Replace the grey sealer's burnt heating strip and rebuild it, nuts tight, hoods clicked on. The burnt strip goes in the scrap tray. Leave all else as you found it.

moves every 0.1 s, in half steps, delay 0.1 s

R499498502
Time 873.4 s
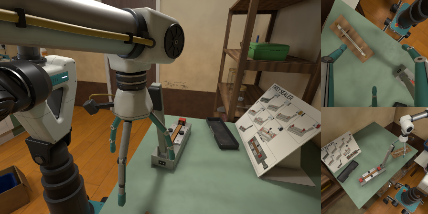C524 R485577329500600500517500598175t500404700i583548700m417548700e434494258

R499494504
R497484503e500512489
R497470503e500510487
R497456503499500497500e500502487
R497444503e499490491
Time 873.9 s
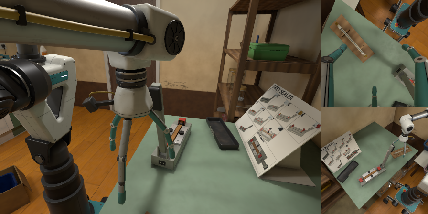C524 R485576329500600500517500598175t500404700i583548700m417548700e434495257

R497432503e496482492
R497430501e496478494
R497434501e495474496
R499444502e495472496
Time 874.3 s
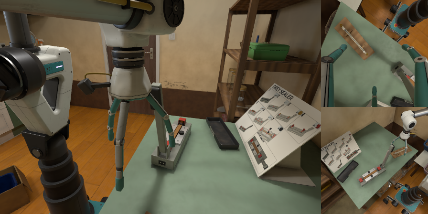C524 R485566329501600500517500599175t500404700i583548700m417548700e434492256

R499450504e497470497
R499444504e497468497
R499440502e497466497
R499436502e495464496
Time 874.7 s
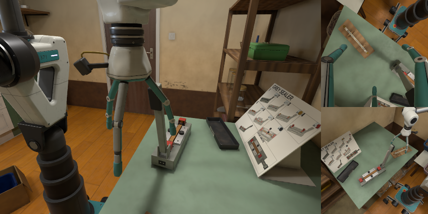C524 R485557329501600500517500599175t500404700i583548700m417548700e434487256

R499442502e495464496
R499442502e497464497
R499440504e497464497
R499444504e499466497
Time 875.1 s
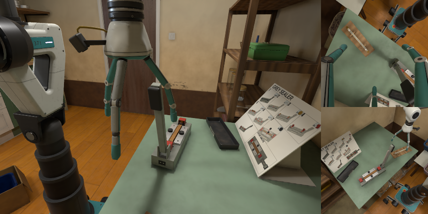C524 R485547329501600500517500599175t500404700i583548700m417548700e434480257

R499444504499500502500e499468496
R499444502e499470496
R499448502e499474496
R499452504500500500500e500480494
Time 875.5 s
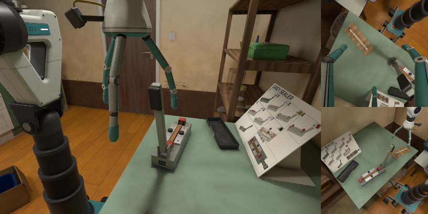C524 R485538329500600500517500599175t500404700i583548700m417548700e435474257

R499458504e500482494
R499464504e503490492
Re501504492
hold
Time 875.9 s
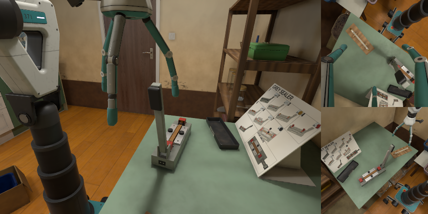C524 R485532329500600500517500599175t500404700i583548700m417548700e436470257

R497496501
hold
hold
hold
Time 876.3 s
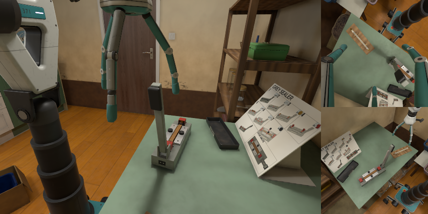C524 R485531329500600500517500598175t500404700i583548700m417548700e437471256

R499468504t500504500i496498500m504498500
R499438504t500510500i492495500m508495500
R499414504t500512500i490494500m510494500
R496410505t500511500i490495500m510495500
R497434503t500511500i490495500m510495500
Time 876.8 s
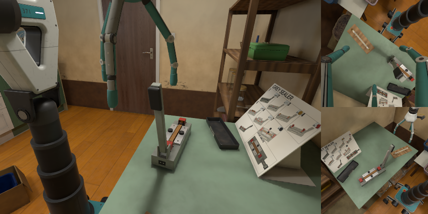C524 R485523329500600500517500598160t500414700i575543700m425543700e437469257

Rt500511500i491495500m509495500
Rt500511500i491494500m509494500
Rt500511500i491494500m509494500
Rt500511500i490494500m509494500
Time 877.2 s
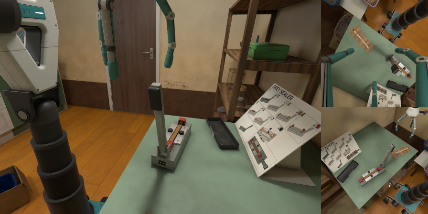C524 R485516329500600500517500599132t500428700i563537700m437537700e437465258

Rt500511500i490495500m510495500
Rt500511500i490495500m510495500
R497496503t500511500i490494500m510495500
R496496505t500511500i490494500m510494500
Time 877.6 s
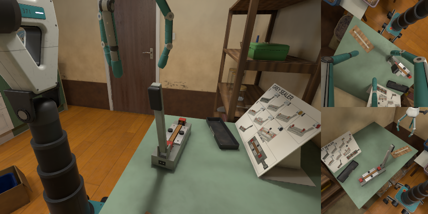C524 R485516329500600500517500599104t500442700i551530700m449530700e437465258

R495494507t500512500i490494500m510494500
Rt500512500i490494500m510494500
Rt500512500i490494500m510494500
R499498504t500512500i489494500m510494500
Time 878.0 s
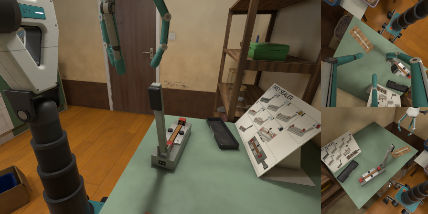C524 R485515329500600500517500598075t500458700i538522700m461522700e438465259

Rt500513500i489494500m511494500
Rt500512500i489494500m511494500
Rt500506500i495497500m510494500 B499500502
Rt500504500i495497500m505497500 B496500511
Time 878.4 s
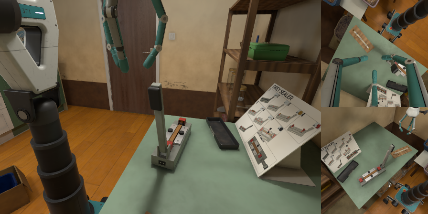C524 R485515329500600500517500599044t500474700i525515700m475515700e438465259

Rt500505498i494496498m505497498 B490501526
Rt500515495i483490494m515491494 B483501543
Rt500503499i496498499m504497499 B477501556
Rt500495502i504502502m496502502 B473501565
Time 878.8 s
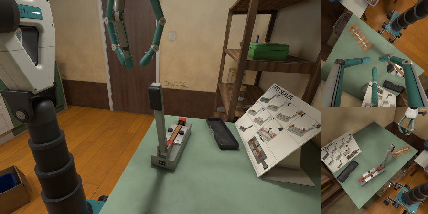C524 R485515337500600500510500599023t500483698i515509698m484509698e443465263

B472502568
B474501565
B477501557
B482500545
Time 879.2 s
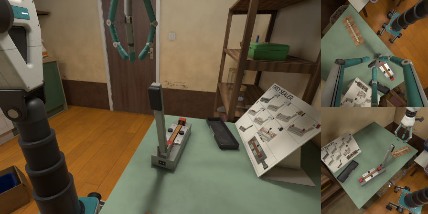C524 R482515358500600500491500600031t500478700i519511699m481511699e455465277

B489500528
B496500513
B500500510
B500500518
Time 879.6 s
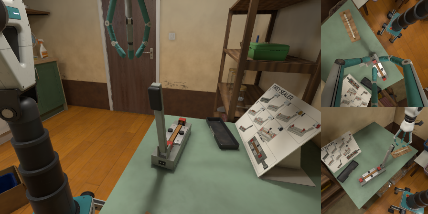C524 R479515367500600500482500598031t500478700i519511699m481511699e459465284

B499500531
B499499544
B499499555
B499498564
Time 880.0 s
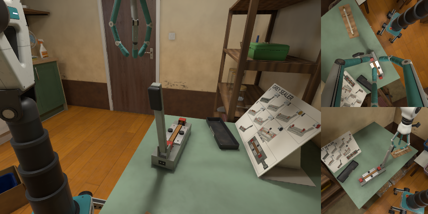C524 R480515376500600500474500596031t500478700i519511699m481511699e468465292

B499498571
B499498576
B499498579
B498498579
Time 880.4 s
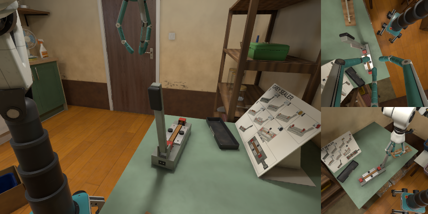C524 R481515398500600500455500589031t500478700i519511699m481511699e486465313

B498498578
B499498574
B499498568
B499498560
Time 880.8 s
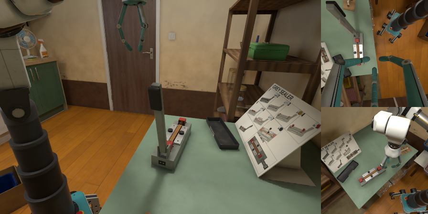C524 R476515422500600500436500577031t500478700i519511699m481511699e500465340

B499499550
B499499539
B499500527
B500500514
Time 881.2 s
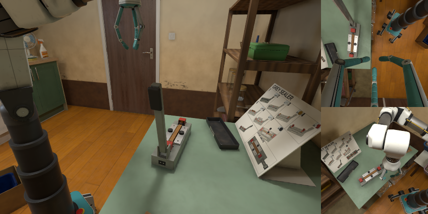C524 R469515437500600500425500566031t500478700i519511699m481511699e505465359

B501498509
B502492518
B504486534
B506480550
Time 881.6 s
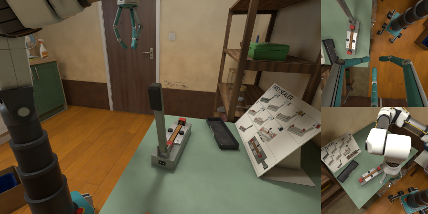C524 R467515441500600500422500562031t500478700i519511699m481511699e508465365

B508475561
B509473567
B509474567
B508477562
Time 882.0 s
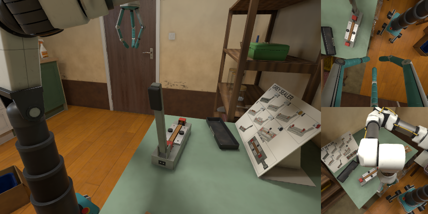C524 R468515452500600500413500549031t500478700i519511699m481511699e519466384

B506481551
B505487535
B502494517
hold
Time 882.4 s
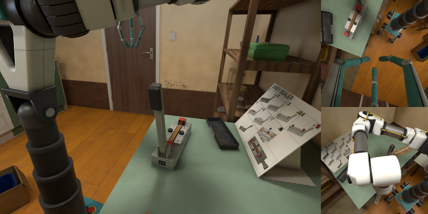C524 R465515463500600500406500535031t500478700i519511699m481511699e525465404

hold
hold
hold
hold
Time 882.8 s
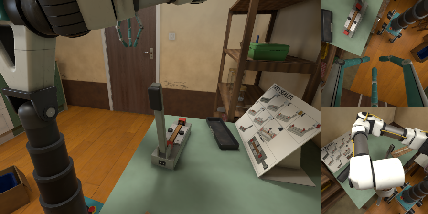C524 R463515464501600500406501534031t500478700i519511699m481511699e525465406

hold
hold
hold
hold
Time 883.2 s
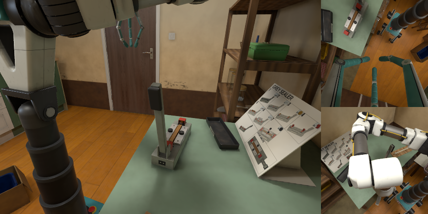C524 R464515464500600500406500534031t500478700i519511699m481511699e526465405

R513518488500506500500
R531542473500514500500
R556574454500526500500
R572596438500534500500
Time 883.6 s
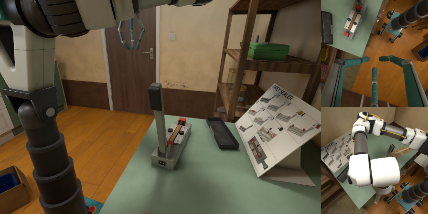C524 R467519462500600500408500538031t500478700i519511699m481511699e527467402

R586612430500540500500
R589618425500540500500
R589620425500542500500
R589620425501542498500
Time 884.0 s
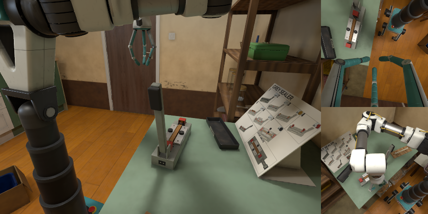C524 R481537451500600500418500557031t500478700i519511699m481511699e534477385

R589620425501542498500
R591620426499542497500
R591620426500542500500
R591622426500542500500
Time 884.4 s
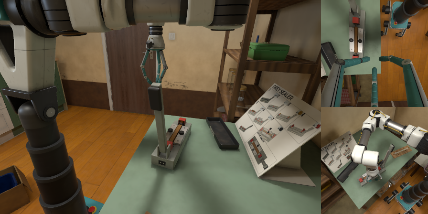C524 R496557439500600500433500575031t500478700i519511699m481511699e535486363

R591622426500542500500
R592620424501542498500
R591620426501540498500
R589616427501540498500
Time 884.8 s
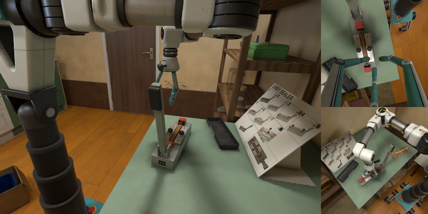C524 R511577428499600500453500588031t500478700i519511699m481511699e532490344

R577602436501534498500e479506444
R563580448501528498500
R537550466501518498500
R517524482
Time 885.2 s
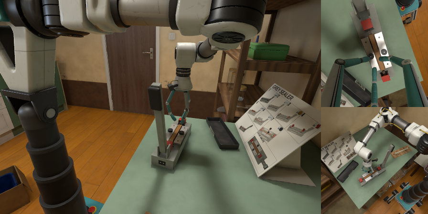C524 R524593418500600500470500595031t500478700i519511699m481511699e529491335

R505506493
hold
hold
hold
R498512499
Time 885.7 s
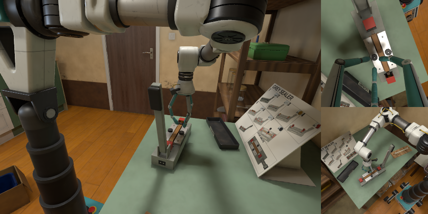C524 R526595416500600500472500596031t500478700i519511699m481511699e528491333

R498526499
R498540499
R498546499
R496544499
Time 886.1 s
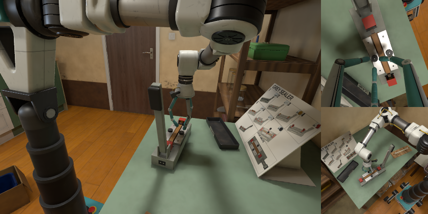C524 R526600416500600500472500596031t500478700i519511699m481511699e529491334

R496538499500500500500
R496530499
R498522499
hold
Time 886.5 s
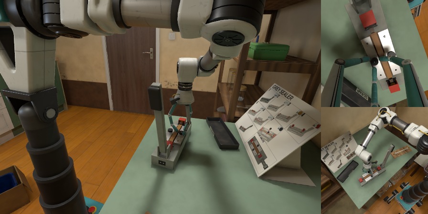C524 R526606416500600500472500596031t500478700i519511699m481511699e530492337

hold
hold
Rt500503500i498499500m502499500
R498500499500498500500t500505500i496498500m504498500
R498500499500492500500t500505500m504498500
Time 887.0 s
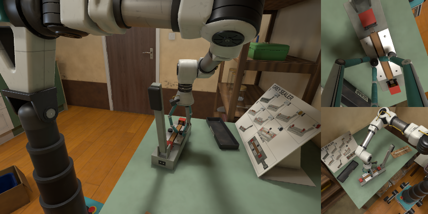C524 R526607417500600500472500596029t500479700i519510699m481511699e530492338

R498500499500478500500t500505500i496498500m504498500
R496498499500438500500t500501500i500501500m501500500
R496496499500396500500t500505498i494497498m506496498
R496496499500364500500t500510496i488492495m513493495
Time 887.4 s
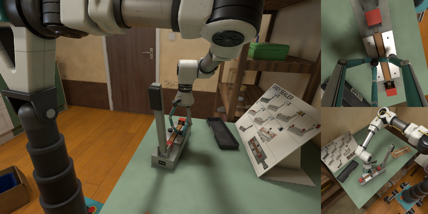C524 R526608416500600500455500589022t500483700i515510699m485509700e530492338

R498498499500348500500t500512496i487490495m515492495
R498496499500344500500t500509497i491492496m512495495
R497496501500342500500t500510497i489491496m514494495
R496496499500342500500t500511496i487490495m515493494
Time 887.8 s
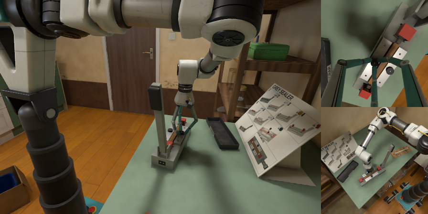C524 R526608416500600500404500528020t500484699i514509699m486508699e530492338

R496496499500340500500t500512496i485489494m516491494
R496496499500340500500
R496496499500340500500
R496496499500340500500m516492494
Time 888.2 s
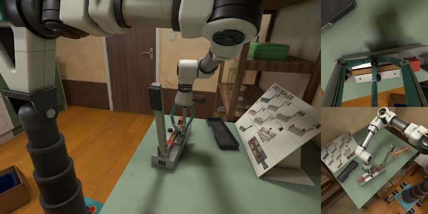C524 R526608417500600499418499443019t500484699i514508699m486508699e531492339

R496496499500342500500
R498496499500342500500
R498496499500342500500
R498496499500340500500
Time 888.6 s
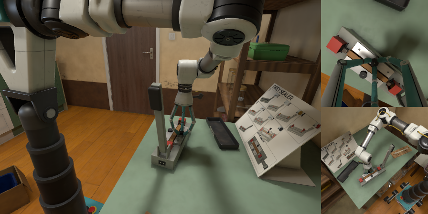C524 R526608417500600499491499400019t500484699i514508699m486508699e531492339

R498496499502340501500
R498496499502340501500
R498496499500342500500
R498496499500342500500
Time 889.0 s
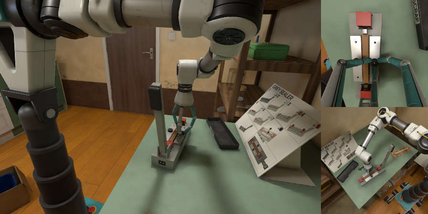C524 R526608417500600500571500430019t500484699i514508699m486508699e531492339

R498496499500340500500
R498496499500340500500
R498496499500340500500
R498496499500342500500
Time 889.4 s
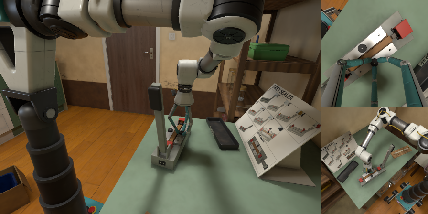C524 R526608417500600500599500510019t500484699i514508699m486508699e531491339

R498496499500342500500
R498496499500342500500
R498496499500348500500
R498496499500390500500
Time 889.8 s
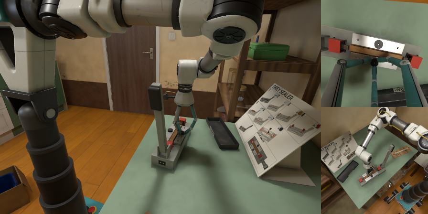C524 R526608417500600500556500583019t500484699i514508699m486508699e531491339

R496496499500436500500
Re499508497
Re499512496
Re499512496
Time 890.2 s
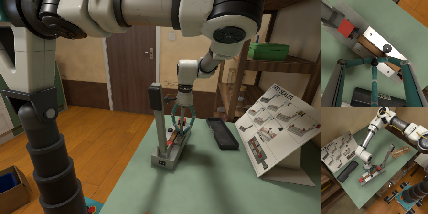C524 R526608416500600500521500598019t500484699i514508699m486508699e531491339

Re499508497
hold
hold
hold
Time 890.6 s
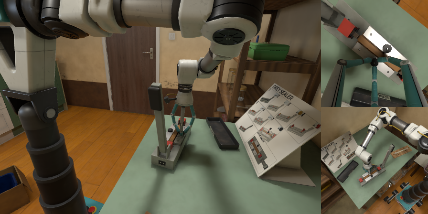C524 R526608416500600500521500598019t500484699i514508699m486508699e531492338

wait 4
R498494499
hold
hold
R498494499500504500500t500509497i489491495m512494495
R498492499500516500500t500503499i496497499m504498499
R498492499500554500500t500499500i500501500m499500500
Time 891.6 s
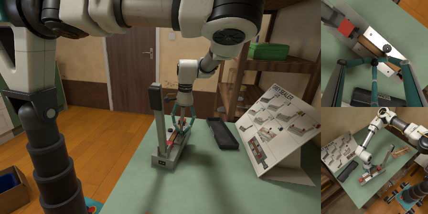C524 R526607416500600500522500598019t500484699i515508699m486508699e530492338

R496492499500596500500t500499500i501501500m499501500
R496492499500628500500t500499500m498501500
R496494499500644500500t500498500i501502500m498501500
R496496499500650500500t500497500i502502500m497501500
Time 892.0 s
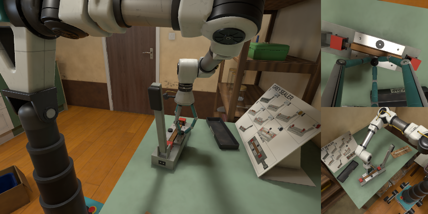C524 R526607416500600500567500575024t500482699i516509699m485510699e530491338

R496498499498652499500
R496498499500652500500m498501500
R497498501500650500500t500499500i501501500m498501500
R498498499501650498500i501501500
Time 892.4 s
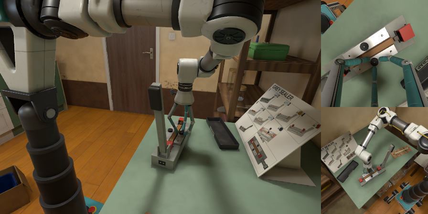C524 R526607416500600500600500500030t500479699i519510699m482511699e530491338

R496498499501652498500t500499500
R496498499500652500500
R496496499500652500500
R498496499500652500500
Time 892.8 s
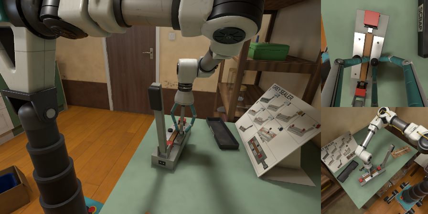C524 R526607417500600500567500426032t500478699i519511699m481511699e531491338

R498496499500652500500
R498498499500652500500
R496498499500650500500
R496498499500650500500
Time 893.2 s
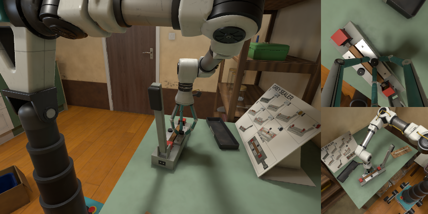C524 R526607417500600500489500401032t500478699i519511699m481511699e531491338

R496498499501652498500
R498496499499652497500
R496498499498652499500
R496498499500652500500
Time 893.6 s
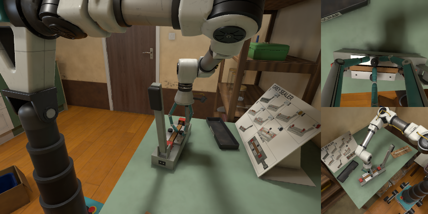C524 R526607416500600500419500441032t500478699i519511699m481511699e531491338

R496498499500652500500
R498496499500652500500
R498496499500650500500
R498498499500650500500
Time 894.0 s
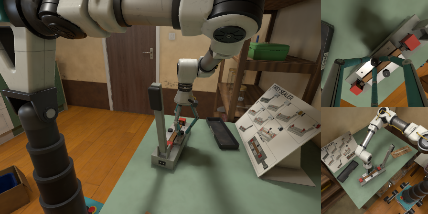C524 R526607416500600500402500521032t500478699i519511699m481511699e531491339

R497498501501652498500
R496498501501652498500
R496500499500644500500
R496500499500604500500
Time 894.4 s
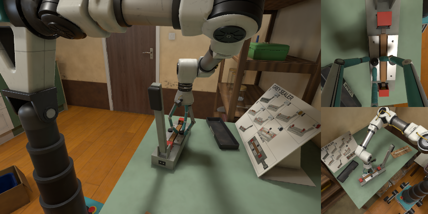C524 R526607417500600500450500587032t500478699i519511699m481511699e531491339

R498500499500560500500
Re498506493
hold
Re497506490
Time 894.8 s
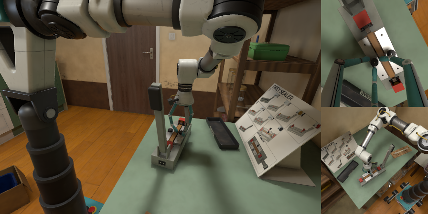C524 R526607417500600500484500599032t500478699i519511699m481511699e531491339

hold
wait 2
Rt500504500i496498500m504498500
R496500499500496500500
R496500499500492500500t500504500i496498500m504498500
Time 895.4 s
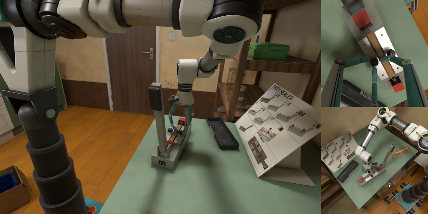C524 R526607417500600500484500599028t500480699i518510699m482510699e531491339

R496500499500478500500t500504500i496498500m504498500
R496498499500442500500t500500501i500499500m499500500
R498496499500400500500t500504499i494496498m505497498
R498496499500370500500t500508497i489493496m511494496
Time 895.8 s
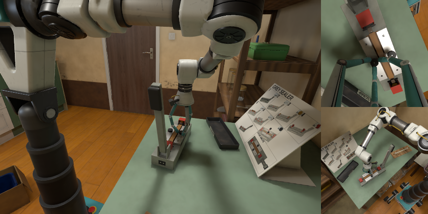C524 R526607417500600500473500596022t500482700i515509700m485509699e531491339

R498496499500356500500t500511495i485491494m515492494
R498496499500352500500t500510496
R498496499500350500500t500511496i484489493m516492494
R496496499500350500500
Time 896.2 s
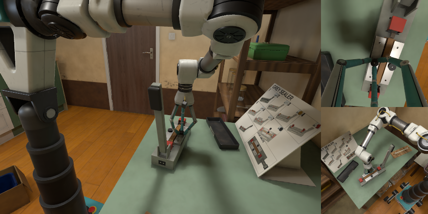C524 R526607416500600500415500552019t500484698i514509699m486508699e531491339

R498496499500348500500i485489494
R496496499500348500500
R498496499500348500500
R498496499500350500500
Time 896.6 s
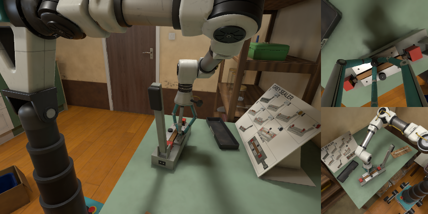C524 R526608416500600500404500472019t500484698i513509699m486508699e531491339

R498496499500350500500
R496496499500350500500
R496496499500348500500
R498496499500348500500
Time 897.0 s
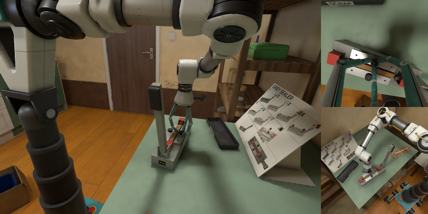C524 R526607416500600499456499410019t500484698i513509699m486508699e531491339

R498496499500348500500
R498496499500350500500
R498494499500350500500
R498494499502350501500
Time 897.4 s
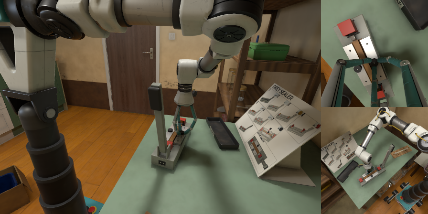C524 R526607417500600499538499407019t500484698i513508699m486508699e531491340

R496496499500348500500
R496496499500348500500
R496496499500348500500
R498496499499348502500
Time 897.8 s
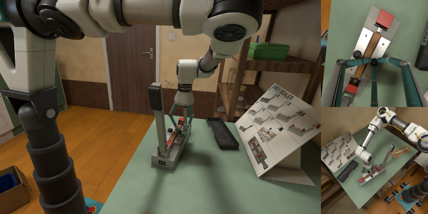C524 R526607417500600500594499466019t500484698i513508699m486507699e531490339

R498494499499350502500t500510497m517493494
R498494499500350500500
R496496499500350500500
R496496499500348500500
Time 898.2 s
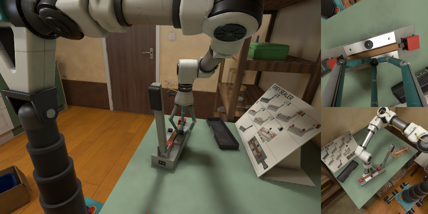C524 R526607417500600500588500547019t500483698i514508699m486507699e531490339

R496496499500356500500
R496496499500394500500
hold
Re499508497
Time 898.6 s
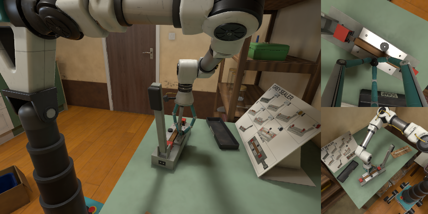C524 R526607417500600500530500595019t500483698i514508699m486508698e531490339

hold
hold
hold
hold
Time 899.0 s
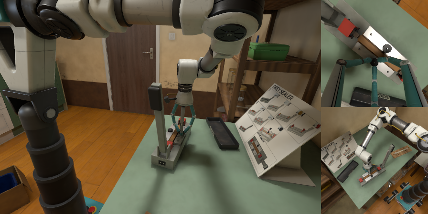C524 R526607417500600500520500598019t500483698i514508699m486508698e531490339

hold
R496494499500504500500t500505499i492495497m508496497
R498492499500514500500t500499500i500500501m500500501
R498492499500552500500i501500500m499500500
R496492499500596500500t500498500i501501500m499501500
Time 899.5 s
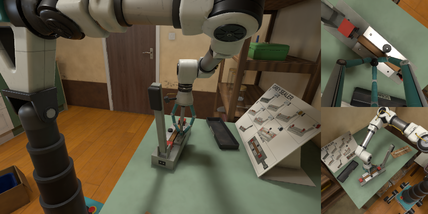C524 R526607417500600500522500597021t500483699i515508699m486508699e531490339

R496494499500628500500t500498500i501501499m498501499
R496496499500644500500t500498500i501502500
R498498499500650500500i501501500m498500500
R498498499501652498500i502502500m498501500
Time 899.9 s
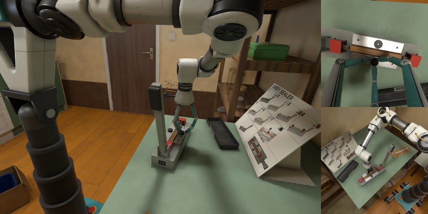C524 R526607416500600500573500568026t500480699i517509699m484510699e531490339

R498498499501652498500t500499501i503501500m498501501
R496498499500650500500t500498501i502501500m498501501
R496498499500650500500
R496496499500652500500m499501500
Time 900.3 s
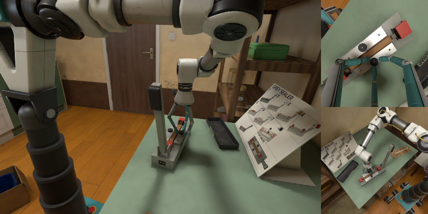C524 R526607416500600500600500491030t500479699i519511699m481511699e531490339

R497496501500652500500
R497496501501652498500
R498498499501652498500
R496498499501652498500
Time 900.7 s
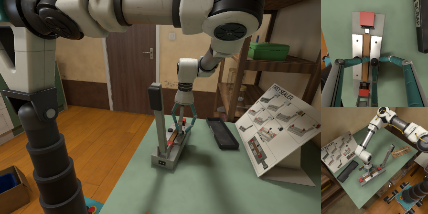C524 R526606417500600500560500420032t500478700i519511699m480511699e531490339

R496498499500652500500
R496496499500652500500
R498496499500650500500
R498498499500650500500
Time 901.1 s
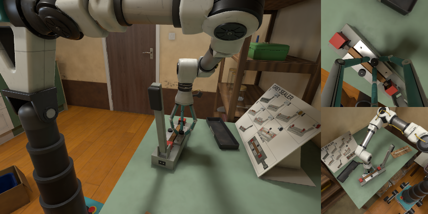C524 R526607416500600500480500402032t500478700i519511699m480511699e531490339

R498498499500652500500
R496498499500652500500
R496498499501652498500
R496498499501652498500
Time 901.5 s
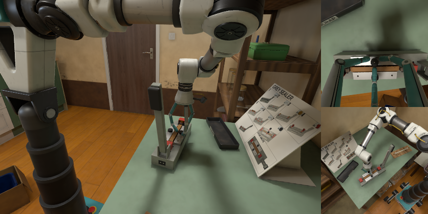C524 R526607417500600500414500449032t500478700i519511699m480511699e531489339

R498496499500652500500
R498496499500652500500
R498496499500650500500
R496498499500650500500
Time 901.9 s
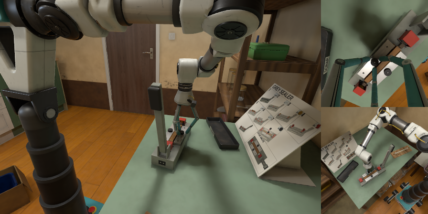C524 R526606417500600500405500531032t500478700i519511699m480511699e531489339

R496500499500650500500
R496500499500644500500
R496500499500606500500
R498498499500560500500
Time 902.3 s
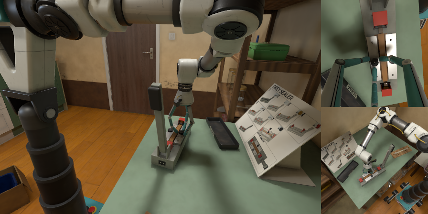C524 R526607416500600500458500591032t500478700i519511699m480511699e531489339

hold
hold
R496498499
hold
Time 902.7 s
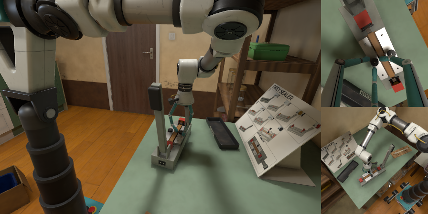C524 R526607416500600500483500599032t500478700i519511699m480511699e531489340

hold
R496500499t500505500i496498500m504498500
R498500499500498500500
R498500499500492500500t500505500i496498500m504498500
R498498499500478500500t500504500i496498500m504497500
R496498499500442500500t500503499i497498499m503498499
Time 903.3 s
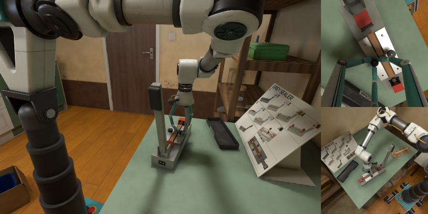C524 R526607416500600500482500598023t500483700i516509699m484510699e531489340

R498498499500402500500t500507497i492495497m508495497
R498498499500370500500t500509497i490493496m511495496
R497498501500356500500t500509497i490492496m512495496
R496496501500352500500t500509497i489491495
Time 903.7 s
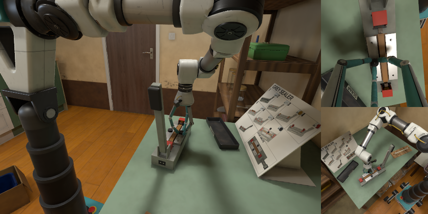C524 R526607416500600500442500581020t500484699i514509699m485508699e531489340

R496496501500350500500t500510497i487490495m514493495
R496496499500350500500t500512496i485490494m515492494
R496496499500348500500m516492494
R496496499500348500500i485490494
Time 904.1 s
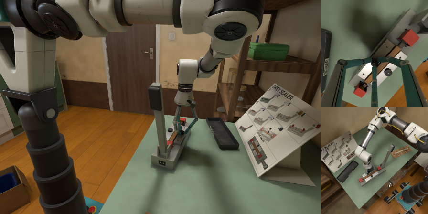C524 R526607416500600499401500513019t500484699i514508699m486508699e531489340

R496496499500350500500
R496496499500350500500
R496496499500350500500
R496496499500350500500
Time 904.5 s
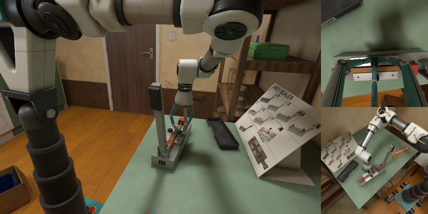C524 R526607417500600499424500435019t500485699i514508699m486508699e531489340

R496496499500350500500
R498496499500348500500
R498496499500348500500
R499496497500348500500
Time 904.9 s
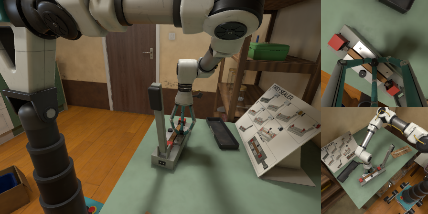C524 R526607417500600499497499400019t500485699i514508699m486508699e531489340

R499496497500350500500
R498496499500350500500
R498496499500350500500
R498496499500350500500i486489494m517493494
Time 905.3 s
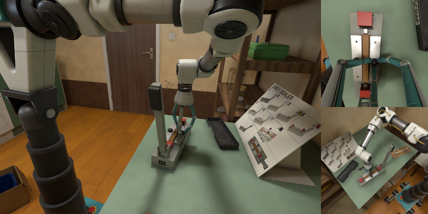C524 R526607417500600500572500431019t500484699i514508699m486508699e531489340

R498496499500350500500
R498496499500350500500
R498496499500348500500
R498496499500348500500
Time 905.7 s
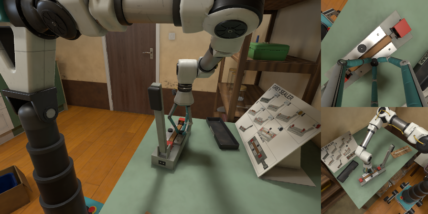C524 R526607416500600500600500507019t500484699i514508699m486508699e531489340

R498496499500348500500
R498496499500350500500
R498496499500358500500
R498496499500396500500
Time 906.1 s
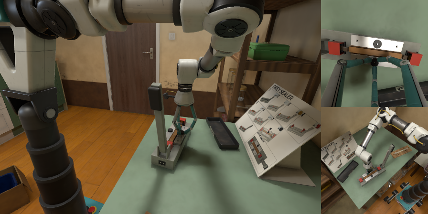C524 R526607416500600500562500579019t500484699i514507699m487508699e531488340

R498496499498440499500
hold
Ri484490494m514492494
R496496501500498500500
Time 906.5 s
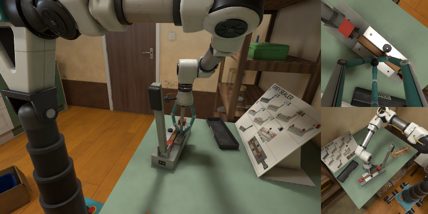C524 R526607416500600500521500598019t500484699i515507699m487509699e531488340

hold
hold
R496494499500504500500t500506498i492495497m507496497
R496494499500516500500t500501500i500500501m501500500
R498492499500554500500t500499500i501501500m499500500
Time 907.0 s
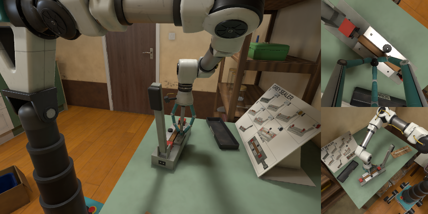C524 R526607416500600500521500598020t500484699i515507699m486508699e531489340

R498494499500598500500t500498500i501501500m499501500
R496494499501630498500i501501499m498501499
R496496499501646498500t500498500i502501500m498501500
R496498499501652498500t500497500i503502500m497501500
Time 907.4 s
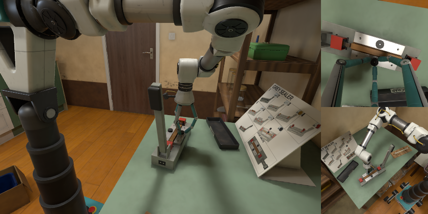C524 R526606416500600500567500575024t500481699i517509699m485510699e531488340

R496498499500654500500
R496498499500654500500m498501500
R498498499500654500500t500499500i500501500m498501500
R498498499500654500500i500501500
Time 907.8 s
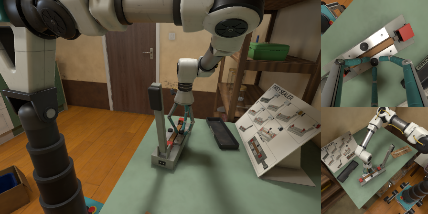C524 R526607416500600499600500499030t500478699i520510699m482511699e531488340

R498496499501654498500
R496496499501654498500
R496496499501654498500
R496498499501654498500
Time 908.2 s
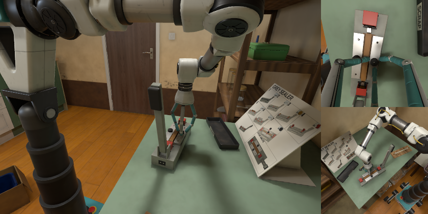C524 R526606416500600500565500424032t500478699i520511699m481512699e531488340

R498498499500654500500
R498498499500652500500
R497498501500652500500t500499500
R496498501501654498500
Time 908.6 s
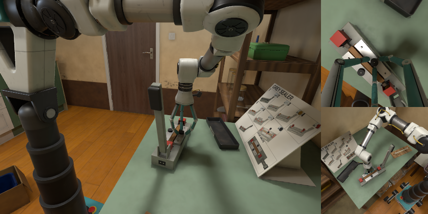C524 R526607416500600500486500401032t500478699i520511699m481512699e531488340

R496500499501646498500
R496500499501606498500
R498498499500560500500
hold
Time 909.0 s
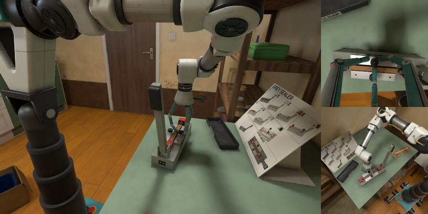C524 R526607416500600500424500435033t500477699i520511699m481512699e531488340

R498498499500508500500
R496498499
R496498499
hold
Rt500504500i496498500m503498500
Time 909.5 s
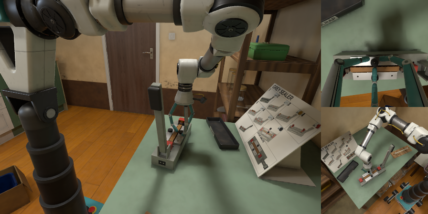C524 R526607416500600500420500440033t500477699i520511699m481512699e531488340

R498498499500498500500
R498500499500494500500t500504500i496498500
R496500499500488500500t500504500i496498500m503498500
R496498499500464500500t500504500i497498500
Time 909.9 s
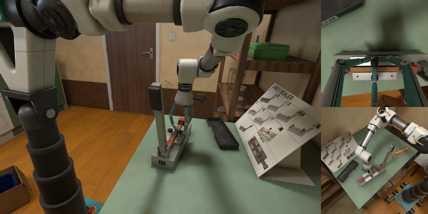C524 R526607416500600500421500439025t500481699i516509699m483510699e531488340

R496498499500424500500t500504500m503498500
R498498499500388500500t500503499i495497498m504498499
R496498501500368500500t500508497i489493496m510495497
R496498501500360500500t500511496i486490494m515493495
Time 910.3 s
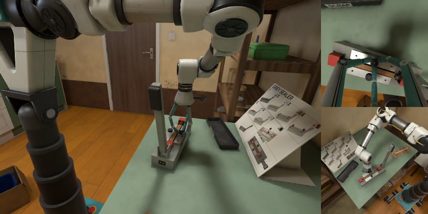C524 R526607416500600500452500412021t500483699i514509699m484508699e531488340

R496498499500358500500
R496496499500356500500
R496496499500356500500i486491494
R496496499500356500500t500511496i485490494m515493494
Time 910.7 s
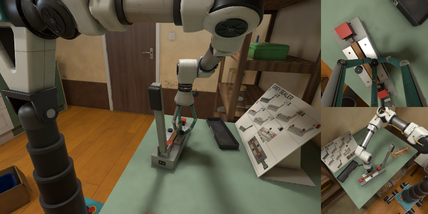C524 R526607417500600500528500404019t500484699i513508699m485508699e531488341

R496498499500356500500t500512496i484490494m516493494
R496498499500356500500
R498498499500356500500i484490493
R498496499500358500500
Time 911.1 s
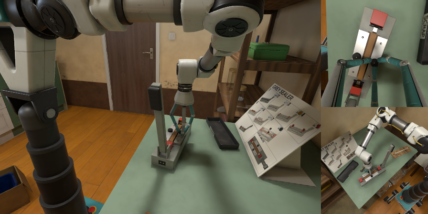C524 R526607417500600500588500453019t500484699i514508699m486509699e531488341

R498498499500358500500
R498496499500356500500
R498498499500356500500
R498496499500356500500
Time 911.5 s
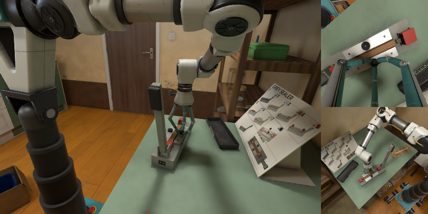C524 R526607417500600500595500530019t500484699i514507699m486509699e531488341

R498498499500356500500
R498496499500380500500m515491493
R498496499498422499500
R498494499
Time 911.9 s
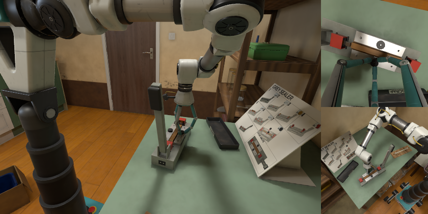C524 R526607417500600500550500587019t500484699i514507699m486509698e531487341

R498492499e500502494
R498490499e499500491
hold
Ri482491493m514491495
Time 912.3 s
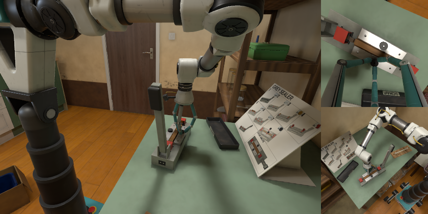C524 R526606417500600500541500591019t500484699i514507699m486508698e531488340

hold
hold
hold
R498486499
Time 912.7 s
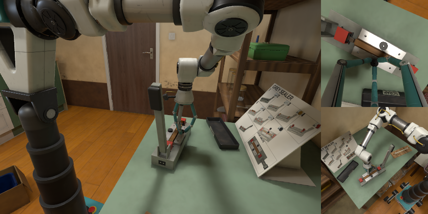C524 R526606416500600500541500591019t500484699i513508699m486508698e531488340

R498474499500504500500
R505464498500516500500
R513466492500536500500
R532484486500566500500
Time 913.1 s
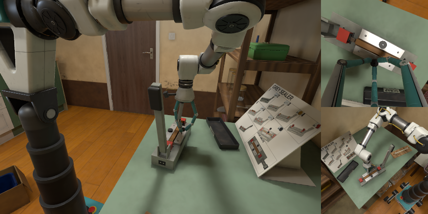C524 R526603416500600499545500589019t500484699i513508699m485508699e531486339

R550508477500594500500i484490494m516492494
R565532472500616500500
R571548467501626498500
R570556469501632498500
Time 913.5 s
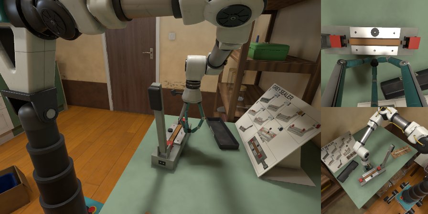C524 R535604413500600499583501556019t500484699i513508699m486509699e530484338

R564562469501630498500
R551560475501618498500
R536556481501598498500
R520548490501568498500
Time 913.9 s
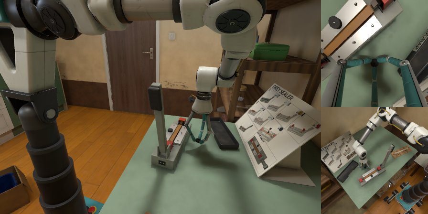C524 R545614408499600499599500489019t500484699i513508699m486509699e531486339

R508542494501540498500
R501534496501520498500
R499526497
R498516499
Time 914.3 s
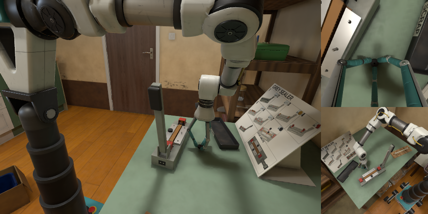C524 R547621408500600499594500466019t500484699i513508699m486509699e531491341

hold
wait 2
Rt500506498i492495497m508496497
Rt500499500i500500501m500500501
Ri501500500m499500500
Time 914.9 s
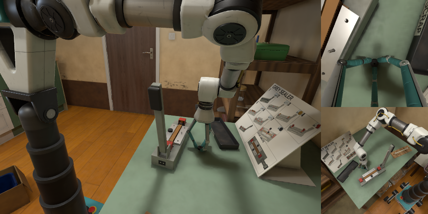C524 R547623408500600500594500465020t500484699i514508699m485509699e531492341

Rt500499500i501501500m499501500
Rt500498500i502501500m499501500
Rt500497500i503502500m498501500
Rm498502500
Rt500499500i503502500m497502500
R496490499
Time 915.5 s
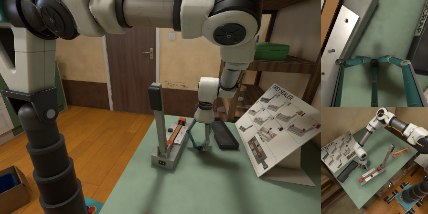C524 R547623408500600500594500465026t500480699i516509699m483510699e531492341

R496480501i503501501m498501500
R496466501500510500500i502501500
R497458501500528500500t500499500i501501500m500499500
R496452501500556500500
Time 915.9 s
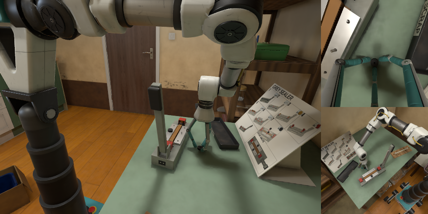C524 R547621408500600500593500464030t500480699i519511699m481512699e531491341

R493448502500588500500t500498501m500500501
R489444502500616500500
R483442505500632500500
R477442507500640500500e493476483
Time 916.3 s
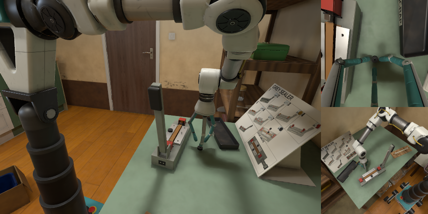C524 R546613408500600500572500430032t500478700i519511699m480511700e531486339

R471444509500644500500
R464450513500646500500
R457456515500646500500
R449464518500644500500
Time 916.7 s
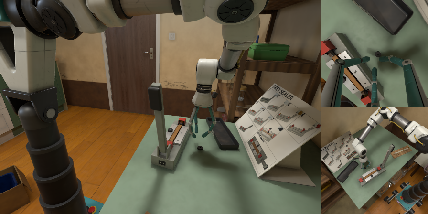C524 R543605409500600500501500400032t500478700i519511699m480511700e530482337

R444472521500644500500
R442480522500646500500
R441488524500646500500
R439494523500646500500
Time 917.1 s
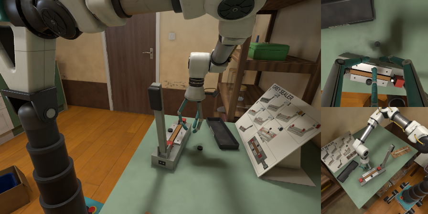C524 R535600413500600500429500430032t500478700i519511699m481511700e529481336

R439496523500644500500
R440498521500646500500
R440498521500646500500
R440500521500646500500
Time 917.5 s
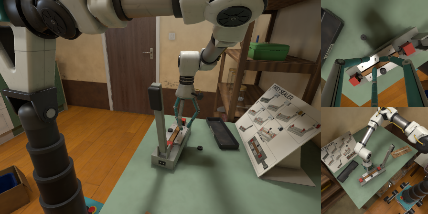C524 R526599417500600500400500502032t500478700i519511699m481511700e530484338

R440500521500644500500
R444502521500632500500
R454504518500612500500
R466504512500580500500
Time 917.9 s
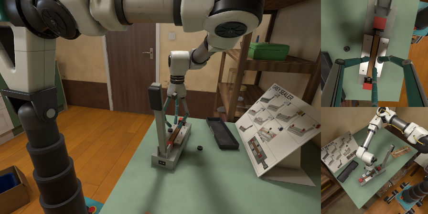C524 R517600420500600500431500573032t500478700i519511699m481511700e531489341

R481502506500546500500
hold
hold
hold
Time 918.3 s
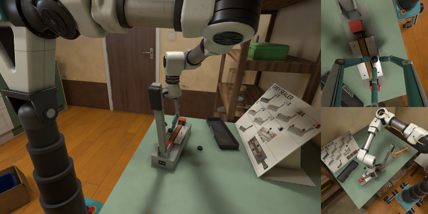C524 R513601422500600500460500592032t500478700i519511699m481511700e532492343

hold
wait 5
R497508501
R496518501
R496528501
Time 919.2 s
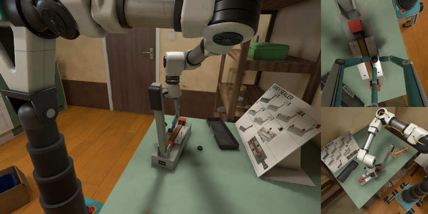C524 R513601422500600500461500592032t500478700i519511699m481511700e532492343

R496530499
R496528499
R498522499
R498514499
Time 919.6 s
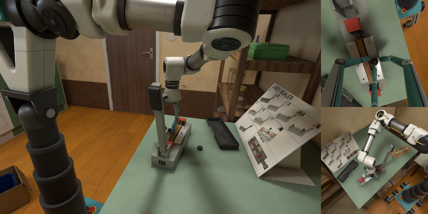C524 R513606422500600499461501592032t500478700i519511699m481511700e532495344

hold
hold
Rt500503500i499499501m503498500
R496500499502498501500t500505500i497498501m505497500
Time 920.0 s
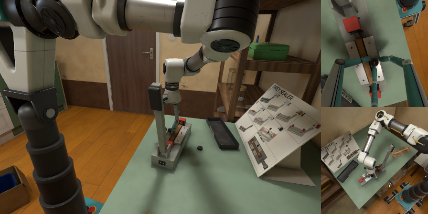C524 R513607422500600499461501592031t500478699i519511699m481511700e532496345

R496500501502492501500
R496500501502480501500t500505500i495497500m504497500
R497498501500442500500t500503499i495497498m505497498
R496498499500402500500t500507497i490494496m510495496
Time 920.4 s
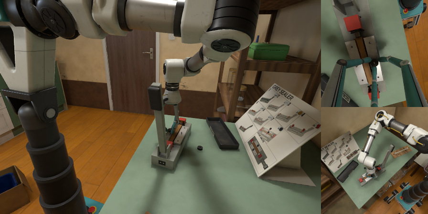C524 R513608422500600500451500587022t500483700i515509700m485508700e532496344

R498498499500370500500t500510496i488492495m513494495
R498496499500358500500i490492496
R498496499500352500500i490492496m513494496
R496496499500352500500t500510497i488491495m514493495
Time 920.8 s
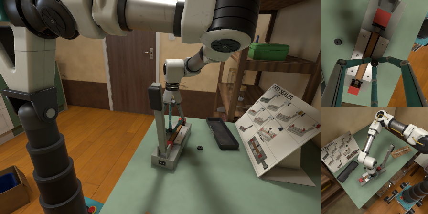C524 R513608422500600500409500541020t500484699i514509699m486508699e532496344

R496496499500350500500t500511496i486490494m516492494
R496496499500350500500t500513496i485490493m517491493
R498496499500350500500
R497496501500352500500i485490494
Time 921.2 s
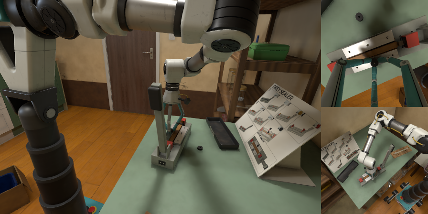C524 R513608422500600500408500460019t500484698i514508699m486507699e532496344

R497496501501352498500t500512496
R496496499501352498500
R496496499500350500500
R498496499500350500500
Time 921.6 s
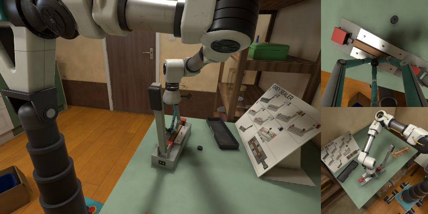C524 R513608422500600500466500406019t500484698i514509699m486508699e532496345

R498496499500350500500
R498496499500350500500
R498496499500350500500
R498496499500352500500
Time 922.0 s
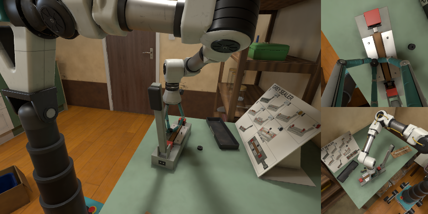C524 R513608422500600500547500412019t500484698i513509699m486507699e532496345

R498496499500352500500
R496496499500352500500i486489494m518492493
R496496499500350500500
R498496499500350500500
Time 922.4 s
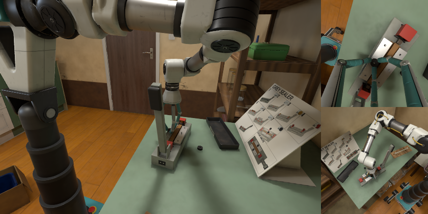C524 R513608422500600500597500474019t500484698i514508699m486507699e532496345

R497496501500350500500
R497496501500350500500
R497494501500350500500
R496494501500350500500
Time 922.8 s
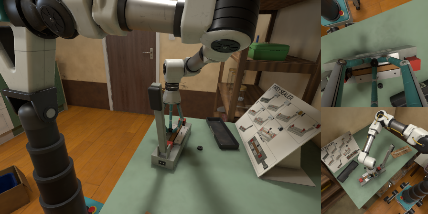C524 R513608422500600500584500554019t500484698i514508699m486508699e532496344

R496494501500352500500
R496496501500358500500
R496496499500396500500
hold
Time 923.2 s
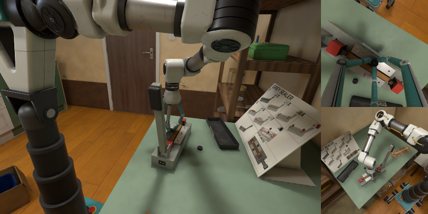C524 R513608422500600500520500598019t500484698i514508699m486508699e532496344

hold
hold
hold
hold
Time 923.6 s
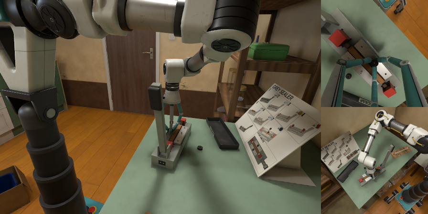C524 R513608422500600500503500600019t500484698i514508699m486508699e532496344

R496494501500504500500t500506498i492495497m509495497
R496492501500514500500t500499500i499500500m500499500
R497492501500552500500i501500500m499500500
R496492499500596500500t500499500i501501500m499501500
R498494499500630500500t500499500i502501500m499501500
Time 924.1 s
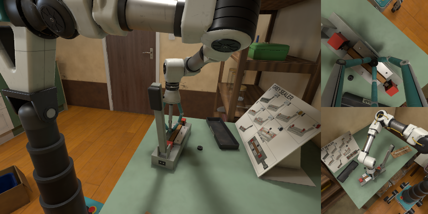C524 R513607422500600500518500598022t500482699i515508699m485508699e532496344

R496496499500644500500t500498500i502502500m498501500
R496498499500648500500m498501500
R496498499500650500500i502501500m498501500
R497498497500652500500t500499500i502501500m498501500
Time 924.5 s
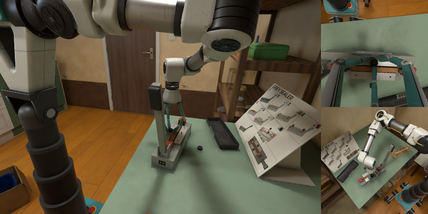C524 R513607422500600500582500557027t500480699i517510699m483510699e532496344

R498498499500652500500t500499500i502501500m498501500
R498498499500652500500t500498501
R498498499500652500500
R498498499500652500500
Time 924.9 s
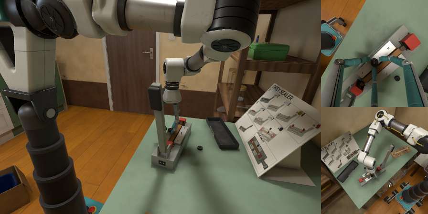C524 R513607422500600500597500477032t500478699i519511699m481511700e532496344

R498498499500650500500
R498498499501650498500
R496498499501650498500
R496498499500652500500
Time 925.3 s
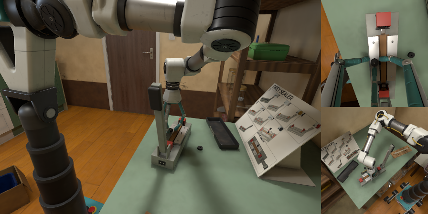C524 R513607422500600500548500412032t500477700i519511699m481511700e532496344

R496496499500652500500
R496496499500652500500
R498496499500652500500
R498498499500652500500
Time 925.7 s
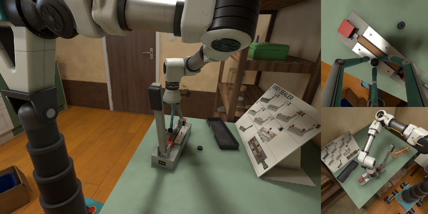C524 R513607422500600500467500406032t500477700i519511699m481511700e532496344

R498498499500652500500
R498498499500650500500
R496498499500650500500
R496498499500650500500
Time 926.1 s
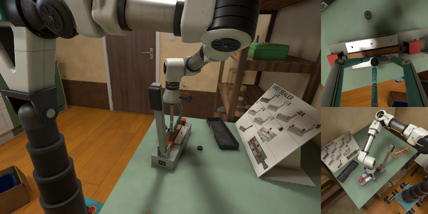C524 R513607422500600500408500461032t500477700i519511699m481511700e532495344

R496498499500652500500
R496498499500652500500
R496498499500652500500
R496498499500652500500
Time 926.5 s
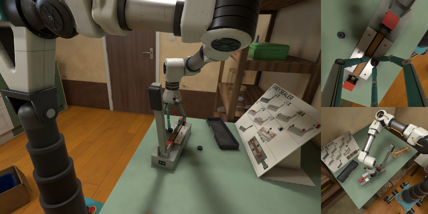C524 R513607422500600500410500543032t500477700i519511699m481511700e532495344

R497500501500644500500
R497500501500604500500
R497498501500560500500
R496498499
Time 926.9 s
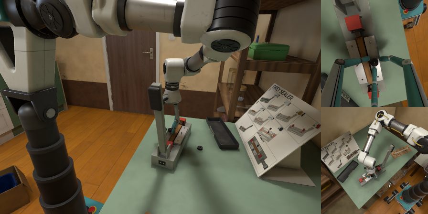C524 R513607422500600500463500593032t500477700i519511699m481511700e532496344

hold
hold
hold
R498498499500498500500t500506500i496498500m504498500
R498498499500496500500
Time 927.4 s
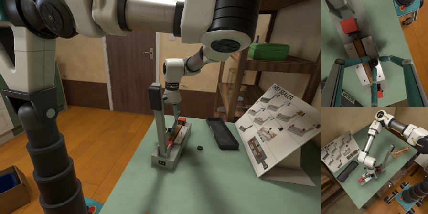C524 R513607422500600500466500594032t500477700i519511699m481511700e532496344

R498498499500490500500t500506500i496498500m504498500
R496498499500478500500t500501500i496498500m504498500
R496498501500442500500t500505498i496497498m505497498
R497498501500402500500t500510496i490494496m511494496
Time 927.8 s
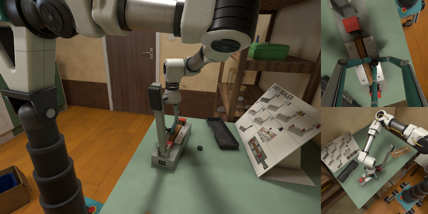C524 R513607422500600500459500591022t500482700i515509700m485509700e532496344

R497498501500370500500t500515495i485490494m517491493
R498496499500356500500
R496496501500352500500
R496496501500350500500
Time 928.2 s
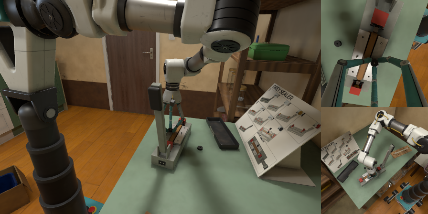C524 R513608422500600500411500545019t500484699i514509699m486508699e532496344

R496496501500350500500t500513496i485490494
R496496499500348500500
R496496499500348500500
R496496499500348500500
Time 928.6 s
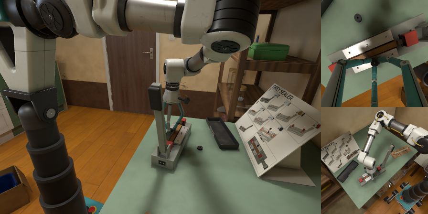C524 R513608422500600500407500464019t500484699i514509699m486508699e532496344

R496496499500350500500
R496496499500350500500
R496496499500350500500
R496496499500350500500i486489494m516492494
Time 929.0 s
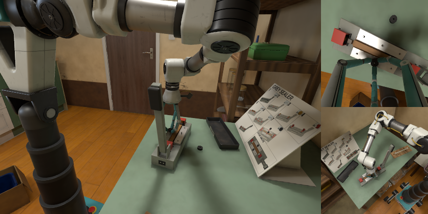C524 R513608422500600499464499407019t500485699i514509699m486508699e532496344

R496496499500350500500
R498496499502348501500
R498496499502348501500
R498496499500348500500
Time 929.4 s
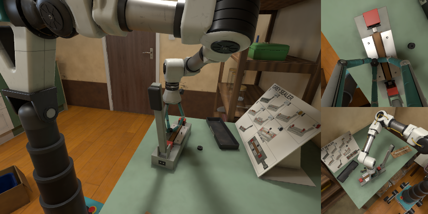C524 R513607422500600500554500416019t500485699i514508699m486508699e532496344

R498496499500350500500
R498496499500350500500
R498496499500350500500
R498496499500350500500
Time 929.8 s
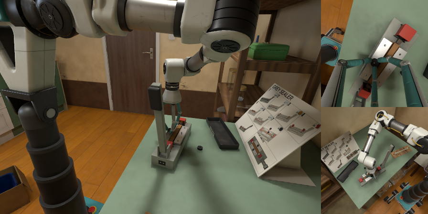C524 R513607422500600500596500473019t500485699i514508699m486508699e532496344

R497496501500348500500
R497496501500348500500
R497496501500348500500
R497496501500350500500
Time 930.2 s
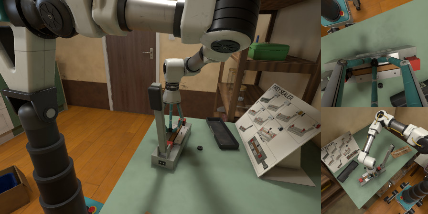C524 R513607422500600500584500554019t500484699i514508699m486508699e532496344

R497496501500350500500
R497496501500358500500
R497496501500396500500
R497496501500440500500
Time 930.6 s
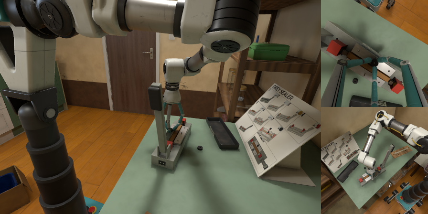C524 R513607422500600500519500598019t500484699i514508699m486508699e532496344

hold
hold
hold
hold
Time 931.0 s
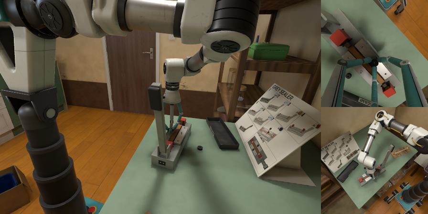C524 R513607422500600500502500600019t500484699i514508699m486508699e532496344

R496494501500504500500t500506498i493495497m508496497
R496494499500516500500t500501500i499500500m500500501
R496492499500554500500t500499500i501501500m499500500
R496494499501596498500t500499500i501501500m499501500
R496494499501630498500t500498499i502501499m498501499
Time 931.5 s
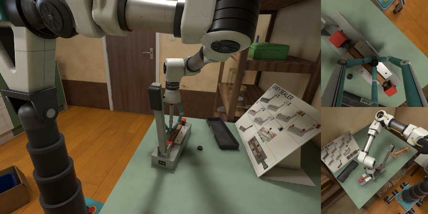C524 R513607422500600500511500599022t500483700i515508699m485509700e532496344

R496496499500644500500t500498500i502501500
R496498499500650500500t500497500i503502500m497501500
R498498499500650500500t500497500
R498498499500652500500t500498500m498501500
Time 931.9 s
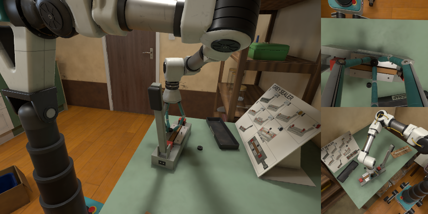C524 R513607422500600500582500558028t500479699i518510699m483510699e532496344

R498498499500652500500t500499500m498501500
R496498499501652498500
R496498499501652498500
R496498499501652498500
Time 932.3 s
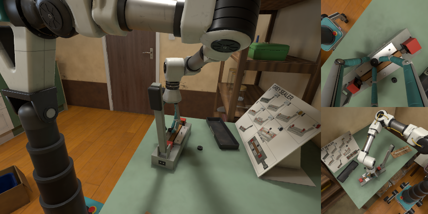C524 R513607422500600500599500488031t500478699i519511699m481511699e532496344

R496498499500652500500
R498498499500652500500
R498496499500652500500
R498496499500652500500
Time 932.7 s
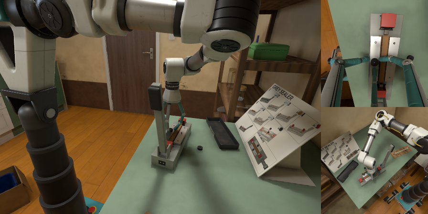C524 R513607422500600500557500418032t500478699i519511699m480511699e532496344

R496496499501652498500
R496498499501652498500
R496498499501650498500
R498498499500650500500
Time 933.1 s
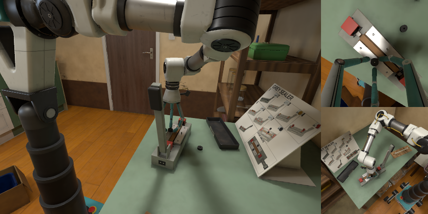C524 R513607422500600500477500403032t500478699i519511699m480511699e532496344

R498498499500652500500
R498498499500652500500
R496498501500652500500
R496498501500652500500
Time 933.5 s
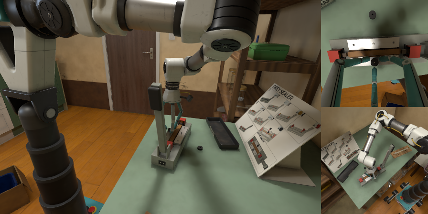C524 R513607422500600500412500452032t500478699i519511699m480511699e532496344

R496498499500652500500
R496498499500652500500
R498498499500652500500
R498498499500652500500
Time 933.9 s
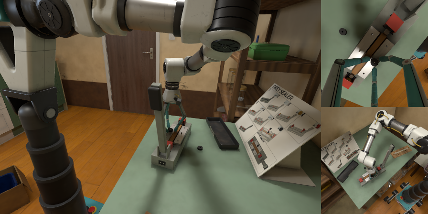C524 R513607422500600500406500534032t500478699i519511699m480511699e532496344

R498500499500644500500
R496500499500604500500
R496498499500560500500
hold
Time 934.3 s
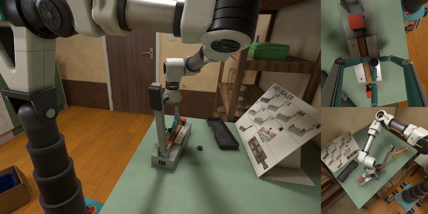C524 R513607422500600500457500590032t500478699i519511699m480511699e532496344

hold
hold
hold
R497500501500498500500t500504500i497498500m504498500
R497500501500496500500
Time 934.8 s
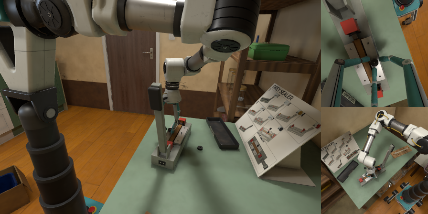C524 R513607422500600500467500594032t500478699i519511699m480511699e532496344

R498500499500490500500t500504500
R498498499500480500500t500504500i497498500m503498500
R496498499500442500500t500500501m503498500
R496498499500402500500t500499500i497498500
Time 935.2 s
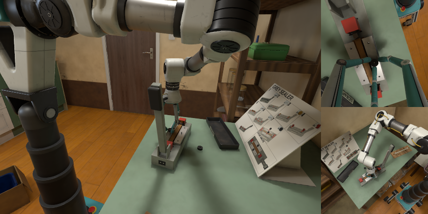C524 R513607422500600500462500593023t500482699i516509699m484509699e532496344

R496498499500370500500t500504499i497498499m504499499
R496498499500356500500t500510497i491494497m510495497
R496498499500350500500t500514496i485490494m517492494
R496498499500350500500t500514495i484490493m518491493
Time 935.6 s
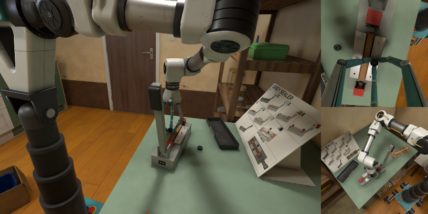C524 R513607422500600500416500555021t500483699i514509699m485507699e532496344

R498496499500350500500
R498496499500350500500i485490494
R496496501500348500500t500512496
R496496501502348501500
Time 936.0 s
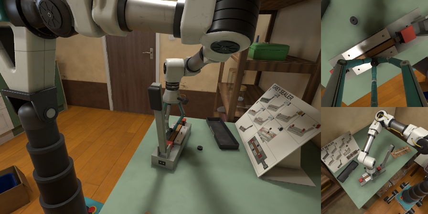C524 R513607422500600499403500475019t500484699i513509699m486507699e532496344

R496496499502348501500
R496496499502350501500
R496496499501350498500
R498496499501350498500
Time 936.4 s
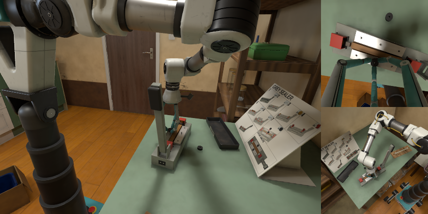C524 R513607422500600500454500411019t500484699i513509699m486507699e532496344

R498496499500348500500
R498496499500348500500
R498496499500350500500
R498496499500350500500
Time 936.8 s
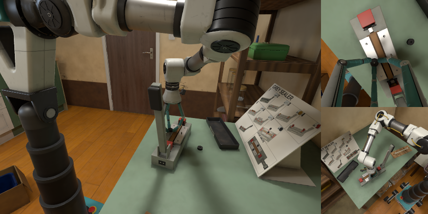C524 R513607422500600500535500406019t500484699i513509699m486507699e532496344

R498496499500350500500
R497496501500348500500m518493493
R497496501500348500500
R497496501500350500500
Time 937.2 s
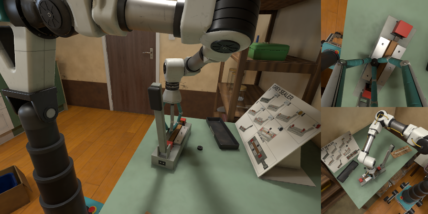C524 R513607422500600500593500463019t500484699i513509699m486507699e532496344

R497496501500350500500
R497496501500350500500
R498496499500348500500
R498496499500348500500
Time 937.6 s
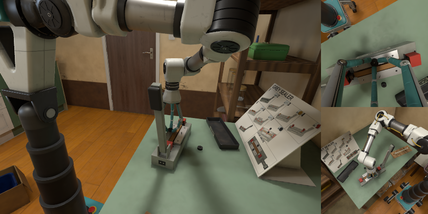C524 R513607422500600500590500544019t500484699i513509699m486507699e532496344

R496496501500348500500
R496496501500358500500
R496496501500396500500
R496496501500440500500
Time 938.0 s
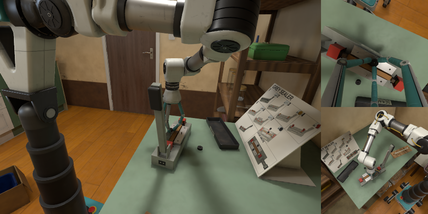C524 R513607422500600500528500596019t500484699i513509699m486507699e532496344

hold
hold
hold
hold
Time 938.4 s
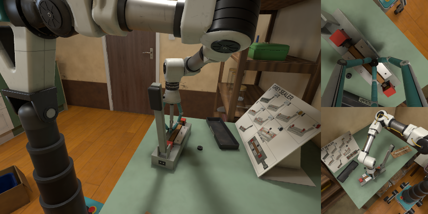C524 R513607422500600500502500600019t500484699i513509699m486507699e532496344

R496494499500504500500t500506498i492495497m509496497
R496494499500516500500t500501500i500500501m501500500
R496492499500554500500t500499500i501501500m499500500
R496494499500596500500t500498500i501501500m499501500
R498494499500628500500i501501499m498501499
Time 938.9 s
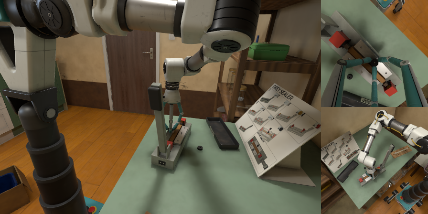C524 R513607422500600500511500599022t500482699i515509700m485508699e532496344

R498496499500644500500t500498500i502501500
R498498499500648500500t500497500i503501500m497501500
R496498499500650500500i503501500
R496498499500652500500
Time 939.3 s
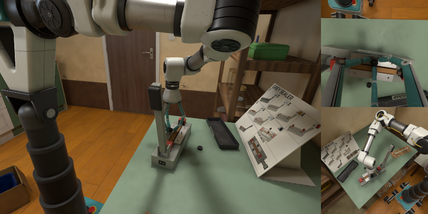C524 R513606422500600500575500566027t500480699i517510699m483510699e532496344

R496498499500652500500t500499500i502501500m499501500
R498498499500652500500
R498498499500650500500
R498498499500650500500
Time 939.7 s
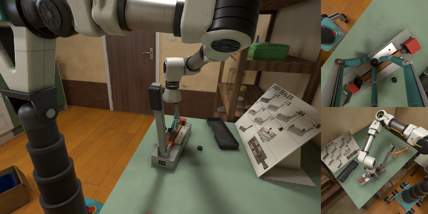C524 R513606422500600500599500488032t500478699i519511699m481511699e532496344

R496498499501650498500
R496498499501652498500
R496498499500652500500
R498498499500652500500
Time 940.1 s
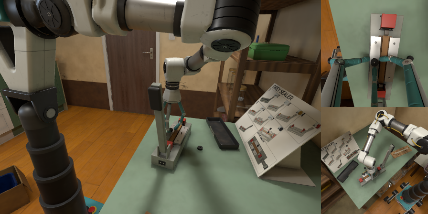C524 R513607422500600500558500418032t500478699i520512699m481511699e532496344

R498498499500650500500
R498498499500650500500
R496500499500642500500
R496500499500604500500
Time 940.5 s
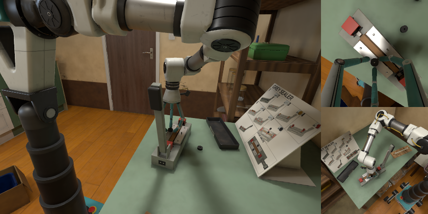C524 R513607422500600500478500402032t500478699i520512699m481511699e532496344

R498498499500560500500
R497498501
hold
hold
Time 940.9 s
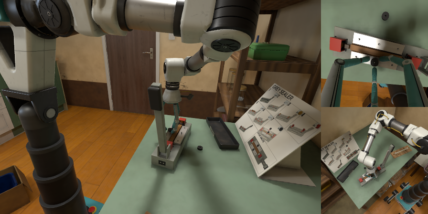C524 R513607422500600500437500422032t500478699i520512699m481511699e532496344

hold
Rt500504500i497498500m504498500
R496498499500498500500
R496498499500492500500t500504500
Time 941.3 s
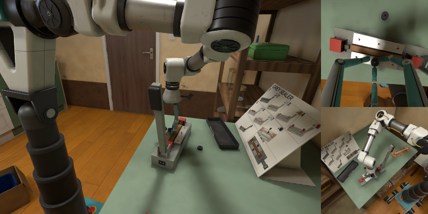C524 R513607422500600500437500423028t500480699i518511699m483510699e532496344

R496498499500478500500t500504500i497498500m503498500
R496498499500438500500t500504500i497498500m503498500
R498498499500396500500
R498498499500364500500m503499499
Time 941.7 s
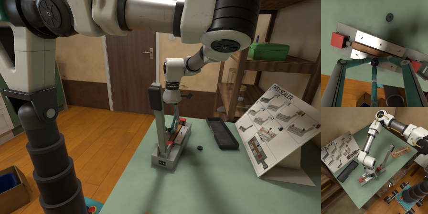C524 R513607422500600500452500412022t500483700i515510699m485508699e532496344

R498498499501348498500t500508497i491494497m510495496
R496498499501344498500t500513495i485490494m517492493
R496498499500342500500t500513495i485489493m518491493
R498498499500342500500
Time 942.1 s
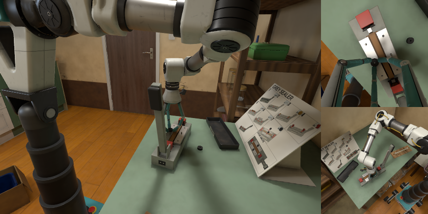C524 R513607422500600500532500405019t500485699i514509699m486508699e532496344

R498498499500340500500i486490494
R498498499500340500500
R498498499500340500500
R498498499500342500500
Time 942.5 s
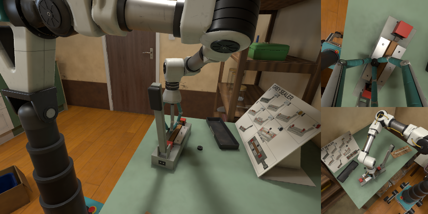C524 R513607422500600500593500464019t500485699i514508699m486508699e532496344

R498498499500342500500
R498496499500342500500
R497498501500342500500
R497498501500342500500
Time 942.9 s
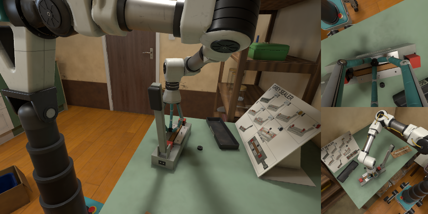C524 R513607422500600500587500549019t500484699i514508699m486508699e532496344

R496498501500350500500
R496496501500390500500
R496494501500436500500
R496492501
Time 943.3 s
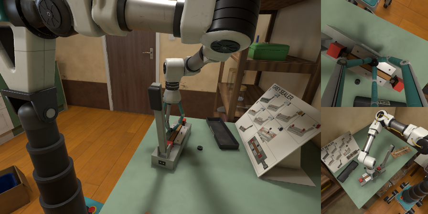C524 R513607422500600500530500595019t500484699i514508699m486508699e532496344

R498490499
Ri485492494
hold
R496496499
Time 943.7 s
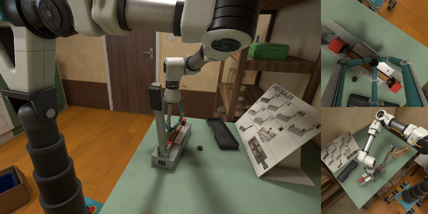C524 R513606422500600500524500597019t500485698i514508699m486508699e532495344

hold
hold
R496484501
R495472502500504500500
R482468515500520500500
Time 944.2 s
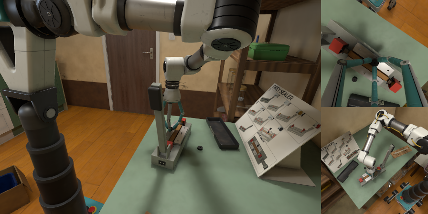C524 R513605422500600500524500597019t500485698i514508699m486508699e532495344

R464478530500540500500
R438512550500568500500e498592535
R421548570500590500500e491638556
R416574572500600500500e483650568
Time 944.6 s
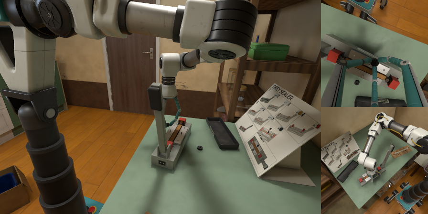C524 R507604427500600500547500588019t500485698i515508699m487508699e532500346

R425584565501596498500i484492494m516489494
R447578543501574498500
R469566523501548498500
R487550508
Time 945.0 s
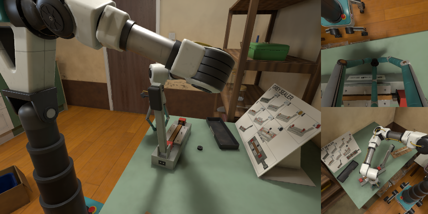C524 R496617437500600500583500556019t500485698i514509699m486508699e529523356

R494536500500510500500
R496520499
hold
hold
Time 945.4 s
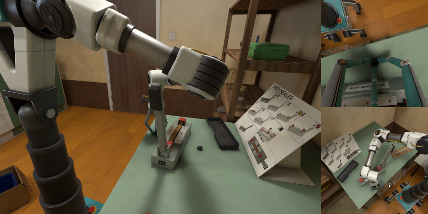C524 R495623437500600500587500550019t500485698i514509699m486508699e527528358

R498500499t500511497i485490494m517491493
hold
hold
Rt500506498i492495497m509495497
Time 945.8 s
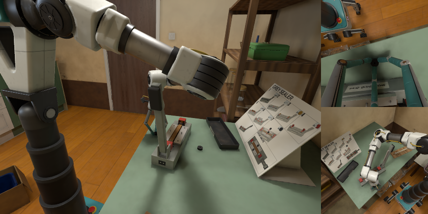C524 R495623437500600500587500550019t500484699i514508699m486508699e527528358

Rt500501500i499501500m499500500
Rt500499500i500501500
Rt500499500i501501500m498501500
Rt500498500i501501500m498501500
Rt500498500i502502500m498501500
hold
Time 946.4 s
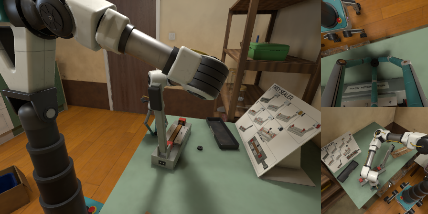C524 R495623438500600500587500550024t500482699i516510699m484509699e527528358

hold
R498494499i501500500
R498488499
R498478499t500499500m498501500
R496466499t500498500
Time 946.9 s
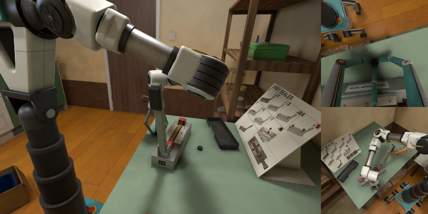C524 R495622437500600500587500550027t500481699i518511699m483510699e527528358

R496464499i501500500
Rt500498501i501500501m499501501
R498486499
hold
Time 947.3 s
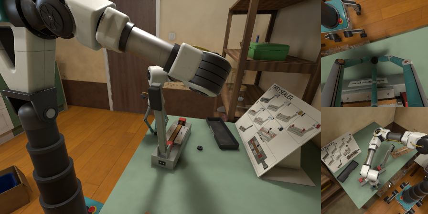C524 R495618437500600500587500550031t500478699i519511699m481511699e528526357

hold
hold
R499474497500518500500t500498500i502501500m499501500
R505450493500538500500t500492500i507504500m494504500
R522422478500564500500t500487500i512507500m489506500
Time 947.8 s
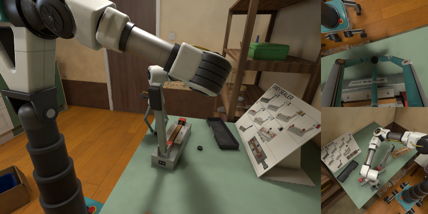C524 R495617437500600500587500549032t500477700i519511700m480511700e528525357

R544414458501586498500t500484500i514508500m486508500
R569430435500600500500t500485500i514508500m486508500
R586456424500602500500
R584482428500590500500
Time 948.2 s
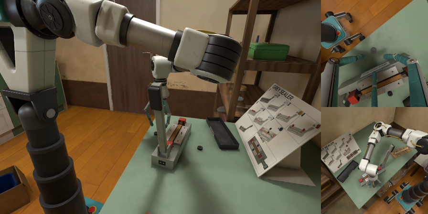C524 R501605432500600500600500509067t500460700i534520700m466520700e531513351

R569498441500572500500
R543502462500546500500
hold
R505500491500510500500
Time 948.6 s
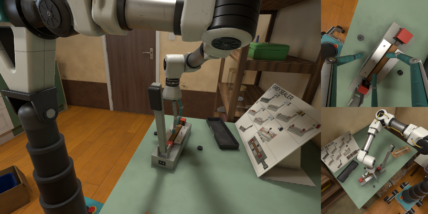C524 R514604422500600500594500466077t500455700i539523700m461522700e532493343

hold
R498498499
hold
Rt500507500i509505500m491505500
Rt500510499
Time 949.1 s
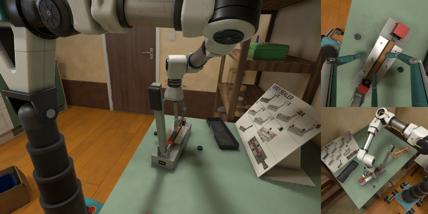C524 R515604421500600500592500462077t500455700i539523700m461522700e532492343

Rt500510499i509505500m491505500
Rt500510499i509505500m491505500
Rt500510498i509505499m491505499
Rt500510498i509505499m491505499
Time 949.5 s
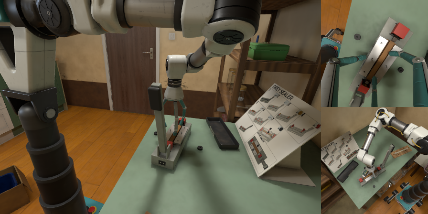C524 R515604421500600500592500462086t500467699i550529700m450529700e532492343

Rt500510497i508504499m492505499
Rt500510498
Rt500510497i504502500m496502500
Rt500510497i503502501m497502501
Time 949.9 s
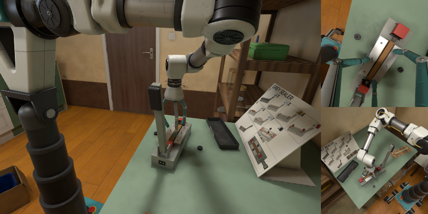C524 R515604421500600500592500462093t500481696i560534699m440535699e532492343

Rt500510497
Rt500508498i503502501m497502501
Rt500507498i503502500m496502500
Rt500507498i504502500m496502500
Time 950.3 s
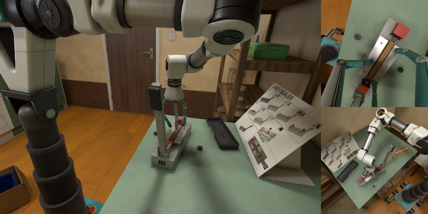C524 R515604421500600500592500462090t500493692i564537700m436537700e532492343

Rt500511497i506504500m493504500
R496500499t500511497i506503500
Rt500511497i506503500m494503500
R496502499t500510497i506503500m494503500
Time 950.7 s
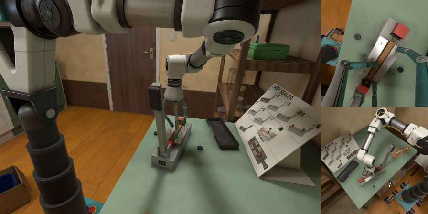C524 R515604421500600500592500462099t500505689i570541700m429541700e532492343

R498502499t500510497i505504500m494503500
R498504499t500510496i505504499m494504499
Rt500510496i506504499m494504499
R496502499t500509496i506503499m493504498
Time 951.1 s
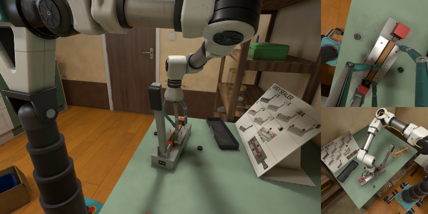C524 R515605421500600500592500462119t500518685i577545700m422545700e532492343

R496502499i505503499m494503498
R496502499t500503499i505503499m494503499
R498504499i505503499m496502499
Ri504502499
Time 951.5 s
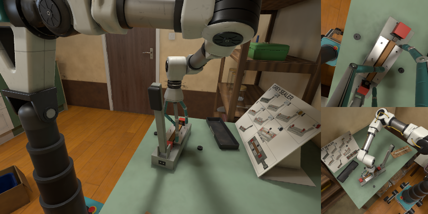C524 R515605421500600500592500462137t500527681i584549698m413550698e532493343

R497504501501498498500
R496512501i501500500
R496520499
R496524499500500500500
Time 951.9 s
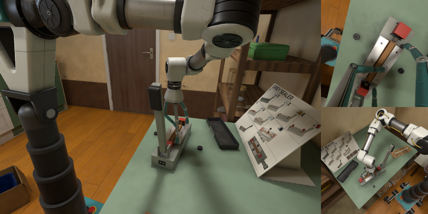C524 R515606421500600500593500462141t500528681i588551697m412551697e532494343

R498522499
R498514499
hold
hold
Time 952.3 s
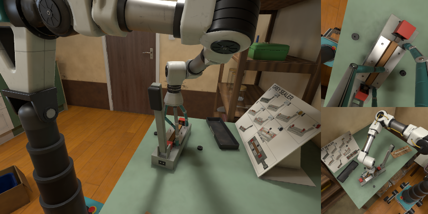C524 R515610421500600500593500462142t500528681i589551698m412551697e532497344

hold
R496498499i493496502m507496502
Rm509495503
Ri492496503m510495503
Ri492496502m509495502
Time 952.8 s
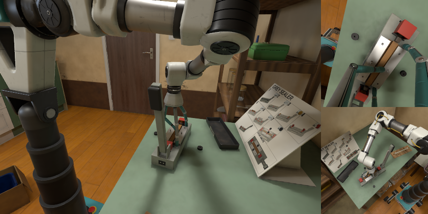C524 R515611421500600500593500462133t500528681i583548699m417548699e532497344

Ri490495503m511494503
Rm509496503
Rm509497503
Ri491498502
R496498501
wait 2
R498494499
R501492498
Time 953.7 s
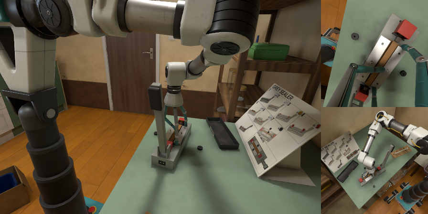C524 R515611421500600500593500462130t500528681i582546699m419546699e532497344

R501484498
R501478498
R499472497
R498468499
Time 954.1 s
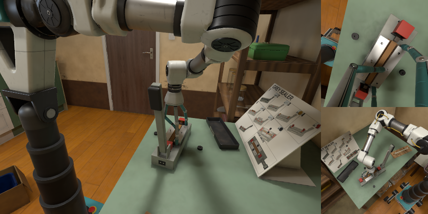C524 R515609421500600500593500462130t500528681i582546699m419545700e532495344

R498470499
R498474499
R498482499
hold
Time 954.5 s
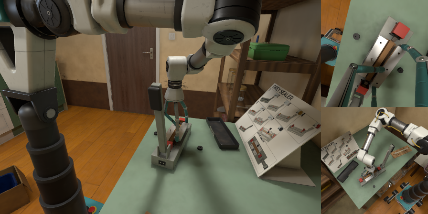C524 R515605421500600500593500462130t500528681i582546699m419545700e532492343

hold
hold
R500486500500498500500
R505480498500494500500
R524480498500486500500
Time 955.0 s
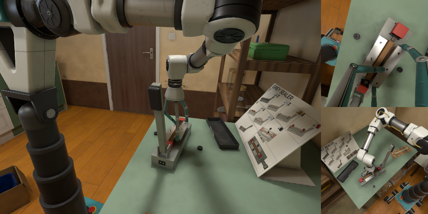C524 R515604421500600500593500463130t500528681i582546699m419545700e532491343

R546492497500478500500
R575514497501466498500
R597536496501456498500
R612554494501450498500
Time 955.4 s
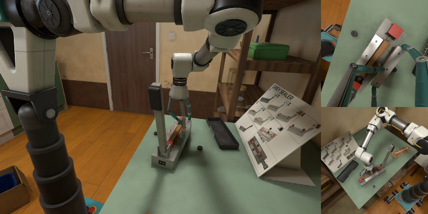C524 R522602420500600500596500473130t500528681i582546699m419544700e532488342

R614566495500446500500
R599568494500450500500
R576568495501456498500
R546558497501470498500
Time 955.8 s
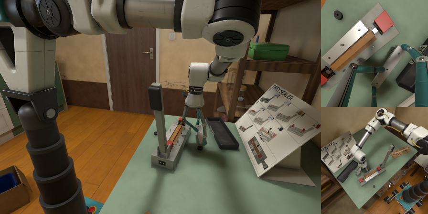C524 R540612420499600500600501500130t500528681i582546699m419544700e532494343

R520548496501482496500
R504536499
R498526499
R498516499
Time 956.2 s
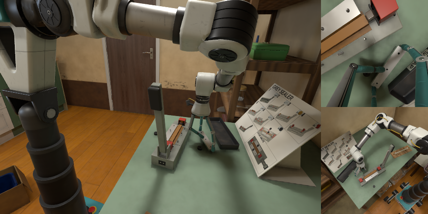C524 R546621419500600500599500514130t500528681i582546699m419544700e532501344

R498506499
hold
hold
Ri507504498m493504498
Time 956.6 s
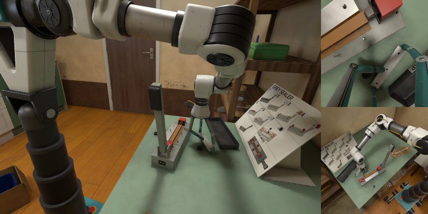C524 R546623419501600500599499514130t500528681i582546699m419544700e531503345

Ri509505497m491505497
Ri511506496m489506496
Ri507504497m489506495
Ri501500500m496502499
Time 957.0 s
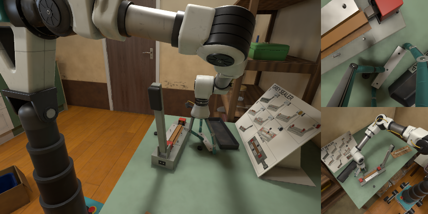C524 R546624419501600500599499514142t500528681i590551696m411549697e531503345

Ri497499501m502500501
Ri496499502m506499503
hold
hold
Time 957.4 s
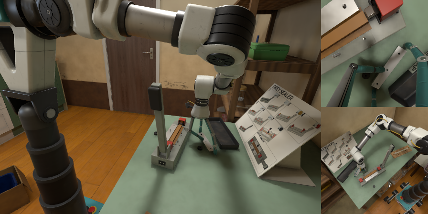C524 R546624419501600500599499514144t500528681i590551696m409551696e531503345

R496486499m502500500
R496472499m503499500
R496454501500504500500m501500500
R494436500500510500500
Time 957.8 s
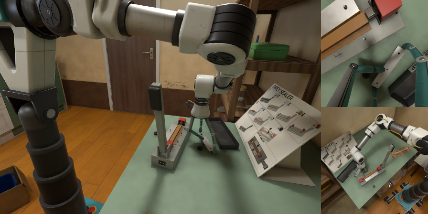C524 R546622419500600501599499514142t500528681i589551697m412551697e532502344

R480412504500520500500
R458396505499528502500
R425396510499534502500
R392412513499538502500
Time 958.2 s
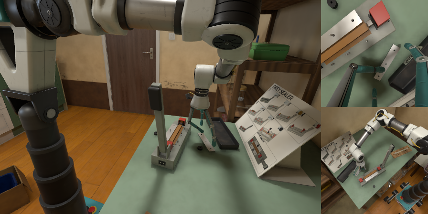C524 R544611420501600501600499506142t500528681i589551697m412551697e532492343

R367442517500538500500
R354468519500540500500
R349492520500540500500
R355506522499538502500
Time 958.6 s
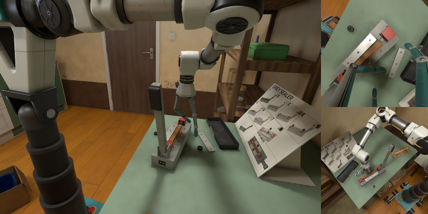C524 R525600422501600501599499485142t500528681i589551697m412551697e532487343

R380520517499534502500
R410526515500526500500
R445522506500518500500
R472514503
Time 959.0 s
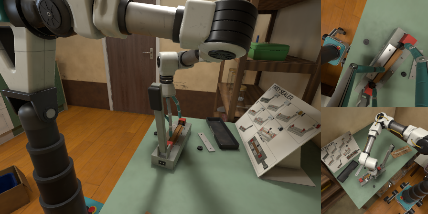C524 R505602426500600500594500466142t500528681i589551697m412551697e532502346

R489504500
hold
hold
R496508499
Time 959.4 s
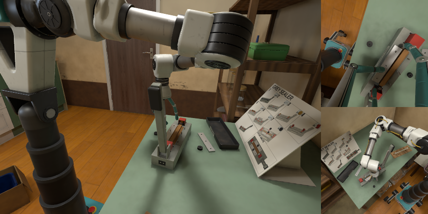C524 R502604426500600500592500462142t500528681i589551697m412551697e532505346

R496516499500498500500
R496526499
R498528499
R498528499
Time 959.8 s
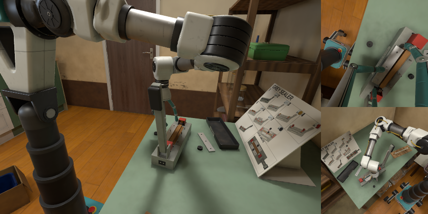C524 R502607426500600500593500463142t500528681i589551697m412551697e531507347

R496524499
hold
hold
R498500499
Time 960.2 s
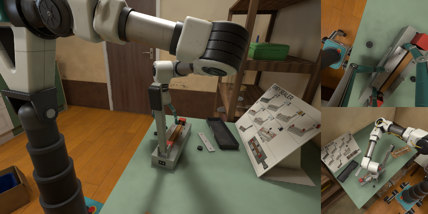C524 R502611426500600500593500463142t500528681i589551697m412551697e531509347

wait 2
Ri495498501m505497501
Ri491495503m509494503
Ri491495503m509494503
Ri491495503m509495503
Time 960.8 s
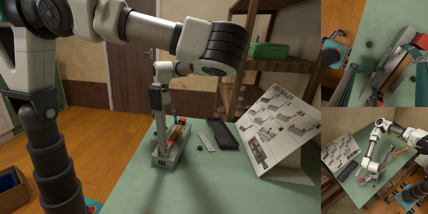C524 R502611426500600500593500463133t500528681i583548699m417547699e531510347

Ri490495503m512494504
Rm512495503
hold
R496498501
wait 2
R498496499
R501492498
R501486498
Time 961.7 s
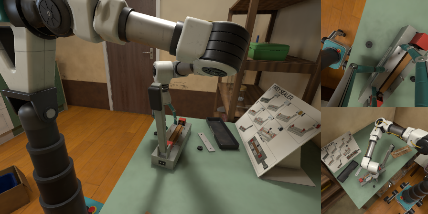C524 R502611426500600500593500463130t500528681i582546699m419545699e531510347

R501478498
R498472499
R498468499
R496468499
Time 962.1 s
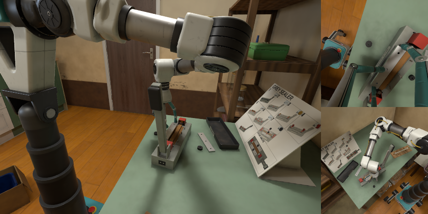C524 R502608426500600500593500463129t500528681i582545699m419544700e531507347

R498474499
R498482499
hold
hold
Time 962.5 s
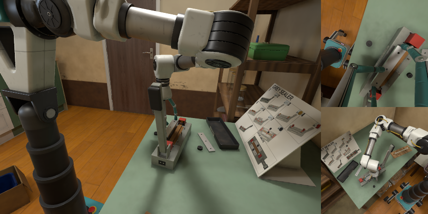C524 R502604426500600500593500463129t500528681i582545699m420544700e532505346

hold
R494486498
R489476496
R471470486
R450472474
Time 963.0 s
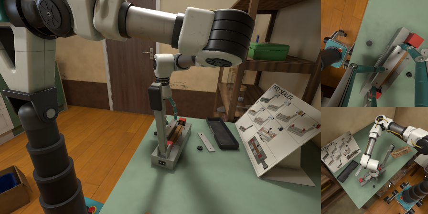C524 R502603426500600500593500463129t500528681i582545699m420544700e532504346

R420486457
R396504445
R388540440
R395570442497500501500
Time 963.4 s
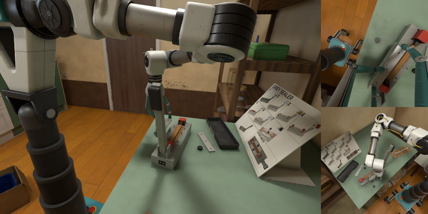C524 R492600420500600501593500463129t500528681i583545699m420544700e532502345

R421592458
R450596474
R475582487
R489566494
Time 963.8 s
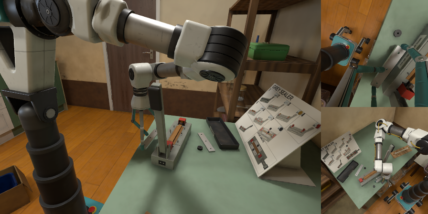C524 R478613413500600500593500463129t500528681i583545699m420544700e530514346

R495546496
R496532499
R496518499
hold
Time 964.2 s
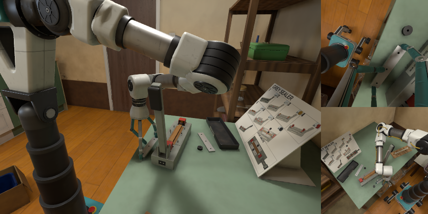C524 R477623412499600499593500463129t500528681i583545699m420544700e528520346

hold
R498502499500500500500
hold
hold
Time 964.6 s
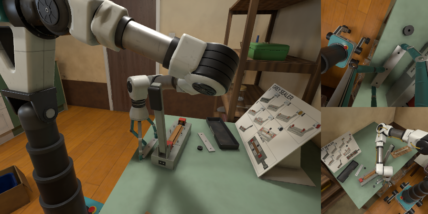C524 R477623412500600499593499463129t500528681i583545699m420543700e528521346

Ri508505497m493504498
Ri510506496
Ri512507495m492505498
Ri510505496m493504498
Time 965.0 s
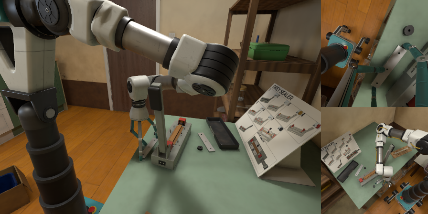C524 R477624412500600499593499463139t500528681i590549696m414547698e527521346

Ri501500500m494503498
R498498499i496497502m495503498
Ri494497503m500500501
Ri496499502m503500501
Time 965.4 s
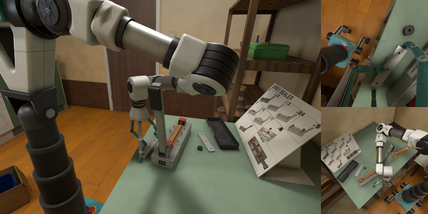C524 R477624412500600500593500463146t500528681i593550696m407551696e528521346

Ri497501501
Ri496501501
Ri495501502
Ri495500502
hold
Ri497498501
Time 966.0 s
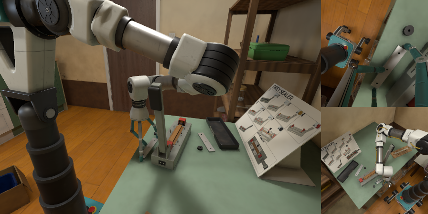C524 R477624412500600500593500463141t500528681i587551698m410550697e528521346

R496496499i499497500
R496490499i501496500
R496478499i503496499
R498466499i503499499
R498464499i501503499
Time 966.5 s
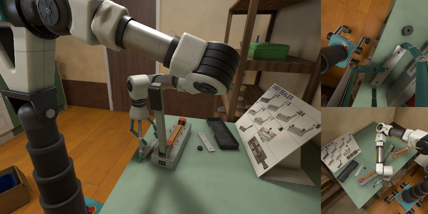C524 R477622412500600500593500463141t500528681i589547698m411550697e528520346

Ri500504500m501501500
hold
hold
Ri499500500
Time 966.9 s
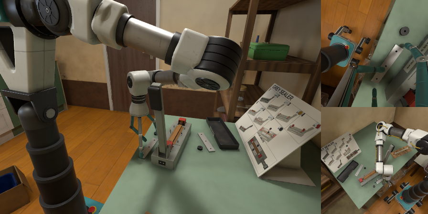C524 R477618412500600500593500463142t500528681i589551697m412551697e529517346

hold
R498492499t500471512i492496502m507496502
R500468500t500446518i488493502m512493502
R508438501i485492502m514492502
R532406505i488493501m512493501
R563390507i489494500m511494500
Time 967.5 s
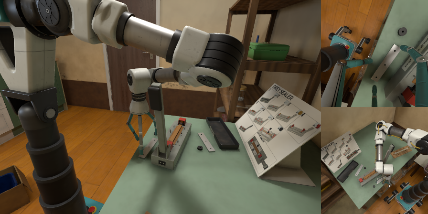C524 R478615412500600500593500463118t500479698i576544699m423544699e529515346

R602402512i490494500m510494500
R632430516i490494500m510494500
R652464519i490494500m510494500
R659490519i490494500m510494500
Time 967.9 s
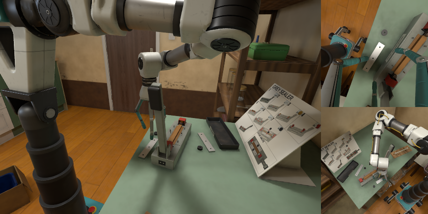C524 R492600413500600499593500463102t500474699i563536700m437537700e532492343

R636512516i490494500m510494500
R604526511i489494500m510494500
R562526505i489494500m510494500
R529516502i489494500m510494500
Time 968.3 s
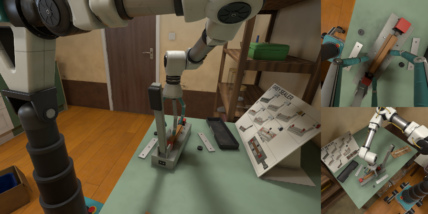C524 R515600416499600499593500463082t500474699i550529699m449529699e531482342

Ri490494500m510494500
Ri490494500m510494500
Ri490494500m510494500
Ri490494500m510494500
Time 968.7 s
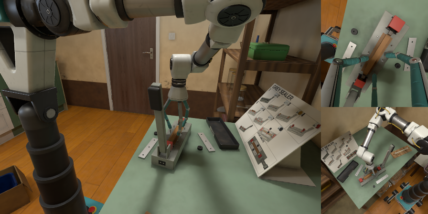C524 R519602417500600500593500463062t500474699i537521700m462522699e531483342

Ri490494500m511494500
Rt500502500i498499500m501500500
Rt500504500i499500500m502499500
Ri501501500
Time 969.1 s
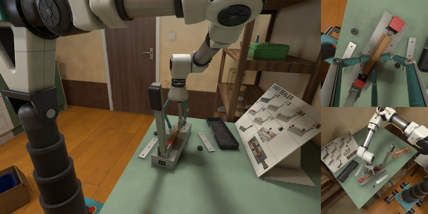C524 R519602417500600500593500463045t500474699i526515700m473515700e531483342

hold
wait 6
R498508499
R498516499
R496526499
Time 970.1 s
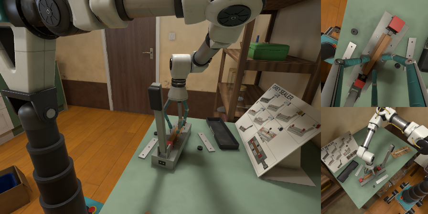C524 R519603417500600500593500463043t500478699i527516700m473515700e531483342

R498530499
R496528499
R496524499
hold
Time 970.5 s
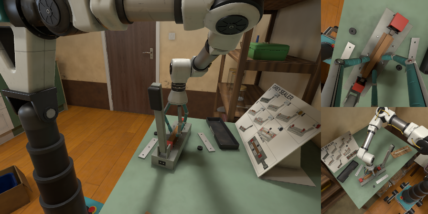C524 R519607417500600500593500463043t500478699i527516700m473515700e532487342

hold
hold
hold
R498498499t500503501i495497500m504497500
Ri497498501m503498501
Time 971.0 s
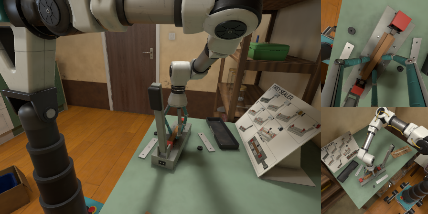C524 R519609417500600500593500463043t500478699i527516700m473515700e532489343

Rt500504500i497498501m503498501
Rt500505500i497498501m504498501
Rt500505499i496497500m505498500
Rt500505500i495497500m505497500
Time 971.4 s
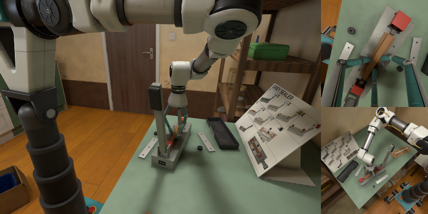C524 R519609417500600500593500463034t500482700i523513701m477513701e532489343

Rt500505500i495497500m505497500
Ri495497500m505496500
Ri495496499m505496499
Ri496496499m504495499
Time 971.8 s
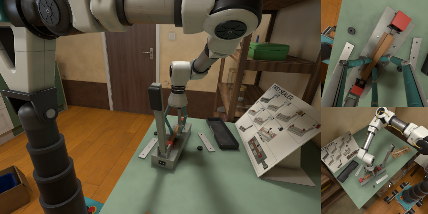C524 R519609417500600500593500463026t500485701i519512701m482512701e532489343

Ri497496499m503496499
Ri498497500m502496500
Ri499497500m501496500
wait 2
R496494501
R496490501
R496482501
R498474499
R496468499
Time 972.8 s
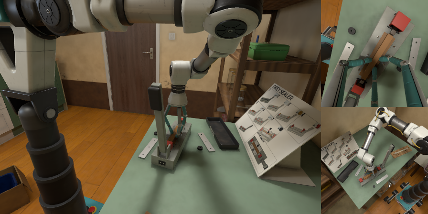C524 R519608417500600500593500463026t500485701i518511702m482511702e532488343

R496468499
R498470499
R497478501
hold
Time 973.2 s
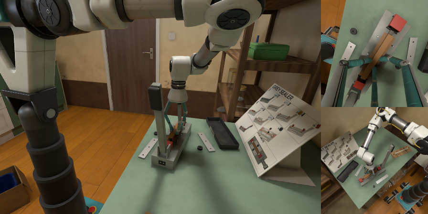C524 R519604417500600500593500463026t500485701i518511702m482511702e532484342

hold
hold
hold
R499486497
R505476493
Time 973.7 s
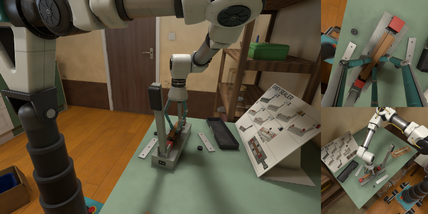C524 R519602417500600500593500463026t500485701i518511702m482511702e531483342

R522474484503500499500
R543482473
R573500453
R593520435
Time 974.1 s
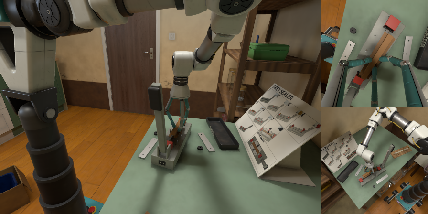C524 R522599415500600500593500463026t500485701i518511702m482511702e531477341

R595536410
R579544388500500500500
R548548368500498500500
R517550360
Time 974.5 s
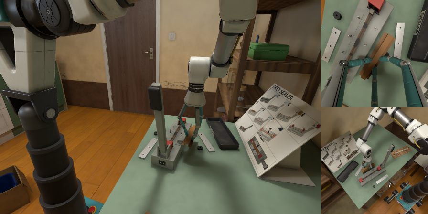C524 R536604403500600500593500463026t500485701i518511702m482511702e528467340

R495554373
R487556396
R487554434
R493550464500500500500
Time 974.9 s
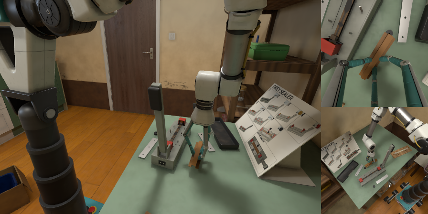C524 R538613382500600501593501463026t500485701i518511702m482511702e526463338

R494542487
R495532496
R496518499
hold
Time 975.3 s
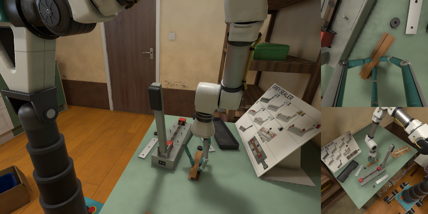C524 R538621378499600501593501464026t500485701i518511702m482511702e528468338

hold
hold
Rt500497499i505503500m495503500
Rm496502500
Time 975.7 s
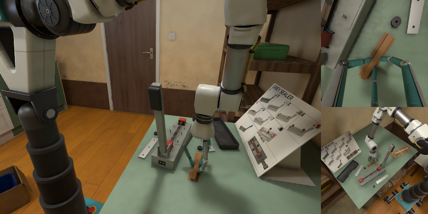C524 R537622377499600501593501463026t500484701i518511702m482511702e528469338

hold
Rt500495500i505503500m495503500
Rt500494501i503502500m495503500
Ri501501500m494503500
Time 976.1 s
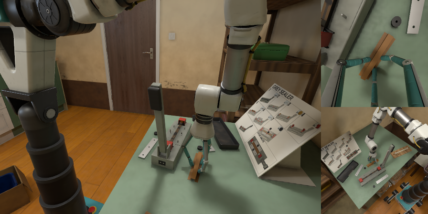C524 R537622377499600501593501463037t500479700i524515702m477513701e528469338

Rm493504501
Ri498499501m493504501
Ri498498501
Ri499499500m498501501
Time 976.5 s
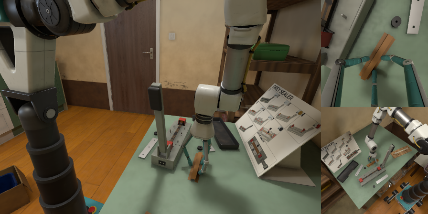C524 R537622378499600501593501463045t500476701i524515702m470517702e528469338

Rm503499501
Ri501500499m504498501
Rm505497501
Rm507496499
Rm507496498
Rm504498499
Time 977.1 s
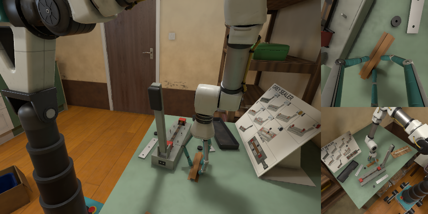C524 R537622377499600500593501463042t500476701i524514701m474515703e528468338

Rm500500499
R497492501i500500501m496503500
R497480501m494504501
R497462503i501501500m495503500
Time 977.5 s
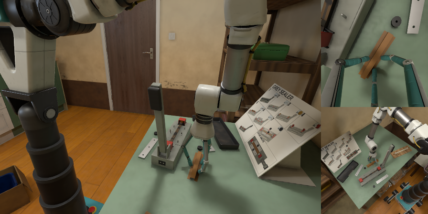C524 R538622377499600501593501463041t500476701i524515702m476514701e528469338

R494442504t500501499i502501499m498501499
R493422521i503501499
R494402547t500501499i502501499
R493404582m500499499
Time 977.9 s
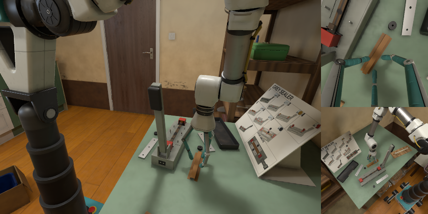C524 R537613379500600501593501464044t500477700i527516701m473516700e526462338

R490422615i500500498
R489450640t500501500i500500499
R489474655500502500500
R488488661
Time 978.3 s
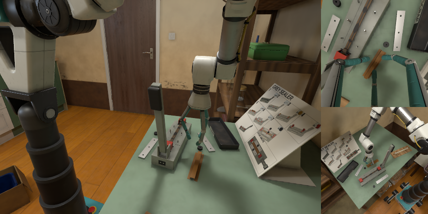C524 R536601397499600501593501464043t500478700i527516700m473515700e525458339

R490494664
R491496660
R491496654501502498500e510752531
R492498639e496732556
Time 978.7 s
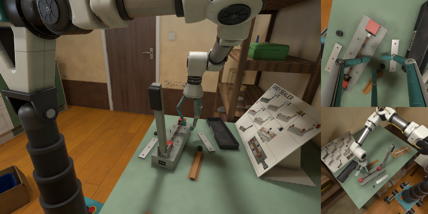C524 R535600424499600501593501463043t500478700i527516700m473515700e532482343

R492500620e487684574
R491502592
R492502554
hold
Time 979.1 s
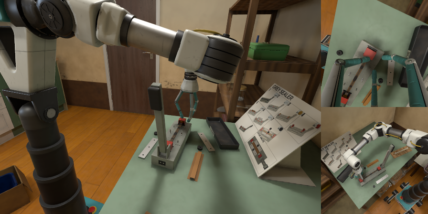C524 R535601442499600501593501462043t500478700i527516700m473515700e531515352

hold
hold
hold
Rt500494500i495497500m505498500
Rt500493500
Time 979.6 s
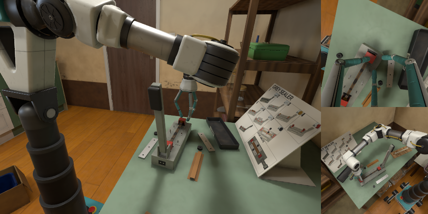C524 R534601444500600501593500462043t500478700i527516700m473515700e530518355

Rt500493500i495497500m505498500
Rt500493501i495497500m505497500
Rt500493501i495497500m505497500
Rt500493500
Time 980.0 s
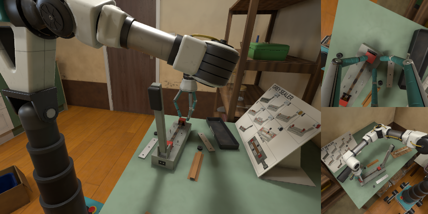C524 R534601444500600501593500463040t500470700i521512700m479513700e530518355

Rt500494500
Rt500494500
Rt500494500
Rt500494499
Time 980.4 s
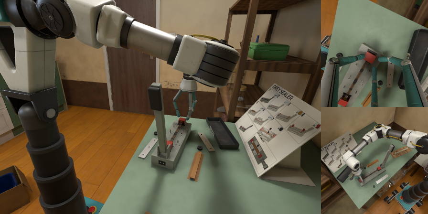C524 R534601444500600501593500463040t500461701i517510700m483510700e530518355

Rt500495499
Rt500494499
hold
hold
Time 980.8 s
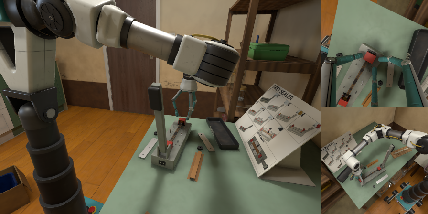C524 R534601444500600501593500463045t500454700i517510700m483510699e530518355

R498506499498502499500
R498516499
R497526501
R497530501
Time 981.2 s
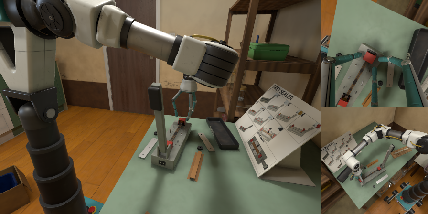C524 R534602444500600500592500462047t500451699i517510700m483510699e530519355

R498528499
R498522499
R496514499
R496506499
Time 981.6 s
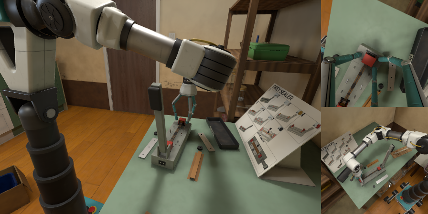C524 R534607444500600500592500462047t500451699i517510700m483510699e529521356

hold
hold
hold
Rt500519501i481489495m520488495
Rt500518502
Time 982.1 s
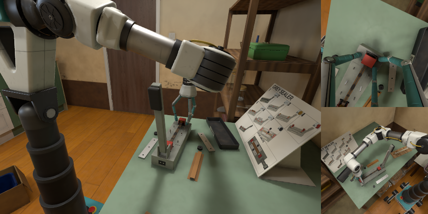C524 R534608444500600500592500462047t500451699i517510700m483510699e529522356

Rt500518501
Rt500521499i488492495m512492495
Rt500521498i482487491m518487491
Ri479484488m521484488
Ri480482488m520482488
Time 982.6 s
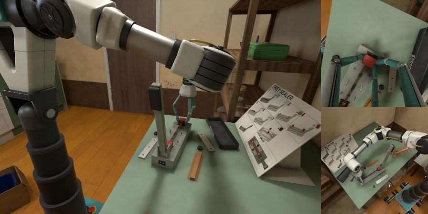C524 R534608444500600500592500462021t500462703i504505697m495505698e529522356

Ri480481488m520482488
Ri481481488m520481488
hold
hold
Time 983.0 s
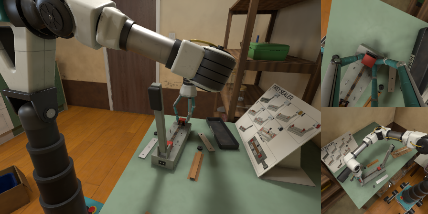C524 R534608444499600500592501462020t500460703i504502697m496502697e529522356

R496496499
R496492499
R496490499
R496486499
R496480499
R496474499
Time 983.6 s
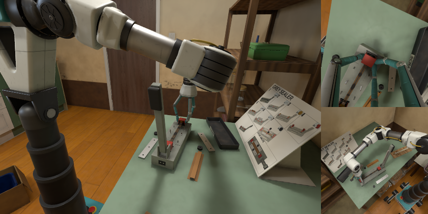C524 R534608444499600500592501462020t500460703i505502697m496502698e529522356

R498472499i493498497m506497497
R498470499i493498497
R498472499m506497497
R498474499i488490494m512490493
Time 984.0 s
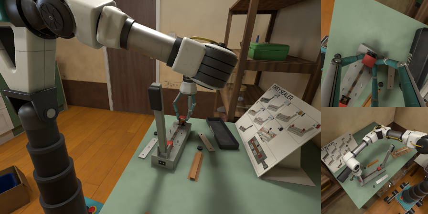C524 R534604444500600500592500462021t500462703i505505697m495505698e530520355

Ri482483490m518484489
Ri481480488m519480488
Ri482479488m518478488
Ri482479488
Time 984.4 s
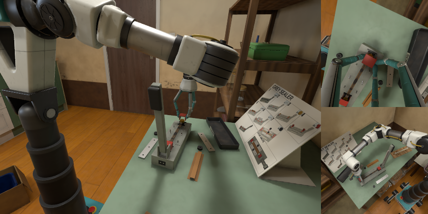C524 R534601444500600500592500462020t500462703i504504697m496504697e530519355

Ri488490494m511491494
Ri492496496m508496496
R498494499i493497497m507497497
R496484501m507496497
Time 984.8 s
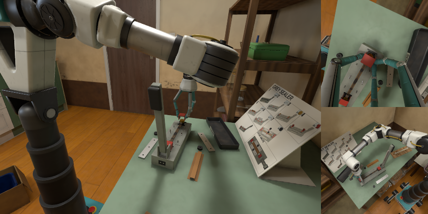C524 R534601444500600500592500462020t500460703i504503697m495503697e530519355

R489474502i487488494m513488494
R468470506502500501500i483482490m518482490
R445476513503500503500i483479488m518479488
R412490520502500505500i483477488m517477488
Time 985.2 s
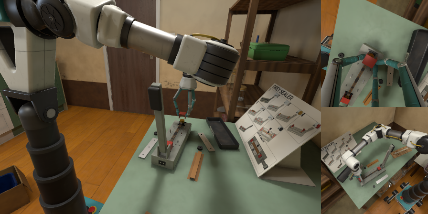C524 R532598445500600500592500462020t500462703i504504697m496504697e530518356

R389510527504500508500m518479488
R385546528504500508500i489491495m511491494
R398578524504500508500i484492493m516492492
R429598516504500508500i482493493m518492492
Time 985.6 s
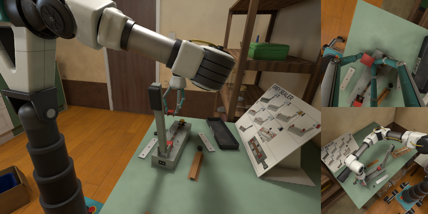C524 R518599449497600502592504462021t500458703i504500696m496500696e529523359

R457596508i490495496m511494496
R480582504503500503500i492495497m508495497
R489562500i493494497m507494497
R496544501502500501500i489489494m511489494
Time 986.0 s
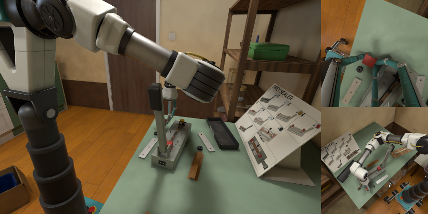C524 R509615451493600503592507462021t500463703i504506698m496506698e526532361

R496530499i484482489m517482489e489518494
Ri482478488m518478488
Ri483476488m517477488
R495502496i486484491m515485491
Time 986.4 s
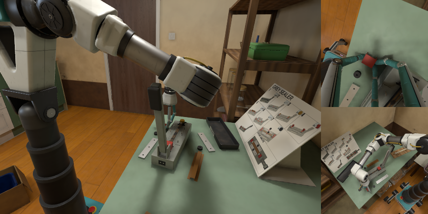C524 R509621451493600504592508462020t500461703i504503697m496503697e524535361

Ri491494496m510494496
Ri493497497m508497497
R497502497500500500500t500516498i501501502m499501502
Rt500477499i513507503m487507503
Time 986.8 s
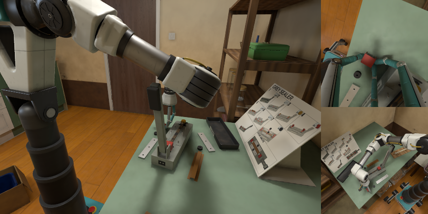C524 R508621451493600504592508462021t500462703i504504697m496504697e524535360

Rt500473499i520508503m480508503
Rt500470499i520505501m481505501
Rt500493497i508503500m492503500
Rt500509498i497499500m503499500
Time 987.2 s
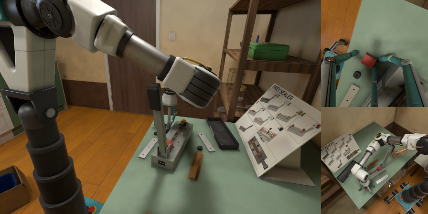C524 R508622451493600504592508462063t500436702i522511700m478511700e524535360

Rt500515499i493499500m506499500
Rt500512500m506498500
Rt500506499
Rt500503499
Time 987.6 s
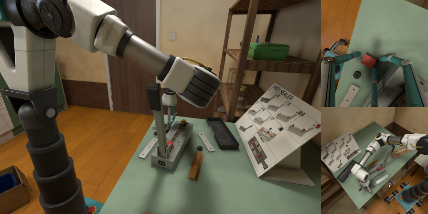C524 R508622451493600504592508462049t500449700i518511700m482510700e524535360

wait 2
R496486499
R497472497
R497452497
R498436493498500499500
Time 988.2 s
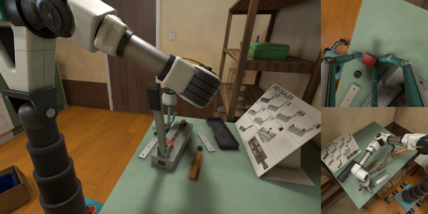C524 R508620451493600504592508462047t500450700i518510700m483510700e524535360

R500416477496500499500
R500406451494500498500
R504412415492500497500
R507432384492500497500
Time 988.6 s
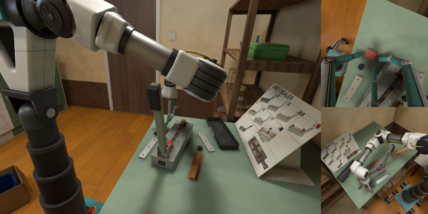C524 R509609448493600503592507462047t500450700i518510700m483510700e527528358

R507458363492498499500
R506476356492498499500
R504488353490498499500
R504494353
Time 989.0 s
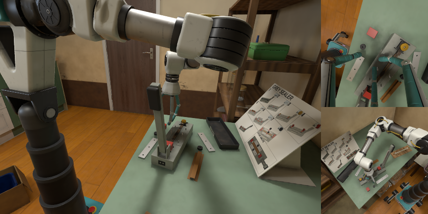C524 R510601428495600499592504462047t500450700i518510700m483510700e532502345

R504496353492500499500
R507498357492500499500
R508500374492500497500
R505504400
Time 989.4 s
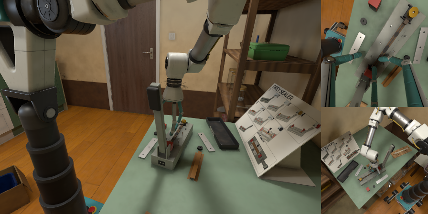C524 R511600404496600495593501462047t500450700i518510700m483510700e530467344

R503504437496500499500
hold
R498500489
hold
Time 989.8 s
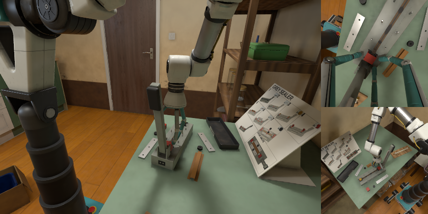C524 R513601391497600493593500462047t500450700i518510700m483510700e526457345

hold
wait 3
R496500501
hold
hold
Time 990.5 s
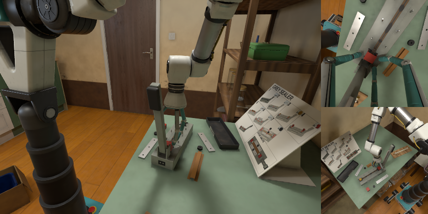C524 R513601391497600492593500462047t500450700i518510700m483510700e527457345

hold
R499508497500504500500
R499518496500508500500
R499526496
R498530495
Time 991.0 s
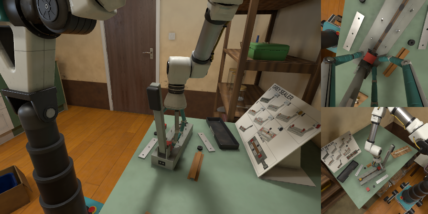C524 R513603391497600492592500461047t500450700i518510700m483510700e527458345

R497528497
R496524499
hold
R496506501
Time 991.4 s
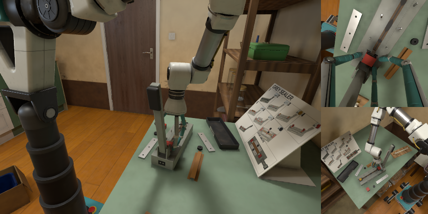C524 R513607390497600492591500459047t500450700i518510700m483510700e529463344

hold
hold
Rt500514500i490494500m512494500
Rt500519501i480488494m520489494
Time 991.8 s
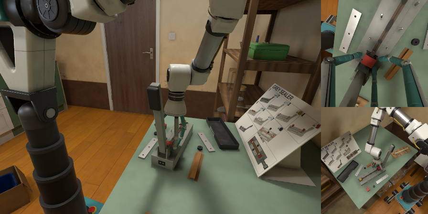C524 R513608390497600492591500459047t500450700i518510700m483510700e529464344

Rt500518501
Rt500518500i488493495m512492493
Rt500521499i484489492m515488491
Rt500520498i479484488m519484489
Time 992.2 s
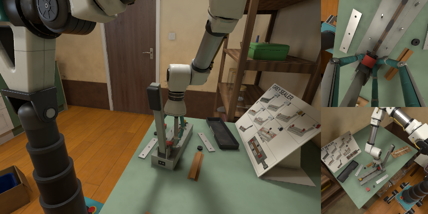C524 R513608390497600492591500459022t500461702i506505698m496505698e529464344

Ri479483488m520482488
Ri480482488m519480488
Ri480481488m518480488
Ri481481488m518479488
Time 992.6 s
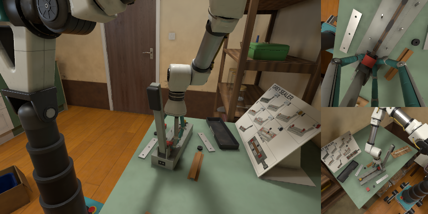C524 R513608390496600492591500459020t500461703i505503697m496503697e529464344

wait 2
R496496499
R496494499
R496490499
R496486501
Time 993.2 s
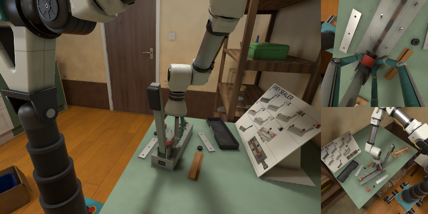C524 R513608390496600492591501459020t500460703i505502697m496502697e529464344

R496480501
R496476501i493497497m506498497
R496476501m506498497
R498472499
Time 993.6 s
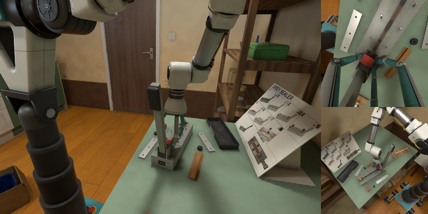C524 R513606390497600492591500459020t500459703i504501697m496501697e528462344

R498472499i489490495m512490494
R499476497i484484491m518484490
R499484497i481480488m519481488
Ri482479488m518479488
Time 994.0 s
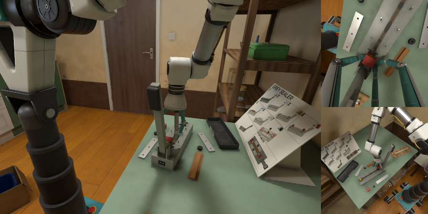C524 R513602390497600492591500459021t500463703i504505697m496505697e527458344

Rm519480488
Ri489491494m511491494
Ri492496496m508496496
Ri493497497m507497497
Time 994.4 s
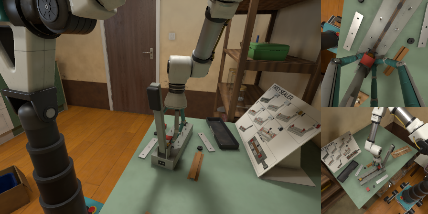C524 R513601390497600492591500459020t500459703i504501697m496501697e526457344

Rm507495497
Ri488488494m512488494
R500492500i483482491m518481490
R504482499i483479489m518478488
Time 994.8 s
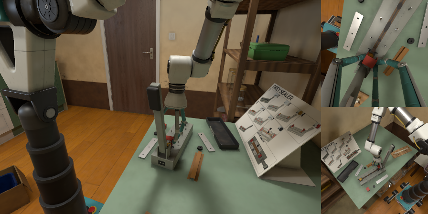C524 R513601390497600492591500459021t500464703i504506697m496506697e526457344

R522478499502500501500i483477488m517477488
R543482498501500503500i486486492m515484490
R575498498503498503500i491494496m509493496
R605514496502498505500i492497497m507497497
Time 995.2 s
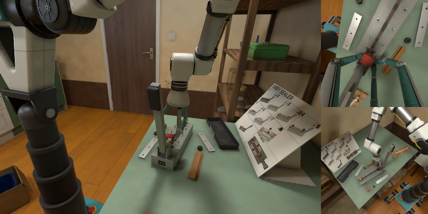C524 R516599390496600493591500459021t500458703i504500696m496500696e525454344

R630530497504498506500i493497497m507497497
R644540495504498506500i491493496m512492494
R649548497505498504500i485486492m518485490
R647552496505496504500i482480489m519480488
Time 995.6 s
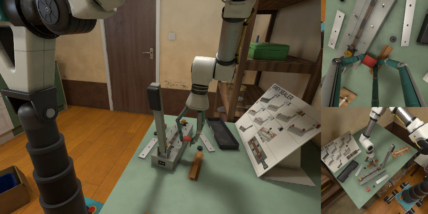C524 R535603390493600494592504460021t500464703i504506697m496506697e526460340

R634556498i482478488m518478488
R613558497504498501500i482482489m517481489
R579556498504498501500i489492495m510492495
R546552497i492496497m507496497
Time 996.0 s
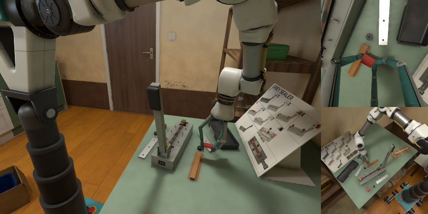C524 R557612390490599496592508462020t500459703i504501697m496501697e530475339

R518544498i493496497m507496497
R503534499
R498522499i487487493m513487493
Ri481481489m519481489
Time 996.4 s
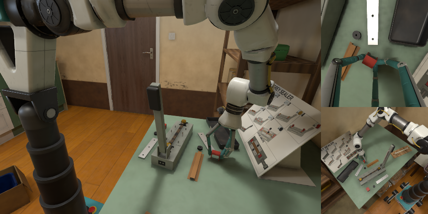C524 R563621389489599497592509462021t500464703i505506698m496506697e531485340

Ri482478488m518478488
Ri482480488m518478488
Ri489491495m511489494
Ri492495497m508495497
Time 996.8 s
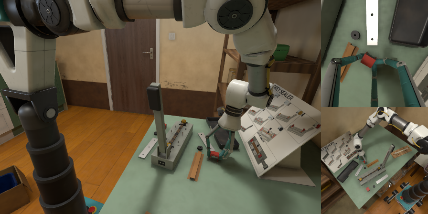C524 R563621389490599497592509462020t500459703i504501696m496501697e531486340

Ri493497497m507496497
Rt500478499i513507503m487507503
Rt500475499i514506502m484507502
Rt500472499i521508503m479508503
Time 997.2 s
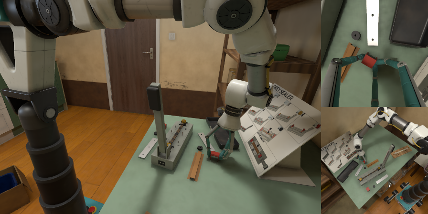C524 R563621390490599497592509462023t500460703i505505697m495505697e531486340

Rt500491497i510505501m490505501
Rt500507498i501501500m500501500
Rt500514499i495498500m505498500
Rt500512500i495498500m505498500
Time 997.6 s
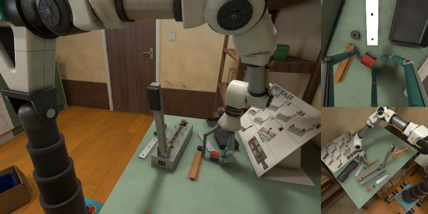C524 R563622389490599497592508462063t500437700i523512700m477512700e531486340

Rt500507500
Rt500503499m502499500
hold
hold
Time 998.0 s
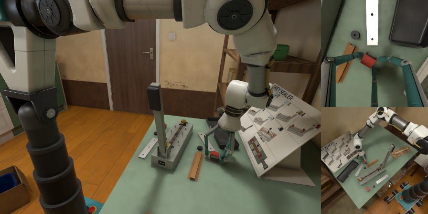C524 R563622389490599497592508462047t500450699i518510700m483510700e531486340

hold
hold
hold
R498494499
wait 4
R498486499t500509500i517510500m482510500
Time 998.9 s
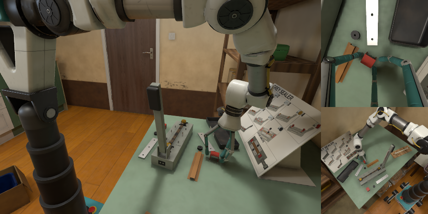C524 R563621389490599497592508462047t500450699i518510700m483510700e531486340

R496470499500498500500t500504500i522513500m478513500
R494448500501486498500t500496500i524514499m476514499
R486430504501468498500t500487500i518511499m482511499
R461414516501442496500t500484500i516509500m484510500
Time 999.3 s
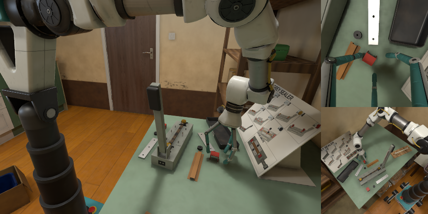C524 R563617390490599497594508466082t500451700i541524699m460523700e531482340

R429408533501418496500t500483500i515509500m484509500
R394422548504402495500t500484500i514508500m485508500
R370446558504392495500
R356470567506388496500
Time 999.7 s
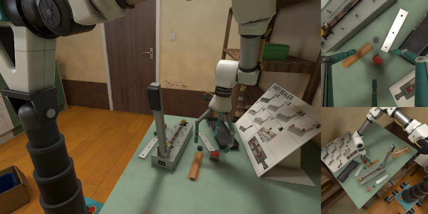C524 R553604395495600495599505509126t500430700i560535700m440535700e529470339

R351486569507386498500m499501500
R351496569507388498500
R354500566506392500500
R374502558506406500500
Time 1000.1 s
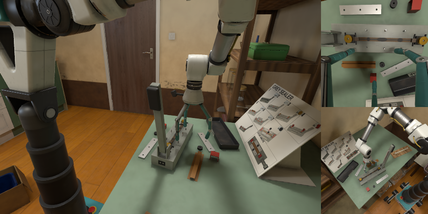C524 R530602406500600497575502566132t500428700i562536699m437536700e529470340

R399504546506424502500
R437504529504452501500
R466502513
hold
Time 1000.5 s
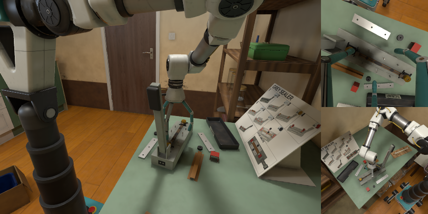C524 R515602413500600500543500590132t500428700i562536699m437536700e531479341

hold
hold
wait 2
R497516497
R498532493
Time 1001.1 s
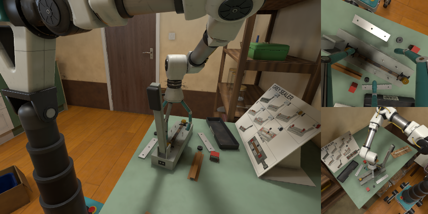C524 R514603414500600500541500591132t500428700i562536699m437536700e531481341

R498532487
R500518481
R494504481
R490502480
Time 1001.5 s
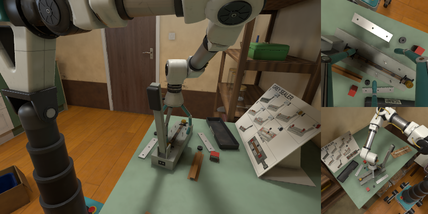C524 R514607412500600500542500591129t500431700i562536699m437536700e531483342

R489502477t500495499
R493502477t500492499
R500500475t500492499
R509500475t500492499
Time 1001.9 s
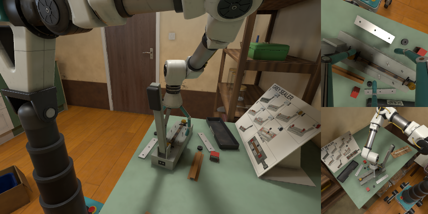C524 R512607410499600500542500591129t500431700i562536699m437536700e531480341

R517500476t500492499
R526498481
R527498490
R524496498t500503501
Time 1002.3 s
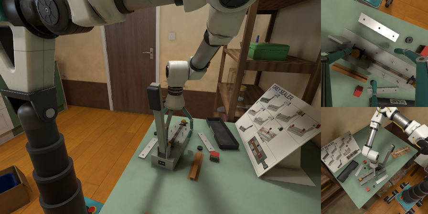C524 R515607406500600500542500591136t500421698i562536699m437536700e530476341

R520496505t500505501
R513496511t500507501
R505498517t500508501
R501498522t500509501
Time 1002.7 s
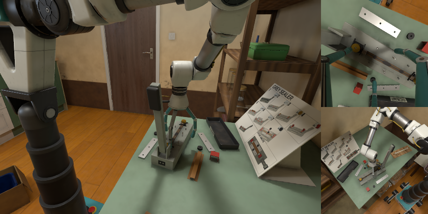C524 R519607406500600500541500591136t500421699i562536699m437536700e530475341

R505496523t500510502
R509494524t500511502
R506486519t500511502
R499480510t500505500
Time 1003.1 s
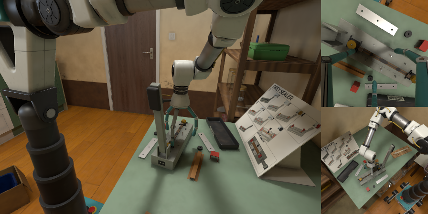C524 R520607410500600500540500592130t500431700i562536699m437536700e531478341

R474480514t500498499
R448488522t500495499
R449504518
R468516508t500497500
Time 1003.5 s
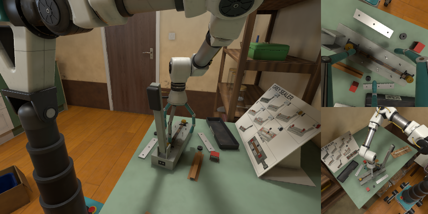C524 R516605412500600500541500591130t500429700i562536699m437536700e531479341

R488514492
R496508482
R494502481
R490502480
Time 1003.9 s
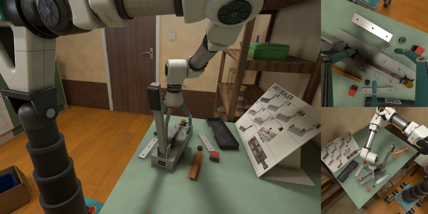C524 R514607412500600500542500591130t500431700i562536699m437536700e531483342

R491502478t500495499
R493500477t500494499
R501500473t500492499
R508500471t500490499
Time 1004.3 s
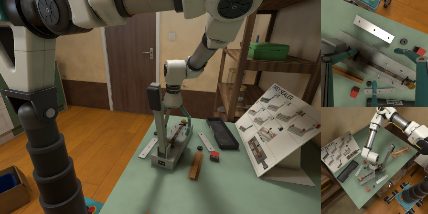C524 R512607410500600500542500591128t500434700i562536699m437536700e531480342

R518500472t500489499
R527500478t500491499
R527498488
R524498498t500502500
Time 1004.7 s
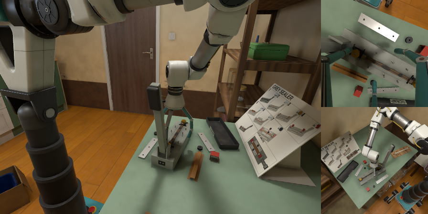C524 R515607406500600500542500591136t500420699i562536699m437536700e530476341

R520498505t500504500
R513498511t500506500
R505496517t500507501
R502496520t500508501
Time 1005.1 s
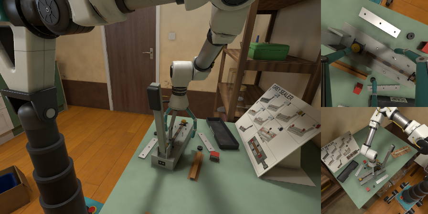C524 R519608406500600500541500591136t500421698i562536699m437536700e530475341

R505496523t500510502
R509494522t500511502
R506486519t500512502
R498480512t500507501
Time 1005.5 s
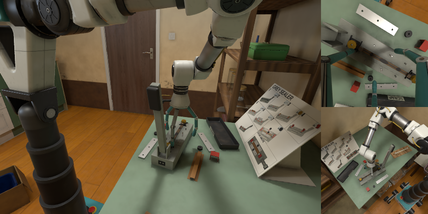C524 R520607410500600500540500592130t500429700i562536699m437536700e531478341

R474480514t500499500
R450486521t500496499
R449494520t500495499
hold
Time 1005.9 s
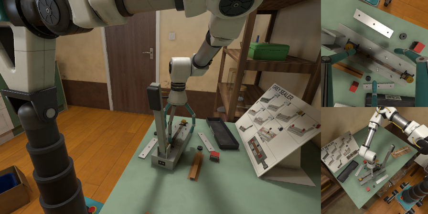C524 R516605412500600500541500591130t500429700i562536699m437536700e531479342

hold
hold
hold
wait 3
R496500501
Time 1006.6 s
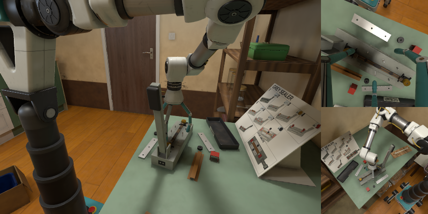C524 R514605414500600500541500591131t500428699i562536699m437536700e531482342

hold
hold
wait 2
R499506496
R501514492
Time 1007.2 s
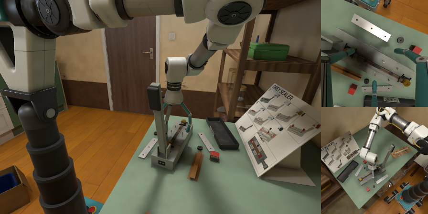C524 R514605414500600500541500591131t500428699i562536699m437536700e531483342

R501514485
R498508480
R494502481
R488502479t500497500
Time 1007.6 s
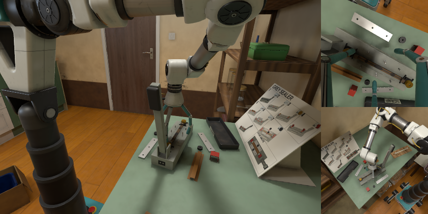C524 R514607413500600500541500591130t500430699i562536699m437536700e531482342

R489502477t500494500
R491502476t500492500
R500502475t500491500
R509500474501496498500t500492499
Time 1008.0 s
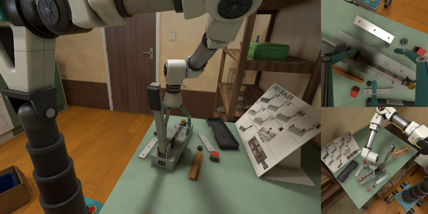C524 R512607410499600500542500591129t500431700i562536699m437536700e531479342

R519500477t500492499
R526498481t500497499
R524498491t500502500
R522498497t500504500
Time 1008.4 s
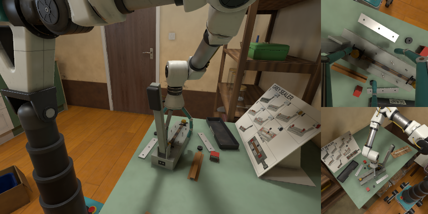C524 R515607406500600500541500591136t500420699i562536699m437536700e530476341

R517498506t500506501
R513496511t500507501
R505496517t500507501
R501496522t500508501
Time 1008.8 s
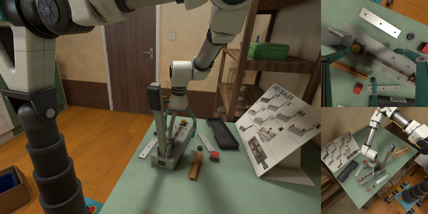C524 R518607406500600500540500591135t500422699i562536699m437536700e530475341

R505496523t500509501
R509496522t500511502
R506486519t500510502
R499480510
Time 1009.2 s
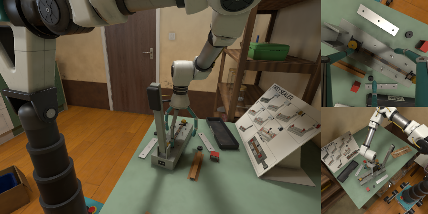C524 R520607409500600500540500592131t500429700i562536699m437536700e531477342

R474480514t500497499
R449488520t500495499
R449504518
R470514507
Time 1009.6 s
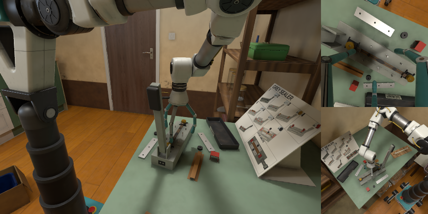C524 R518605412500600500540500592130t500430700i562536699m437536700e531479342

R488516492t500499500
R495510483
R494504481
R490502480t500496500
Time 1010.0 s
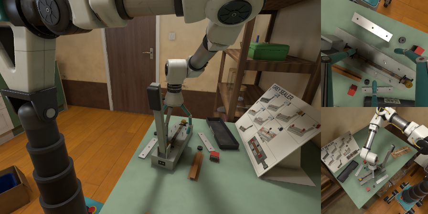C524 R514607413500600500541500591130t500431700i562536699m437536700e531482342

R489502477t500494499
R492502474t500491499
R501502473t500490499
R509500474t500491499
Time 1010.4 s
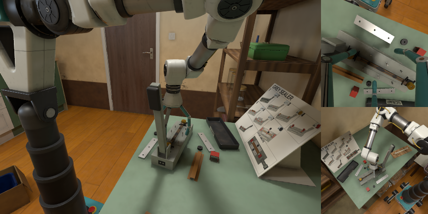C524 R512607410500600500541500591129t500432700i562536699m437536700e531480342

R519500475t500491499
R526500481
R525498490t500501500
R522498497t500504500
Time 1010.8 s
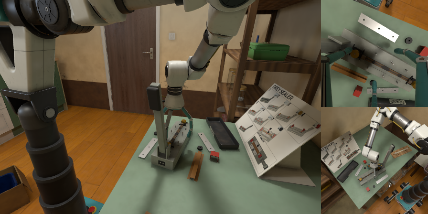C524 R515607406500600500541500591137t500420699i562536699m437536700e530476342

R518496504t500506501
R513498511t500507501
R505498517t500507501
R502498520t500508501
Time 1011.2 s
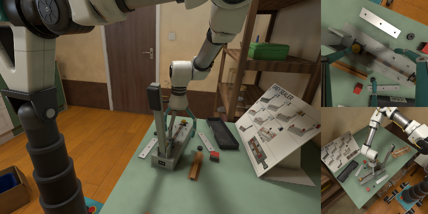C524 R518607406500600500540500591136t500421699i562536699m437536700e530475342

R505496523t500510501
R509494522t500511502
R508486520t500511502
R500480513
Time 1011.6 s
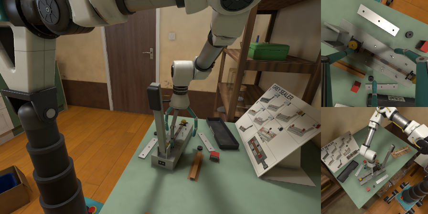C524 R520607409500600500540500592131t500429699i562536699m437536700e531477342

R474480514t500498500
R448486522t500495499
R449494520
R468496512
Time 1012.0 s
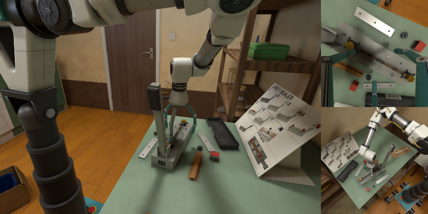C524 R518605412500600500540500592130t500430700i562536699m437536700e531479342

Rt500499500
hold
hold
hold
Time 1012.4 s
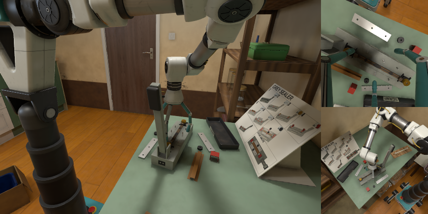C524 R514605414500600500540500591132t500427700i562536699m437536700e531482342

R497508497
R498518495
R498518489
R500510483
R496502482
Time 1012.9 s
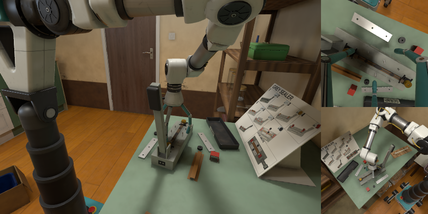C524 R514607413500600500541500591131t500428700i562536699m437536700e531483342

R490500480
R491502478t500495499
R494502475t500493499
R501500473t500492499
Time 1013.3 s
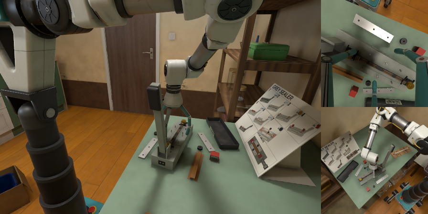C524 R513607411500600500541500591128t500433700i562536699m437536700e531481342

R508500471498498499500t500490499
R518500472t500489499
R525500477t500490499
R527498488
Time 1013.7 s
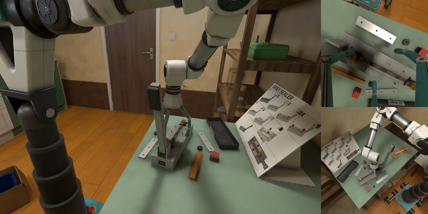C524 R513607408499600500542500591134t500424699i562536699m437536700e531477342

R524498498t500502500
R520498505t500504500
R513498511t500506501
R505496517t500507501
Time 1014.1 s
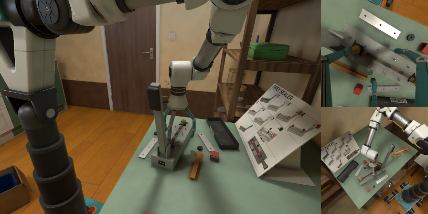C524 R518608406500600499541501591137t500420698i562536699m437536700e530475342

R502496520t500508501
R505496523t500510502
R509494522t500512502
R506486519t500512502
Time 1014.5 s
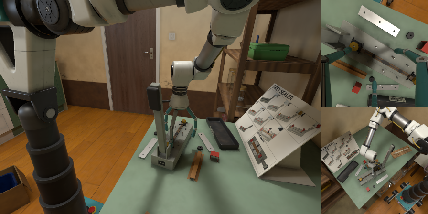C524 R520608408500600499540501592136t500421698i562536699m437536700e531477342

R498480512t500507501
R474480514t500499500
R450488521t500496499
R451504519t500495499
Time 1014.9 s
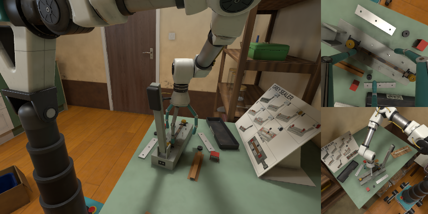C524 R520605411500600500540500591128t500432700i562536699m437536700e531478342

R468516508
R487516494
R496510482
R495502479
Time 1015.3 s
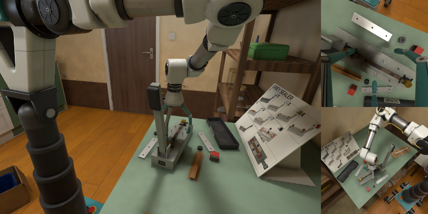C524 R514607413500600500541500591131t500429700i562536699m437536700e531483342

R490500480t500497500
R489502477t500494500
R492502474t500492499
R501502473t500491499
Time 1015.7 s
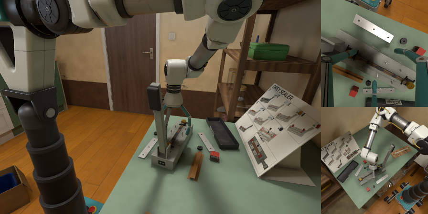C524 R513607411499600500541501591128t500433700i562536699m437536700e531481342

R509500474t500492499
R519500477t500492499
R526498481
R525498490t500501500
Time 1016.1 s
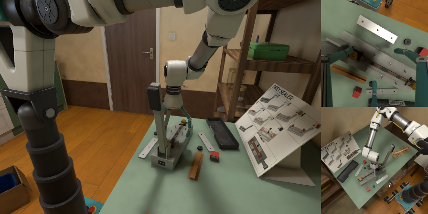C524 R513607407500600500542501591135t500422699i562536699m437536700e531477342

R524498498t500504500
R519496507t500505501
R513496511t500506501
R507496517t500507501
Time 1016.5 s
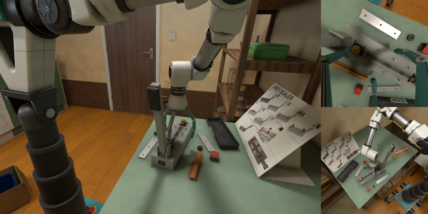C524 R518608406500600499541501591136t500421698i562536699m437536700e530475342

R504498520t500509501
R505498523t500511502
R509494524t500512502
R506486519t500511502
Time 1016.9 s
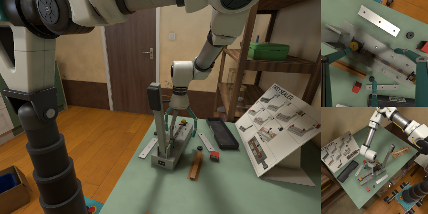C524 R520608408500600499540501592135t500422699i562536699m437536700e531477342

R498478512t500505501
R474480514t500498500
R449486520t500495499
R450494521t500495499
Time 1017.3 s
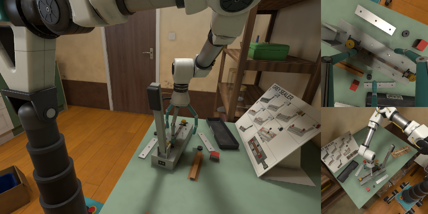C524 R520605411500600500541500591128t500433701i562536699m437536700e531477342

R468496514
hold
hold
hold
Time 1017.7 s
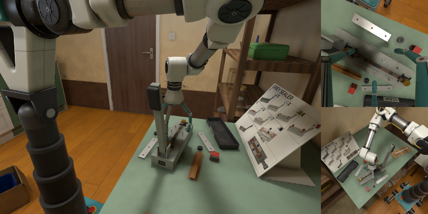C524 R514605414500600500541500591131t500428700i562536699m437536700e531482342

hold
R497508497
R498518493
R499518485
R498510480
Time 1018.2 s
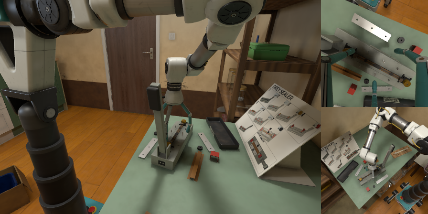C524 R514606413500600500541500591131t500428700i562536699m437536700e532483342

R495502479t500499500
R490502480
R491502478t500494499
R493500477t500492499
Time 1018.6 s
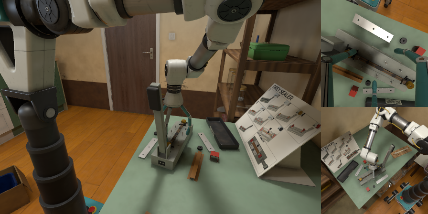C524 R513607411500600500541501591128t500433700i562536699m437536700e531481342

R500500475t500491499
R510500472t500489499
R517500474
R526498479t500494499
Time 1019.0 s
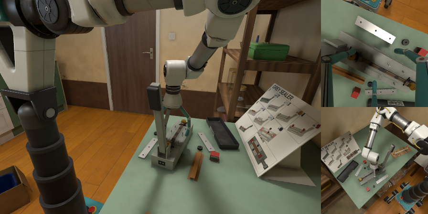C524 R512607409499600500542500591132t500427700i562536699m437536700e531478342

R524498491
R522498497t500503500
R517496506t500505500
R513496511t500507501
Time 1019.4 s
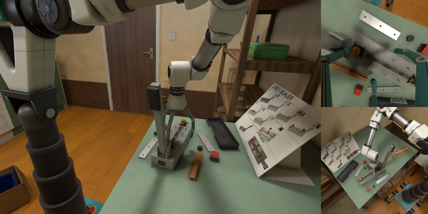C524 R517608406500600500541501591137t500420698i562536699m437536700e531475342

R507496517t500507501
R502498520t500508501
R505496523t500510502
R507494522t500512502
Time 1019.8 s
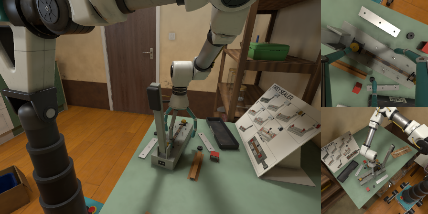C524 R519608407500600499540501592136t500420698i562536699m437536700e531476342

R506486519t500512502
R498480512t500507501
R474480514t500499500
R450488521t500495499
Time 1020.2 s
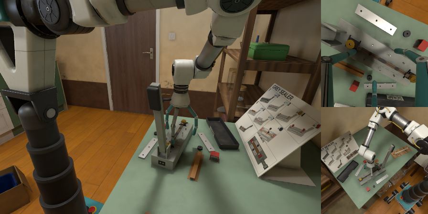C524 R520606410500600500540500592128t500433700i562536699m437536700e531477342

R451504519
R470516508
R487516494
R495508483t500499500
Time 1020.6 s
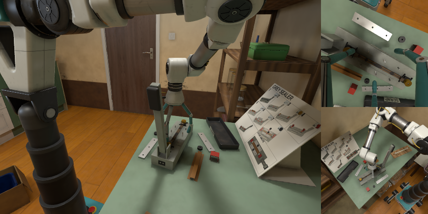C524 R514606413500600500541500591131t500428699i562536699m437536700e531482342

R492502480
R488502479t500496500
R489502477t500493500
R494502475t500492500
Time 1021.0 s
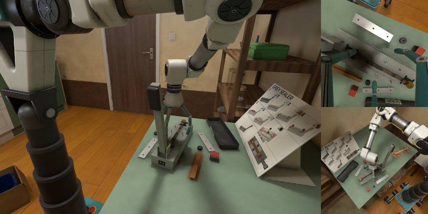C524 R513607412500600500541501591128t500433700i562536699m437536700e531481342

R502500475
R510500476t500497499
R515498482
R520498486t500503500
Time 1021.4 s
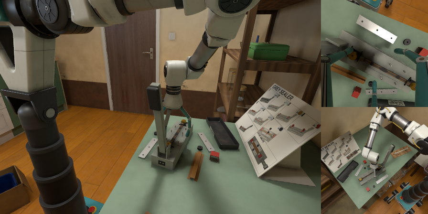C524 R513607408500600500541501591135t500422699i562536699m437536700e531477342

R522498493t500505501
R524498498t500507501
R520496505t500508501
R515496512t500508501
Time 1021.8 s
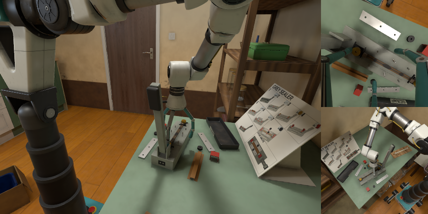C524 R517608406500600499541501591135t500422699i562536699m437536700e531474342

R506496519t500508501
R501498522t500508501
R501498522t500507501
R504496518
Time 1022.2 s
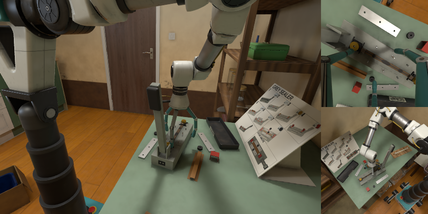C524 R520608408500600499540500592130t500430700i562536699m437536700e531476342

R506488515
R506478508t500498500
R505466504t500496500
R504462501t500496500
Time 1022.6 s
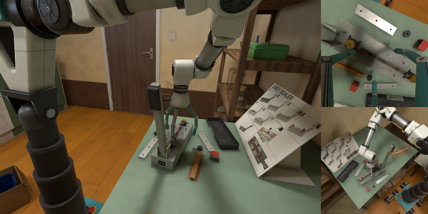C524 R521606410500600500540501591129t500432700i562536699m437536700e531477342

R500470500
hold
hold
Rt500499499
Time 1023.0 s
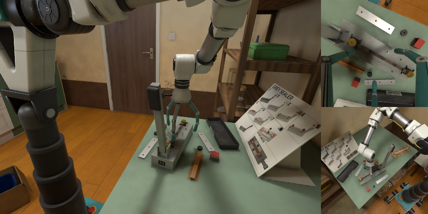C524 R521602411500600500541500591131t500428700i562536699m437536700e530473342

hold
hold
R493498491501520498500t500505500i495497500m505497500
R486496480499542497500t500511500i490494500m509495500
R476494464498574495500t500513500i489494500m510494500
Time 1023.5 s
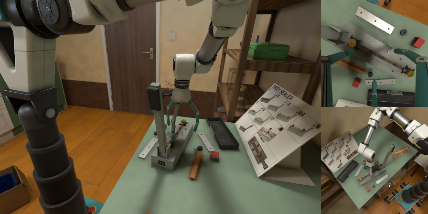C524 R521602410500600500545500589126t500430699i560535699m440535700e530472342

R470494453496598494500t500513500i489494500m510494500
R463494447495614496500t500513500i489494500m510494500
R463494443493622495500t500513500i490494500m510494500
R463492443492626497500t500512500i490494500m510494500
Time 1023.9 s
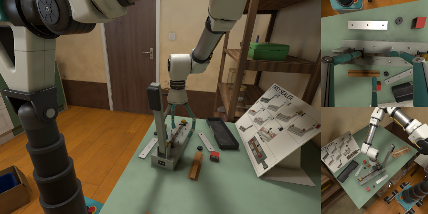C524 R517601403502600497584500555093t500448699i545527699m453527700e529468342

R463492443492622497500t500512500i490494500m510494500
R468494451494606500500t500512500i490494500m511494500
R475494462496584501500t500512500i490494500m511494500
R483496475496554501500t500512500i490494500m511494500
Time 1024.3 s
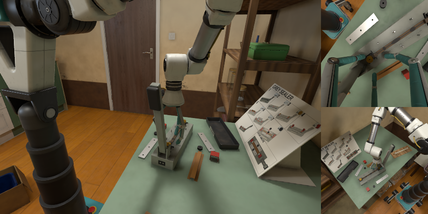C524 R512600394499600492600500493063t500464699i533519699m466520700e527462341

R489496488498528499500t500505500i490494500m511494500
Rt500504500i496497500m505497500
Rt500503500i496498500m505497500
Rt500504499i496498499m504498499
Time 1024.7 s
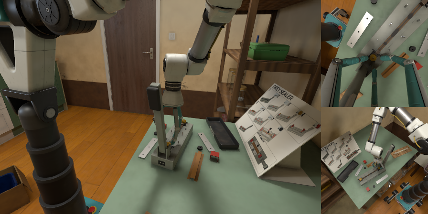C524 R510600392498600492597500476041t500473699i523513699m477513700e527461341

Rt500501500i498499500m502499500
Rt500493501i496497501m505497501
Rt500492501i496498501m504498501
Rt500493500i495497500m505497500
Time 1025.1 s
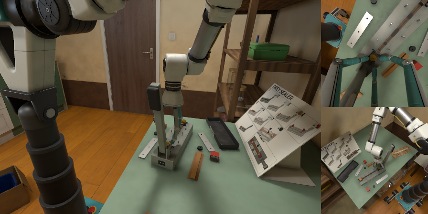C524 R510600392498600492597500476036t500471700i520511700m481511700e527460341

Rt500494500i495497500m505497500
Rt500494500
Rt500496500m502499500
hold
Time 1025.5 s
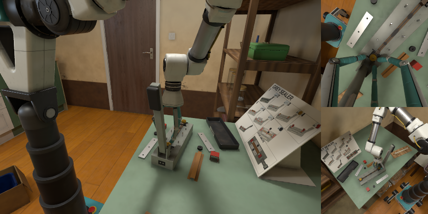C524 R510600392498600492597500476033t500463700i514508700m487508700e527461341

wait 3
R496508499
R496518499
R496526501
R497530501
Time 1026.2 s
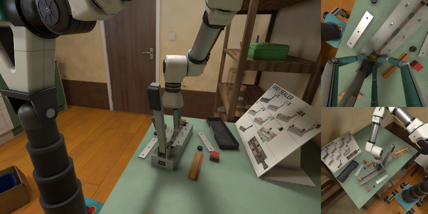C524 R510602391498600491597500476033t500462700i514508700m487508700e527463341

R496528501
R496522499
R496514499
hold
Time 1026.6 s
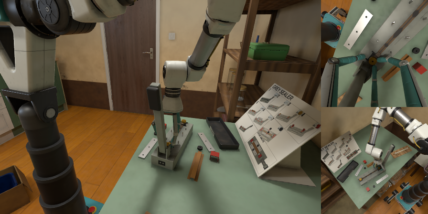C524 R510606392498600492597500476033t500462700i514508700m487508700e529467341

hold
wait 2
Rt500504501i496498500m504498500
hold
Rt500505501
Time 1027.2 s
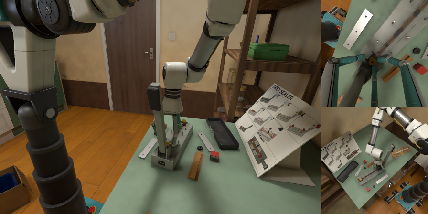C524 R510607392498600492597500476032t500463700i513507700m487508700e529468341

Rt500506500i496498499m503498499
Rt500507500i495497498m504497498
Rt500507499i493496497m505496497
Rt500507500i493495497m506496497
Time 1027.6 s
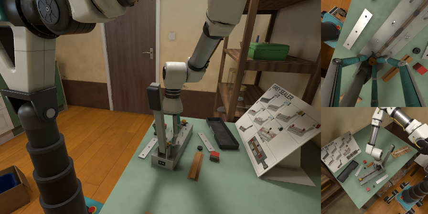C524 R510607392498600492597500476023t500471700i511507700m489506700e529468341

Rt500506500i493495497m507496498
Rt500506500
hold
hold
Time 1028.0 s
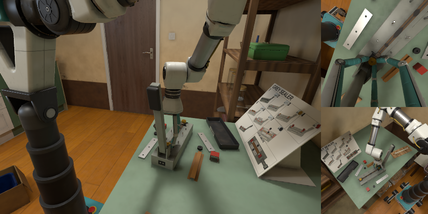C524 R510607392498600492597500476019t500476701i510506700m490506700e529468341

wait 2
R496496499
R496492499
R496490499
hold
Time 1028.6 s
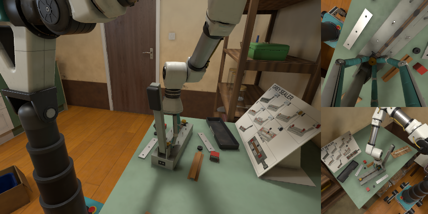C524 R510607392498600492597500476019t500476701i510506700m490506700e529467341

hold
hold
hold
R497484501
R500474500
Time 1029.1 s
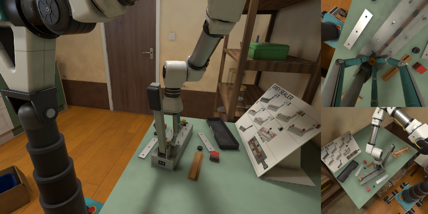C524 R510606392498600492597500476019t500476701i510506700m490506700e528467341

R515464494500506500500
R534466488500510500500t500510498i498499500m501500500
R571482478500518500500i498498499m502500499
R602506468500526500500i497497500
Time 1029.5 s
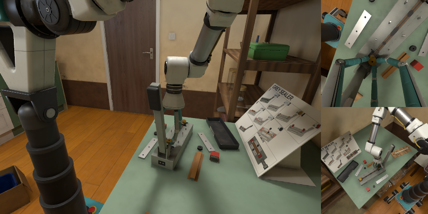C524 R512602391498600491596500474019t500476701i511507700m490506700e527461341

R628528460500530500500t500510497i495493498m504497498
R640540456500534500500t500510497i494491497m505495497
R644550457501534498500i495490497m506492497
R640554457501534498500
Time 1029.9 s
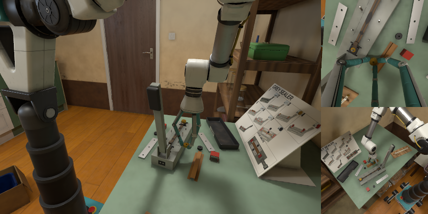C524 R530604386496600492591500459019t500480700i512508701m490508700e526460339

R621558464501530498500
R596560468501526498500
R560556479501518498500
R532550488501512498500
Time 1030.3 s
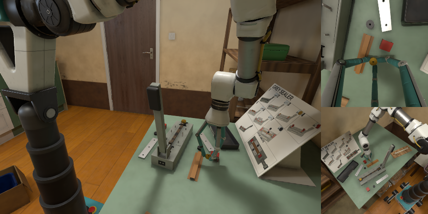C524 R551614379494600492583501444019t500479700i512507701m490507699e528469338

R510540495
R500530500
hold
R497506501501500498500
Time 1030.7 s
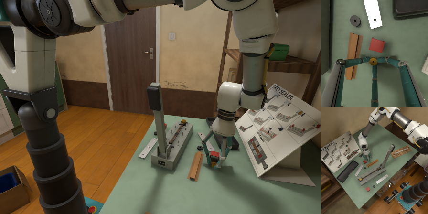C524 R556622378494600493580501440019t500479700i512507701m490507699e530477338

R496502499t500508498m501498500
Ri497495499m502497500
Rt500509498m503496500
Rt500510497m505495499
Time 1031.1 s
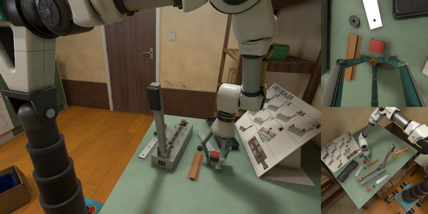C524 R556622378495600493580500439019t500478701i511507700m489507700e530477338

Rt500496499i500499500m503496499
Rt500497499
Rt500496499m502497498
Rt500495499m502500498
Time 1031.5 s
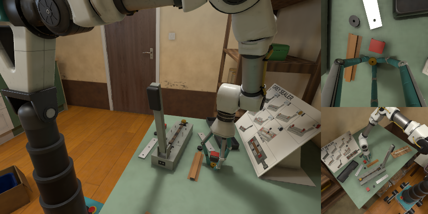C524 R556623378495600493580500439021t500474700i511506700m489505700e530477338

Rt500493501i500501501m501503499
Rt500491501m499505500
Rt500491501i500502501m498503501
Rt500493500i500502502m498500501
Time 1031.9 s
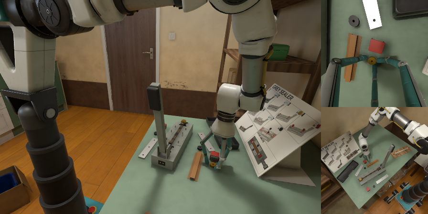C524 R556623378495600493580500439025t500467700i511506700m490507699e530477338

hold
hold
Ri501502501
Ri502503500
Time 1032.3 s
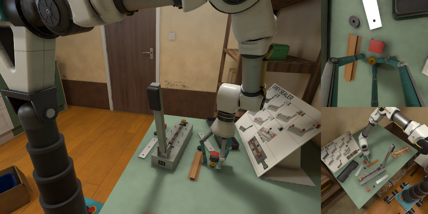C524 R556622378495600494580500439031t500460700i510507701m488507700e530477338

Ri503503500
Ri504503500
R496498499
R496492499
R496484499i502502502
R498472499i500500501
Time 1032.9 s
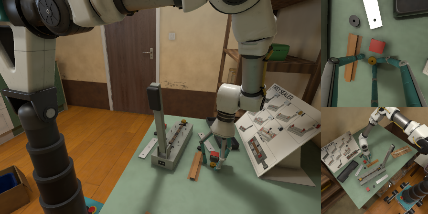C524 R556623378495600493580500440033t500460700i512508700m488507700e530477338

R498462499t500501500
R496468499m499500500
Ri500499499
Rt500501499
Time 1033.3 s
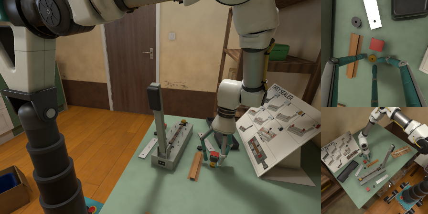C524 R556618378495600493580500440033t500461700i513508701m488507700e529473338

R497496501
Rm499500500
hold
R496488501500512500500t500505500i507504499m493504499
R496472501501534498500t500511500
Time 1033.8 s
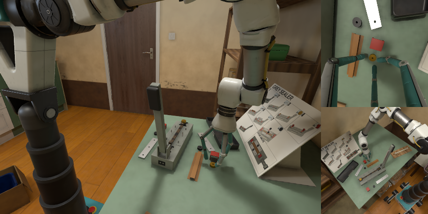C524 R556617378495600493580500440032t500462699i513508700m487507700e529473338

R494452506501566498500t500512500i505503500m495503500
R492432516501598498500t500506500m499501500
R486422533501620498500t500501499i494497499m506497499
R479424550501634496500t500502500i501500500m499500500
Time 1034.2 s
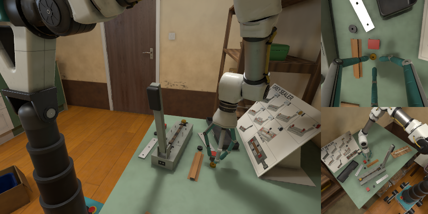C524 R555612379494600495559500419034t500474699i519511699m481511699e528467338

R471438566501638496500i498499499m502499499
R466454579501642496500t500508499i494496498m506496498
R463470587501642498500t500502500i502501500m498501500
R464482591501644498500i504502501
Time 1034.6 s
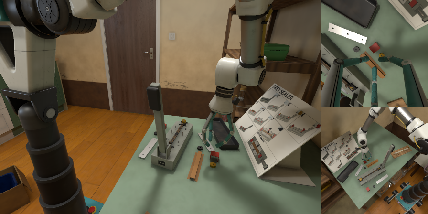C524 R552601389494600501488500401027t500477699i516509698m484509698e526457342

R463490593499644497500t500498501
R461494594499644497500i502501501m498501501
R460496596498642499500
R458498596498642499500
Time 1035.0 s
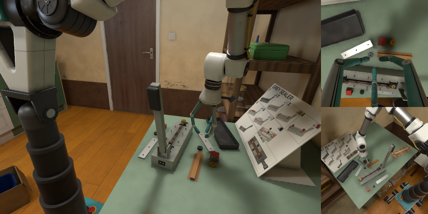C524 R547599404498600503421500439032t500477699i519511699m481511699e527451356

R460498596498642499500
R458500596498642499500
R460500596498642499500
R461500594499642502500
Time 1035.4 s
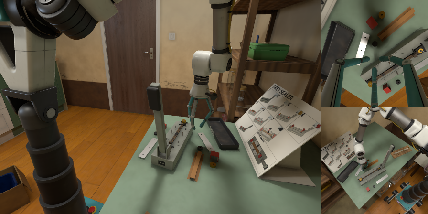C524 R541599419501600502401500514032t500477699i519511700m481511700e524445382

R463500595499642502500
R463500593499642502500
R466502586499630502500e467510588
R471504570502610501500e482518559
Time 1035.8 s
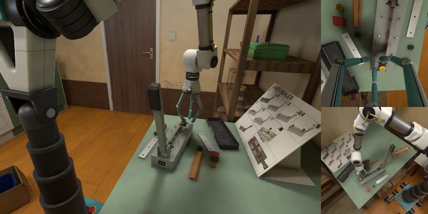C524 R536599435501600500440500580032t500477699i519511700m481511700e516443404

R479504548502578501500e496520530
R487502525502546501500e502516511
R492500510
hold
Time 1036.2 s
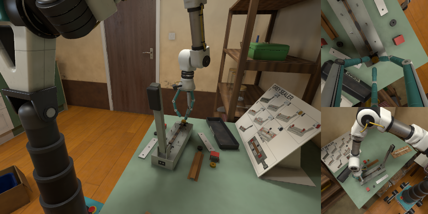C524 R532600444500600500487500599032t500477699i519511700m481511700e513444412

hold
hold
R499506497
R501514496
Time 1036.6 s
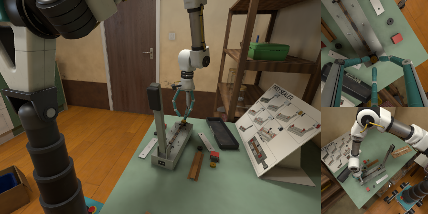C524 R532601445500600500490500599032t500477699i519511700m481511700e513444412

R499522496e521532495
R499524497e521532495
R498522499e521532495
R498518499e517526495
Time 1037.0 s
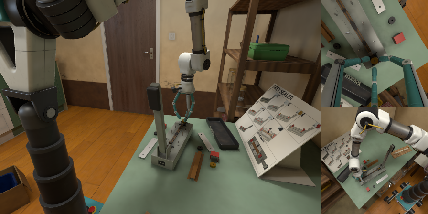C524 R532604444500600500490500599032t500477699i519511700m481511700e515447412

Re515522493
hold
R496500499
hold
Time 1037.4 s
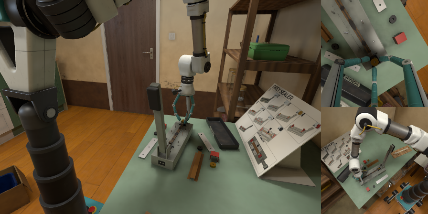C524 R532606444500600500490500599032t500477699i519511700m481511700e516450412

hold
hold
R496496499500498500500t500505500i496498500m505498500
hold
R498496499500496500500t500505500i496498500m505498500
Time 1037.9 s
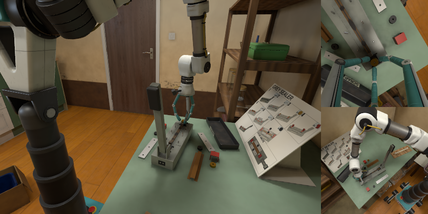C524 R532607444500600500489500599027t500480699i518510700m483510700e517450412

R498498499500494500500t500501500i499500500m501499500e513512488
R498498499500490500500t500504499i495497498m506496498e514512484
R498498499501478498500t500506498i492495497m508495497e518514479
R498496499501440498500
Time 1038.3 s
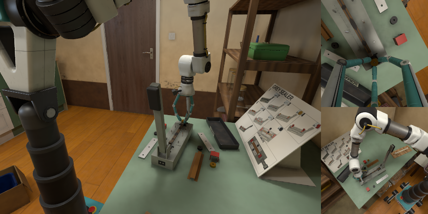C524 R532607444500600500485500599022t500482699i515509699m485509700e517450411

R498496499500400500500t500507498i492495498m509495497
R498496499500368500500t500508497i491494496m511495496e537530447
R498496499500354500500i491493496m512496496
R498496499500350500500t500509497i491492496m513495495
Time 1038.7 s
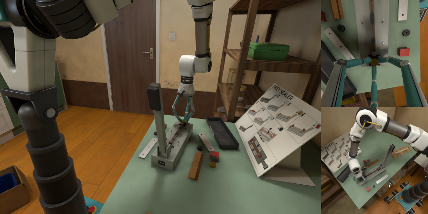C524 R532607444500600500437500577020t500484699i513509699m485507699e521452406

R498496499500350500500t500510497i489491496m515495495
R498498499501350498500t500511497i487491495m516494494
R499498497501348498500t500509497i488492496m513495496
R499500497501348498500t500503499i494496498m504499499
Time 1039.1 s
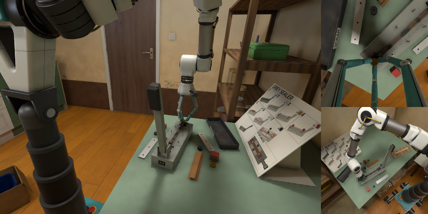C524 R532606445500600500400500505011t500488697i512507698m490506697e526457397

R499502497498348499500t500501500i494497499m504497499
R499502497498348499500t500502500i493496498m506496498
R499502497500348500500t500503499i492495497m507495497
R499502497500348500500t500504499i491494497m509495497
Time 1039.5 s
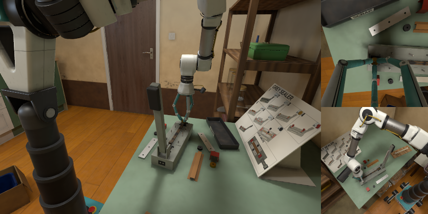C524 R532606445500600500430500428012t500488697i511507698m490506698e529462390

R499502497500348500500t500506498i489493496m511494496
R500502500500348500500t500507498i488492495m512493496
R500502500500348500500m512493495
R500502500500348500500
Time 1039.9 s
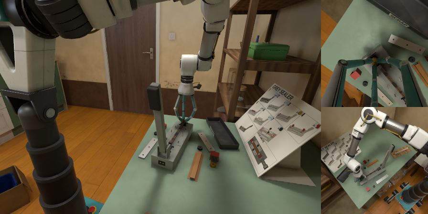C524 R532606444500600500508500400012t500488697i511507698m490506698e532467384

R498502499500348500500
R498502499500348500500
R498502499502348501500
R498502499502348501500
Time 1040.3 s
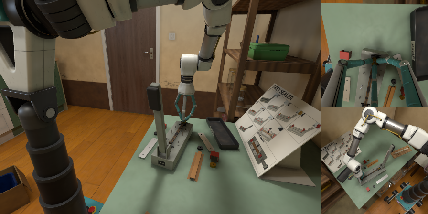C524 R532606444500600499580499439012t500488697i511507698m489506698e533471381

R498502499500348500500
R497502501500348500500e502508494
R497502501500356500500
R496502501500396500500
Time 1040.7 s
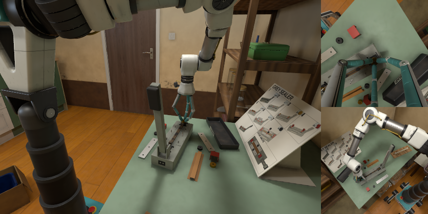C524 R532606444500600500598500519012t500488697i511507698m490506697e534473378

R496502499500440500500
hold
hold
hold
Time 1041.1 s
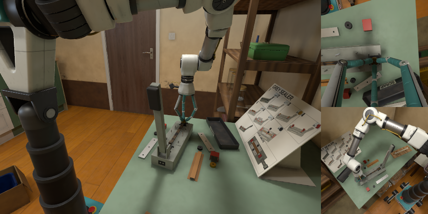C524 R532606444500600500585500553012t500488697i511507698m490506697e534473378

hold
R496498499500506500500t500506498i489494496m510494496
R496494499500516500500t500501500i496498499m503498499
R496492499500556500500t500493502i504502501m495503502
R494492500500598500500t500491502i507504501m492505502
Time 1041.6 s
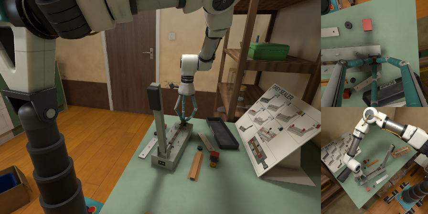C524 R533606444500600500587500549012t500487697i512506698m490506697e534473378

R494494500500632500500t500490502i508505502m491505502
R494496498500648500500t500496501i505503501
R496496499500652500500m498501500
R498496499501654498500t500501500
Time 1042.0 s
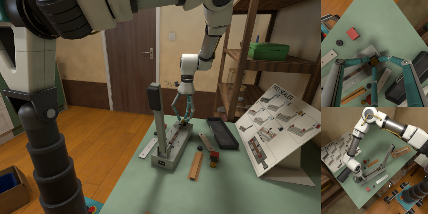C524 R532605445500600500600500492030t500478700i519510700m482510699e533470380

R498496499501652498500i499500500
R496498499501654498500
R496498499500654500500
R497496497500654500500
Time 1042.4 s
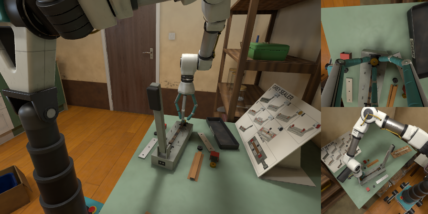C524 R532605445500600500560500420030t500479700i518511700m481511699e532466384

R496496499500652500500
R496496499501652498500
R496498499501654498500
R498498499501654498500e478468545
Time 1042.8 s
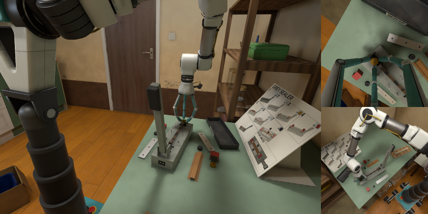C524 R532605444500600500480500402030t500479700i518511700m481511699e529461390

R498498499500654500500
R498496499500652500500
R498496499500652500500
R497496497501652498500
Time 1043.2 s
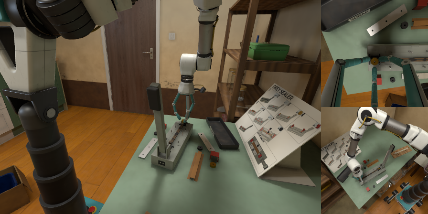C524 R532605445500600500408500461030t500479700i518511700m481511699e524454400

R499496497501654498500
R499498497501654498500e484490528
R498498499500654500500e496500511
R498498499500652500500e502504501
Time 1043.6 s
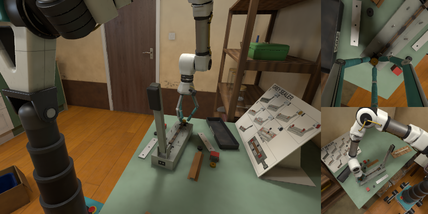C524 R532605444500600500406500534030t500479700i518511700m481511699e520451406

R498500499502652501500e505508498
R498502499500644500500e501506504
R496502499500606500500
R496500499500560500500
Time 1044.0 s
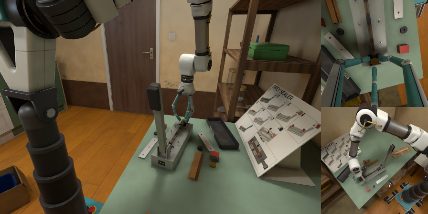C524 R532605445500600500462500593030t500479700i518511700m481511699e519451407

hold
hold
hold
hold
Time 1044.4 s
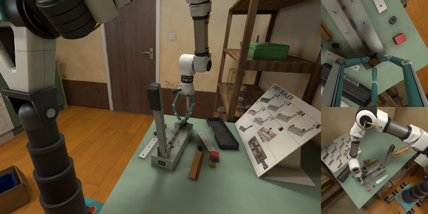C524 R532606445500600500488500599030t500479700i518511700m481511699e519451408

R498500499t500505500i496497500m504498500
R499502497501498498500
R499502497501496498500t500505500i496497500m504498500
R496500499500494500500t500502500i498499500m501499500
R496498499500490500500t500505498i493496497m506497498
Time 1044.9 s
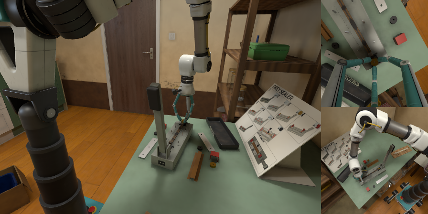C524 R532606444500600500487500599022t500483700i515509700m485509699e519451408

R498500499500478500500t500509496i488493495m511494496
R498498499500440500500t500510496i488492495m512494495
R498498499500396500500m512494496
R498498499500364500500t500505499i494495498m507497498e535530449
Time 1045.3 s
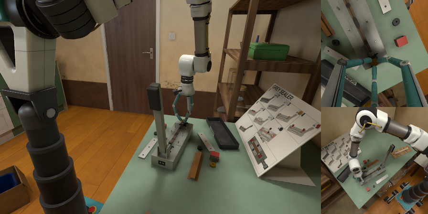C524 R532606444500600500475500597018t500485698i513508699m486508699e520451407

R499502497500350500500i495497499m504498499
R499502497500344500500t500504499i494496498m506497498
R501502498500342500500t500505499i493495498m507497498
R500502500501342498500t500506498i491494497m509496497
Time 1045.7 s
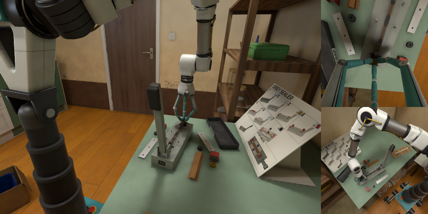C524 R532606444500600500414500552012t500487698i510506698m488506698e524455400

R500502500501342498500t500507498i490494496m510495496
R500502500501342498500t500508498i488493496m512494496
R500502500500342500500t500509497i487492495m513493495
R500502500500342500500
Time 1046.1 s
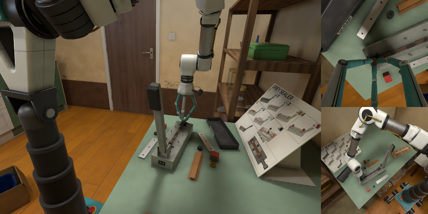C524 R532606444500600500405500468012t500488698i511507698m488506698e528460392

R498502499500342500500
R498502499500342500500
R498502499500342500500
R498502499500342500500
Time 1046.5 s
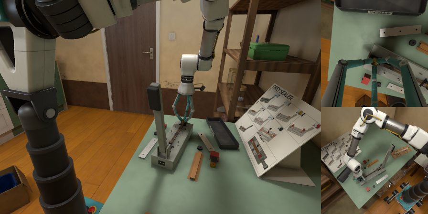C524 R532606444500600500464500407012t500488698i511507698m488506698e531466385

R498502499500342500500
R498502499502342501500
R496502499502342501500
R496502499502342501500
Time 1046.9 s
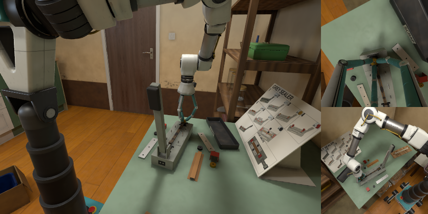C524 R532606444500600499548499412012t500488698i510507698m488506698e533470381

R496502499500342500500
R496502499500342500500e504514489
R496502499500342500500
R496502499500342500500
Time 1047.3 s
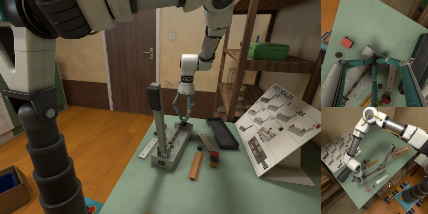C524 R532605445500600500598500479012t500488698i510507698m488506698e534472378

R497502497500350500500
R497502497500390500500
R497502497500436500500
hold
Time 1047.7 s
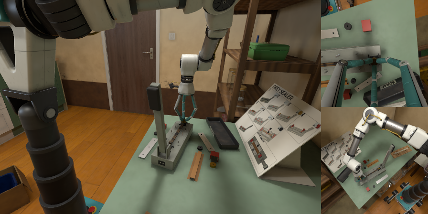C524 R532605445500600500583500556012t500488698i510507698m488506698e534474377

hold
hold
hold
R499498497500504500500t500507498i489493496m511494496
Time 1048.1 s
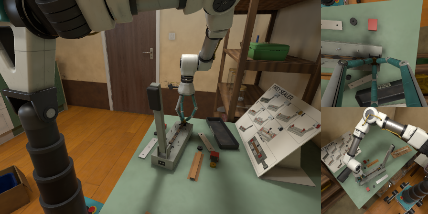C524 R532605445500600500575500566012t500488698i510507698m488506698e534474377

R499494497500516500500t500501500i497497499m504498499
R499492497500556500500t500494501i505502501m496503501
R497492497500600500500t500491502i508504502m493504502
R496494499500634500500t500491502i508505502m492505502
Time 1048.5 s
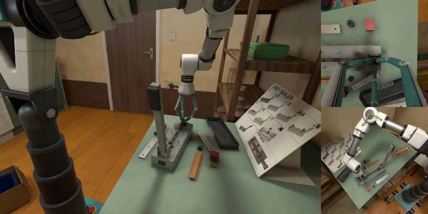C524 R532605444500600500585500553016t500485698i512507698m488507698e534474376

R496494501500650500500i505503501
R496496499500656500500t500499500i501501500m499501500
R498496499500658500500
R498496499500658500500
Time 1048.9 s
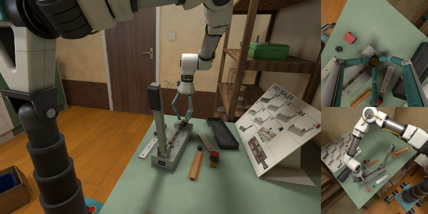C524 R532605444500600500597500474030t500478700i519511700m481511700e533471379

R496498499500658500500
R496498499500658500500
R496498499500658500500
R496496499500658500500
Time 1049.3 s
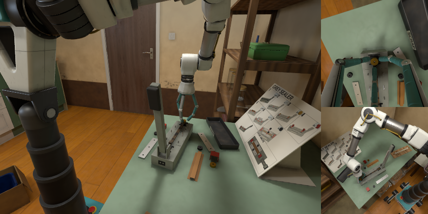C524 R532605444500600500542500409030t500479700i519511700m482511699e532466383

R498496499501658498500
R496498499500658500500
R496498499500658500500
R496496499500658500500
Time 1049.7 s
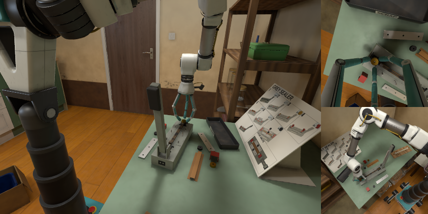C524 R532605445500600500457500410030t500479700i519511700m482511699e529461389

R499496497500658500500
R498496499501658498500
R498498499500658500500
R498498499500656500500
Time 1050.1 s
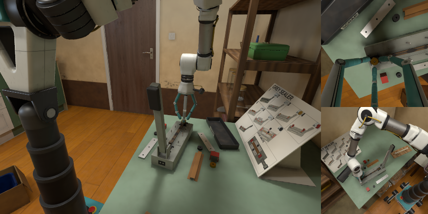C524 R532605445500600500403500475030t500479700i519511700m482511699e525456397

R499498497500656500500e478484539
R499496497500658500500e483490532
R499496497500658500500e492498518
R498498499500658500500e496502511
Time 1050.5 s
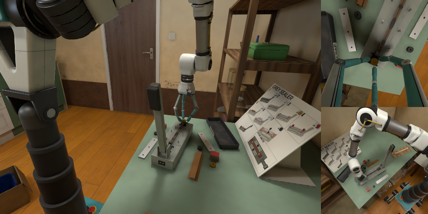C524 R532605445500600500419500558030t500479700i519511700m482511699e521451405

R498502499500650500500e495504513
R496502499500608500500
R496500499500562500500
hold
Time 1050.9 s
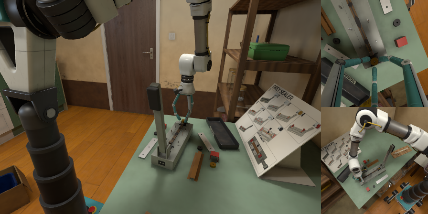C524 R532605445500600500481500598030t500479700i519511700m482511699e519451408

hold
hold
hold
R498500499501498498500t500505500i495497500m504497500
R498504499
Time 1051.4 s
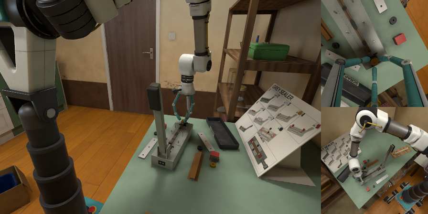C524 R532605445500600500487500599030t500479700i519511700m482511699e518450408

R496504499500496500500t500505500i495497500m504497500
R496502499500494500500t500502499i496498498m503499499
R498500499500488500500t500508497i490494496m509496497
R498500499500476500500t500513496i485491494m516492494
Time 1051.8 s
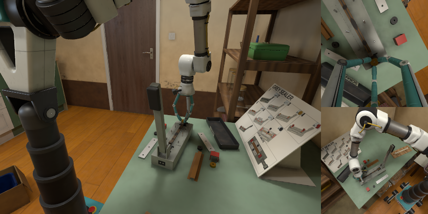C524 R532606445500600500484500599021t500483699i514509699m485508699e519451408

R498500499500440500500t500514495i484489493m517491493
R498500499500398500500t500513496e528524461
R499500497500366500500t500507498i492494497m508496497
R499502497500350500500i492495498m508497498
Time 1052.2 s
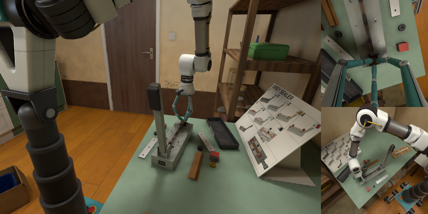C524 R532606445500600500451500587012t500488697i511506698m489505697e520452406

R499502497500344500500t500506499i490494497m509496497
R499502497500342500500t500507498i489493496m511495496
R499504497501342498500t500508498i488493496m512494496
R499504497501344498500t500509497i486492495m513493495
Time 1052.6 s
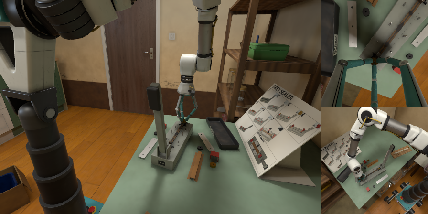C524 R532605445500600500402500521012t500488698i511506698m489506698e525456398

R500504500501344498500
R500504500500344500500
R500502500500342500500
R500502500500342500500
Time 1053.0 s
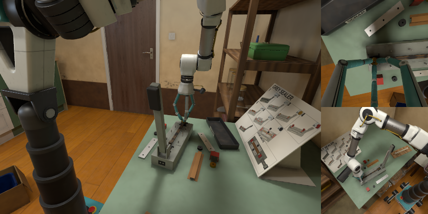C524 R532605444500600500427500431012t500488698i511507698m489506698e530463389

R498502499501342498500
R498502499501342498500
R498502499500342500500
R498502499500342500500
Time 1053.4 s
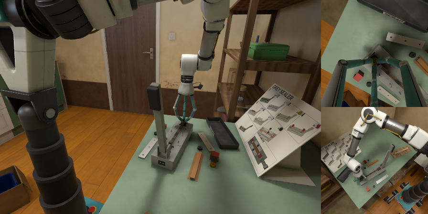C524 R532605444500600500495500400012t500488698i511507698m489506698e532466384

R498502499500344500500
R498502499500344500500
R498502499500342500500
R498502499500342500500
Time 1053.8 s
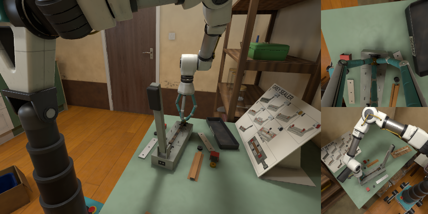C524 R532605444501600500572499431012t500488698i510507698m488506698e533470381

R496502499499342502500
R496502499499342502500e504512489
R496502499500342500500
R496502499500350500500
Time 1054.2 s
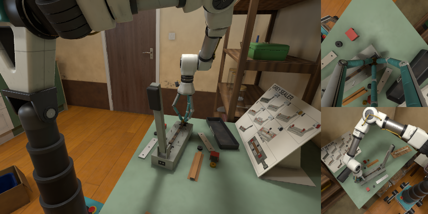C524 R532605445500600500599500510012t500488698i510507698m488505698e534473378

R497502497500390500500
hold
hold
hold
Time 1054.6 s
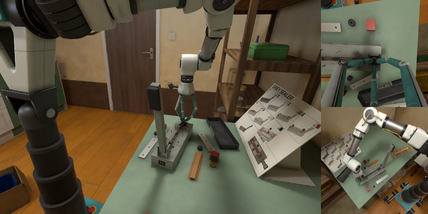C524 R532605445500600500578500563012t500488698i510507698m488505698e534473377

hold
hold
R497498497500504500500t500508497i489492495m513495495
R497496497500514500500t500501499i497496498m505499498
R497494497500554500500t500494501i505501501m497504501
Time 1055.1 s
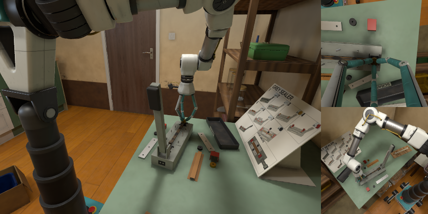C524 R532605445500600500577500564012t500488698i510507698m488505698e534474377

R497492497500598500500t500491502i508503502m493505502
R496494499500634500500t500491502i509505501m492505502
R497494501500650500500i506504501
R498498499500656500500i502501500m499501500
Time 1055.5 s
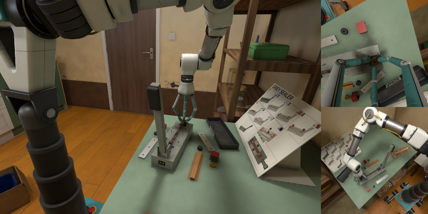C524 R532605444500600500597500526027t500479699i517510699m483510699e534472378

R498496499500658500500i499500500
R496496499500658500500t500501500
R496496499500656500500e494484517
R496498499500656500500
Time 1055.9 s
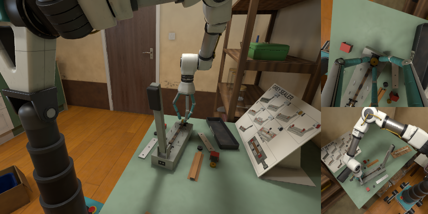C524 R532605445500600500582500443031t500478699i519511699m481511699e532468382

R498498499501656498500
R498496499501658498500
R496496499501658498500
R496496499500658500500
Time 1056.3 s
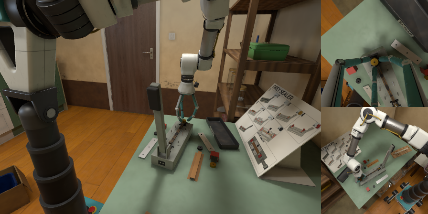C524 R532605445500600500510500401030t500479699i518511699m481511699e531464386

R497498497500658500500
R498498499500658500500
R498498499500658500500
R498496499500656500500
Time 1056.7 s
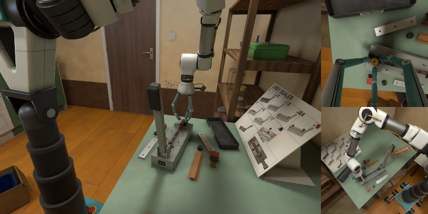C524 R532605444500600500430500429030t500479699i518511699m481511699e527458393

R498496499501656498500
R497496497501656498500
R496496499501656498500
R499498497500658500500e484490528
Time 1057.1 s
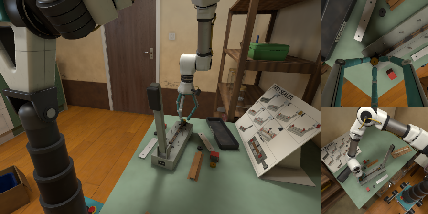C524 R532605445500600500400500508030t500479699i518511699m481511699e523453401

R499498497500658500500e495502513
R499500497500658500500e501506504
R498502499500648500500e503508503
R498502499500608500500
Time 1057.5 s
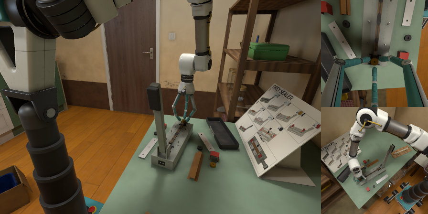C524 R532605444500600500442500582030t500479699i518511699m481511699e520451406

hold
R498498499501524498500
hold
hold
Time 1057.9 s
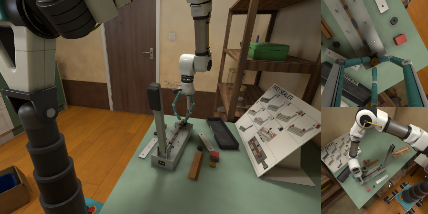C524 R532605445500600500485500599030t500479699i518511699m481511699e519451407

hold
hold
R497500497t500504500i496497500m504497500
R496504499500498500500
R496504499500496500500t500504500i496497500m504497500
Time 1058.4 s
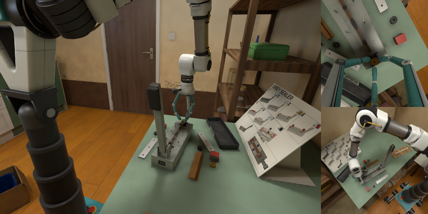C524 R532605445500600500486500599028t500480699i518511699m482511699e519451408

R496502499500494500500i497498499m503499499
R498500499500490500500t500506498i492495497m508496497
R498498499500478500500t500511496i486492495m513493495
R498498499500438500500t500512496i486491495m514492495
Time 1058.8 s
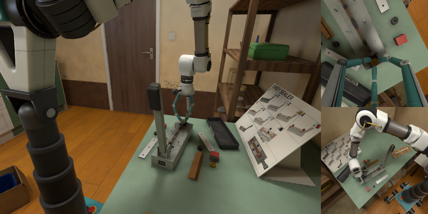C524 R532606444500600500483500599022t500483699i515509699m485508699e519451408

R496498499500396500500
R498498499500364500500t500510497i487491495m514493495e536532445
R498498499500350500500t500511496i486490494m517493494
R498498499500346500500t500512496i486489494
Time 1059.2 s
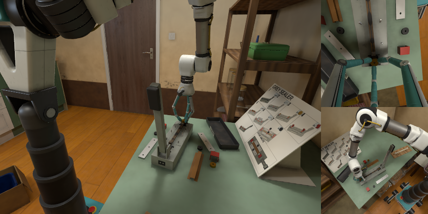C524 R532606444500600500441500581019t500484699i513509699m485507699e522453404

R498498499500344500500
R498498499500344500500
R498498499500342500500
R498498499500342500500
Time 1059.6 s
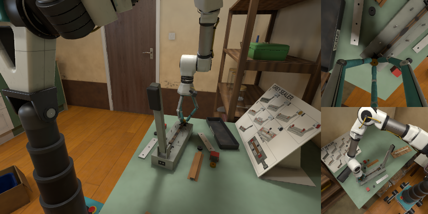C524 R532606444500600500400500508019t500484698i513509699m486507699e527459394

R498498499500342500500
R498498499500344500500
R496498499500344500500
R496500499500344500500
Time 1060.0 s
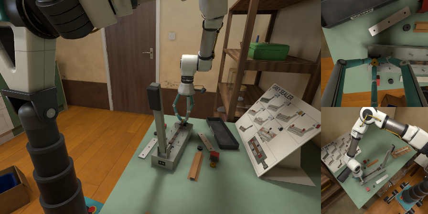C524 R532606444500600500430500429019t500485698i513509699m486508699e531464387

R496500499500342500500
R498500499500342500500t500505499i491491496m512496496
R498504499500342500500t500500501i496497499m504498499
R498504499500342500500t500501500i494497498m506497498
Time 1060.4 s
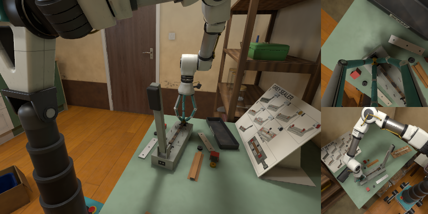C524 R532605444500600500510500400011t500489697i511506698m489506697e533469382

R498504499500342500500t500502500i493496498m507496498
R499504497500344500500t500503499i492494497m509496497
R499504497500344500500t500504498i491494496m511495496
R497504497500344500500t500506498i489493496m512494496e503510492
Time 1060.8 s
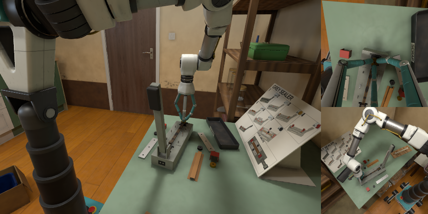C524 R532605445500600500583499444012t500489697i511507698m488506698e534472379

R496504499500342500500t500507498i488493495m513494495
R496504499500342500500
R496504499500350500500
R497504497499390502500
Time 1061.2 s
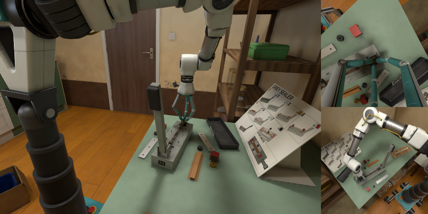C524 R532605445501600500596499527012t500488697i511506697m489505697e534473378

hold
hold
hold
hold
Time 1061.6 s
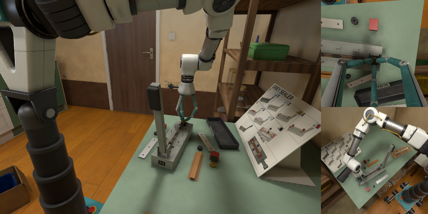C524 R532605445500600500573500568012t500488697i511506697m489505697e534474377

hold
R496504499500478500500
R496504499500458500500
R497504497500458500500
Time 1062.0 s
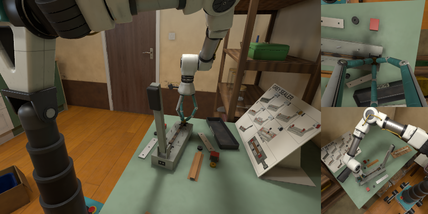C524 R532605445500600500571500570012t500488697i511506697m489505697e534474377

hold
hold
hold
hold
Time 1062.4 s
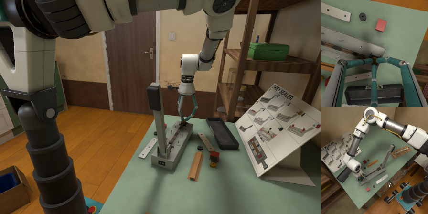C524 R532605445500600500557500582012t500488697i511506698m489505697e534475376

hold
R497500497500504500500t500506498i489494496m511495496
R497498497500514500500t500500501i496498499m504499499
R497498497500546500500t500493502i504503501m496504501
R496498499500578500500t500491502i507505502m493506502
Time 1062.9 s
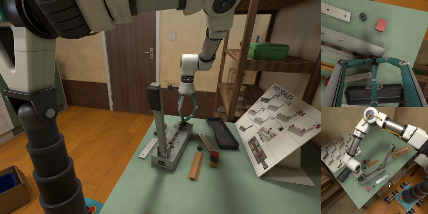C524 R532605445500600500558500582012t500488697i511506698m489505697e534475376

R494500498500604500500t500490502i508506502m492506502
R494504498500610500500t500491502i507505502m495503501e499496510
R494506498500584500500t500497501i502501501
R496510499t500501500
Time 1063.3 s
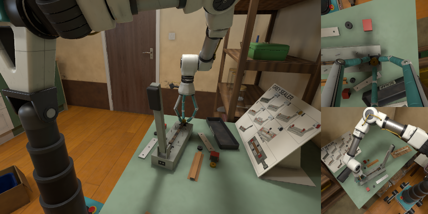C524 R532606444500600500589500546031t500478700i519511700m482511699e534473378

Ri499499499
hold
hold
hold
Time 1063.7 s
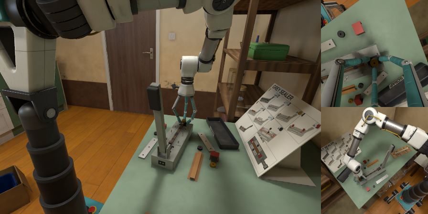C524 R532607444500600500596500527030t500478700i519511699m481511699e534473379

Rt500503500i498499500m502499500
Rt500505500i496498500m504498500
Rt500505500
Rt500504500i496498500m504497500
Rt500502500i499499500m501499500
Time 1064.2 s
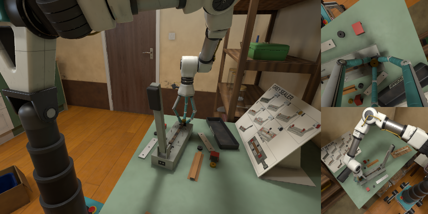C524 R532607444500600500596500527023t500482700i516509699m484509699e534473379

Rt500507497i493496497m507495497
Rt500512495i486492494m514492494
Rt500514494i484490493m517491493
Rt500513496i485491494m516491494
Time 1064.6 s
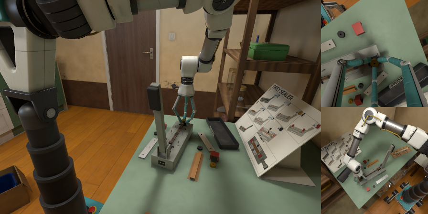C524 R532607444500600500596500527020t500484699i514508699m486508699e534473379

hold
hold
Rm515491494
hold
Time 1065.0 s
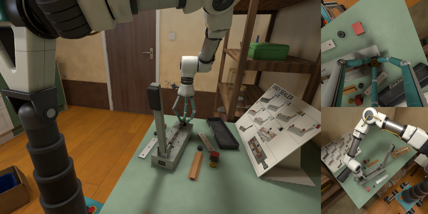C524 R532607444500600500596500527019t500484699i514508698m486508699e534473379

R498496499
R498494499
R498492499
R496490499
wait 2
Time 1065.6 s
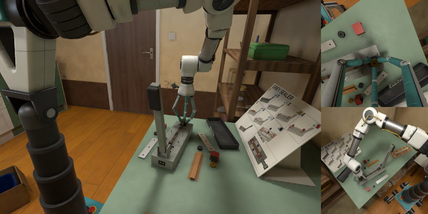C524 R532607445500600500596500527019t500484699i514508698m486508699e534473378

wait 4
R499494497
hold
hold
hold
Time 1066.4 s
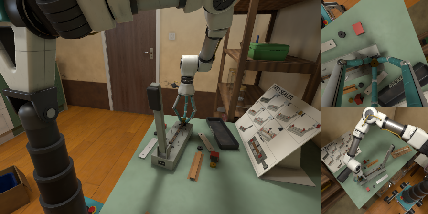C524 R532606444500600500596500527019t500484699i514508698m486508699e534473378

R496484499
R498470495500502500500
R502460477500508500500
R507460456500514500500
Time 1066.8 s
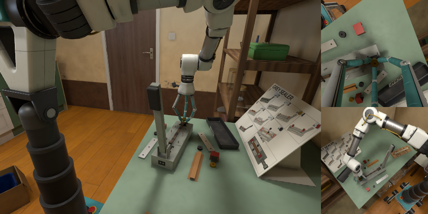C524 R532605444500600500596500527019t500484699i514508698m486508699e534472377

R510472436498518499500
R514486424498520499500
R514498418498522499500e498554389
R512506422500522500500e493574385
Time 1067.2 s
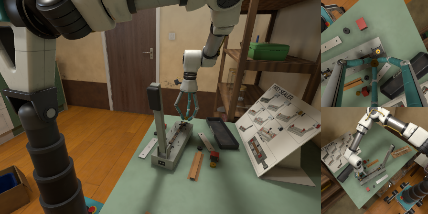C524 R534600436500600500598500518019t500485699i514508698m486508699e534473364

R508510429500520500500e492534421
R506510439500516500500e491492459
R507508443498514499500e492452493
R509506444498514499500e491442501
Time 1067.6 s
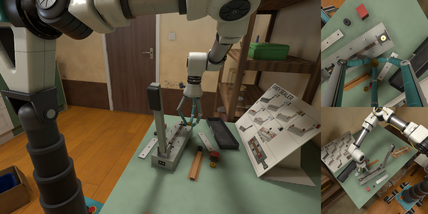C524 R536602424500600501600500507019t500485699i514508698m486508699e533479350

R510508442498516499500e491444501
R514510431498520499500e489446500
R520518401500528500500
R526524369500536500500
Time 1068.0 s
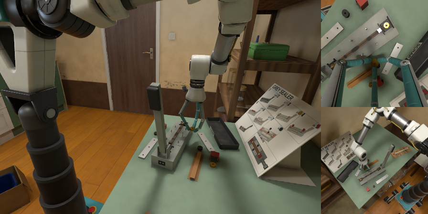C524 R538603415500600500600500498019t500485699i514508698m486508699e531469350

R532528346501542498500
R533530338501544498500
R534534336501544498500
R531538344500542500500
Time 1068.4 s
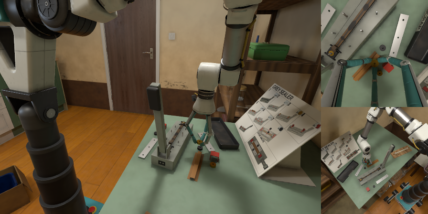C524 R543608393500600500597500478019t500485699i514508698m486508699e528460346

R528544359498540499500t500512496i485490494
R520550386498532499500
R511552426499524497500
R506548460
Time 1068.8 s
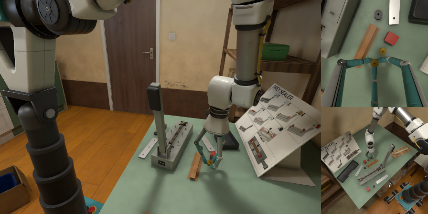C524 R548615370499600500590501456019t500484699i514508698m486508699e526460339

R499540485
R499528496
hold
hold
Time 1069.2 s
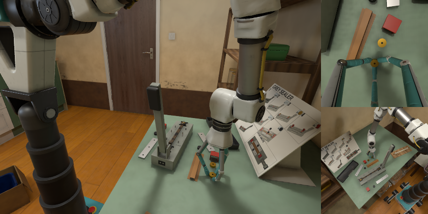C524 R549622365500600500587500451019t500484699i514508698m486508699e527466338

hold
hold
hold
Rt500507498i491494497m510494497
Rt500501500i498499500m502499500
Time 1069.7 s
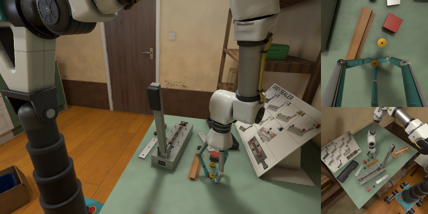C524 R549623365500600500587499451019t500484699i514508698m486508699e527467338

Rt500499500i501500500m499500500
Rt500499500i501501500m499501500
Rt500498500i502501500m498501500
Rt500497500i502501500m498501500
Rm498501500
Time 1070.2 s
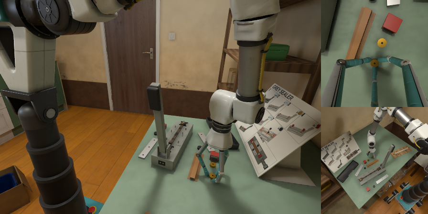C524 R549623365501600500587499451023t500482699i516509699m485509699e527467338

Ri502501500m498501500
R496498501t500498500m498501500
R496492501i502501500m498501500
R496482501m498501500
R497468501m499500500
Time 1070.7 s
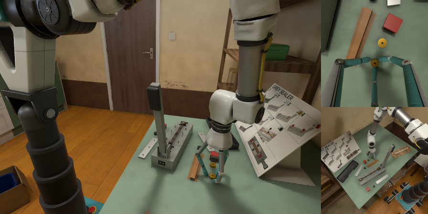C524 R549623365500600500587500451029t500479699i518510699m482511699e527467338

R497462501
Rt500499501i500500501m499500501
Ri501500501
hold
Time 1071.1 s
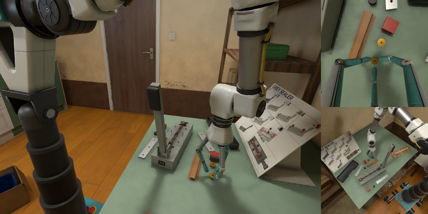C524 R549618365501600500587499451031t500478699i519511699m481511699e526462338

R498496499
hold
Ri500501500
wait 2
R497498503
hold
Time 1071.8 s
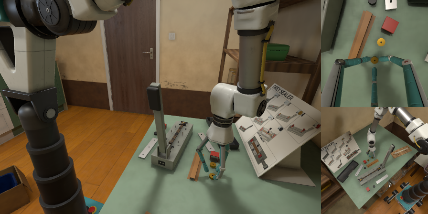C524 R549618365500600500587499451031t500478700i519511700m481511700e526462337

hold
hold
R494472506t500498500i501500500m499501500
R488444515t500493500i506503500m494504500
R469416540500498500500t500487500i511506500m489506500
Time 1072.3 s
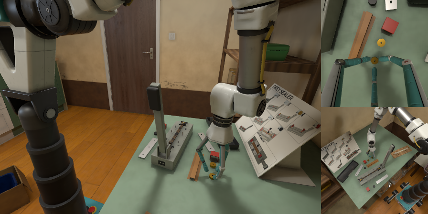C524 R549617365500600500587500451032t500478700i519511700m481511700e526461338

R448410571500496500500t500484500i514508500m486508500e482428534
R425426601500494500500t500483500i515509500m485508500e494438566
R412452620499494502500t500483500i515509500m485509500e506456593
R403476632499494502500t500486500i513508500m487508500e514474617
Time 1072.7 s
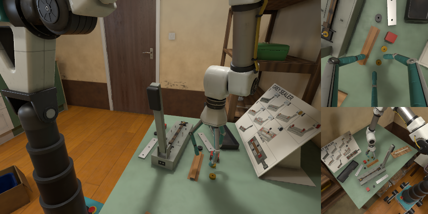C524 R543605374501600500588499453066t500460700i534520700m466520700e523449343

R402490635m492505500e513486638
R400496637502494501500e508492655
R397498638502494501500e496494664
R395500637e484498668
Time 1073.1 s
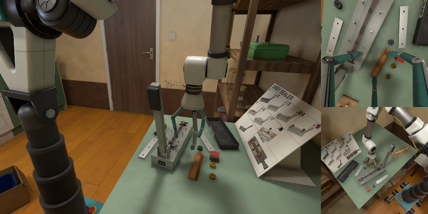C524 R528602396501600499589499455095t500446700i546527700m454527700e524444367

R397502632501494503500e475506652
R407506614e482516612
R424508590e493524569
R451506555e506524525
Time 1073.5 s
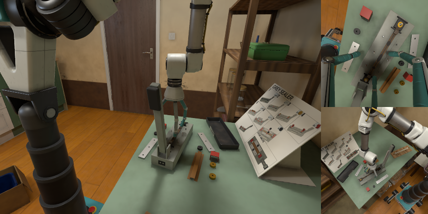C524 R513602417501600499591499458095t500446700i547527700m453527700e519442396

Re510518501
hold
hold
hold
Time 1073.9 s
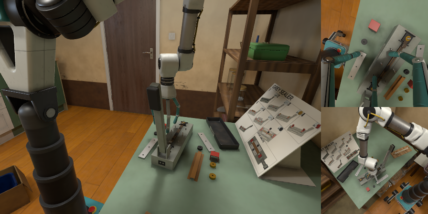C524 R507603424500600500591500458095t500446700i547527700m453527700e519444401

Rt500510500i509505500m491505500
Rt500508501
Rt500510499i509505499m491505499
Rt500510499i509505499m491505499
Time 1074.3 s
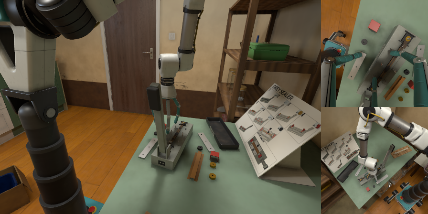C524 R507603424500600500591500459100t500453700i553531700m447531700e519445401

Rt500510499i509505499m491505499
Rt500510499i509505499m491505499
Rt500510498i509505498m491505498
Rt500510498i509505498m491505498
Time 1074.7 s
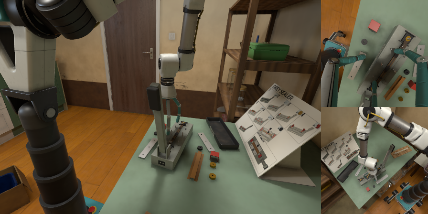C524 R507603424500600500591500459109t500465699i564537699m436537699e519445401

Rt500510498i509505498m491505498
Rt500510497i507504498m493504498
Rt500510497i506503499m494503499
Rt500510497m496502499
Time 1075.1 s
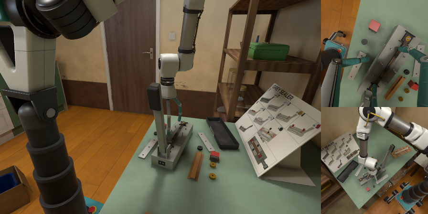C524 R507603424500600500591500459116t500478696i574543696m426543696e519445401

Rt500510497i503502500m497502500
Rt500509497i503502500m497502500
Rt500509497i503502500
Rt500509496i503502500m497502500
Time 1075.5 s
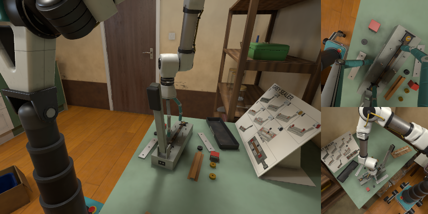C524 R507603424500600500591500459115t500491692i579546696m421546696e519445401

R499498497t500509496i503502500m497502500
Rt500509496i504502500m497502500
Rt500508496i504502499m496502499
Rt500507497i504502499m496502499
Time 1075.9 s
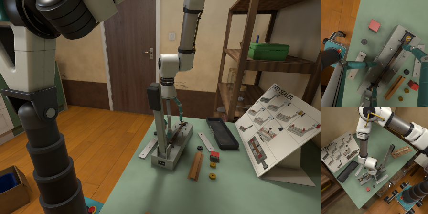C524 R507603424500600500591500459118t500503687i584549696m417548696e519445401

Rt500507497i504502499m496502499
Rt500506498m497502499
Rt500506498i503502499m497502499
Rt500507498i504502499m497502499
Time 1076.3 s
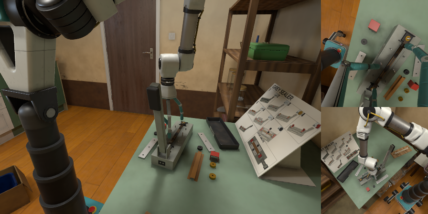C524 R508603424500600500591500459131t500512683i589551694m412551694e519445401

R496502499t500507498i504502499m497502500
R496504499500498500500t500507497i504502499m497502499e513516486
R496508499t500507497i504502499m497502500e517520482
R496508499t500507497i504502499m496502499e521522477
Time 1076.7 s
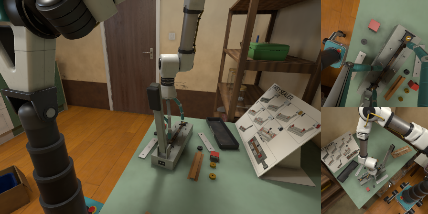C524 R507603424500600500591500459143t500521680i593554693m408553694e519445401

R495508496t500507497i504502499m496502499e517522481
R495512496t500507496i504503498m495503498e518524485
R494520498t500507496i504503498m495503498e518530491
R496524501t500507496i504503498m495503498e519534494
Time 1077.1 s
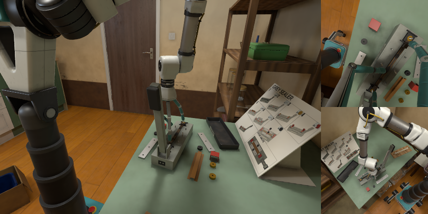C524 R507605424500600500591500459157t500530676i599557692m403556692e521447399

R496524499t500506496i504502498m495503497e520536492
R498518499t500506496i503502498m496502497e516528491
Ri502501499m497502498e515520486
R499504497501500498500
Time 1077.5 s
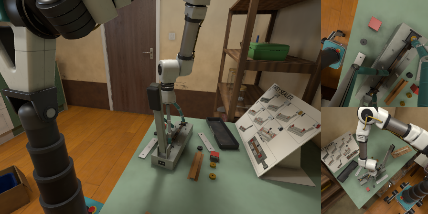C524 R507609424499600500591501459172t500538671i603560689m397560689e523452400

R496498499
hold
hold
Ri494496504m506496504
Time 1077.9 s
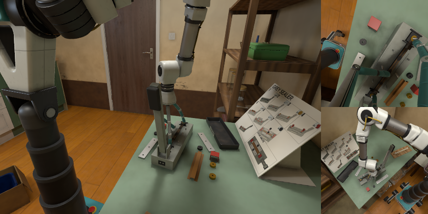C524 R507610424500600500591500459175t500540669i605561688m395561688e523452400

Ri490494506m510494506
Ri490494506m510494506
Ri490495506m510494506
Ri489496505m511495505
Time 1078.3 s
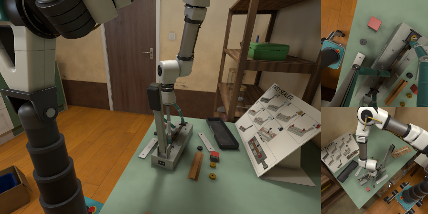C524 R507610424500600500591500459167t500540669i600557692m400557691e523452401

Rm510496505
hold
Ri490497505m510497505
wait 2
R497500497e517516470
R499498497e521518459
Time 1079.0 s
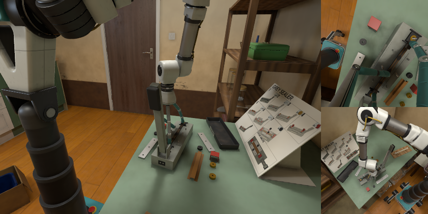C524 R507610424500600500591500459167t500540669i600556692m400556692e522452401

R499496497e523520451
R499494497e520516456
R499488497
R498484499
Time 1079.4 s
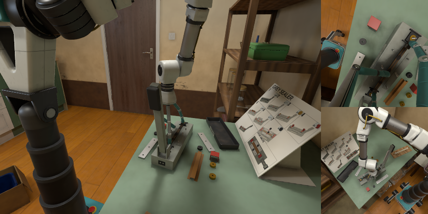C524 R508609424500600500591500459166t500540669i599555692m400555692e525453396

R496478499
R496476499
R496478499
R496482499
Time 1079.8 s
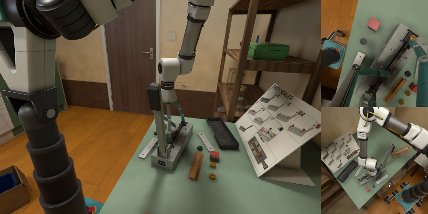C524 R508607424500600500591500459166t500540669i599555692m400555692e525452393

R496488499
hold
hold
hold
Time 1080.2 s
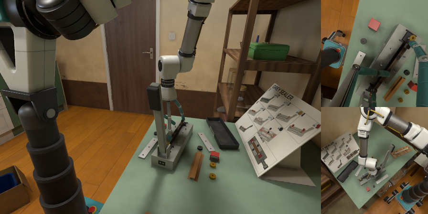C524 R508605424500600500591500459166t500540669i599555692m400555692e525451391

R502488501
R508478503500496500500
R527476507500492500500
R550482513500488500500
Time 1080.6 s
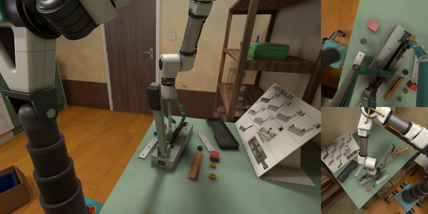C524 R509603424500600500592500460166t500540669i599555692m400555692e525450389

R583494524500484500500
R611508534500480500500
R630520539500476500500
R641526540501474498500
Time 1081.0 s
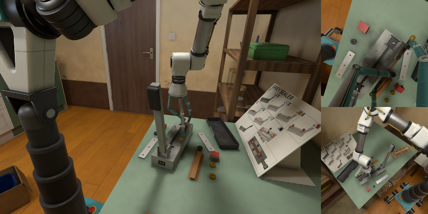C524 R522603428500600500595500469166t500540669i599555693m400555692e529455379

R644530542501472498500
R646530542501472498500
R646530544501472498500
R640530542503472499500
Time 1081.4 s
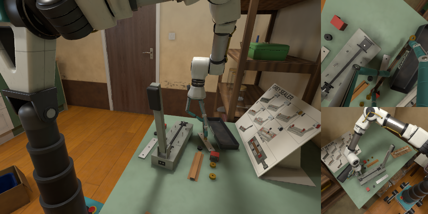C524 R546608435499600499599501484166t500540669i599555693m400555692e533468375

R621526536503476499500e504558548
R595520526503480499500e497532564
R559510518e493510557
hold
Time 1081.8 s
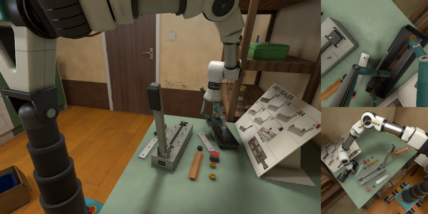C524 R565613441498600499600502496166t500540669i599555693m400555692e534477382

R509496505501498496500
R500496500
hold
R496496499501500498500
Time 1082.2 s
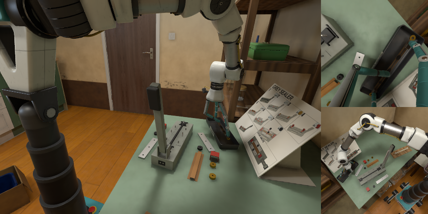C524 R568613442500600500600500498166t500540669i599555693m400555692e533477387

hold
hold
R497496497
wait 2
R497496497
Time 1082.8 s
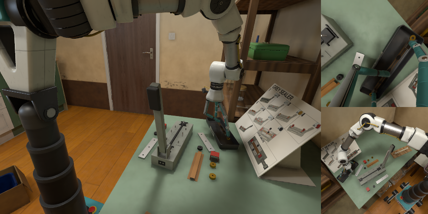C524 R568613442500600500600500498166t500540669i599555693m400555692e533476387

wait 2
R496502494e500508506
R496510494499498502500e495502521
R493520495e483490566
R494522498e471478596
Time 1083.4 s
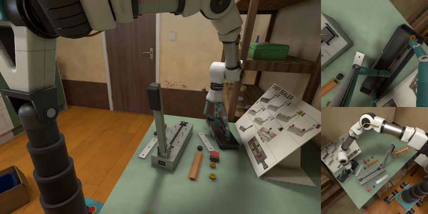C524 R568614441500600500600500498166t500540669i599555693m400555692e533476388

R501514498501500498500e467474596
R506504496e476484564
R506496494501502496500
hold
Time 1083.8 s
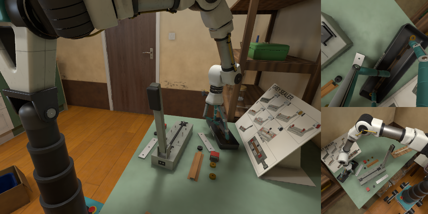C524 R568617441499600500600501499166t500540669i599555693m400555692e528471402

hold
hold
R496498499
R494506498e513530475
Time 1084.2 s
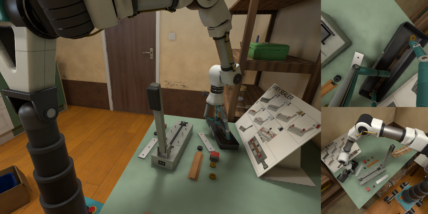C524 R568617441500600500600500499166t500540669i599555693m400555692e528471403

R494522498e519550462
R496532499e523566453
R501532498e520566460
Re514548473
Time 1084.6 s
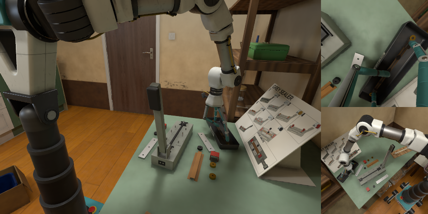C524 R568620441500600500600500499166t500540669i599555693m400555692e530475399

hold
hold
hold
hold
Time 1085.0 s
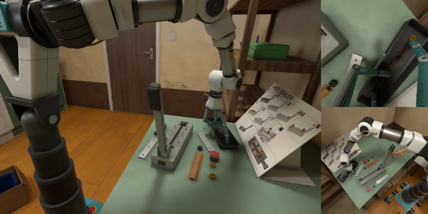C524 R568623441500600500600500498166t500540669i599555693m400555692e531480395

Ri507504496m495503497
Ri510506494m491505494
Ri510506493m490506493
Ri504503496m495503496
Ri498500501m501501501
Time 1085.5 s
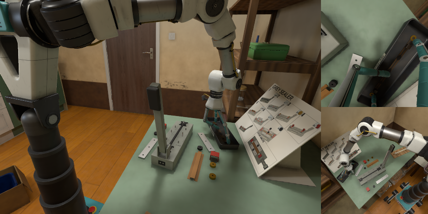C524 R568623441500600500600500498175t500540669i608561687m393560687e531480395

Ri496499502m504500502
Rm504500502
hold
hold
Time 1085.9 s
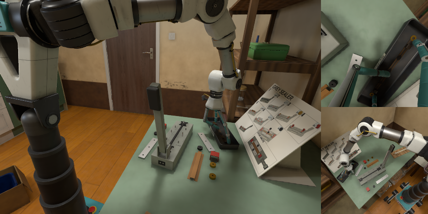C524 R568623441500600500600500498175t500540669i605560688m396561688e531480395

hold
R496484499
R496468499
R495444496
R491430484500502500500
R473432448500506500500
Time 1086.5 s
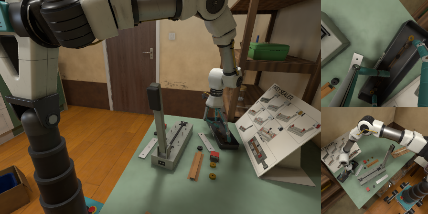C524 R568619441500600500600500498175t500540669i605560688m396561688e531477394

R454446406500510500500
R437468370500512500500
R428484352500514500500e494446407
R424494347497514501500e490452414
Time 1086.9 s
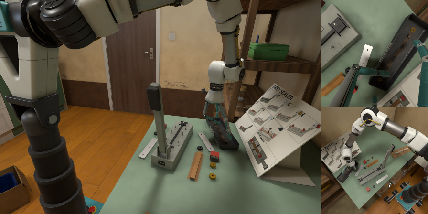C524 R563610429501600501600499494175t500540669i605560688m396561688e530465383

R424498347497516501500e488458420
R422500346497516501500e486466419
R420500345499516502500e484470418
R417502348499514502500e484474418
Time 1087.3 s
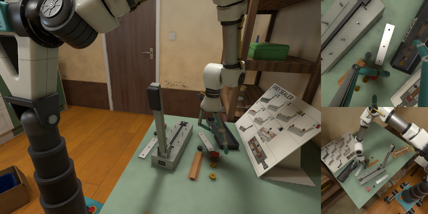C524 R552610405501600500599499486175t500540669i605560688m396561688e527456370

R416500350499514502500
R411502353498514499500
R408502356498516499500
R403502358498516499500
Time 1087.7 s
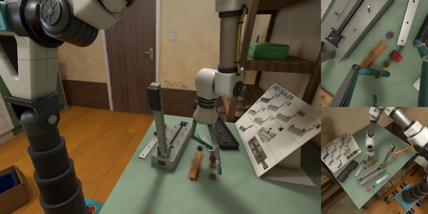C524 R537611378500600501597500477175t500540669i605560688m396561688e523450355

R400500361499514502500
R395500362499514502500
R392502365499514502500
R387502370500516500500
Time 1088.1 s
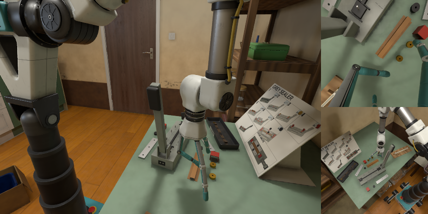C524 R523611358500600500595500470175t500540669i605560688m396561688e520449345

R383502373498516499500e464512407
R380502376498516499500e462514408
R378502377497514501500e459516410
R376502381499514502500e458520413
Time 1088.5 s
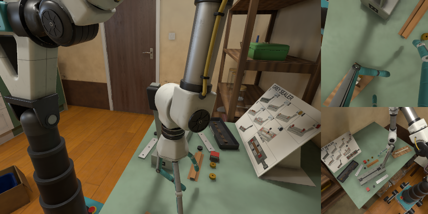C524 R506611337501600500592500462175t500540669i605560688m396561688e514449331

R376502381499514502500e471526431
R376502383499516502500e507546468
R379502386497514501500e547576510
R394500402497512501500e565592531
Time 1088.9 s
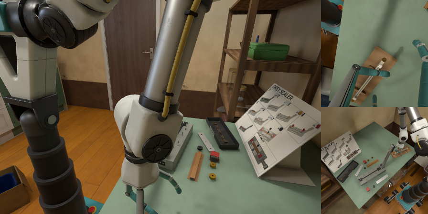C524 R486612318501600501589500455175t500540669i605560688m396561688e510453320

R415500422499510502500e570604541
R445498451e550580532
R469498474499504502500
hold
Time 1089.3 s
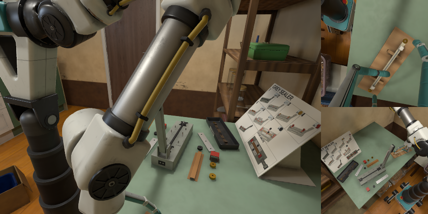C524 R471612303500600501586500449175t500540669i605560688m396561688e521470326

hold
hold
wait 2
R499498504
R498498506
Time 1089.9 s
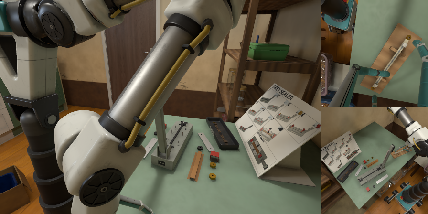C524 R470612302500600500586500449175t500540669i605560688m396561688e522471326

R499500508
hold
hold
hold
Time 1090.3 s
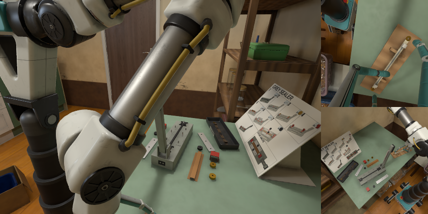C524 R471613303500600500586500449175t500540669i605560688m396561688e521471326

R497506501
R497516501e512532508
R497526501e517550512
R497530501e520554515
R497528501e518546515
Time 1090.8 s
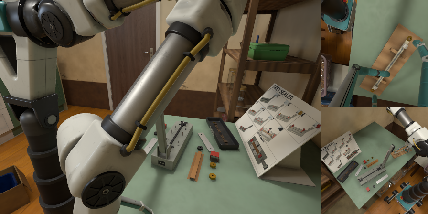C524 R471615303500600500586500449175t500540669i605560688m396561688e523474327

R497522501e512542513
R497514501e506526506
hold
R497502503
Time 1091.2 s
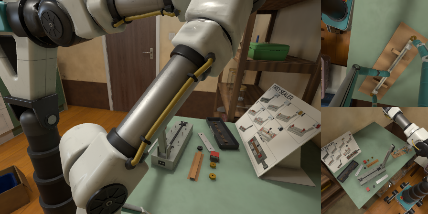C524 R471619303500600500586500449175t500540669i605560688m396561688e526481329

hold
hold
Ri490495506m510494506
hold
Ri490495506m510494506
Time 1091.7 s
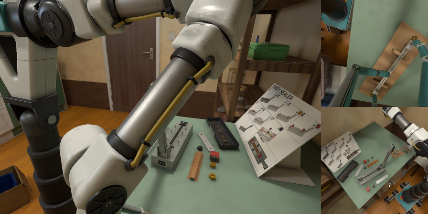C524 R470619303500600500586500449172t500540669i603559689m397560689e526482329

Ri489495505m510495505
hold
Ri490497505m510497505
hold
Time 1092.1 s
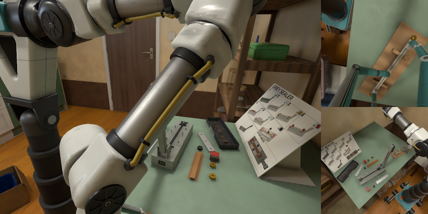C524 R471619303500600500586500449166t500540669i600555691m400555692e526482329

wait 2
R497488501e501490504
R499474504500500500500e504478514
R510458514e499454521
R523450531e499430534
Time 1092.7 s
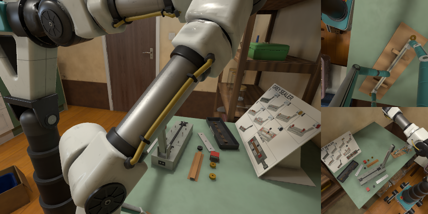C524 R471618303500600500586500449166t500540669i600555692m400555692e526481330

R549450561500498500500e490396541
R572456586500496500500e479378543
R592466608
R602476616500496500500
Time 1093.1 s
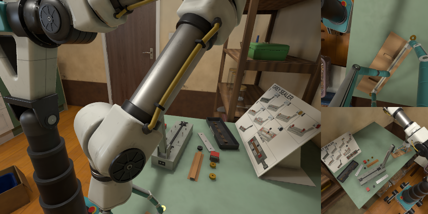C524 R477611310500600500586500449166t500540669i600555692m400555692e525467335

R610484616
R616490612502496501500e458424498
R621494603503496499500e449446457
R622498595501496498500e444472413
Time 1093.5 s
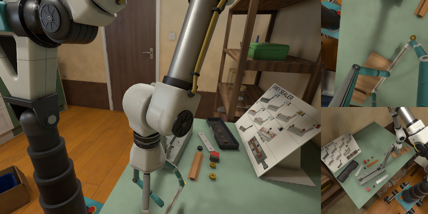C524 R494608328500600500587500451166t500540669i600555692m400555692e519450341

R626500588e451502398
R626500588501498498500e469528411
R625498596500496500500e493542440
R623496604
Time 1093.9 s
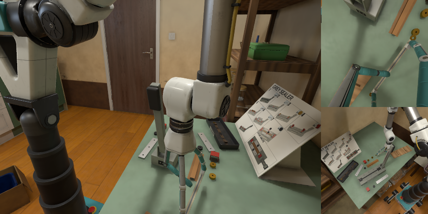C524 R515608343500600500588500453166t500540669i600555692m400555692e512446329

R612490617501496498500
R597486629
R572480641501496498500
R549476652
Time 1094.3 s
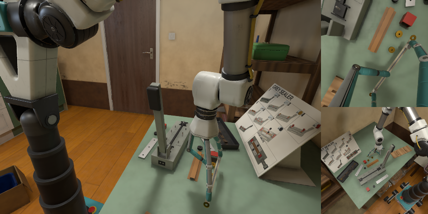C524 R535607360500600500589500455166t500540669i600555692m400555692e515453328

R520474657
R495474659501496498500
R465474655
R440476649
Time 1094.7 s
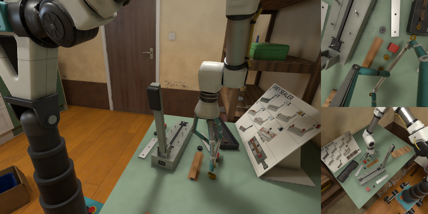C524 R541604385500600500590500456166t500540669i600555692m400555692e521458336

R416480638502496501500
R398486628
R384496614502496501500e538620518
R376506601500496500500e537660509
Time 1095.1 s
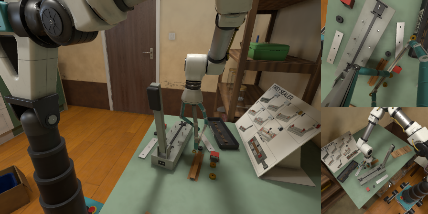C524 R530601408500600500591500458166t500540669i600555692m400555692e527467343

R388516580e528676505
R408526557
R440522532
R467514516
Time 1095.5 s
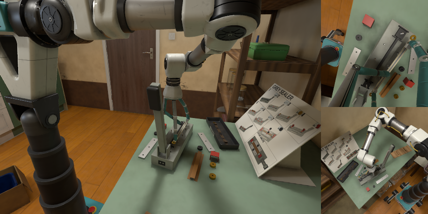C524 R512603422500600500592500460166t500540669i600555692m400555692e532493344

hold
hold
hold
hold
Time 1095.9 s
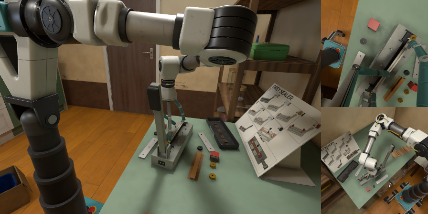C524 R508605424500600500591500459166t500540669i600555692m400555692e532503344

hold
R496498499
R495498496
hold
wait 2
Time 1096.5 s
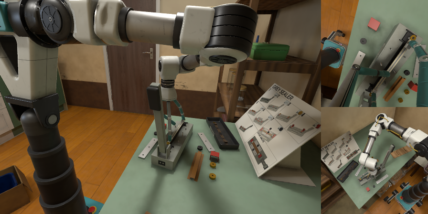C524 R508605424500600500591500459166t500540669i600555692m400555692e532502344

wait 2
R498500499
R498504499
R498508499
R496512501
R496514501
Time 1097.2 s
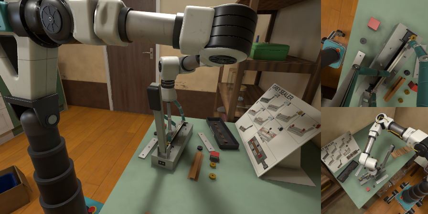C524 R508606424500600500591500460166t500540669i600555692m400555692e532502344

R496516499
R498514499
R498512499
R498508499
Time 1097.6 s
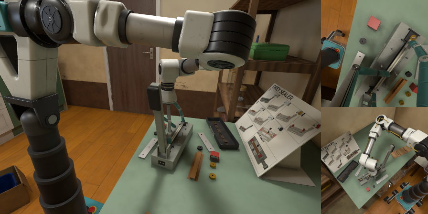C524 R508609424500600500591500460166t500540669i600555692m400555692e532506344

hold
hold
hold
Ri508505495m491505494
Ri510506494m490506494
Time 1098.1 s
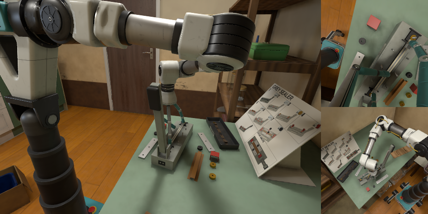C524 R508610424500600500591500460166t500540669i600555692m400555692e532506344

Ri510506493m490505493
R496498501i502502498m497502498
Ri497499501m503500501
Ri496499503m504500503
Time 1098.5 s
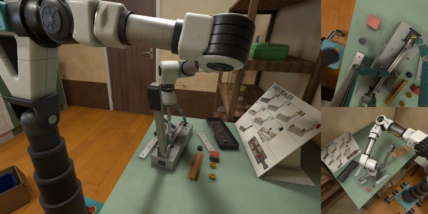C524 R508610424500600500591500460175t500540669i610561686m391560686e532506344

Ri497499502m504500502
Ri498500501
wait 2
R498492499
R498482499
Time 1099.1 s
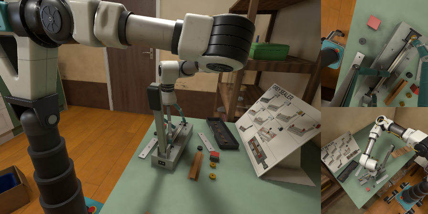C524 R508610424500600500591500460175t500540669i605560688m395560688e532507344

R498468499
R496460501
R496466501
hold
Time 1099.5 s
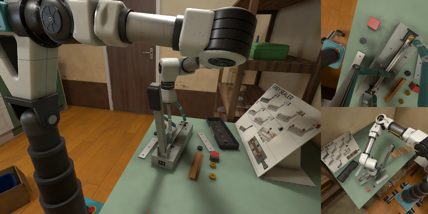C524 R508606424500600500591500459175t500540669i605560688m395560688e532503344

hold
hold
hold
R511502481500502500500t500439530i474485511m526485511
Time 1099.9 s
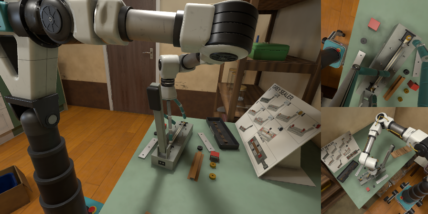C524 R508604424500600500591500460175t500540669i605560688m395560688e532501344

R525506458500506500500t500437530i469482511m531482511
R548512428500510500500t500449521
R563516405500514500500i486492502m514492502
R577518389500516500500i489494501m512493501
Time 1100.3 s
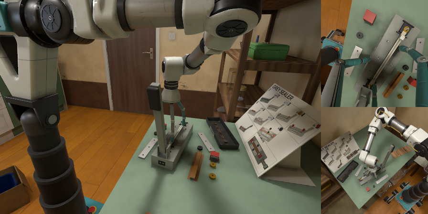C524 R512606417500600500590500457116t500479699i575543699m426543699e532488344

R584518381500518500500i489494500m511493500
R589518377501518498500i490494500m511494500
R589520377501518498500i490494500m510494500
R588524374501518498500i489494500m511494500
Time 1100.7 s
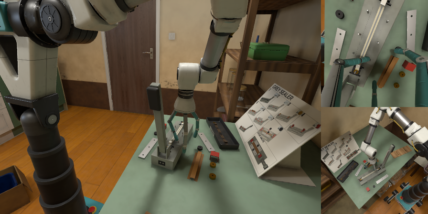C524 R525609399499600500586501448100t500472700i561535699m440535699e528466345

R595524372501518498500t500504498i490494500m511494500
R586522375500518500500t500495500i490494500m511494500
R581520382501516498500i490494500m511494500
R567518398501514498500i489494500m511494500
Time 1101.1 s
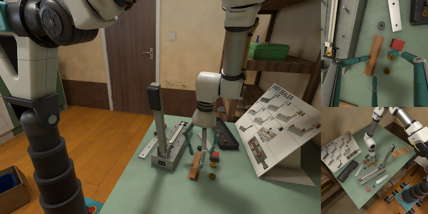C524 R540613378499600500580500440079t500472699i548528700m453527699e524461339

R552514418501510498500i490494500m510494500
R530508449i490494500m510494500
Ri490494500m510494500
R503498492498502499500i489494500m510494500
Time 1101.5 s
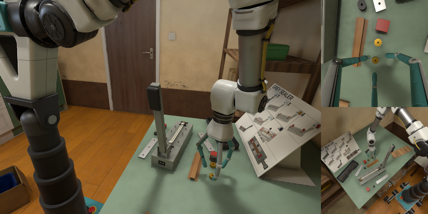C524 R549615365500600500577500436060t500471700i536520700m466520699e522463332

Ri489494500m510494500
Ri489494500m510494500
Rt500505499i497498499m503498499
Rt500512497i492496497m508495497
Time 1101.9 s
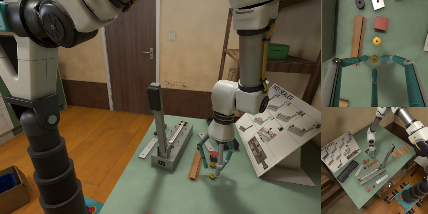C524 R549615365500600500576500435040t500472700i522513700m479512699e522463332

R497500501t500503500i498499500m502499500
R497504501t500499500i498499500m502499500
R497508501t500504500i492495499m507496499
R497512501t500499501i501500501m499501501
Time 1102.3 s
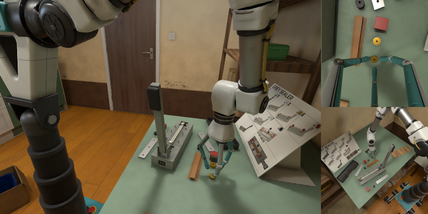C524 R549616365500600500576500435032t500477699i519511699m482511698e522463332

R498514499t500504499i495497499m504497499
R498520499t500497501i505503502m495503502
R498524499
R496526501
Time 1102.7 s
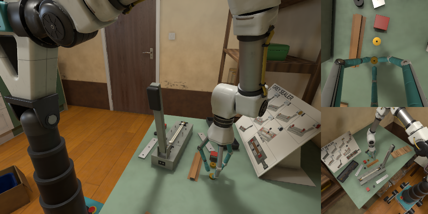C524 R549619365500600500576500435027t500479699i517510699m483510699e523465333

R496522501i501501500
hold
R497506501
hold
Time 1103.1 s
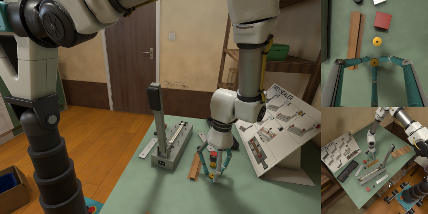C524 R549622365500600500576500435032t500478699i519511699m481511700e524468333

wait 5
R497496501
hold
hold
hold
Rt500504500i497498500m504498500
Rt500505500i496497500m504497500
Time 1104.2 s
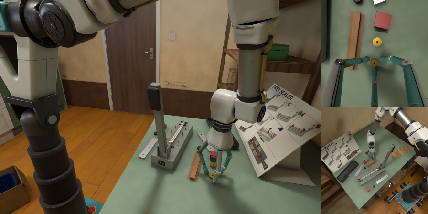C524 R549622365500600500576500435032t500478699i519511699m481511700e525469334

Rt500505500m505497500
Rt500504500i496498500m504498500
Rt500503499i496498499m504497499
Rt500507497i491495496m509494496
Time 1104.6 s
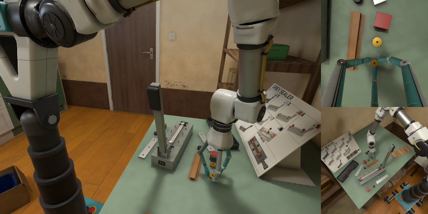C524 R549622365500600500576500435023t500483700i515509700m485509700e524469334

Rt500509496i488493495m512492494
Rt500509497i489494496m512493495
R497492501i490494497
R497482501t500508498
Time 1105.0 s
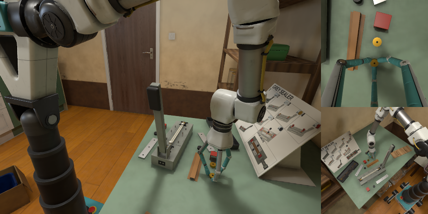C524 R549622365500600500576500435020t500484698i514508699m485508699e524469334

R497464503500496500500
R496442505500490500500
R493420514500480500500
R487398538500468500500
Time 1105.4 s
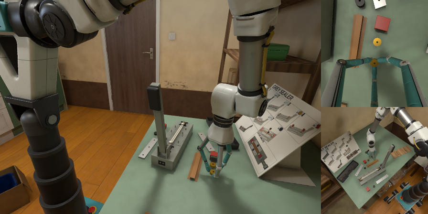C524 R549617366500600500578500437020t500484699i514508699m486508699e523465333

R480390569500460500500
R473406607500454500500
R468434635500452500500
R463464655500450500500
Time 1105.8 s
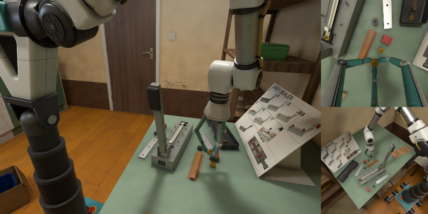C524 R547601377500600500590500456020t500484699i514508699m486508699e518455332

R461482662500450500500
R460492664500450500500
R461496662500452500500i490493496
R463498656502454501500
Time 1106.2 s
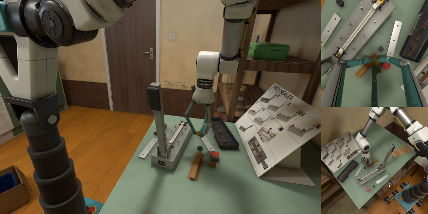C524 R541598403500600500598500483020t500484699i514508699m486508699e524461340

R463498648502458501500
R469498633502462501500
R474502618501466498500e511752518
R478504607501468498500
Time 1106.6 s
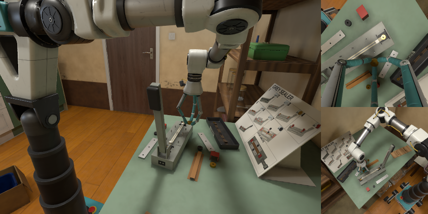C524 R535599427499600500600501507020t500484699i514508699m486508699e532487344

R477514598501470498500
R476524587501472498500t500510497i488492495m514493495
R481524561501480498500t500509497i489492495m513493495
R486514533501488498500t500508498i490493496m511494496
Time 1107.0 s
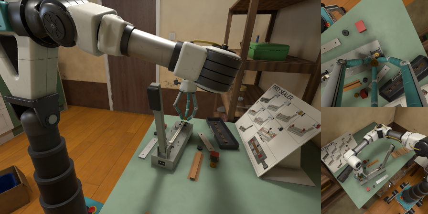C524 R533602442499600500597501523020t500484699i514508699m486508699e531521351

hold
hold
hold
hold
hold
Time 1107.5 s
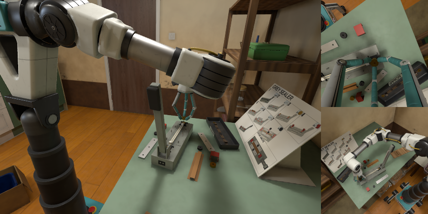C524 R532603445500600500596500526020t500483699i514507699m486508699e530526356

hold
R499498496
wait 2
R498496499
hold
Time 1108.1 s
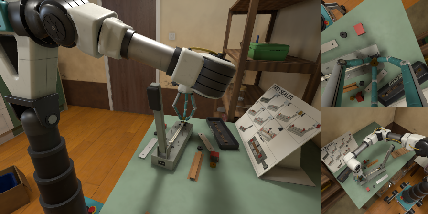C524 R532603444500600500596500526020t500483699i514507699m486508699e530526355

hold
R498498499
R498500499
R498504499
R498508499
R498512499
R498514499
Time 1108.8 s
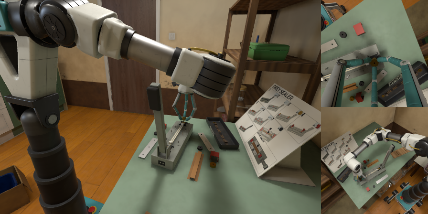C524 R532604445500600500596500526020t500483699i514507699m486508699e530526355

R496512499i490494496m510493496
R496508499
R496504499
hold
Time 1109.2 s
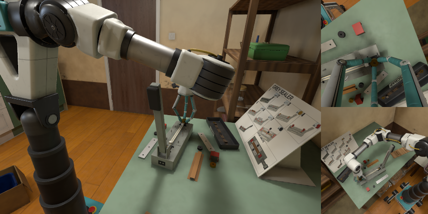C524 R532607445500600500596500526020t500483699i514508699m485507699e529527355

hold
hold
hold
R498492499500496500500t500507498i493495498m508496498
R498488499500486500500t500502499i498498499m503499499
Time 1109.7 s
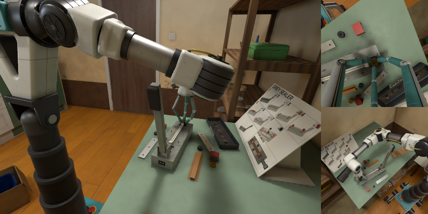C524 R532607445500600500596500526020t500483699i514508699m485508699e529527355

R498486499500450500500t500499500i501500500m499500500
R498486499500410500500t500499500i501500500m499501500
R498492499500380500500t500499500i501501500m499501500
R498498499500374500500t500499500
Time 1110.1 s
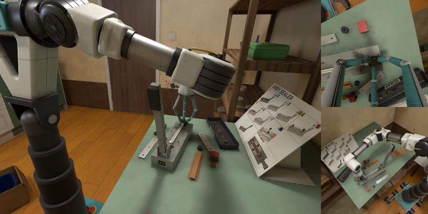C524 R532606445500600500588500547023t500482699i515508699m484508699e530526355

R498502499500406500500
R496498499500446500500
R496498499m499500500
hold
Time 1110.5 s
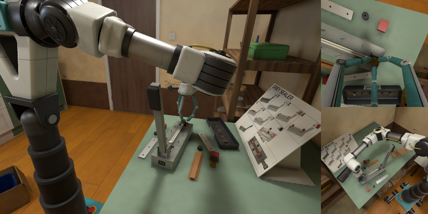C524 R532606445500600500550500587024t500481699i516509699m484509699e530524356

hold
Rt500499500i501501500m500501500
Rt500504500i497498500m504499500
hold
R496498499501502498500m504498500
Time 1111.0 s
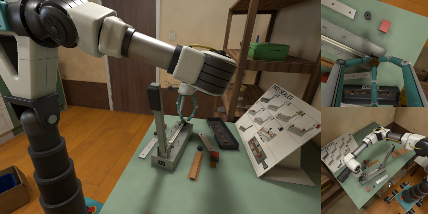C524 R532606445500600500547500588024t500481699i516509699m484509699e530524356

R498498499501504498500t500502499i496498499m504498499
R498498499500508500500t500507497i490494496m510494496
R498498499500514500500t500513495i484491493m516491493e498508495
R496498499500540500500
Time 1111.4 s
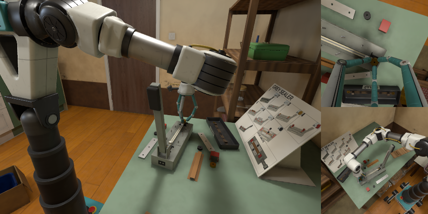C524 R532606445500600500549500587020t500483699i515508699m486508699e530524356

R496498499500582500500t500509498i488494496m511494496
R496502499500620500500t500504499i492496498m507496498
R496502499500644500500t500505499i491495497m508494497
R496502499500654500500t500506498i489494496m509494496e492520497
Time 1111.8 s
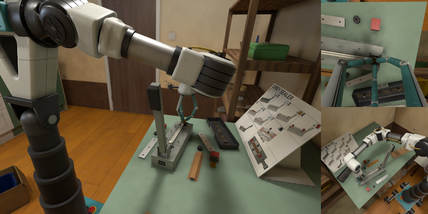C524 R532605445500600500576500565012t500488697i511506698m490507697e530526356

R496502501500656500500t500507498i488494496m511493496
R496502501500658500500t500508497i486493495m512492495
R496502501501658498500
R496502501501658498500e488530498
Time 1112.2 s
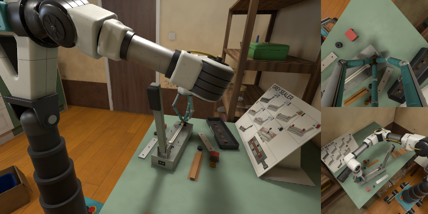C524 R532605444500600500599500486012t500488697i511506698m490507698e529528355

R497502501501656498500
R497502501500656500500
R497502501500656500500
R497502501501658498500e483538500
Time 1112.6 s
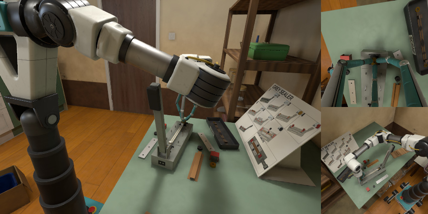C524 R532605444500600500553500415012t500488697i511506698m490507698e527533356

R497504501501658498500
R497504501501658498500
R495504502502658501500t500507498
R502502501500500500500e501498498
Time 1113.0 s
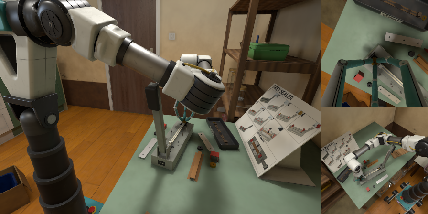C524 R532605444501600499470500405012t500488697i511506698m490507698e525538356

hold
R502502501499482502500
hold
hold
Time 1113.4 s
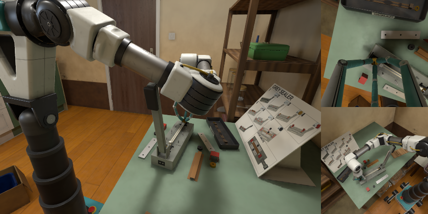C524 R533605444502600499464500407012t500488697i511506698m490507698e525538356

R500500500500500500500
Re503492499
Re507484498
Re509480499
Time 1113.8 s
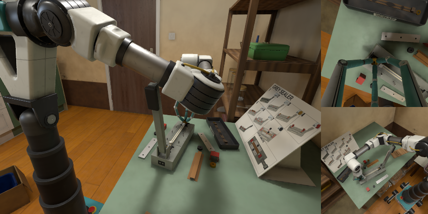C524 R534605443502600499468499405012t500488697i511506698m490507698e525537356

hold
hold
hold
hold
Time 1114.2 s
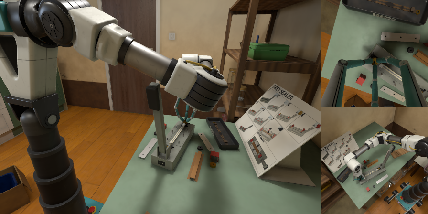C524 R534605443502600498467499405012t500488697i511506698m490507698e526535356

R498498499500500500500
Re506484494
R497498501e516460497
Re523440500
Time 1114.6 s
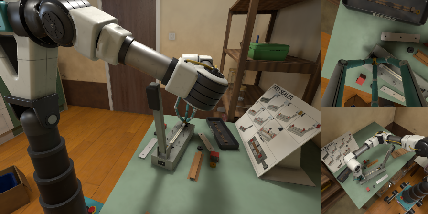C524 R534605443501600498467499405012t500488697i511506698m490507698e527534356

Rt500503499i492496497m507494497e525434502
Rt500504499i490495496m509493496e523434502
Rt500506498i489493495m511492495e519440500
Rt500507498i487492495m512491495e516444503
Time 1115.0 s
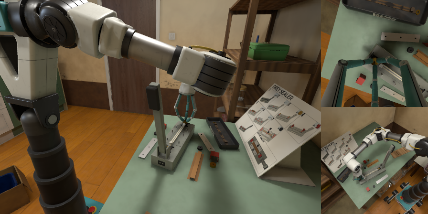C524 R534605443502600498468499405012t500489697i511506698m490508698e530525356

Re513450505
Re511456504
Re509460503
Re508464507
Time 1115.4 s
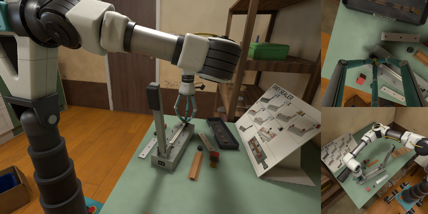C524 R534605443502600498467499405012t500489697i511506698m490508698e533516357

Re507466505
Re505472504
Re505472504
Re505470504
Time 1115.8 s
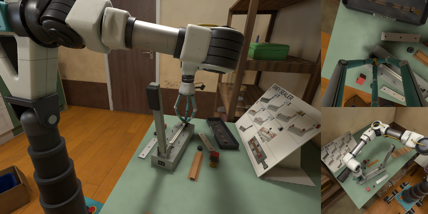C524 R534605443502600498467499405012t500489697i511506698m490508698e534511358

hold
Re504476508
Re503478503
Re504474508
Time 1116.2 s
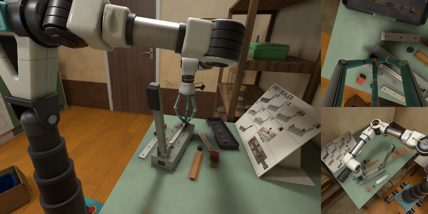C524 R534605443502600498467499405012t500489697i511506698m490508698e535507359

R496498499
Re503476510
Re503474510
hold
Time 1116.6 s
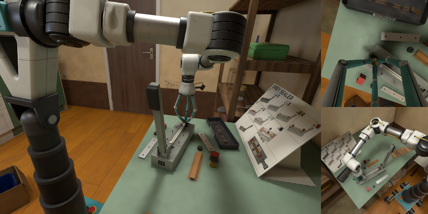C524 R534605443502600498467499405012t500488697i511506698m490507698e535503360

Rt500505499i489494496m510493496e503476510
Rt500507498i488493495m511492495e503474510
Ri487493495m512491495e502472511
Ri487493494e502474511
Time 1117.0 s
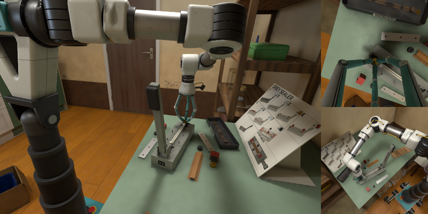C524 R534605443502600498467499405012t500488697i511506698m490507698e535499362

Rt500506498i489494495m510493495
Rt500507498i487493495m512491495
hold
hold
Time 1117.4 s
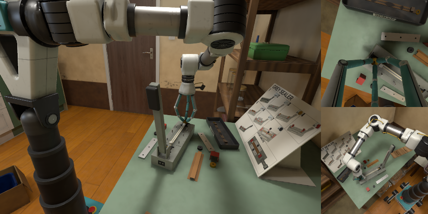C524 R534605443502600498467499405012t500488697i511506698m490507698e536495363

Ri487493494
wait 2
R497498501500504500500
R497500501502508501500
R497500501502514501500
R498502499502526501500
R500502500502562501500
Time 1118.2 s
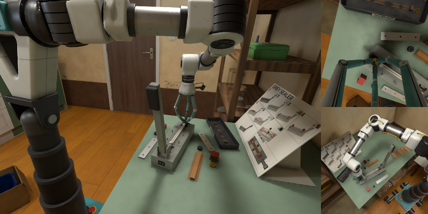C524 R534605443501600499464499407012t500489697i511506698m490508698e536496363

R499504502504600501500
R499504502504630501500
R497504501502642501500
R497502501500648500500
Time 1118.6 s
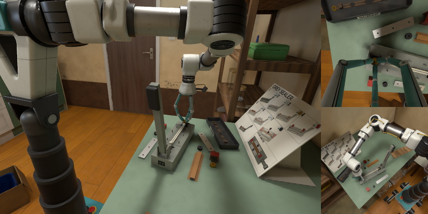C524 R534605443500600500421500438012t500489697i511506698m490508698e536496362

R497502501500650500500
R497502501500650500500e502498501
R498502499500650500500
R497502501500650500500
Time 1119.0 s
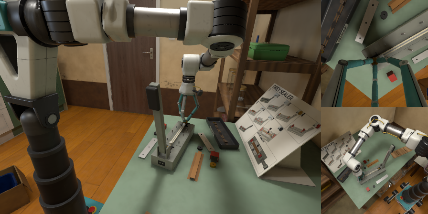C524 R534605443500600500400500505012t500488697i512506698m490508698e535497362

R498502499500650500500
R498502499500650500500
R498502499502642501500e501500503
R498502499500604500500
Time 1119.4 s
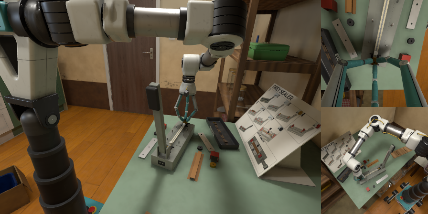C524 R534605444500600500436500577012t500488697i511506698m490507698e536497362

R498502499500560500500
hold
hold
hold
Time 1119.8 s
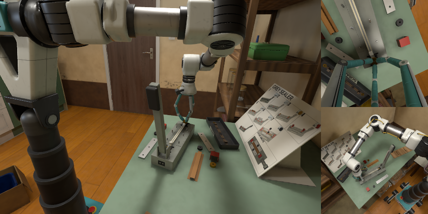C524 R534605444500600499476501597012t500488697i511505698m490507698e536496363

hold
R498498499502496501500t500507498i488494496m510493496
R498496499502486501500t500501500i496499499m503497499
R498494499500448500500t500494502i504503501m495502501
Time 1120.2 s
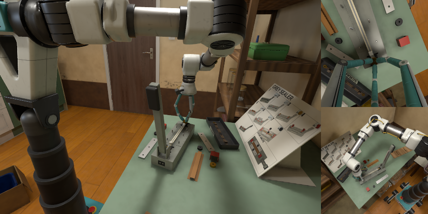C524 R534605444500600500476500597012t500488697i511505698m490507698e536496363

R498494499501406498500t500491502i507505501m492504501
R498494499501372498500t500490502i509506502m491505502
R497496497500358500500i505503501m495503501
R497496497500354500500t500499500
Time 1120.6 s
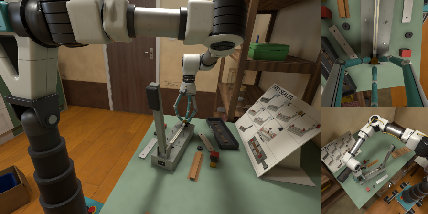C524 R534605444500600500432500574030t500478700i518511699m482510700e535496362

R496496499500352500500t500501500e501500498
R496498499500352500500
R496496499500352500500
R496496499500352500500
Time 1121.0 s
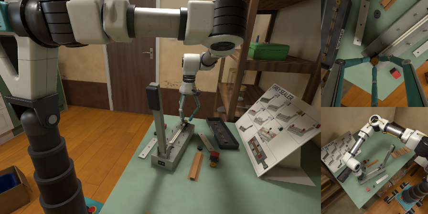C524 R534605444500600500400500501030t500479700i519511700m481511700e535497362

R498496499500352500500e502494501
R498498499500350500500
R497498501500350500500
R496498499501350498500
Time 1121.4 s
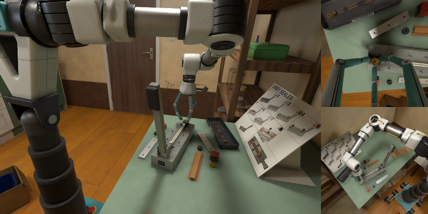C524 R534605444500600500431500427030t500479700i519511700m481511700e536496362

R496498499500352500500
R497496497500352500500
R498496499500352500500
R498498499500352500500e501498496
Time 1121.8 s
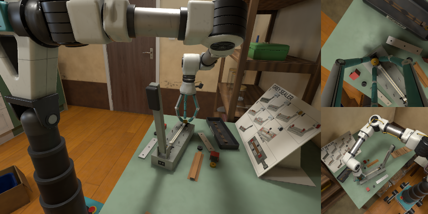C524 R534605444500600500507500400030t500479700i519511700m481511700e536497362

R496498499500352500500
R496496499502352501500
R496496499500352500500
R498496499500352500500e501498503
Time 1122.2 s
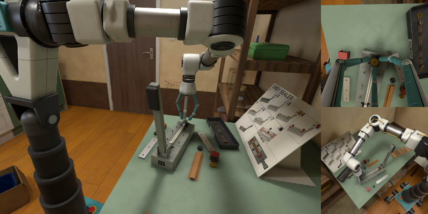C524 R534605444500600500578500437030t500479700i519511700m481511700e535496362

R498496499500352500500
R498498499500350500500
R496498499500350500500
R497498497500352500500
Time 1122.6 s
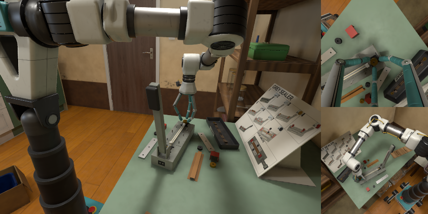C524 R534605444500600500599500514030t500479700i519511700m481511700e536496362

R496498499500352500500e501498503
R498498499500352500500
R498502499500358500500
R498500499500396500500
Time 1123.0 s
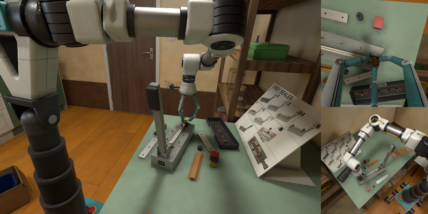C524 R534605444500600500557500582030t500479700i519511700m481511700e535496362

hold
hold
hold
hold
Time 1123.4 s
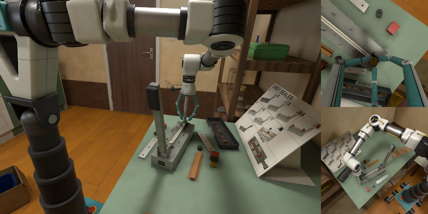C524 R534605444500600500525500597030t500479700i519511700m481511700e535496362

hold
R496502499t500505500i496498500m505497500
R496504499500502500500
R496504499500504500500t500505500i496498500
R498500499500506500500t500502499i498499499m502499499
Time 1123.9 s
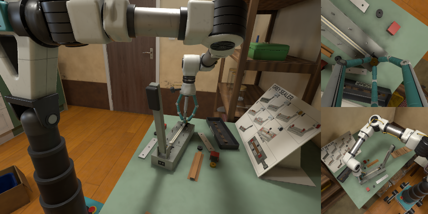C524 R534606444500600500525500597023t500482700i516509700m485509700e536496362

R498500499500510500500t500507497i493496497m508495497
R498500499500522500500t500512496i487492495m514491494
R498498499501558498500t500515495i485491494m516490493
R496498499501598498500
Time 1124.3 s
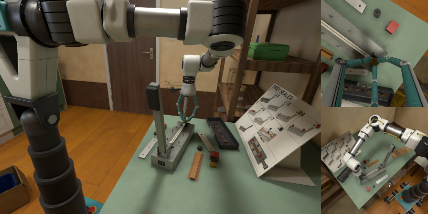C524 R534606444500600500533500594018t500483699i513507698m487508699e536497362

R496500499500630500500t500509498i493497498m508494498e501500503
R496502499500644500500i494497498m508495498
R496504499500650500500t500506498i493495497m510494497
R496504499500652500500t500507498i491494497m511493496
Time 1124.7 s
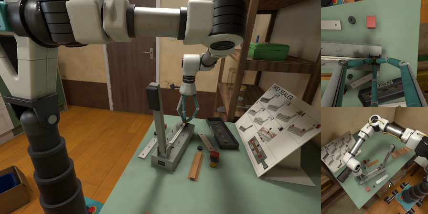C524 R534605444500600500585500553012t500488698i510506697m489506698e536496362

R496504499500652500500t500508497i490494496m513493495
R496504499502652501500t500509497i489493496m514492495e501500503
R496504501502652501500
R496504501502650501500
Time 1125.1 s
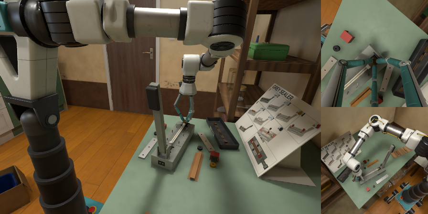C524 R534605443500600500596500473012t500488698i510507697m489507698e536497362

R496504501500650500500
R496504501500650500500
R496504501500652500500
R496504501502652501500i489492495e501500503
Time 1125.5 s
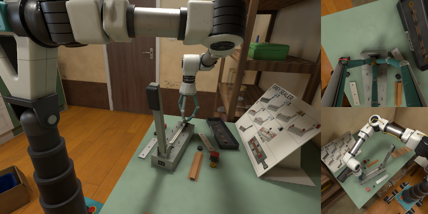C524 R534605443500600499545499411012t500489698i510507698m489507698e536497362

R496504501502652501500
R497504501502652501500
R497504501500652500500
R497504501501652498500
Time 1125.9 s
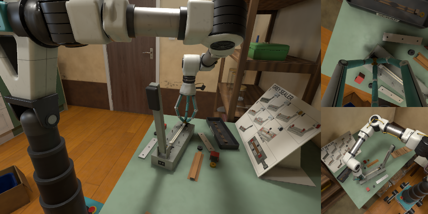C524 R534605443500600500464500407012t500489697i511507697m490508698e536496362

R497504501501652498500
R497504501501650498500e501500498
R497504501502650501500
R497504501502652501500
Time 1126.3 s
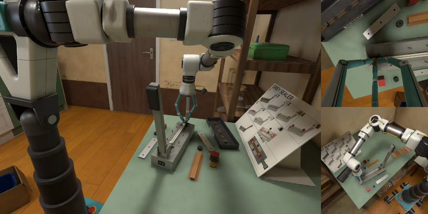C524 R534606443500600500407500464012t500488698i511507697m490508698e536497362

R497504501500652500500
R497504501500652500500e502498507
R499504502500652500500
R500504500500652500500
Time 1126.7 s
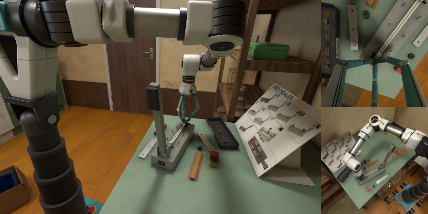C524 R534606444500600500410500545012t500488698i511506697m490507698e536497362

R498504499500652500500
R498504499500644500500
R498504499500604500500
R498504499500560500500
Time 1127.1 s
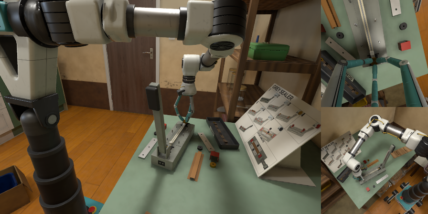C524 R534606444500600500471500596012t500487698i511505697m490507698e536497362

hold
hold
hold
hold
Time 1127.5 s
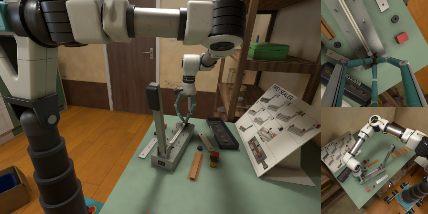C524 R534606444500600500488500599012t500487698i511505697m490507698e536497362

R499500497500496500500t500508497i490495496m511493495
R499498497500486500500t500502500i497499499m503497499
R498496499500446500500t500494501i505503501m495502501
R498494499501404498500t500492502i508505502m492504502e501496498
R496496499501370498500t500490502m491505502
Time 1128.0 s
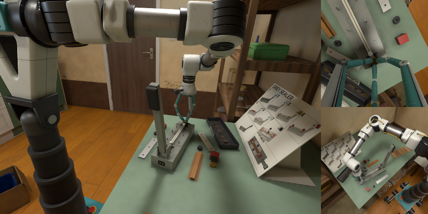C524 R534605444500600500479500598012t500487698i511506697m489506698e536497362

R496496499500356500500m495503501
R496496499500352500500t500498500
R497496497500350500500t500501500
R499498497500348500500e502496501
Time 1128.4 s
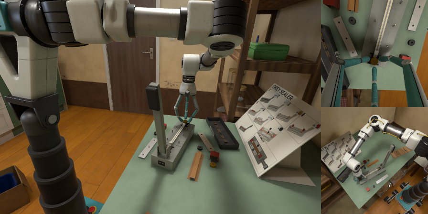C524 R534605444500600500419500558031t500477700i518510699m481511700e536497362

R496498499500348500500
R497496501500348500500
R496496499500348500500
R497496497500348500500
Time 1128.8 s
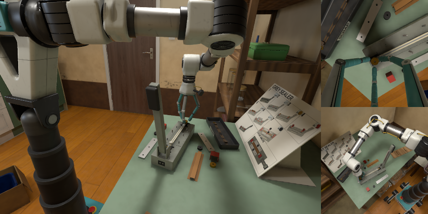C524 R534605444500600500402500478030t500479700i518510699m481511700e536496362

R497498497500350500500
R498498499500350500500e501500498
R498498499500350500500
R498498499500348500500
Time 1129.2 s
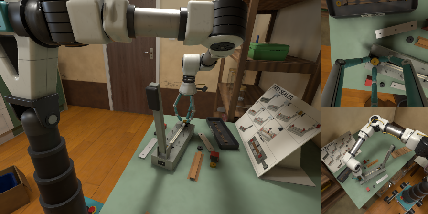C524 R534605444500600500451500413030t500479700i518510699m481511700e536497362

R496496499500348500500
R496498499500348500500e501500498
R496496499502348501500
R498496499502348501500
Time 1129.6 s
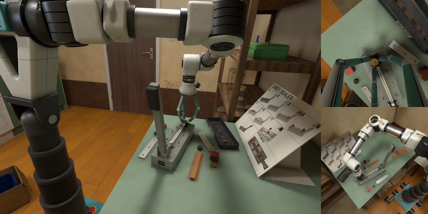C524 R534605443500600499532499405030t500479700i518510699m481511700e536497362

R498496499500348500500e502494501
R498498499500350500500
R497498501500350500500
R496498499500350500500
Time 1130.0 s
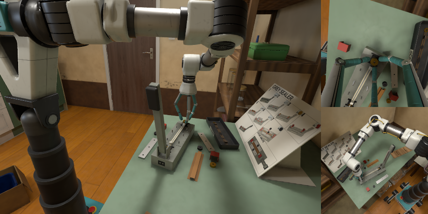C524 R534605444500600500592500461030t500479700i518510699m481511700e536496362

R497498497500348500500
R497496497500348500500
R496496499500348500500e501500498
R498500499500348500500
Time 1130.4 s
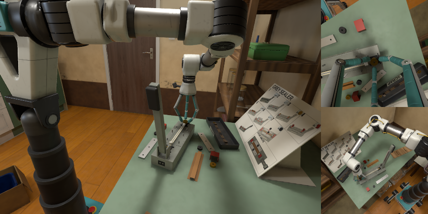C524 R534605444500600500591500542030t500479700i518510699m481511700e536497362

R498502499500356500500
R498502499500396500500
R496500499500440500500
hold
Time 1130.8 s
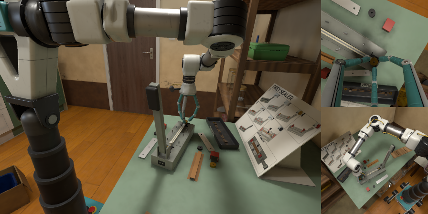C524 R534606444500600500535500594030t500479700i518510699m481511700e536497362

hold
hold
hold
R498502499t500505500i496498500m504498500
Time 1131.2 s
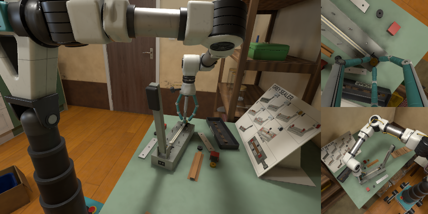C524 R534606444500600500524500597029t500479699i518510699m481511700e536497362

R498504499501504498500
Ri496498500m504498500
R498504499500508500500t500501500i499500500
R498500499500512500500t500506498i493496498m507496498
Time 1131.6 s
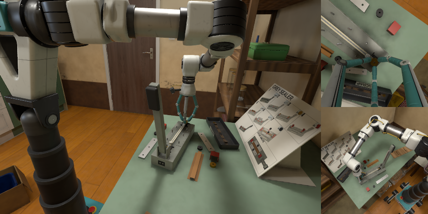C524 R534606444500600500526500597022t500482700i515509699m485509700e536497362

R498500499500524500500t500509497i490494496m511494496
R498498499500560500500t500511496i488493495m513492495e501498498
R498498499502600501500t500512496i487493495m513491495
R498498499503630499500t500512496i486493495m514490494
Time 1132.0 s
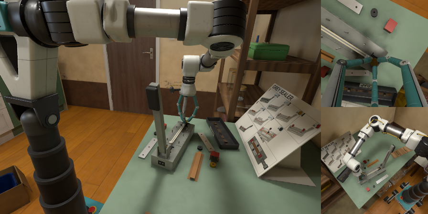C524 R534606443500600499543501590019t500484699i514507699m486509699e536497362

R498498499501644498500t500513496i484492494m515489493e501498498
R497500501500650500500
R497500501500652500500
R496504499500652500500t500504499i494497498m508496498
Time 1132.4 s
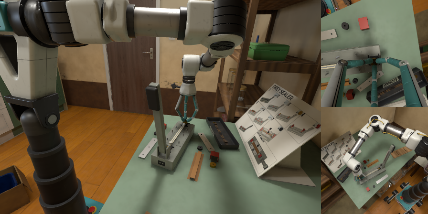C524 R534606444500600500594500534011t500488697i509506697m488506697e536497362

R496504499500652500500t500505499i493495498m510495497e501500503
R496504499500652500500t500506498i492494497m512494496
R496504499500652500500t500507498i490493496m513493496
R496504499500652500500t500508497i489492495m514492495
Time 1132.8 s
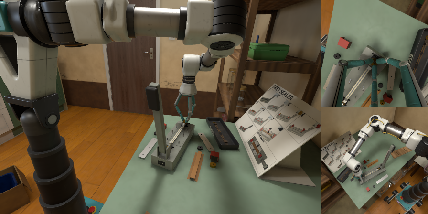C524 R534606444500600500589500454011t500489697i509507697m488507698e536496362

R496504499500652500500
R496504499500654500500e501500503
R496504501500654500500
R496504501502652501500
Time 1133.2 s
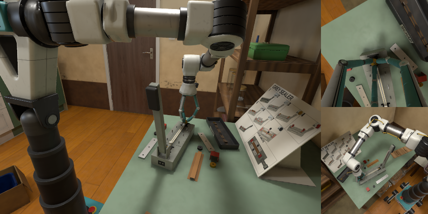C524 R534606443500600499525499403012t500489697i510507697m488507698e536497362

R496504501503652499500
R496504501501652498500
R496504501500652500500e501500503
R496504501500652500500
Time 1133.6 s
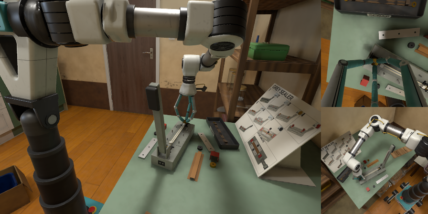C524 R534606443500600500446500416012t500489697i510507697m489508698e536497362

R497504501502652501500
R497504503500652500500
R497504503500652500500
R497504503500652500500e501498503
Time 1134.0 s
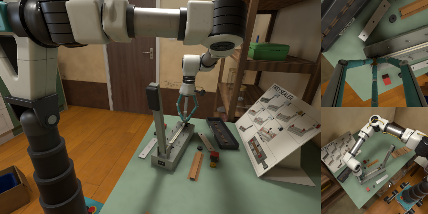C524 R534606443500600500401500484012t500489697i511506697m489507698e536497362

R497506501501652498500
R497506501501652498500
R499506502501654498500
R499506502500654500500
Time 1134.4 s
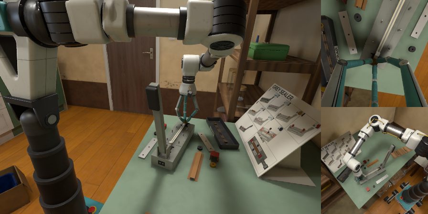C524 R534606443500600500421500562012t500488697i511505697m489507697e536496363

R500506500502646501500e501500503
R500506500502606501500
hold
R498504499500526500500
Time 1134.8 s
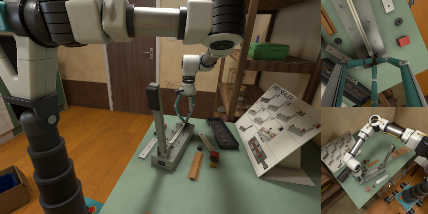C524 R534606444500600500481500598012t500487697i511505697m489506697e536496363

hold
hold
hold
hold
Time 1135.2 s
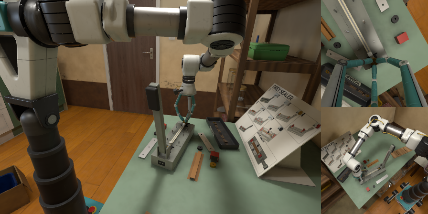C524 R534606444500600500488500599012t500487697i510505697m489506697e536496363

R499502497500496500500t500508498i489494496m512494496
R499498497500486500500t500502500i496499499m505498499
R499496497500446500500t500494502i505504502m496503502
R501496498500404500500t500491502i508505502m493505502
R498496499500368500500t500490502i510506502m492506502
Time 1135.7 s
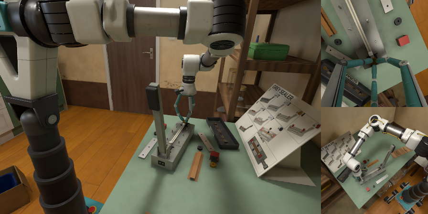C524 R534606444500600500473500596014t500486698i512507698m488506698e536496363

R499498497500352500500t500492502i505503501
R496496499502348501500t500499500m498501500
R496496499502346501500t500501500e501500498
R496496499502346501500m501499500
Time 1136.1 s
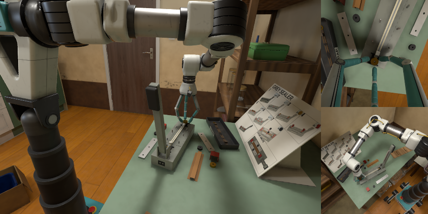C524 R534606444500600500412500548032t500477700i519511700m481511700e536497362

R498496499501346498500
R498498499501346498500i500498500
R499498497501346498500i502494500e501498503
R501498496501346498500i504492500
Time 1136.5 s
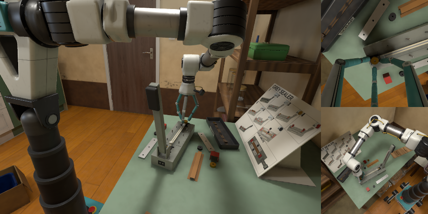C524 R534606444500600500406500465030t500478700i518513700m482510700e535497362

R498496499500346500500i500499500
R496496499500344500500
R496498499500344500500
R496498499500346500500e502496501
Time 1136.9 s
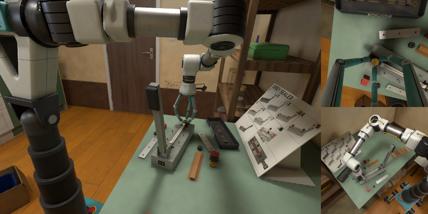C524 R534606444500600500465500406030t500478700i518510700m482510700e536497362

R496498499500346500500
R498496499500346500500
R498496499500346500500
R499500497500346500500
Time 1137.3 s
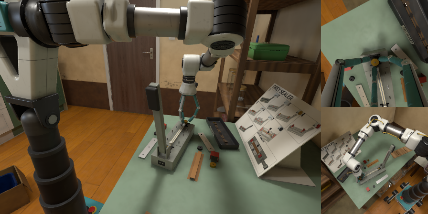C524 R534606444500600500557500418029t500478700i518510700m482510700e536496362

R499502497500354500500
R496502499500392500500
hold
hold
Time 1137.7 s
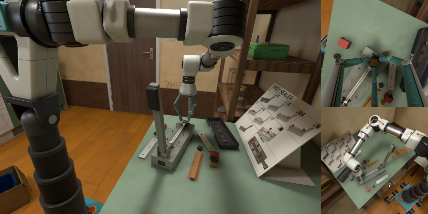C524 R534606444500600499594500467029t500478700i518510700m482510700e536497362

hold
hold
hold
Rt500505500i495497500m505497500
R498498499
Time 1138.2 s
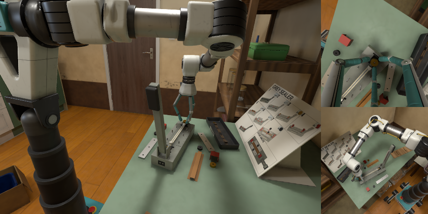C524 R534606444500600500596500472029t500479700i518510700m482510700e536497362

R498498499500504500500t500505500i495497500
R498498499500506500500t500502499i497499498m504498498
R498498499501512498500t500506497i492496496m510495496
R496498499501522498500t500508496i489494495m513492494
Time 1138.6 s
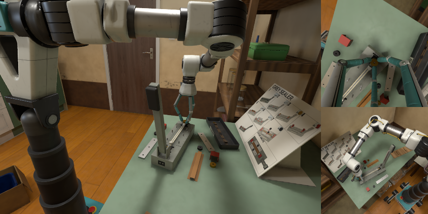C524 R534606444500600499595500470021t500483699i514508699m484509700e536497362

R496498499503562499500t500508497m513493495e501496503
R496498499502604501500t500507498i490495497
R498498499502638501500t500503500i493498499m507494498
R498500499500652500500
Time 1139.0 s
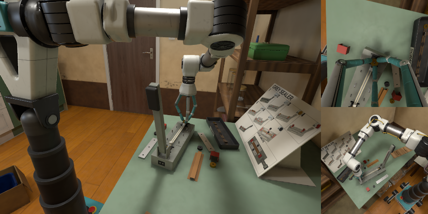C524 R534606444500600500579500438017t500486697i513506698m487509699e536496362

R498502499500658500500t500501500i494498498m506494498
R496504499500660500500t500504499i493497497m508494497
R496504501500660500500t500505499i491496497m509493497e501500503
R496504501500660500500t500505499i490495497m511492497
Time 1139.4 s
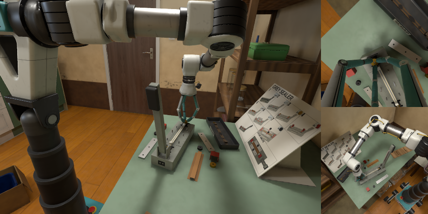C524 R534606444500600500504500400013t500489697i512505698m489509698e536497362

R496504501500660500500t500505498i488495496m512491496
R496504501500662500500t500506498i486494495m513490495
R498504499500662500500t500507497i484493494m513489494e501500503
R497504501500662500500t500508497m514489494
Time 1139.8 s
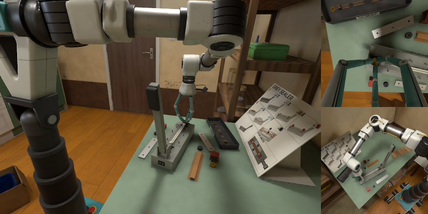C524 R534606443500600500425500434013t500489697i513504698m490509698e536497362

R497504501500660500500
R497504501500660500500
R498504499500660500500e501500498
R498504499500652500500
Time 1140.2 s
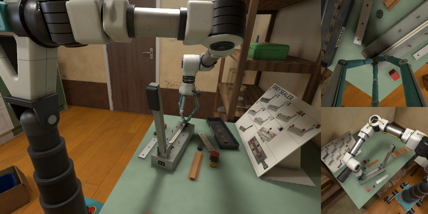C524 R534606444500600500401500516013t500488697i514503698m491509698e536497362

R498504499500612500500
R496504499500564500500
R497504497
hold
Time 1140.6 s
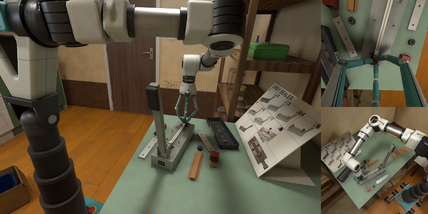C524 R534606444500600500427500568013t500488697i516500698m493509698e536496363

hold
hold
R497500497500498500500t500508498i484497495m508490495
R497498497500486500500t500501500i492501498m501494498
R497496497500444500500t500494502i501506501m492499501
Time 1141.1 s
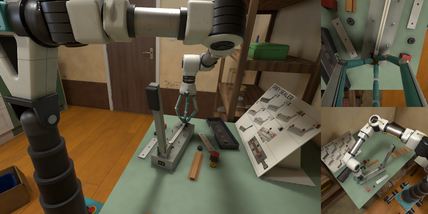C524 R534606444500600500428500569013t500488697i516500698m493509698e536497363

R497494497500398500500t500491502i504508501m489502502
R498496499500364500500t500490502i505510502m489504502e501500498
R496496499500348500500m494503501
R496496499502344501500t500499500i500503500m498500500
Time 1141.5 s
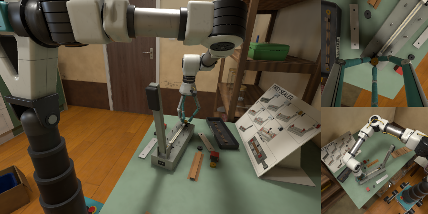C524 R534606444500600499402500522030t500479699i519510699m482511699e536497362

R496496499502342501500e501498498
R496498499500340500500m501500500
R498498499501340498500
R498498499501340498500
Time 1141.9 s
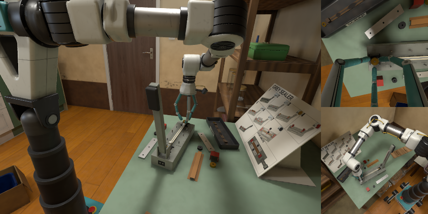C524 R534605444500600500421500439030t500478699i518511699m481511699e536496362

R496496499500340500500
R496496499500340500500e502496501
R496498499500340500500
R498500499500340500500
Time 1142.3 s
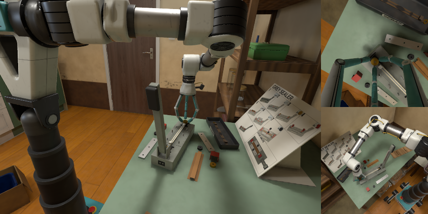C524 R534605444500600500497500400030t500478699i518511699m482511699e536497362

R499502497500348500500
R499502497500390500500
R498500499500438500500
R496498499
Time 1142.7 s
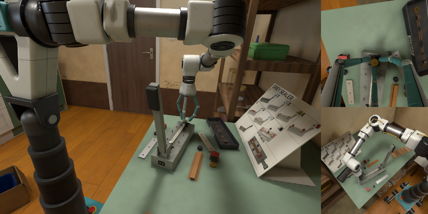C524 R534606444500600500567500425029t500478699i518511699m482510699e536497362

R496498499500492500500
Rm499500500
hold
Rm498501500
Rt500504500i497497500m503498500
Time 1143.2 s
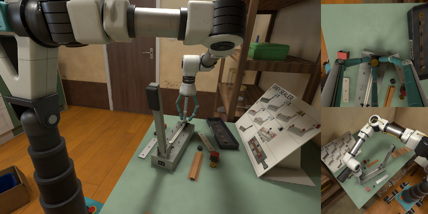C524 R534606444500600500571500430029t500478699i518511699m483510699e536497362

R496500499500502500500
Rt500504500i497498500
R498500499500504500500t500504500i497498500m499500500
R498498499500508500500t500503499i496498499m504497499
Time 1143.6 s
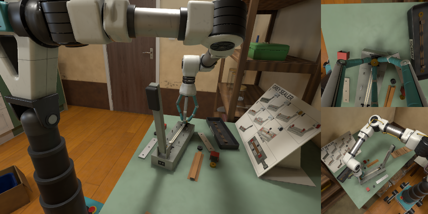C524 R534606444500600500571500429022t500483699i515509699m485509699e536497362

R498498499500514500500t500507498i490495497m510494497
R496498499500540500500t500507497i489494496m512493496
R498498499501582498500
R498500499501620498500t500503499i494498498m506495498e501498503
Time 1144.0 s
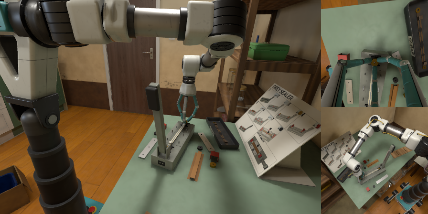C524 R534606444500600500561500421018t500486698i514507699m487509699e536497362

R498502499501642498500t500503500i493498498m506494498
R496502499500652500500t500502500i492499498m506493498
R496504499500654500500t500503500i491499498m507491498
R496504499500656500500t500504499i489499497m507489497
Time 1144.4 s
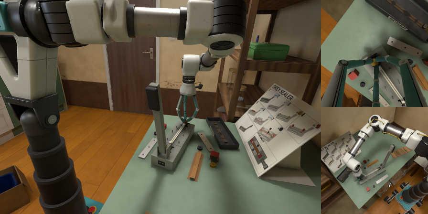C524 R534606444500600500490500400013t500489697i514501697m492513698e536496362

R496504499500656500500t500505498i487500496m507487496e501500503
R496504499500656500500t500506498i485501496m506485496
R496504499500656500500t500506498i484503496m505483496
R494502498500656500500
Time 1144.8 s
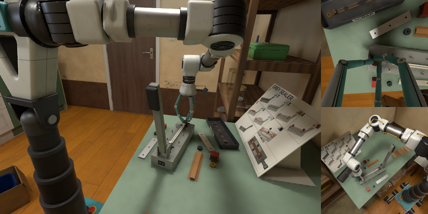C524 R534606444500600500419500442015t500491696i514494696m501517696e536497362

R494502498500658500500
R494502498499658502500e501498503
R492500499499656502500t500502500i491510499m492484499
R492500499499656502500t500500502i495513501m486486502
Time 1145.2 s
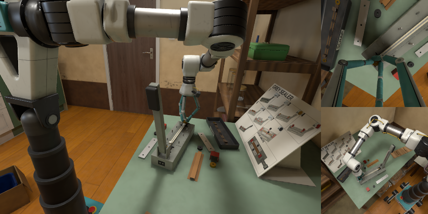C524 R535606444501600500403501524007t500492695i509490695m505508694e536497362

R488500498501656503500t500496502i498514502m490502503
R488502498501630503500t500495503i500516503m490503504
R489504496499586502500t500496502i502511503m493503503
Rt500501500i500503501m499500501
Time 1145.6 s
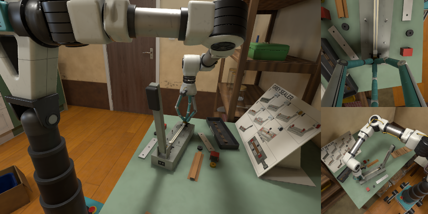C524 R535606444501600500448500586004t500488697i507502696m494504696e536497362

Rt500506498i495498498m505497498
Rt500507497i493497497m506496497
Rt500508497i492496497m507495497
Rt500507498
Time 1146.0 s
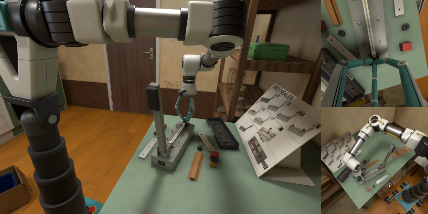C524 R535606444501600500459500591001t500489697i505502695m495502695e536497362

R492500499500496500500t500503500i498500500m501500500
R492496499500488500500t500495502i507506503m493505503
R491494501502456501500t500490503i513509504m487509504
R492494499501424503500t500489503i514510504m487509504e501498498
R496498499500398500500t500492501i513508503m488508503e500496500
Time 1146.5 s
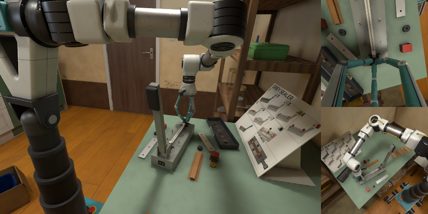C524 R534606444501600500452501588010t500485698i508504697m491504697e536497362

R496502499500392500500t500498500m495503501
R498502499500418500500i501501500m499500500
R496500499500452500500i498499500m501499500
hold
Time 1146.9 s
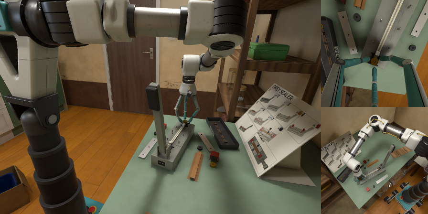C524 R534606444500600500414500551033t500478699i521512700m480512700e535496362

hold
hold
hold
R498500499500502500500t500505500i496497500m505497500
R498502499
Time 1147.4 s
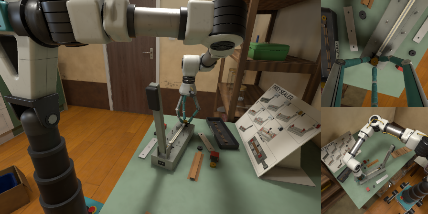C524 R534606444500600500410500543030t500479699i519511700m481511700e536496362

R498502499500504500500t500505500i495497500m505497500
R496500499500506500500t500502499i497498499m503499499
R496498499500512500500t500506498i491495497m507496497
R496498499500520500500t500508497i488494495m510494496
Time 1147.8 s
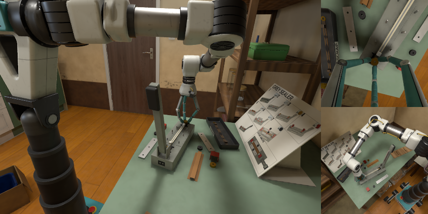C524 R534606444500600500411500545022t500483700i516509700m486508700e536497363

R498498499500544500500t500509497i488494495m510494496
R498498499500570500500
R498498499500590500500t500509497i487494496m510493496
R496500499500596500500t500505499i491499498m504494498
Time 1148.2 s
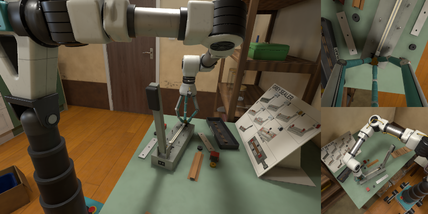C524 R534606444500600500421500562019t500484698i515506699m488508699e536497362

R497502497500572500500t500503500i492499499m504496499
R497504497500542500500t500504499i491499498m504495498
Rt500505499i490498497m505495498
Rt500506498i488498496m507493497
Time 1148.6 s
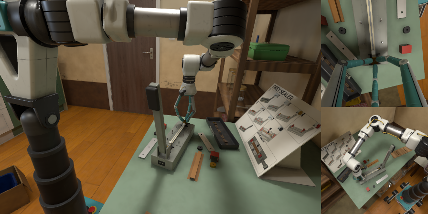C524 R534606444500600500453500588013t500487698i514503698m492507698e536497362

Rt500507498i486497496m508493497
Rt500508498i485496496m509492496
Rt500506498i487497496m507493497
Rt500500499i494502499m500497499
Rt500493502i502506501m492502502
Rt500491502i505508501m489504502
Rt500489503i507509502m488504503
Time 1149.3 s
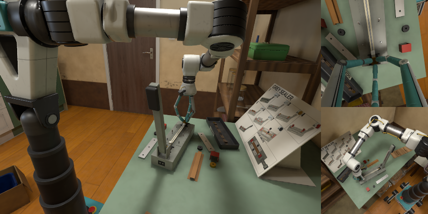C524 R534606444500600500455500589013t500487697i513503698m491507697e536497362

Rt500488503m493503501
Rt500488503i502501501m498501500
Rt500487503
R500498494t500487504i499499500
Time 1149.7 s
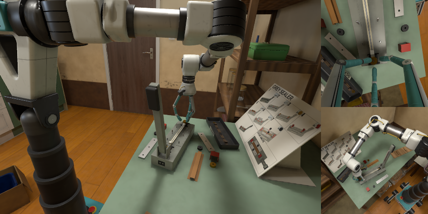C524 R534606444500600500455500590030t500483698i520512700m480512700e536497362

R498478499t500501500
R498462495501490498500t500505499
R500452487501472498500t500506498
R507454467501442498500
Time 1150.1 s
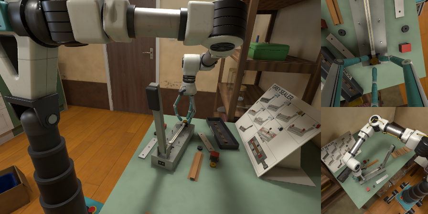C524 R534604444500600500455500589034t500474700i519511700m480512699e535497361

R517462440501408498500
R524474417503380499500
R530486402503364499500
R530494396503358499500e465520386
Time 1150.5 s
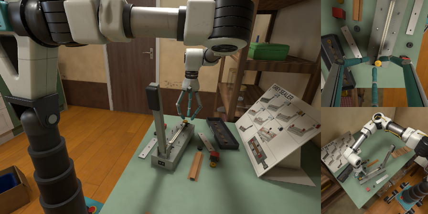C524 R536598436501600501422500563032t500477699i519511700m480512699e534497351

R530500394503354499500e460524389
R532502395503352499500e458526394
R532502397504352499500e456526406
R532504397502352501500e457518415
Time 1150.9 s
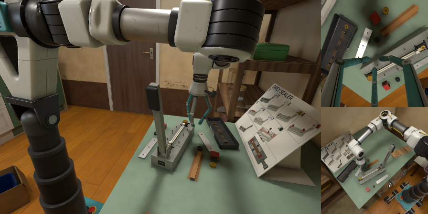C524 R542598420499600503401500488032t500477699i519511700m480512699e528500333

R532504395502352501500e457518424
R532506395501352503500e461512436
R534508397501352503500e463510443
R531514399501352503500e469506455
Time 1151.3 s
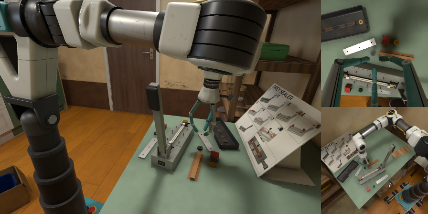C524 R547599403496600503441500420032t500477699i519511700m480512699e521503319

R532524403501352503500e476504466
R526542412499354504500e484500478
R524558426499354504500e494498492
R517568445497366501500e506500508
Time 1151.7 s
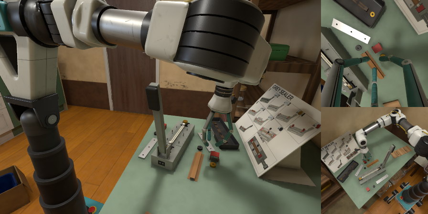C524 R552603387493600499518500402032t500477699i519511700m480512699e516504312

R510566465497386501500
R504552482497416501500
hold
R499512497500478500500
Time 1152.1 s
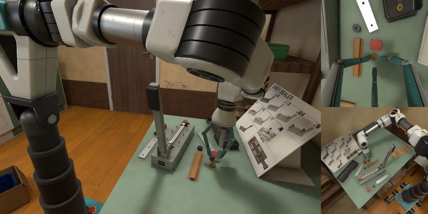C524 R555614379494600493575500434032t500477699i519511700m480512699e517504314

hold
hold
hold
Rt500493500i495497500m505497500
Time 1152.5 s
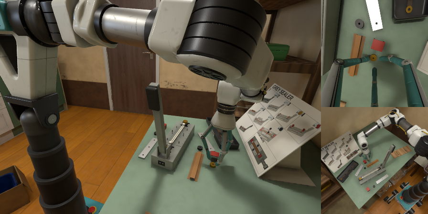C524 R555616379495600493581500441032t500477699i519511700m480512699e518503315

hold
Rt500493500i495497500m505497500
Rt500493500m503498500
Rt500493500
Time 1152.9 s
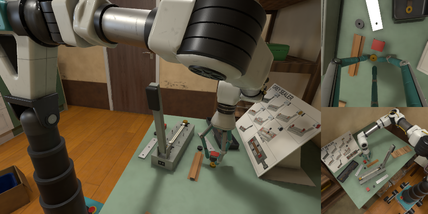C524 R555616379495600493581500441030t500469699i514508700m485509699e518503315

Rt500494500
hold
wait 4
R495496502
hold
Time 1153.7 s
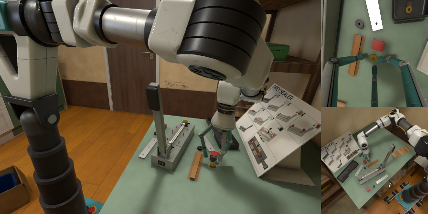C524 R555616379495600493581500441033t500462699i513508700m487508699e518503315

hold
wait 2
R499506497
R501516496
R501526496
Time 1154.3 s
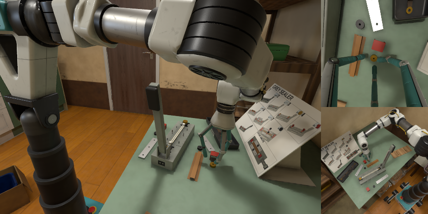C524 R555616379495600493581500441033t500462699i513508700m487508699e518503315

R501528498
R499526497
R498522499
hold
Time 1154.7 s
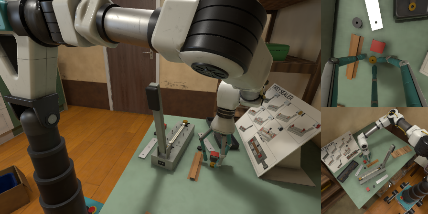C524 R556620379495600493581500441033t500462699i513508700m487508699e519503317

R497506501
hold
hold
hold
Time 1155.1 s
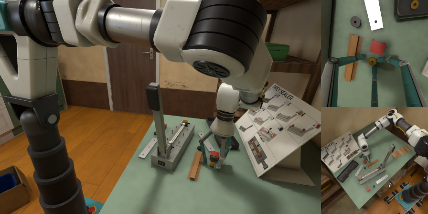C524 R556622379495600493581500441033t500462699i513508700m487508699e520503318

Rt500506500i496498500m504498500
Rt500504501
Rt500504501
Rt500504501
Rt500505500
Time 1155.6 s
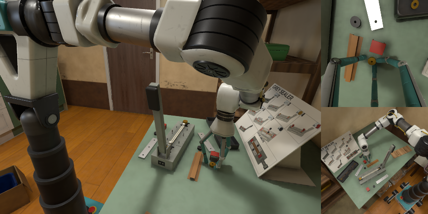C524 R556622379495600493581500441025t500467700i510506700m490506700e520503318

Rt500506500
Rt500506500
Rt500506500
Rt500506500m500499500
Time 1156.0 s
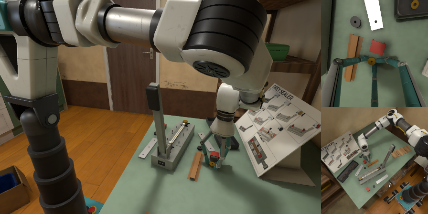C524 R556622379495600493581500441020t500474701i510506700m490506700e520503318

Rt500507499i499499500
Rt500508499i499497500m501497500
Rt500510498i499496499m502495499
Rt500510497i498494498m503494498
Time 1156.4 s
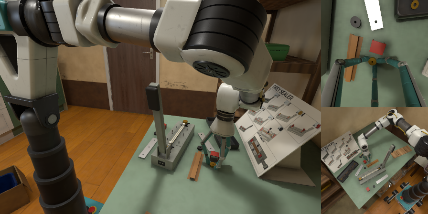C524 R556622379495600493581500441019t500477701i510507700m489507700e520503318

Ri498493498m504492498
R496492499
R496480499
R496462501500498500500
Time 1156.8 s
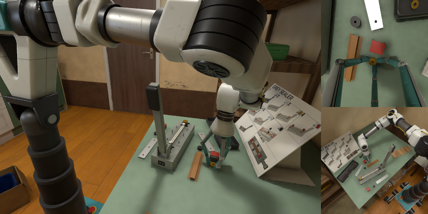C524 R556622379495600493581500441019t500477700i511506700m490506700e520503318

R494444500500494500500
R482422504500488500500
R463402508500484500500e473494461
R435396516500480500500e471494460
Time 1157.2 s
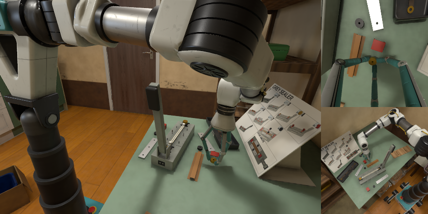C524 R555615379495600493582500443019t500477700i511506700m490506700e518502314

R405408524500476500500e474496466
R377432531498474499500e482498479
R360460536498474499500e493494491
R351482539499474502500e502496505
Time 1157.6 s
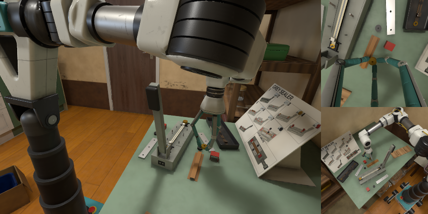C524 R542601382497600493589500454019t500477700i511506700m490506700e513501308

R349500539499474502500e513496517
R365514536499476502500e521500526
R393526528499482502500
R428526517499488502500
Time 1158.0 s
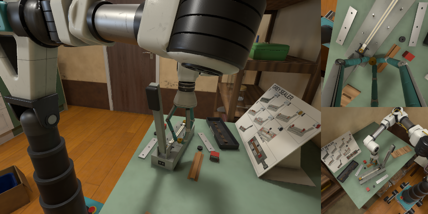C524 R519599389498600492595499467019t500477700i511506700m490506700e515501310

R461518510
R482508504501496503500
hold
hold
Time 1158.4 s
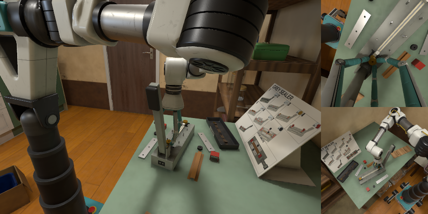C524 R510603391498600491596500473019t500477700i511506700m490506700e518500314

hold
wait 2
R498498499
R500500500
R500506500
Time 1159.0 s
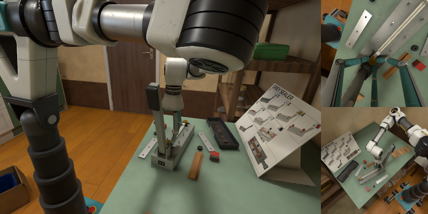C524 R510603391497600492596500473019t500477700i511506700m490506700e517500314

R500510500
R497514501
R497514501
R497512501
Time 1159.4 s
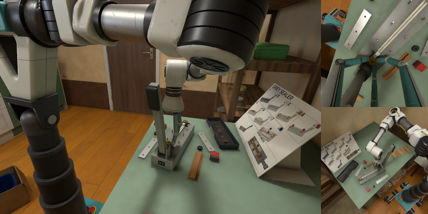C524 R510605391497600492596500473019t500477700i511506700m490506700e518500314

R498510499
hold
hold
hold
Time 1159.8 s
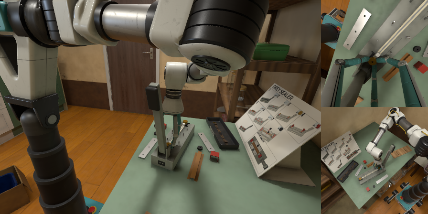C524 R510607391497600492596500473019t500477700i511506700m489505700e519500315

Rt500494500i503502500m497502500
Ri504503500m496503500
Ri505503500m495503500
Rt500494500i502501500m498501500
Rt500494500i499499500m501500500
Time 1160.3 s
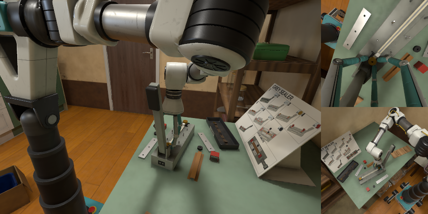C524 R511607391497600492596500473028t500471700i515508700m486508700e519500315

hold
Rt500495500
Rt500496499
hold
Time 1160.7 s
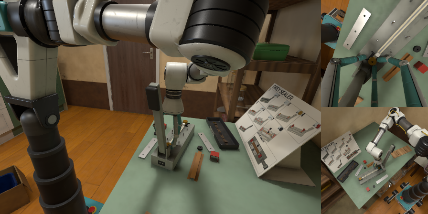C524 R511607391497600492596500473031t500465700i514508700m487508700e519500315

hold
Rm500500499
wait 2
R497490501
R498482499
R496468499
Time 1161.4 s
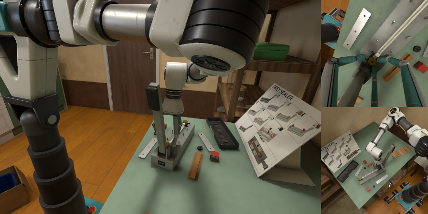C524 R511607391497600492596500473033t500462699i514508700m487508699e519500315

R496462499e486504480
R496466501
hold
hold
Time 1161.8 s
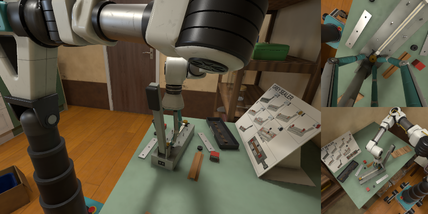C524 R510602391497600492596500473033t500462699i514508700m487508699e517500313

hold
R498498499
hold
R501496504501490498500t500506500i515509499m485509500
R506492513503470499500t500500501i519512499m480511500
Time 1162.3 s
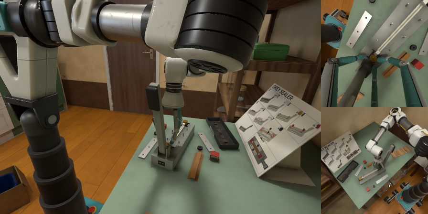C524 R510601391497600492596500473033t500462699i514508700m486508699e517500313

R514490528503442499500t500493500i522513500m478513500
R522490541504414499500t500485500i518510500m482510500e518500527
R528494552506394500500t500483499i516509500m484509500
R533496558508382501500t500483500i515509500m485509500
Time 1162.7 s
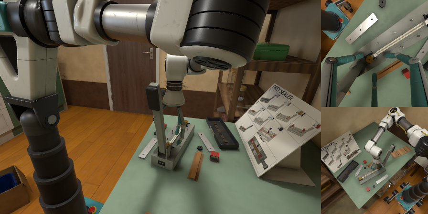C524 R513600395500600493600500506079t500453700i539523700m460523699e519500316

R535500559508376503500t500483500i515509500m485509500
R535502559508376503500t500483500i515509500m485509500e520498539
R530510553505386504500i511506500m489506500e520498533
R524514542505404504500t500494500e515502529
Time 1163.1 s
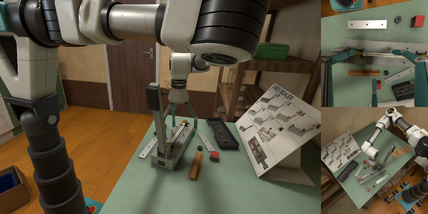C524 R519600405502600498574500567124t500431699i559534700m441534700e523499322

R514514526503430503500
R504510512502460501500
hold
hold
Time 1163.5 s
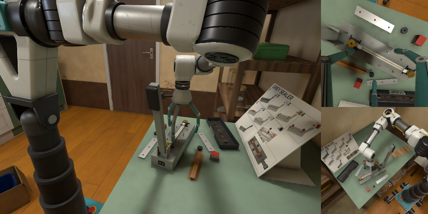C524 R522603410500600500545500590131t500428699i562536700m438536700e525499326

hold
R498498499
R498500499
R494514498
R491528495
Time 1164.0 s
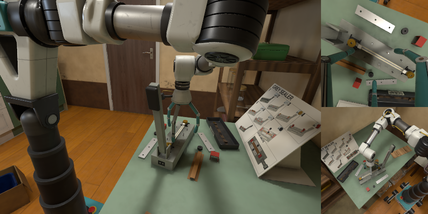C524 R522603410500600500544500590131t500428699i562536700m438536700e525499326

R486528493
R483518488
R486504487
R486500480
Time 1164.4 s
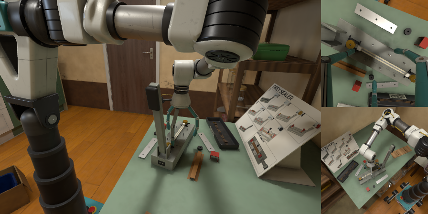C524 R521607409501600500543500590130t500429700i562536700m438536700e526499327

R486500480t500496500
R481500481t500493499
R476498485t500492499
R470498490t500489499
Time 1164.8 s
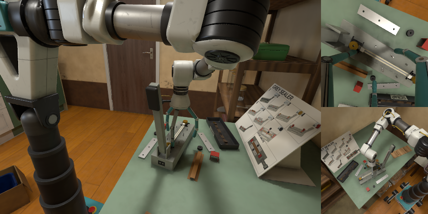C524 R520607407501600500542500591127t500434700i562536700m438536700e525499325

R465498496t500488499
R461498503t500489499
R468496514t500496499
R476496519t500501500
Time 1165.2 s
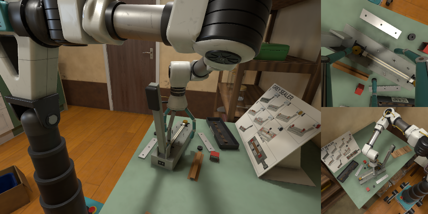C524 R516608405500600500542500591135t500421699i562536700m438536700e525499325

R489496519t500504500
R497498520t500505501
R505498517t500507501
R511498517t500508501
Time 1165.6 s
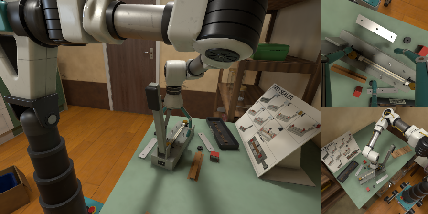C524 R513607408500600500544500590136t500420698i562536700m438536700e526499328

R510498520t500511501
R506496525t500513502
R505488523t500516502
R509480511500496500500t500513502
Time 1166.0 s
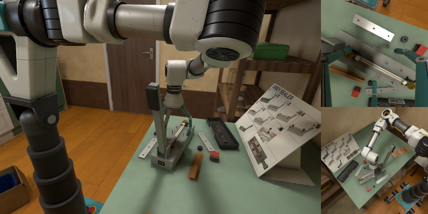C524 R514607411500600500545500589134t500422698i562536700m438536700e528499331

R527480490t500501500
R545486475t500495500e481504464
R540502476e484506467
R521514482t500496500
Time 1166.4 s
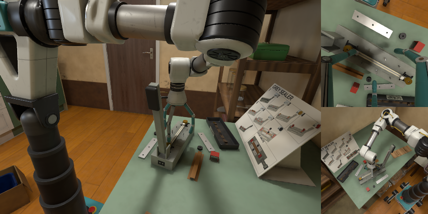C524 R518605411500600500544500590128t500432700i562536700m438536700e527498329

R498516489
R487508489
R486502485
R488500481
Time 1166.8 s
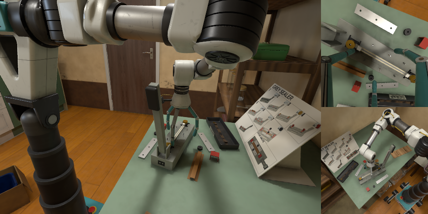C524 R521607409500600500543500590130t500429700i562536700m438536700e526499327

R486500480t500496499
R481498481t500494499
R476498485t500492499
R470498490t500490499
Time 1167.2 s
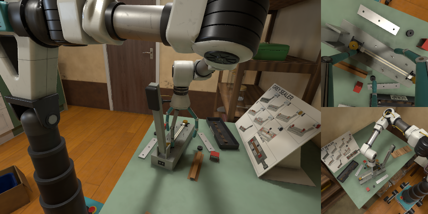C524 R520607407500600500542500591127t500434700i562536700m438536700e525499325

R465498496t500489498
R462496506
R469496515
R478496520t500502501
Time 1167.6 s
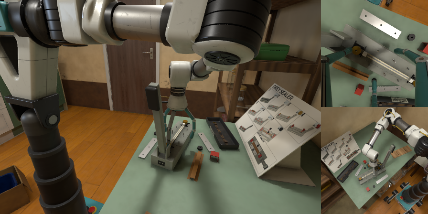C524 R516607405500600500542500591136t500421698i562536700m438536700e524499325

R489498519t500505501
R495498520t500507502
R505498517t500509502
R511498517t500510502
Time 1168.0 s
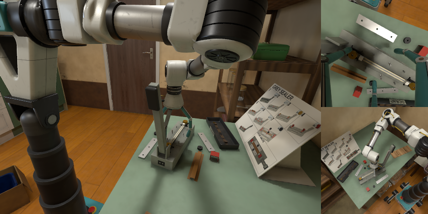C524 R513607408500600500543500590136t500420698i562536700m438536700e526499328

R510498520t500512502
R508496526t500514502
R507488523t500515502
R509480511t500511501
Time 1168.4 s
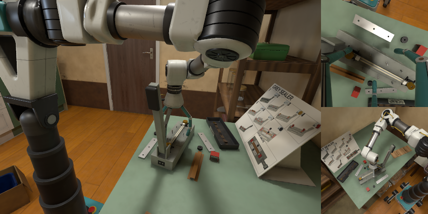C524 R514607411500600500545500589133t500425699i562536700m438536700e527499331

R525480490t500498500
R545486475t500494499
R545492475
hold
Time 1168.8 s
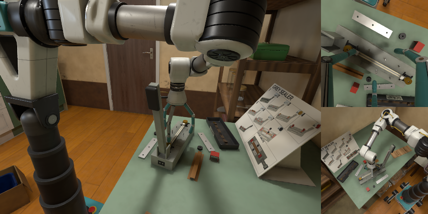C524 R518605411500600500544500590129t500431700i562536700m438536700e527499329

hold
hold
hold
R494508498e497508501
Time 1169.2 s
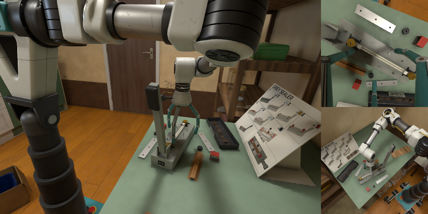C524 R522605410500600500543500590131t500428699i562536700m438536700e526498327

R491518497
R485518495
R482510490
R484502486
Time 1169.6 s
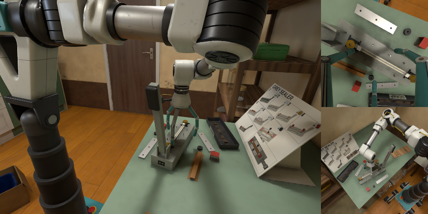C524 R521607409500600500543500590130t500428699i562536700m438536700e526499328

R486500480500502500500t500498500
R486500480
R481500481t500493500
R476498485t500491500
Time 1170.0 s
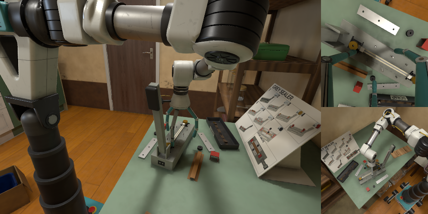C524 R520607407500600500543500590127t500434700i562536700m438536700e525499326

R470500490t500489499
R463500496t500486498
R459498503t500486498
R464496513t500493499
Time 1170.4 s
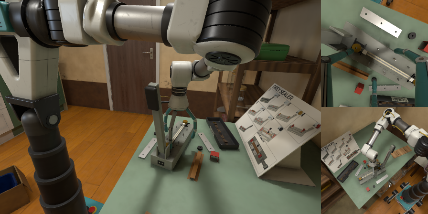C524 R517608405500600499542501591134t500423699i562536700m438536700e525499325

R476496519t500501500
R489498519t500503500
R496498518t500505501
R505498517t500507501
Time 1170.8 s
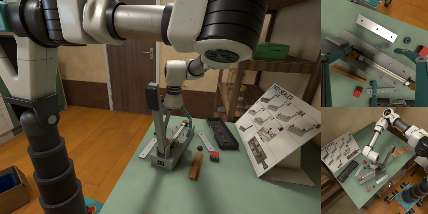C524 R513607408500600500544500590137t500419698i562536700m438536700e526499328

R509498516t500509501
R510498520t500511502
R506496525t500514502
R507488523t500516503
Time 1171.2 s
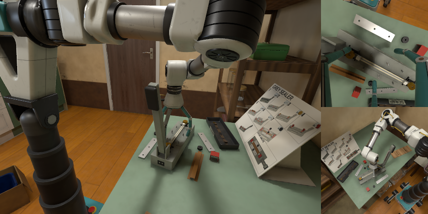C524 R514607410499600500545501589137t500418698i562536700m438536700e527499330

R511480512t500514502
R527480490t500501500
R545486475t500496499
R541502474t500494499
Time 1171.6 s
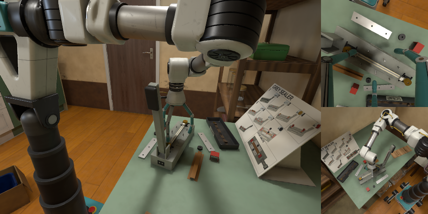C524 R517605412500600500544500590128t500432700i562536700m438536700e528499331

R521514482e489506482
R498514489
R486508491
R486502485
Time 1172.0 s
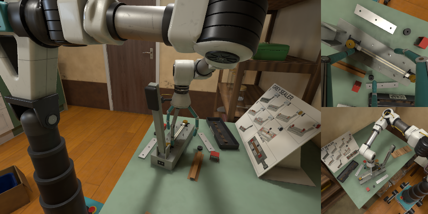C524 R521607409500600500544500590131t500428699i562536700m438536700e526499328

R488500481
R486500480
R483498481t500494500
R478498484
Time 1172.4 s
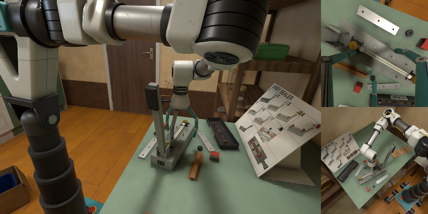C524 R520607407500600500543500590127t500433700i562536700m438536700e525499326

R472498490t500491499
R465498496t500489499
R462498506t500490499
R468496514t500497499
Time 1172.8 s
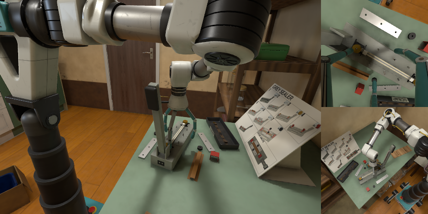C524 R517607405500600500542500591134t500423699i562536700m438536700e524499324

R474498519t500502500
R486498521t500505500
R495498520t500506501
R504498518t500508501
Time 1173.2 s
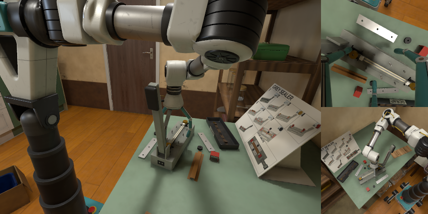C524 R513607408500600500544500590136t500419698i562536700m438536700e526499328

R511498517t500510502
R510498520t500511502
R509496524t500513502
R507488523t500515502
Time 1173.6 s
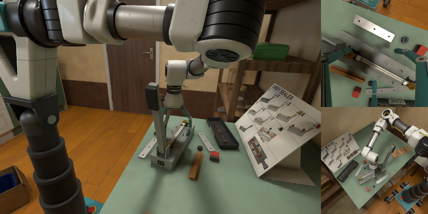C524 R513607411499600500545500589136t500420698i562536700m438536700e527499330

R511480512t500512501
R526480492t500499500
R545486475t500495500
R543492475t500494500
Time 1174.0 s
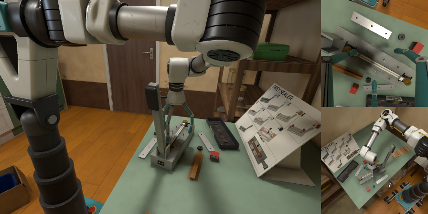C524 R518605412500600500544500590129t500431700i562536700m438536700e527499330

hold
hold
hold
hold
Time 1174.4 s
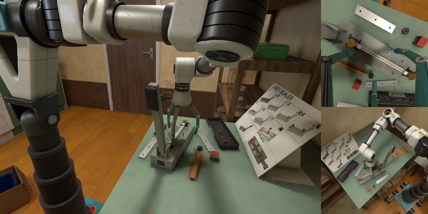C524 R522605410500600500544500590131t500428700i562536700m438536700e526499327

R494508498
R491516497
R486516493
R482508490e493506489
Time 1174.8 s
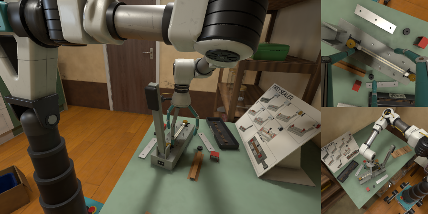C524 R521606409500600500544500590131t500428700i562536700m438536700e526499328

R484502484
R488500481t500498499
R486500480500502500500t500495499
R483500481t500492499
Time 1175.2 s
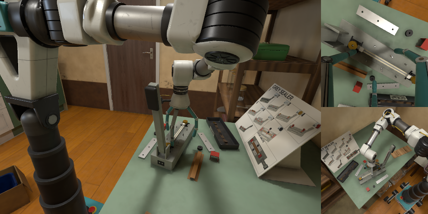C524 R520607408500600500543500590127t500433700i562536700m438536700e525499326

R476498485t500491499
R470498490t500489499
R465498498t500489498
R464496507t500493499
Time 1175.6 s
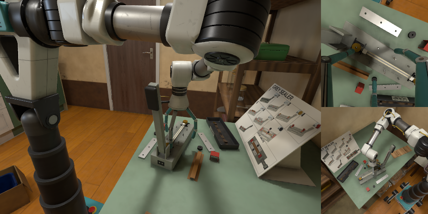C524 R518607405500600499543500590133t500425699i562536700m438536700e524499324

R471496515
R479498518t500503501
R489498519t500505501
R495498520t500506501
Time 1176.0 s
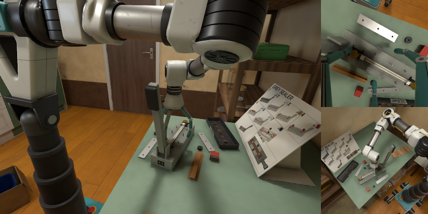C524 R513607407500600500544500590136t500420698i562536700m438536700e525499327

R505498517t500507501
R511498517t500509501
R510498520t500511501
R509496524t500513502
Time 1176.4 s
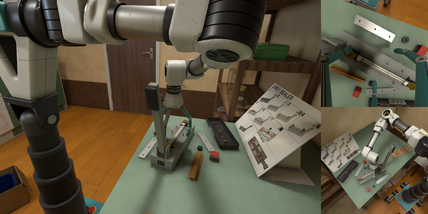C524 R513607410500600499545501589136t500419698i562536700m438536700e527499329

R505488521t500514502
R507480509t500507501
R524480491t500497500
R544486477t500495500
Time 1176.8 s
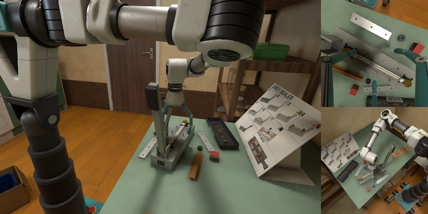C524 R515606413500600500544500590127t500434700i562536700m438536700e528499332

R541502474t500495500
R522514480
R498514487
R485508488e493504489
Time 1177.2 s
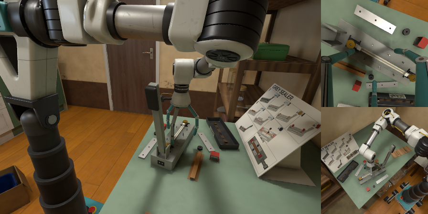C524 R521606409500600500544500590131t500428700i562536700m438536700e526499328

R486502487t500499499e491506482
R487500483
R486500480t500495499
R481500481t500493499
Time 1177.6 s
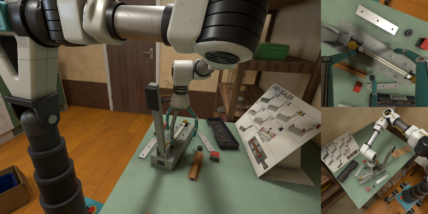C524 R520607407500600500543500590127t500433700i562536700m438536700e525499326

R476498483t500491499
R470498490t500489499
R465498496t500488499
R462498506
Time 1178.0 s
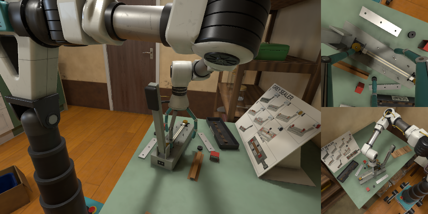C524 R518607405501600499543500590133t500425699i562536700m438536700e524499324

R469496515
R479498518t500502500
R489498519t500504500
R497498520t500506501
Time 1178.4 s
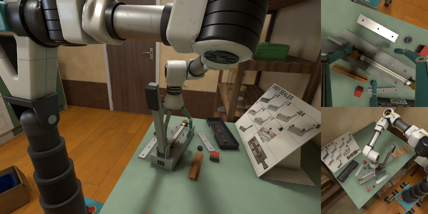C524 R513607407500600500544500590136t500420698i562536700m438536700e525499326

R504498518t500507501
R511498517t500509501
R510498520t500511502
R507496523t500513502
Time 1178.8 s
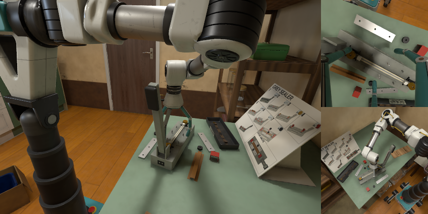C524 R513607410500600499545501589137t500419698i562536700m438536700e527499329

R505488521t500514502
R507480509t500510501
R524480491t500499500
R544484477t500495500
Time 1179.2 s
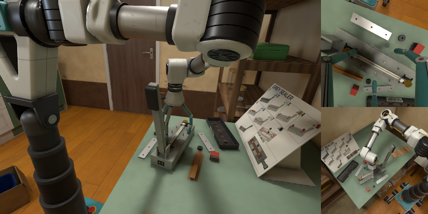C524 R515606413500600500544500590127t500434700i562536700m438536700e528499332

R544492477
R527496484
Rt500499500
hold
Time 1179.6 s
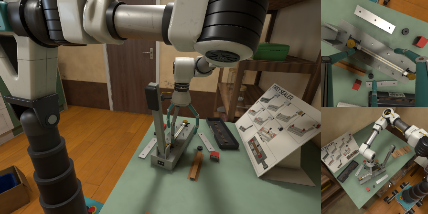C524 R521605410500600500544500590130t500429700i562536700m438536700e526499328

hold
R494508498
R491516497
R486516493e498504495
R482508490e494508487
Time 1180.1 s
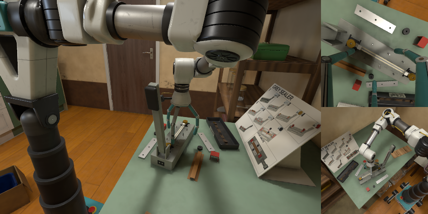C524 R521606410500600500544500590131t500428700i562536700m438536700e526499328

R486502485t500499499e490508480
R488500481e489504477
R486500480t500495499
R483498481t500492499
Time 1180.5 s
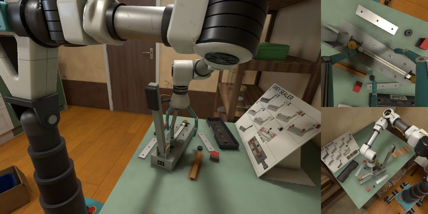C524 R520607408500600499543500590127t500434700i562536700m438536700e525500326

R476498485t500490499
R470498490t500489499
R465498496t500488499
R462498506t500491499
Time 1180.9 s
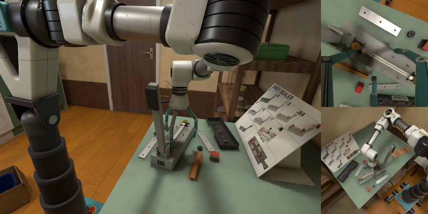C524 R518607405501600499543500591132t500425699i562536700m438536700e524499324

R469496515
R479498518t500502500
R489498519t500504500
R497498520t500506501
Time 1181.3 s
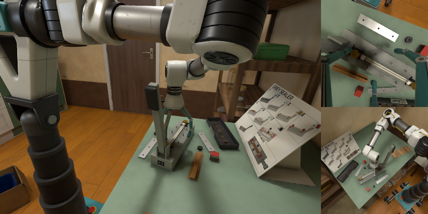C524 R514607407500600500544500590136t500420699i562536700m438536700e525499326

R504498518t500507501
R511498517t500508501
R510498520t500510501
R507496523t500512502
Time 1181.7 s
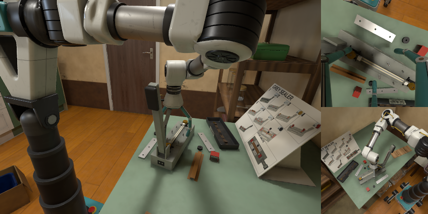C524 R513607409500600499545501589137t500419698i562536700m438536700e527499329

R505486521t500514502
R507480509t500510502
R524480491t500499500
R544486477t500495500
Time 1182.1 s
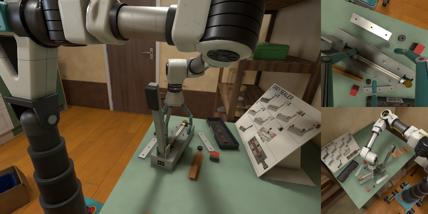C524 R515606413500600500545500590127t500433700i562536700m438536700e528499332

R541502474t500495499
R522514480
R498516487
R487508489t500499500
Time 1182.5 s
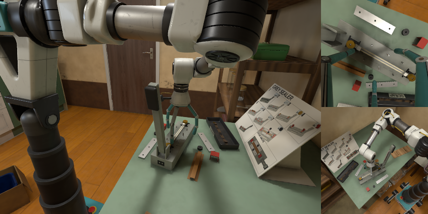C524 R521606410500600500544500590131t500428700i562536700m438536700e526499328

R484502484
R486500480e486506472
R482500479e486508472
R477500479t500493499e487508476
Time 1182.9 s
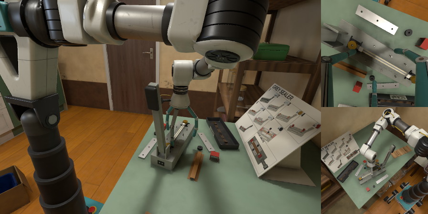C524 R520607408500600500543500590127t500433700i562536700m438536700e525499326

R471500486t500491499e493502485
R463500491t500488499
R462498489t500486499
R465494486t500489499
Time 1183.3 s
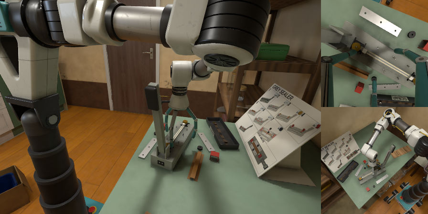C524 R519607405501600499542500591128t500431700i562536700m438536700e524500324

R477484486t500497499
R494478494t500503500
R525480519t500506501
R551488543t500506501
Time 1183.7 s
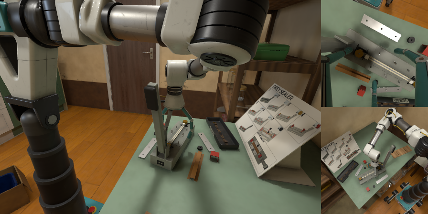C524 R514606404500600500544500590135t500422699i562536700m438536700e523499322

R550494545
hold
hold
hold
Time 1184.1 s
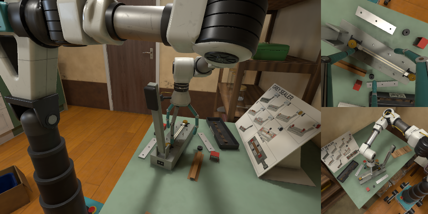C524 R521605409500600499544501590131t500427700i562536700m438536700e526499327

hold
hold
R494508498
R491516497500502500500
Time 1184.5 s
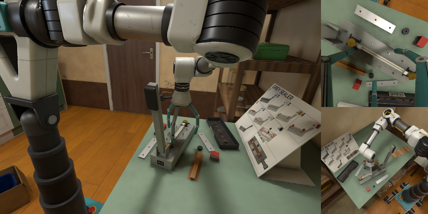C524 R522605410500600500544500590131t500427700i562536700m438536700e526499327

R485518495
R484510492
R483502488
R482500483
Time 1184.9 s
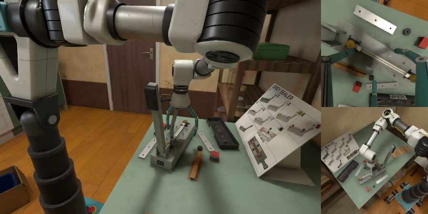C524 R520607409500600499544500590130t500430700i562536700m438536700e526499328

R482500479
R481500476502502501500t500493499
R479500474t500490499
R479502474t500486499e481506468
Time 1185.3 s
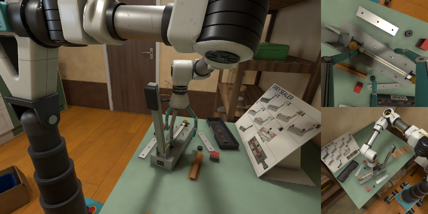C524 R519607407500600500544500590124t500438700i562536700m438536700e525499325

R482500473t500481498
R485498476t500478497
R489488483t500478497
R499480497t500493499
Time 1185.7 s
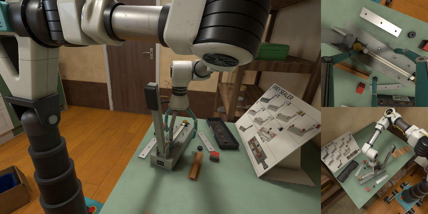C524 R518607404500600500544500590132t500426699i562536700m438536700e523499322

R512482525t500504501
R524490546t500506501
R520504545t500507501
R510514527
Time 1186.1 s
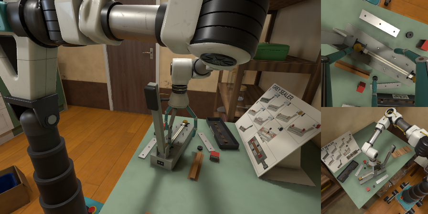C524 R519605406500600500545500589134t500423699i562536700m438536700e524499323

R494516504t500502500
R487510494
R483510488t500503501
R482508483t500502501
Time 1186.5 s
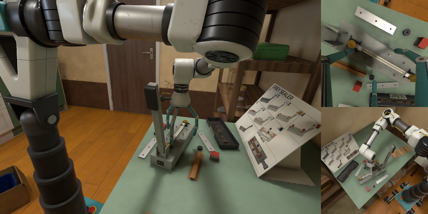C524 R520606409499600499544502590132t500426699i562536700m438536700e526499328

R482508479
R483508477t500499501
R483510477t500496501
R483510475t500493500
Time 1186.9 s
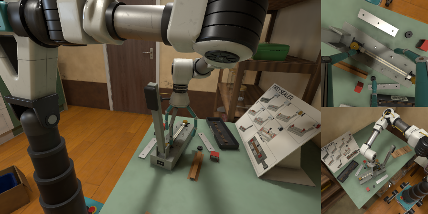C524 R519606407499600498544502590126t500435700i562536700m438536700e525499326

R486510474t500489500
R492508474t500486499
R500496481t500485499e480504467
R506486489t500486499e481506468
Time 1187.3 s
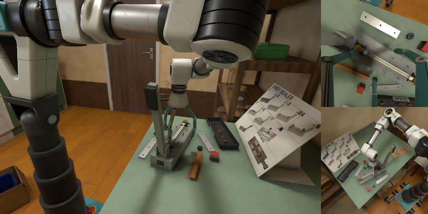C524 R517605405499600498544502590127t500434700i562536700m438536700e524499324

R506478500t500500499
Rt500505500
Rt500506500
hold
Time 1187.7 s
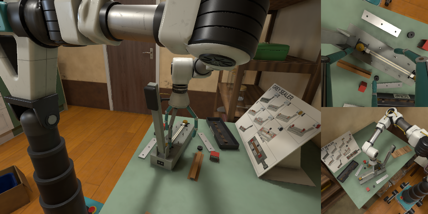C524 R519604403500600500545500589133t500424699i562536700m438536700e522499320

R496496499
hold
R498492499501502498500t500506500i496497500m505497500
R501482498501508498500t500512500i491495500m510495500
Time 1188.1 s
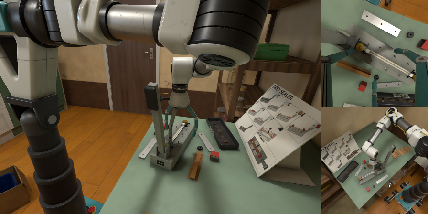C524 R519604403500600500545500589131t500427699i562536700m438536700e522499320

R513476494499520497500t500513500i490494500m510494500
R534478488499538497500t500513500i490494500m510494500
R562492481497564497500t500513500i490494500m510494500
R590510472497590497500t500512500i490494500m510494500e491506489
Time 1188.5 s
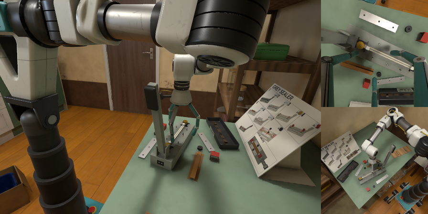C524 R522601403501600500556499583101t500444699i550529700m450529700e521499319

R614524465495610496500t500512500i490494500m510494500e497510497
R628536462495624496500t500512500i490494500m510494500e504512508
R633542459492628497500t500512500i489494500m510494500
R633546459492630497500t500505500i489494500m510494500
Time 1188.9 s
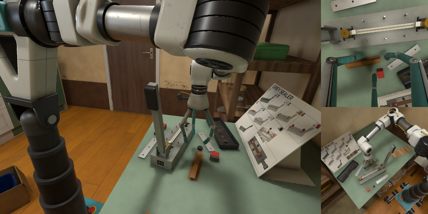C524 R540605397501600496593501536071t500460699i538521700m463521700e520500318

R621540462492620497500t500505500i495498500m504498500
R602534468494602498500t500501500i499500500
R574522477497572497500t500506500i495497499m505497499
R541512487499542497500t500501500i498499500m502499500
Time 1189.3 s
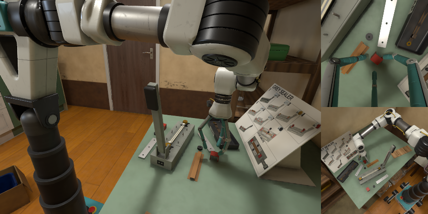C524 R559612391497600492596501473057t500466699i531518700m469518700e524500324

Rt500504499i494496499m506497499
Rt500499500i501500500m499501500
hold
R496496499
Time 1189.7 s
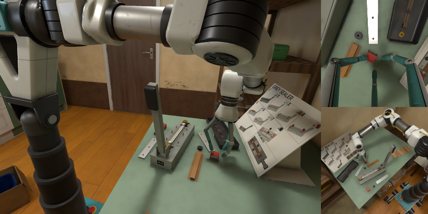C524 R563613390497600492592500461049t500469699i527515699m473516699e525500326

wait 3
R496496499
hold
hold
Rt500491501i495497501m504497501
hold
Rt500492500i495497500m505497500
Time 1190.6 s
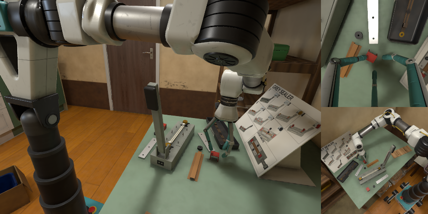C524 R563613390497600492592500461053t500466700i527516699m472516699e525500325

Rt500494500i495497500m506497500
Rt500494500m505497500
Rt500496500m504498500
hold
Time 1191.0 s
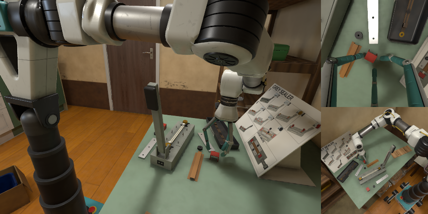C524 R563613390497600492592500461049t500455700i521512700m479512700e525500325

hold
hold
R497506497e504506508
R497516497e506506513
R497526497e509506518
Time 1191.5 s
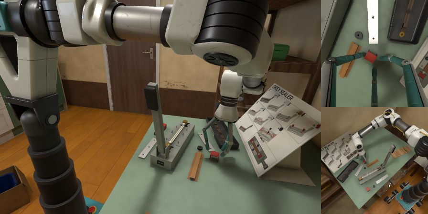C524 R563613390497600492592500461048t500454700i520511700m480511700e525500325

R498528499e510504520
R498528499500500500500e510504520
R496522499
R496514499
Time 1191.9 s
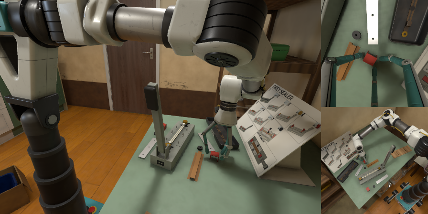C524 R563618390497600492592500461048t500454700i520511700m480511700e526501327

R496506499
hold
hold
hold
hold
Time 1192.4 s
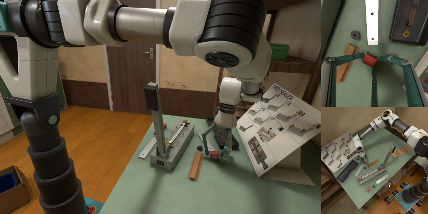C524 R563620389497600492592500461048t500454700i520511700m480511700e526501328

Rt500513500i491495500m509495500
Ri488493498m511493498
Rt500513500i488493498m512493498
Rt500513499i487492495m513492496
Rt500514499i486491494m513491495
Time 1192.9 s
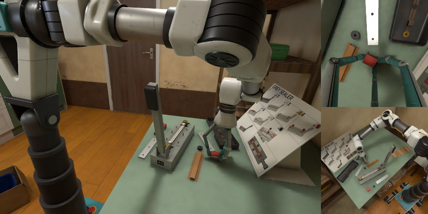C524 R563620390497600492592500461030t500463700i511507699m489508699e526501328

Ri488490494m511490495
Ri496490497m504490497
Ri498490498m502490497
Ri500491499m501491498
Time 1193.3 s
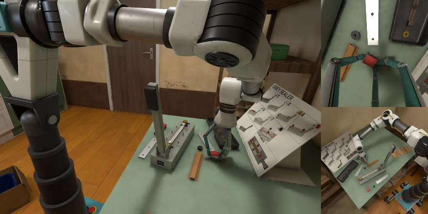C524 R563620390497600492592500461022t500463701i505506697m494506698e526501328

hold
hold
R496486499
R496470499
R494448500
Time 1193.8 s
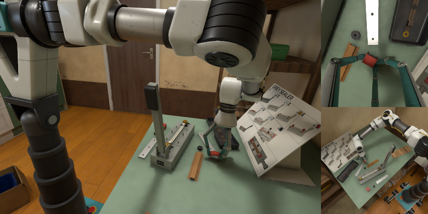C524 R563619390497600492592500461023t500463701i506506698m494506698e526501328

R488428498501502503500
R466406499
R439394498502504505500e467506444
R401402497502506505500
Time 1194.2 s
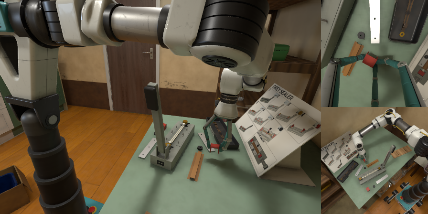C524 R560608390496600493592501460023t500463701i506506698m494506698e524500323

R374424498502506505500
R351454497501506504500e463506449
R341478500500506506500e467506455
R339496499502506507500
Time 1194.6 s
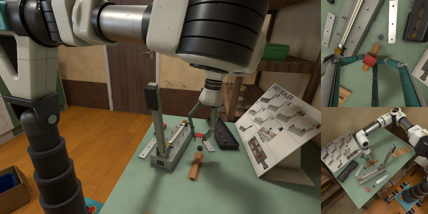C524 R540597389494600494590503457023t500463701i506506698m494506698e517501313

R343508501504506508500
R367520498
R399528499502504505500e492502493
R439524500
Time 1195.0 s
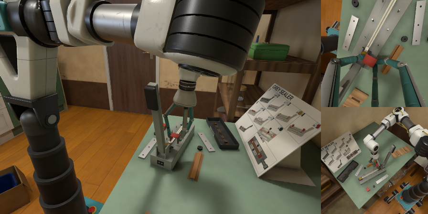C524 R517598390491600496589506455023t500463701i506506698m494506698e513501308

hold
hold
hold
hold
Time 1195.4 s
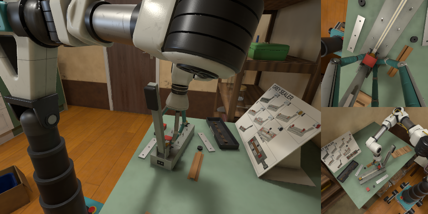C524 R511601390490599497588508454023t500463701i506506698m494506698e513501308

hold
hold
hold
R499500502
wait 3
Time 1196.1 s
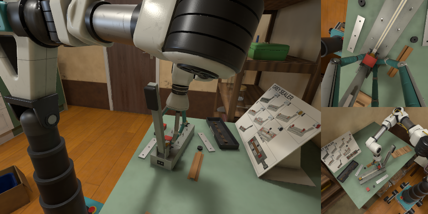C524 R512601390489599497588508454023t500463701i506506698m494506698e513501308

hold
R498498499499500502500
R498500499497502503500
R499504502494502504500
R499510504490502505500
R501516504487500506500
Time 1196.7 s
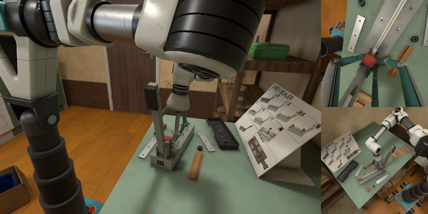C524 R512602390488599496588508453023t500463701i506506698m494506698e514501309

R501522504487500506500
R499522504
R499520502
R497514501
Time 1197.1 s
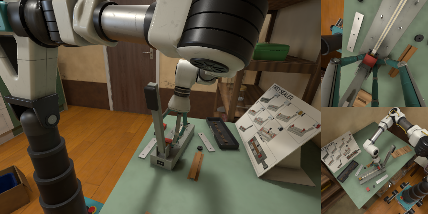C524 R512605390485598489588508453023t500463701i506506698m494506698e518501315

R499508502
hold
R499500502503500499500
R496500499508500496500
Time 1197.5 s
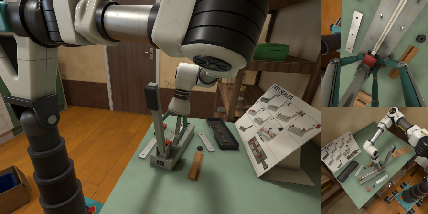C524 R512607390485598489588508452023t500463701i506506698m494506698e520500317

R495500496513500494500e473510463
R494502494516500491500
R494502494518500491500
R496502494
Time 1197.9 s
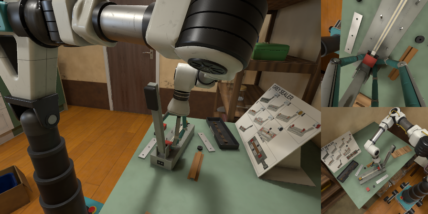C524 R512607390487599494588509453023t500463702i505506698m494506698e517501312

hold
hold
hold
Rt500488500i508505500m492505500
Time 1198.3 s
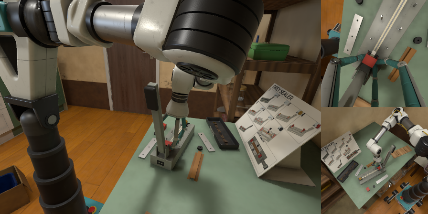C524 R512608390490599499588509454023t500463701i505506698m494506698e513502308

Rt500485500i506504498m494504498
Rt500484500
Rt500492499i510505500m490505500
Rt500502499i508503503m492503503
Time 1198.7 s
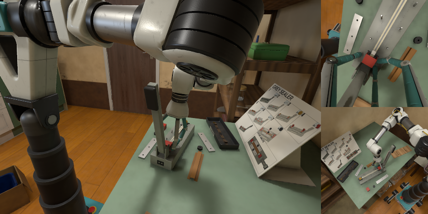C524 R512608390490599499588509454041t500449702i511509696m488509696e513502308

Rt500506499m494501503
Ri502499502m499499502
Rt500503499i500499501
hold
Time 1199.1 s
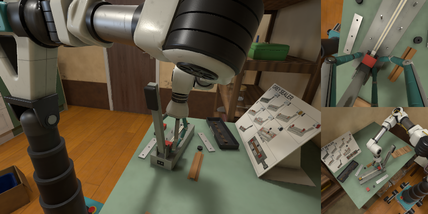C524 R512608390490599499588509454049t500452700i519512699m480511699e513502308

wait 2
R497490501
R497480501
R496464499
R496454499
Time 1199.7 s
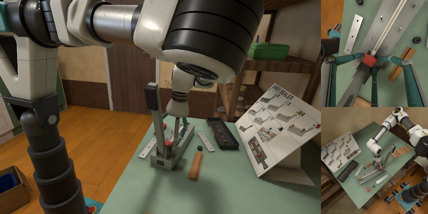C524 R512606390490599499588509453048t500453700i519511700m480511699e513502308

R496460499
hold
R497490501
hold
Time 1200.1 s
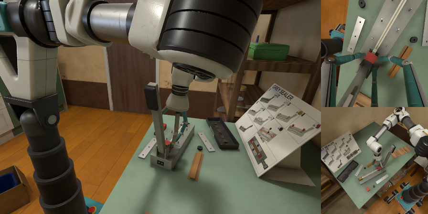C524 R511601390490599499588509454048t500453700i519511700m480511699e511501306

hold
hold
R494498504497494497500t500506500i495497500m504498500
R491498507496486494500t500511500i490494500m509495500
R488498511494478492500t500512500m509495500
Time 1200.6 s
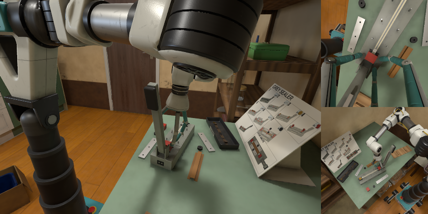C524 R511601390490599499588509454046t500454700i518511700m481511699e512501306

R487498514493476491500t500512500i495497500m504498500
R485500512493476491500t500512500m503498500e524500534
R487500512493478491500t500512500e523504531
R489504507494484494500t500512500
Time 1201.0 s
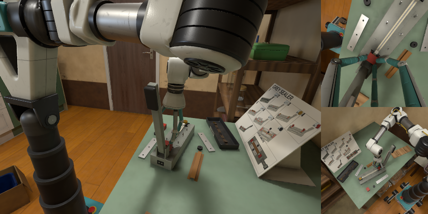C524 R510601391495600494594503465023t500471700i510506700m489506699e516500311

R492506506t500512500
R496512501t500502499i497498499m503498499
R498516499t500509496i486492494m513493494
R498516499t500504500i501500500m499501500
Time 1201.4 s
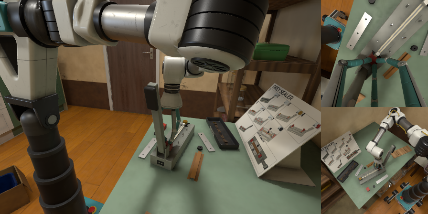C524 R509603392498600491596499471010t500483699i508505699m492504699e519500315

R498516499t500507499i494496498m506497498
R496518499t500512496i483491493m518491492
R499522497500500500500t500522491i472483485m530483484
R501520498t500520492i474485486m528485485
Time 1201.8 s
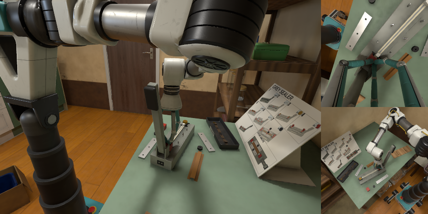C524 R509604392498600492596500471000t500491697i503502697m495501697e519500316

Ri474485486
hold
R499516497m528486486
R499506497
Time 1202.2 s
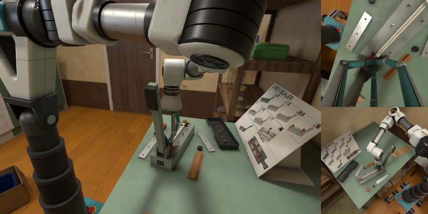C524 R509604392498600492596500472000t500494696i503501696m495500696e519500316

R499494497
R499482497
R498472499
R496472501t500496504i507505504m495506503
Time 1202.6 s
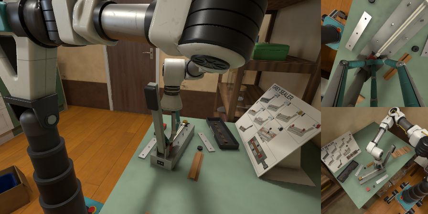C524 R509604392498600492596500472000t500494696i503501696m495500697e519500315

Rt500501501i495498499m507499498
Rt500495503i506504503m496505503
R498496499t500497501m496503501
hold
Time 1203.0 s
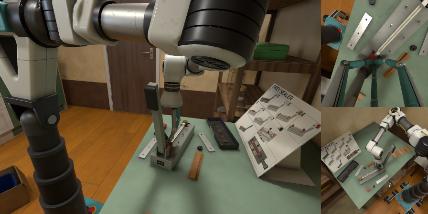C524 R509601392498600492596500472000t500492698i505503698m494502698e518500314

hold
R498500499
R496504501
R496508501
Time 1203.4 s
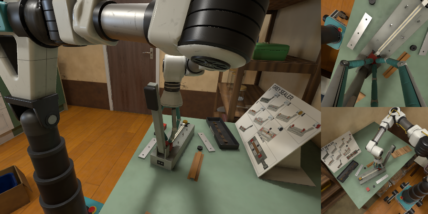C524 R509601392498600492596500472009t500489699i509505700m490505699e518499314

R496512499
R498514499
R498514499e498508499
R497516501e500508500
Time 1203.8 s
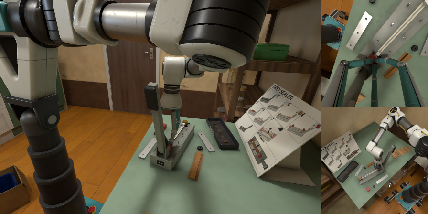C524 R509603392498600491596500472009t500489699i509505700m490505699e519499315

R497516501e500508500
R498522499i502500501e504500506
R499528497t500499501i503500501e504500506
R499528497i503499502
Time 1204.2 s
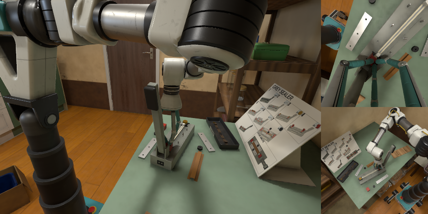C524 R509604392498600492596500472007t500491698i507506698m490506699e519500315

Ri504498503
R501528496t500496502m501499501
R501526496t500496503i505497504
R501514496t500495503
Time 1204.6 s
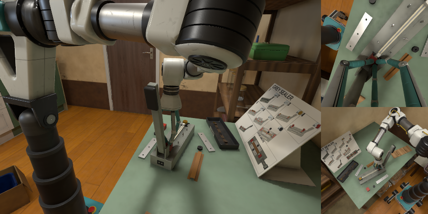C524 R509604392498600492596500472007t500491698i507507697m490506699e519500315

R501500498i506497504
R501488498t500495503m501499501
R499478497i507498503
R496478499
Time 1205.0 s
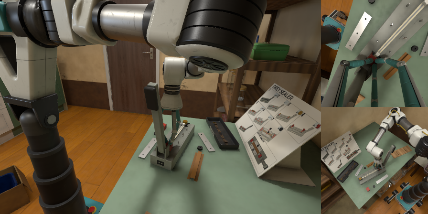C524 R510603392498600492596500471009t500487701i510504700m491505700e518500315

Rt500501499i501501500m499500499
R496490501t500503498i497502498
Ri496502498
hold
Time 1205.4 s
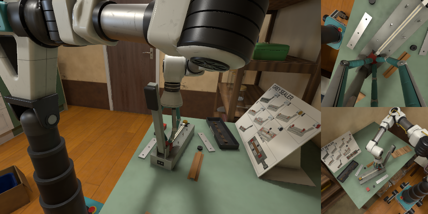C524 R509601392498600492596500471010t500488700i511505700m491505699e518500314

hold
R497494527502502501500
R495490557
R495490600504504499500
R495492631505506498500
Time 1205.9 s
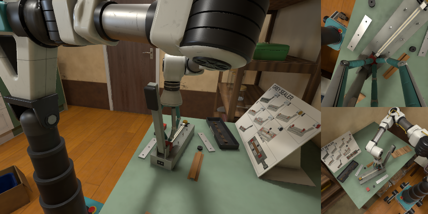C524 R509600395498600492596500471009t500489700i510506700m490505699e520500317

R494494652505508498500
R493496661505508498500
R492500664507508498500
R490508664507508498500e536488665
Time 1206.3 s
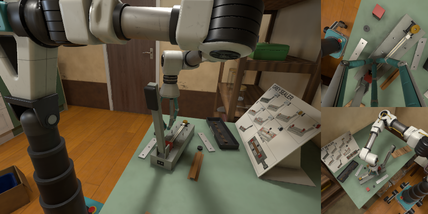C524 R509599417498600494595500467009t500489700i510506700m490505699e531499340

R489528653507508498500
R492548639508508496500
R494566602
R495572564507504498500
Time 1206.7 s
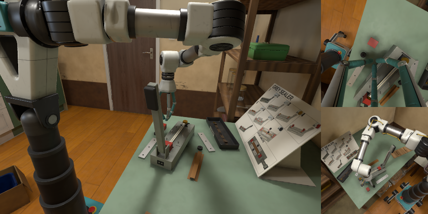C524 R508603443499600497593500463009t500489700i510506700m490505699e536497367

R496554528
hold
hold
hold
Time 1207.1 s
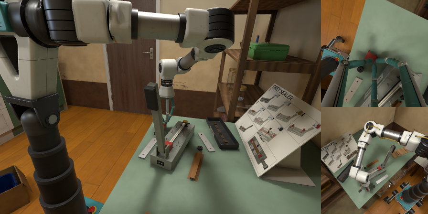C524 R508613451500600499592500462009t500489700i510506700m490505699e536500377

hold
hold
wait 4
Rt500491500i509505500m491506501
Rt500490500m491506500
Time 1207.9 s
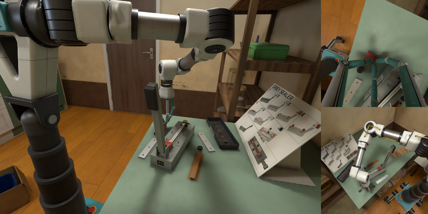C524 R508613451500600500592500462010t500489700i510506700m490505699e536500377

Rt500490500m492505500
Rt500488501i503502500
Rt500488501
Rt500488500
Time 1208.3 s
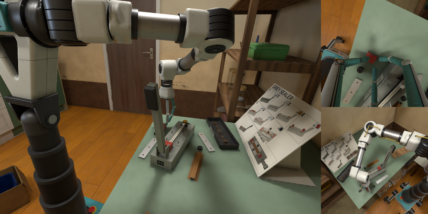C524 R508613451500600500592500462034t500473700i519511700m481511699e536500377

Rt500489500
Rt500489499
Rt500489499
hold
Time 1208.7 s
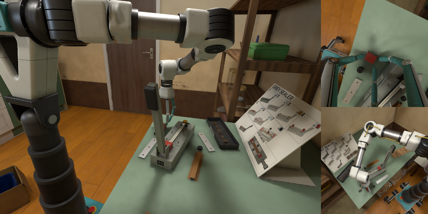C524 R508613451500600500592500462044t500458700i519511700m481511699e536500377

hold
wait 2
R497506497
R497516497
R497526497501502498500
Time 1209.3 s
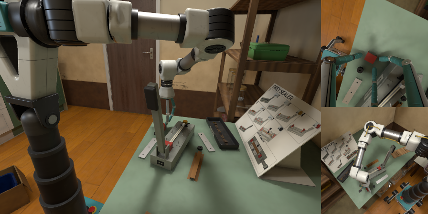C524 R508613451500600500592500462048t500453699i519511700m481511699e536500377

R499530497
R499528497
R499522497500500500500
R498514499
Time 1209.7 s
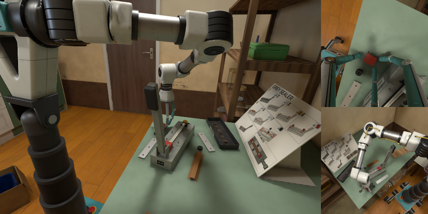C524 R508618451500600500592500461048t500453699i519511700m481511699e535501378

hold
hold
R496498499
hold
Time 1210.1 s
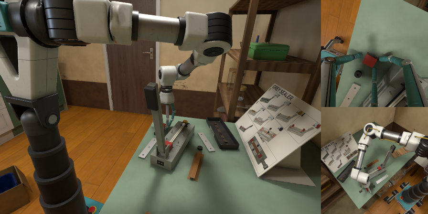C524 R508620451500600500592500461048t500453699i519511700m481511699e535502379

hold
Rt500511501i489493498m511494498
hold
Rt500512500i489493498m511494498
Rt500513499i489494497m510494498
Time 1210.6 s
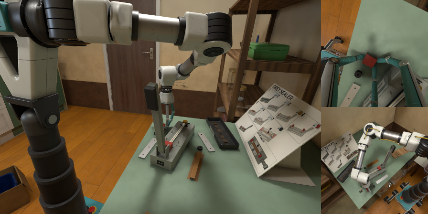C524 R508620451500600500592500461029t500461700i511506698m490507698e535502379

Rt500513499i489493497m510493498
Ri492492497m509492497
Ri498492499m509488496
Rm509485495
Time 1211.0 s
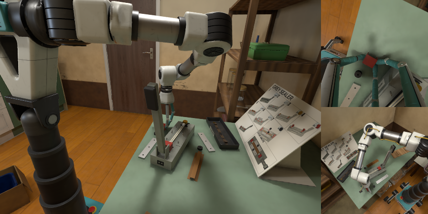C524 R508620451500600500592500461023t500463701i506506698m494506698e535502379

Ri498493499m509482494
Rm509481493
hold
hold
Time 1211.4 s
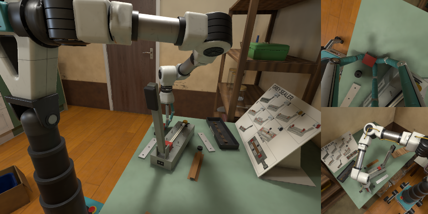C524 R508620451500600500592500461022t500461701i508504699m497503698e535502379

R498488499
R498474499
R499454497500502500500
R501436496
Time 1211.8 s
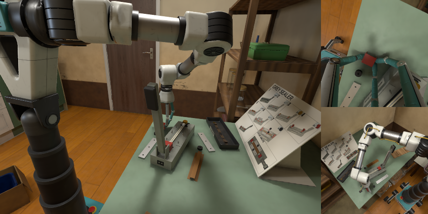C524 R508618451500600500592500461022t500460701i508503699m497503698e535502379

R513410492502506501500e503472454
R530394487501508503500
R563396477501510503500
R593416464501510503500
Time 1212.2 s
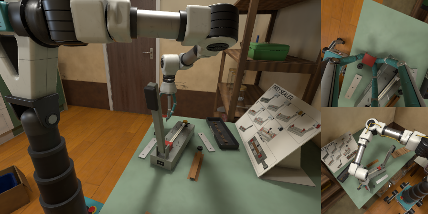C524 R511604450499600501591501458022t500460701i508503699m497503698e536498372

R617450456501510503500
R625482452501510503500
R607512459501508503500
R581528469502506501500
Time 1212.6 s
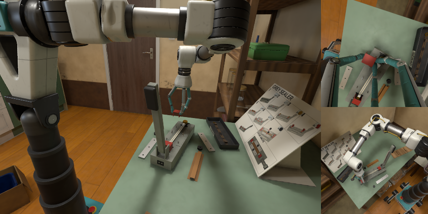C524 R529597444497600502588503453022t500460701i508503699m497503698e535497358

R546524482
hold
hold
hold
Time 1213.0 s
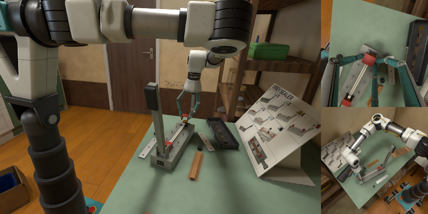C524 R537601441497600503587504452022t500460701i508503699m497503698e535498355

R496498499
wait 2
R499498497499502502500
R501500498496504505500
R502504501493504508500
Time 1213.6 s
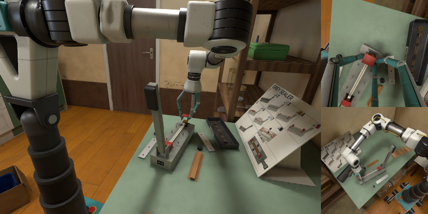C524 R537601441497600503587504451022t500460701i508503699m497503698e535498354

R501508503489504509500
R501516504487502506500
R499522504488500504500
R497524501492500504500
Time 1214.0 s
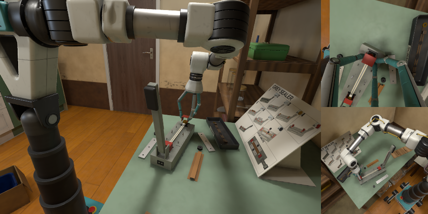C524 R538603441493600497586505449022t500460701i508503699m497503698e535498359

R498520499
R500512500
R497506501
hold
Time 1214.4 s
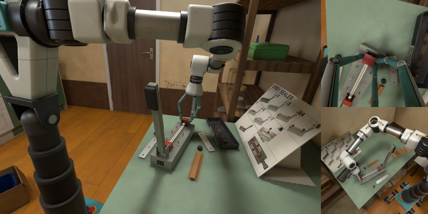C524 R538606441491599494586505449022t500460701i508503699m497503698e536499363

R497500501503500499500
R499500497508500496500
R496500494513500492500
R494500492516500491500
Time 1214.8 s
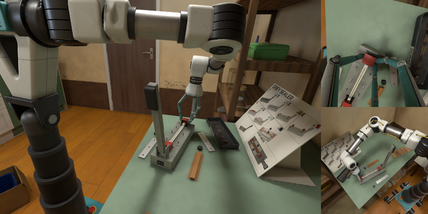C524 R538607441492600496586505449022t500460701i508503699m497503698e535499362

R493500491518500491500
hold
R495500496
hold
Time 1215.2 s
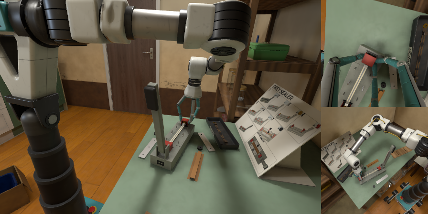C524 R538607441496600505586506450022t500460701i508503699m497503698e535499356

hold
hold
Rt500486500i507504499m494504499
Rt500485500i506504498
Rt500484500i506504498m494504498
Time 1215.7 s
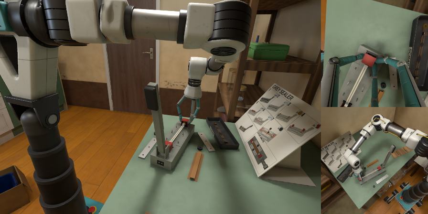C524 R538607441496600505586506450023t500459701i509503699m497503697e535499355

Rt500495500i510506501m492505500
Rt500504499i507504502m489506502
Rt500508498i504503502m491504503
hold
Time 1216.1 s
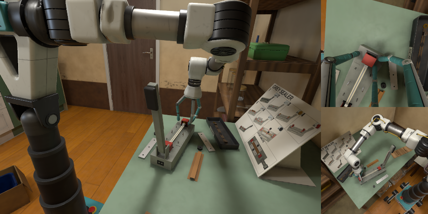C524 R538608441496600505586506450049t500446701i520510698m487509697e535499355

Rt500504499m498500501
Rm499500501
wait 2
R496490499
R496480499
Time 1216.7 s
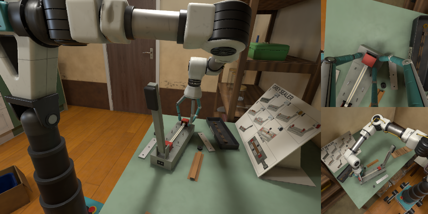C524 R538608441496600505586506450048t500453699i520511699m481511699e535499355

R498464499
R499456497
R499462497
hold
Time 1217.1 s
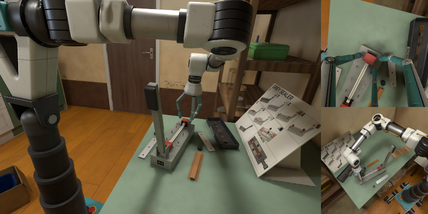C524 R538603441496600505586506450048t500453699i520511699m481511699e534498354

hold
hold
hold
R490498503499500497500t500506500i496498500m505497500
R487498506497500497500t500511500i491496500m509495500
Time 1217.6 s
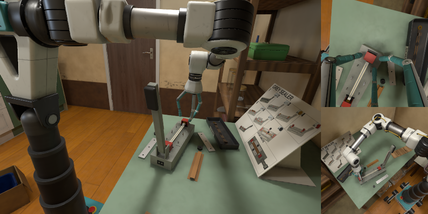C524 R538601441496600505586506450048t500453699i520511699m481511699e534498353

R480498510495500496500t500512500i490495500m509495500
R479498512493500495500t500512500i496498500m504497500
R479498512493500495500t500512500i497498500m502499500e507492530
R481498512494500494500t500512500
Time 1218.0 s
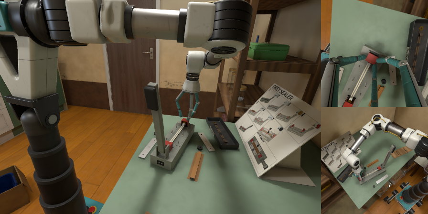C524 R536601442498600503586503450026t500466699i511506699m490506699e535498356

R485502507t500512500
R490506503t500512500
R494512498t500503500m501499500
R496514499t500505498i491495497m510494497
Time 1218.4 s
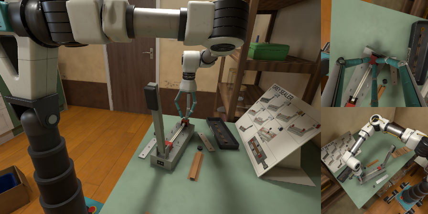C524 R534602443501600500586500449014t500483699i509505699m490506699e535497360

R498516499t500502500i500500501m501500500
R498516499t500504501i502501501m498501501
R499518497t500505499i495497498m506497498
R501522496i494496497m507495497
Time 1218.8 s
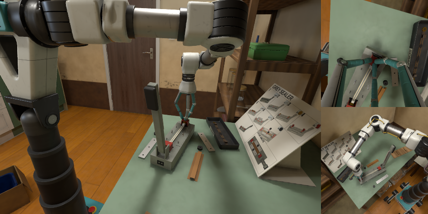C524 R533603444501600500586500450005t500486699i505504698m494504698e535497361

R501522496t500506497i492495497m509494497
Rt500507497i491495497m509494497
Rt500508498i490495497m510494497
R501516496t500509497i489494496m511494496
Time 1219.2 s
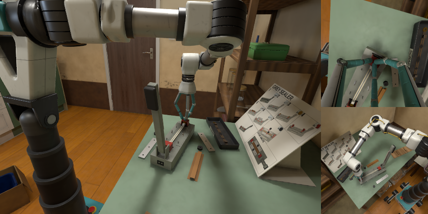C524 R533604444501600501586500450003t500486698i504502697m496502697e535498361

R501506496t500510497i488493496m512493496
R502494494t500511497i487493495m514493495
R502482494t500512496i485493494m515493494
R502472494t500513496i484495494m516494494
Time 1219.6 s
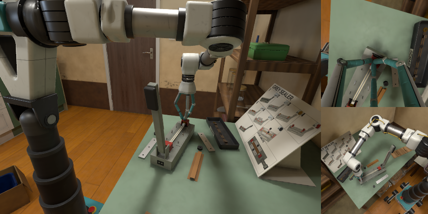C524 R533604444500600500587500450001t500487698i504499697m496499697e535498361

R502470494500500500500t500514495i483495493m517494493
Rt500512496m517494492
Rt500513495i481493491m518492491
Rt500498503i505506503m494506503
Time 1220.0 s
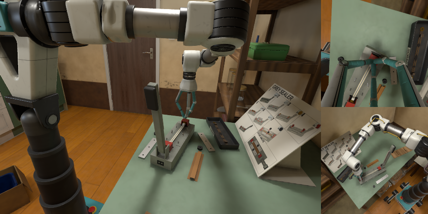C524 R534601443500600500586500450000t500491697i504499697m496499697e535497359

R496496501
Rm495505502
hold
R498496495i501501500
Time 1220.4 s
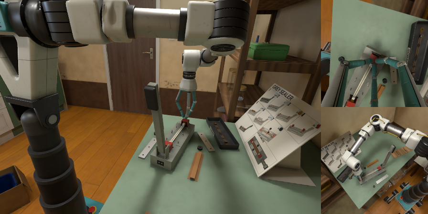C524 R534600443500600500587500450008t500489700i509505700m491505700e535497359

R498494476
R499490447500498500500
R502490410500496500500
R505492377500494500500
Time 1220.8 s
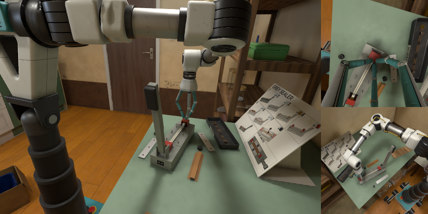C524 R534600439500600500587500450009t500489700i509505700m491505699e535497356

R506494356500492500500
R504496347500492500500
R505496345500492500500e432516349
R506498343498492499500e422518352
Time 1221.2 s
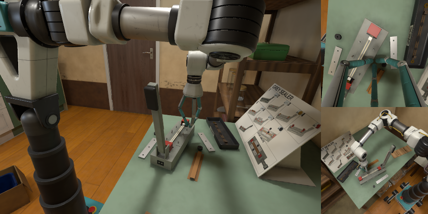C524 R535599417500600501589500454009t500489700i509505700m491505699e529499334

R503504344498492499500e414516362
R503516346498492499500e411506374
R504540360498492499500e420504400
R502564378500492500500e435502426
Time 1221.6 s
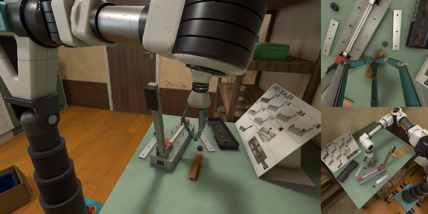C524 R536601392501600501591500458009t500489700i509505700m491505699e516501311

R502578414500492500500e463506462
R501576448e488508492
R500552477498496499500
hold
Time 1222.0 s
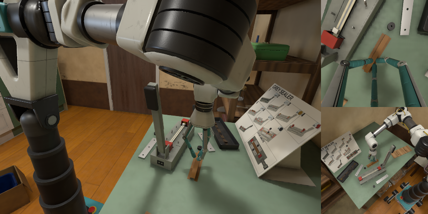C524 R537613378500600501592500461009t500489700i509505700m491505699e507502302

R498508499
R497500501500500500500
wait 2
Rt500492500i508505500m492505500
hold
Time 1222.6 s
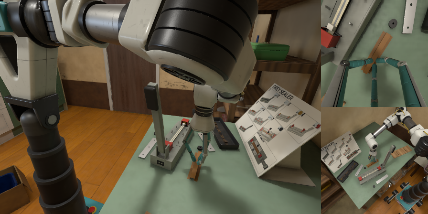C524 R537615377500600500592500462009t500489700i509505700m491505699e508502303

Rt500491500i508505500m491505500
Rt500495500i509505500m490506500
Ri510505500m490506500
Ri508504500
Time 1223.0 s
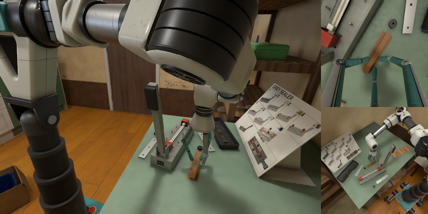C524 R537615377500600500592500462031t500479700i519511700m480511699e508502303

hold
Ri501501500
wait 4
R499498502
R499498504
hold
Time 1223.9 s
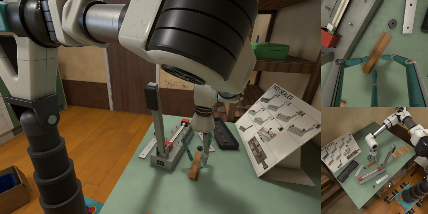C524 R537615377500600500592500462043t500478700i527515700m473516699e508502303

hold
hold
R497508503
R498518506
R498526506
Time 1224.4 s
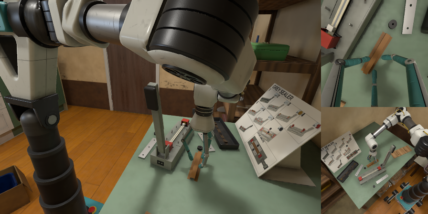C524 R537616378500600500592500462043t500478700i527515700m473516699e509502304

R499530504
R497528501
R496522501
R497514501
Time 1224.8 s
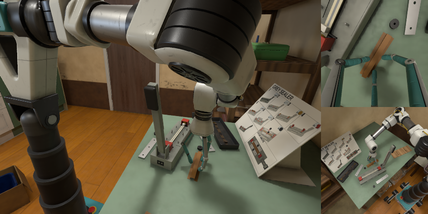C524 R537620379500600500592500462043t500478700i527515700m473516699e511502306

R497506501e500508500
hold
hold
hold
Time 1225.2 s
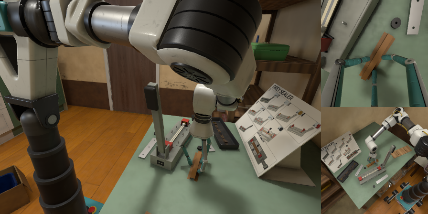C524 R537622379500600500592500462043t500478700i527515700m473516699e511503306

hold
Rt500505500i497498501m503498501
hold
Rt500505500i496498501m503498501
Rt500505500i495497501m504498501
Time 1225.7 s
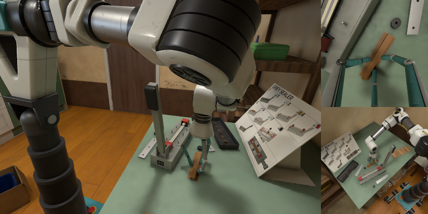C524 R537622379500600500592500462038t500482700i525514701m475514700e511503306

Rt500505500i495497500m505497501
Rt500506499i494497499m505497500
Rt500507499i493496499m506496499
Ri495496499m507495498
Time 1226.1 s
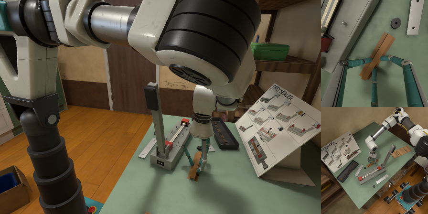C524 R537622379500600500592500462029t500485700i520512701m479513701e511503306

Ri498496500m505495499
Ri500496500m502496499
Rt500506498i501496500m500496500
Ri502497500
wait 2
R498486499
R497470501
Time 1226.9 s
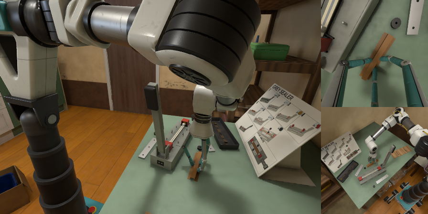C524 R537622379500600500592500462027t500486700i519512702m481512701e511503306

R497446503
R492424510500502500500e482494479
R483402532500504500500e489496488
R471390560500506500500e506498506
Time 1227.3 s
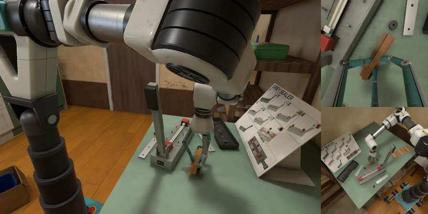C524 R537615379500600500592500462027t500486700i520513702m481512702e509502304

R455404594499506502500
R440432623499506502500
R432466640499506502500
R431492643500506500500
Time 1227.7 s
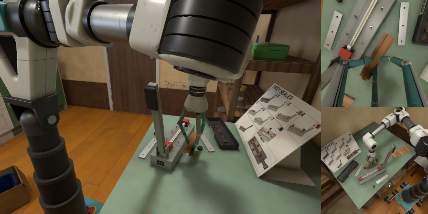C524 R531600391500600501591500459027t500486700i520513702m481512702e513501308

R440516623500506500500
R453530594502506501500
R470526555
R483514524502502501500
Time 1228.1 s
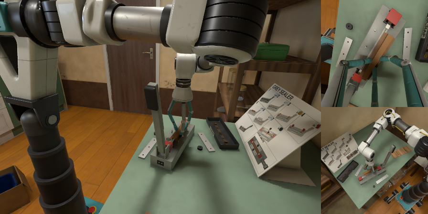C524 R522601412500600500590500456027t500486700i520513702m481512702e526500328

R492504506
hold
hold
hold
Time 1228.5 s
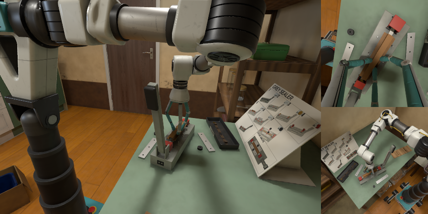C524 R520604415500600500589501455027t500486700i520513702m481512702e528499332

R496498499501500498500
R496500501499500496500
R496504501
R496508501
R498514499
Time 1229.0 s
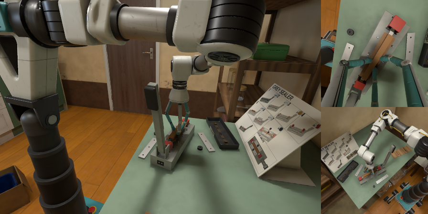C524 R520604415501600500589499455027t500486700i520513702m481512702e528499333

R499518497
R499518497
R496518499
R496514499
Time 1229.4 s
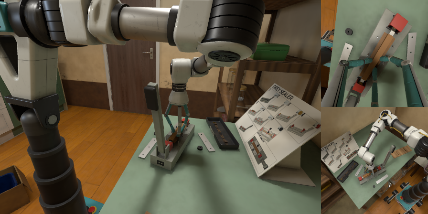C524 R520607415501600500589499455027t500486700i520513702m481512702e529499334

R496510499
hold
hold
hold
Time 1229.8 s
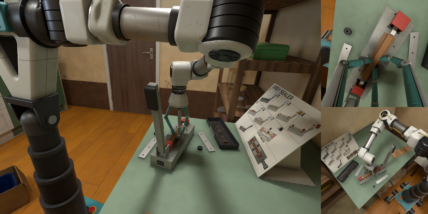C524 R520609415501600500589499455027t500486700i520513702m481512702e529499335

hold
Rt500497499i505503500m495503500
hold
hold
R498498499t500496500i504502500m496502500
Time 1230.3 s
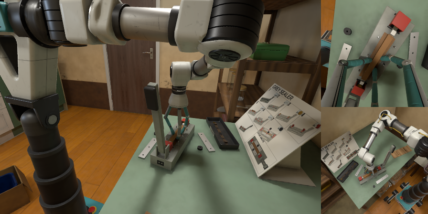C524 R520609415501600500589499455034t500484700i523515702m477514702e529499335

Rt500495500i503501499m497501499
Rt500495500
R496498499t500497500i501500499m499500499
Ri500499499m500500499
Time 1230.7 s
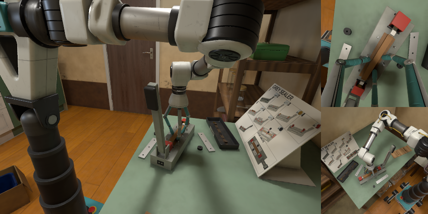C524 R520609415501600500589499455043t500479699i527516701m473516701e529499335

hold
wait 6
R497490497
R497482497
R496468499
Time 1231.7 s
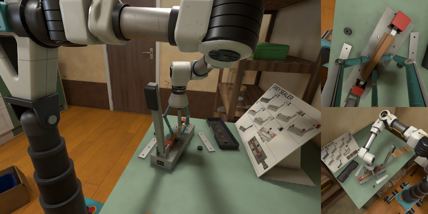C524 R520609415501600500589499455043t500478700i527515700m474516700e529499335

R496460499
R498466499
R498478499
hold
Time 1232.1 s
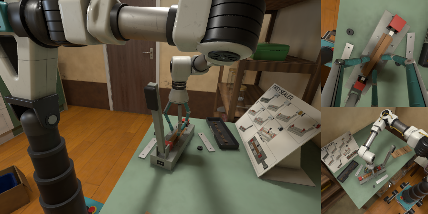C524 R520604415501600500589499455043t500478700i527515700m474516700e528499332

hold
hold
R473494497t500493500i498499500m502498500
R444490496500498500500t500488500i503502500m497501500
R403490494500496500500t500484500i508505500m492504500
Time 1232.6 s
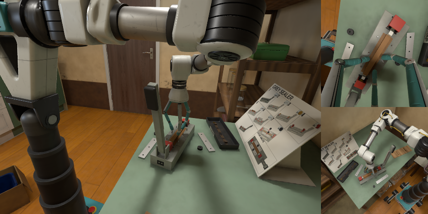C524 R519603415501600500589499455044t500476700i526515700m474516700e528499332

R373492494500494500500t500484500i513508500m487508500
R350498492500492500500t500489500
R345508490499492502500
R349530490
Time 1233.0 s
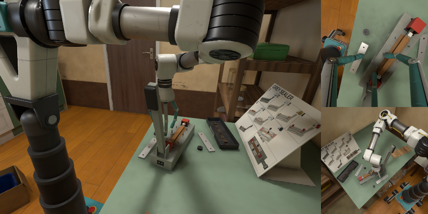C524 R502602414502600500590499457074t500456700i537522700m463522700e530499336

R366554489499494502500e530508616
R401570493499494502500
R438570495
R470552496
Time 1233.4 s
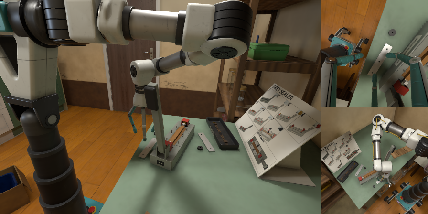C524 R480609413501600500592499461077t500455700i539523700m461523700e534500354

hold
hold
hold
hold
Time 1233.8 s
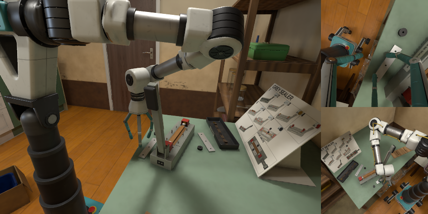C524 R477616413501600500592499462077t500455700i539523700m461523700e535502362

Rt500507500i508505500m492504500
Rt500503501
Rt500509499i508505500m492504500
Rt500509499i509504500m492505500
Rt500509499i509504500m492505500
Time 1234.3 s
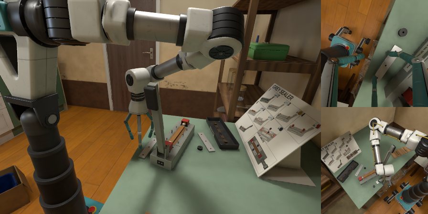C524 R477616413500600500592500462085t500460700i547527700m454527700e535502362

Rt500509498i509505499m492505499
Rt500509498i508505499m492505499
Rt500509498i507504499m493504499
Rt500509498i505503500m495503500
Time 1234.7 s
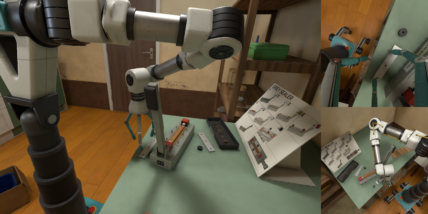C524 R477616413500600500592500462092t500473697i557533699m444533699e535502361

Rt500509497i503502500m496502500
Rt500509497i503502500
Rt500509497i503502500m497501500
Rt500508498
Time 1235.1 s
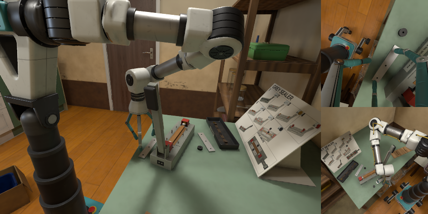C524 R477616413500600500592500462093t500485694i563536699m438536699e535502361

Rt500507498i502501500m497501500
R496500499t500511498i505503501m495503501
Rt500511498
R496502499t500511497i505503500m495503500
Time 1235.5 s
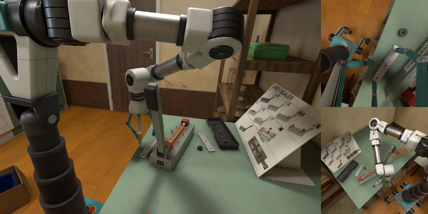C524 R477616413500600500592500462092t500496691i567538700m434538699e535502362

R498502499t500511497i506503500m494503500
R498504499t500511497i506503500m494504500
Rt500511497i505503500m495503500
R498504499t500511495i506503499m495503499
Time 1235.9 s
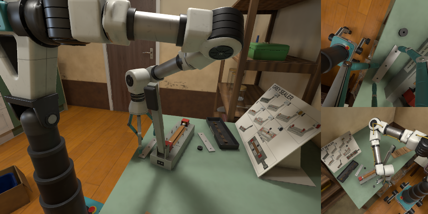C524 R477617413500600500592500462109t500511688i575543700m426542700e535502362

Rt500511495i506504499m494503499
R496504499t500510495i506504499m495503499
Rt500506498i505503499m495503500
R496504499i505503499m495503499
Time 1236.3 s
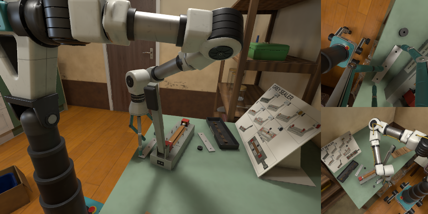C524 R477618413500600500592500462129t500525682i582547699m420546699e535502362

Ri505503499m495503499
R498508499m495503499
R498516499
R496524499
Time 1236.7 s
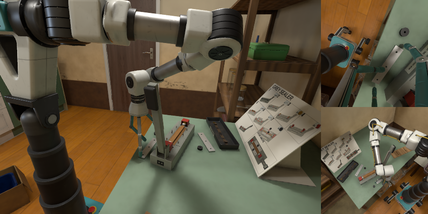C524 R477619413501600500592500462140t500528681i588551698m413550698e535502363

R496524499e501512498
R496518499e498514493
R498510499e500508489
hold
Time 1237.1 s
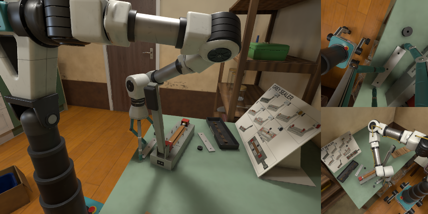C524 R477623413500600500592500462142t500528681i589551698m411551698e535504365

hold
hold
Ri494496502m505497501
Rm507496502
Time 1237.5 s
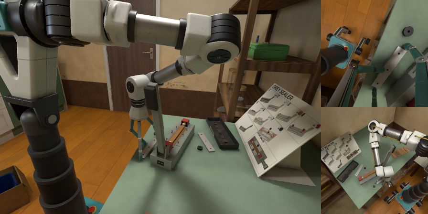C524 R477623413500600500592500462142t500528681i588551698m412551698e535505365

Ri492495503m508496503
Ri493496502m508496502
Ri493496502m509495503
Ri493497502m508496502
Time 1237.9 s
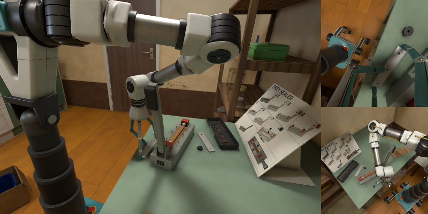C524 R477623413501600500592500462131t500528681i582546700m418547700e535505365

Ri493499502m507498502
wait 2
R496488499
R496474499
R498454499
R502436501500502500500
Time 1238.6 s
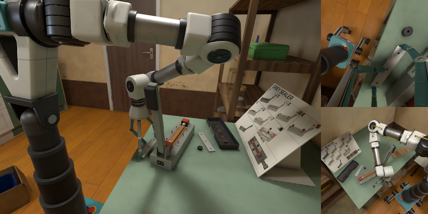C524 R477622413500600500592500462130t500528681i582546700m419545700e535505364

R513412506500504500500
R527396514
R557398526500506500500
R586416540500506500500
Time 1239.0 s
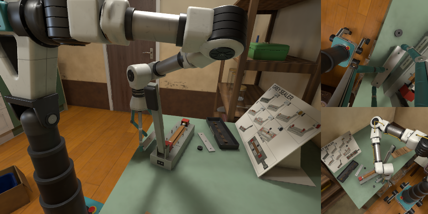C524 R479610414500600500592500460130t500528681i582546700m419545700e535501355

R609448553500506500500
R618480556500506500500
R602510548500506500500
R577526535
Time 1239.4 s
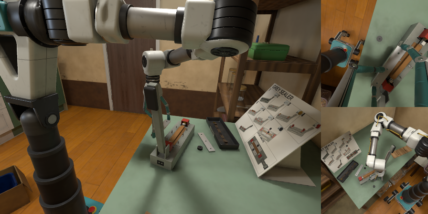C524 R494600421500600500590500457130t500528681i582546700m419545700e533499347

R542524519
R518514508
hold
hold
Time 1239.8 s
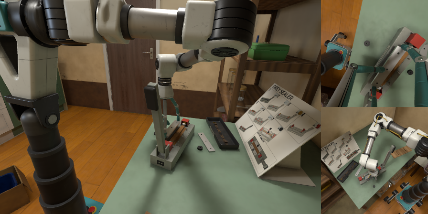C524 R504604426499600500590501456130t500528681i582546700m419545700e533499348

hold
R498498499501502498500
R498500499
R498504499
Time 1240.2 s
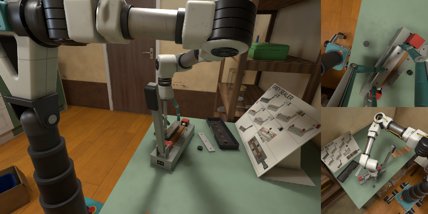C524 R505604426500600500589500455130t500528681i582546700m419545700e533499348

R496510499
R497516497
R499520497
R498520499500500500500
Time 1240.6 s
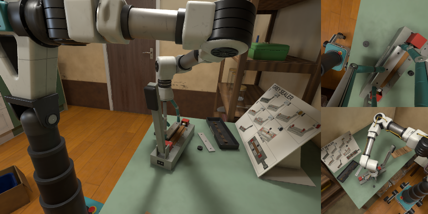C524 R504606426500600500589500455130t500528681i582546700m419545700e533499349

R498520499
R496516499
R496512499
hold
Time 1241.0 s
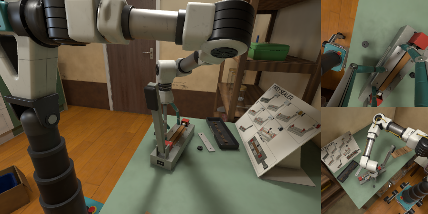C524 R505610426500600500589500455130t500528681i582546700m419545700e534500350

hold
hold
Ri507504498m493504498
Ri509505497m491505497
Ri511506496m489506496
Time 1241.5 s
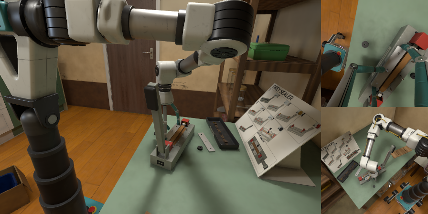C524 R505610426500600500589500455135t500528681i585548699m416547699e534500351

R498498499i505503498m495504498
Ri499501500m500501500
Rm503500501
Ri497499501m503499501
Rm503499501
Rm504498502
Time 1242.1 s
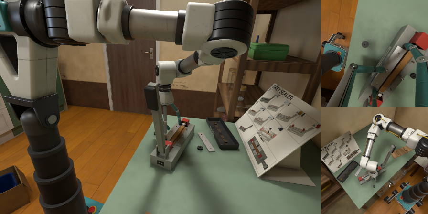C524 R505610426500600500589500455144t500528681i590552697m410552697e534500351

Rm502499501
Rm500501500
Rm499501499
hold
Rm499500500
R496492499m499500500
R496482499
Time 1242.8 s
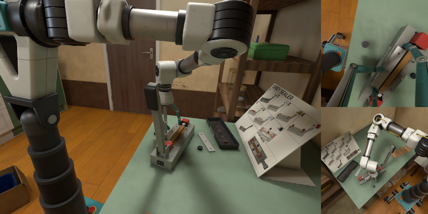C524 R505610426500600500589500455142t500528681i589551697m412551697e534500351

R499466496500498500500
R505452491500494500500
R524448474500484500500
R552460448500474500500
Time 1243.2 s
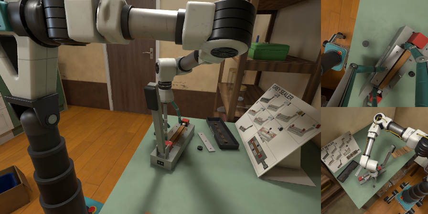C524 R505607425500600500590500456142t500528681i589551697m411551697e533499348

R580476428500464500500
R605492422500460500500
R623504445499456497500
R635508483499454497500
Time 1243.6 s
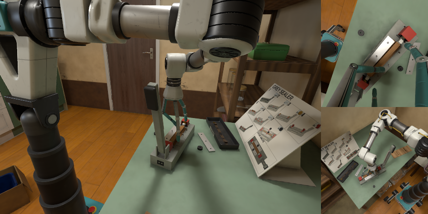C524 R516602416500600500596501472142t500528681i589551697m411551697e529498334

R634522517499454497500
R622542540500454500500
R594562539501458498500
R560570529501466498500
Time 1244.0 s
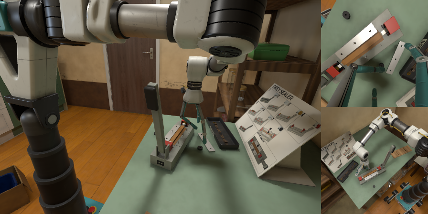C524 R537605416500600500600500496142t500528681i589551697m411551697e529497334

R531560515501476498500
R511536506501486498500
hold
hold
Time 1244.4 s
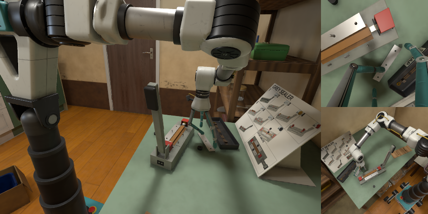C524 R545616419499600500599501512142t500528681i589551697m411551697e532499343

hold
hold
R496506499
R498516499
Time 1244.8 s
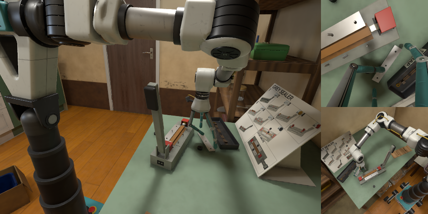C524 R546616420500600500599500513142t500528681i589551697m411551697e532499343

R498526499
R498530499
R496528499
R496522499
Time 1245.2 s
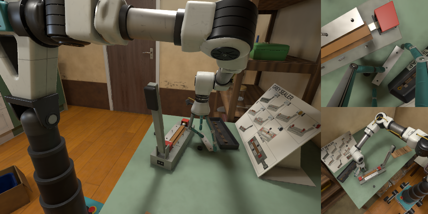C524 R546621420500600500599500513142t500528681i589551697m411551697e532500345

R498512499
hold
hold
R496498499
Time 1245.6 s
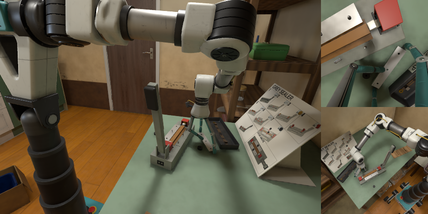C524 R546623420500600500599500513142t500528681i589551697m411551697e533501346

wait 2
Ri495498501m504498501
Ri491495503m508495503
Ri491495503m508495503
Ri491495502m508495502
Ri491495503m507496502
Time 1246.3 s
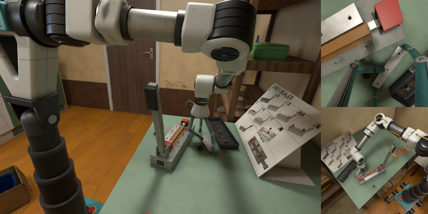C524 R546623420500600500599500513133t500528681i583548699m417548700e533501346

Ri491496503m507497502
Rm507499502
Ri492498502
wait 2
R496486499
R496474499
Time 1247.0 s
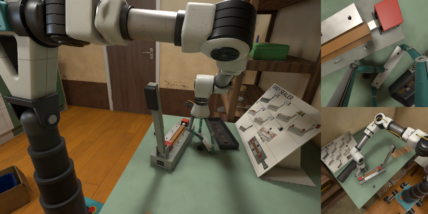C524 R546623420500600500599500513130t500528681i581545700m418545699e533501346

R496456499500508500500
R494438498500516500500
R485414499500530500500
R468396500500540500500
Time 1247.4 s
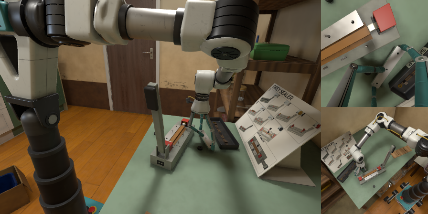C524 R545617419500600500600500508130t500528681i581545700m418545699e532499343

R439394500500548500500
R407410499500552500500
R380444498500554500500
R370478497500554500500
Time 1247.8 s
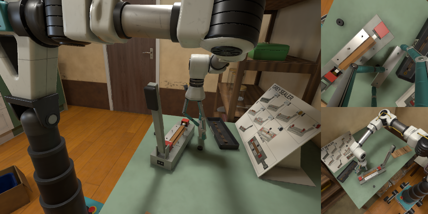C524 R533600420500600501598500478130t500528681i581545700m418545699e530497336

R387508497500548500500
R416526498500538500500
R451524500500524500500
hold
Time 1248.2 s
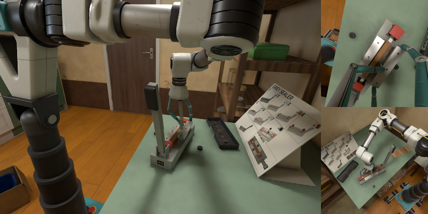C524 R519602420501600501591500458130t500528681i581545700m418545699e530497337

R490504499
hold
hold
hold
R498498499
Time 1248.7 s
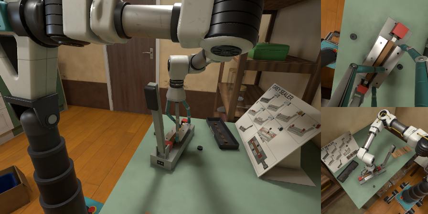C524 R517604419500600500589500455130t500528681i581545700m418545699e530497338

R498500499498502499500
R498504499
R498510499
R498516499500500500500
R498520499
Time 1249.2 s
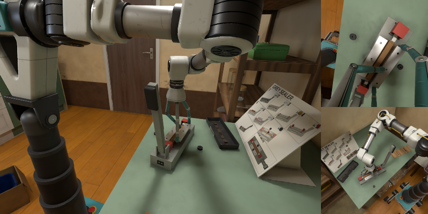C524 R517605420500600500589499454130t500528681i581545700m418545699e531498339

R498522499
R496520499
R498516499
R498512499
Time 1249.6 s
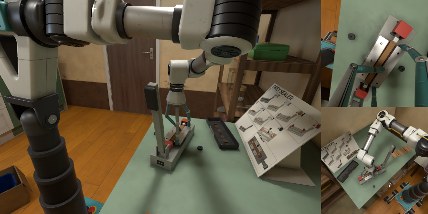C524 R517609420500600500589500454130t500528681i581545700m418545699e531498340

hold
hold
hold
Ri508504498m494503498
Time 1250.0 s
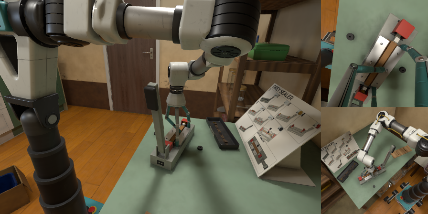C524 R517610420500600500589500454130t500528681i581545700m417546699e531498341

Ri509505497m490506496
Ri511506496m486508494
R496498499i505504498m495504498
Ri500501500m502500501
Rm506498503
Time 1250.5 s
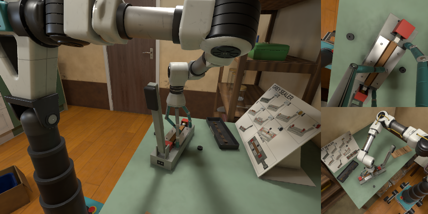C524 R517611420500600500589500454148t500528681i591551696m405553694e531498341

hold
hold
hold
R498490499
R498482499
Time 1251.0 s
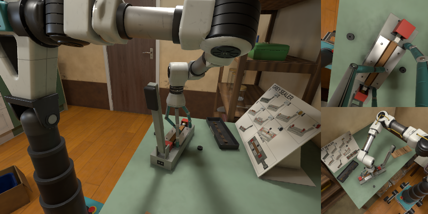C524 R517611420500600500589500454142t500528681i589551697m411551697e531498341

R498468499
R496460499
R496466499
R496478499
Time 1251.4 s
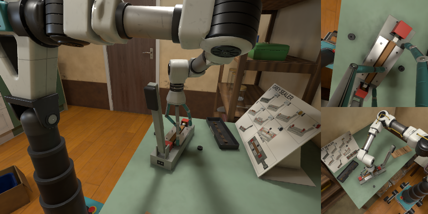C524 R517607420500600500589500454142t500528681i589551697m411551697e531498340

hold
hold
hold
R481482512500490500500t500470513i492496502m508496502
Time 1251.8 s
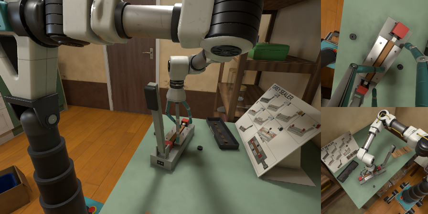C524 R517605420500600500589500455142t500528681i589551697m411551697e531497339

R463468527500480500500t500450518i487493502m513493502
R430466556500466500500i485492502m514492502
R404482577500454500500i487493501m511494501
R392520585500448500500i489494500m510494500e527518628
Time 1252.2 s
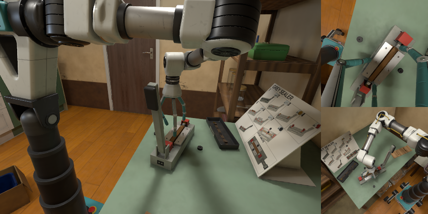C524 R511601425500600500594500465115t500480699i575543699m425543700e532498342

R398558579500446500500i489494500m510495499e520524638
R428580555500452500500i489494500m509495499e512522612
R458582530500462500500i489494500m510494500e504524573
R482560511500476500500i489494500m511493500e501518534
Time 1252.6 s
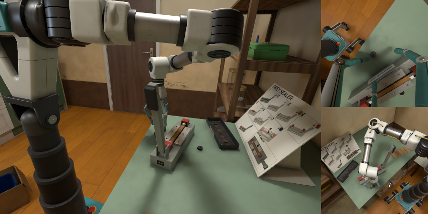C524 R496610437500600499600500493097t500478699i561535699m438536699e535502364

R491532501i489494500m511493500e499514510
Ri489494500m511494500e499508497
R496500499502498501500i489494500m511494500
Ri489494500m511494500
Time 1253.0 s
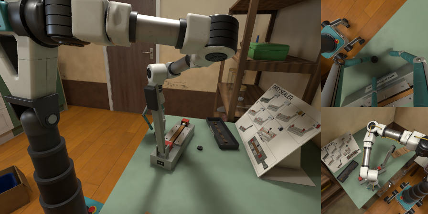C524 R495616438500600499600500501075t500478699i547527699m451528699e535504369

Ri490494500m511494500
Ri490494500m511494500
Ri490494500m510494500
Ri490494500m510494500
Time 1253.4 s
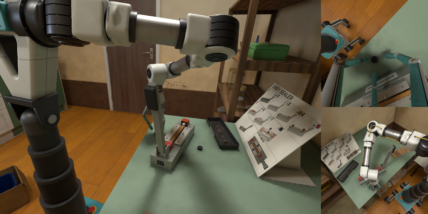C524 R495616438500600500600500501055t500478699i534520699m465520699e535505368

R498500499i490494500m510494500
Ri490494500m510494500
R498502499t500502500i498499500m502499500
Rt500507498i494496498m506497498
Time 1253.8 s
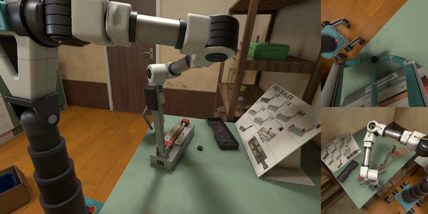C524 R495616438500600500600500501036t500478699i522513699m477513699e535505368

R497502497t500499500i498499500m503498500
Rt500502499i494497499m506497499
R499502497t500505499i490494498m510494498
Rt500498501i501500501m500500501
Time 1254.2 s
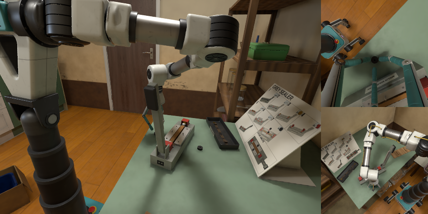C524 R495616438500600500600500501027t500481698i517510699m482511698e535505369

R498502499
hold
R496502499
hold
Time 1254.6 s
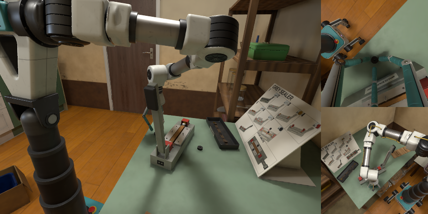C524 R495617438500600500600500501030t500478700i519511700m481511700e535505369

R499502497
hold
R498502499
R498504499
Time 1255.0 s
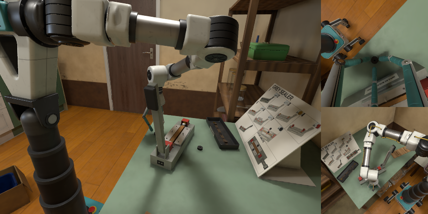C524 R495618437500600500600500501031t500478700i519511700m481511700e535505369

R498512499
R498520499
R496524499
R496520499
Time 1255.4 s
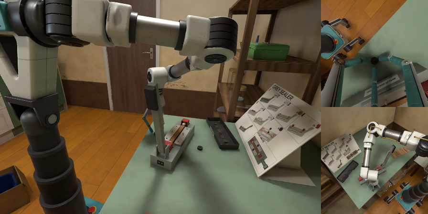C524 R496620437500600500600500501031t500478700i519511700m481511700e535506369

R496512499
hold
hold
hold
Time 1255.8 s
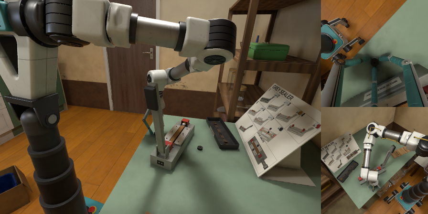C524 R495622437500600500600500501031t500478700i519511700m481511700e535507371

R498498499t500501500i499500500m501500500
Rt500505500i495498500m504497500
hold
Rt500505500i495497500m504497500
Rt500503499i497498499m503498499
Rt500507497i491494496m510495496
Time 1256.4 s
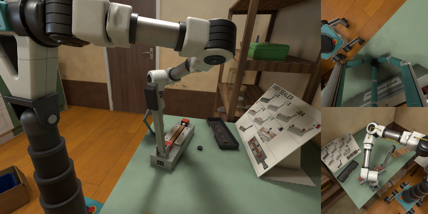C524 R495622438500600500600500501022t500483700i515509700m485509700e535507371

Rt500512495i484491493m516491493
Rt500513495i483490493m517490493
hold
Rt500512497
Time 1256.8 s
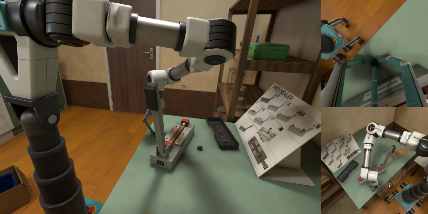C524 R495622438500600500600500501019t500485698i514508699m486508699e535507370

hold
R496490499
R496480499
R498464499500490500500
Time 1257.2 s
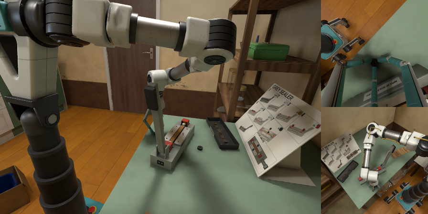C524 R495622437500600500600500501019t500484699i514508699m486508699e535507370

R498450499500472500500
R502430494500446500500
R510408489500420500500
R526400473500398500500
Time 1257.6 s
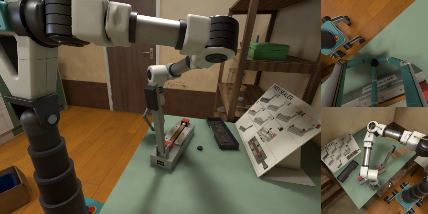C524 R496616437500600500599500514019t500484699i514508699m486508699e535505368

R547402455500384500500
R569428435498376499500
R584462421498374499500
R581496426498386499500
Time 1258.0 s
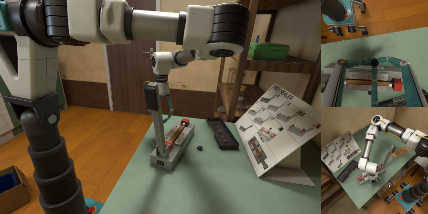C524 R502601432500600500574500567019t500484699i514508699m486508699e534500353

R563522441500404500500
R538528463500432500500
hold
R506508494499484497500
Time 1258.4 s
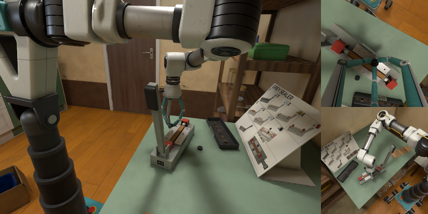C524 R514602421499600500527500596019t500484699i514508699m486508699e531498340

R499500497
hold
hold
R496498499
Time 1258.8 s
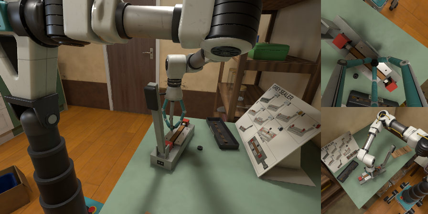C524 R515603421500600500520500598019t500484699i514508699m486508699e531498340

R496500499
R496506499
R496510499
R498514499
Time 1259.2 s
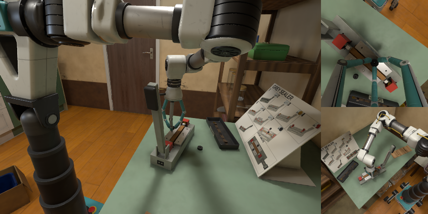C524 R514604421500600499520500598019t500484699i514508699m486508699e531498340

R498514499t500512496i483491493
R498512499
R498508499
R496504499
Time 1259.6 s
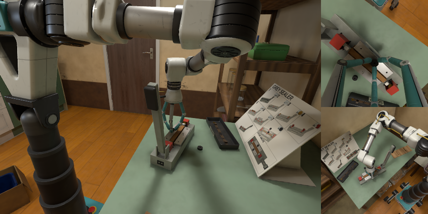C524 R515607421500600499520501598019t500485699i514509699m486508699e531498341

hold
hold
hold
R498498499500548500500
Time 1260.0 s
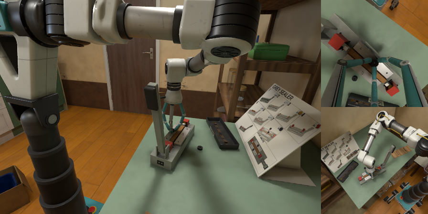C524 R515607421500600500520500598019t500485699i513509699m486508699e531498341

R498498499500598500500
R498498499502638501500
R496498499500654500500
R496498499500658500500
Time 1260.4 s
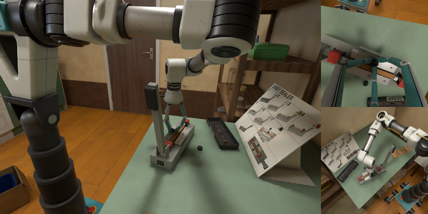C524 R515607421500600500565500576019t500485699i514508699m486508699e532498342

R496498499500660500500
R498498499500660500500
R498498499501660498500
R498498499500660500500
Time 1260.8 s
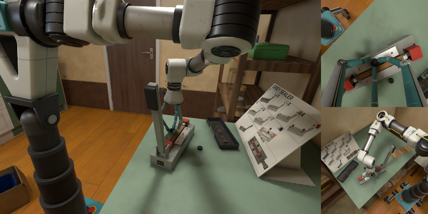C524 R514607421499600500600501498019t500485699i514508699m486508699e531498341

R496498499500660500500
R497498497500660500500
R497498497500660500500
R497498497500660500500i482492494m515489494
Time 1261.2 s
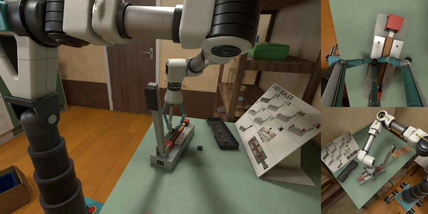C524 R514607421499600500562500421019t500484699i514508699m487508699e531498341

R496498499500660500500e498502495
R496498499500660500500
R496498499500660500500
R496498499500660500500
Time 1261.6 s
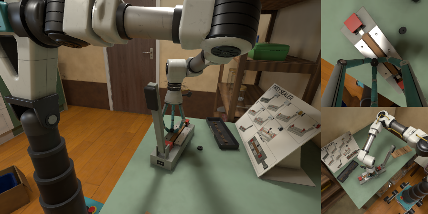C524 R515607421500600501478500402019t500484699i514508699m486507699e531498341

R496498499500660500500
R496498499500660500500
R496498499500660500500
R496498499500660500500
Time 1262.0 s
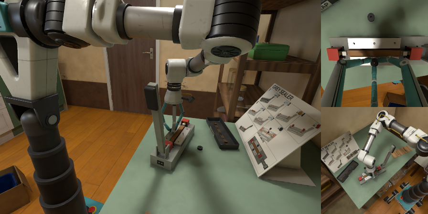C524 R515607421500600501411500455019t500484699i513508699m486507699e531498341

R496498499500662500500
R496498499500662500500
R496498499500660500500
R498498499500660500500
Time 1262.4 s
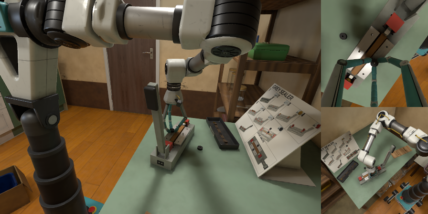C524 R515607421501600500409500542019t500484699i513509699m485507699e531498341

R498498499500652500500i484492494m517491493
R498498499500612500500
hold
hold
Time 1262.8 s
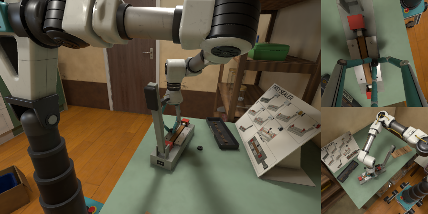C524 R515607421501600500463500593019t500484699i513509699m486508699e532498341

R496498499500508500500
hold
hold
Ri484491494
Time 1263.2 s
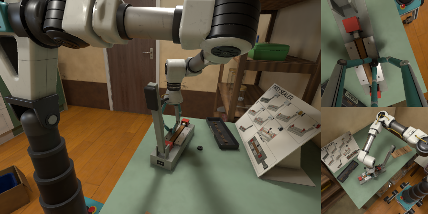C524 R515607421501600500469500595019t500484699i513509699m486508699e532498342

R496498499500498500500t500506498i492495497m509495497
R498496499500494500500t500501500i500500501m501500500
R498494499500468500500t500499500i501501500m499500500
R498494499500424500500t500498500i501501500m499501500
R496496499500384500500t500498500i501501500m499501500
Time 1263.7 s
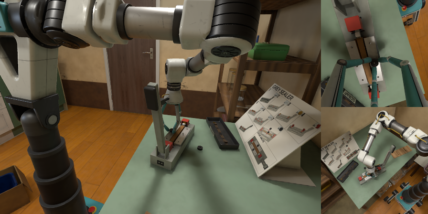C524 R515607421500600500461500592022t500483699i515510700m484508699e531498341

R496496499500362500500t500497500i502501500m498502500
R496498499500354500500i503501500
R498498499500350500500t500498500m498501500
R498498499500348500500t500498500i503500500
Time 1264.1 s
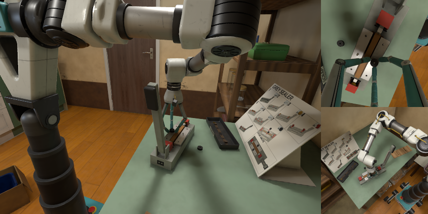C524 R514607420500600500409500541028t500480699i517511699m482510699e531498341

R498496499500348500500i502500500m499501500
R498496499500348500500
R498496499501348498500
R496498499501348498500
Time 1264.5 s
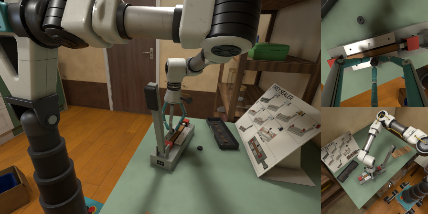C524 R515607421500600500409500459032t500478699i519511699m481511699e531498341

R496498499500348500500
R496498499500348500500t500499501
R498498499500350500500
R498498499500350500500
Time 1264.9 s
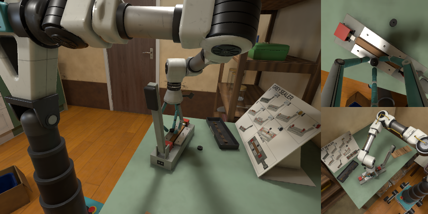C524 R514607421500600500469500405032t500477700i519511699m481511699e531498341

R498498499500348500500
R496498499500348500500
R496498499500348500500
R496496499500348500500
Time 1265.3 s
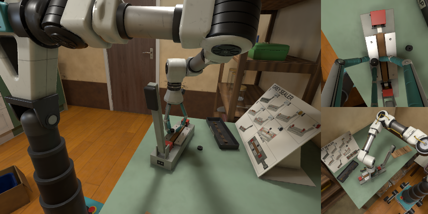C524 R515607421500600500550500414032t500477700i519511699m481511699e531498341

R498496499500348500500
R498496499500348500500
R498498499500350500500
R496498499500350500500
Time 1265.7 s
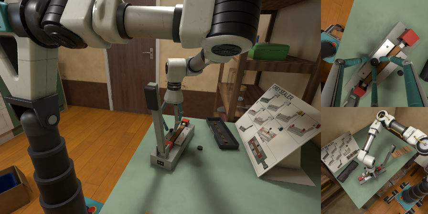C524 R515607421500600500598500480032t500477700i519511699m481511699e532497341

R496498499500348500500
R496498501500348500500
R498498499500348500500
R498498499500348500500
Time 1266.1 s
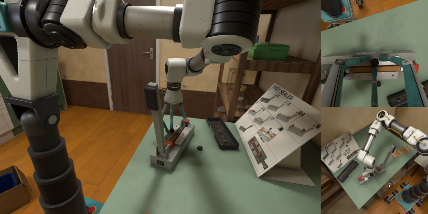C524 R514607421500600500580500559032t500477700i519511699m481511699e532497341

R498500499500348500500
R496500499500374500500
R496500499500418500500
hold
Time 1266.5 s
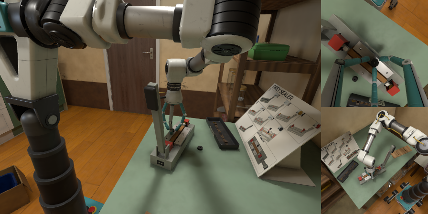C524 R515607421500600500515500599032t500477700i519511699m481511699e532497342

hold
hold
hold
Rt500504500i498498500m502499500
R498496499500504500500t500506500i496497500m504498500
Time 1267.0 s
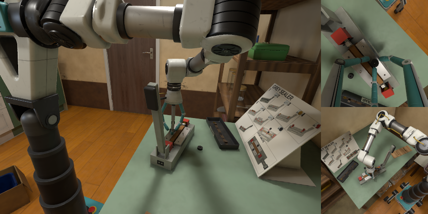C524 R514608420500600500505500600032t500477700i519511699m481511699e532497342

R498496499500508500500t500506500
R498496499500522500500t500505500i496498500m504498500
R498498499501558498500t500503499i497499499m503498499
R498498499500600500500t500507497i491495497m509495497
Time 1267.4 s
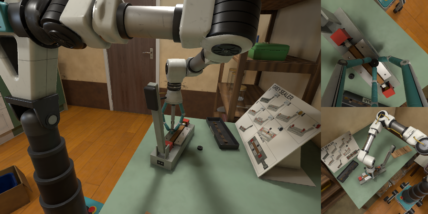C524 R515607420500600500509500600023t500483700i516509700m484509700e532497342

R496498501500630500500t500512495i484492494m514491494
R497498501500644500500t500513495i482491493m516489493
R497498501500648500500i482492493
R498496499500650500500
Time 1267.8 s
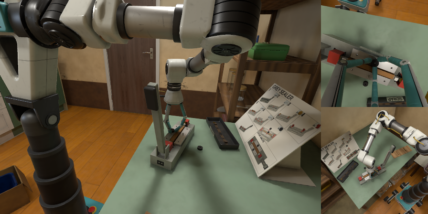C524 R514608420500600500565500576019t500485699i515507699m486509699e532497342

R498496499500652500500m514490494
R498496499500652500500
R498496499500652500500
R498496499500650500500
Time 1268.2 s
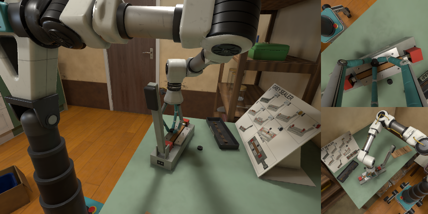C524 R514608421499600500600501503019t500485699i515507699m486508699e532497342

R499498497500650500500
R497498497500650500500
R497498497500652500500
R497496497498652499500
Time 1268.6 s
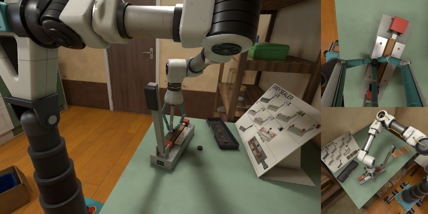C524 R514608421499600500570501428019t500485699i515507699m486508699e532497342

R497496497498652499500
R497496497500650500500
R497498497500650500500i482494494
R497498497500652500500
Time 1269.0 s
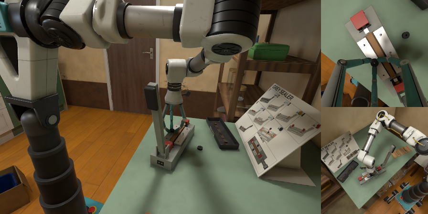C524 R515608421500600500493500400019t500485699i515507699m486508699e532497342

R496498499500652500500
R496498499500652500500
R494496498500650500500
R496496499500650500500i484492494
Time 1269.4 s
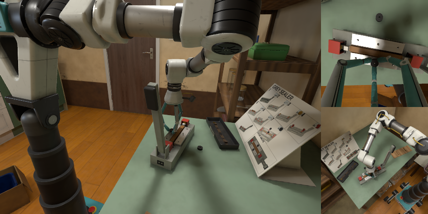C524 R515608421500600501421500438019t500485699i514508699m485508699e532497341

R496496499500650500500
R496498499500652500500
R496498499500652500500
R496498499500652500500
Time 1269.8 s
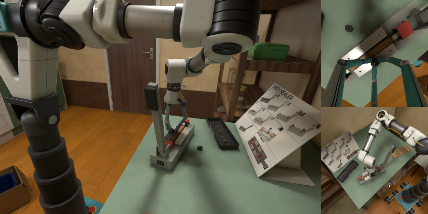C524 R515608421500600501401500517019t500485699i514508699m486508699e532497342

R496498499500650500500
R496496499500642500500
R496496499500604500500
R496496501500560500500
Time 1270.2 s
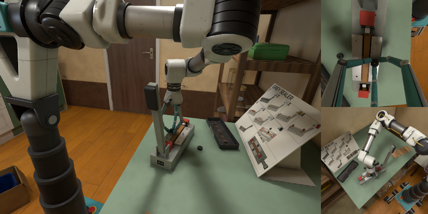C524 R515608420501600500446500584019t500485698i514508699m485508699e532497342

Rt500507498i489495496m511494496
hold
hold
R498498499t500508498
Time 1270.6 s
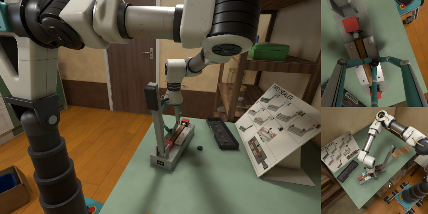C524 R515608420501600500469501595019t500485699i514508699m485508699e532497342

R498496499500498500500t500504499i494498498m505497498
R496496499500494500500t500501500i499500500m500500501
R496494499500468500500t500499500i501501500m499501500
R496494499500424500500t500498500i501501500m499501500
R498494499500386500500t500498499i502501499m499501499
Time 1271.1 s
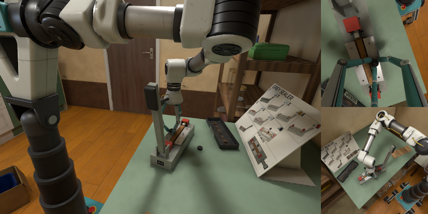C524 R515608420500600500465501594022t500483699i515508699m484509699e532497342

R498496499500362500500t500497500i502501500m498501500
R498498499500352500500t500498500i502501500m498501500
R496498499500350500500t500497500i502501500
R496498499500348500500t500498500i502501500
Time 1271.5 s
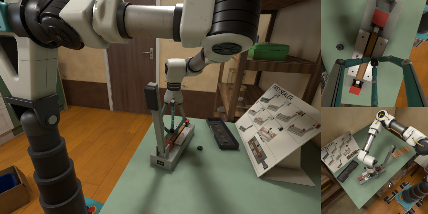C524 R515607420500600500414500551027t500480699i517510699m482510699e532497342

R496496499500348500500i502501501
R498498499500348500500t500499501m499501501
R498498499500348500500
R498498499500348500500
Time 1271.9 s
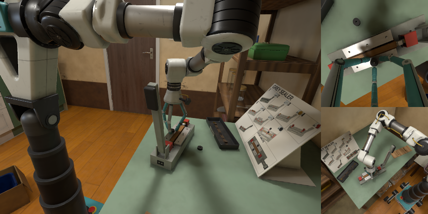C524 R514607421500600500405500470031t500478699i520511700m481511699e532497342

R496496499500348500500
R496496499500348500500
R496498499500348500500
R498498499500348500500
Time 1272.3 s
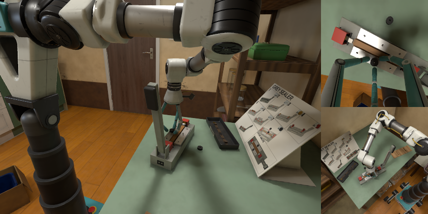C524 R514607421500600500459500409032t500478700i520511700m480512700e532497342

R498498499502348501500
R498498499502348501500
R498498499502348501500
R498498499500348500500
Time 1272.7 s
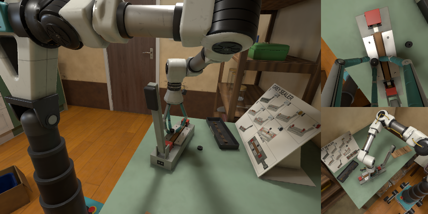C524 R514607421499600500541500409032t500478700i520511700m480512700e532496342

R498498499501348498500
R496498499501348498500
R496496499500348500500
R496496499500348500500
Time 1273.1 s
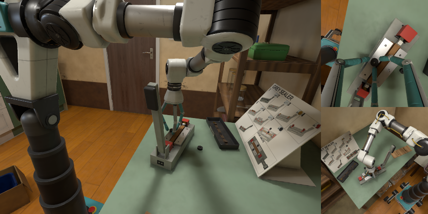C524 R515607420500600500595500470032t500478700i520511700m480512700e532496342

R498498499500350500500
R496498499500350500500
R496498499500348500500
R496498501500348500500
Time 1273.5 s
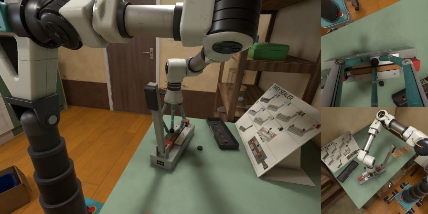C524 R515607420500600500586500550032t500478700i520511700m481511700e532496342

R497500501500348500500m499500500
R497500501500374500500
R498500499500418500500
hold
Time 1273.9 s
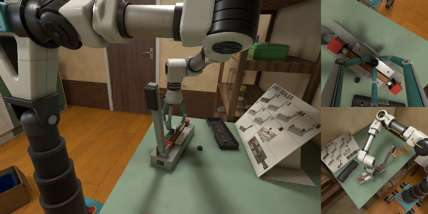C524 R514607421500600500522500598032t500478700i520511700m480511700e532496342

hold
hold
hold
Rt500503500i497499500m503499500
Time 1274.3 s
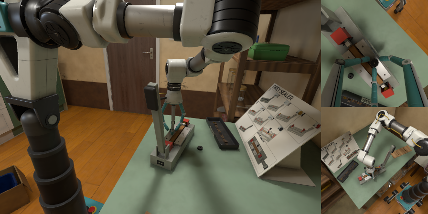C524 R515608421500600500505500600033t500478700i520511700m480511700e532496342

R496498499501502498500t500506500i495498500m505498500
R496498499501508498500i495498500m505497500
R496498499500522500500t500505500i495497500m505497500
R498498499500558500500t500504498i495497498m505497498
R498498499500600500500t500509497i489493496m512493496
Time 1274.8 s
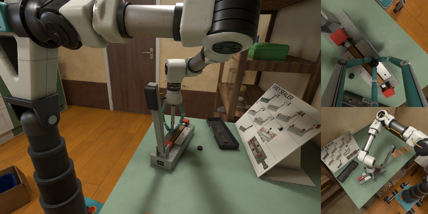C524 R514608421500600500509500600023t500483700i515509700m484509700e532496342

R498498499500630500500t500513495i482491493m517489493
R496498499500644500500t500513496m516489493
R496498499500648500500i482492493
R496498499500650500500
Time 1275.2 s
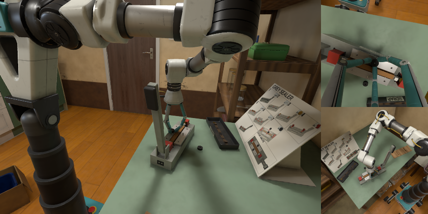C524 R515608420500600500565500576019t500485699i515508699m487509699e532497342

R498498499500650500500i481492493m514488494
R498498499500652500500
R498498499500652500500
R498498499500652500500
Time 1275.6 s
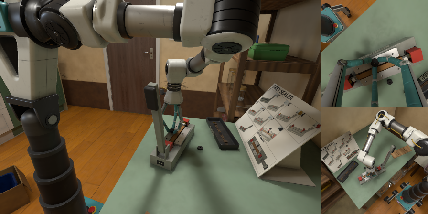C524 R514608421500600500600500493019t500485699i515508699m487508699e532497342

R496498499500650500500
R496498499500650500500
R497498497500650500500
R497498497500652500500
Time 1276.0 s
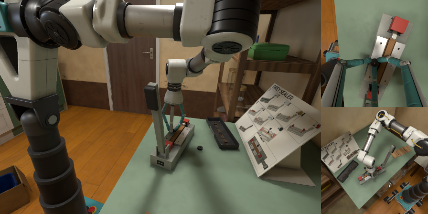C524 R514608421499600500570500428019t500485699i514508699m486508699e532496342

R497498497500652500500
R496498499500652500500
R496498499500650500500
R496498499500650500500i482493494
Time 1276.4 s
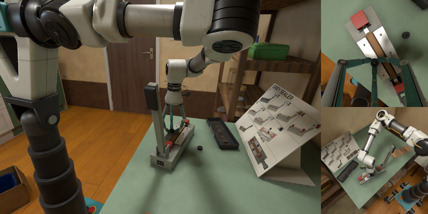C524 R515608421499600501493501400019t500484699i514508699m486508699e532496342

R496498499500650500500
R496498499500652500500
R496498499500652500500
R496498499500652500500
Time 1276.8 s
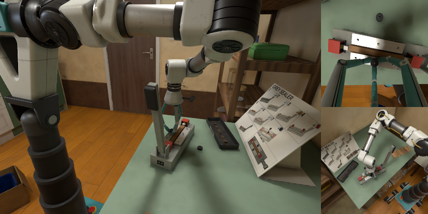C524 R515608421500600501422501438019t500484699i514508699m486508699e532496342

R496498499500650500500
R496498499500650500500
R496498499500650500500
R496498499500652500500
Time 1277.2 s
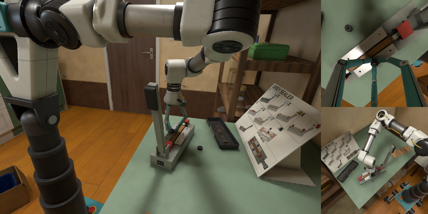C524 R515608421501600501401500517019t500484699i513508699m485508699e532496342

R496498499500652500500
R498498499500644500500
R498498499500604500500
R498498499500560500500
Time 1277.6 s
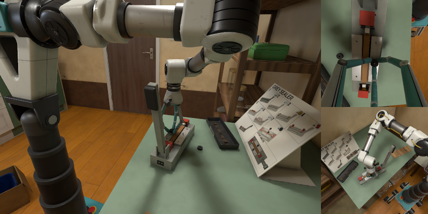C524 R515608420501600500446500584019t500485699i513508699m485508699e532497342

Ri484491493m517490493
hold
hold
hold
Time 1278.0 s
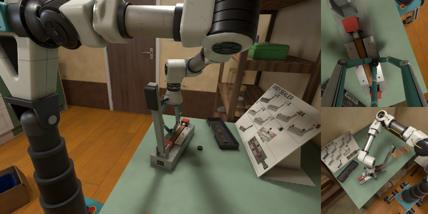C524 R515608421501600500469500595019t500485699i514508699m486508699e532497342

R496496499500496500500t500506498i491496497m508495497
R496496499500484500500t500501500i500500501m500500501
R496494499500448500500t500499500i501500500m499500500
R498494499500406500500t500498500i501501500m499501500
R498496499500374500500t500498499i502500499m499501499
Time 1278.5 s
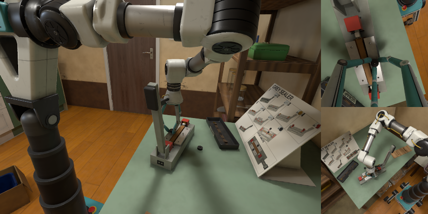C524 R515608420500600500461500592022t500484699i515509700m484509700e532496342

R497496501500360500500t500497500i502501500m499502500
R496498499500356500500t500496500i503501500m497502500
R496498499500354500500
R496498499500352500500i502501500
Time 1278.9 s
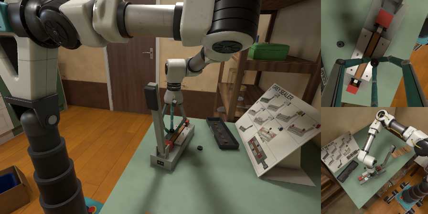C524 R515608421500600500410500544027t500480699i517510699m482510700e532496342

R498498499500352500500
R498498499500352500500
R498498499500354500500
R498498499500354500500
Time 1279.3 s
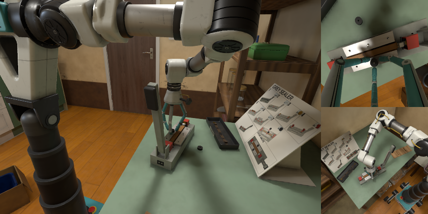C524 R515608420500600500407500464031t500478699i519511699m480511700e532496342

R497496501500354500500
R496496501500352500500t500499501
R496498499500352500500
R496498499500352500500i502500501
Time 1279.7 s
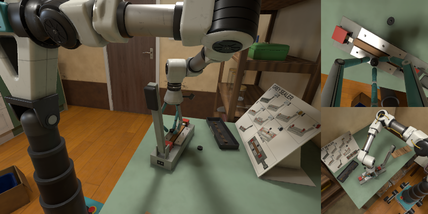C524 R515607421500600500462500408031t500478699i518511699m480511700e532496342

R498498499502354501500
R498498499502354501500
R498500499500354500500
R498500499500352500500i502500501
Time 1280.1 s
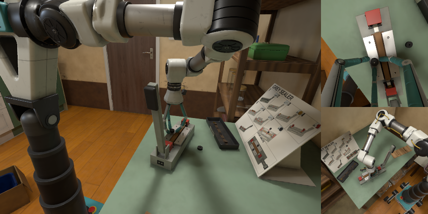C524 R514607420499600500541500409032t500477700i519512699m480511700e532496342

R497500501500352500500
R497500501500352500500i501500500
R496500499500360500500i500500499
R496500499500398500500
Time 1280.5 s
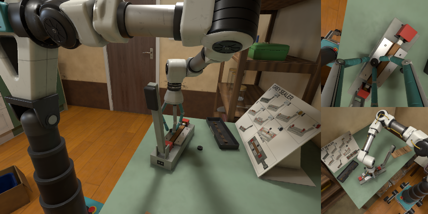C524 R515608421500600500595500468033t500477700i520512700m480511700e532496343

hold
hold
Rm499503500
Rm499504501
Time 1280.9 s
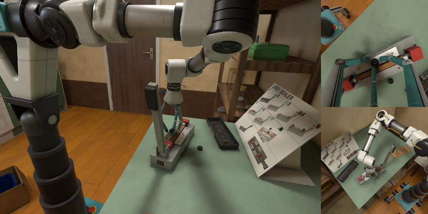C524 R514608421500600500599500511031t500477700i520511699m481509699e532496343

Rm498505501
Rt500506500i496498500m503500501
hold
R498498499500504500500t500506500i496498500m504499501
R496498499500512500500t500503500i496498500m504499500
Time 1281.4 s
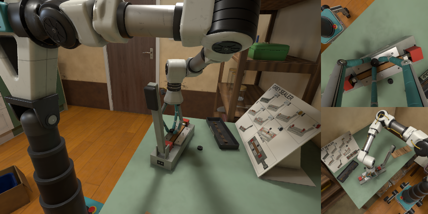C524 R515608421500600500599500511024t500482700i517510699m484508699e532496343

R498498499500538500500i499500500m501500500
R498498499500580500500t500507497i493496497m507495497
R498498499500616500500t500512496i486493495m513491495
R498498499501638498500t500515494i482491493m517489493
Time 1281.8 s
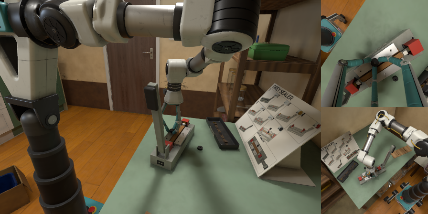C524 R514608420499600499599501486021t500484700i516508699m486508699e532496343

R498498499501646498500t500514495
R498498499501650498500
R498498499500650500500
R499498497500652500500
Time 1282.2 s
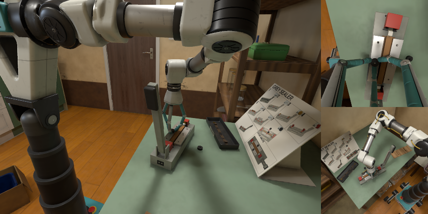C524 R514608421500600500558500419019t500485699i515508699m486507699e532496343

R499498497500652500500
R499498497500652500500
R499498497500650500500
R499498497500650500500
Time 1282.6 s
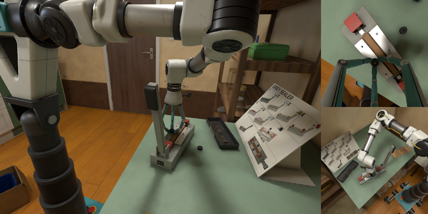C524 R514608421499600501479500402019t500485699i516507699m486507699e532496342

R497498497498650499500i482494494
R498498495498652499500
R497498497500652500500t500513496i481496494m514487494
R497498497500652500500
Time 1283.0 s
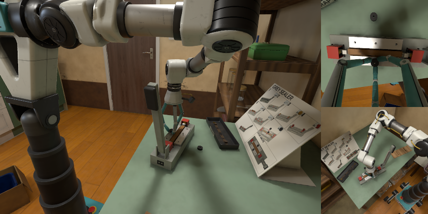C524 R515608421500600500413500450019t500485699i516506699m488511699e532496343

R495498496500650500500i480499494m512483493
R495498496500650500500i480500494m511482493
R494498498500626500500i480503494m509479493
R496498501500582500500i481506495m508476493
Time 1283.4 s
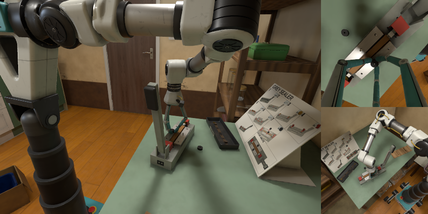C524 R515608420500600501407500538018t500485699i514502698m491515698e532496342

Ri482508496
R497498501500516500500
hold
hold
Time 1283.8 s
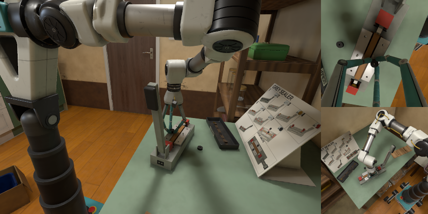C524 R515608420500600500415500553018t500485699i514502698m491514698e532496342

hold
Rt501510497i489500497m509488496
Rt500503499i495502499m502494499
Rt500499500i500501500m499500500
Rt500498500i501502500m498500500
Rt500498500m497500500
Rt500497500i501503500m497500500
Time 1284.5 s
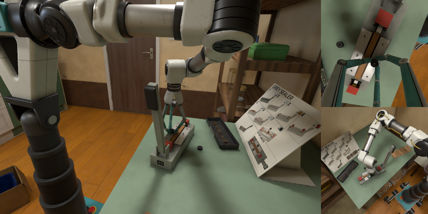C524 R515608420500600500415500553022t500484699i517501698m490516699e532496343

R496498499t500495500i502503500m496501500
Ri502503500
Rt500495501
Rt500495501
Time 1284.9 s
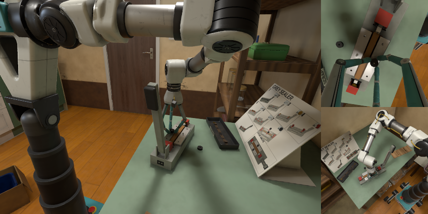C524 R514608421500600500416500554027t500482698i519505698m486517699e532496343

R499496497
R499484497t500495501i499499500
R501472498500496500500t500495502
R511456493500478500500i499500500
R525450488500456500500t500501500i500503500m498497500
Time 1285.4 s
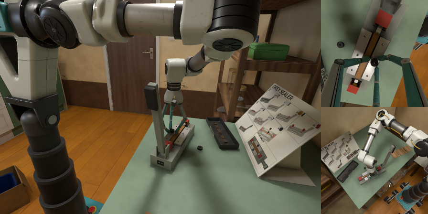C524 R515607420500600500415500553030t500477699i519505698m486517699e532495342

R555458477500422500500i500505501m496496501
R584474466500396500500i501505501m496496501e485438471
R604494458500376500500
R611508454500370500500m499498500
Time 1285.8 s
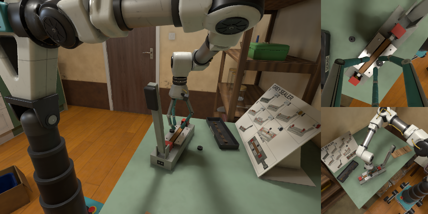C524 R522600417500600500402500521031t500478699i519509699m482513699e530486339

R609528453500364500500m499499500
R602552457501358498500i500501500
R582570465501364498500
R553578476501380498500
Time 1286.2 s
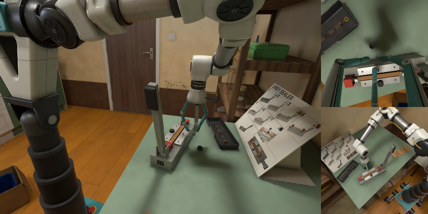C524 R540604410499600500413499450031t500478699i519510699m481511699e529482337

R528564486501412498500
R509540493501448498500
hold
hold
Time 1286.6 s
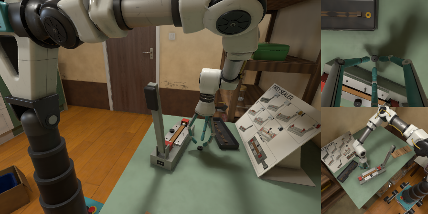C524 R547615407499600500453500412032t500478699i519511699m481511699e530487338

hold
hold
R496506501
R496516501
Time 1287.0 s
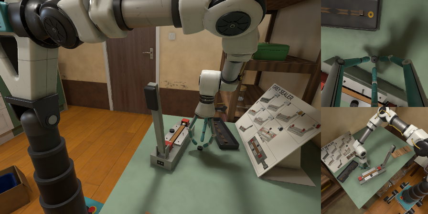C524 R547616407500600500456500410032t500478699i519511699m481511699e530488338

R496524501
R498528499
R498526499
R496522499
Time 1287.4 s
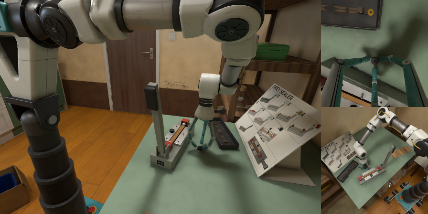C524 R547620407500600500456500410032t500478699i519511699m481511699e531490339

R496514499
hold
hold
hold
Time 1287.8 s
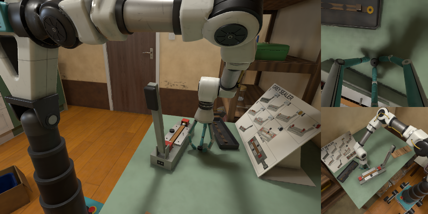C524 R547623407500600500456500410032t500478699i519511699m481511699e531492340

hold
Rt500505500i496498500m504497500
hold
Rt500505500m504497500
R498496499t500504500i496498500m504498500
Rt500503499i497498499m504498499
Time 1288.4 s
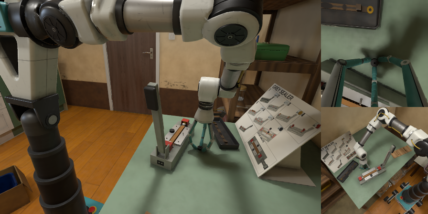C524 R547623407500600500456500410023t500482699i516509699m484509700e531492340

Rt500507497i490494496m510494496
Rt500512495i484490493m517490493
Rt500512496i484490494
hold
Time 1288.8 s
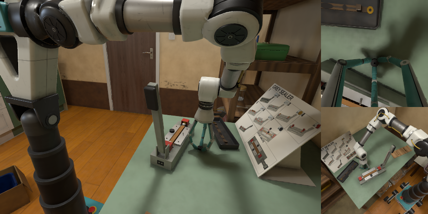C524 R547623407500600500456500410020t500484698i514509699m486508699e531492340

hold
R496490501
R496480501498498499500m517491493
R496470501498486499500
R498466499500462500500
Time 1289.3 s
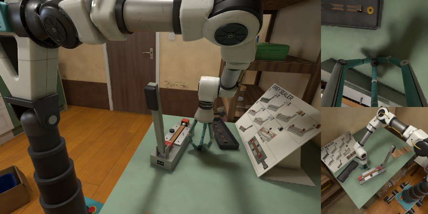C524 R547622407500600500456500410019t500485698i514508699m486508699e531492340

R498460499500432500500
R496452499500400500500
R491446501500378500500
R489440502500364500500
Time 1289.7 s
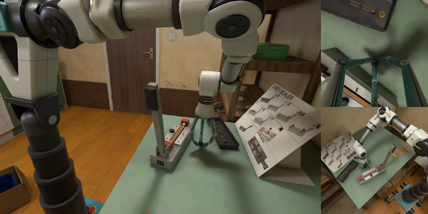C524 R547616407500600500485500401019t500484698i514508699m486508699e530488339

R486438504500356500500
R483438505500354500500
R477442507500352500500
R467448510499352502500e493484489
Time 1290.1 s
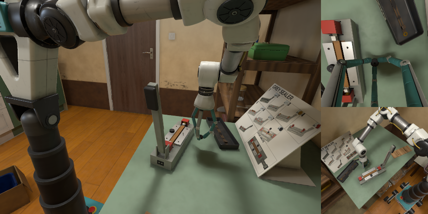C524 R545607408500600500558500419019t500484698i514508699m486508699e529482337

R459458513499352502500e495494490
R452468515500352500500
R445480517500352500500
R443490518500352500500
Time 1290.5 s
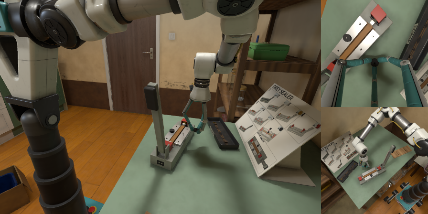C524 R540600410500600500599500487019t500484698i514508699m486508699e528479335

R440502519500354500500
R444512516500354500500
R452520515500366500500
R467524510498386499500
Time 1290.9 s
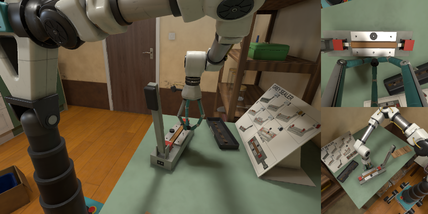C524 R531600413500600500577500563019t500484698i514508699m486508699e528481336

R479522505498418499500
R489514502500452500500
hold
Ri484491494m515491494
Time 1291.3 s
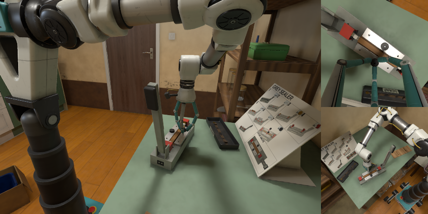C524 R527603414500600500535500594019t500484698i514508699m486508699e530485338

hold
hold
hold
R497500497
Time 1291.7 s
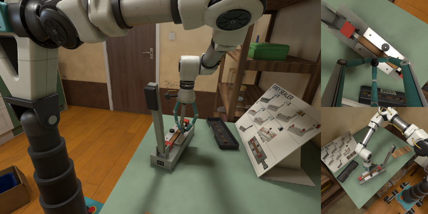C524 R527604414500600500532500595019t500485698i514509699m486508699e530485338

R497504497
R497510497
R498514499
R498516499
R498512499
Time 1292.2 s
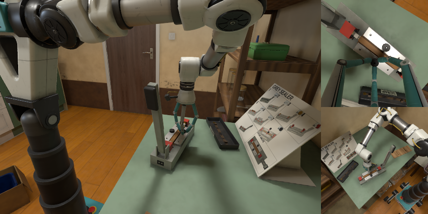C524 R527605414500600500532500595019t500485698i514509699m486508699e530486338

R496508499
hold
hold
hold
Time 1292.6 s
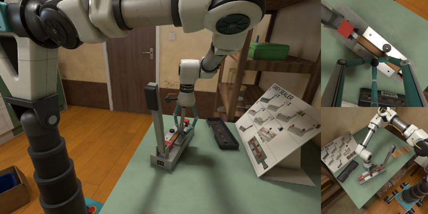C524 R527607414500600500532500595019t500485698i514509699m486508699e530487338

hold
hold
R498498499500546500500
R498498499500592500500
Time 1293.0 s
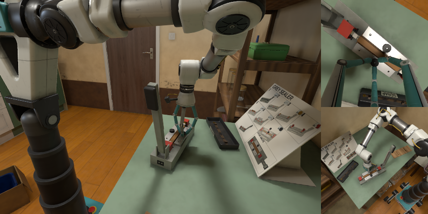C524 R527607414500600500532500595019t500485698i514509699m486508699e530487339

R498498499500630500500
R496498499501644498500
R498498499501648498500
R498498499500650500500
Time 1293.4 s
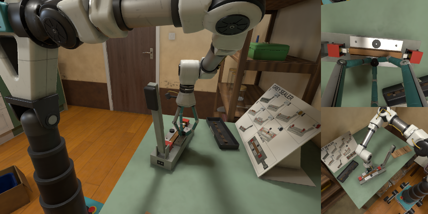C524 R527607414500600500585500553019t500484698i515508699m487508699e530487339

R498498499500650500500t500511497i483492493
R498498499500650500500
R498498499500650500500
R498498499500650500500
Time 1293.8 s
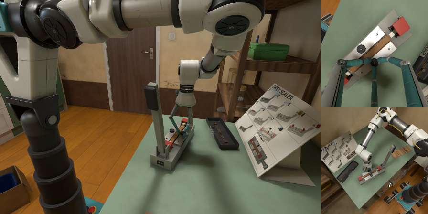C524 R527607414500600500597500474019t500484699i514508698m486507699e530487339

R498498499501650498500
R498498499501650498500
R498498499501650498500e499504496
R498498499500650500500
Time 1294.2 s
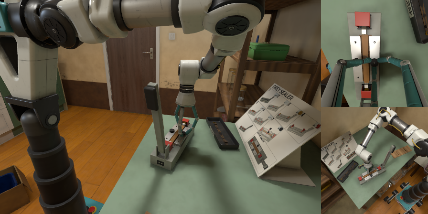C524 R527608414500600500546500411019t500484699i514508698m486507699e530487339

R498498499500650500500
R498498499500650500500
R498498499500650500500
R499498497500650500500
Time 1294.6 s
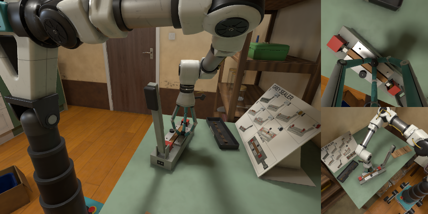C524 R527608414500600500465500406019t500484699i514508698m486507699e530488339

R499498497500650500500
R497498497498650499500
R496498499498650499500i485491494m517491493
R496498499500650500500
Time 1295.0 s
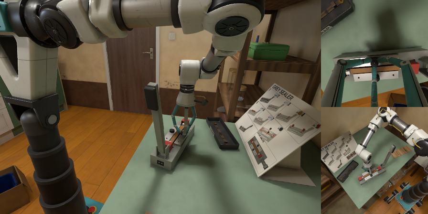C524 R527608414499600500407499462019t500484699i513508698m485508699e530488338

R496498499501650498500
R497498497501650498500
R498498499500650500500
R498498499500652500500
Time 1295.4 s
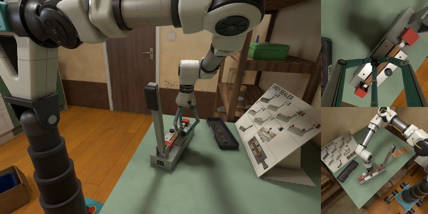C524 R527608414500600500410500543019t500484699i514508698m486508699e530488339

R498498499500652500500
R496498499500644500500
R496498499500604500500m515490494
hold
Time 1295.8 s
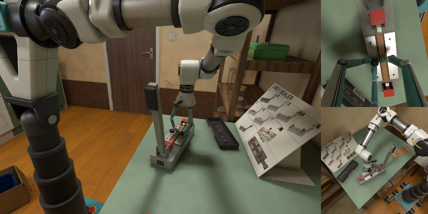C524 R527608414500600500470500595019t500484699i514508698m486508699e530488339

R496498499500524500500
hold
hold
hold
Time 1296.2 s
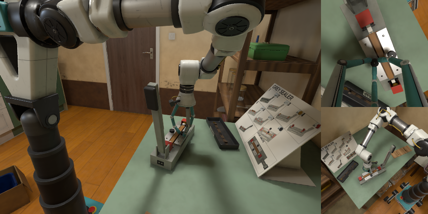C524 R527608414500600500486500599019t500484699i514508698m486508699e530488339

hold
R498496499500496500500t500506498i492496497m508495497
R498494499500484500500t500501500i500500501m501500500e499502497
R498494499500446500500t500499500i501500500m499500500
R496494499500404500500t500498500i501500500m499501500
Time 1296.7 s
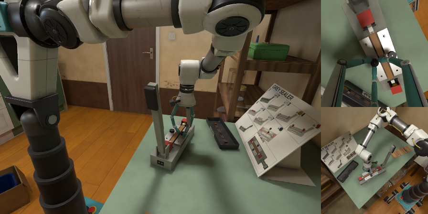C524 R527608414500600500482500598021t500484699i515509699m485508699e530488339

R496496499500370500500t500498500i502500500m499501500
R498496499500356500500t500497500i502501500m498502500
R498498499500350500500
R498498499500350500500t500498500
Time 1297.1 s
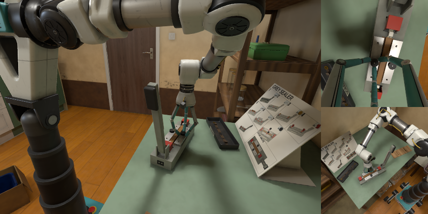C524 R527607414500600500424500565026t500481699i517510699m483510699e530488338

R496498499500348500500t500498500i501500500m499501500
R496496499500348500500i502500500m499501500
R496496499500348500500i502501500m499501500
R498496499500348500500t500499500m499501500
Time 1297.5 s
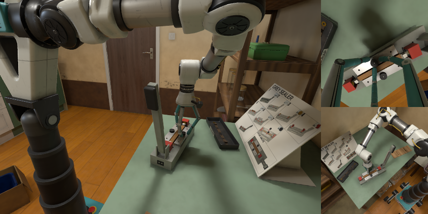C524 R527607414500600500401500486030t500478699i519510699m481511699e530487339

R497498501500348500500e500506500
R497498501500348500500
R496498501500348500500
R496498499500348500500
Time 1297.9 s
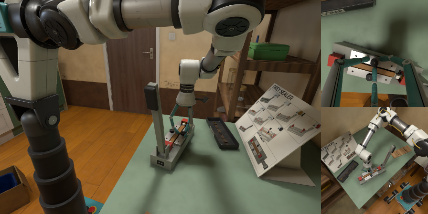C524 R527607414500600499444499417032t500477699i520511699m481511699e530488339

R496498499500348500500
R498498499500350500500
R498496499500350500500
R498496499500348500500
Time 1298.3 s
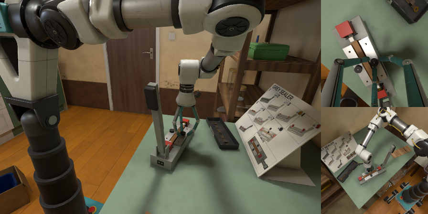C524 R527607414500600499524499403032t500477699i520511699m481511699e530488339

R496496499500348500500
R496498499500348500500
R496498499500348500500
R496498499500348500500
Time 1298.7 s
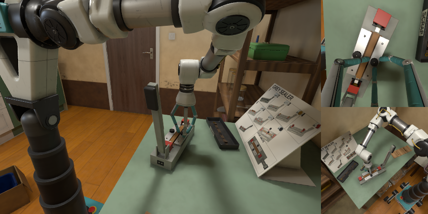C524 R527607414501600500588499453032t500477699i520511699m481511699e530487339

R496498499500348500500e499506497
R498498499500348500500
R497498501500348500500
R498498499500348500500
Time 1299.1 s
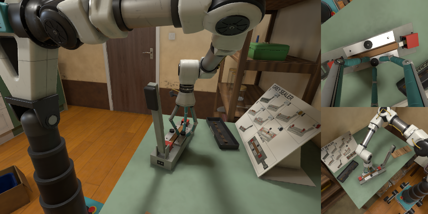C524 R527607414501600500594499535032t500477699i520511699m481511699e530487338

R496498499498350499500
R496500499498356499500
R496500499500396500500
R498500499500440500500
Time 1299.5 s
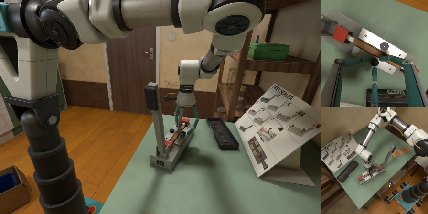C524 R527607414500600500538500592032t500477699i520511699m481511699e530487338

R498498499i501500501
hold
hold
hold
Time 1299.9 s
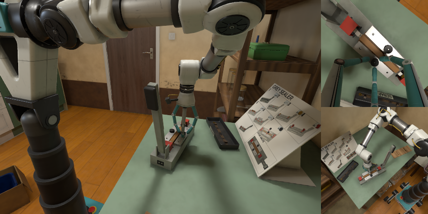C524 R527607414500600500522500598032t500477699i519512699m481511699e530487338

Rt500504500i496497500m504498500
R496500499500504500500
R496500499500508500500m504498500
R498500499500522500500t500504500i496498500m504498500
R498500499500558500500i496498500m503498500
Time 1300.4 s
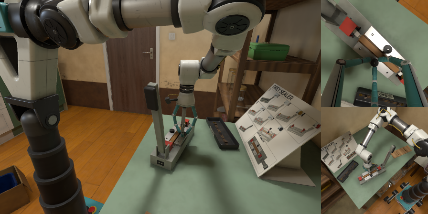C524 R527607414500600500525500597024t500481699i516509699m484510699e530487338

R498500499500600500500t500500501i500500501m500499500
R498498499500630500500t500503499i494497498m506495498
R498498499500644500500t500509497i487494495m512492495
R498498499500648500500t500513495i481492493m517489493
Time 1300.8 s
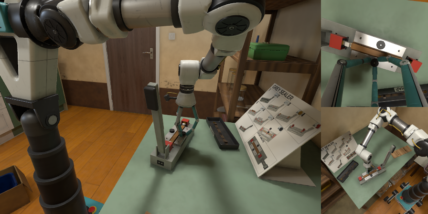C524 R527608414500600500570500571021t500483699i516508700m486509699e530487339

R496498499500650500500m515490493
R498496499500650500500m515490494
R498496499501652498500
R498496499501652498500
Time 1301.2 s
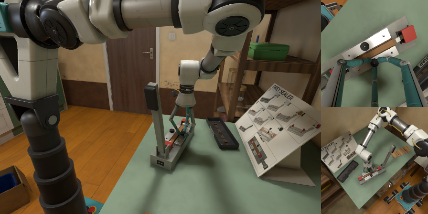C524 R527608414500600500600500497019t500484698i515507699m487509699e530488339

R498498499500652500500
R498498499500650500500
R498498499500650500500
R498498499500650500500
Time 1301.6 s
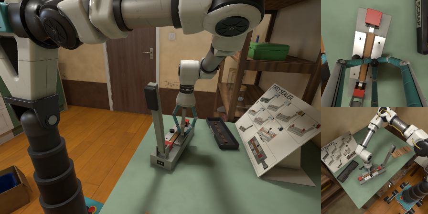C524 R527608414500600500564500424019t500484698i514507699m486508699e530488339

R499496497500652500500
R497496497500652500500
R497498497500652500500
R496498499498650499500e500506494
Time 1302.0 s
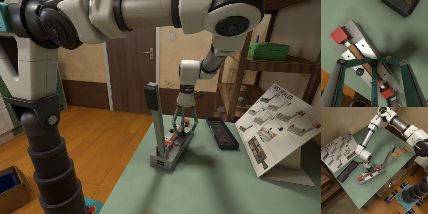C524 R527608414500600500476500403019t500484698i514507699m486508699e530488339

R496498499498650499500
R498498499500650500500
R498498499501652498500
R498498499501652498500
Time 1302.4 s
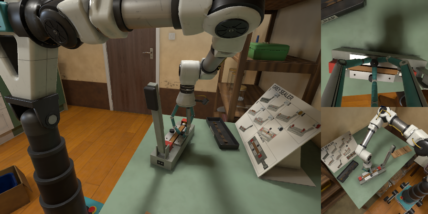C524 R527608414499600500418499443019t500484698i514508699m486508699e530488338

R498498499500652500500
R498498499500650500500
R498498499500650500500
R496498499500650500500
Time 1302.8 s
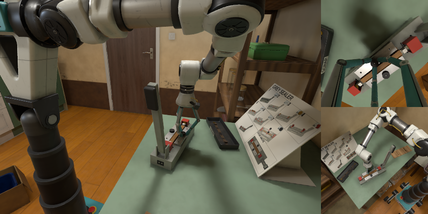C524 R527608414499600500403499523019t500484698i514508699m486508699e530488338

R498498499500652500500
R498498499500652500500
R498498499500644500500
R498498499500604500500
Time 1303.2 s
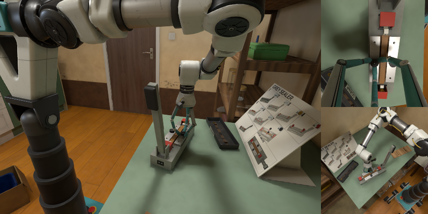C524 R527608414500600500452500588019t500484698i514508699m486509699e530488338

R498498499500560500500
hold
Ri482494494
hold
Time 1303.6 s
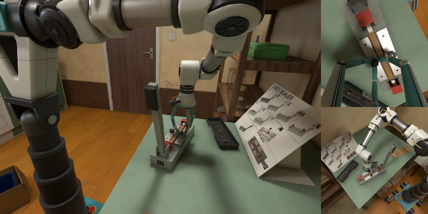C524 R527608414500600500486500599019t500484698i514507699m487509699e530488338

hold
R498496499501496498500t500505498i491497497m508495497
R498494499501484498500t500499500i500499500m501500500
R498494499498446499500i501500500m499500500
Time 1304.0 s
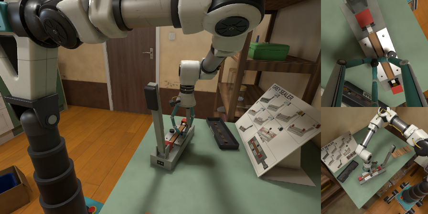C524 R527608414500600501485499599020t500484698i514507699m486509699e530488338

R496494499498404499500t500499500i501500500m499501500
R496496499498372499500t500498500i502500500m498501500
R496498499500356500500t500497500i502500500m498502500
R496498499500350500500i502500500m498502500
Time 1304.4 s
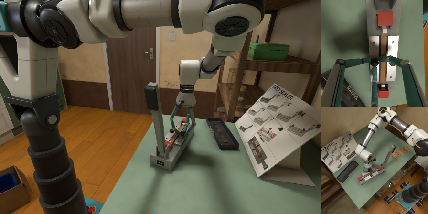C524 R527608414500600500431500573025t500481698i517509699m484510699e530488339

R496498499500348500500i503502500m497501500
R498496499500348500500t500499501i502502500e499506497
R498496499500348500500t500498501
R498498499500350500500
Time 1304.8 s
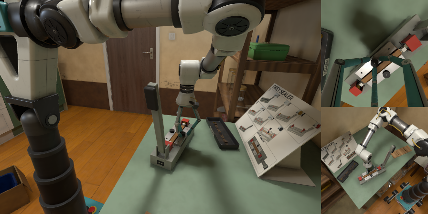C524 R527608414500600500400500508030t500479699i519510700m481510699e530488339

R496498499500350500500
R496498499500350500500m499502501
R496498499500348500500
R496498499500348500500
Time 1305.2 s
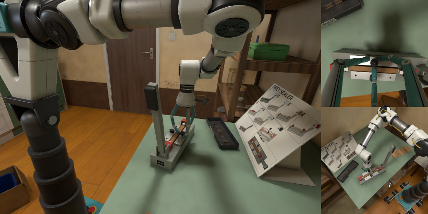C524 R527607414500600500427500431031t500478699i519511700m481510699e530488338

R496498499500348500500
R496498499500348500500m499502500
R498498499500348500500
R498498499500348500500m499500500
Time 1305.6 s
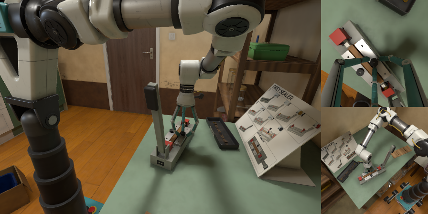C524 R527608414500600499503499400032t500478699i519511700m480512700e530488339

R498498499500350500500i500501500m500499500
R496498499500350500500
R496498501500350500500
R496498499500348500500
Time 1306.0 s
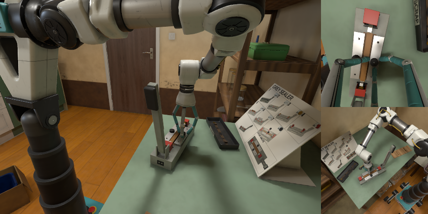C524 R527608414500600499576499435032t500478699i519511700m480512700e530488339

R496498499500348500500
R498498499500348500500
R498498499500348500500t500499500
R498498499500348500500
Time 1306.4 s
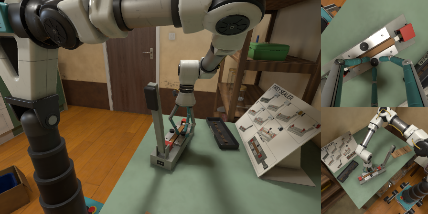C524 R527607414500600500599500514032t500478699i519512700m480512700e530487339

R496498499500348500500e499506497
R496500499500350500500
R496500501500356500500
R498500499500396500500
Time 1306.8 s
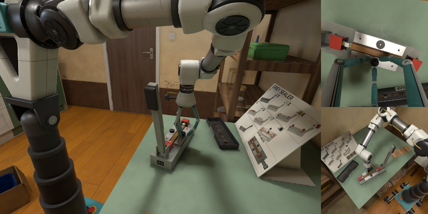C524 R527608414500600500556500583033t500477699i518512699m480512700e530487338

R496500499500440500500
Ri504499501
Ri505499501
Ri506499501
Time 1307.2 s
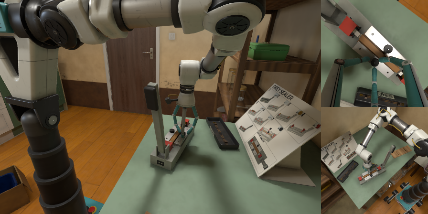C524 R527608414500600501524499597031t500477699i516512699m480512700e530487338

hold
Rt500504500i499497501m505497500
Ri499498501
R496500501498506499500t500504500i498498501
R498500499498512499500t500504500i503501501m504498500
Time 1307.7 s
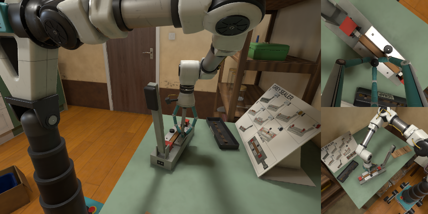C524 R527608414500600500524500597024t500481699i515510699m484509700e530488338

R498500499500538500500t500504501
R498498499500580500500t500502499i497497499m505497498
R498500499500618500500t500506497i489494497m511493496
R498500499500640500500t500511495i482491494m516489493
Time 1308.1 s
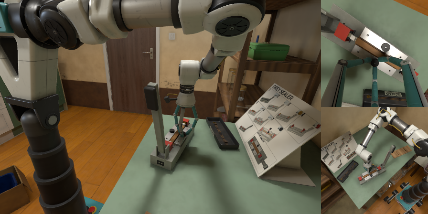C524 R527608414500600500548500588021t500483699i516508699m486509700e530488338

R498498499501648498500t500509497i485493495m513490495
R498498499501650498500t500511497i484493494m514490494
R498498499500650500500t500509497i485494495m512491495
R498498499500650500500t500510496i484493494m514491494
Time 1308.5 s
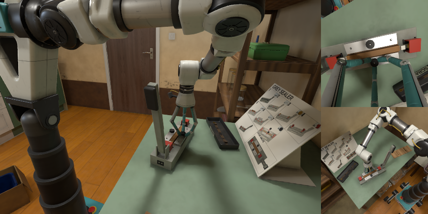C524 R527608414500600500597500526019t500484698i514508699m486508699e530488339

R498498499500650500500t500511496i483493494m515490494
R496498499500650500500
R498498499501650498500t500507498i488496496m510493496
R498498499501652498500i487495496m511493496
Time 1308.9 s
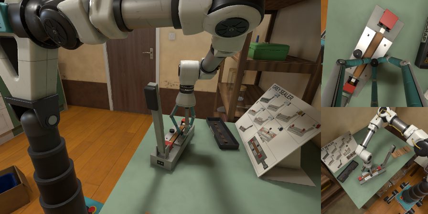C524 R527608414500600500584500446019t500484698i514508699m486508699e530488339

R498498499500652500500i488495496m510493496
R498498499500652500500
R498498499500650500500
R496498499500650500500
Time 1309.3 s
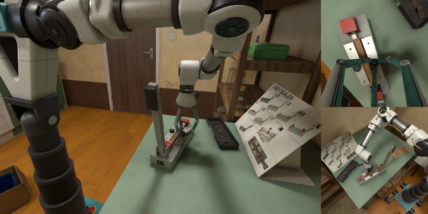C524 R527608414500600499517500401020t500483698i514508698m486508699e530488339

R496498499501650498500
R498498499501650498500
R498498499500650500500
R498498499500650500500
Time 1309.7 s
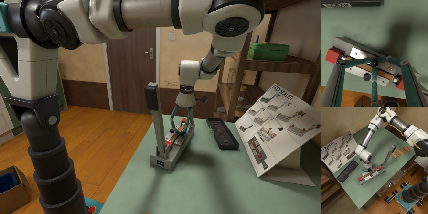C524 R527608414500600500438500421019t500483698i514508698m486508699e530488339

R498498499500652500500
R498498499500652500500e499504496
R498500499500652500500
R498500499500650500500
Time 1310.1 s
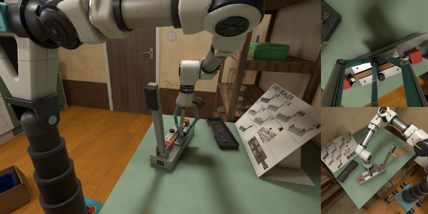C524 R527608414499600500400499493020t500483698i514508699m486508699e530488339

R499498497499650497500
R498498499498650499500t500509498i485493495m512490495
R498498499498650499500t500510497i484492494m514489494
R499498497500652500500i483492493m515489494
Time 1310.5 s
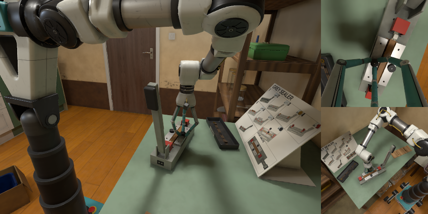C524 R527608414500600500428500569019t500484698i514508699m486508699e530488338

R499498497501626498500t500510497
R497498497501582498500
hold
R499498497500514500500
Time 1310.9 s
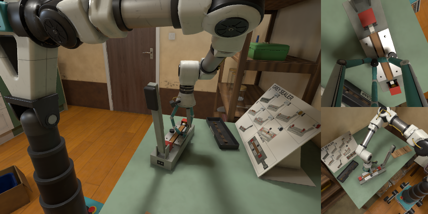C524 R527608414500600500483500599019t500484698i514508698m486508699e530488338

hold
hold
R499498497500496500500t500508498i487494496m511492496
R499496497500484500500t500503500i495498499m504497499
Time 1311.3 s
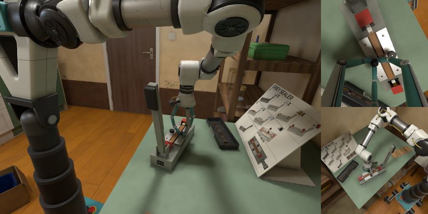C524 R527608414500600500487500599019t500484698i514508698m486508699e530488338

R498496499500448500500t500499500i501500500m499500500
R498496499500406500500i501500500m499501500
R498496499500376500500t500498500i502500500m499501500
R496496499500360500500t500498500i503500500m498502500
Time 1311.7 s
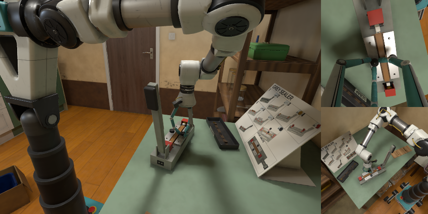C524 R527608414500600500457499590022t500482699i514511698m484508699e530488338

R496498499500356500500t500498500i504499500
R496498499500354500500
R497498501500354500500t500499500i502501500m498501500
R496496499500354500500t500498501i501501501m498501500
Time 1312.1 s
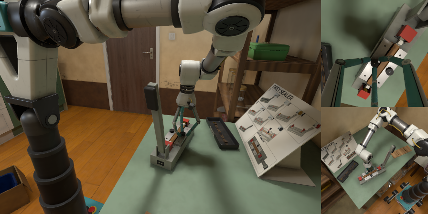C524 R527608414499600500405499532027t500480699i518510699m483510699e530488339

R496496499501356498500t500498501i501501501
R496498499500356500500
R496498499500354500500m498503501e499506496
R496498501500354500500m497504501
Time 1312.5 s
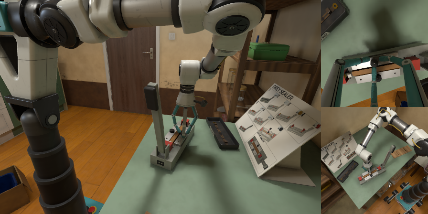C524 R527608414500600500411499455029t500478700i519511700m482509698e530487339

R496498499500354500500
R496498499500354500500m496505502
R496498499500354500500
R497498501500354500500
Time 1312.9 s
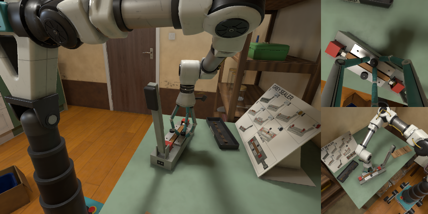C524 R527608414500600499472499404031t500478700i519511700m481512699e530488338

R497498501500354500500
R497498501500354500500t500499500m501498499
R496498499500356500500
R494498498500356500500
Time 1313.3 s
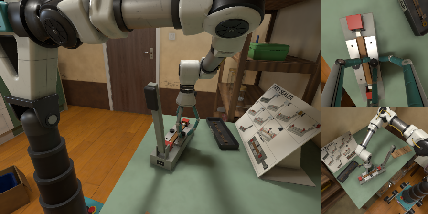C524 R528608414500600499550499413031t500480699i519511700m479513700e530488339

R494500498500354500500
R494502498500362500500t500496501
R496502499500398500500t500496501
hold
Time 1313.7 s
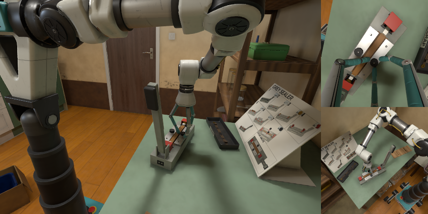C524 R527608415501600500596499473031t500479699i519511700m480512699e530488339

hold
hold
Rt500496501
hold
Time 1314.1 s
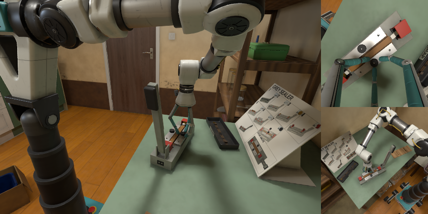C524 R527608415500600500599500490032t500478699i519511700m480512699e530488339

Rt500503501i496498500m504498500
R497504497
R497506497498506499500t500504500i496498500m504498500
R499506496498512499500t500505500i496498500m504497500
R501506496498540499500t500505500m504497500
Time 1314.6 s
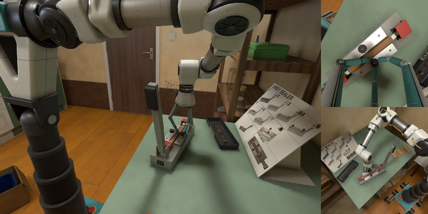C524 R527607415500600500599500490026t500480699i516509700m483510699e530488339

R501506496501580498500i500499500m500499500
R501506496501618498500t500501500i496498499m503498499
R501506498501640498500t500504498i489495496m509494496
R501504498498648499500t500508497i481492493m515491494
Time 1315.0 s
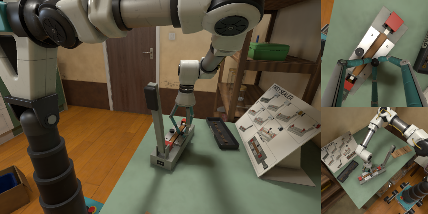C524 R527608414500600500590500457022t500484699i517508700m485509700e530488339

R500502500498650499500t500511496i479492492m517490493
R501502498498652499500i480492493m516491494
R499502497501652498500
R499502497501652498500i482492494
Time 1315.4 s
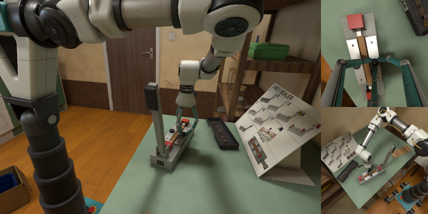C524 R527608414500600500532500405019t500484698i515507699m486508699e530488339

R499502497500652500500
R499502497500652500500e499508496
R499502497500652500500
R499502497498652499500
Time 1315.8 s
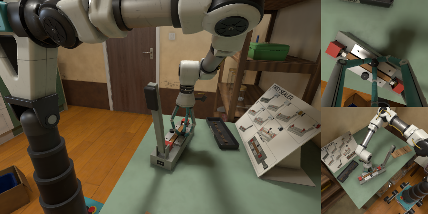C524 R527608415500600500452500412019t500484698i515506699m486508699e530488339

R497502497498652499500i480494494m514488494
R497502497500652500500
R497502497500652500500
R497502497500652500500i479499494m512485495
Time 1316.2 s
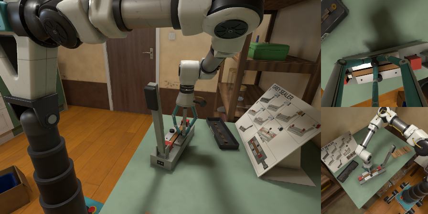C524 R527608415500600500403500476019t500485698i516503699m488511698e530489339

R497502497500652500500i478503494m511483494
R496502499500628500500i478505495m511481494
R496502499500584500500i478506495m510480494
R498502499500544500500i479506495m509477494
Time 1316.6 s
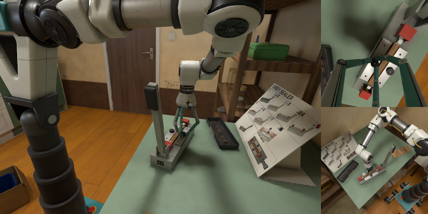C524 R527608414500600500419500558018t500485698i514502698m489513698e530488338

R499502502
hold
hold
hold
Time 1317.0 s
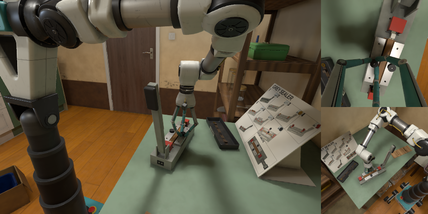C524 R527608414499600500426500567018t500484698i513501698m490513698e530488338

Rt500509498i489500497m510488496
Rt500503499i495502499m502494499
Rt500499500i500501500m499500500
Ri500501500m498500500
Rt500498500i501502500m497500500
R500500500t500498500i501503501m496500501
Rt500497500i502504501m495500501
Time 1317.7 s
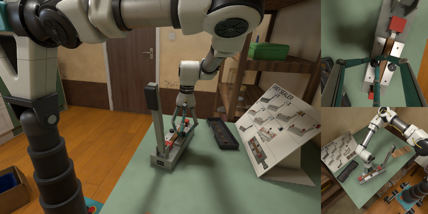C524 R527608414499600500426500567022t500482698i516500698m490515698e530488338

Rt500499500m494500501
Rt500501500i502505501
Rm495500501
Ri502505501m496501501
R496494501
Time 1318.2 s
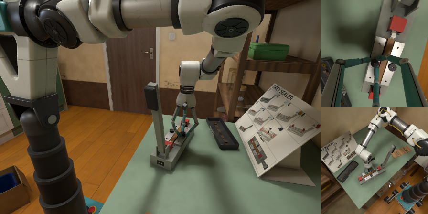C524 R527608414499600500426500567025t500481698i517503698m486515698e530488338

R496486501
R496472501
R498460499t500499500i502502500m500499500
R499464497t500498500i501503500m499497500
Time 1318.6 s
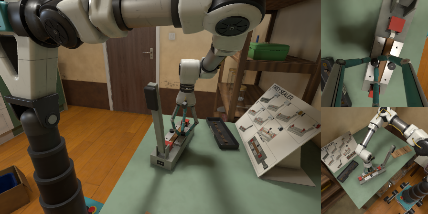C524 R527606414500600500426500568028t500481698i519506699m483516699e530488338

Rt500497501i500504500m498496500
hold
Rt500498501
Rm500499500
Ri500501500
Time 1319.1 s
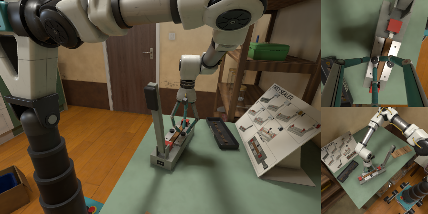C524 R527603414500600500427500568031t500478700i519510699m481512699e529485337

R495486502t500494500i505504500m495502500
R494466511t500493500i506504500m494503500
R491438520
R488408528
R486386535
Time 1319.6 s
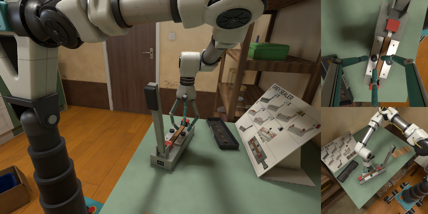C524 R527599416500600500427500568044t500471700i524514699m476514699e529484337

R484374539
R485380537
R487398531
R490428522
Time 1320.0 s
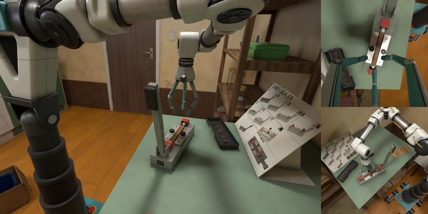C524 R525580421500600500427500568045t500471700i525514699m475515699e529482336

R494458511
hold
hold
hold
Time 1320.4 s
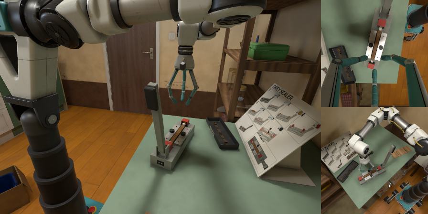C524 R524572424500600500427500568045t500471700i525515699m475515699e529483337

hold
R496498501
hold
hold
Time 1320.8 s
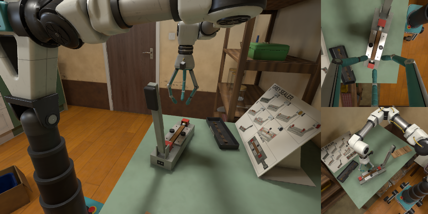C524 R524571424500600500427500568045t500471700i525514699m475515699e529483337

hold
hold
hold
hold
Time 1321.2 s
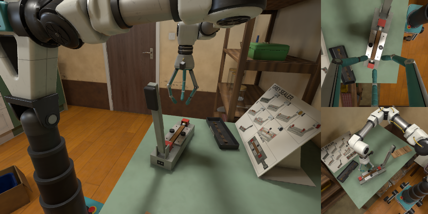C524 R524571424500600500427500568045t500471700i525514699m475515699e529483337

done
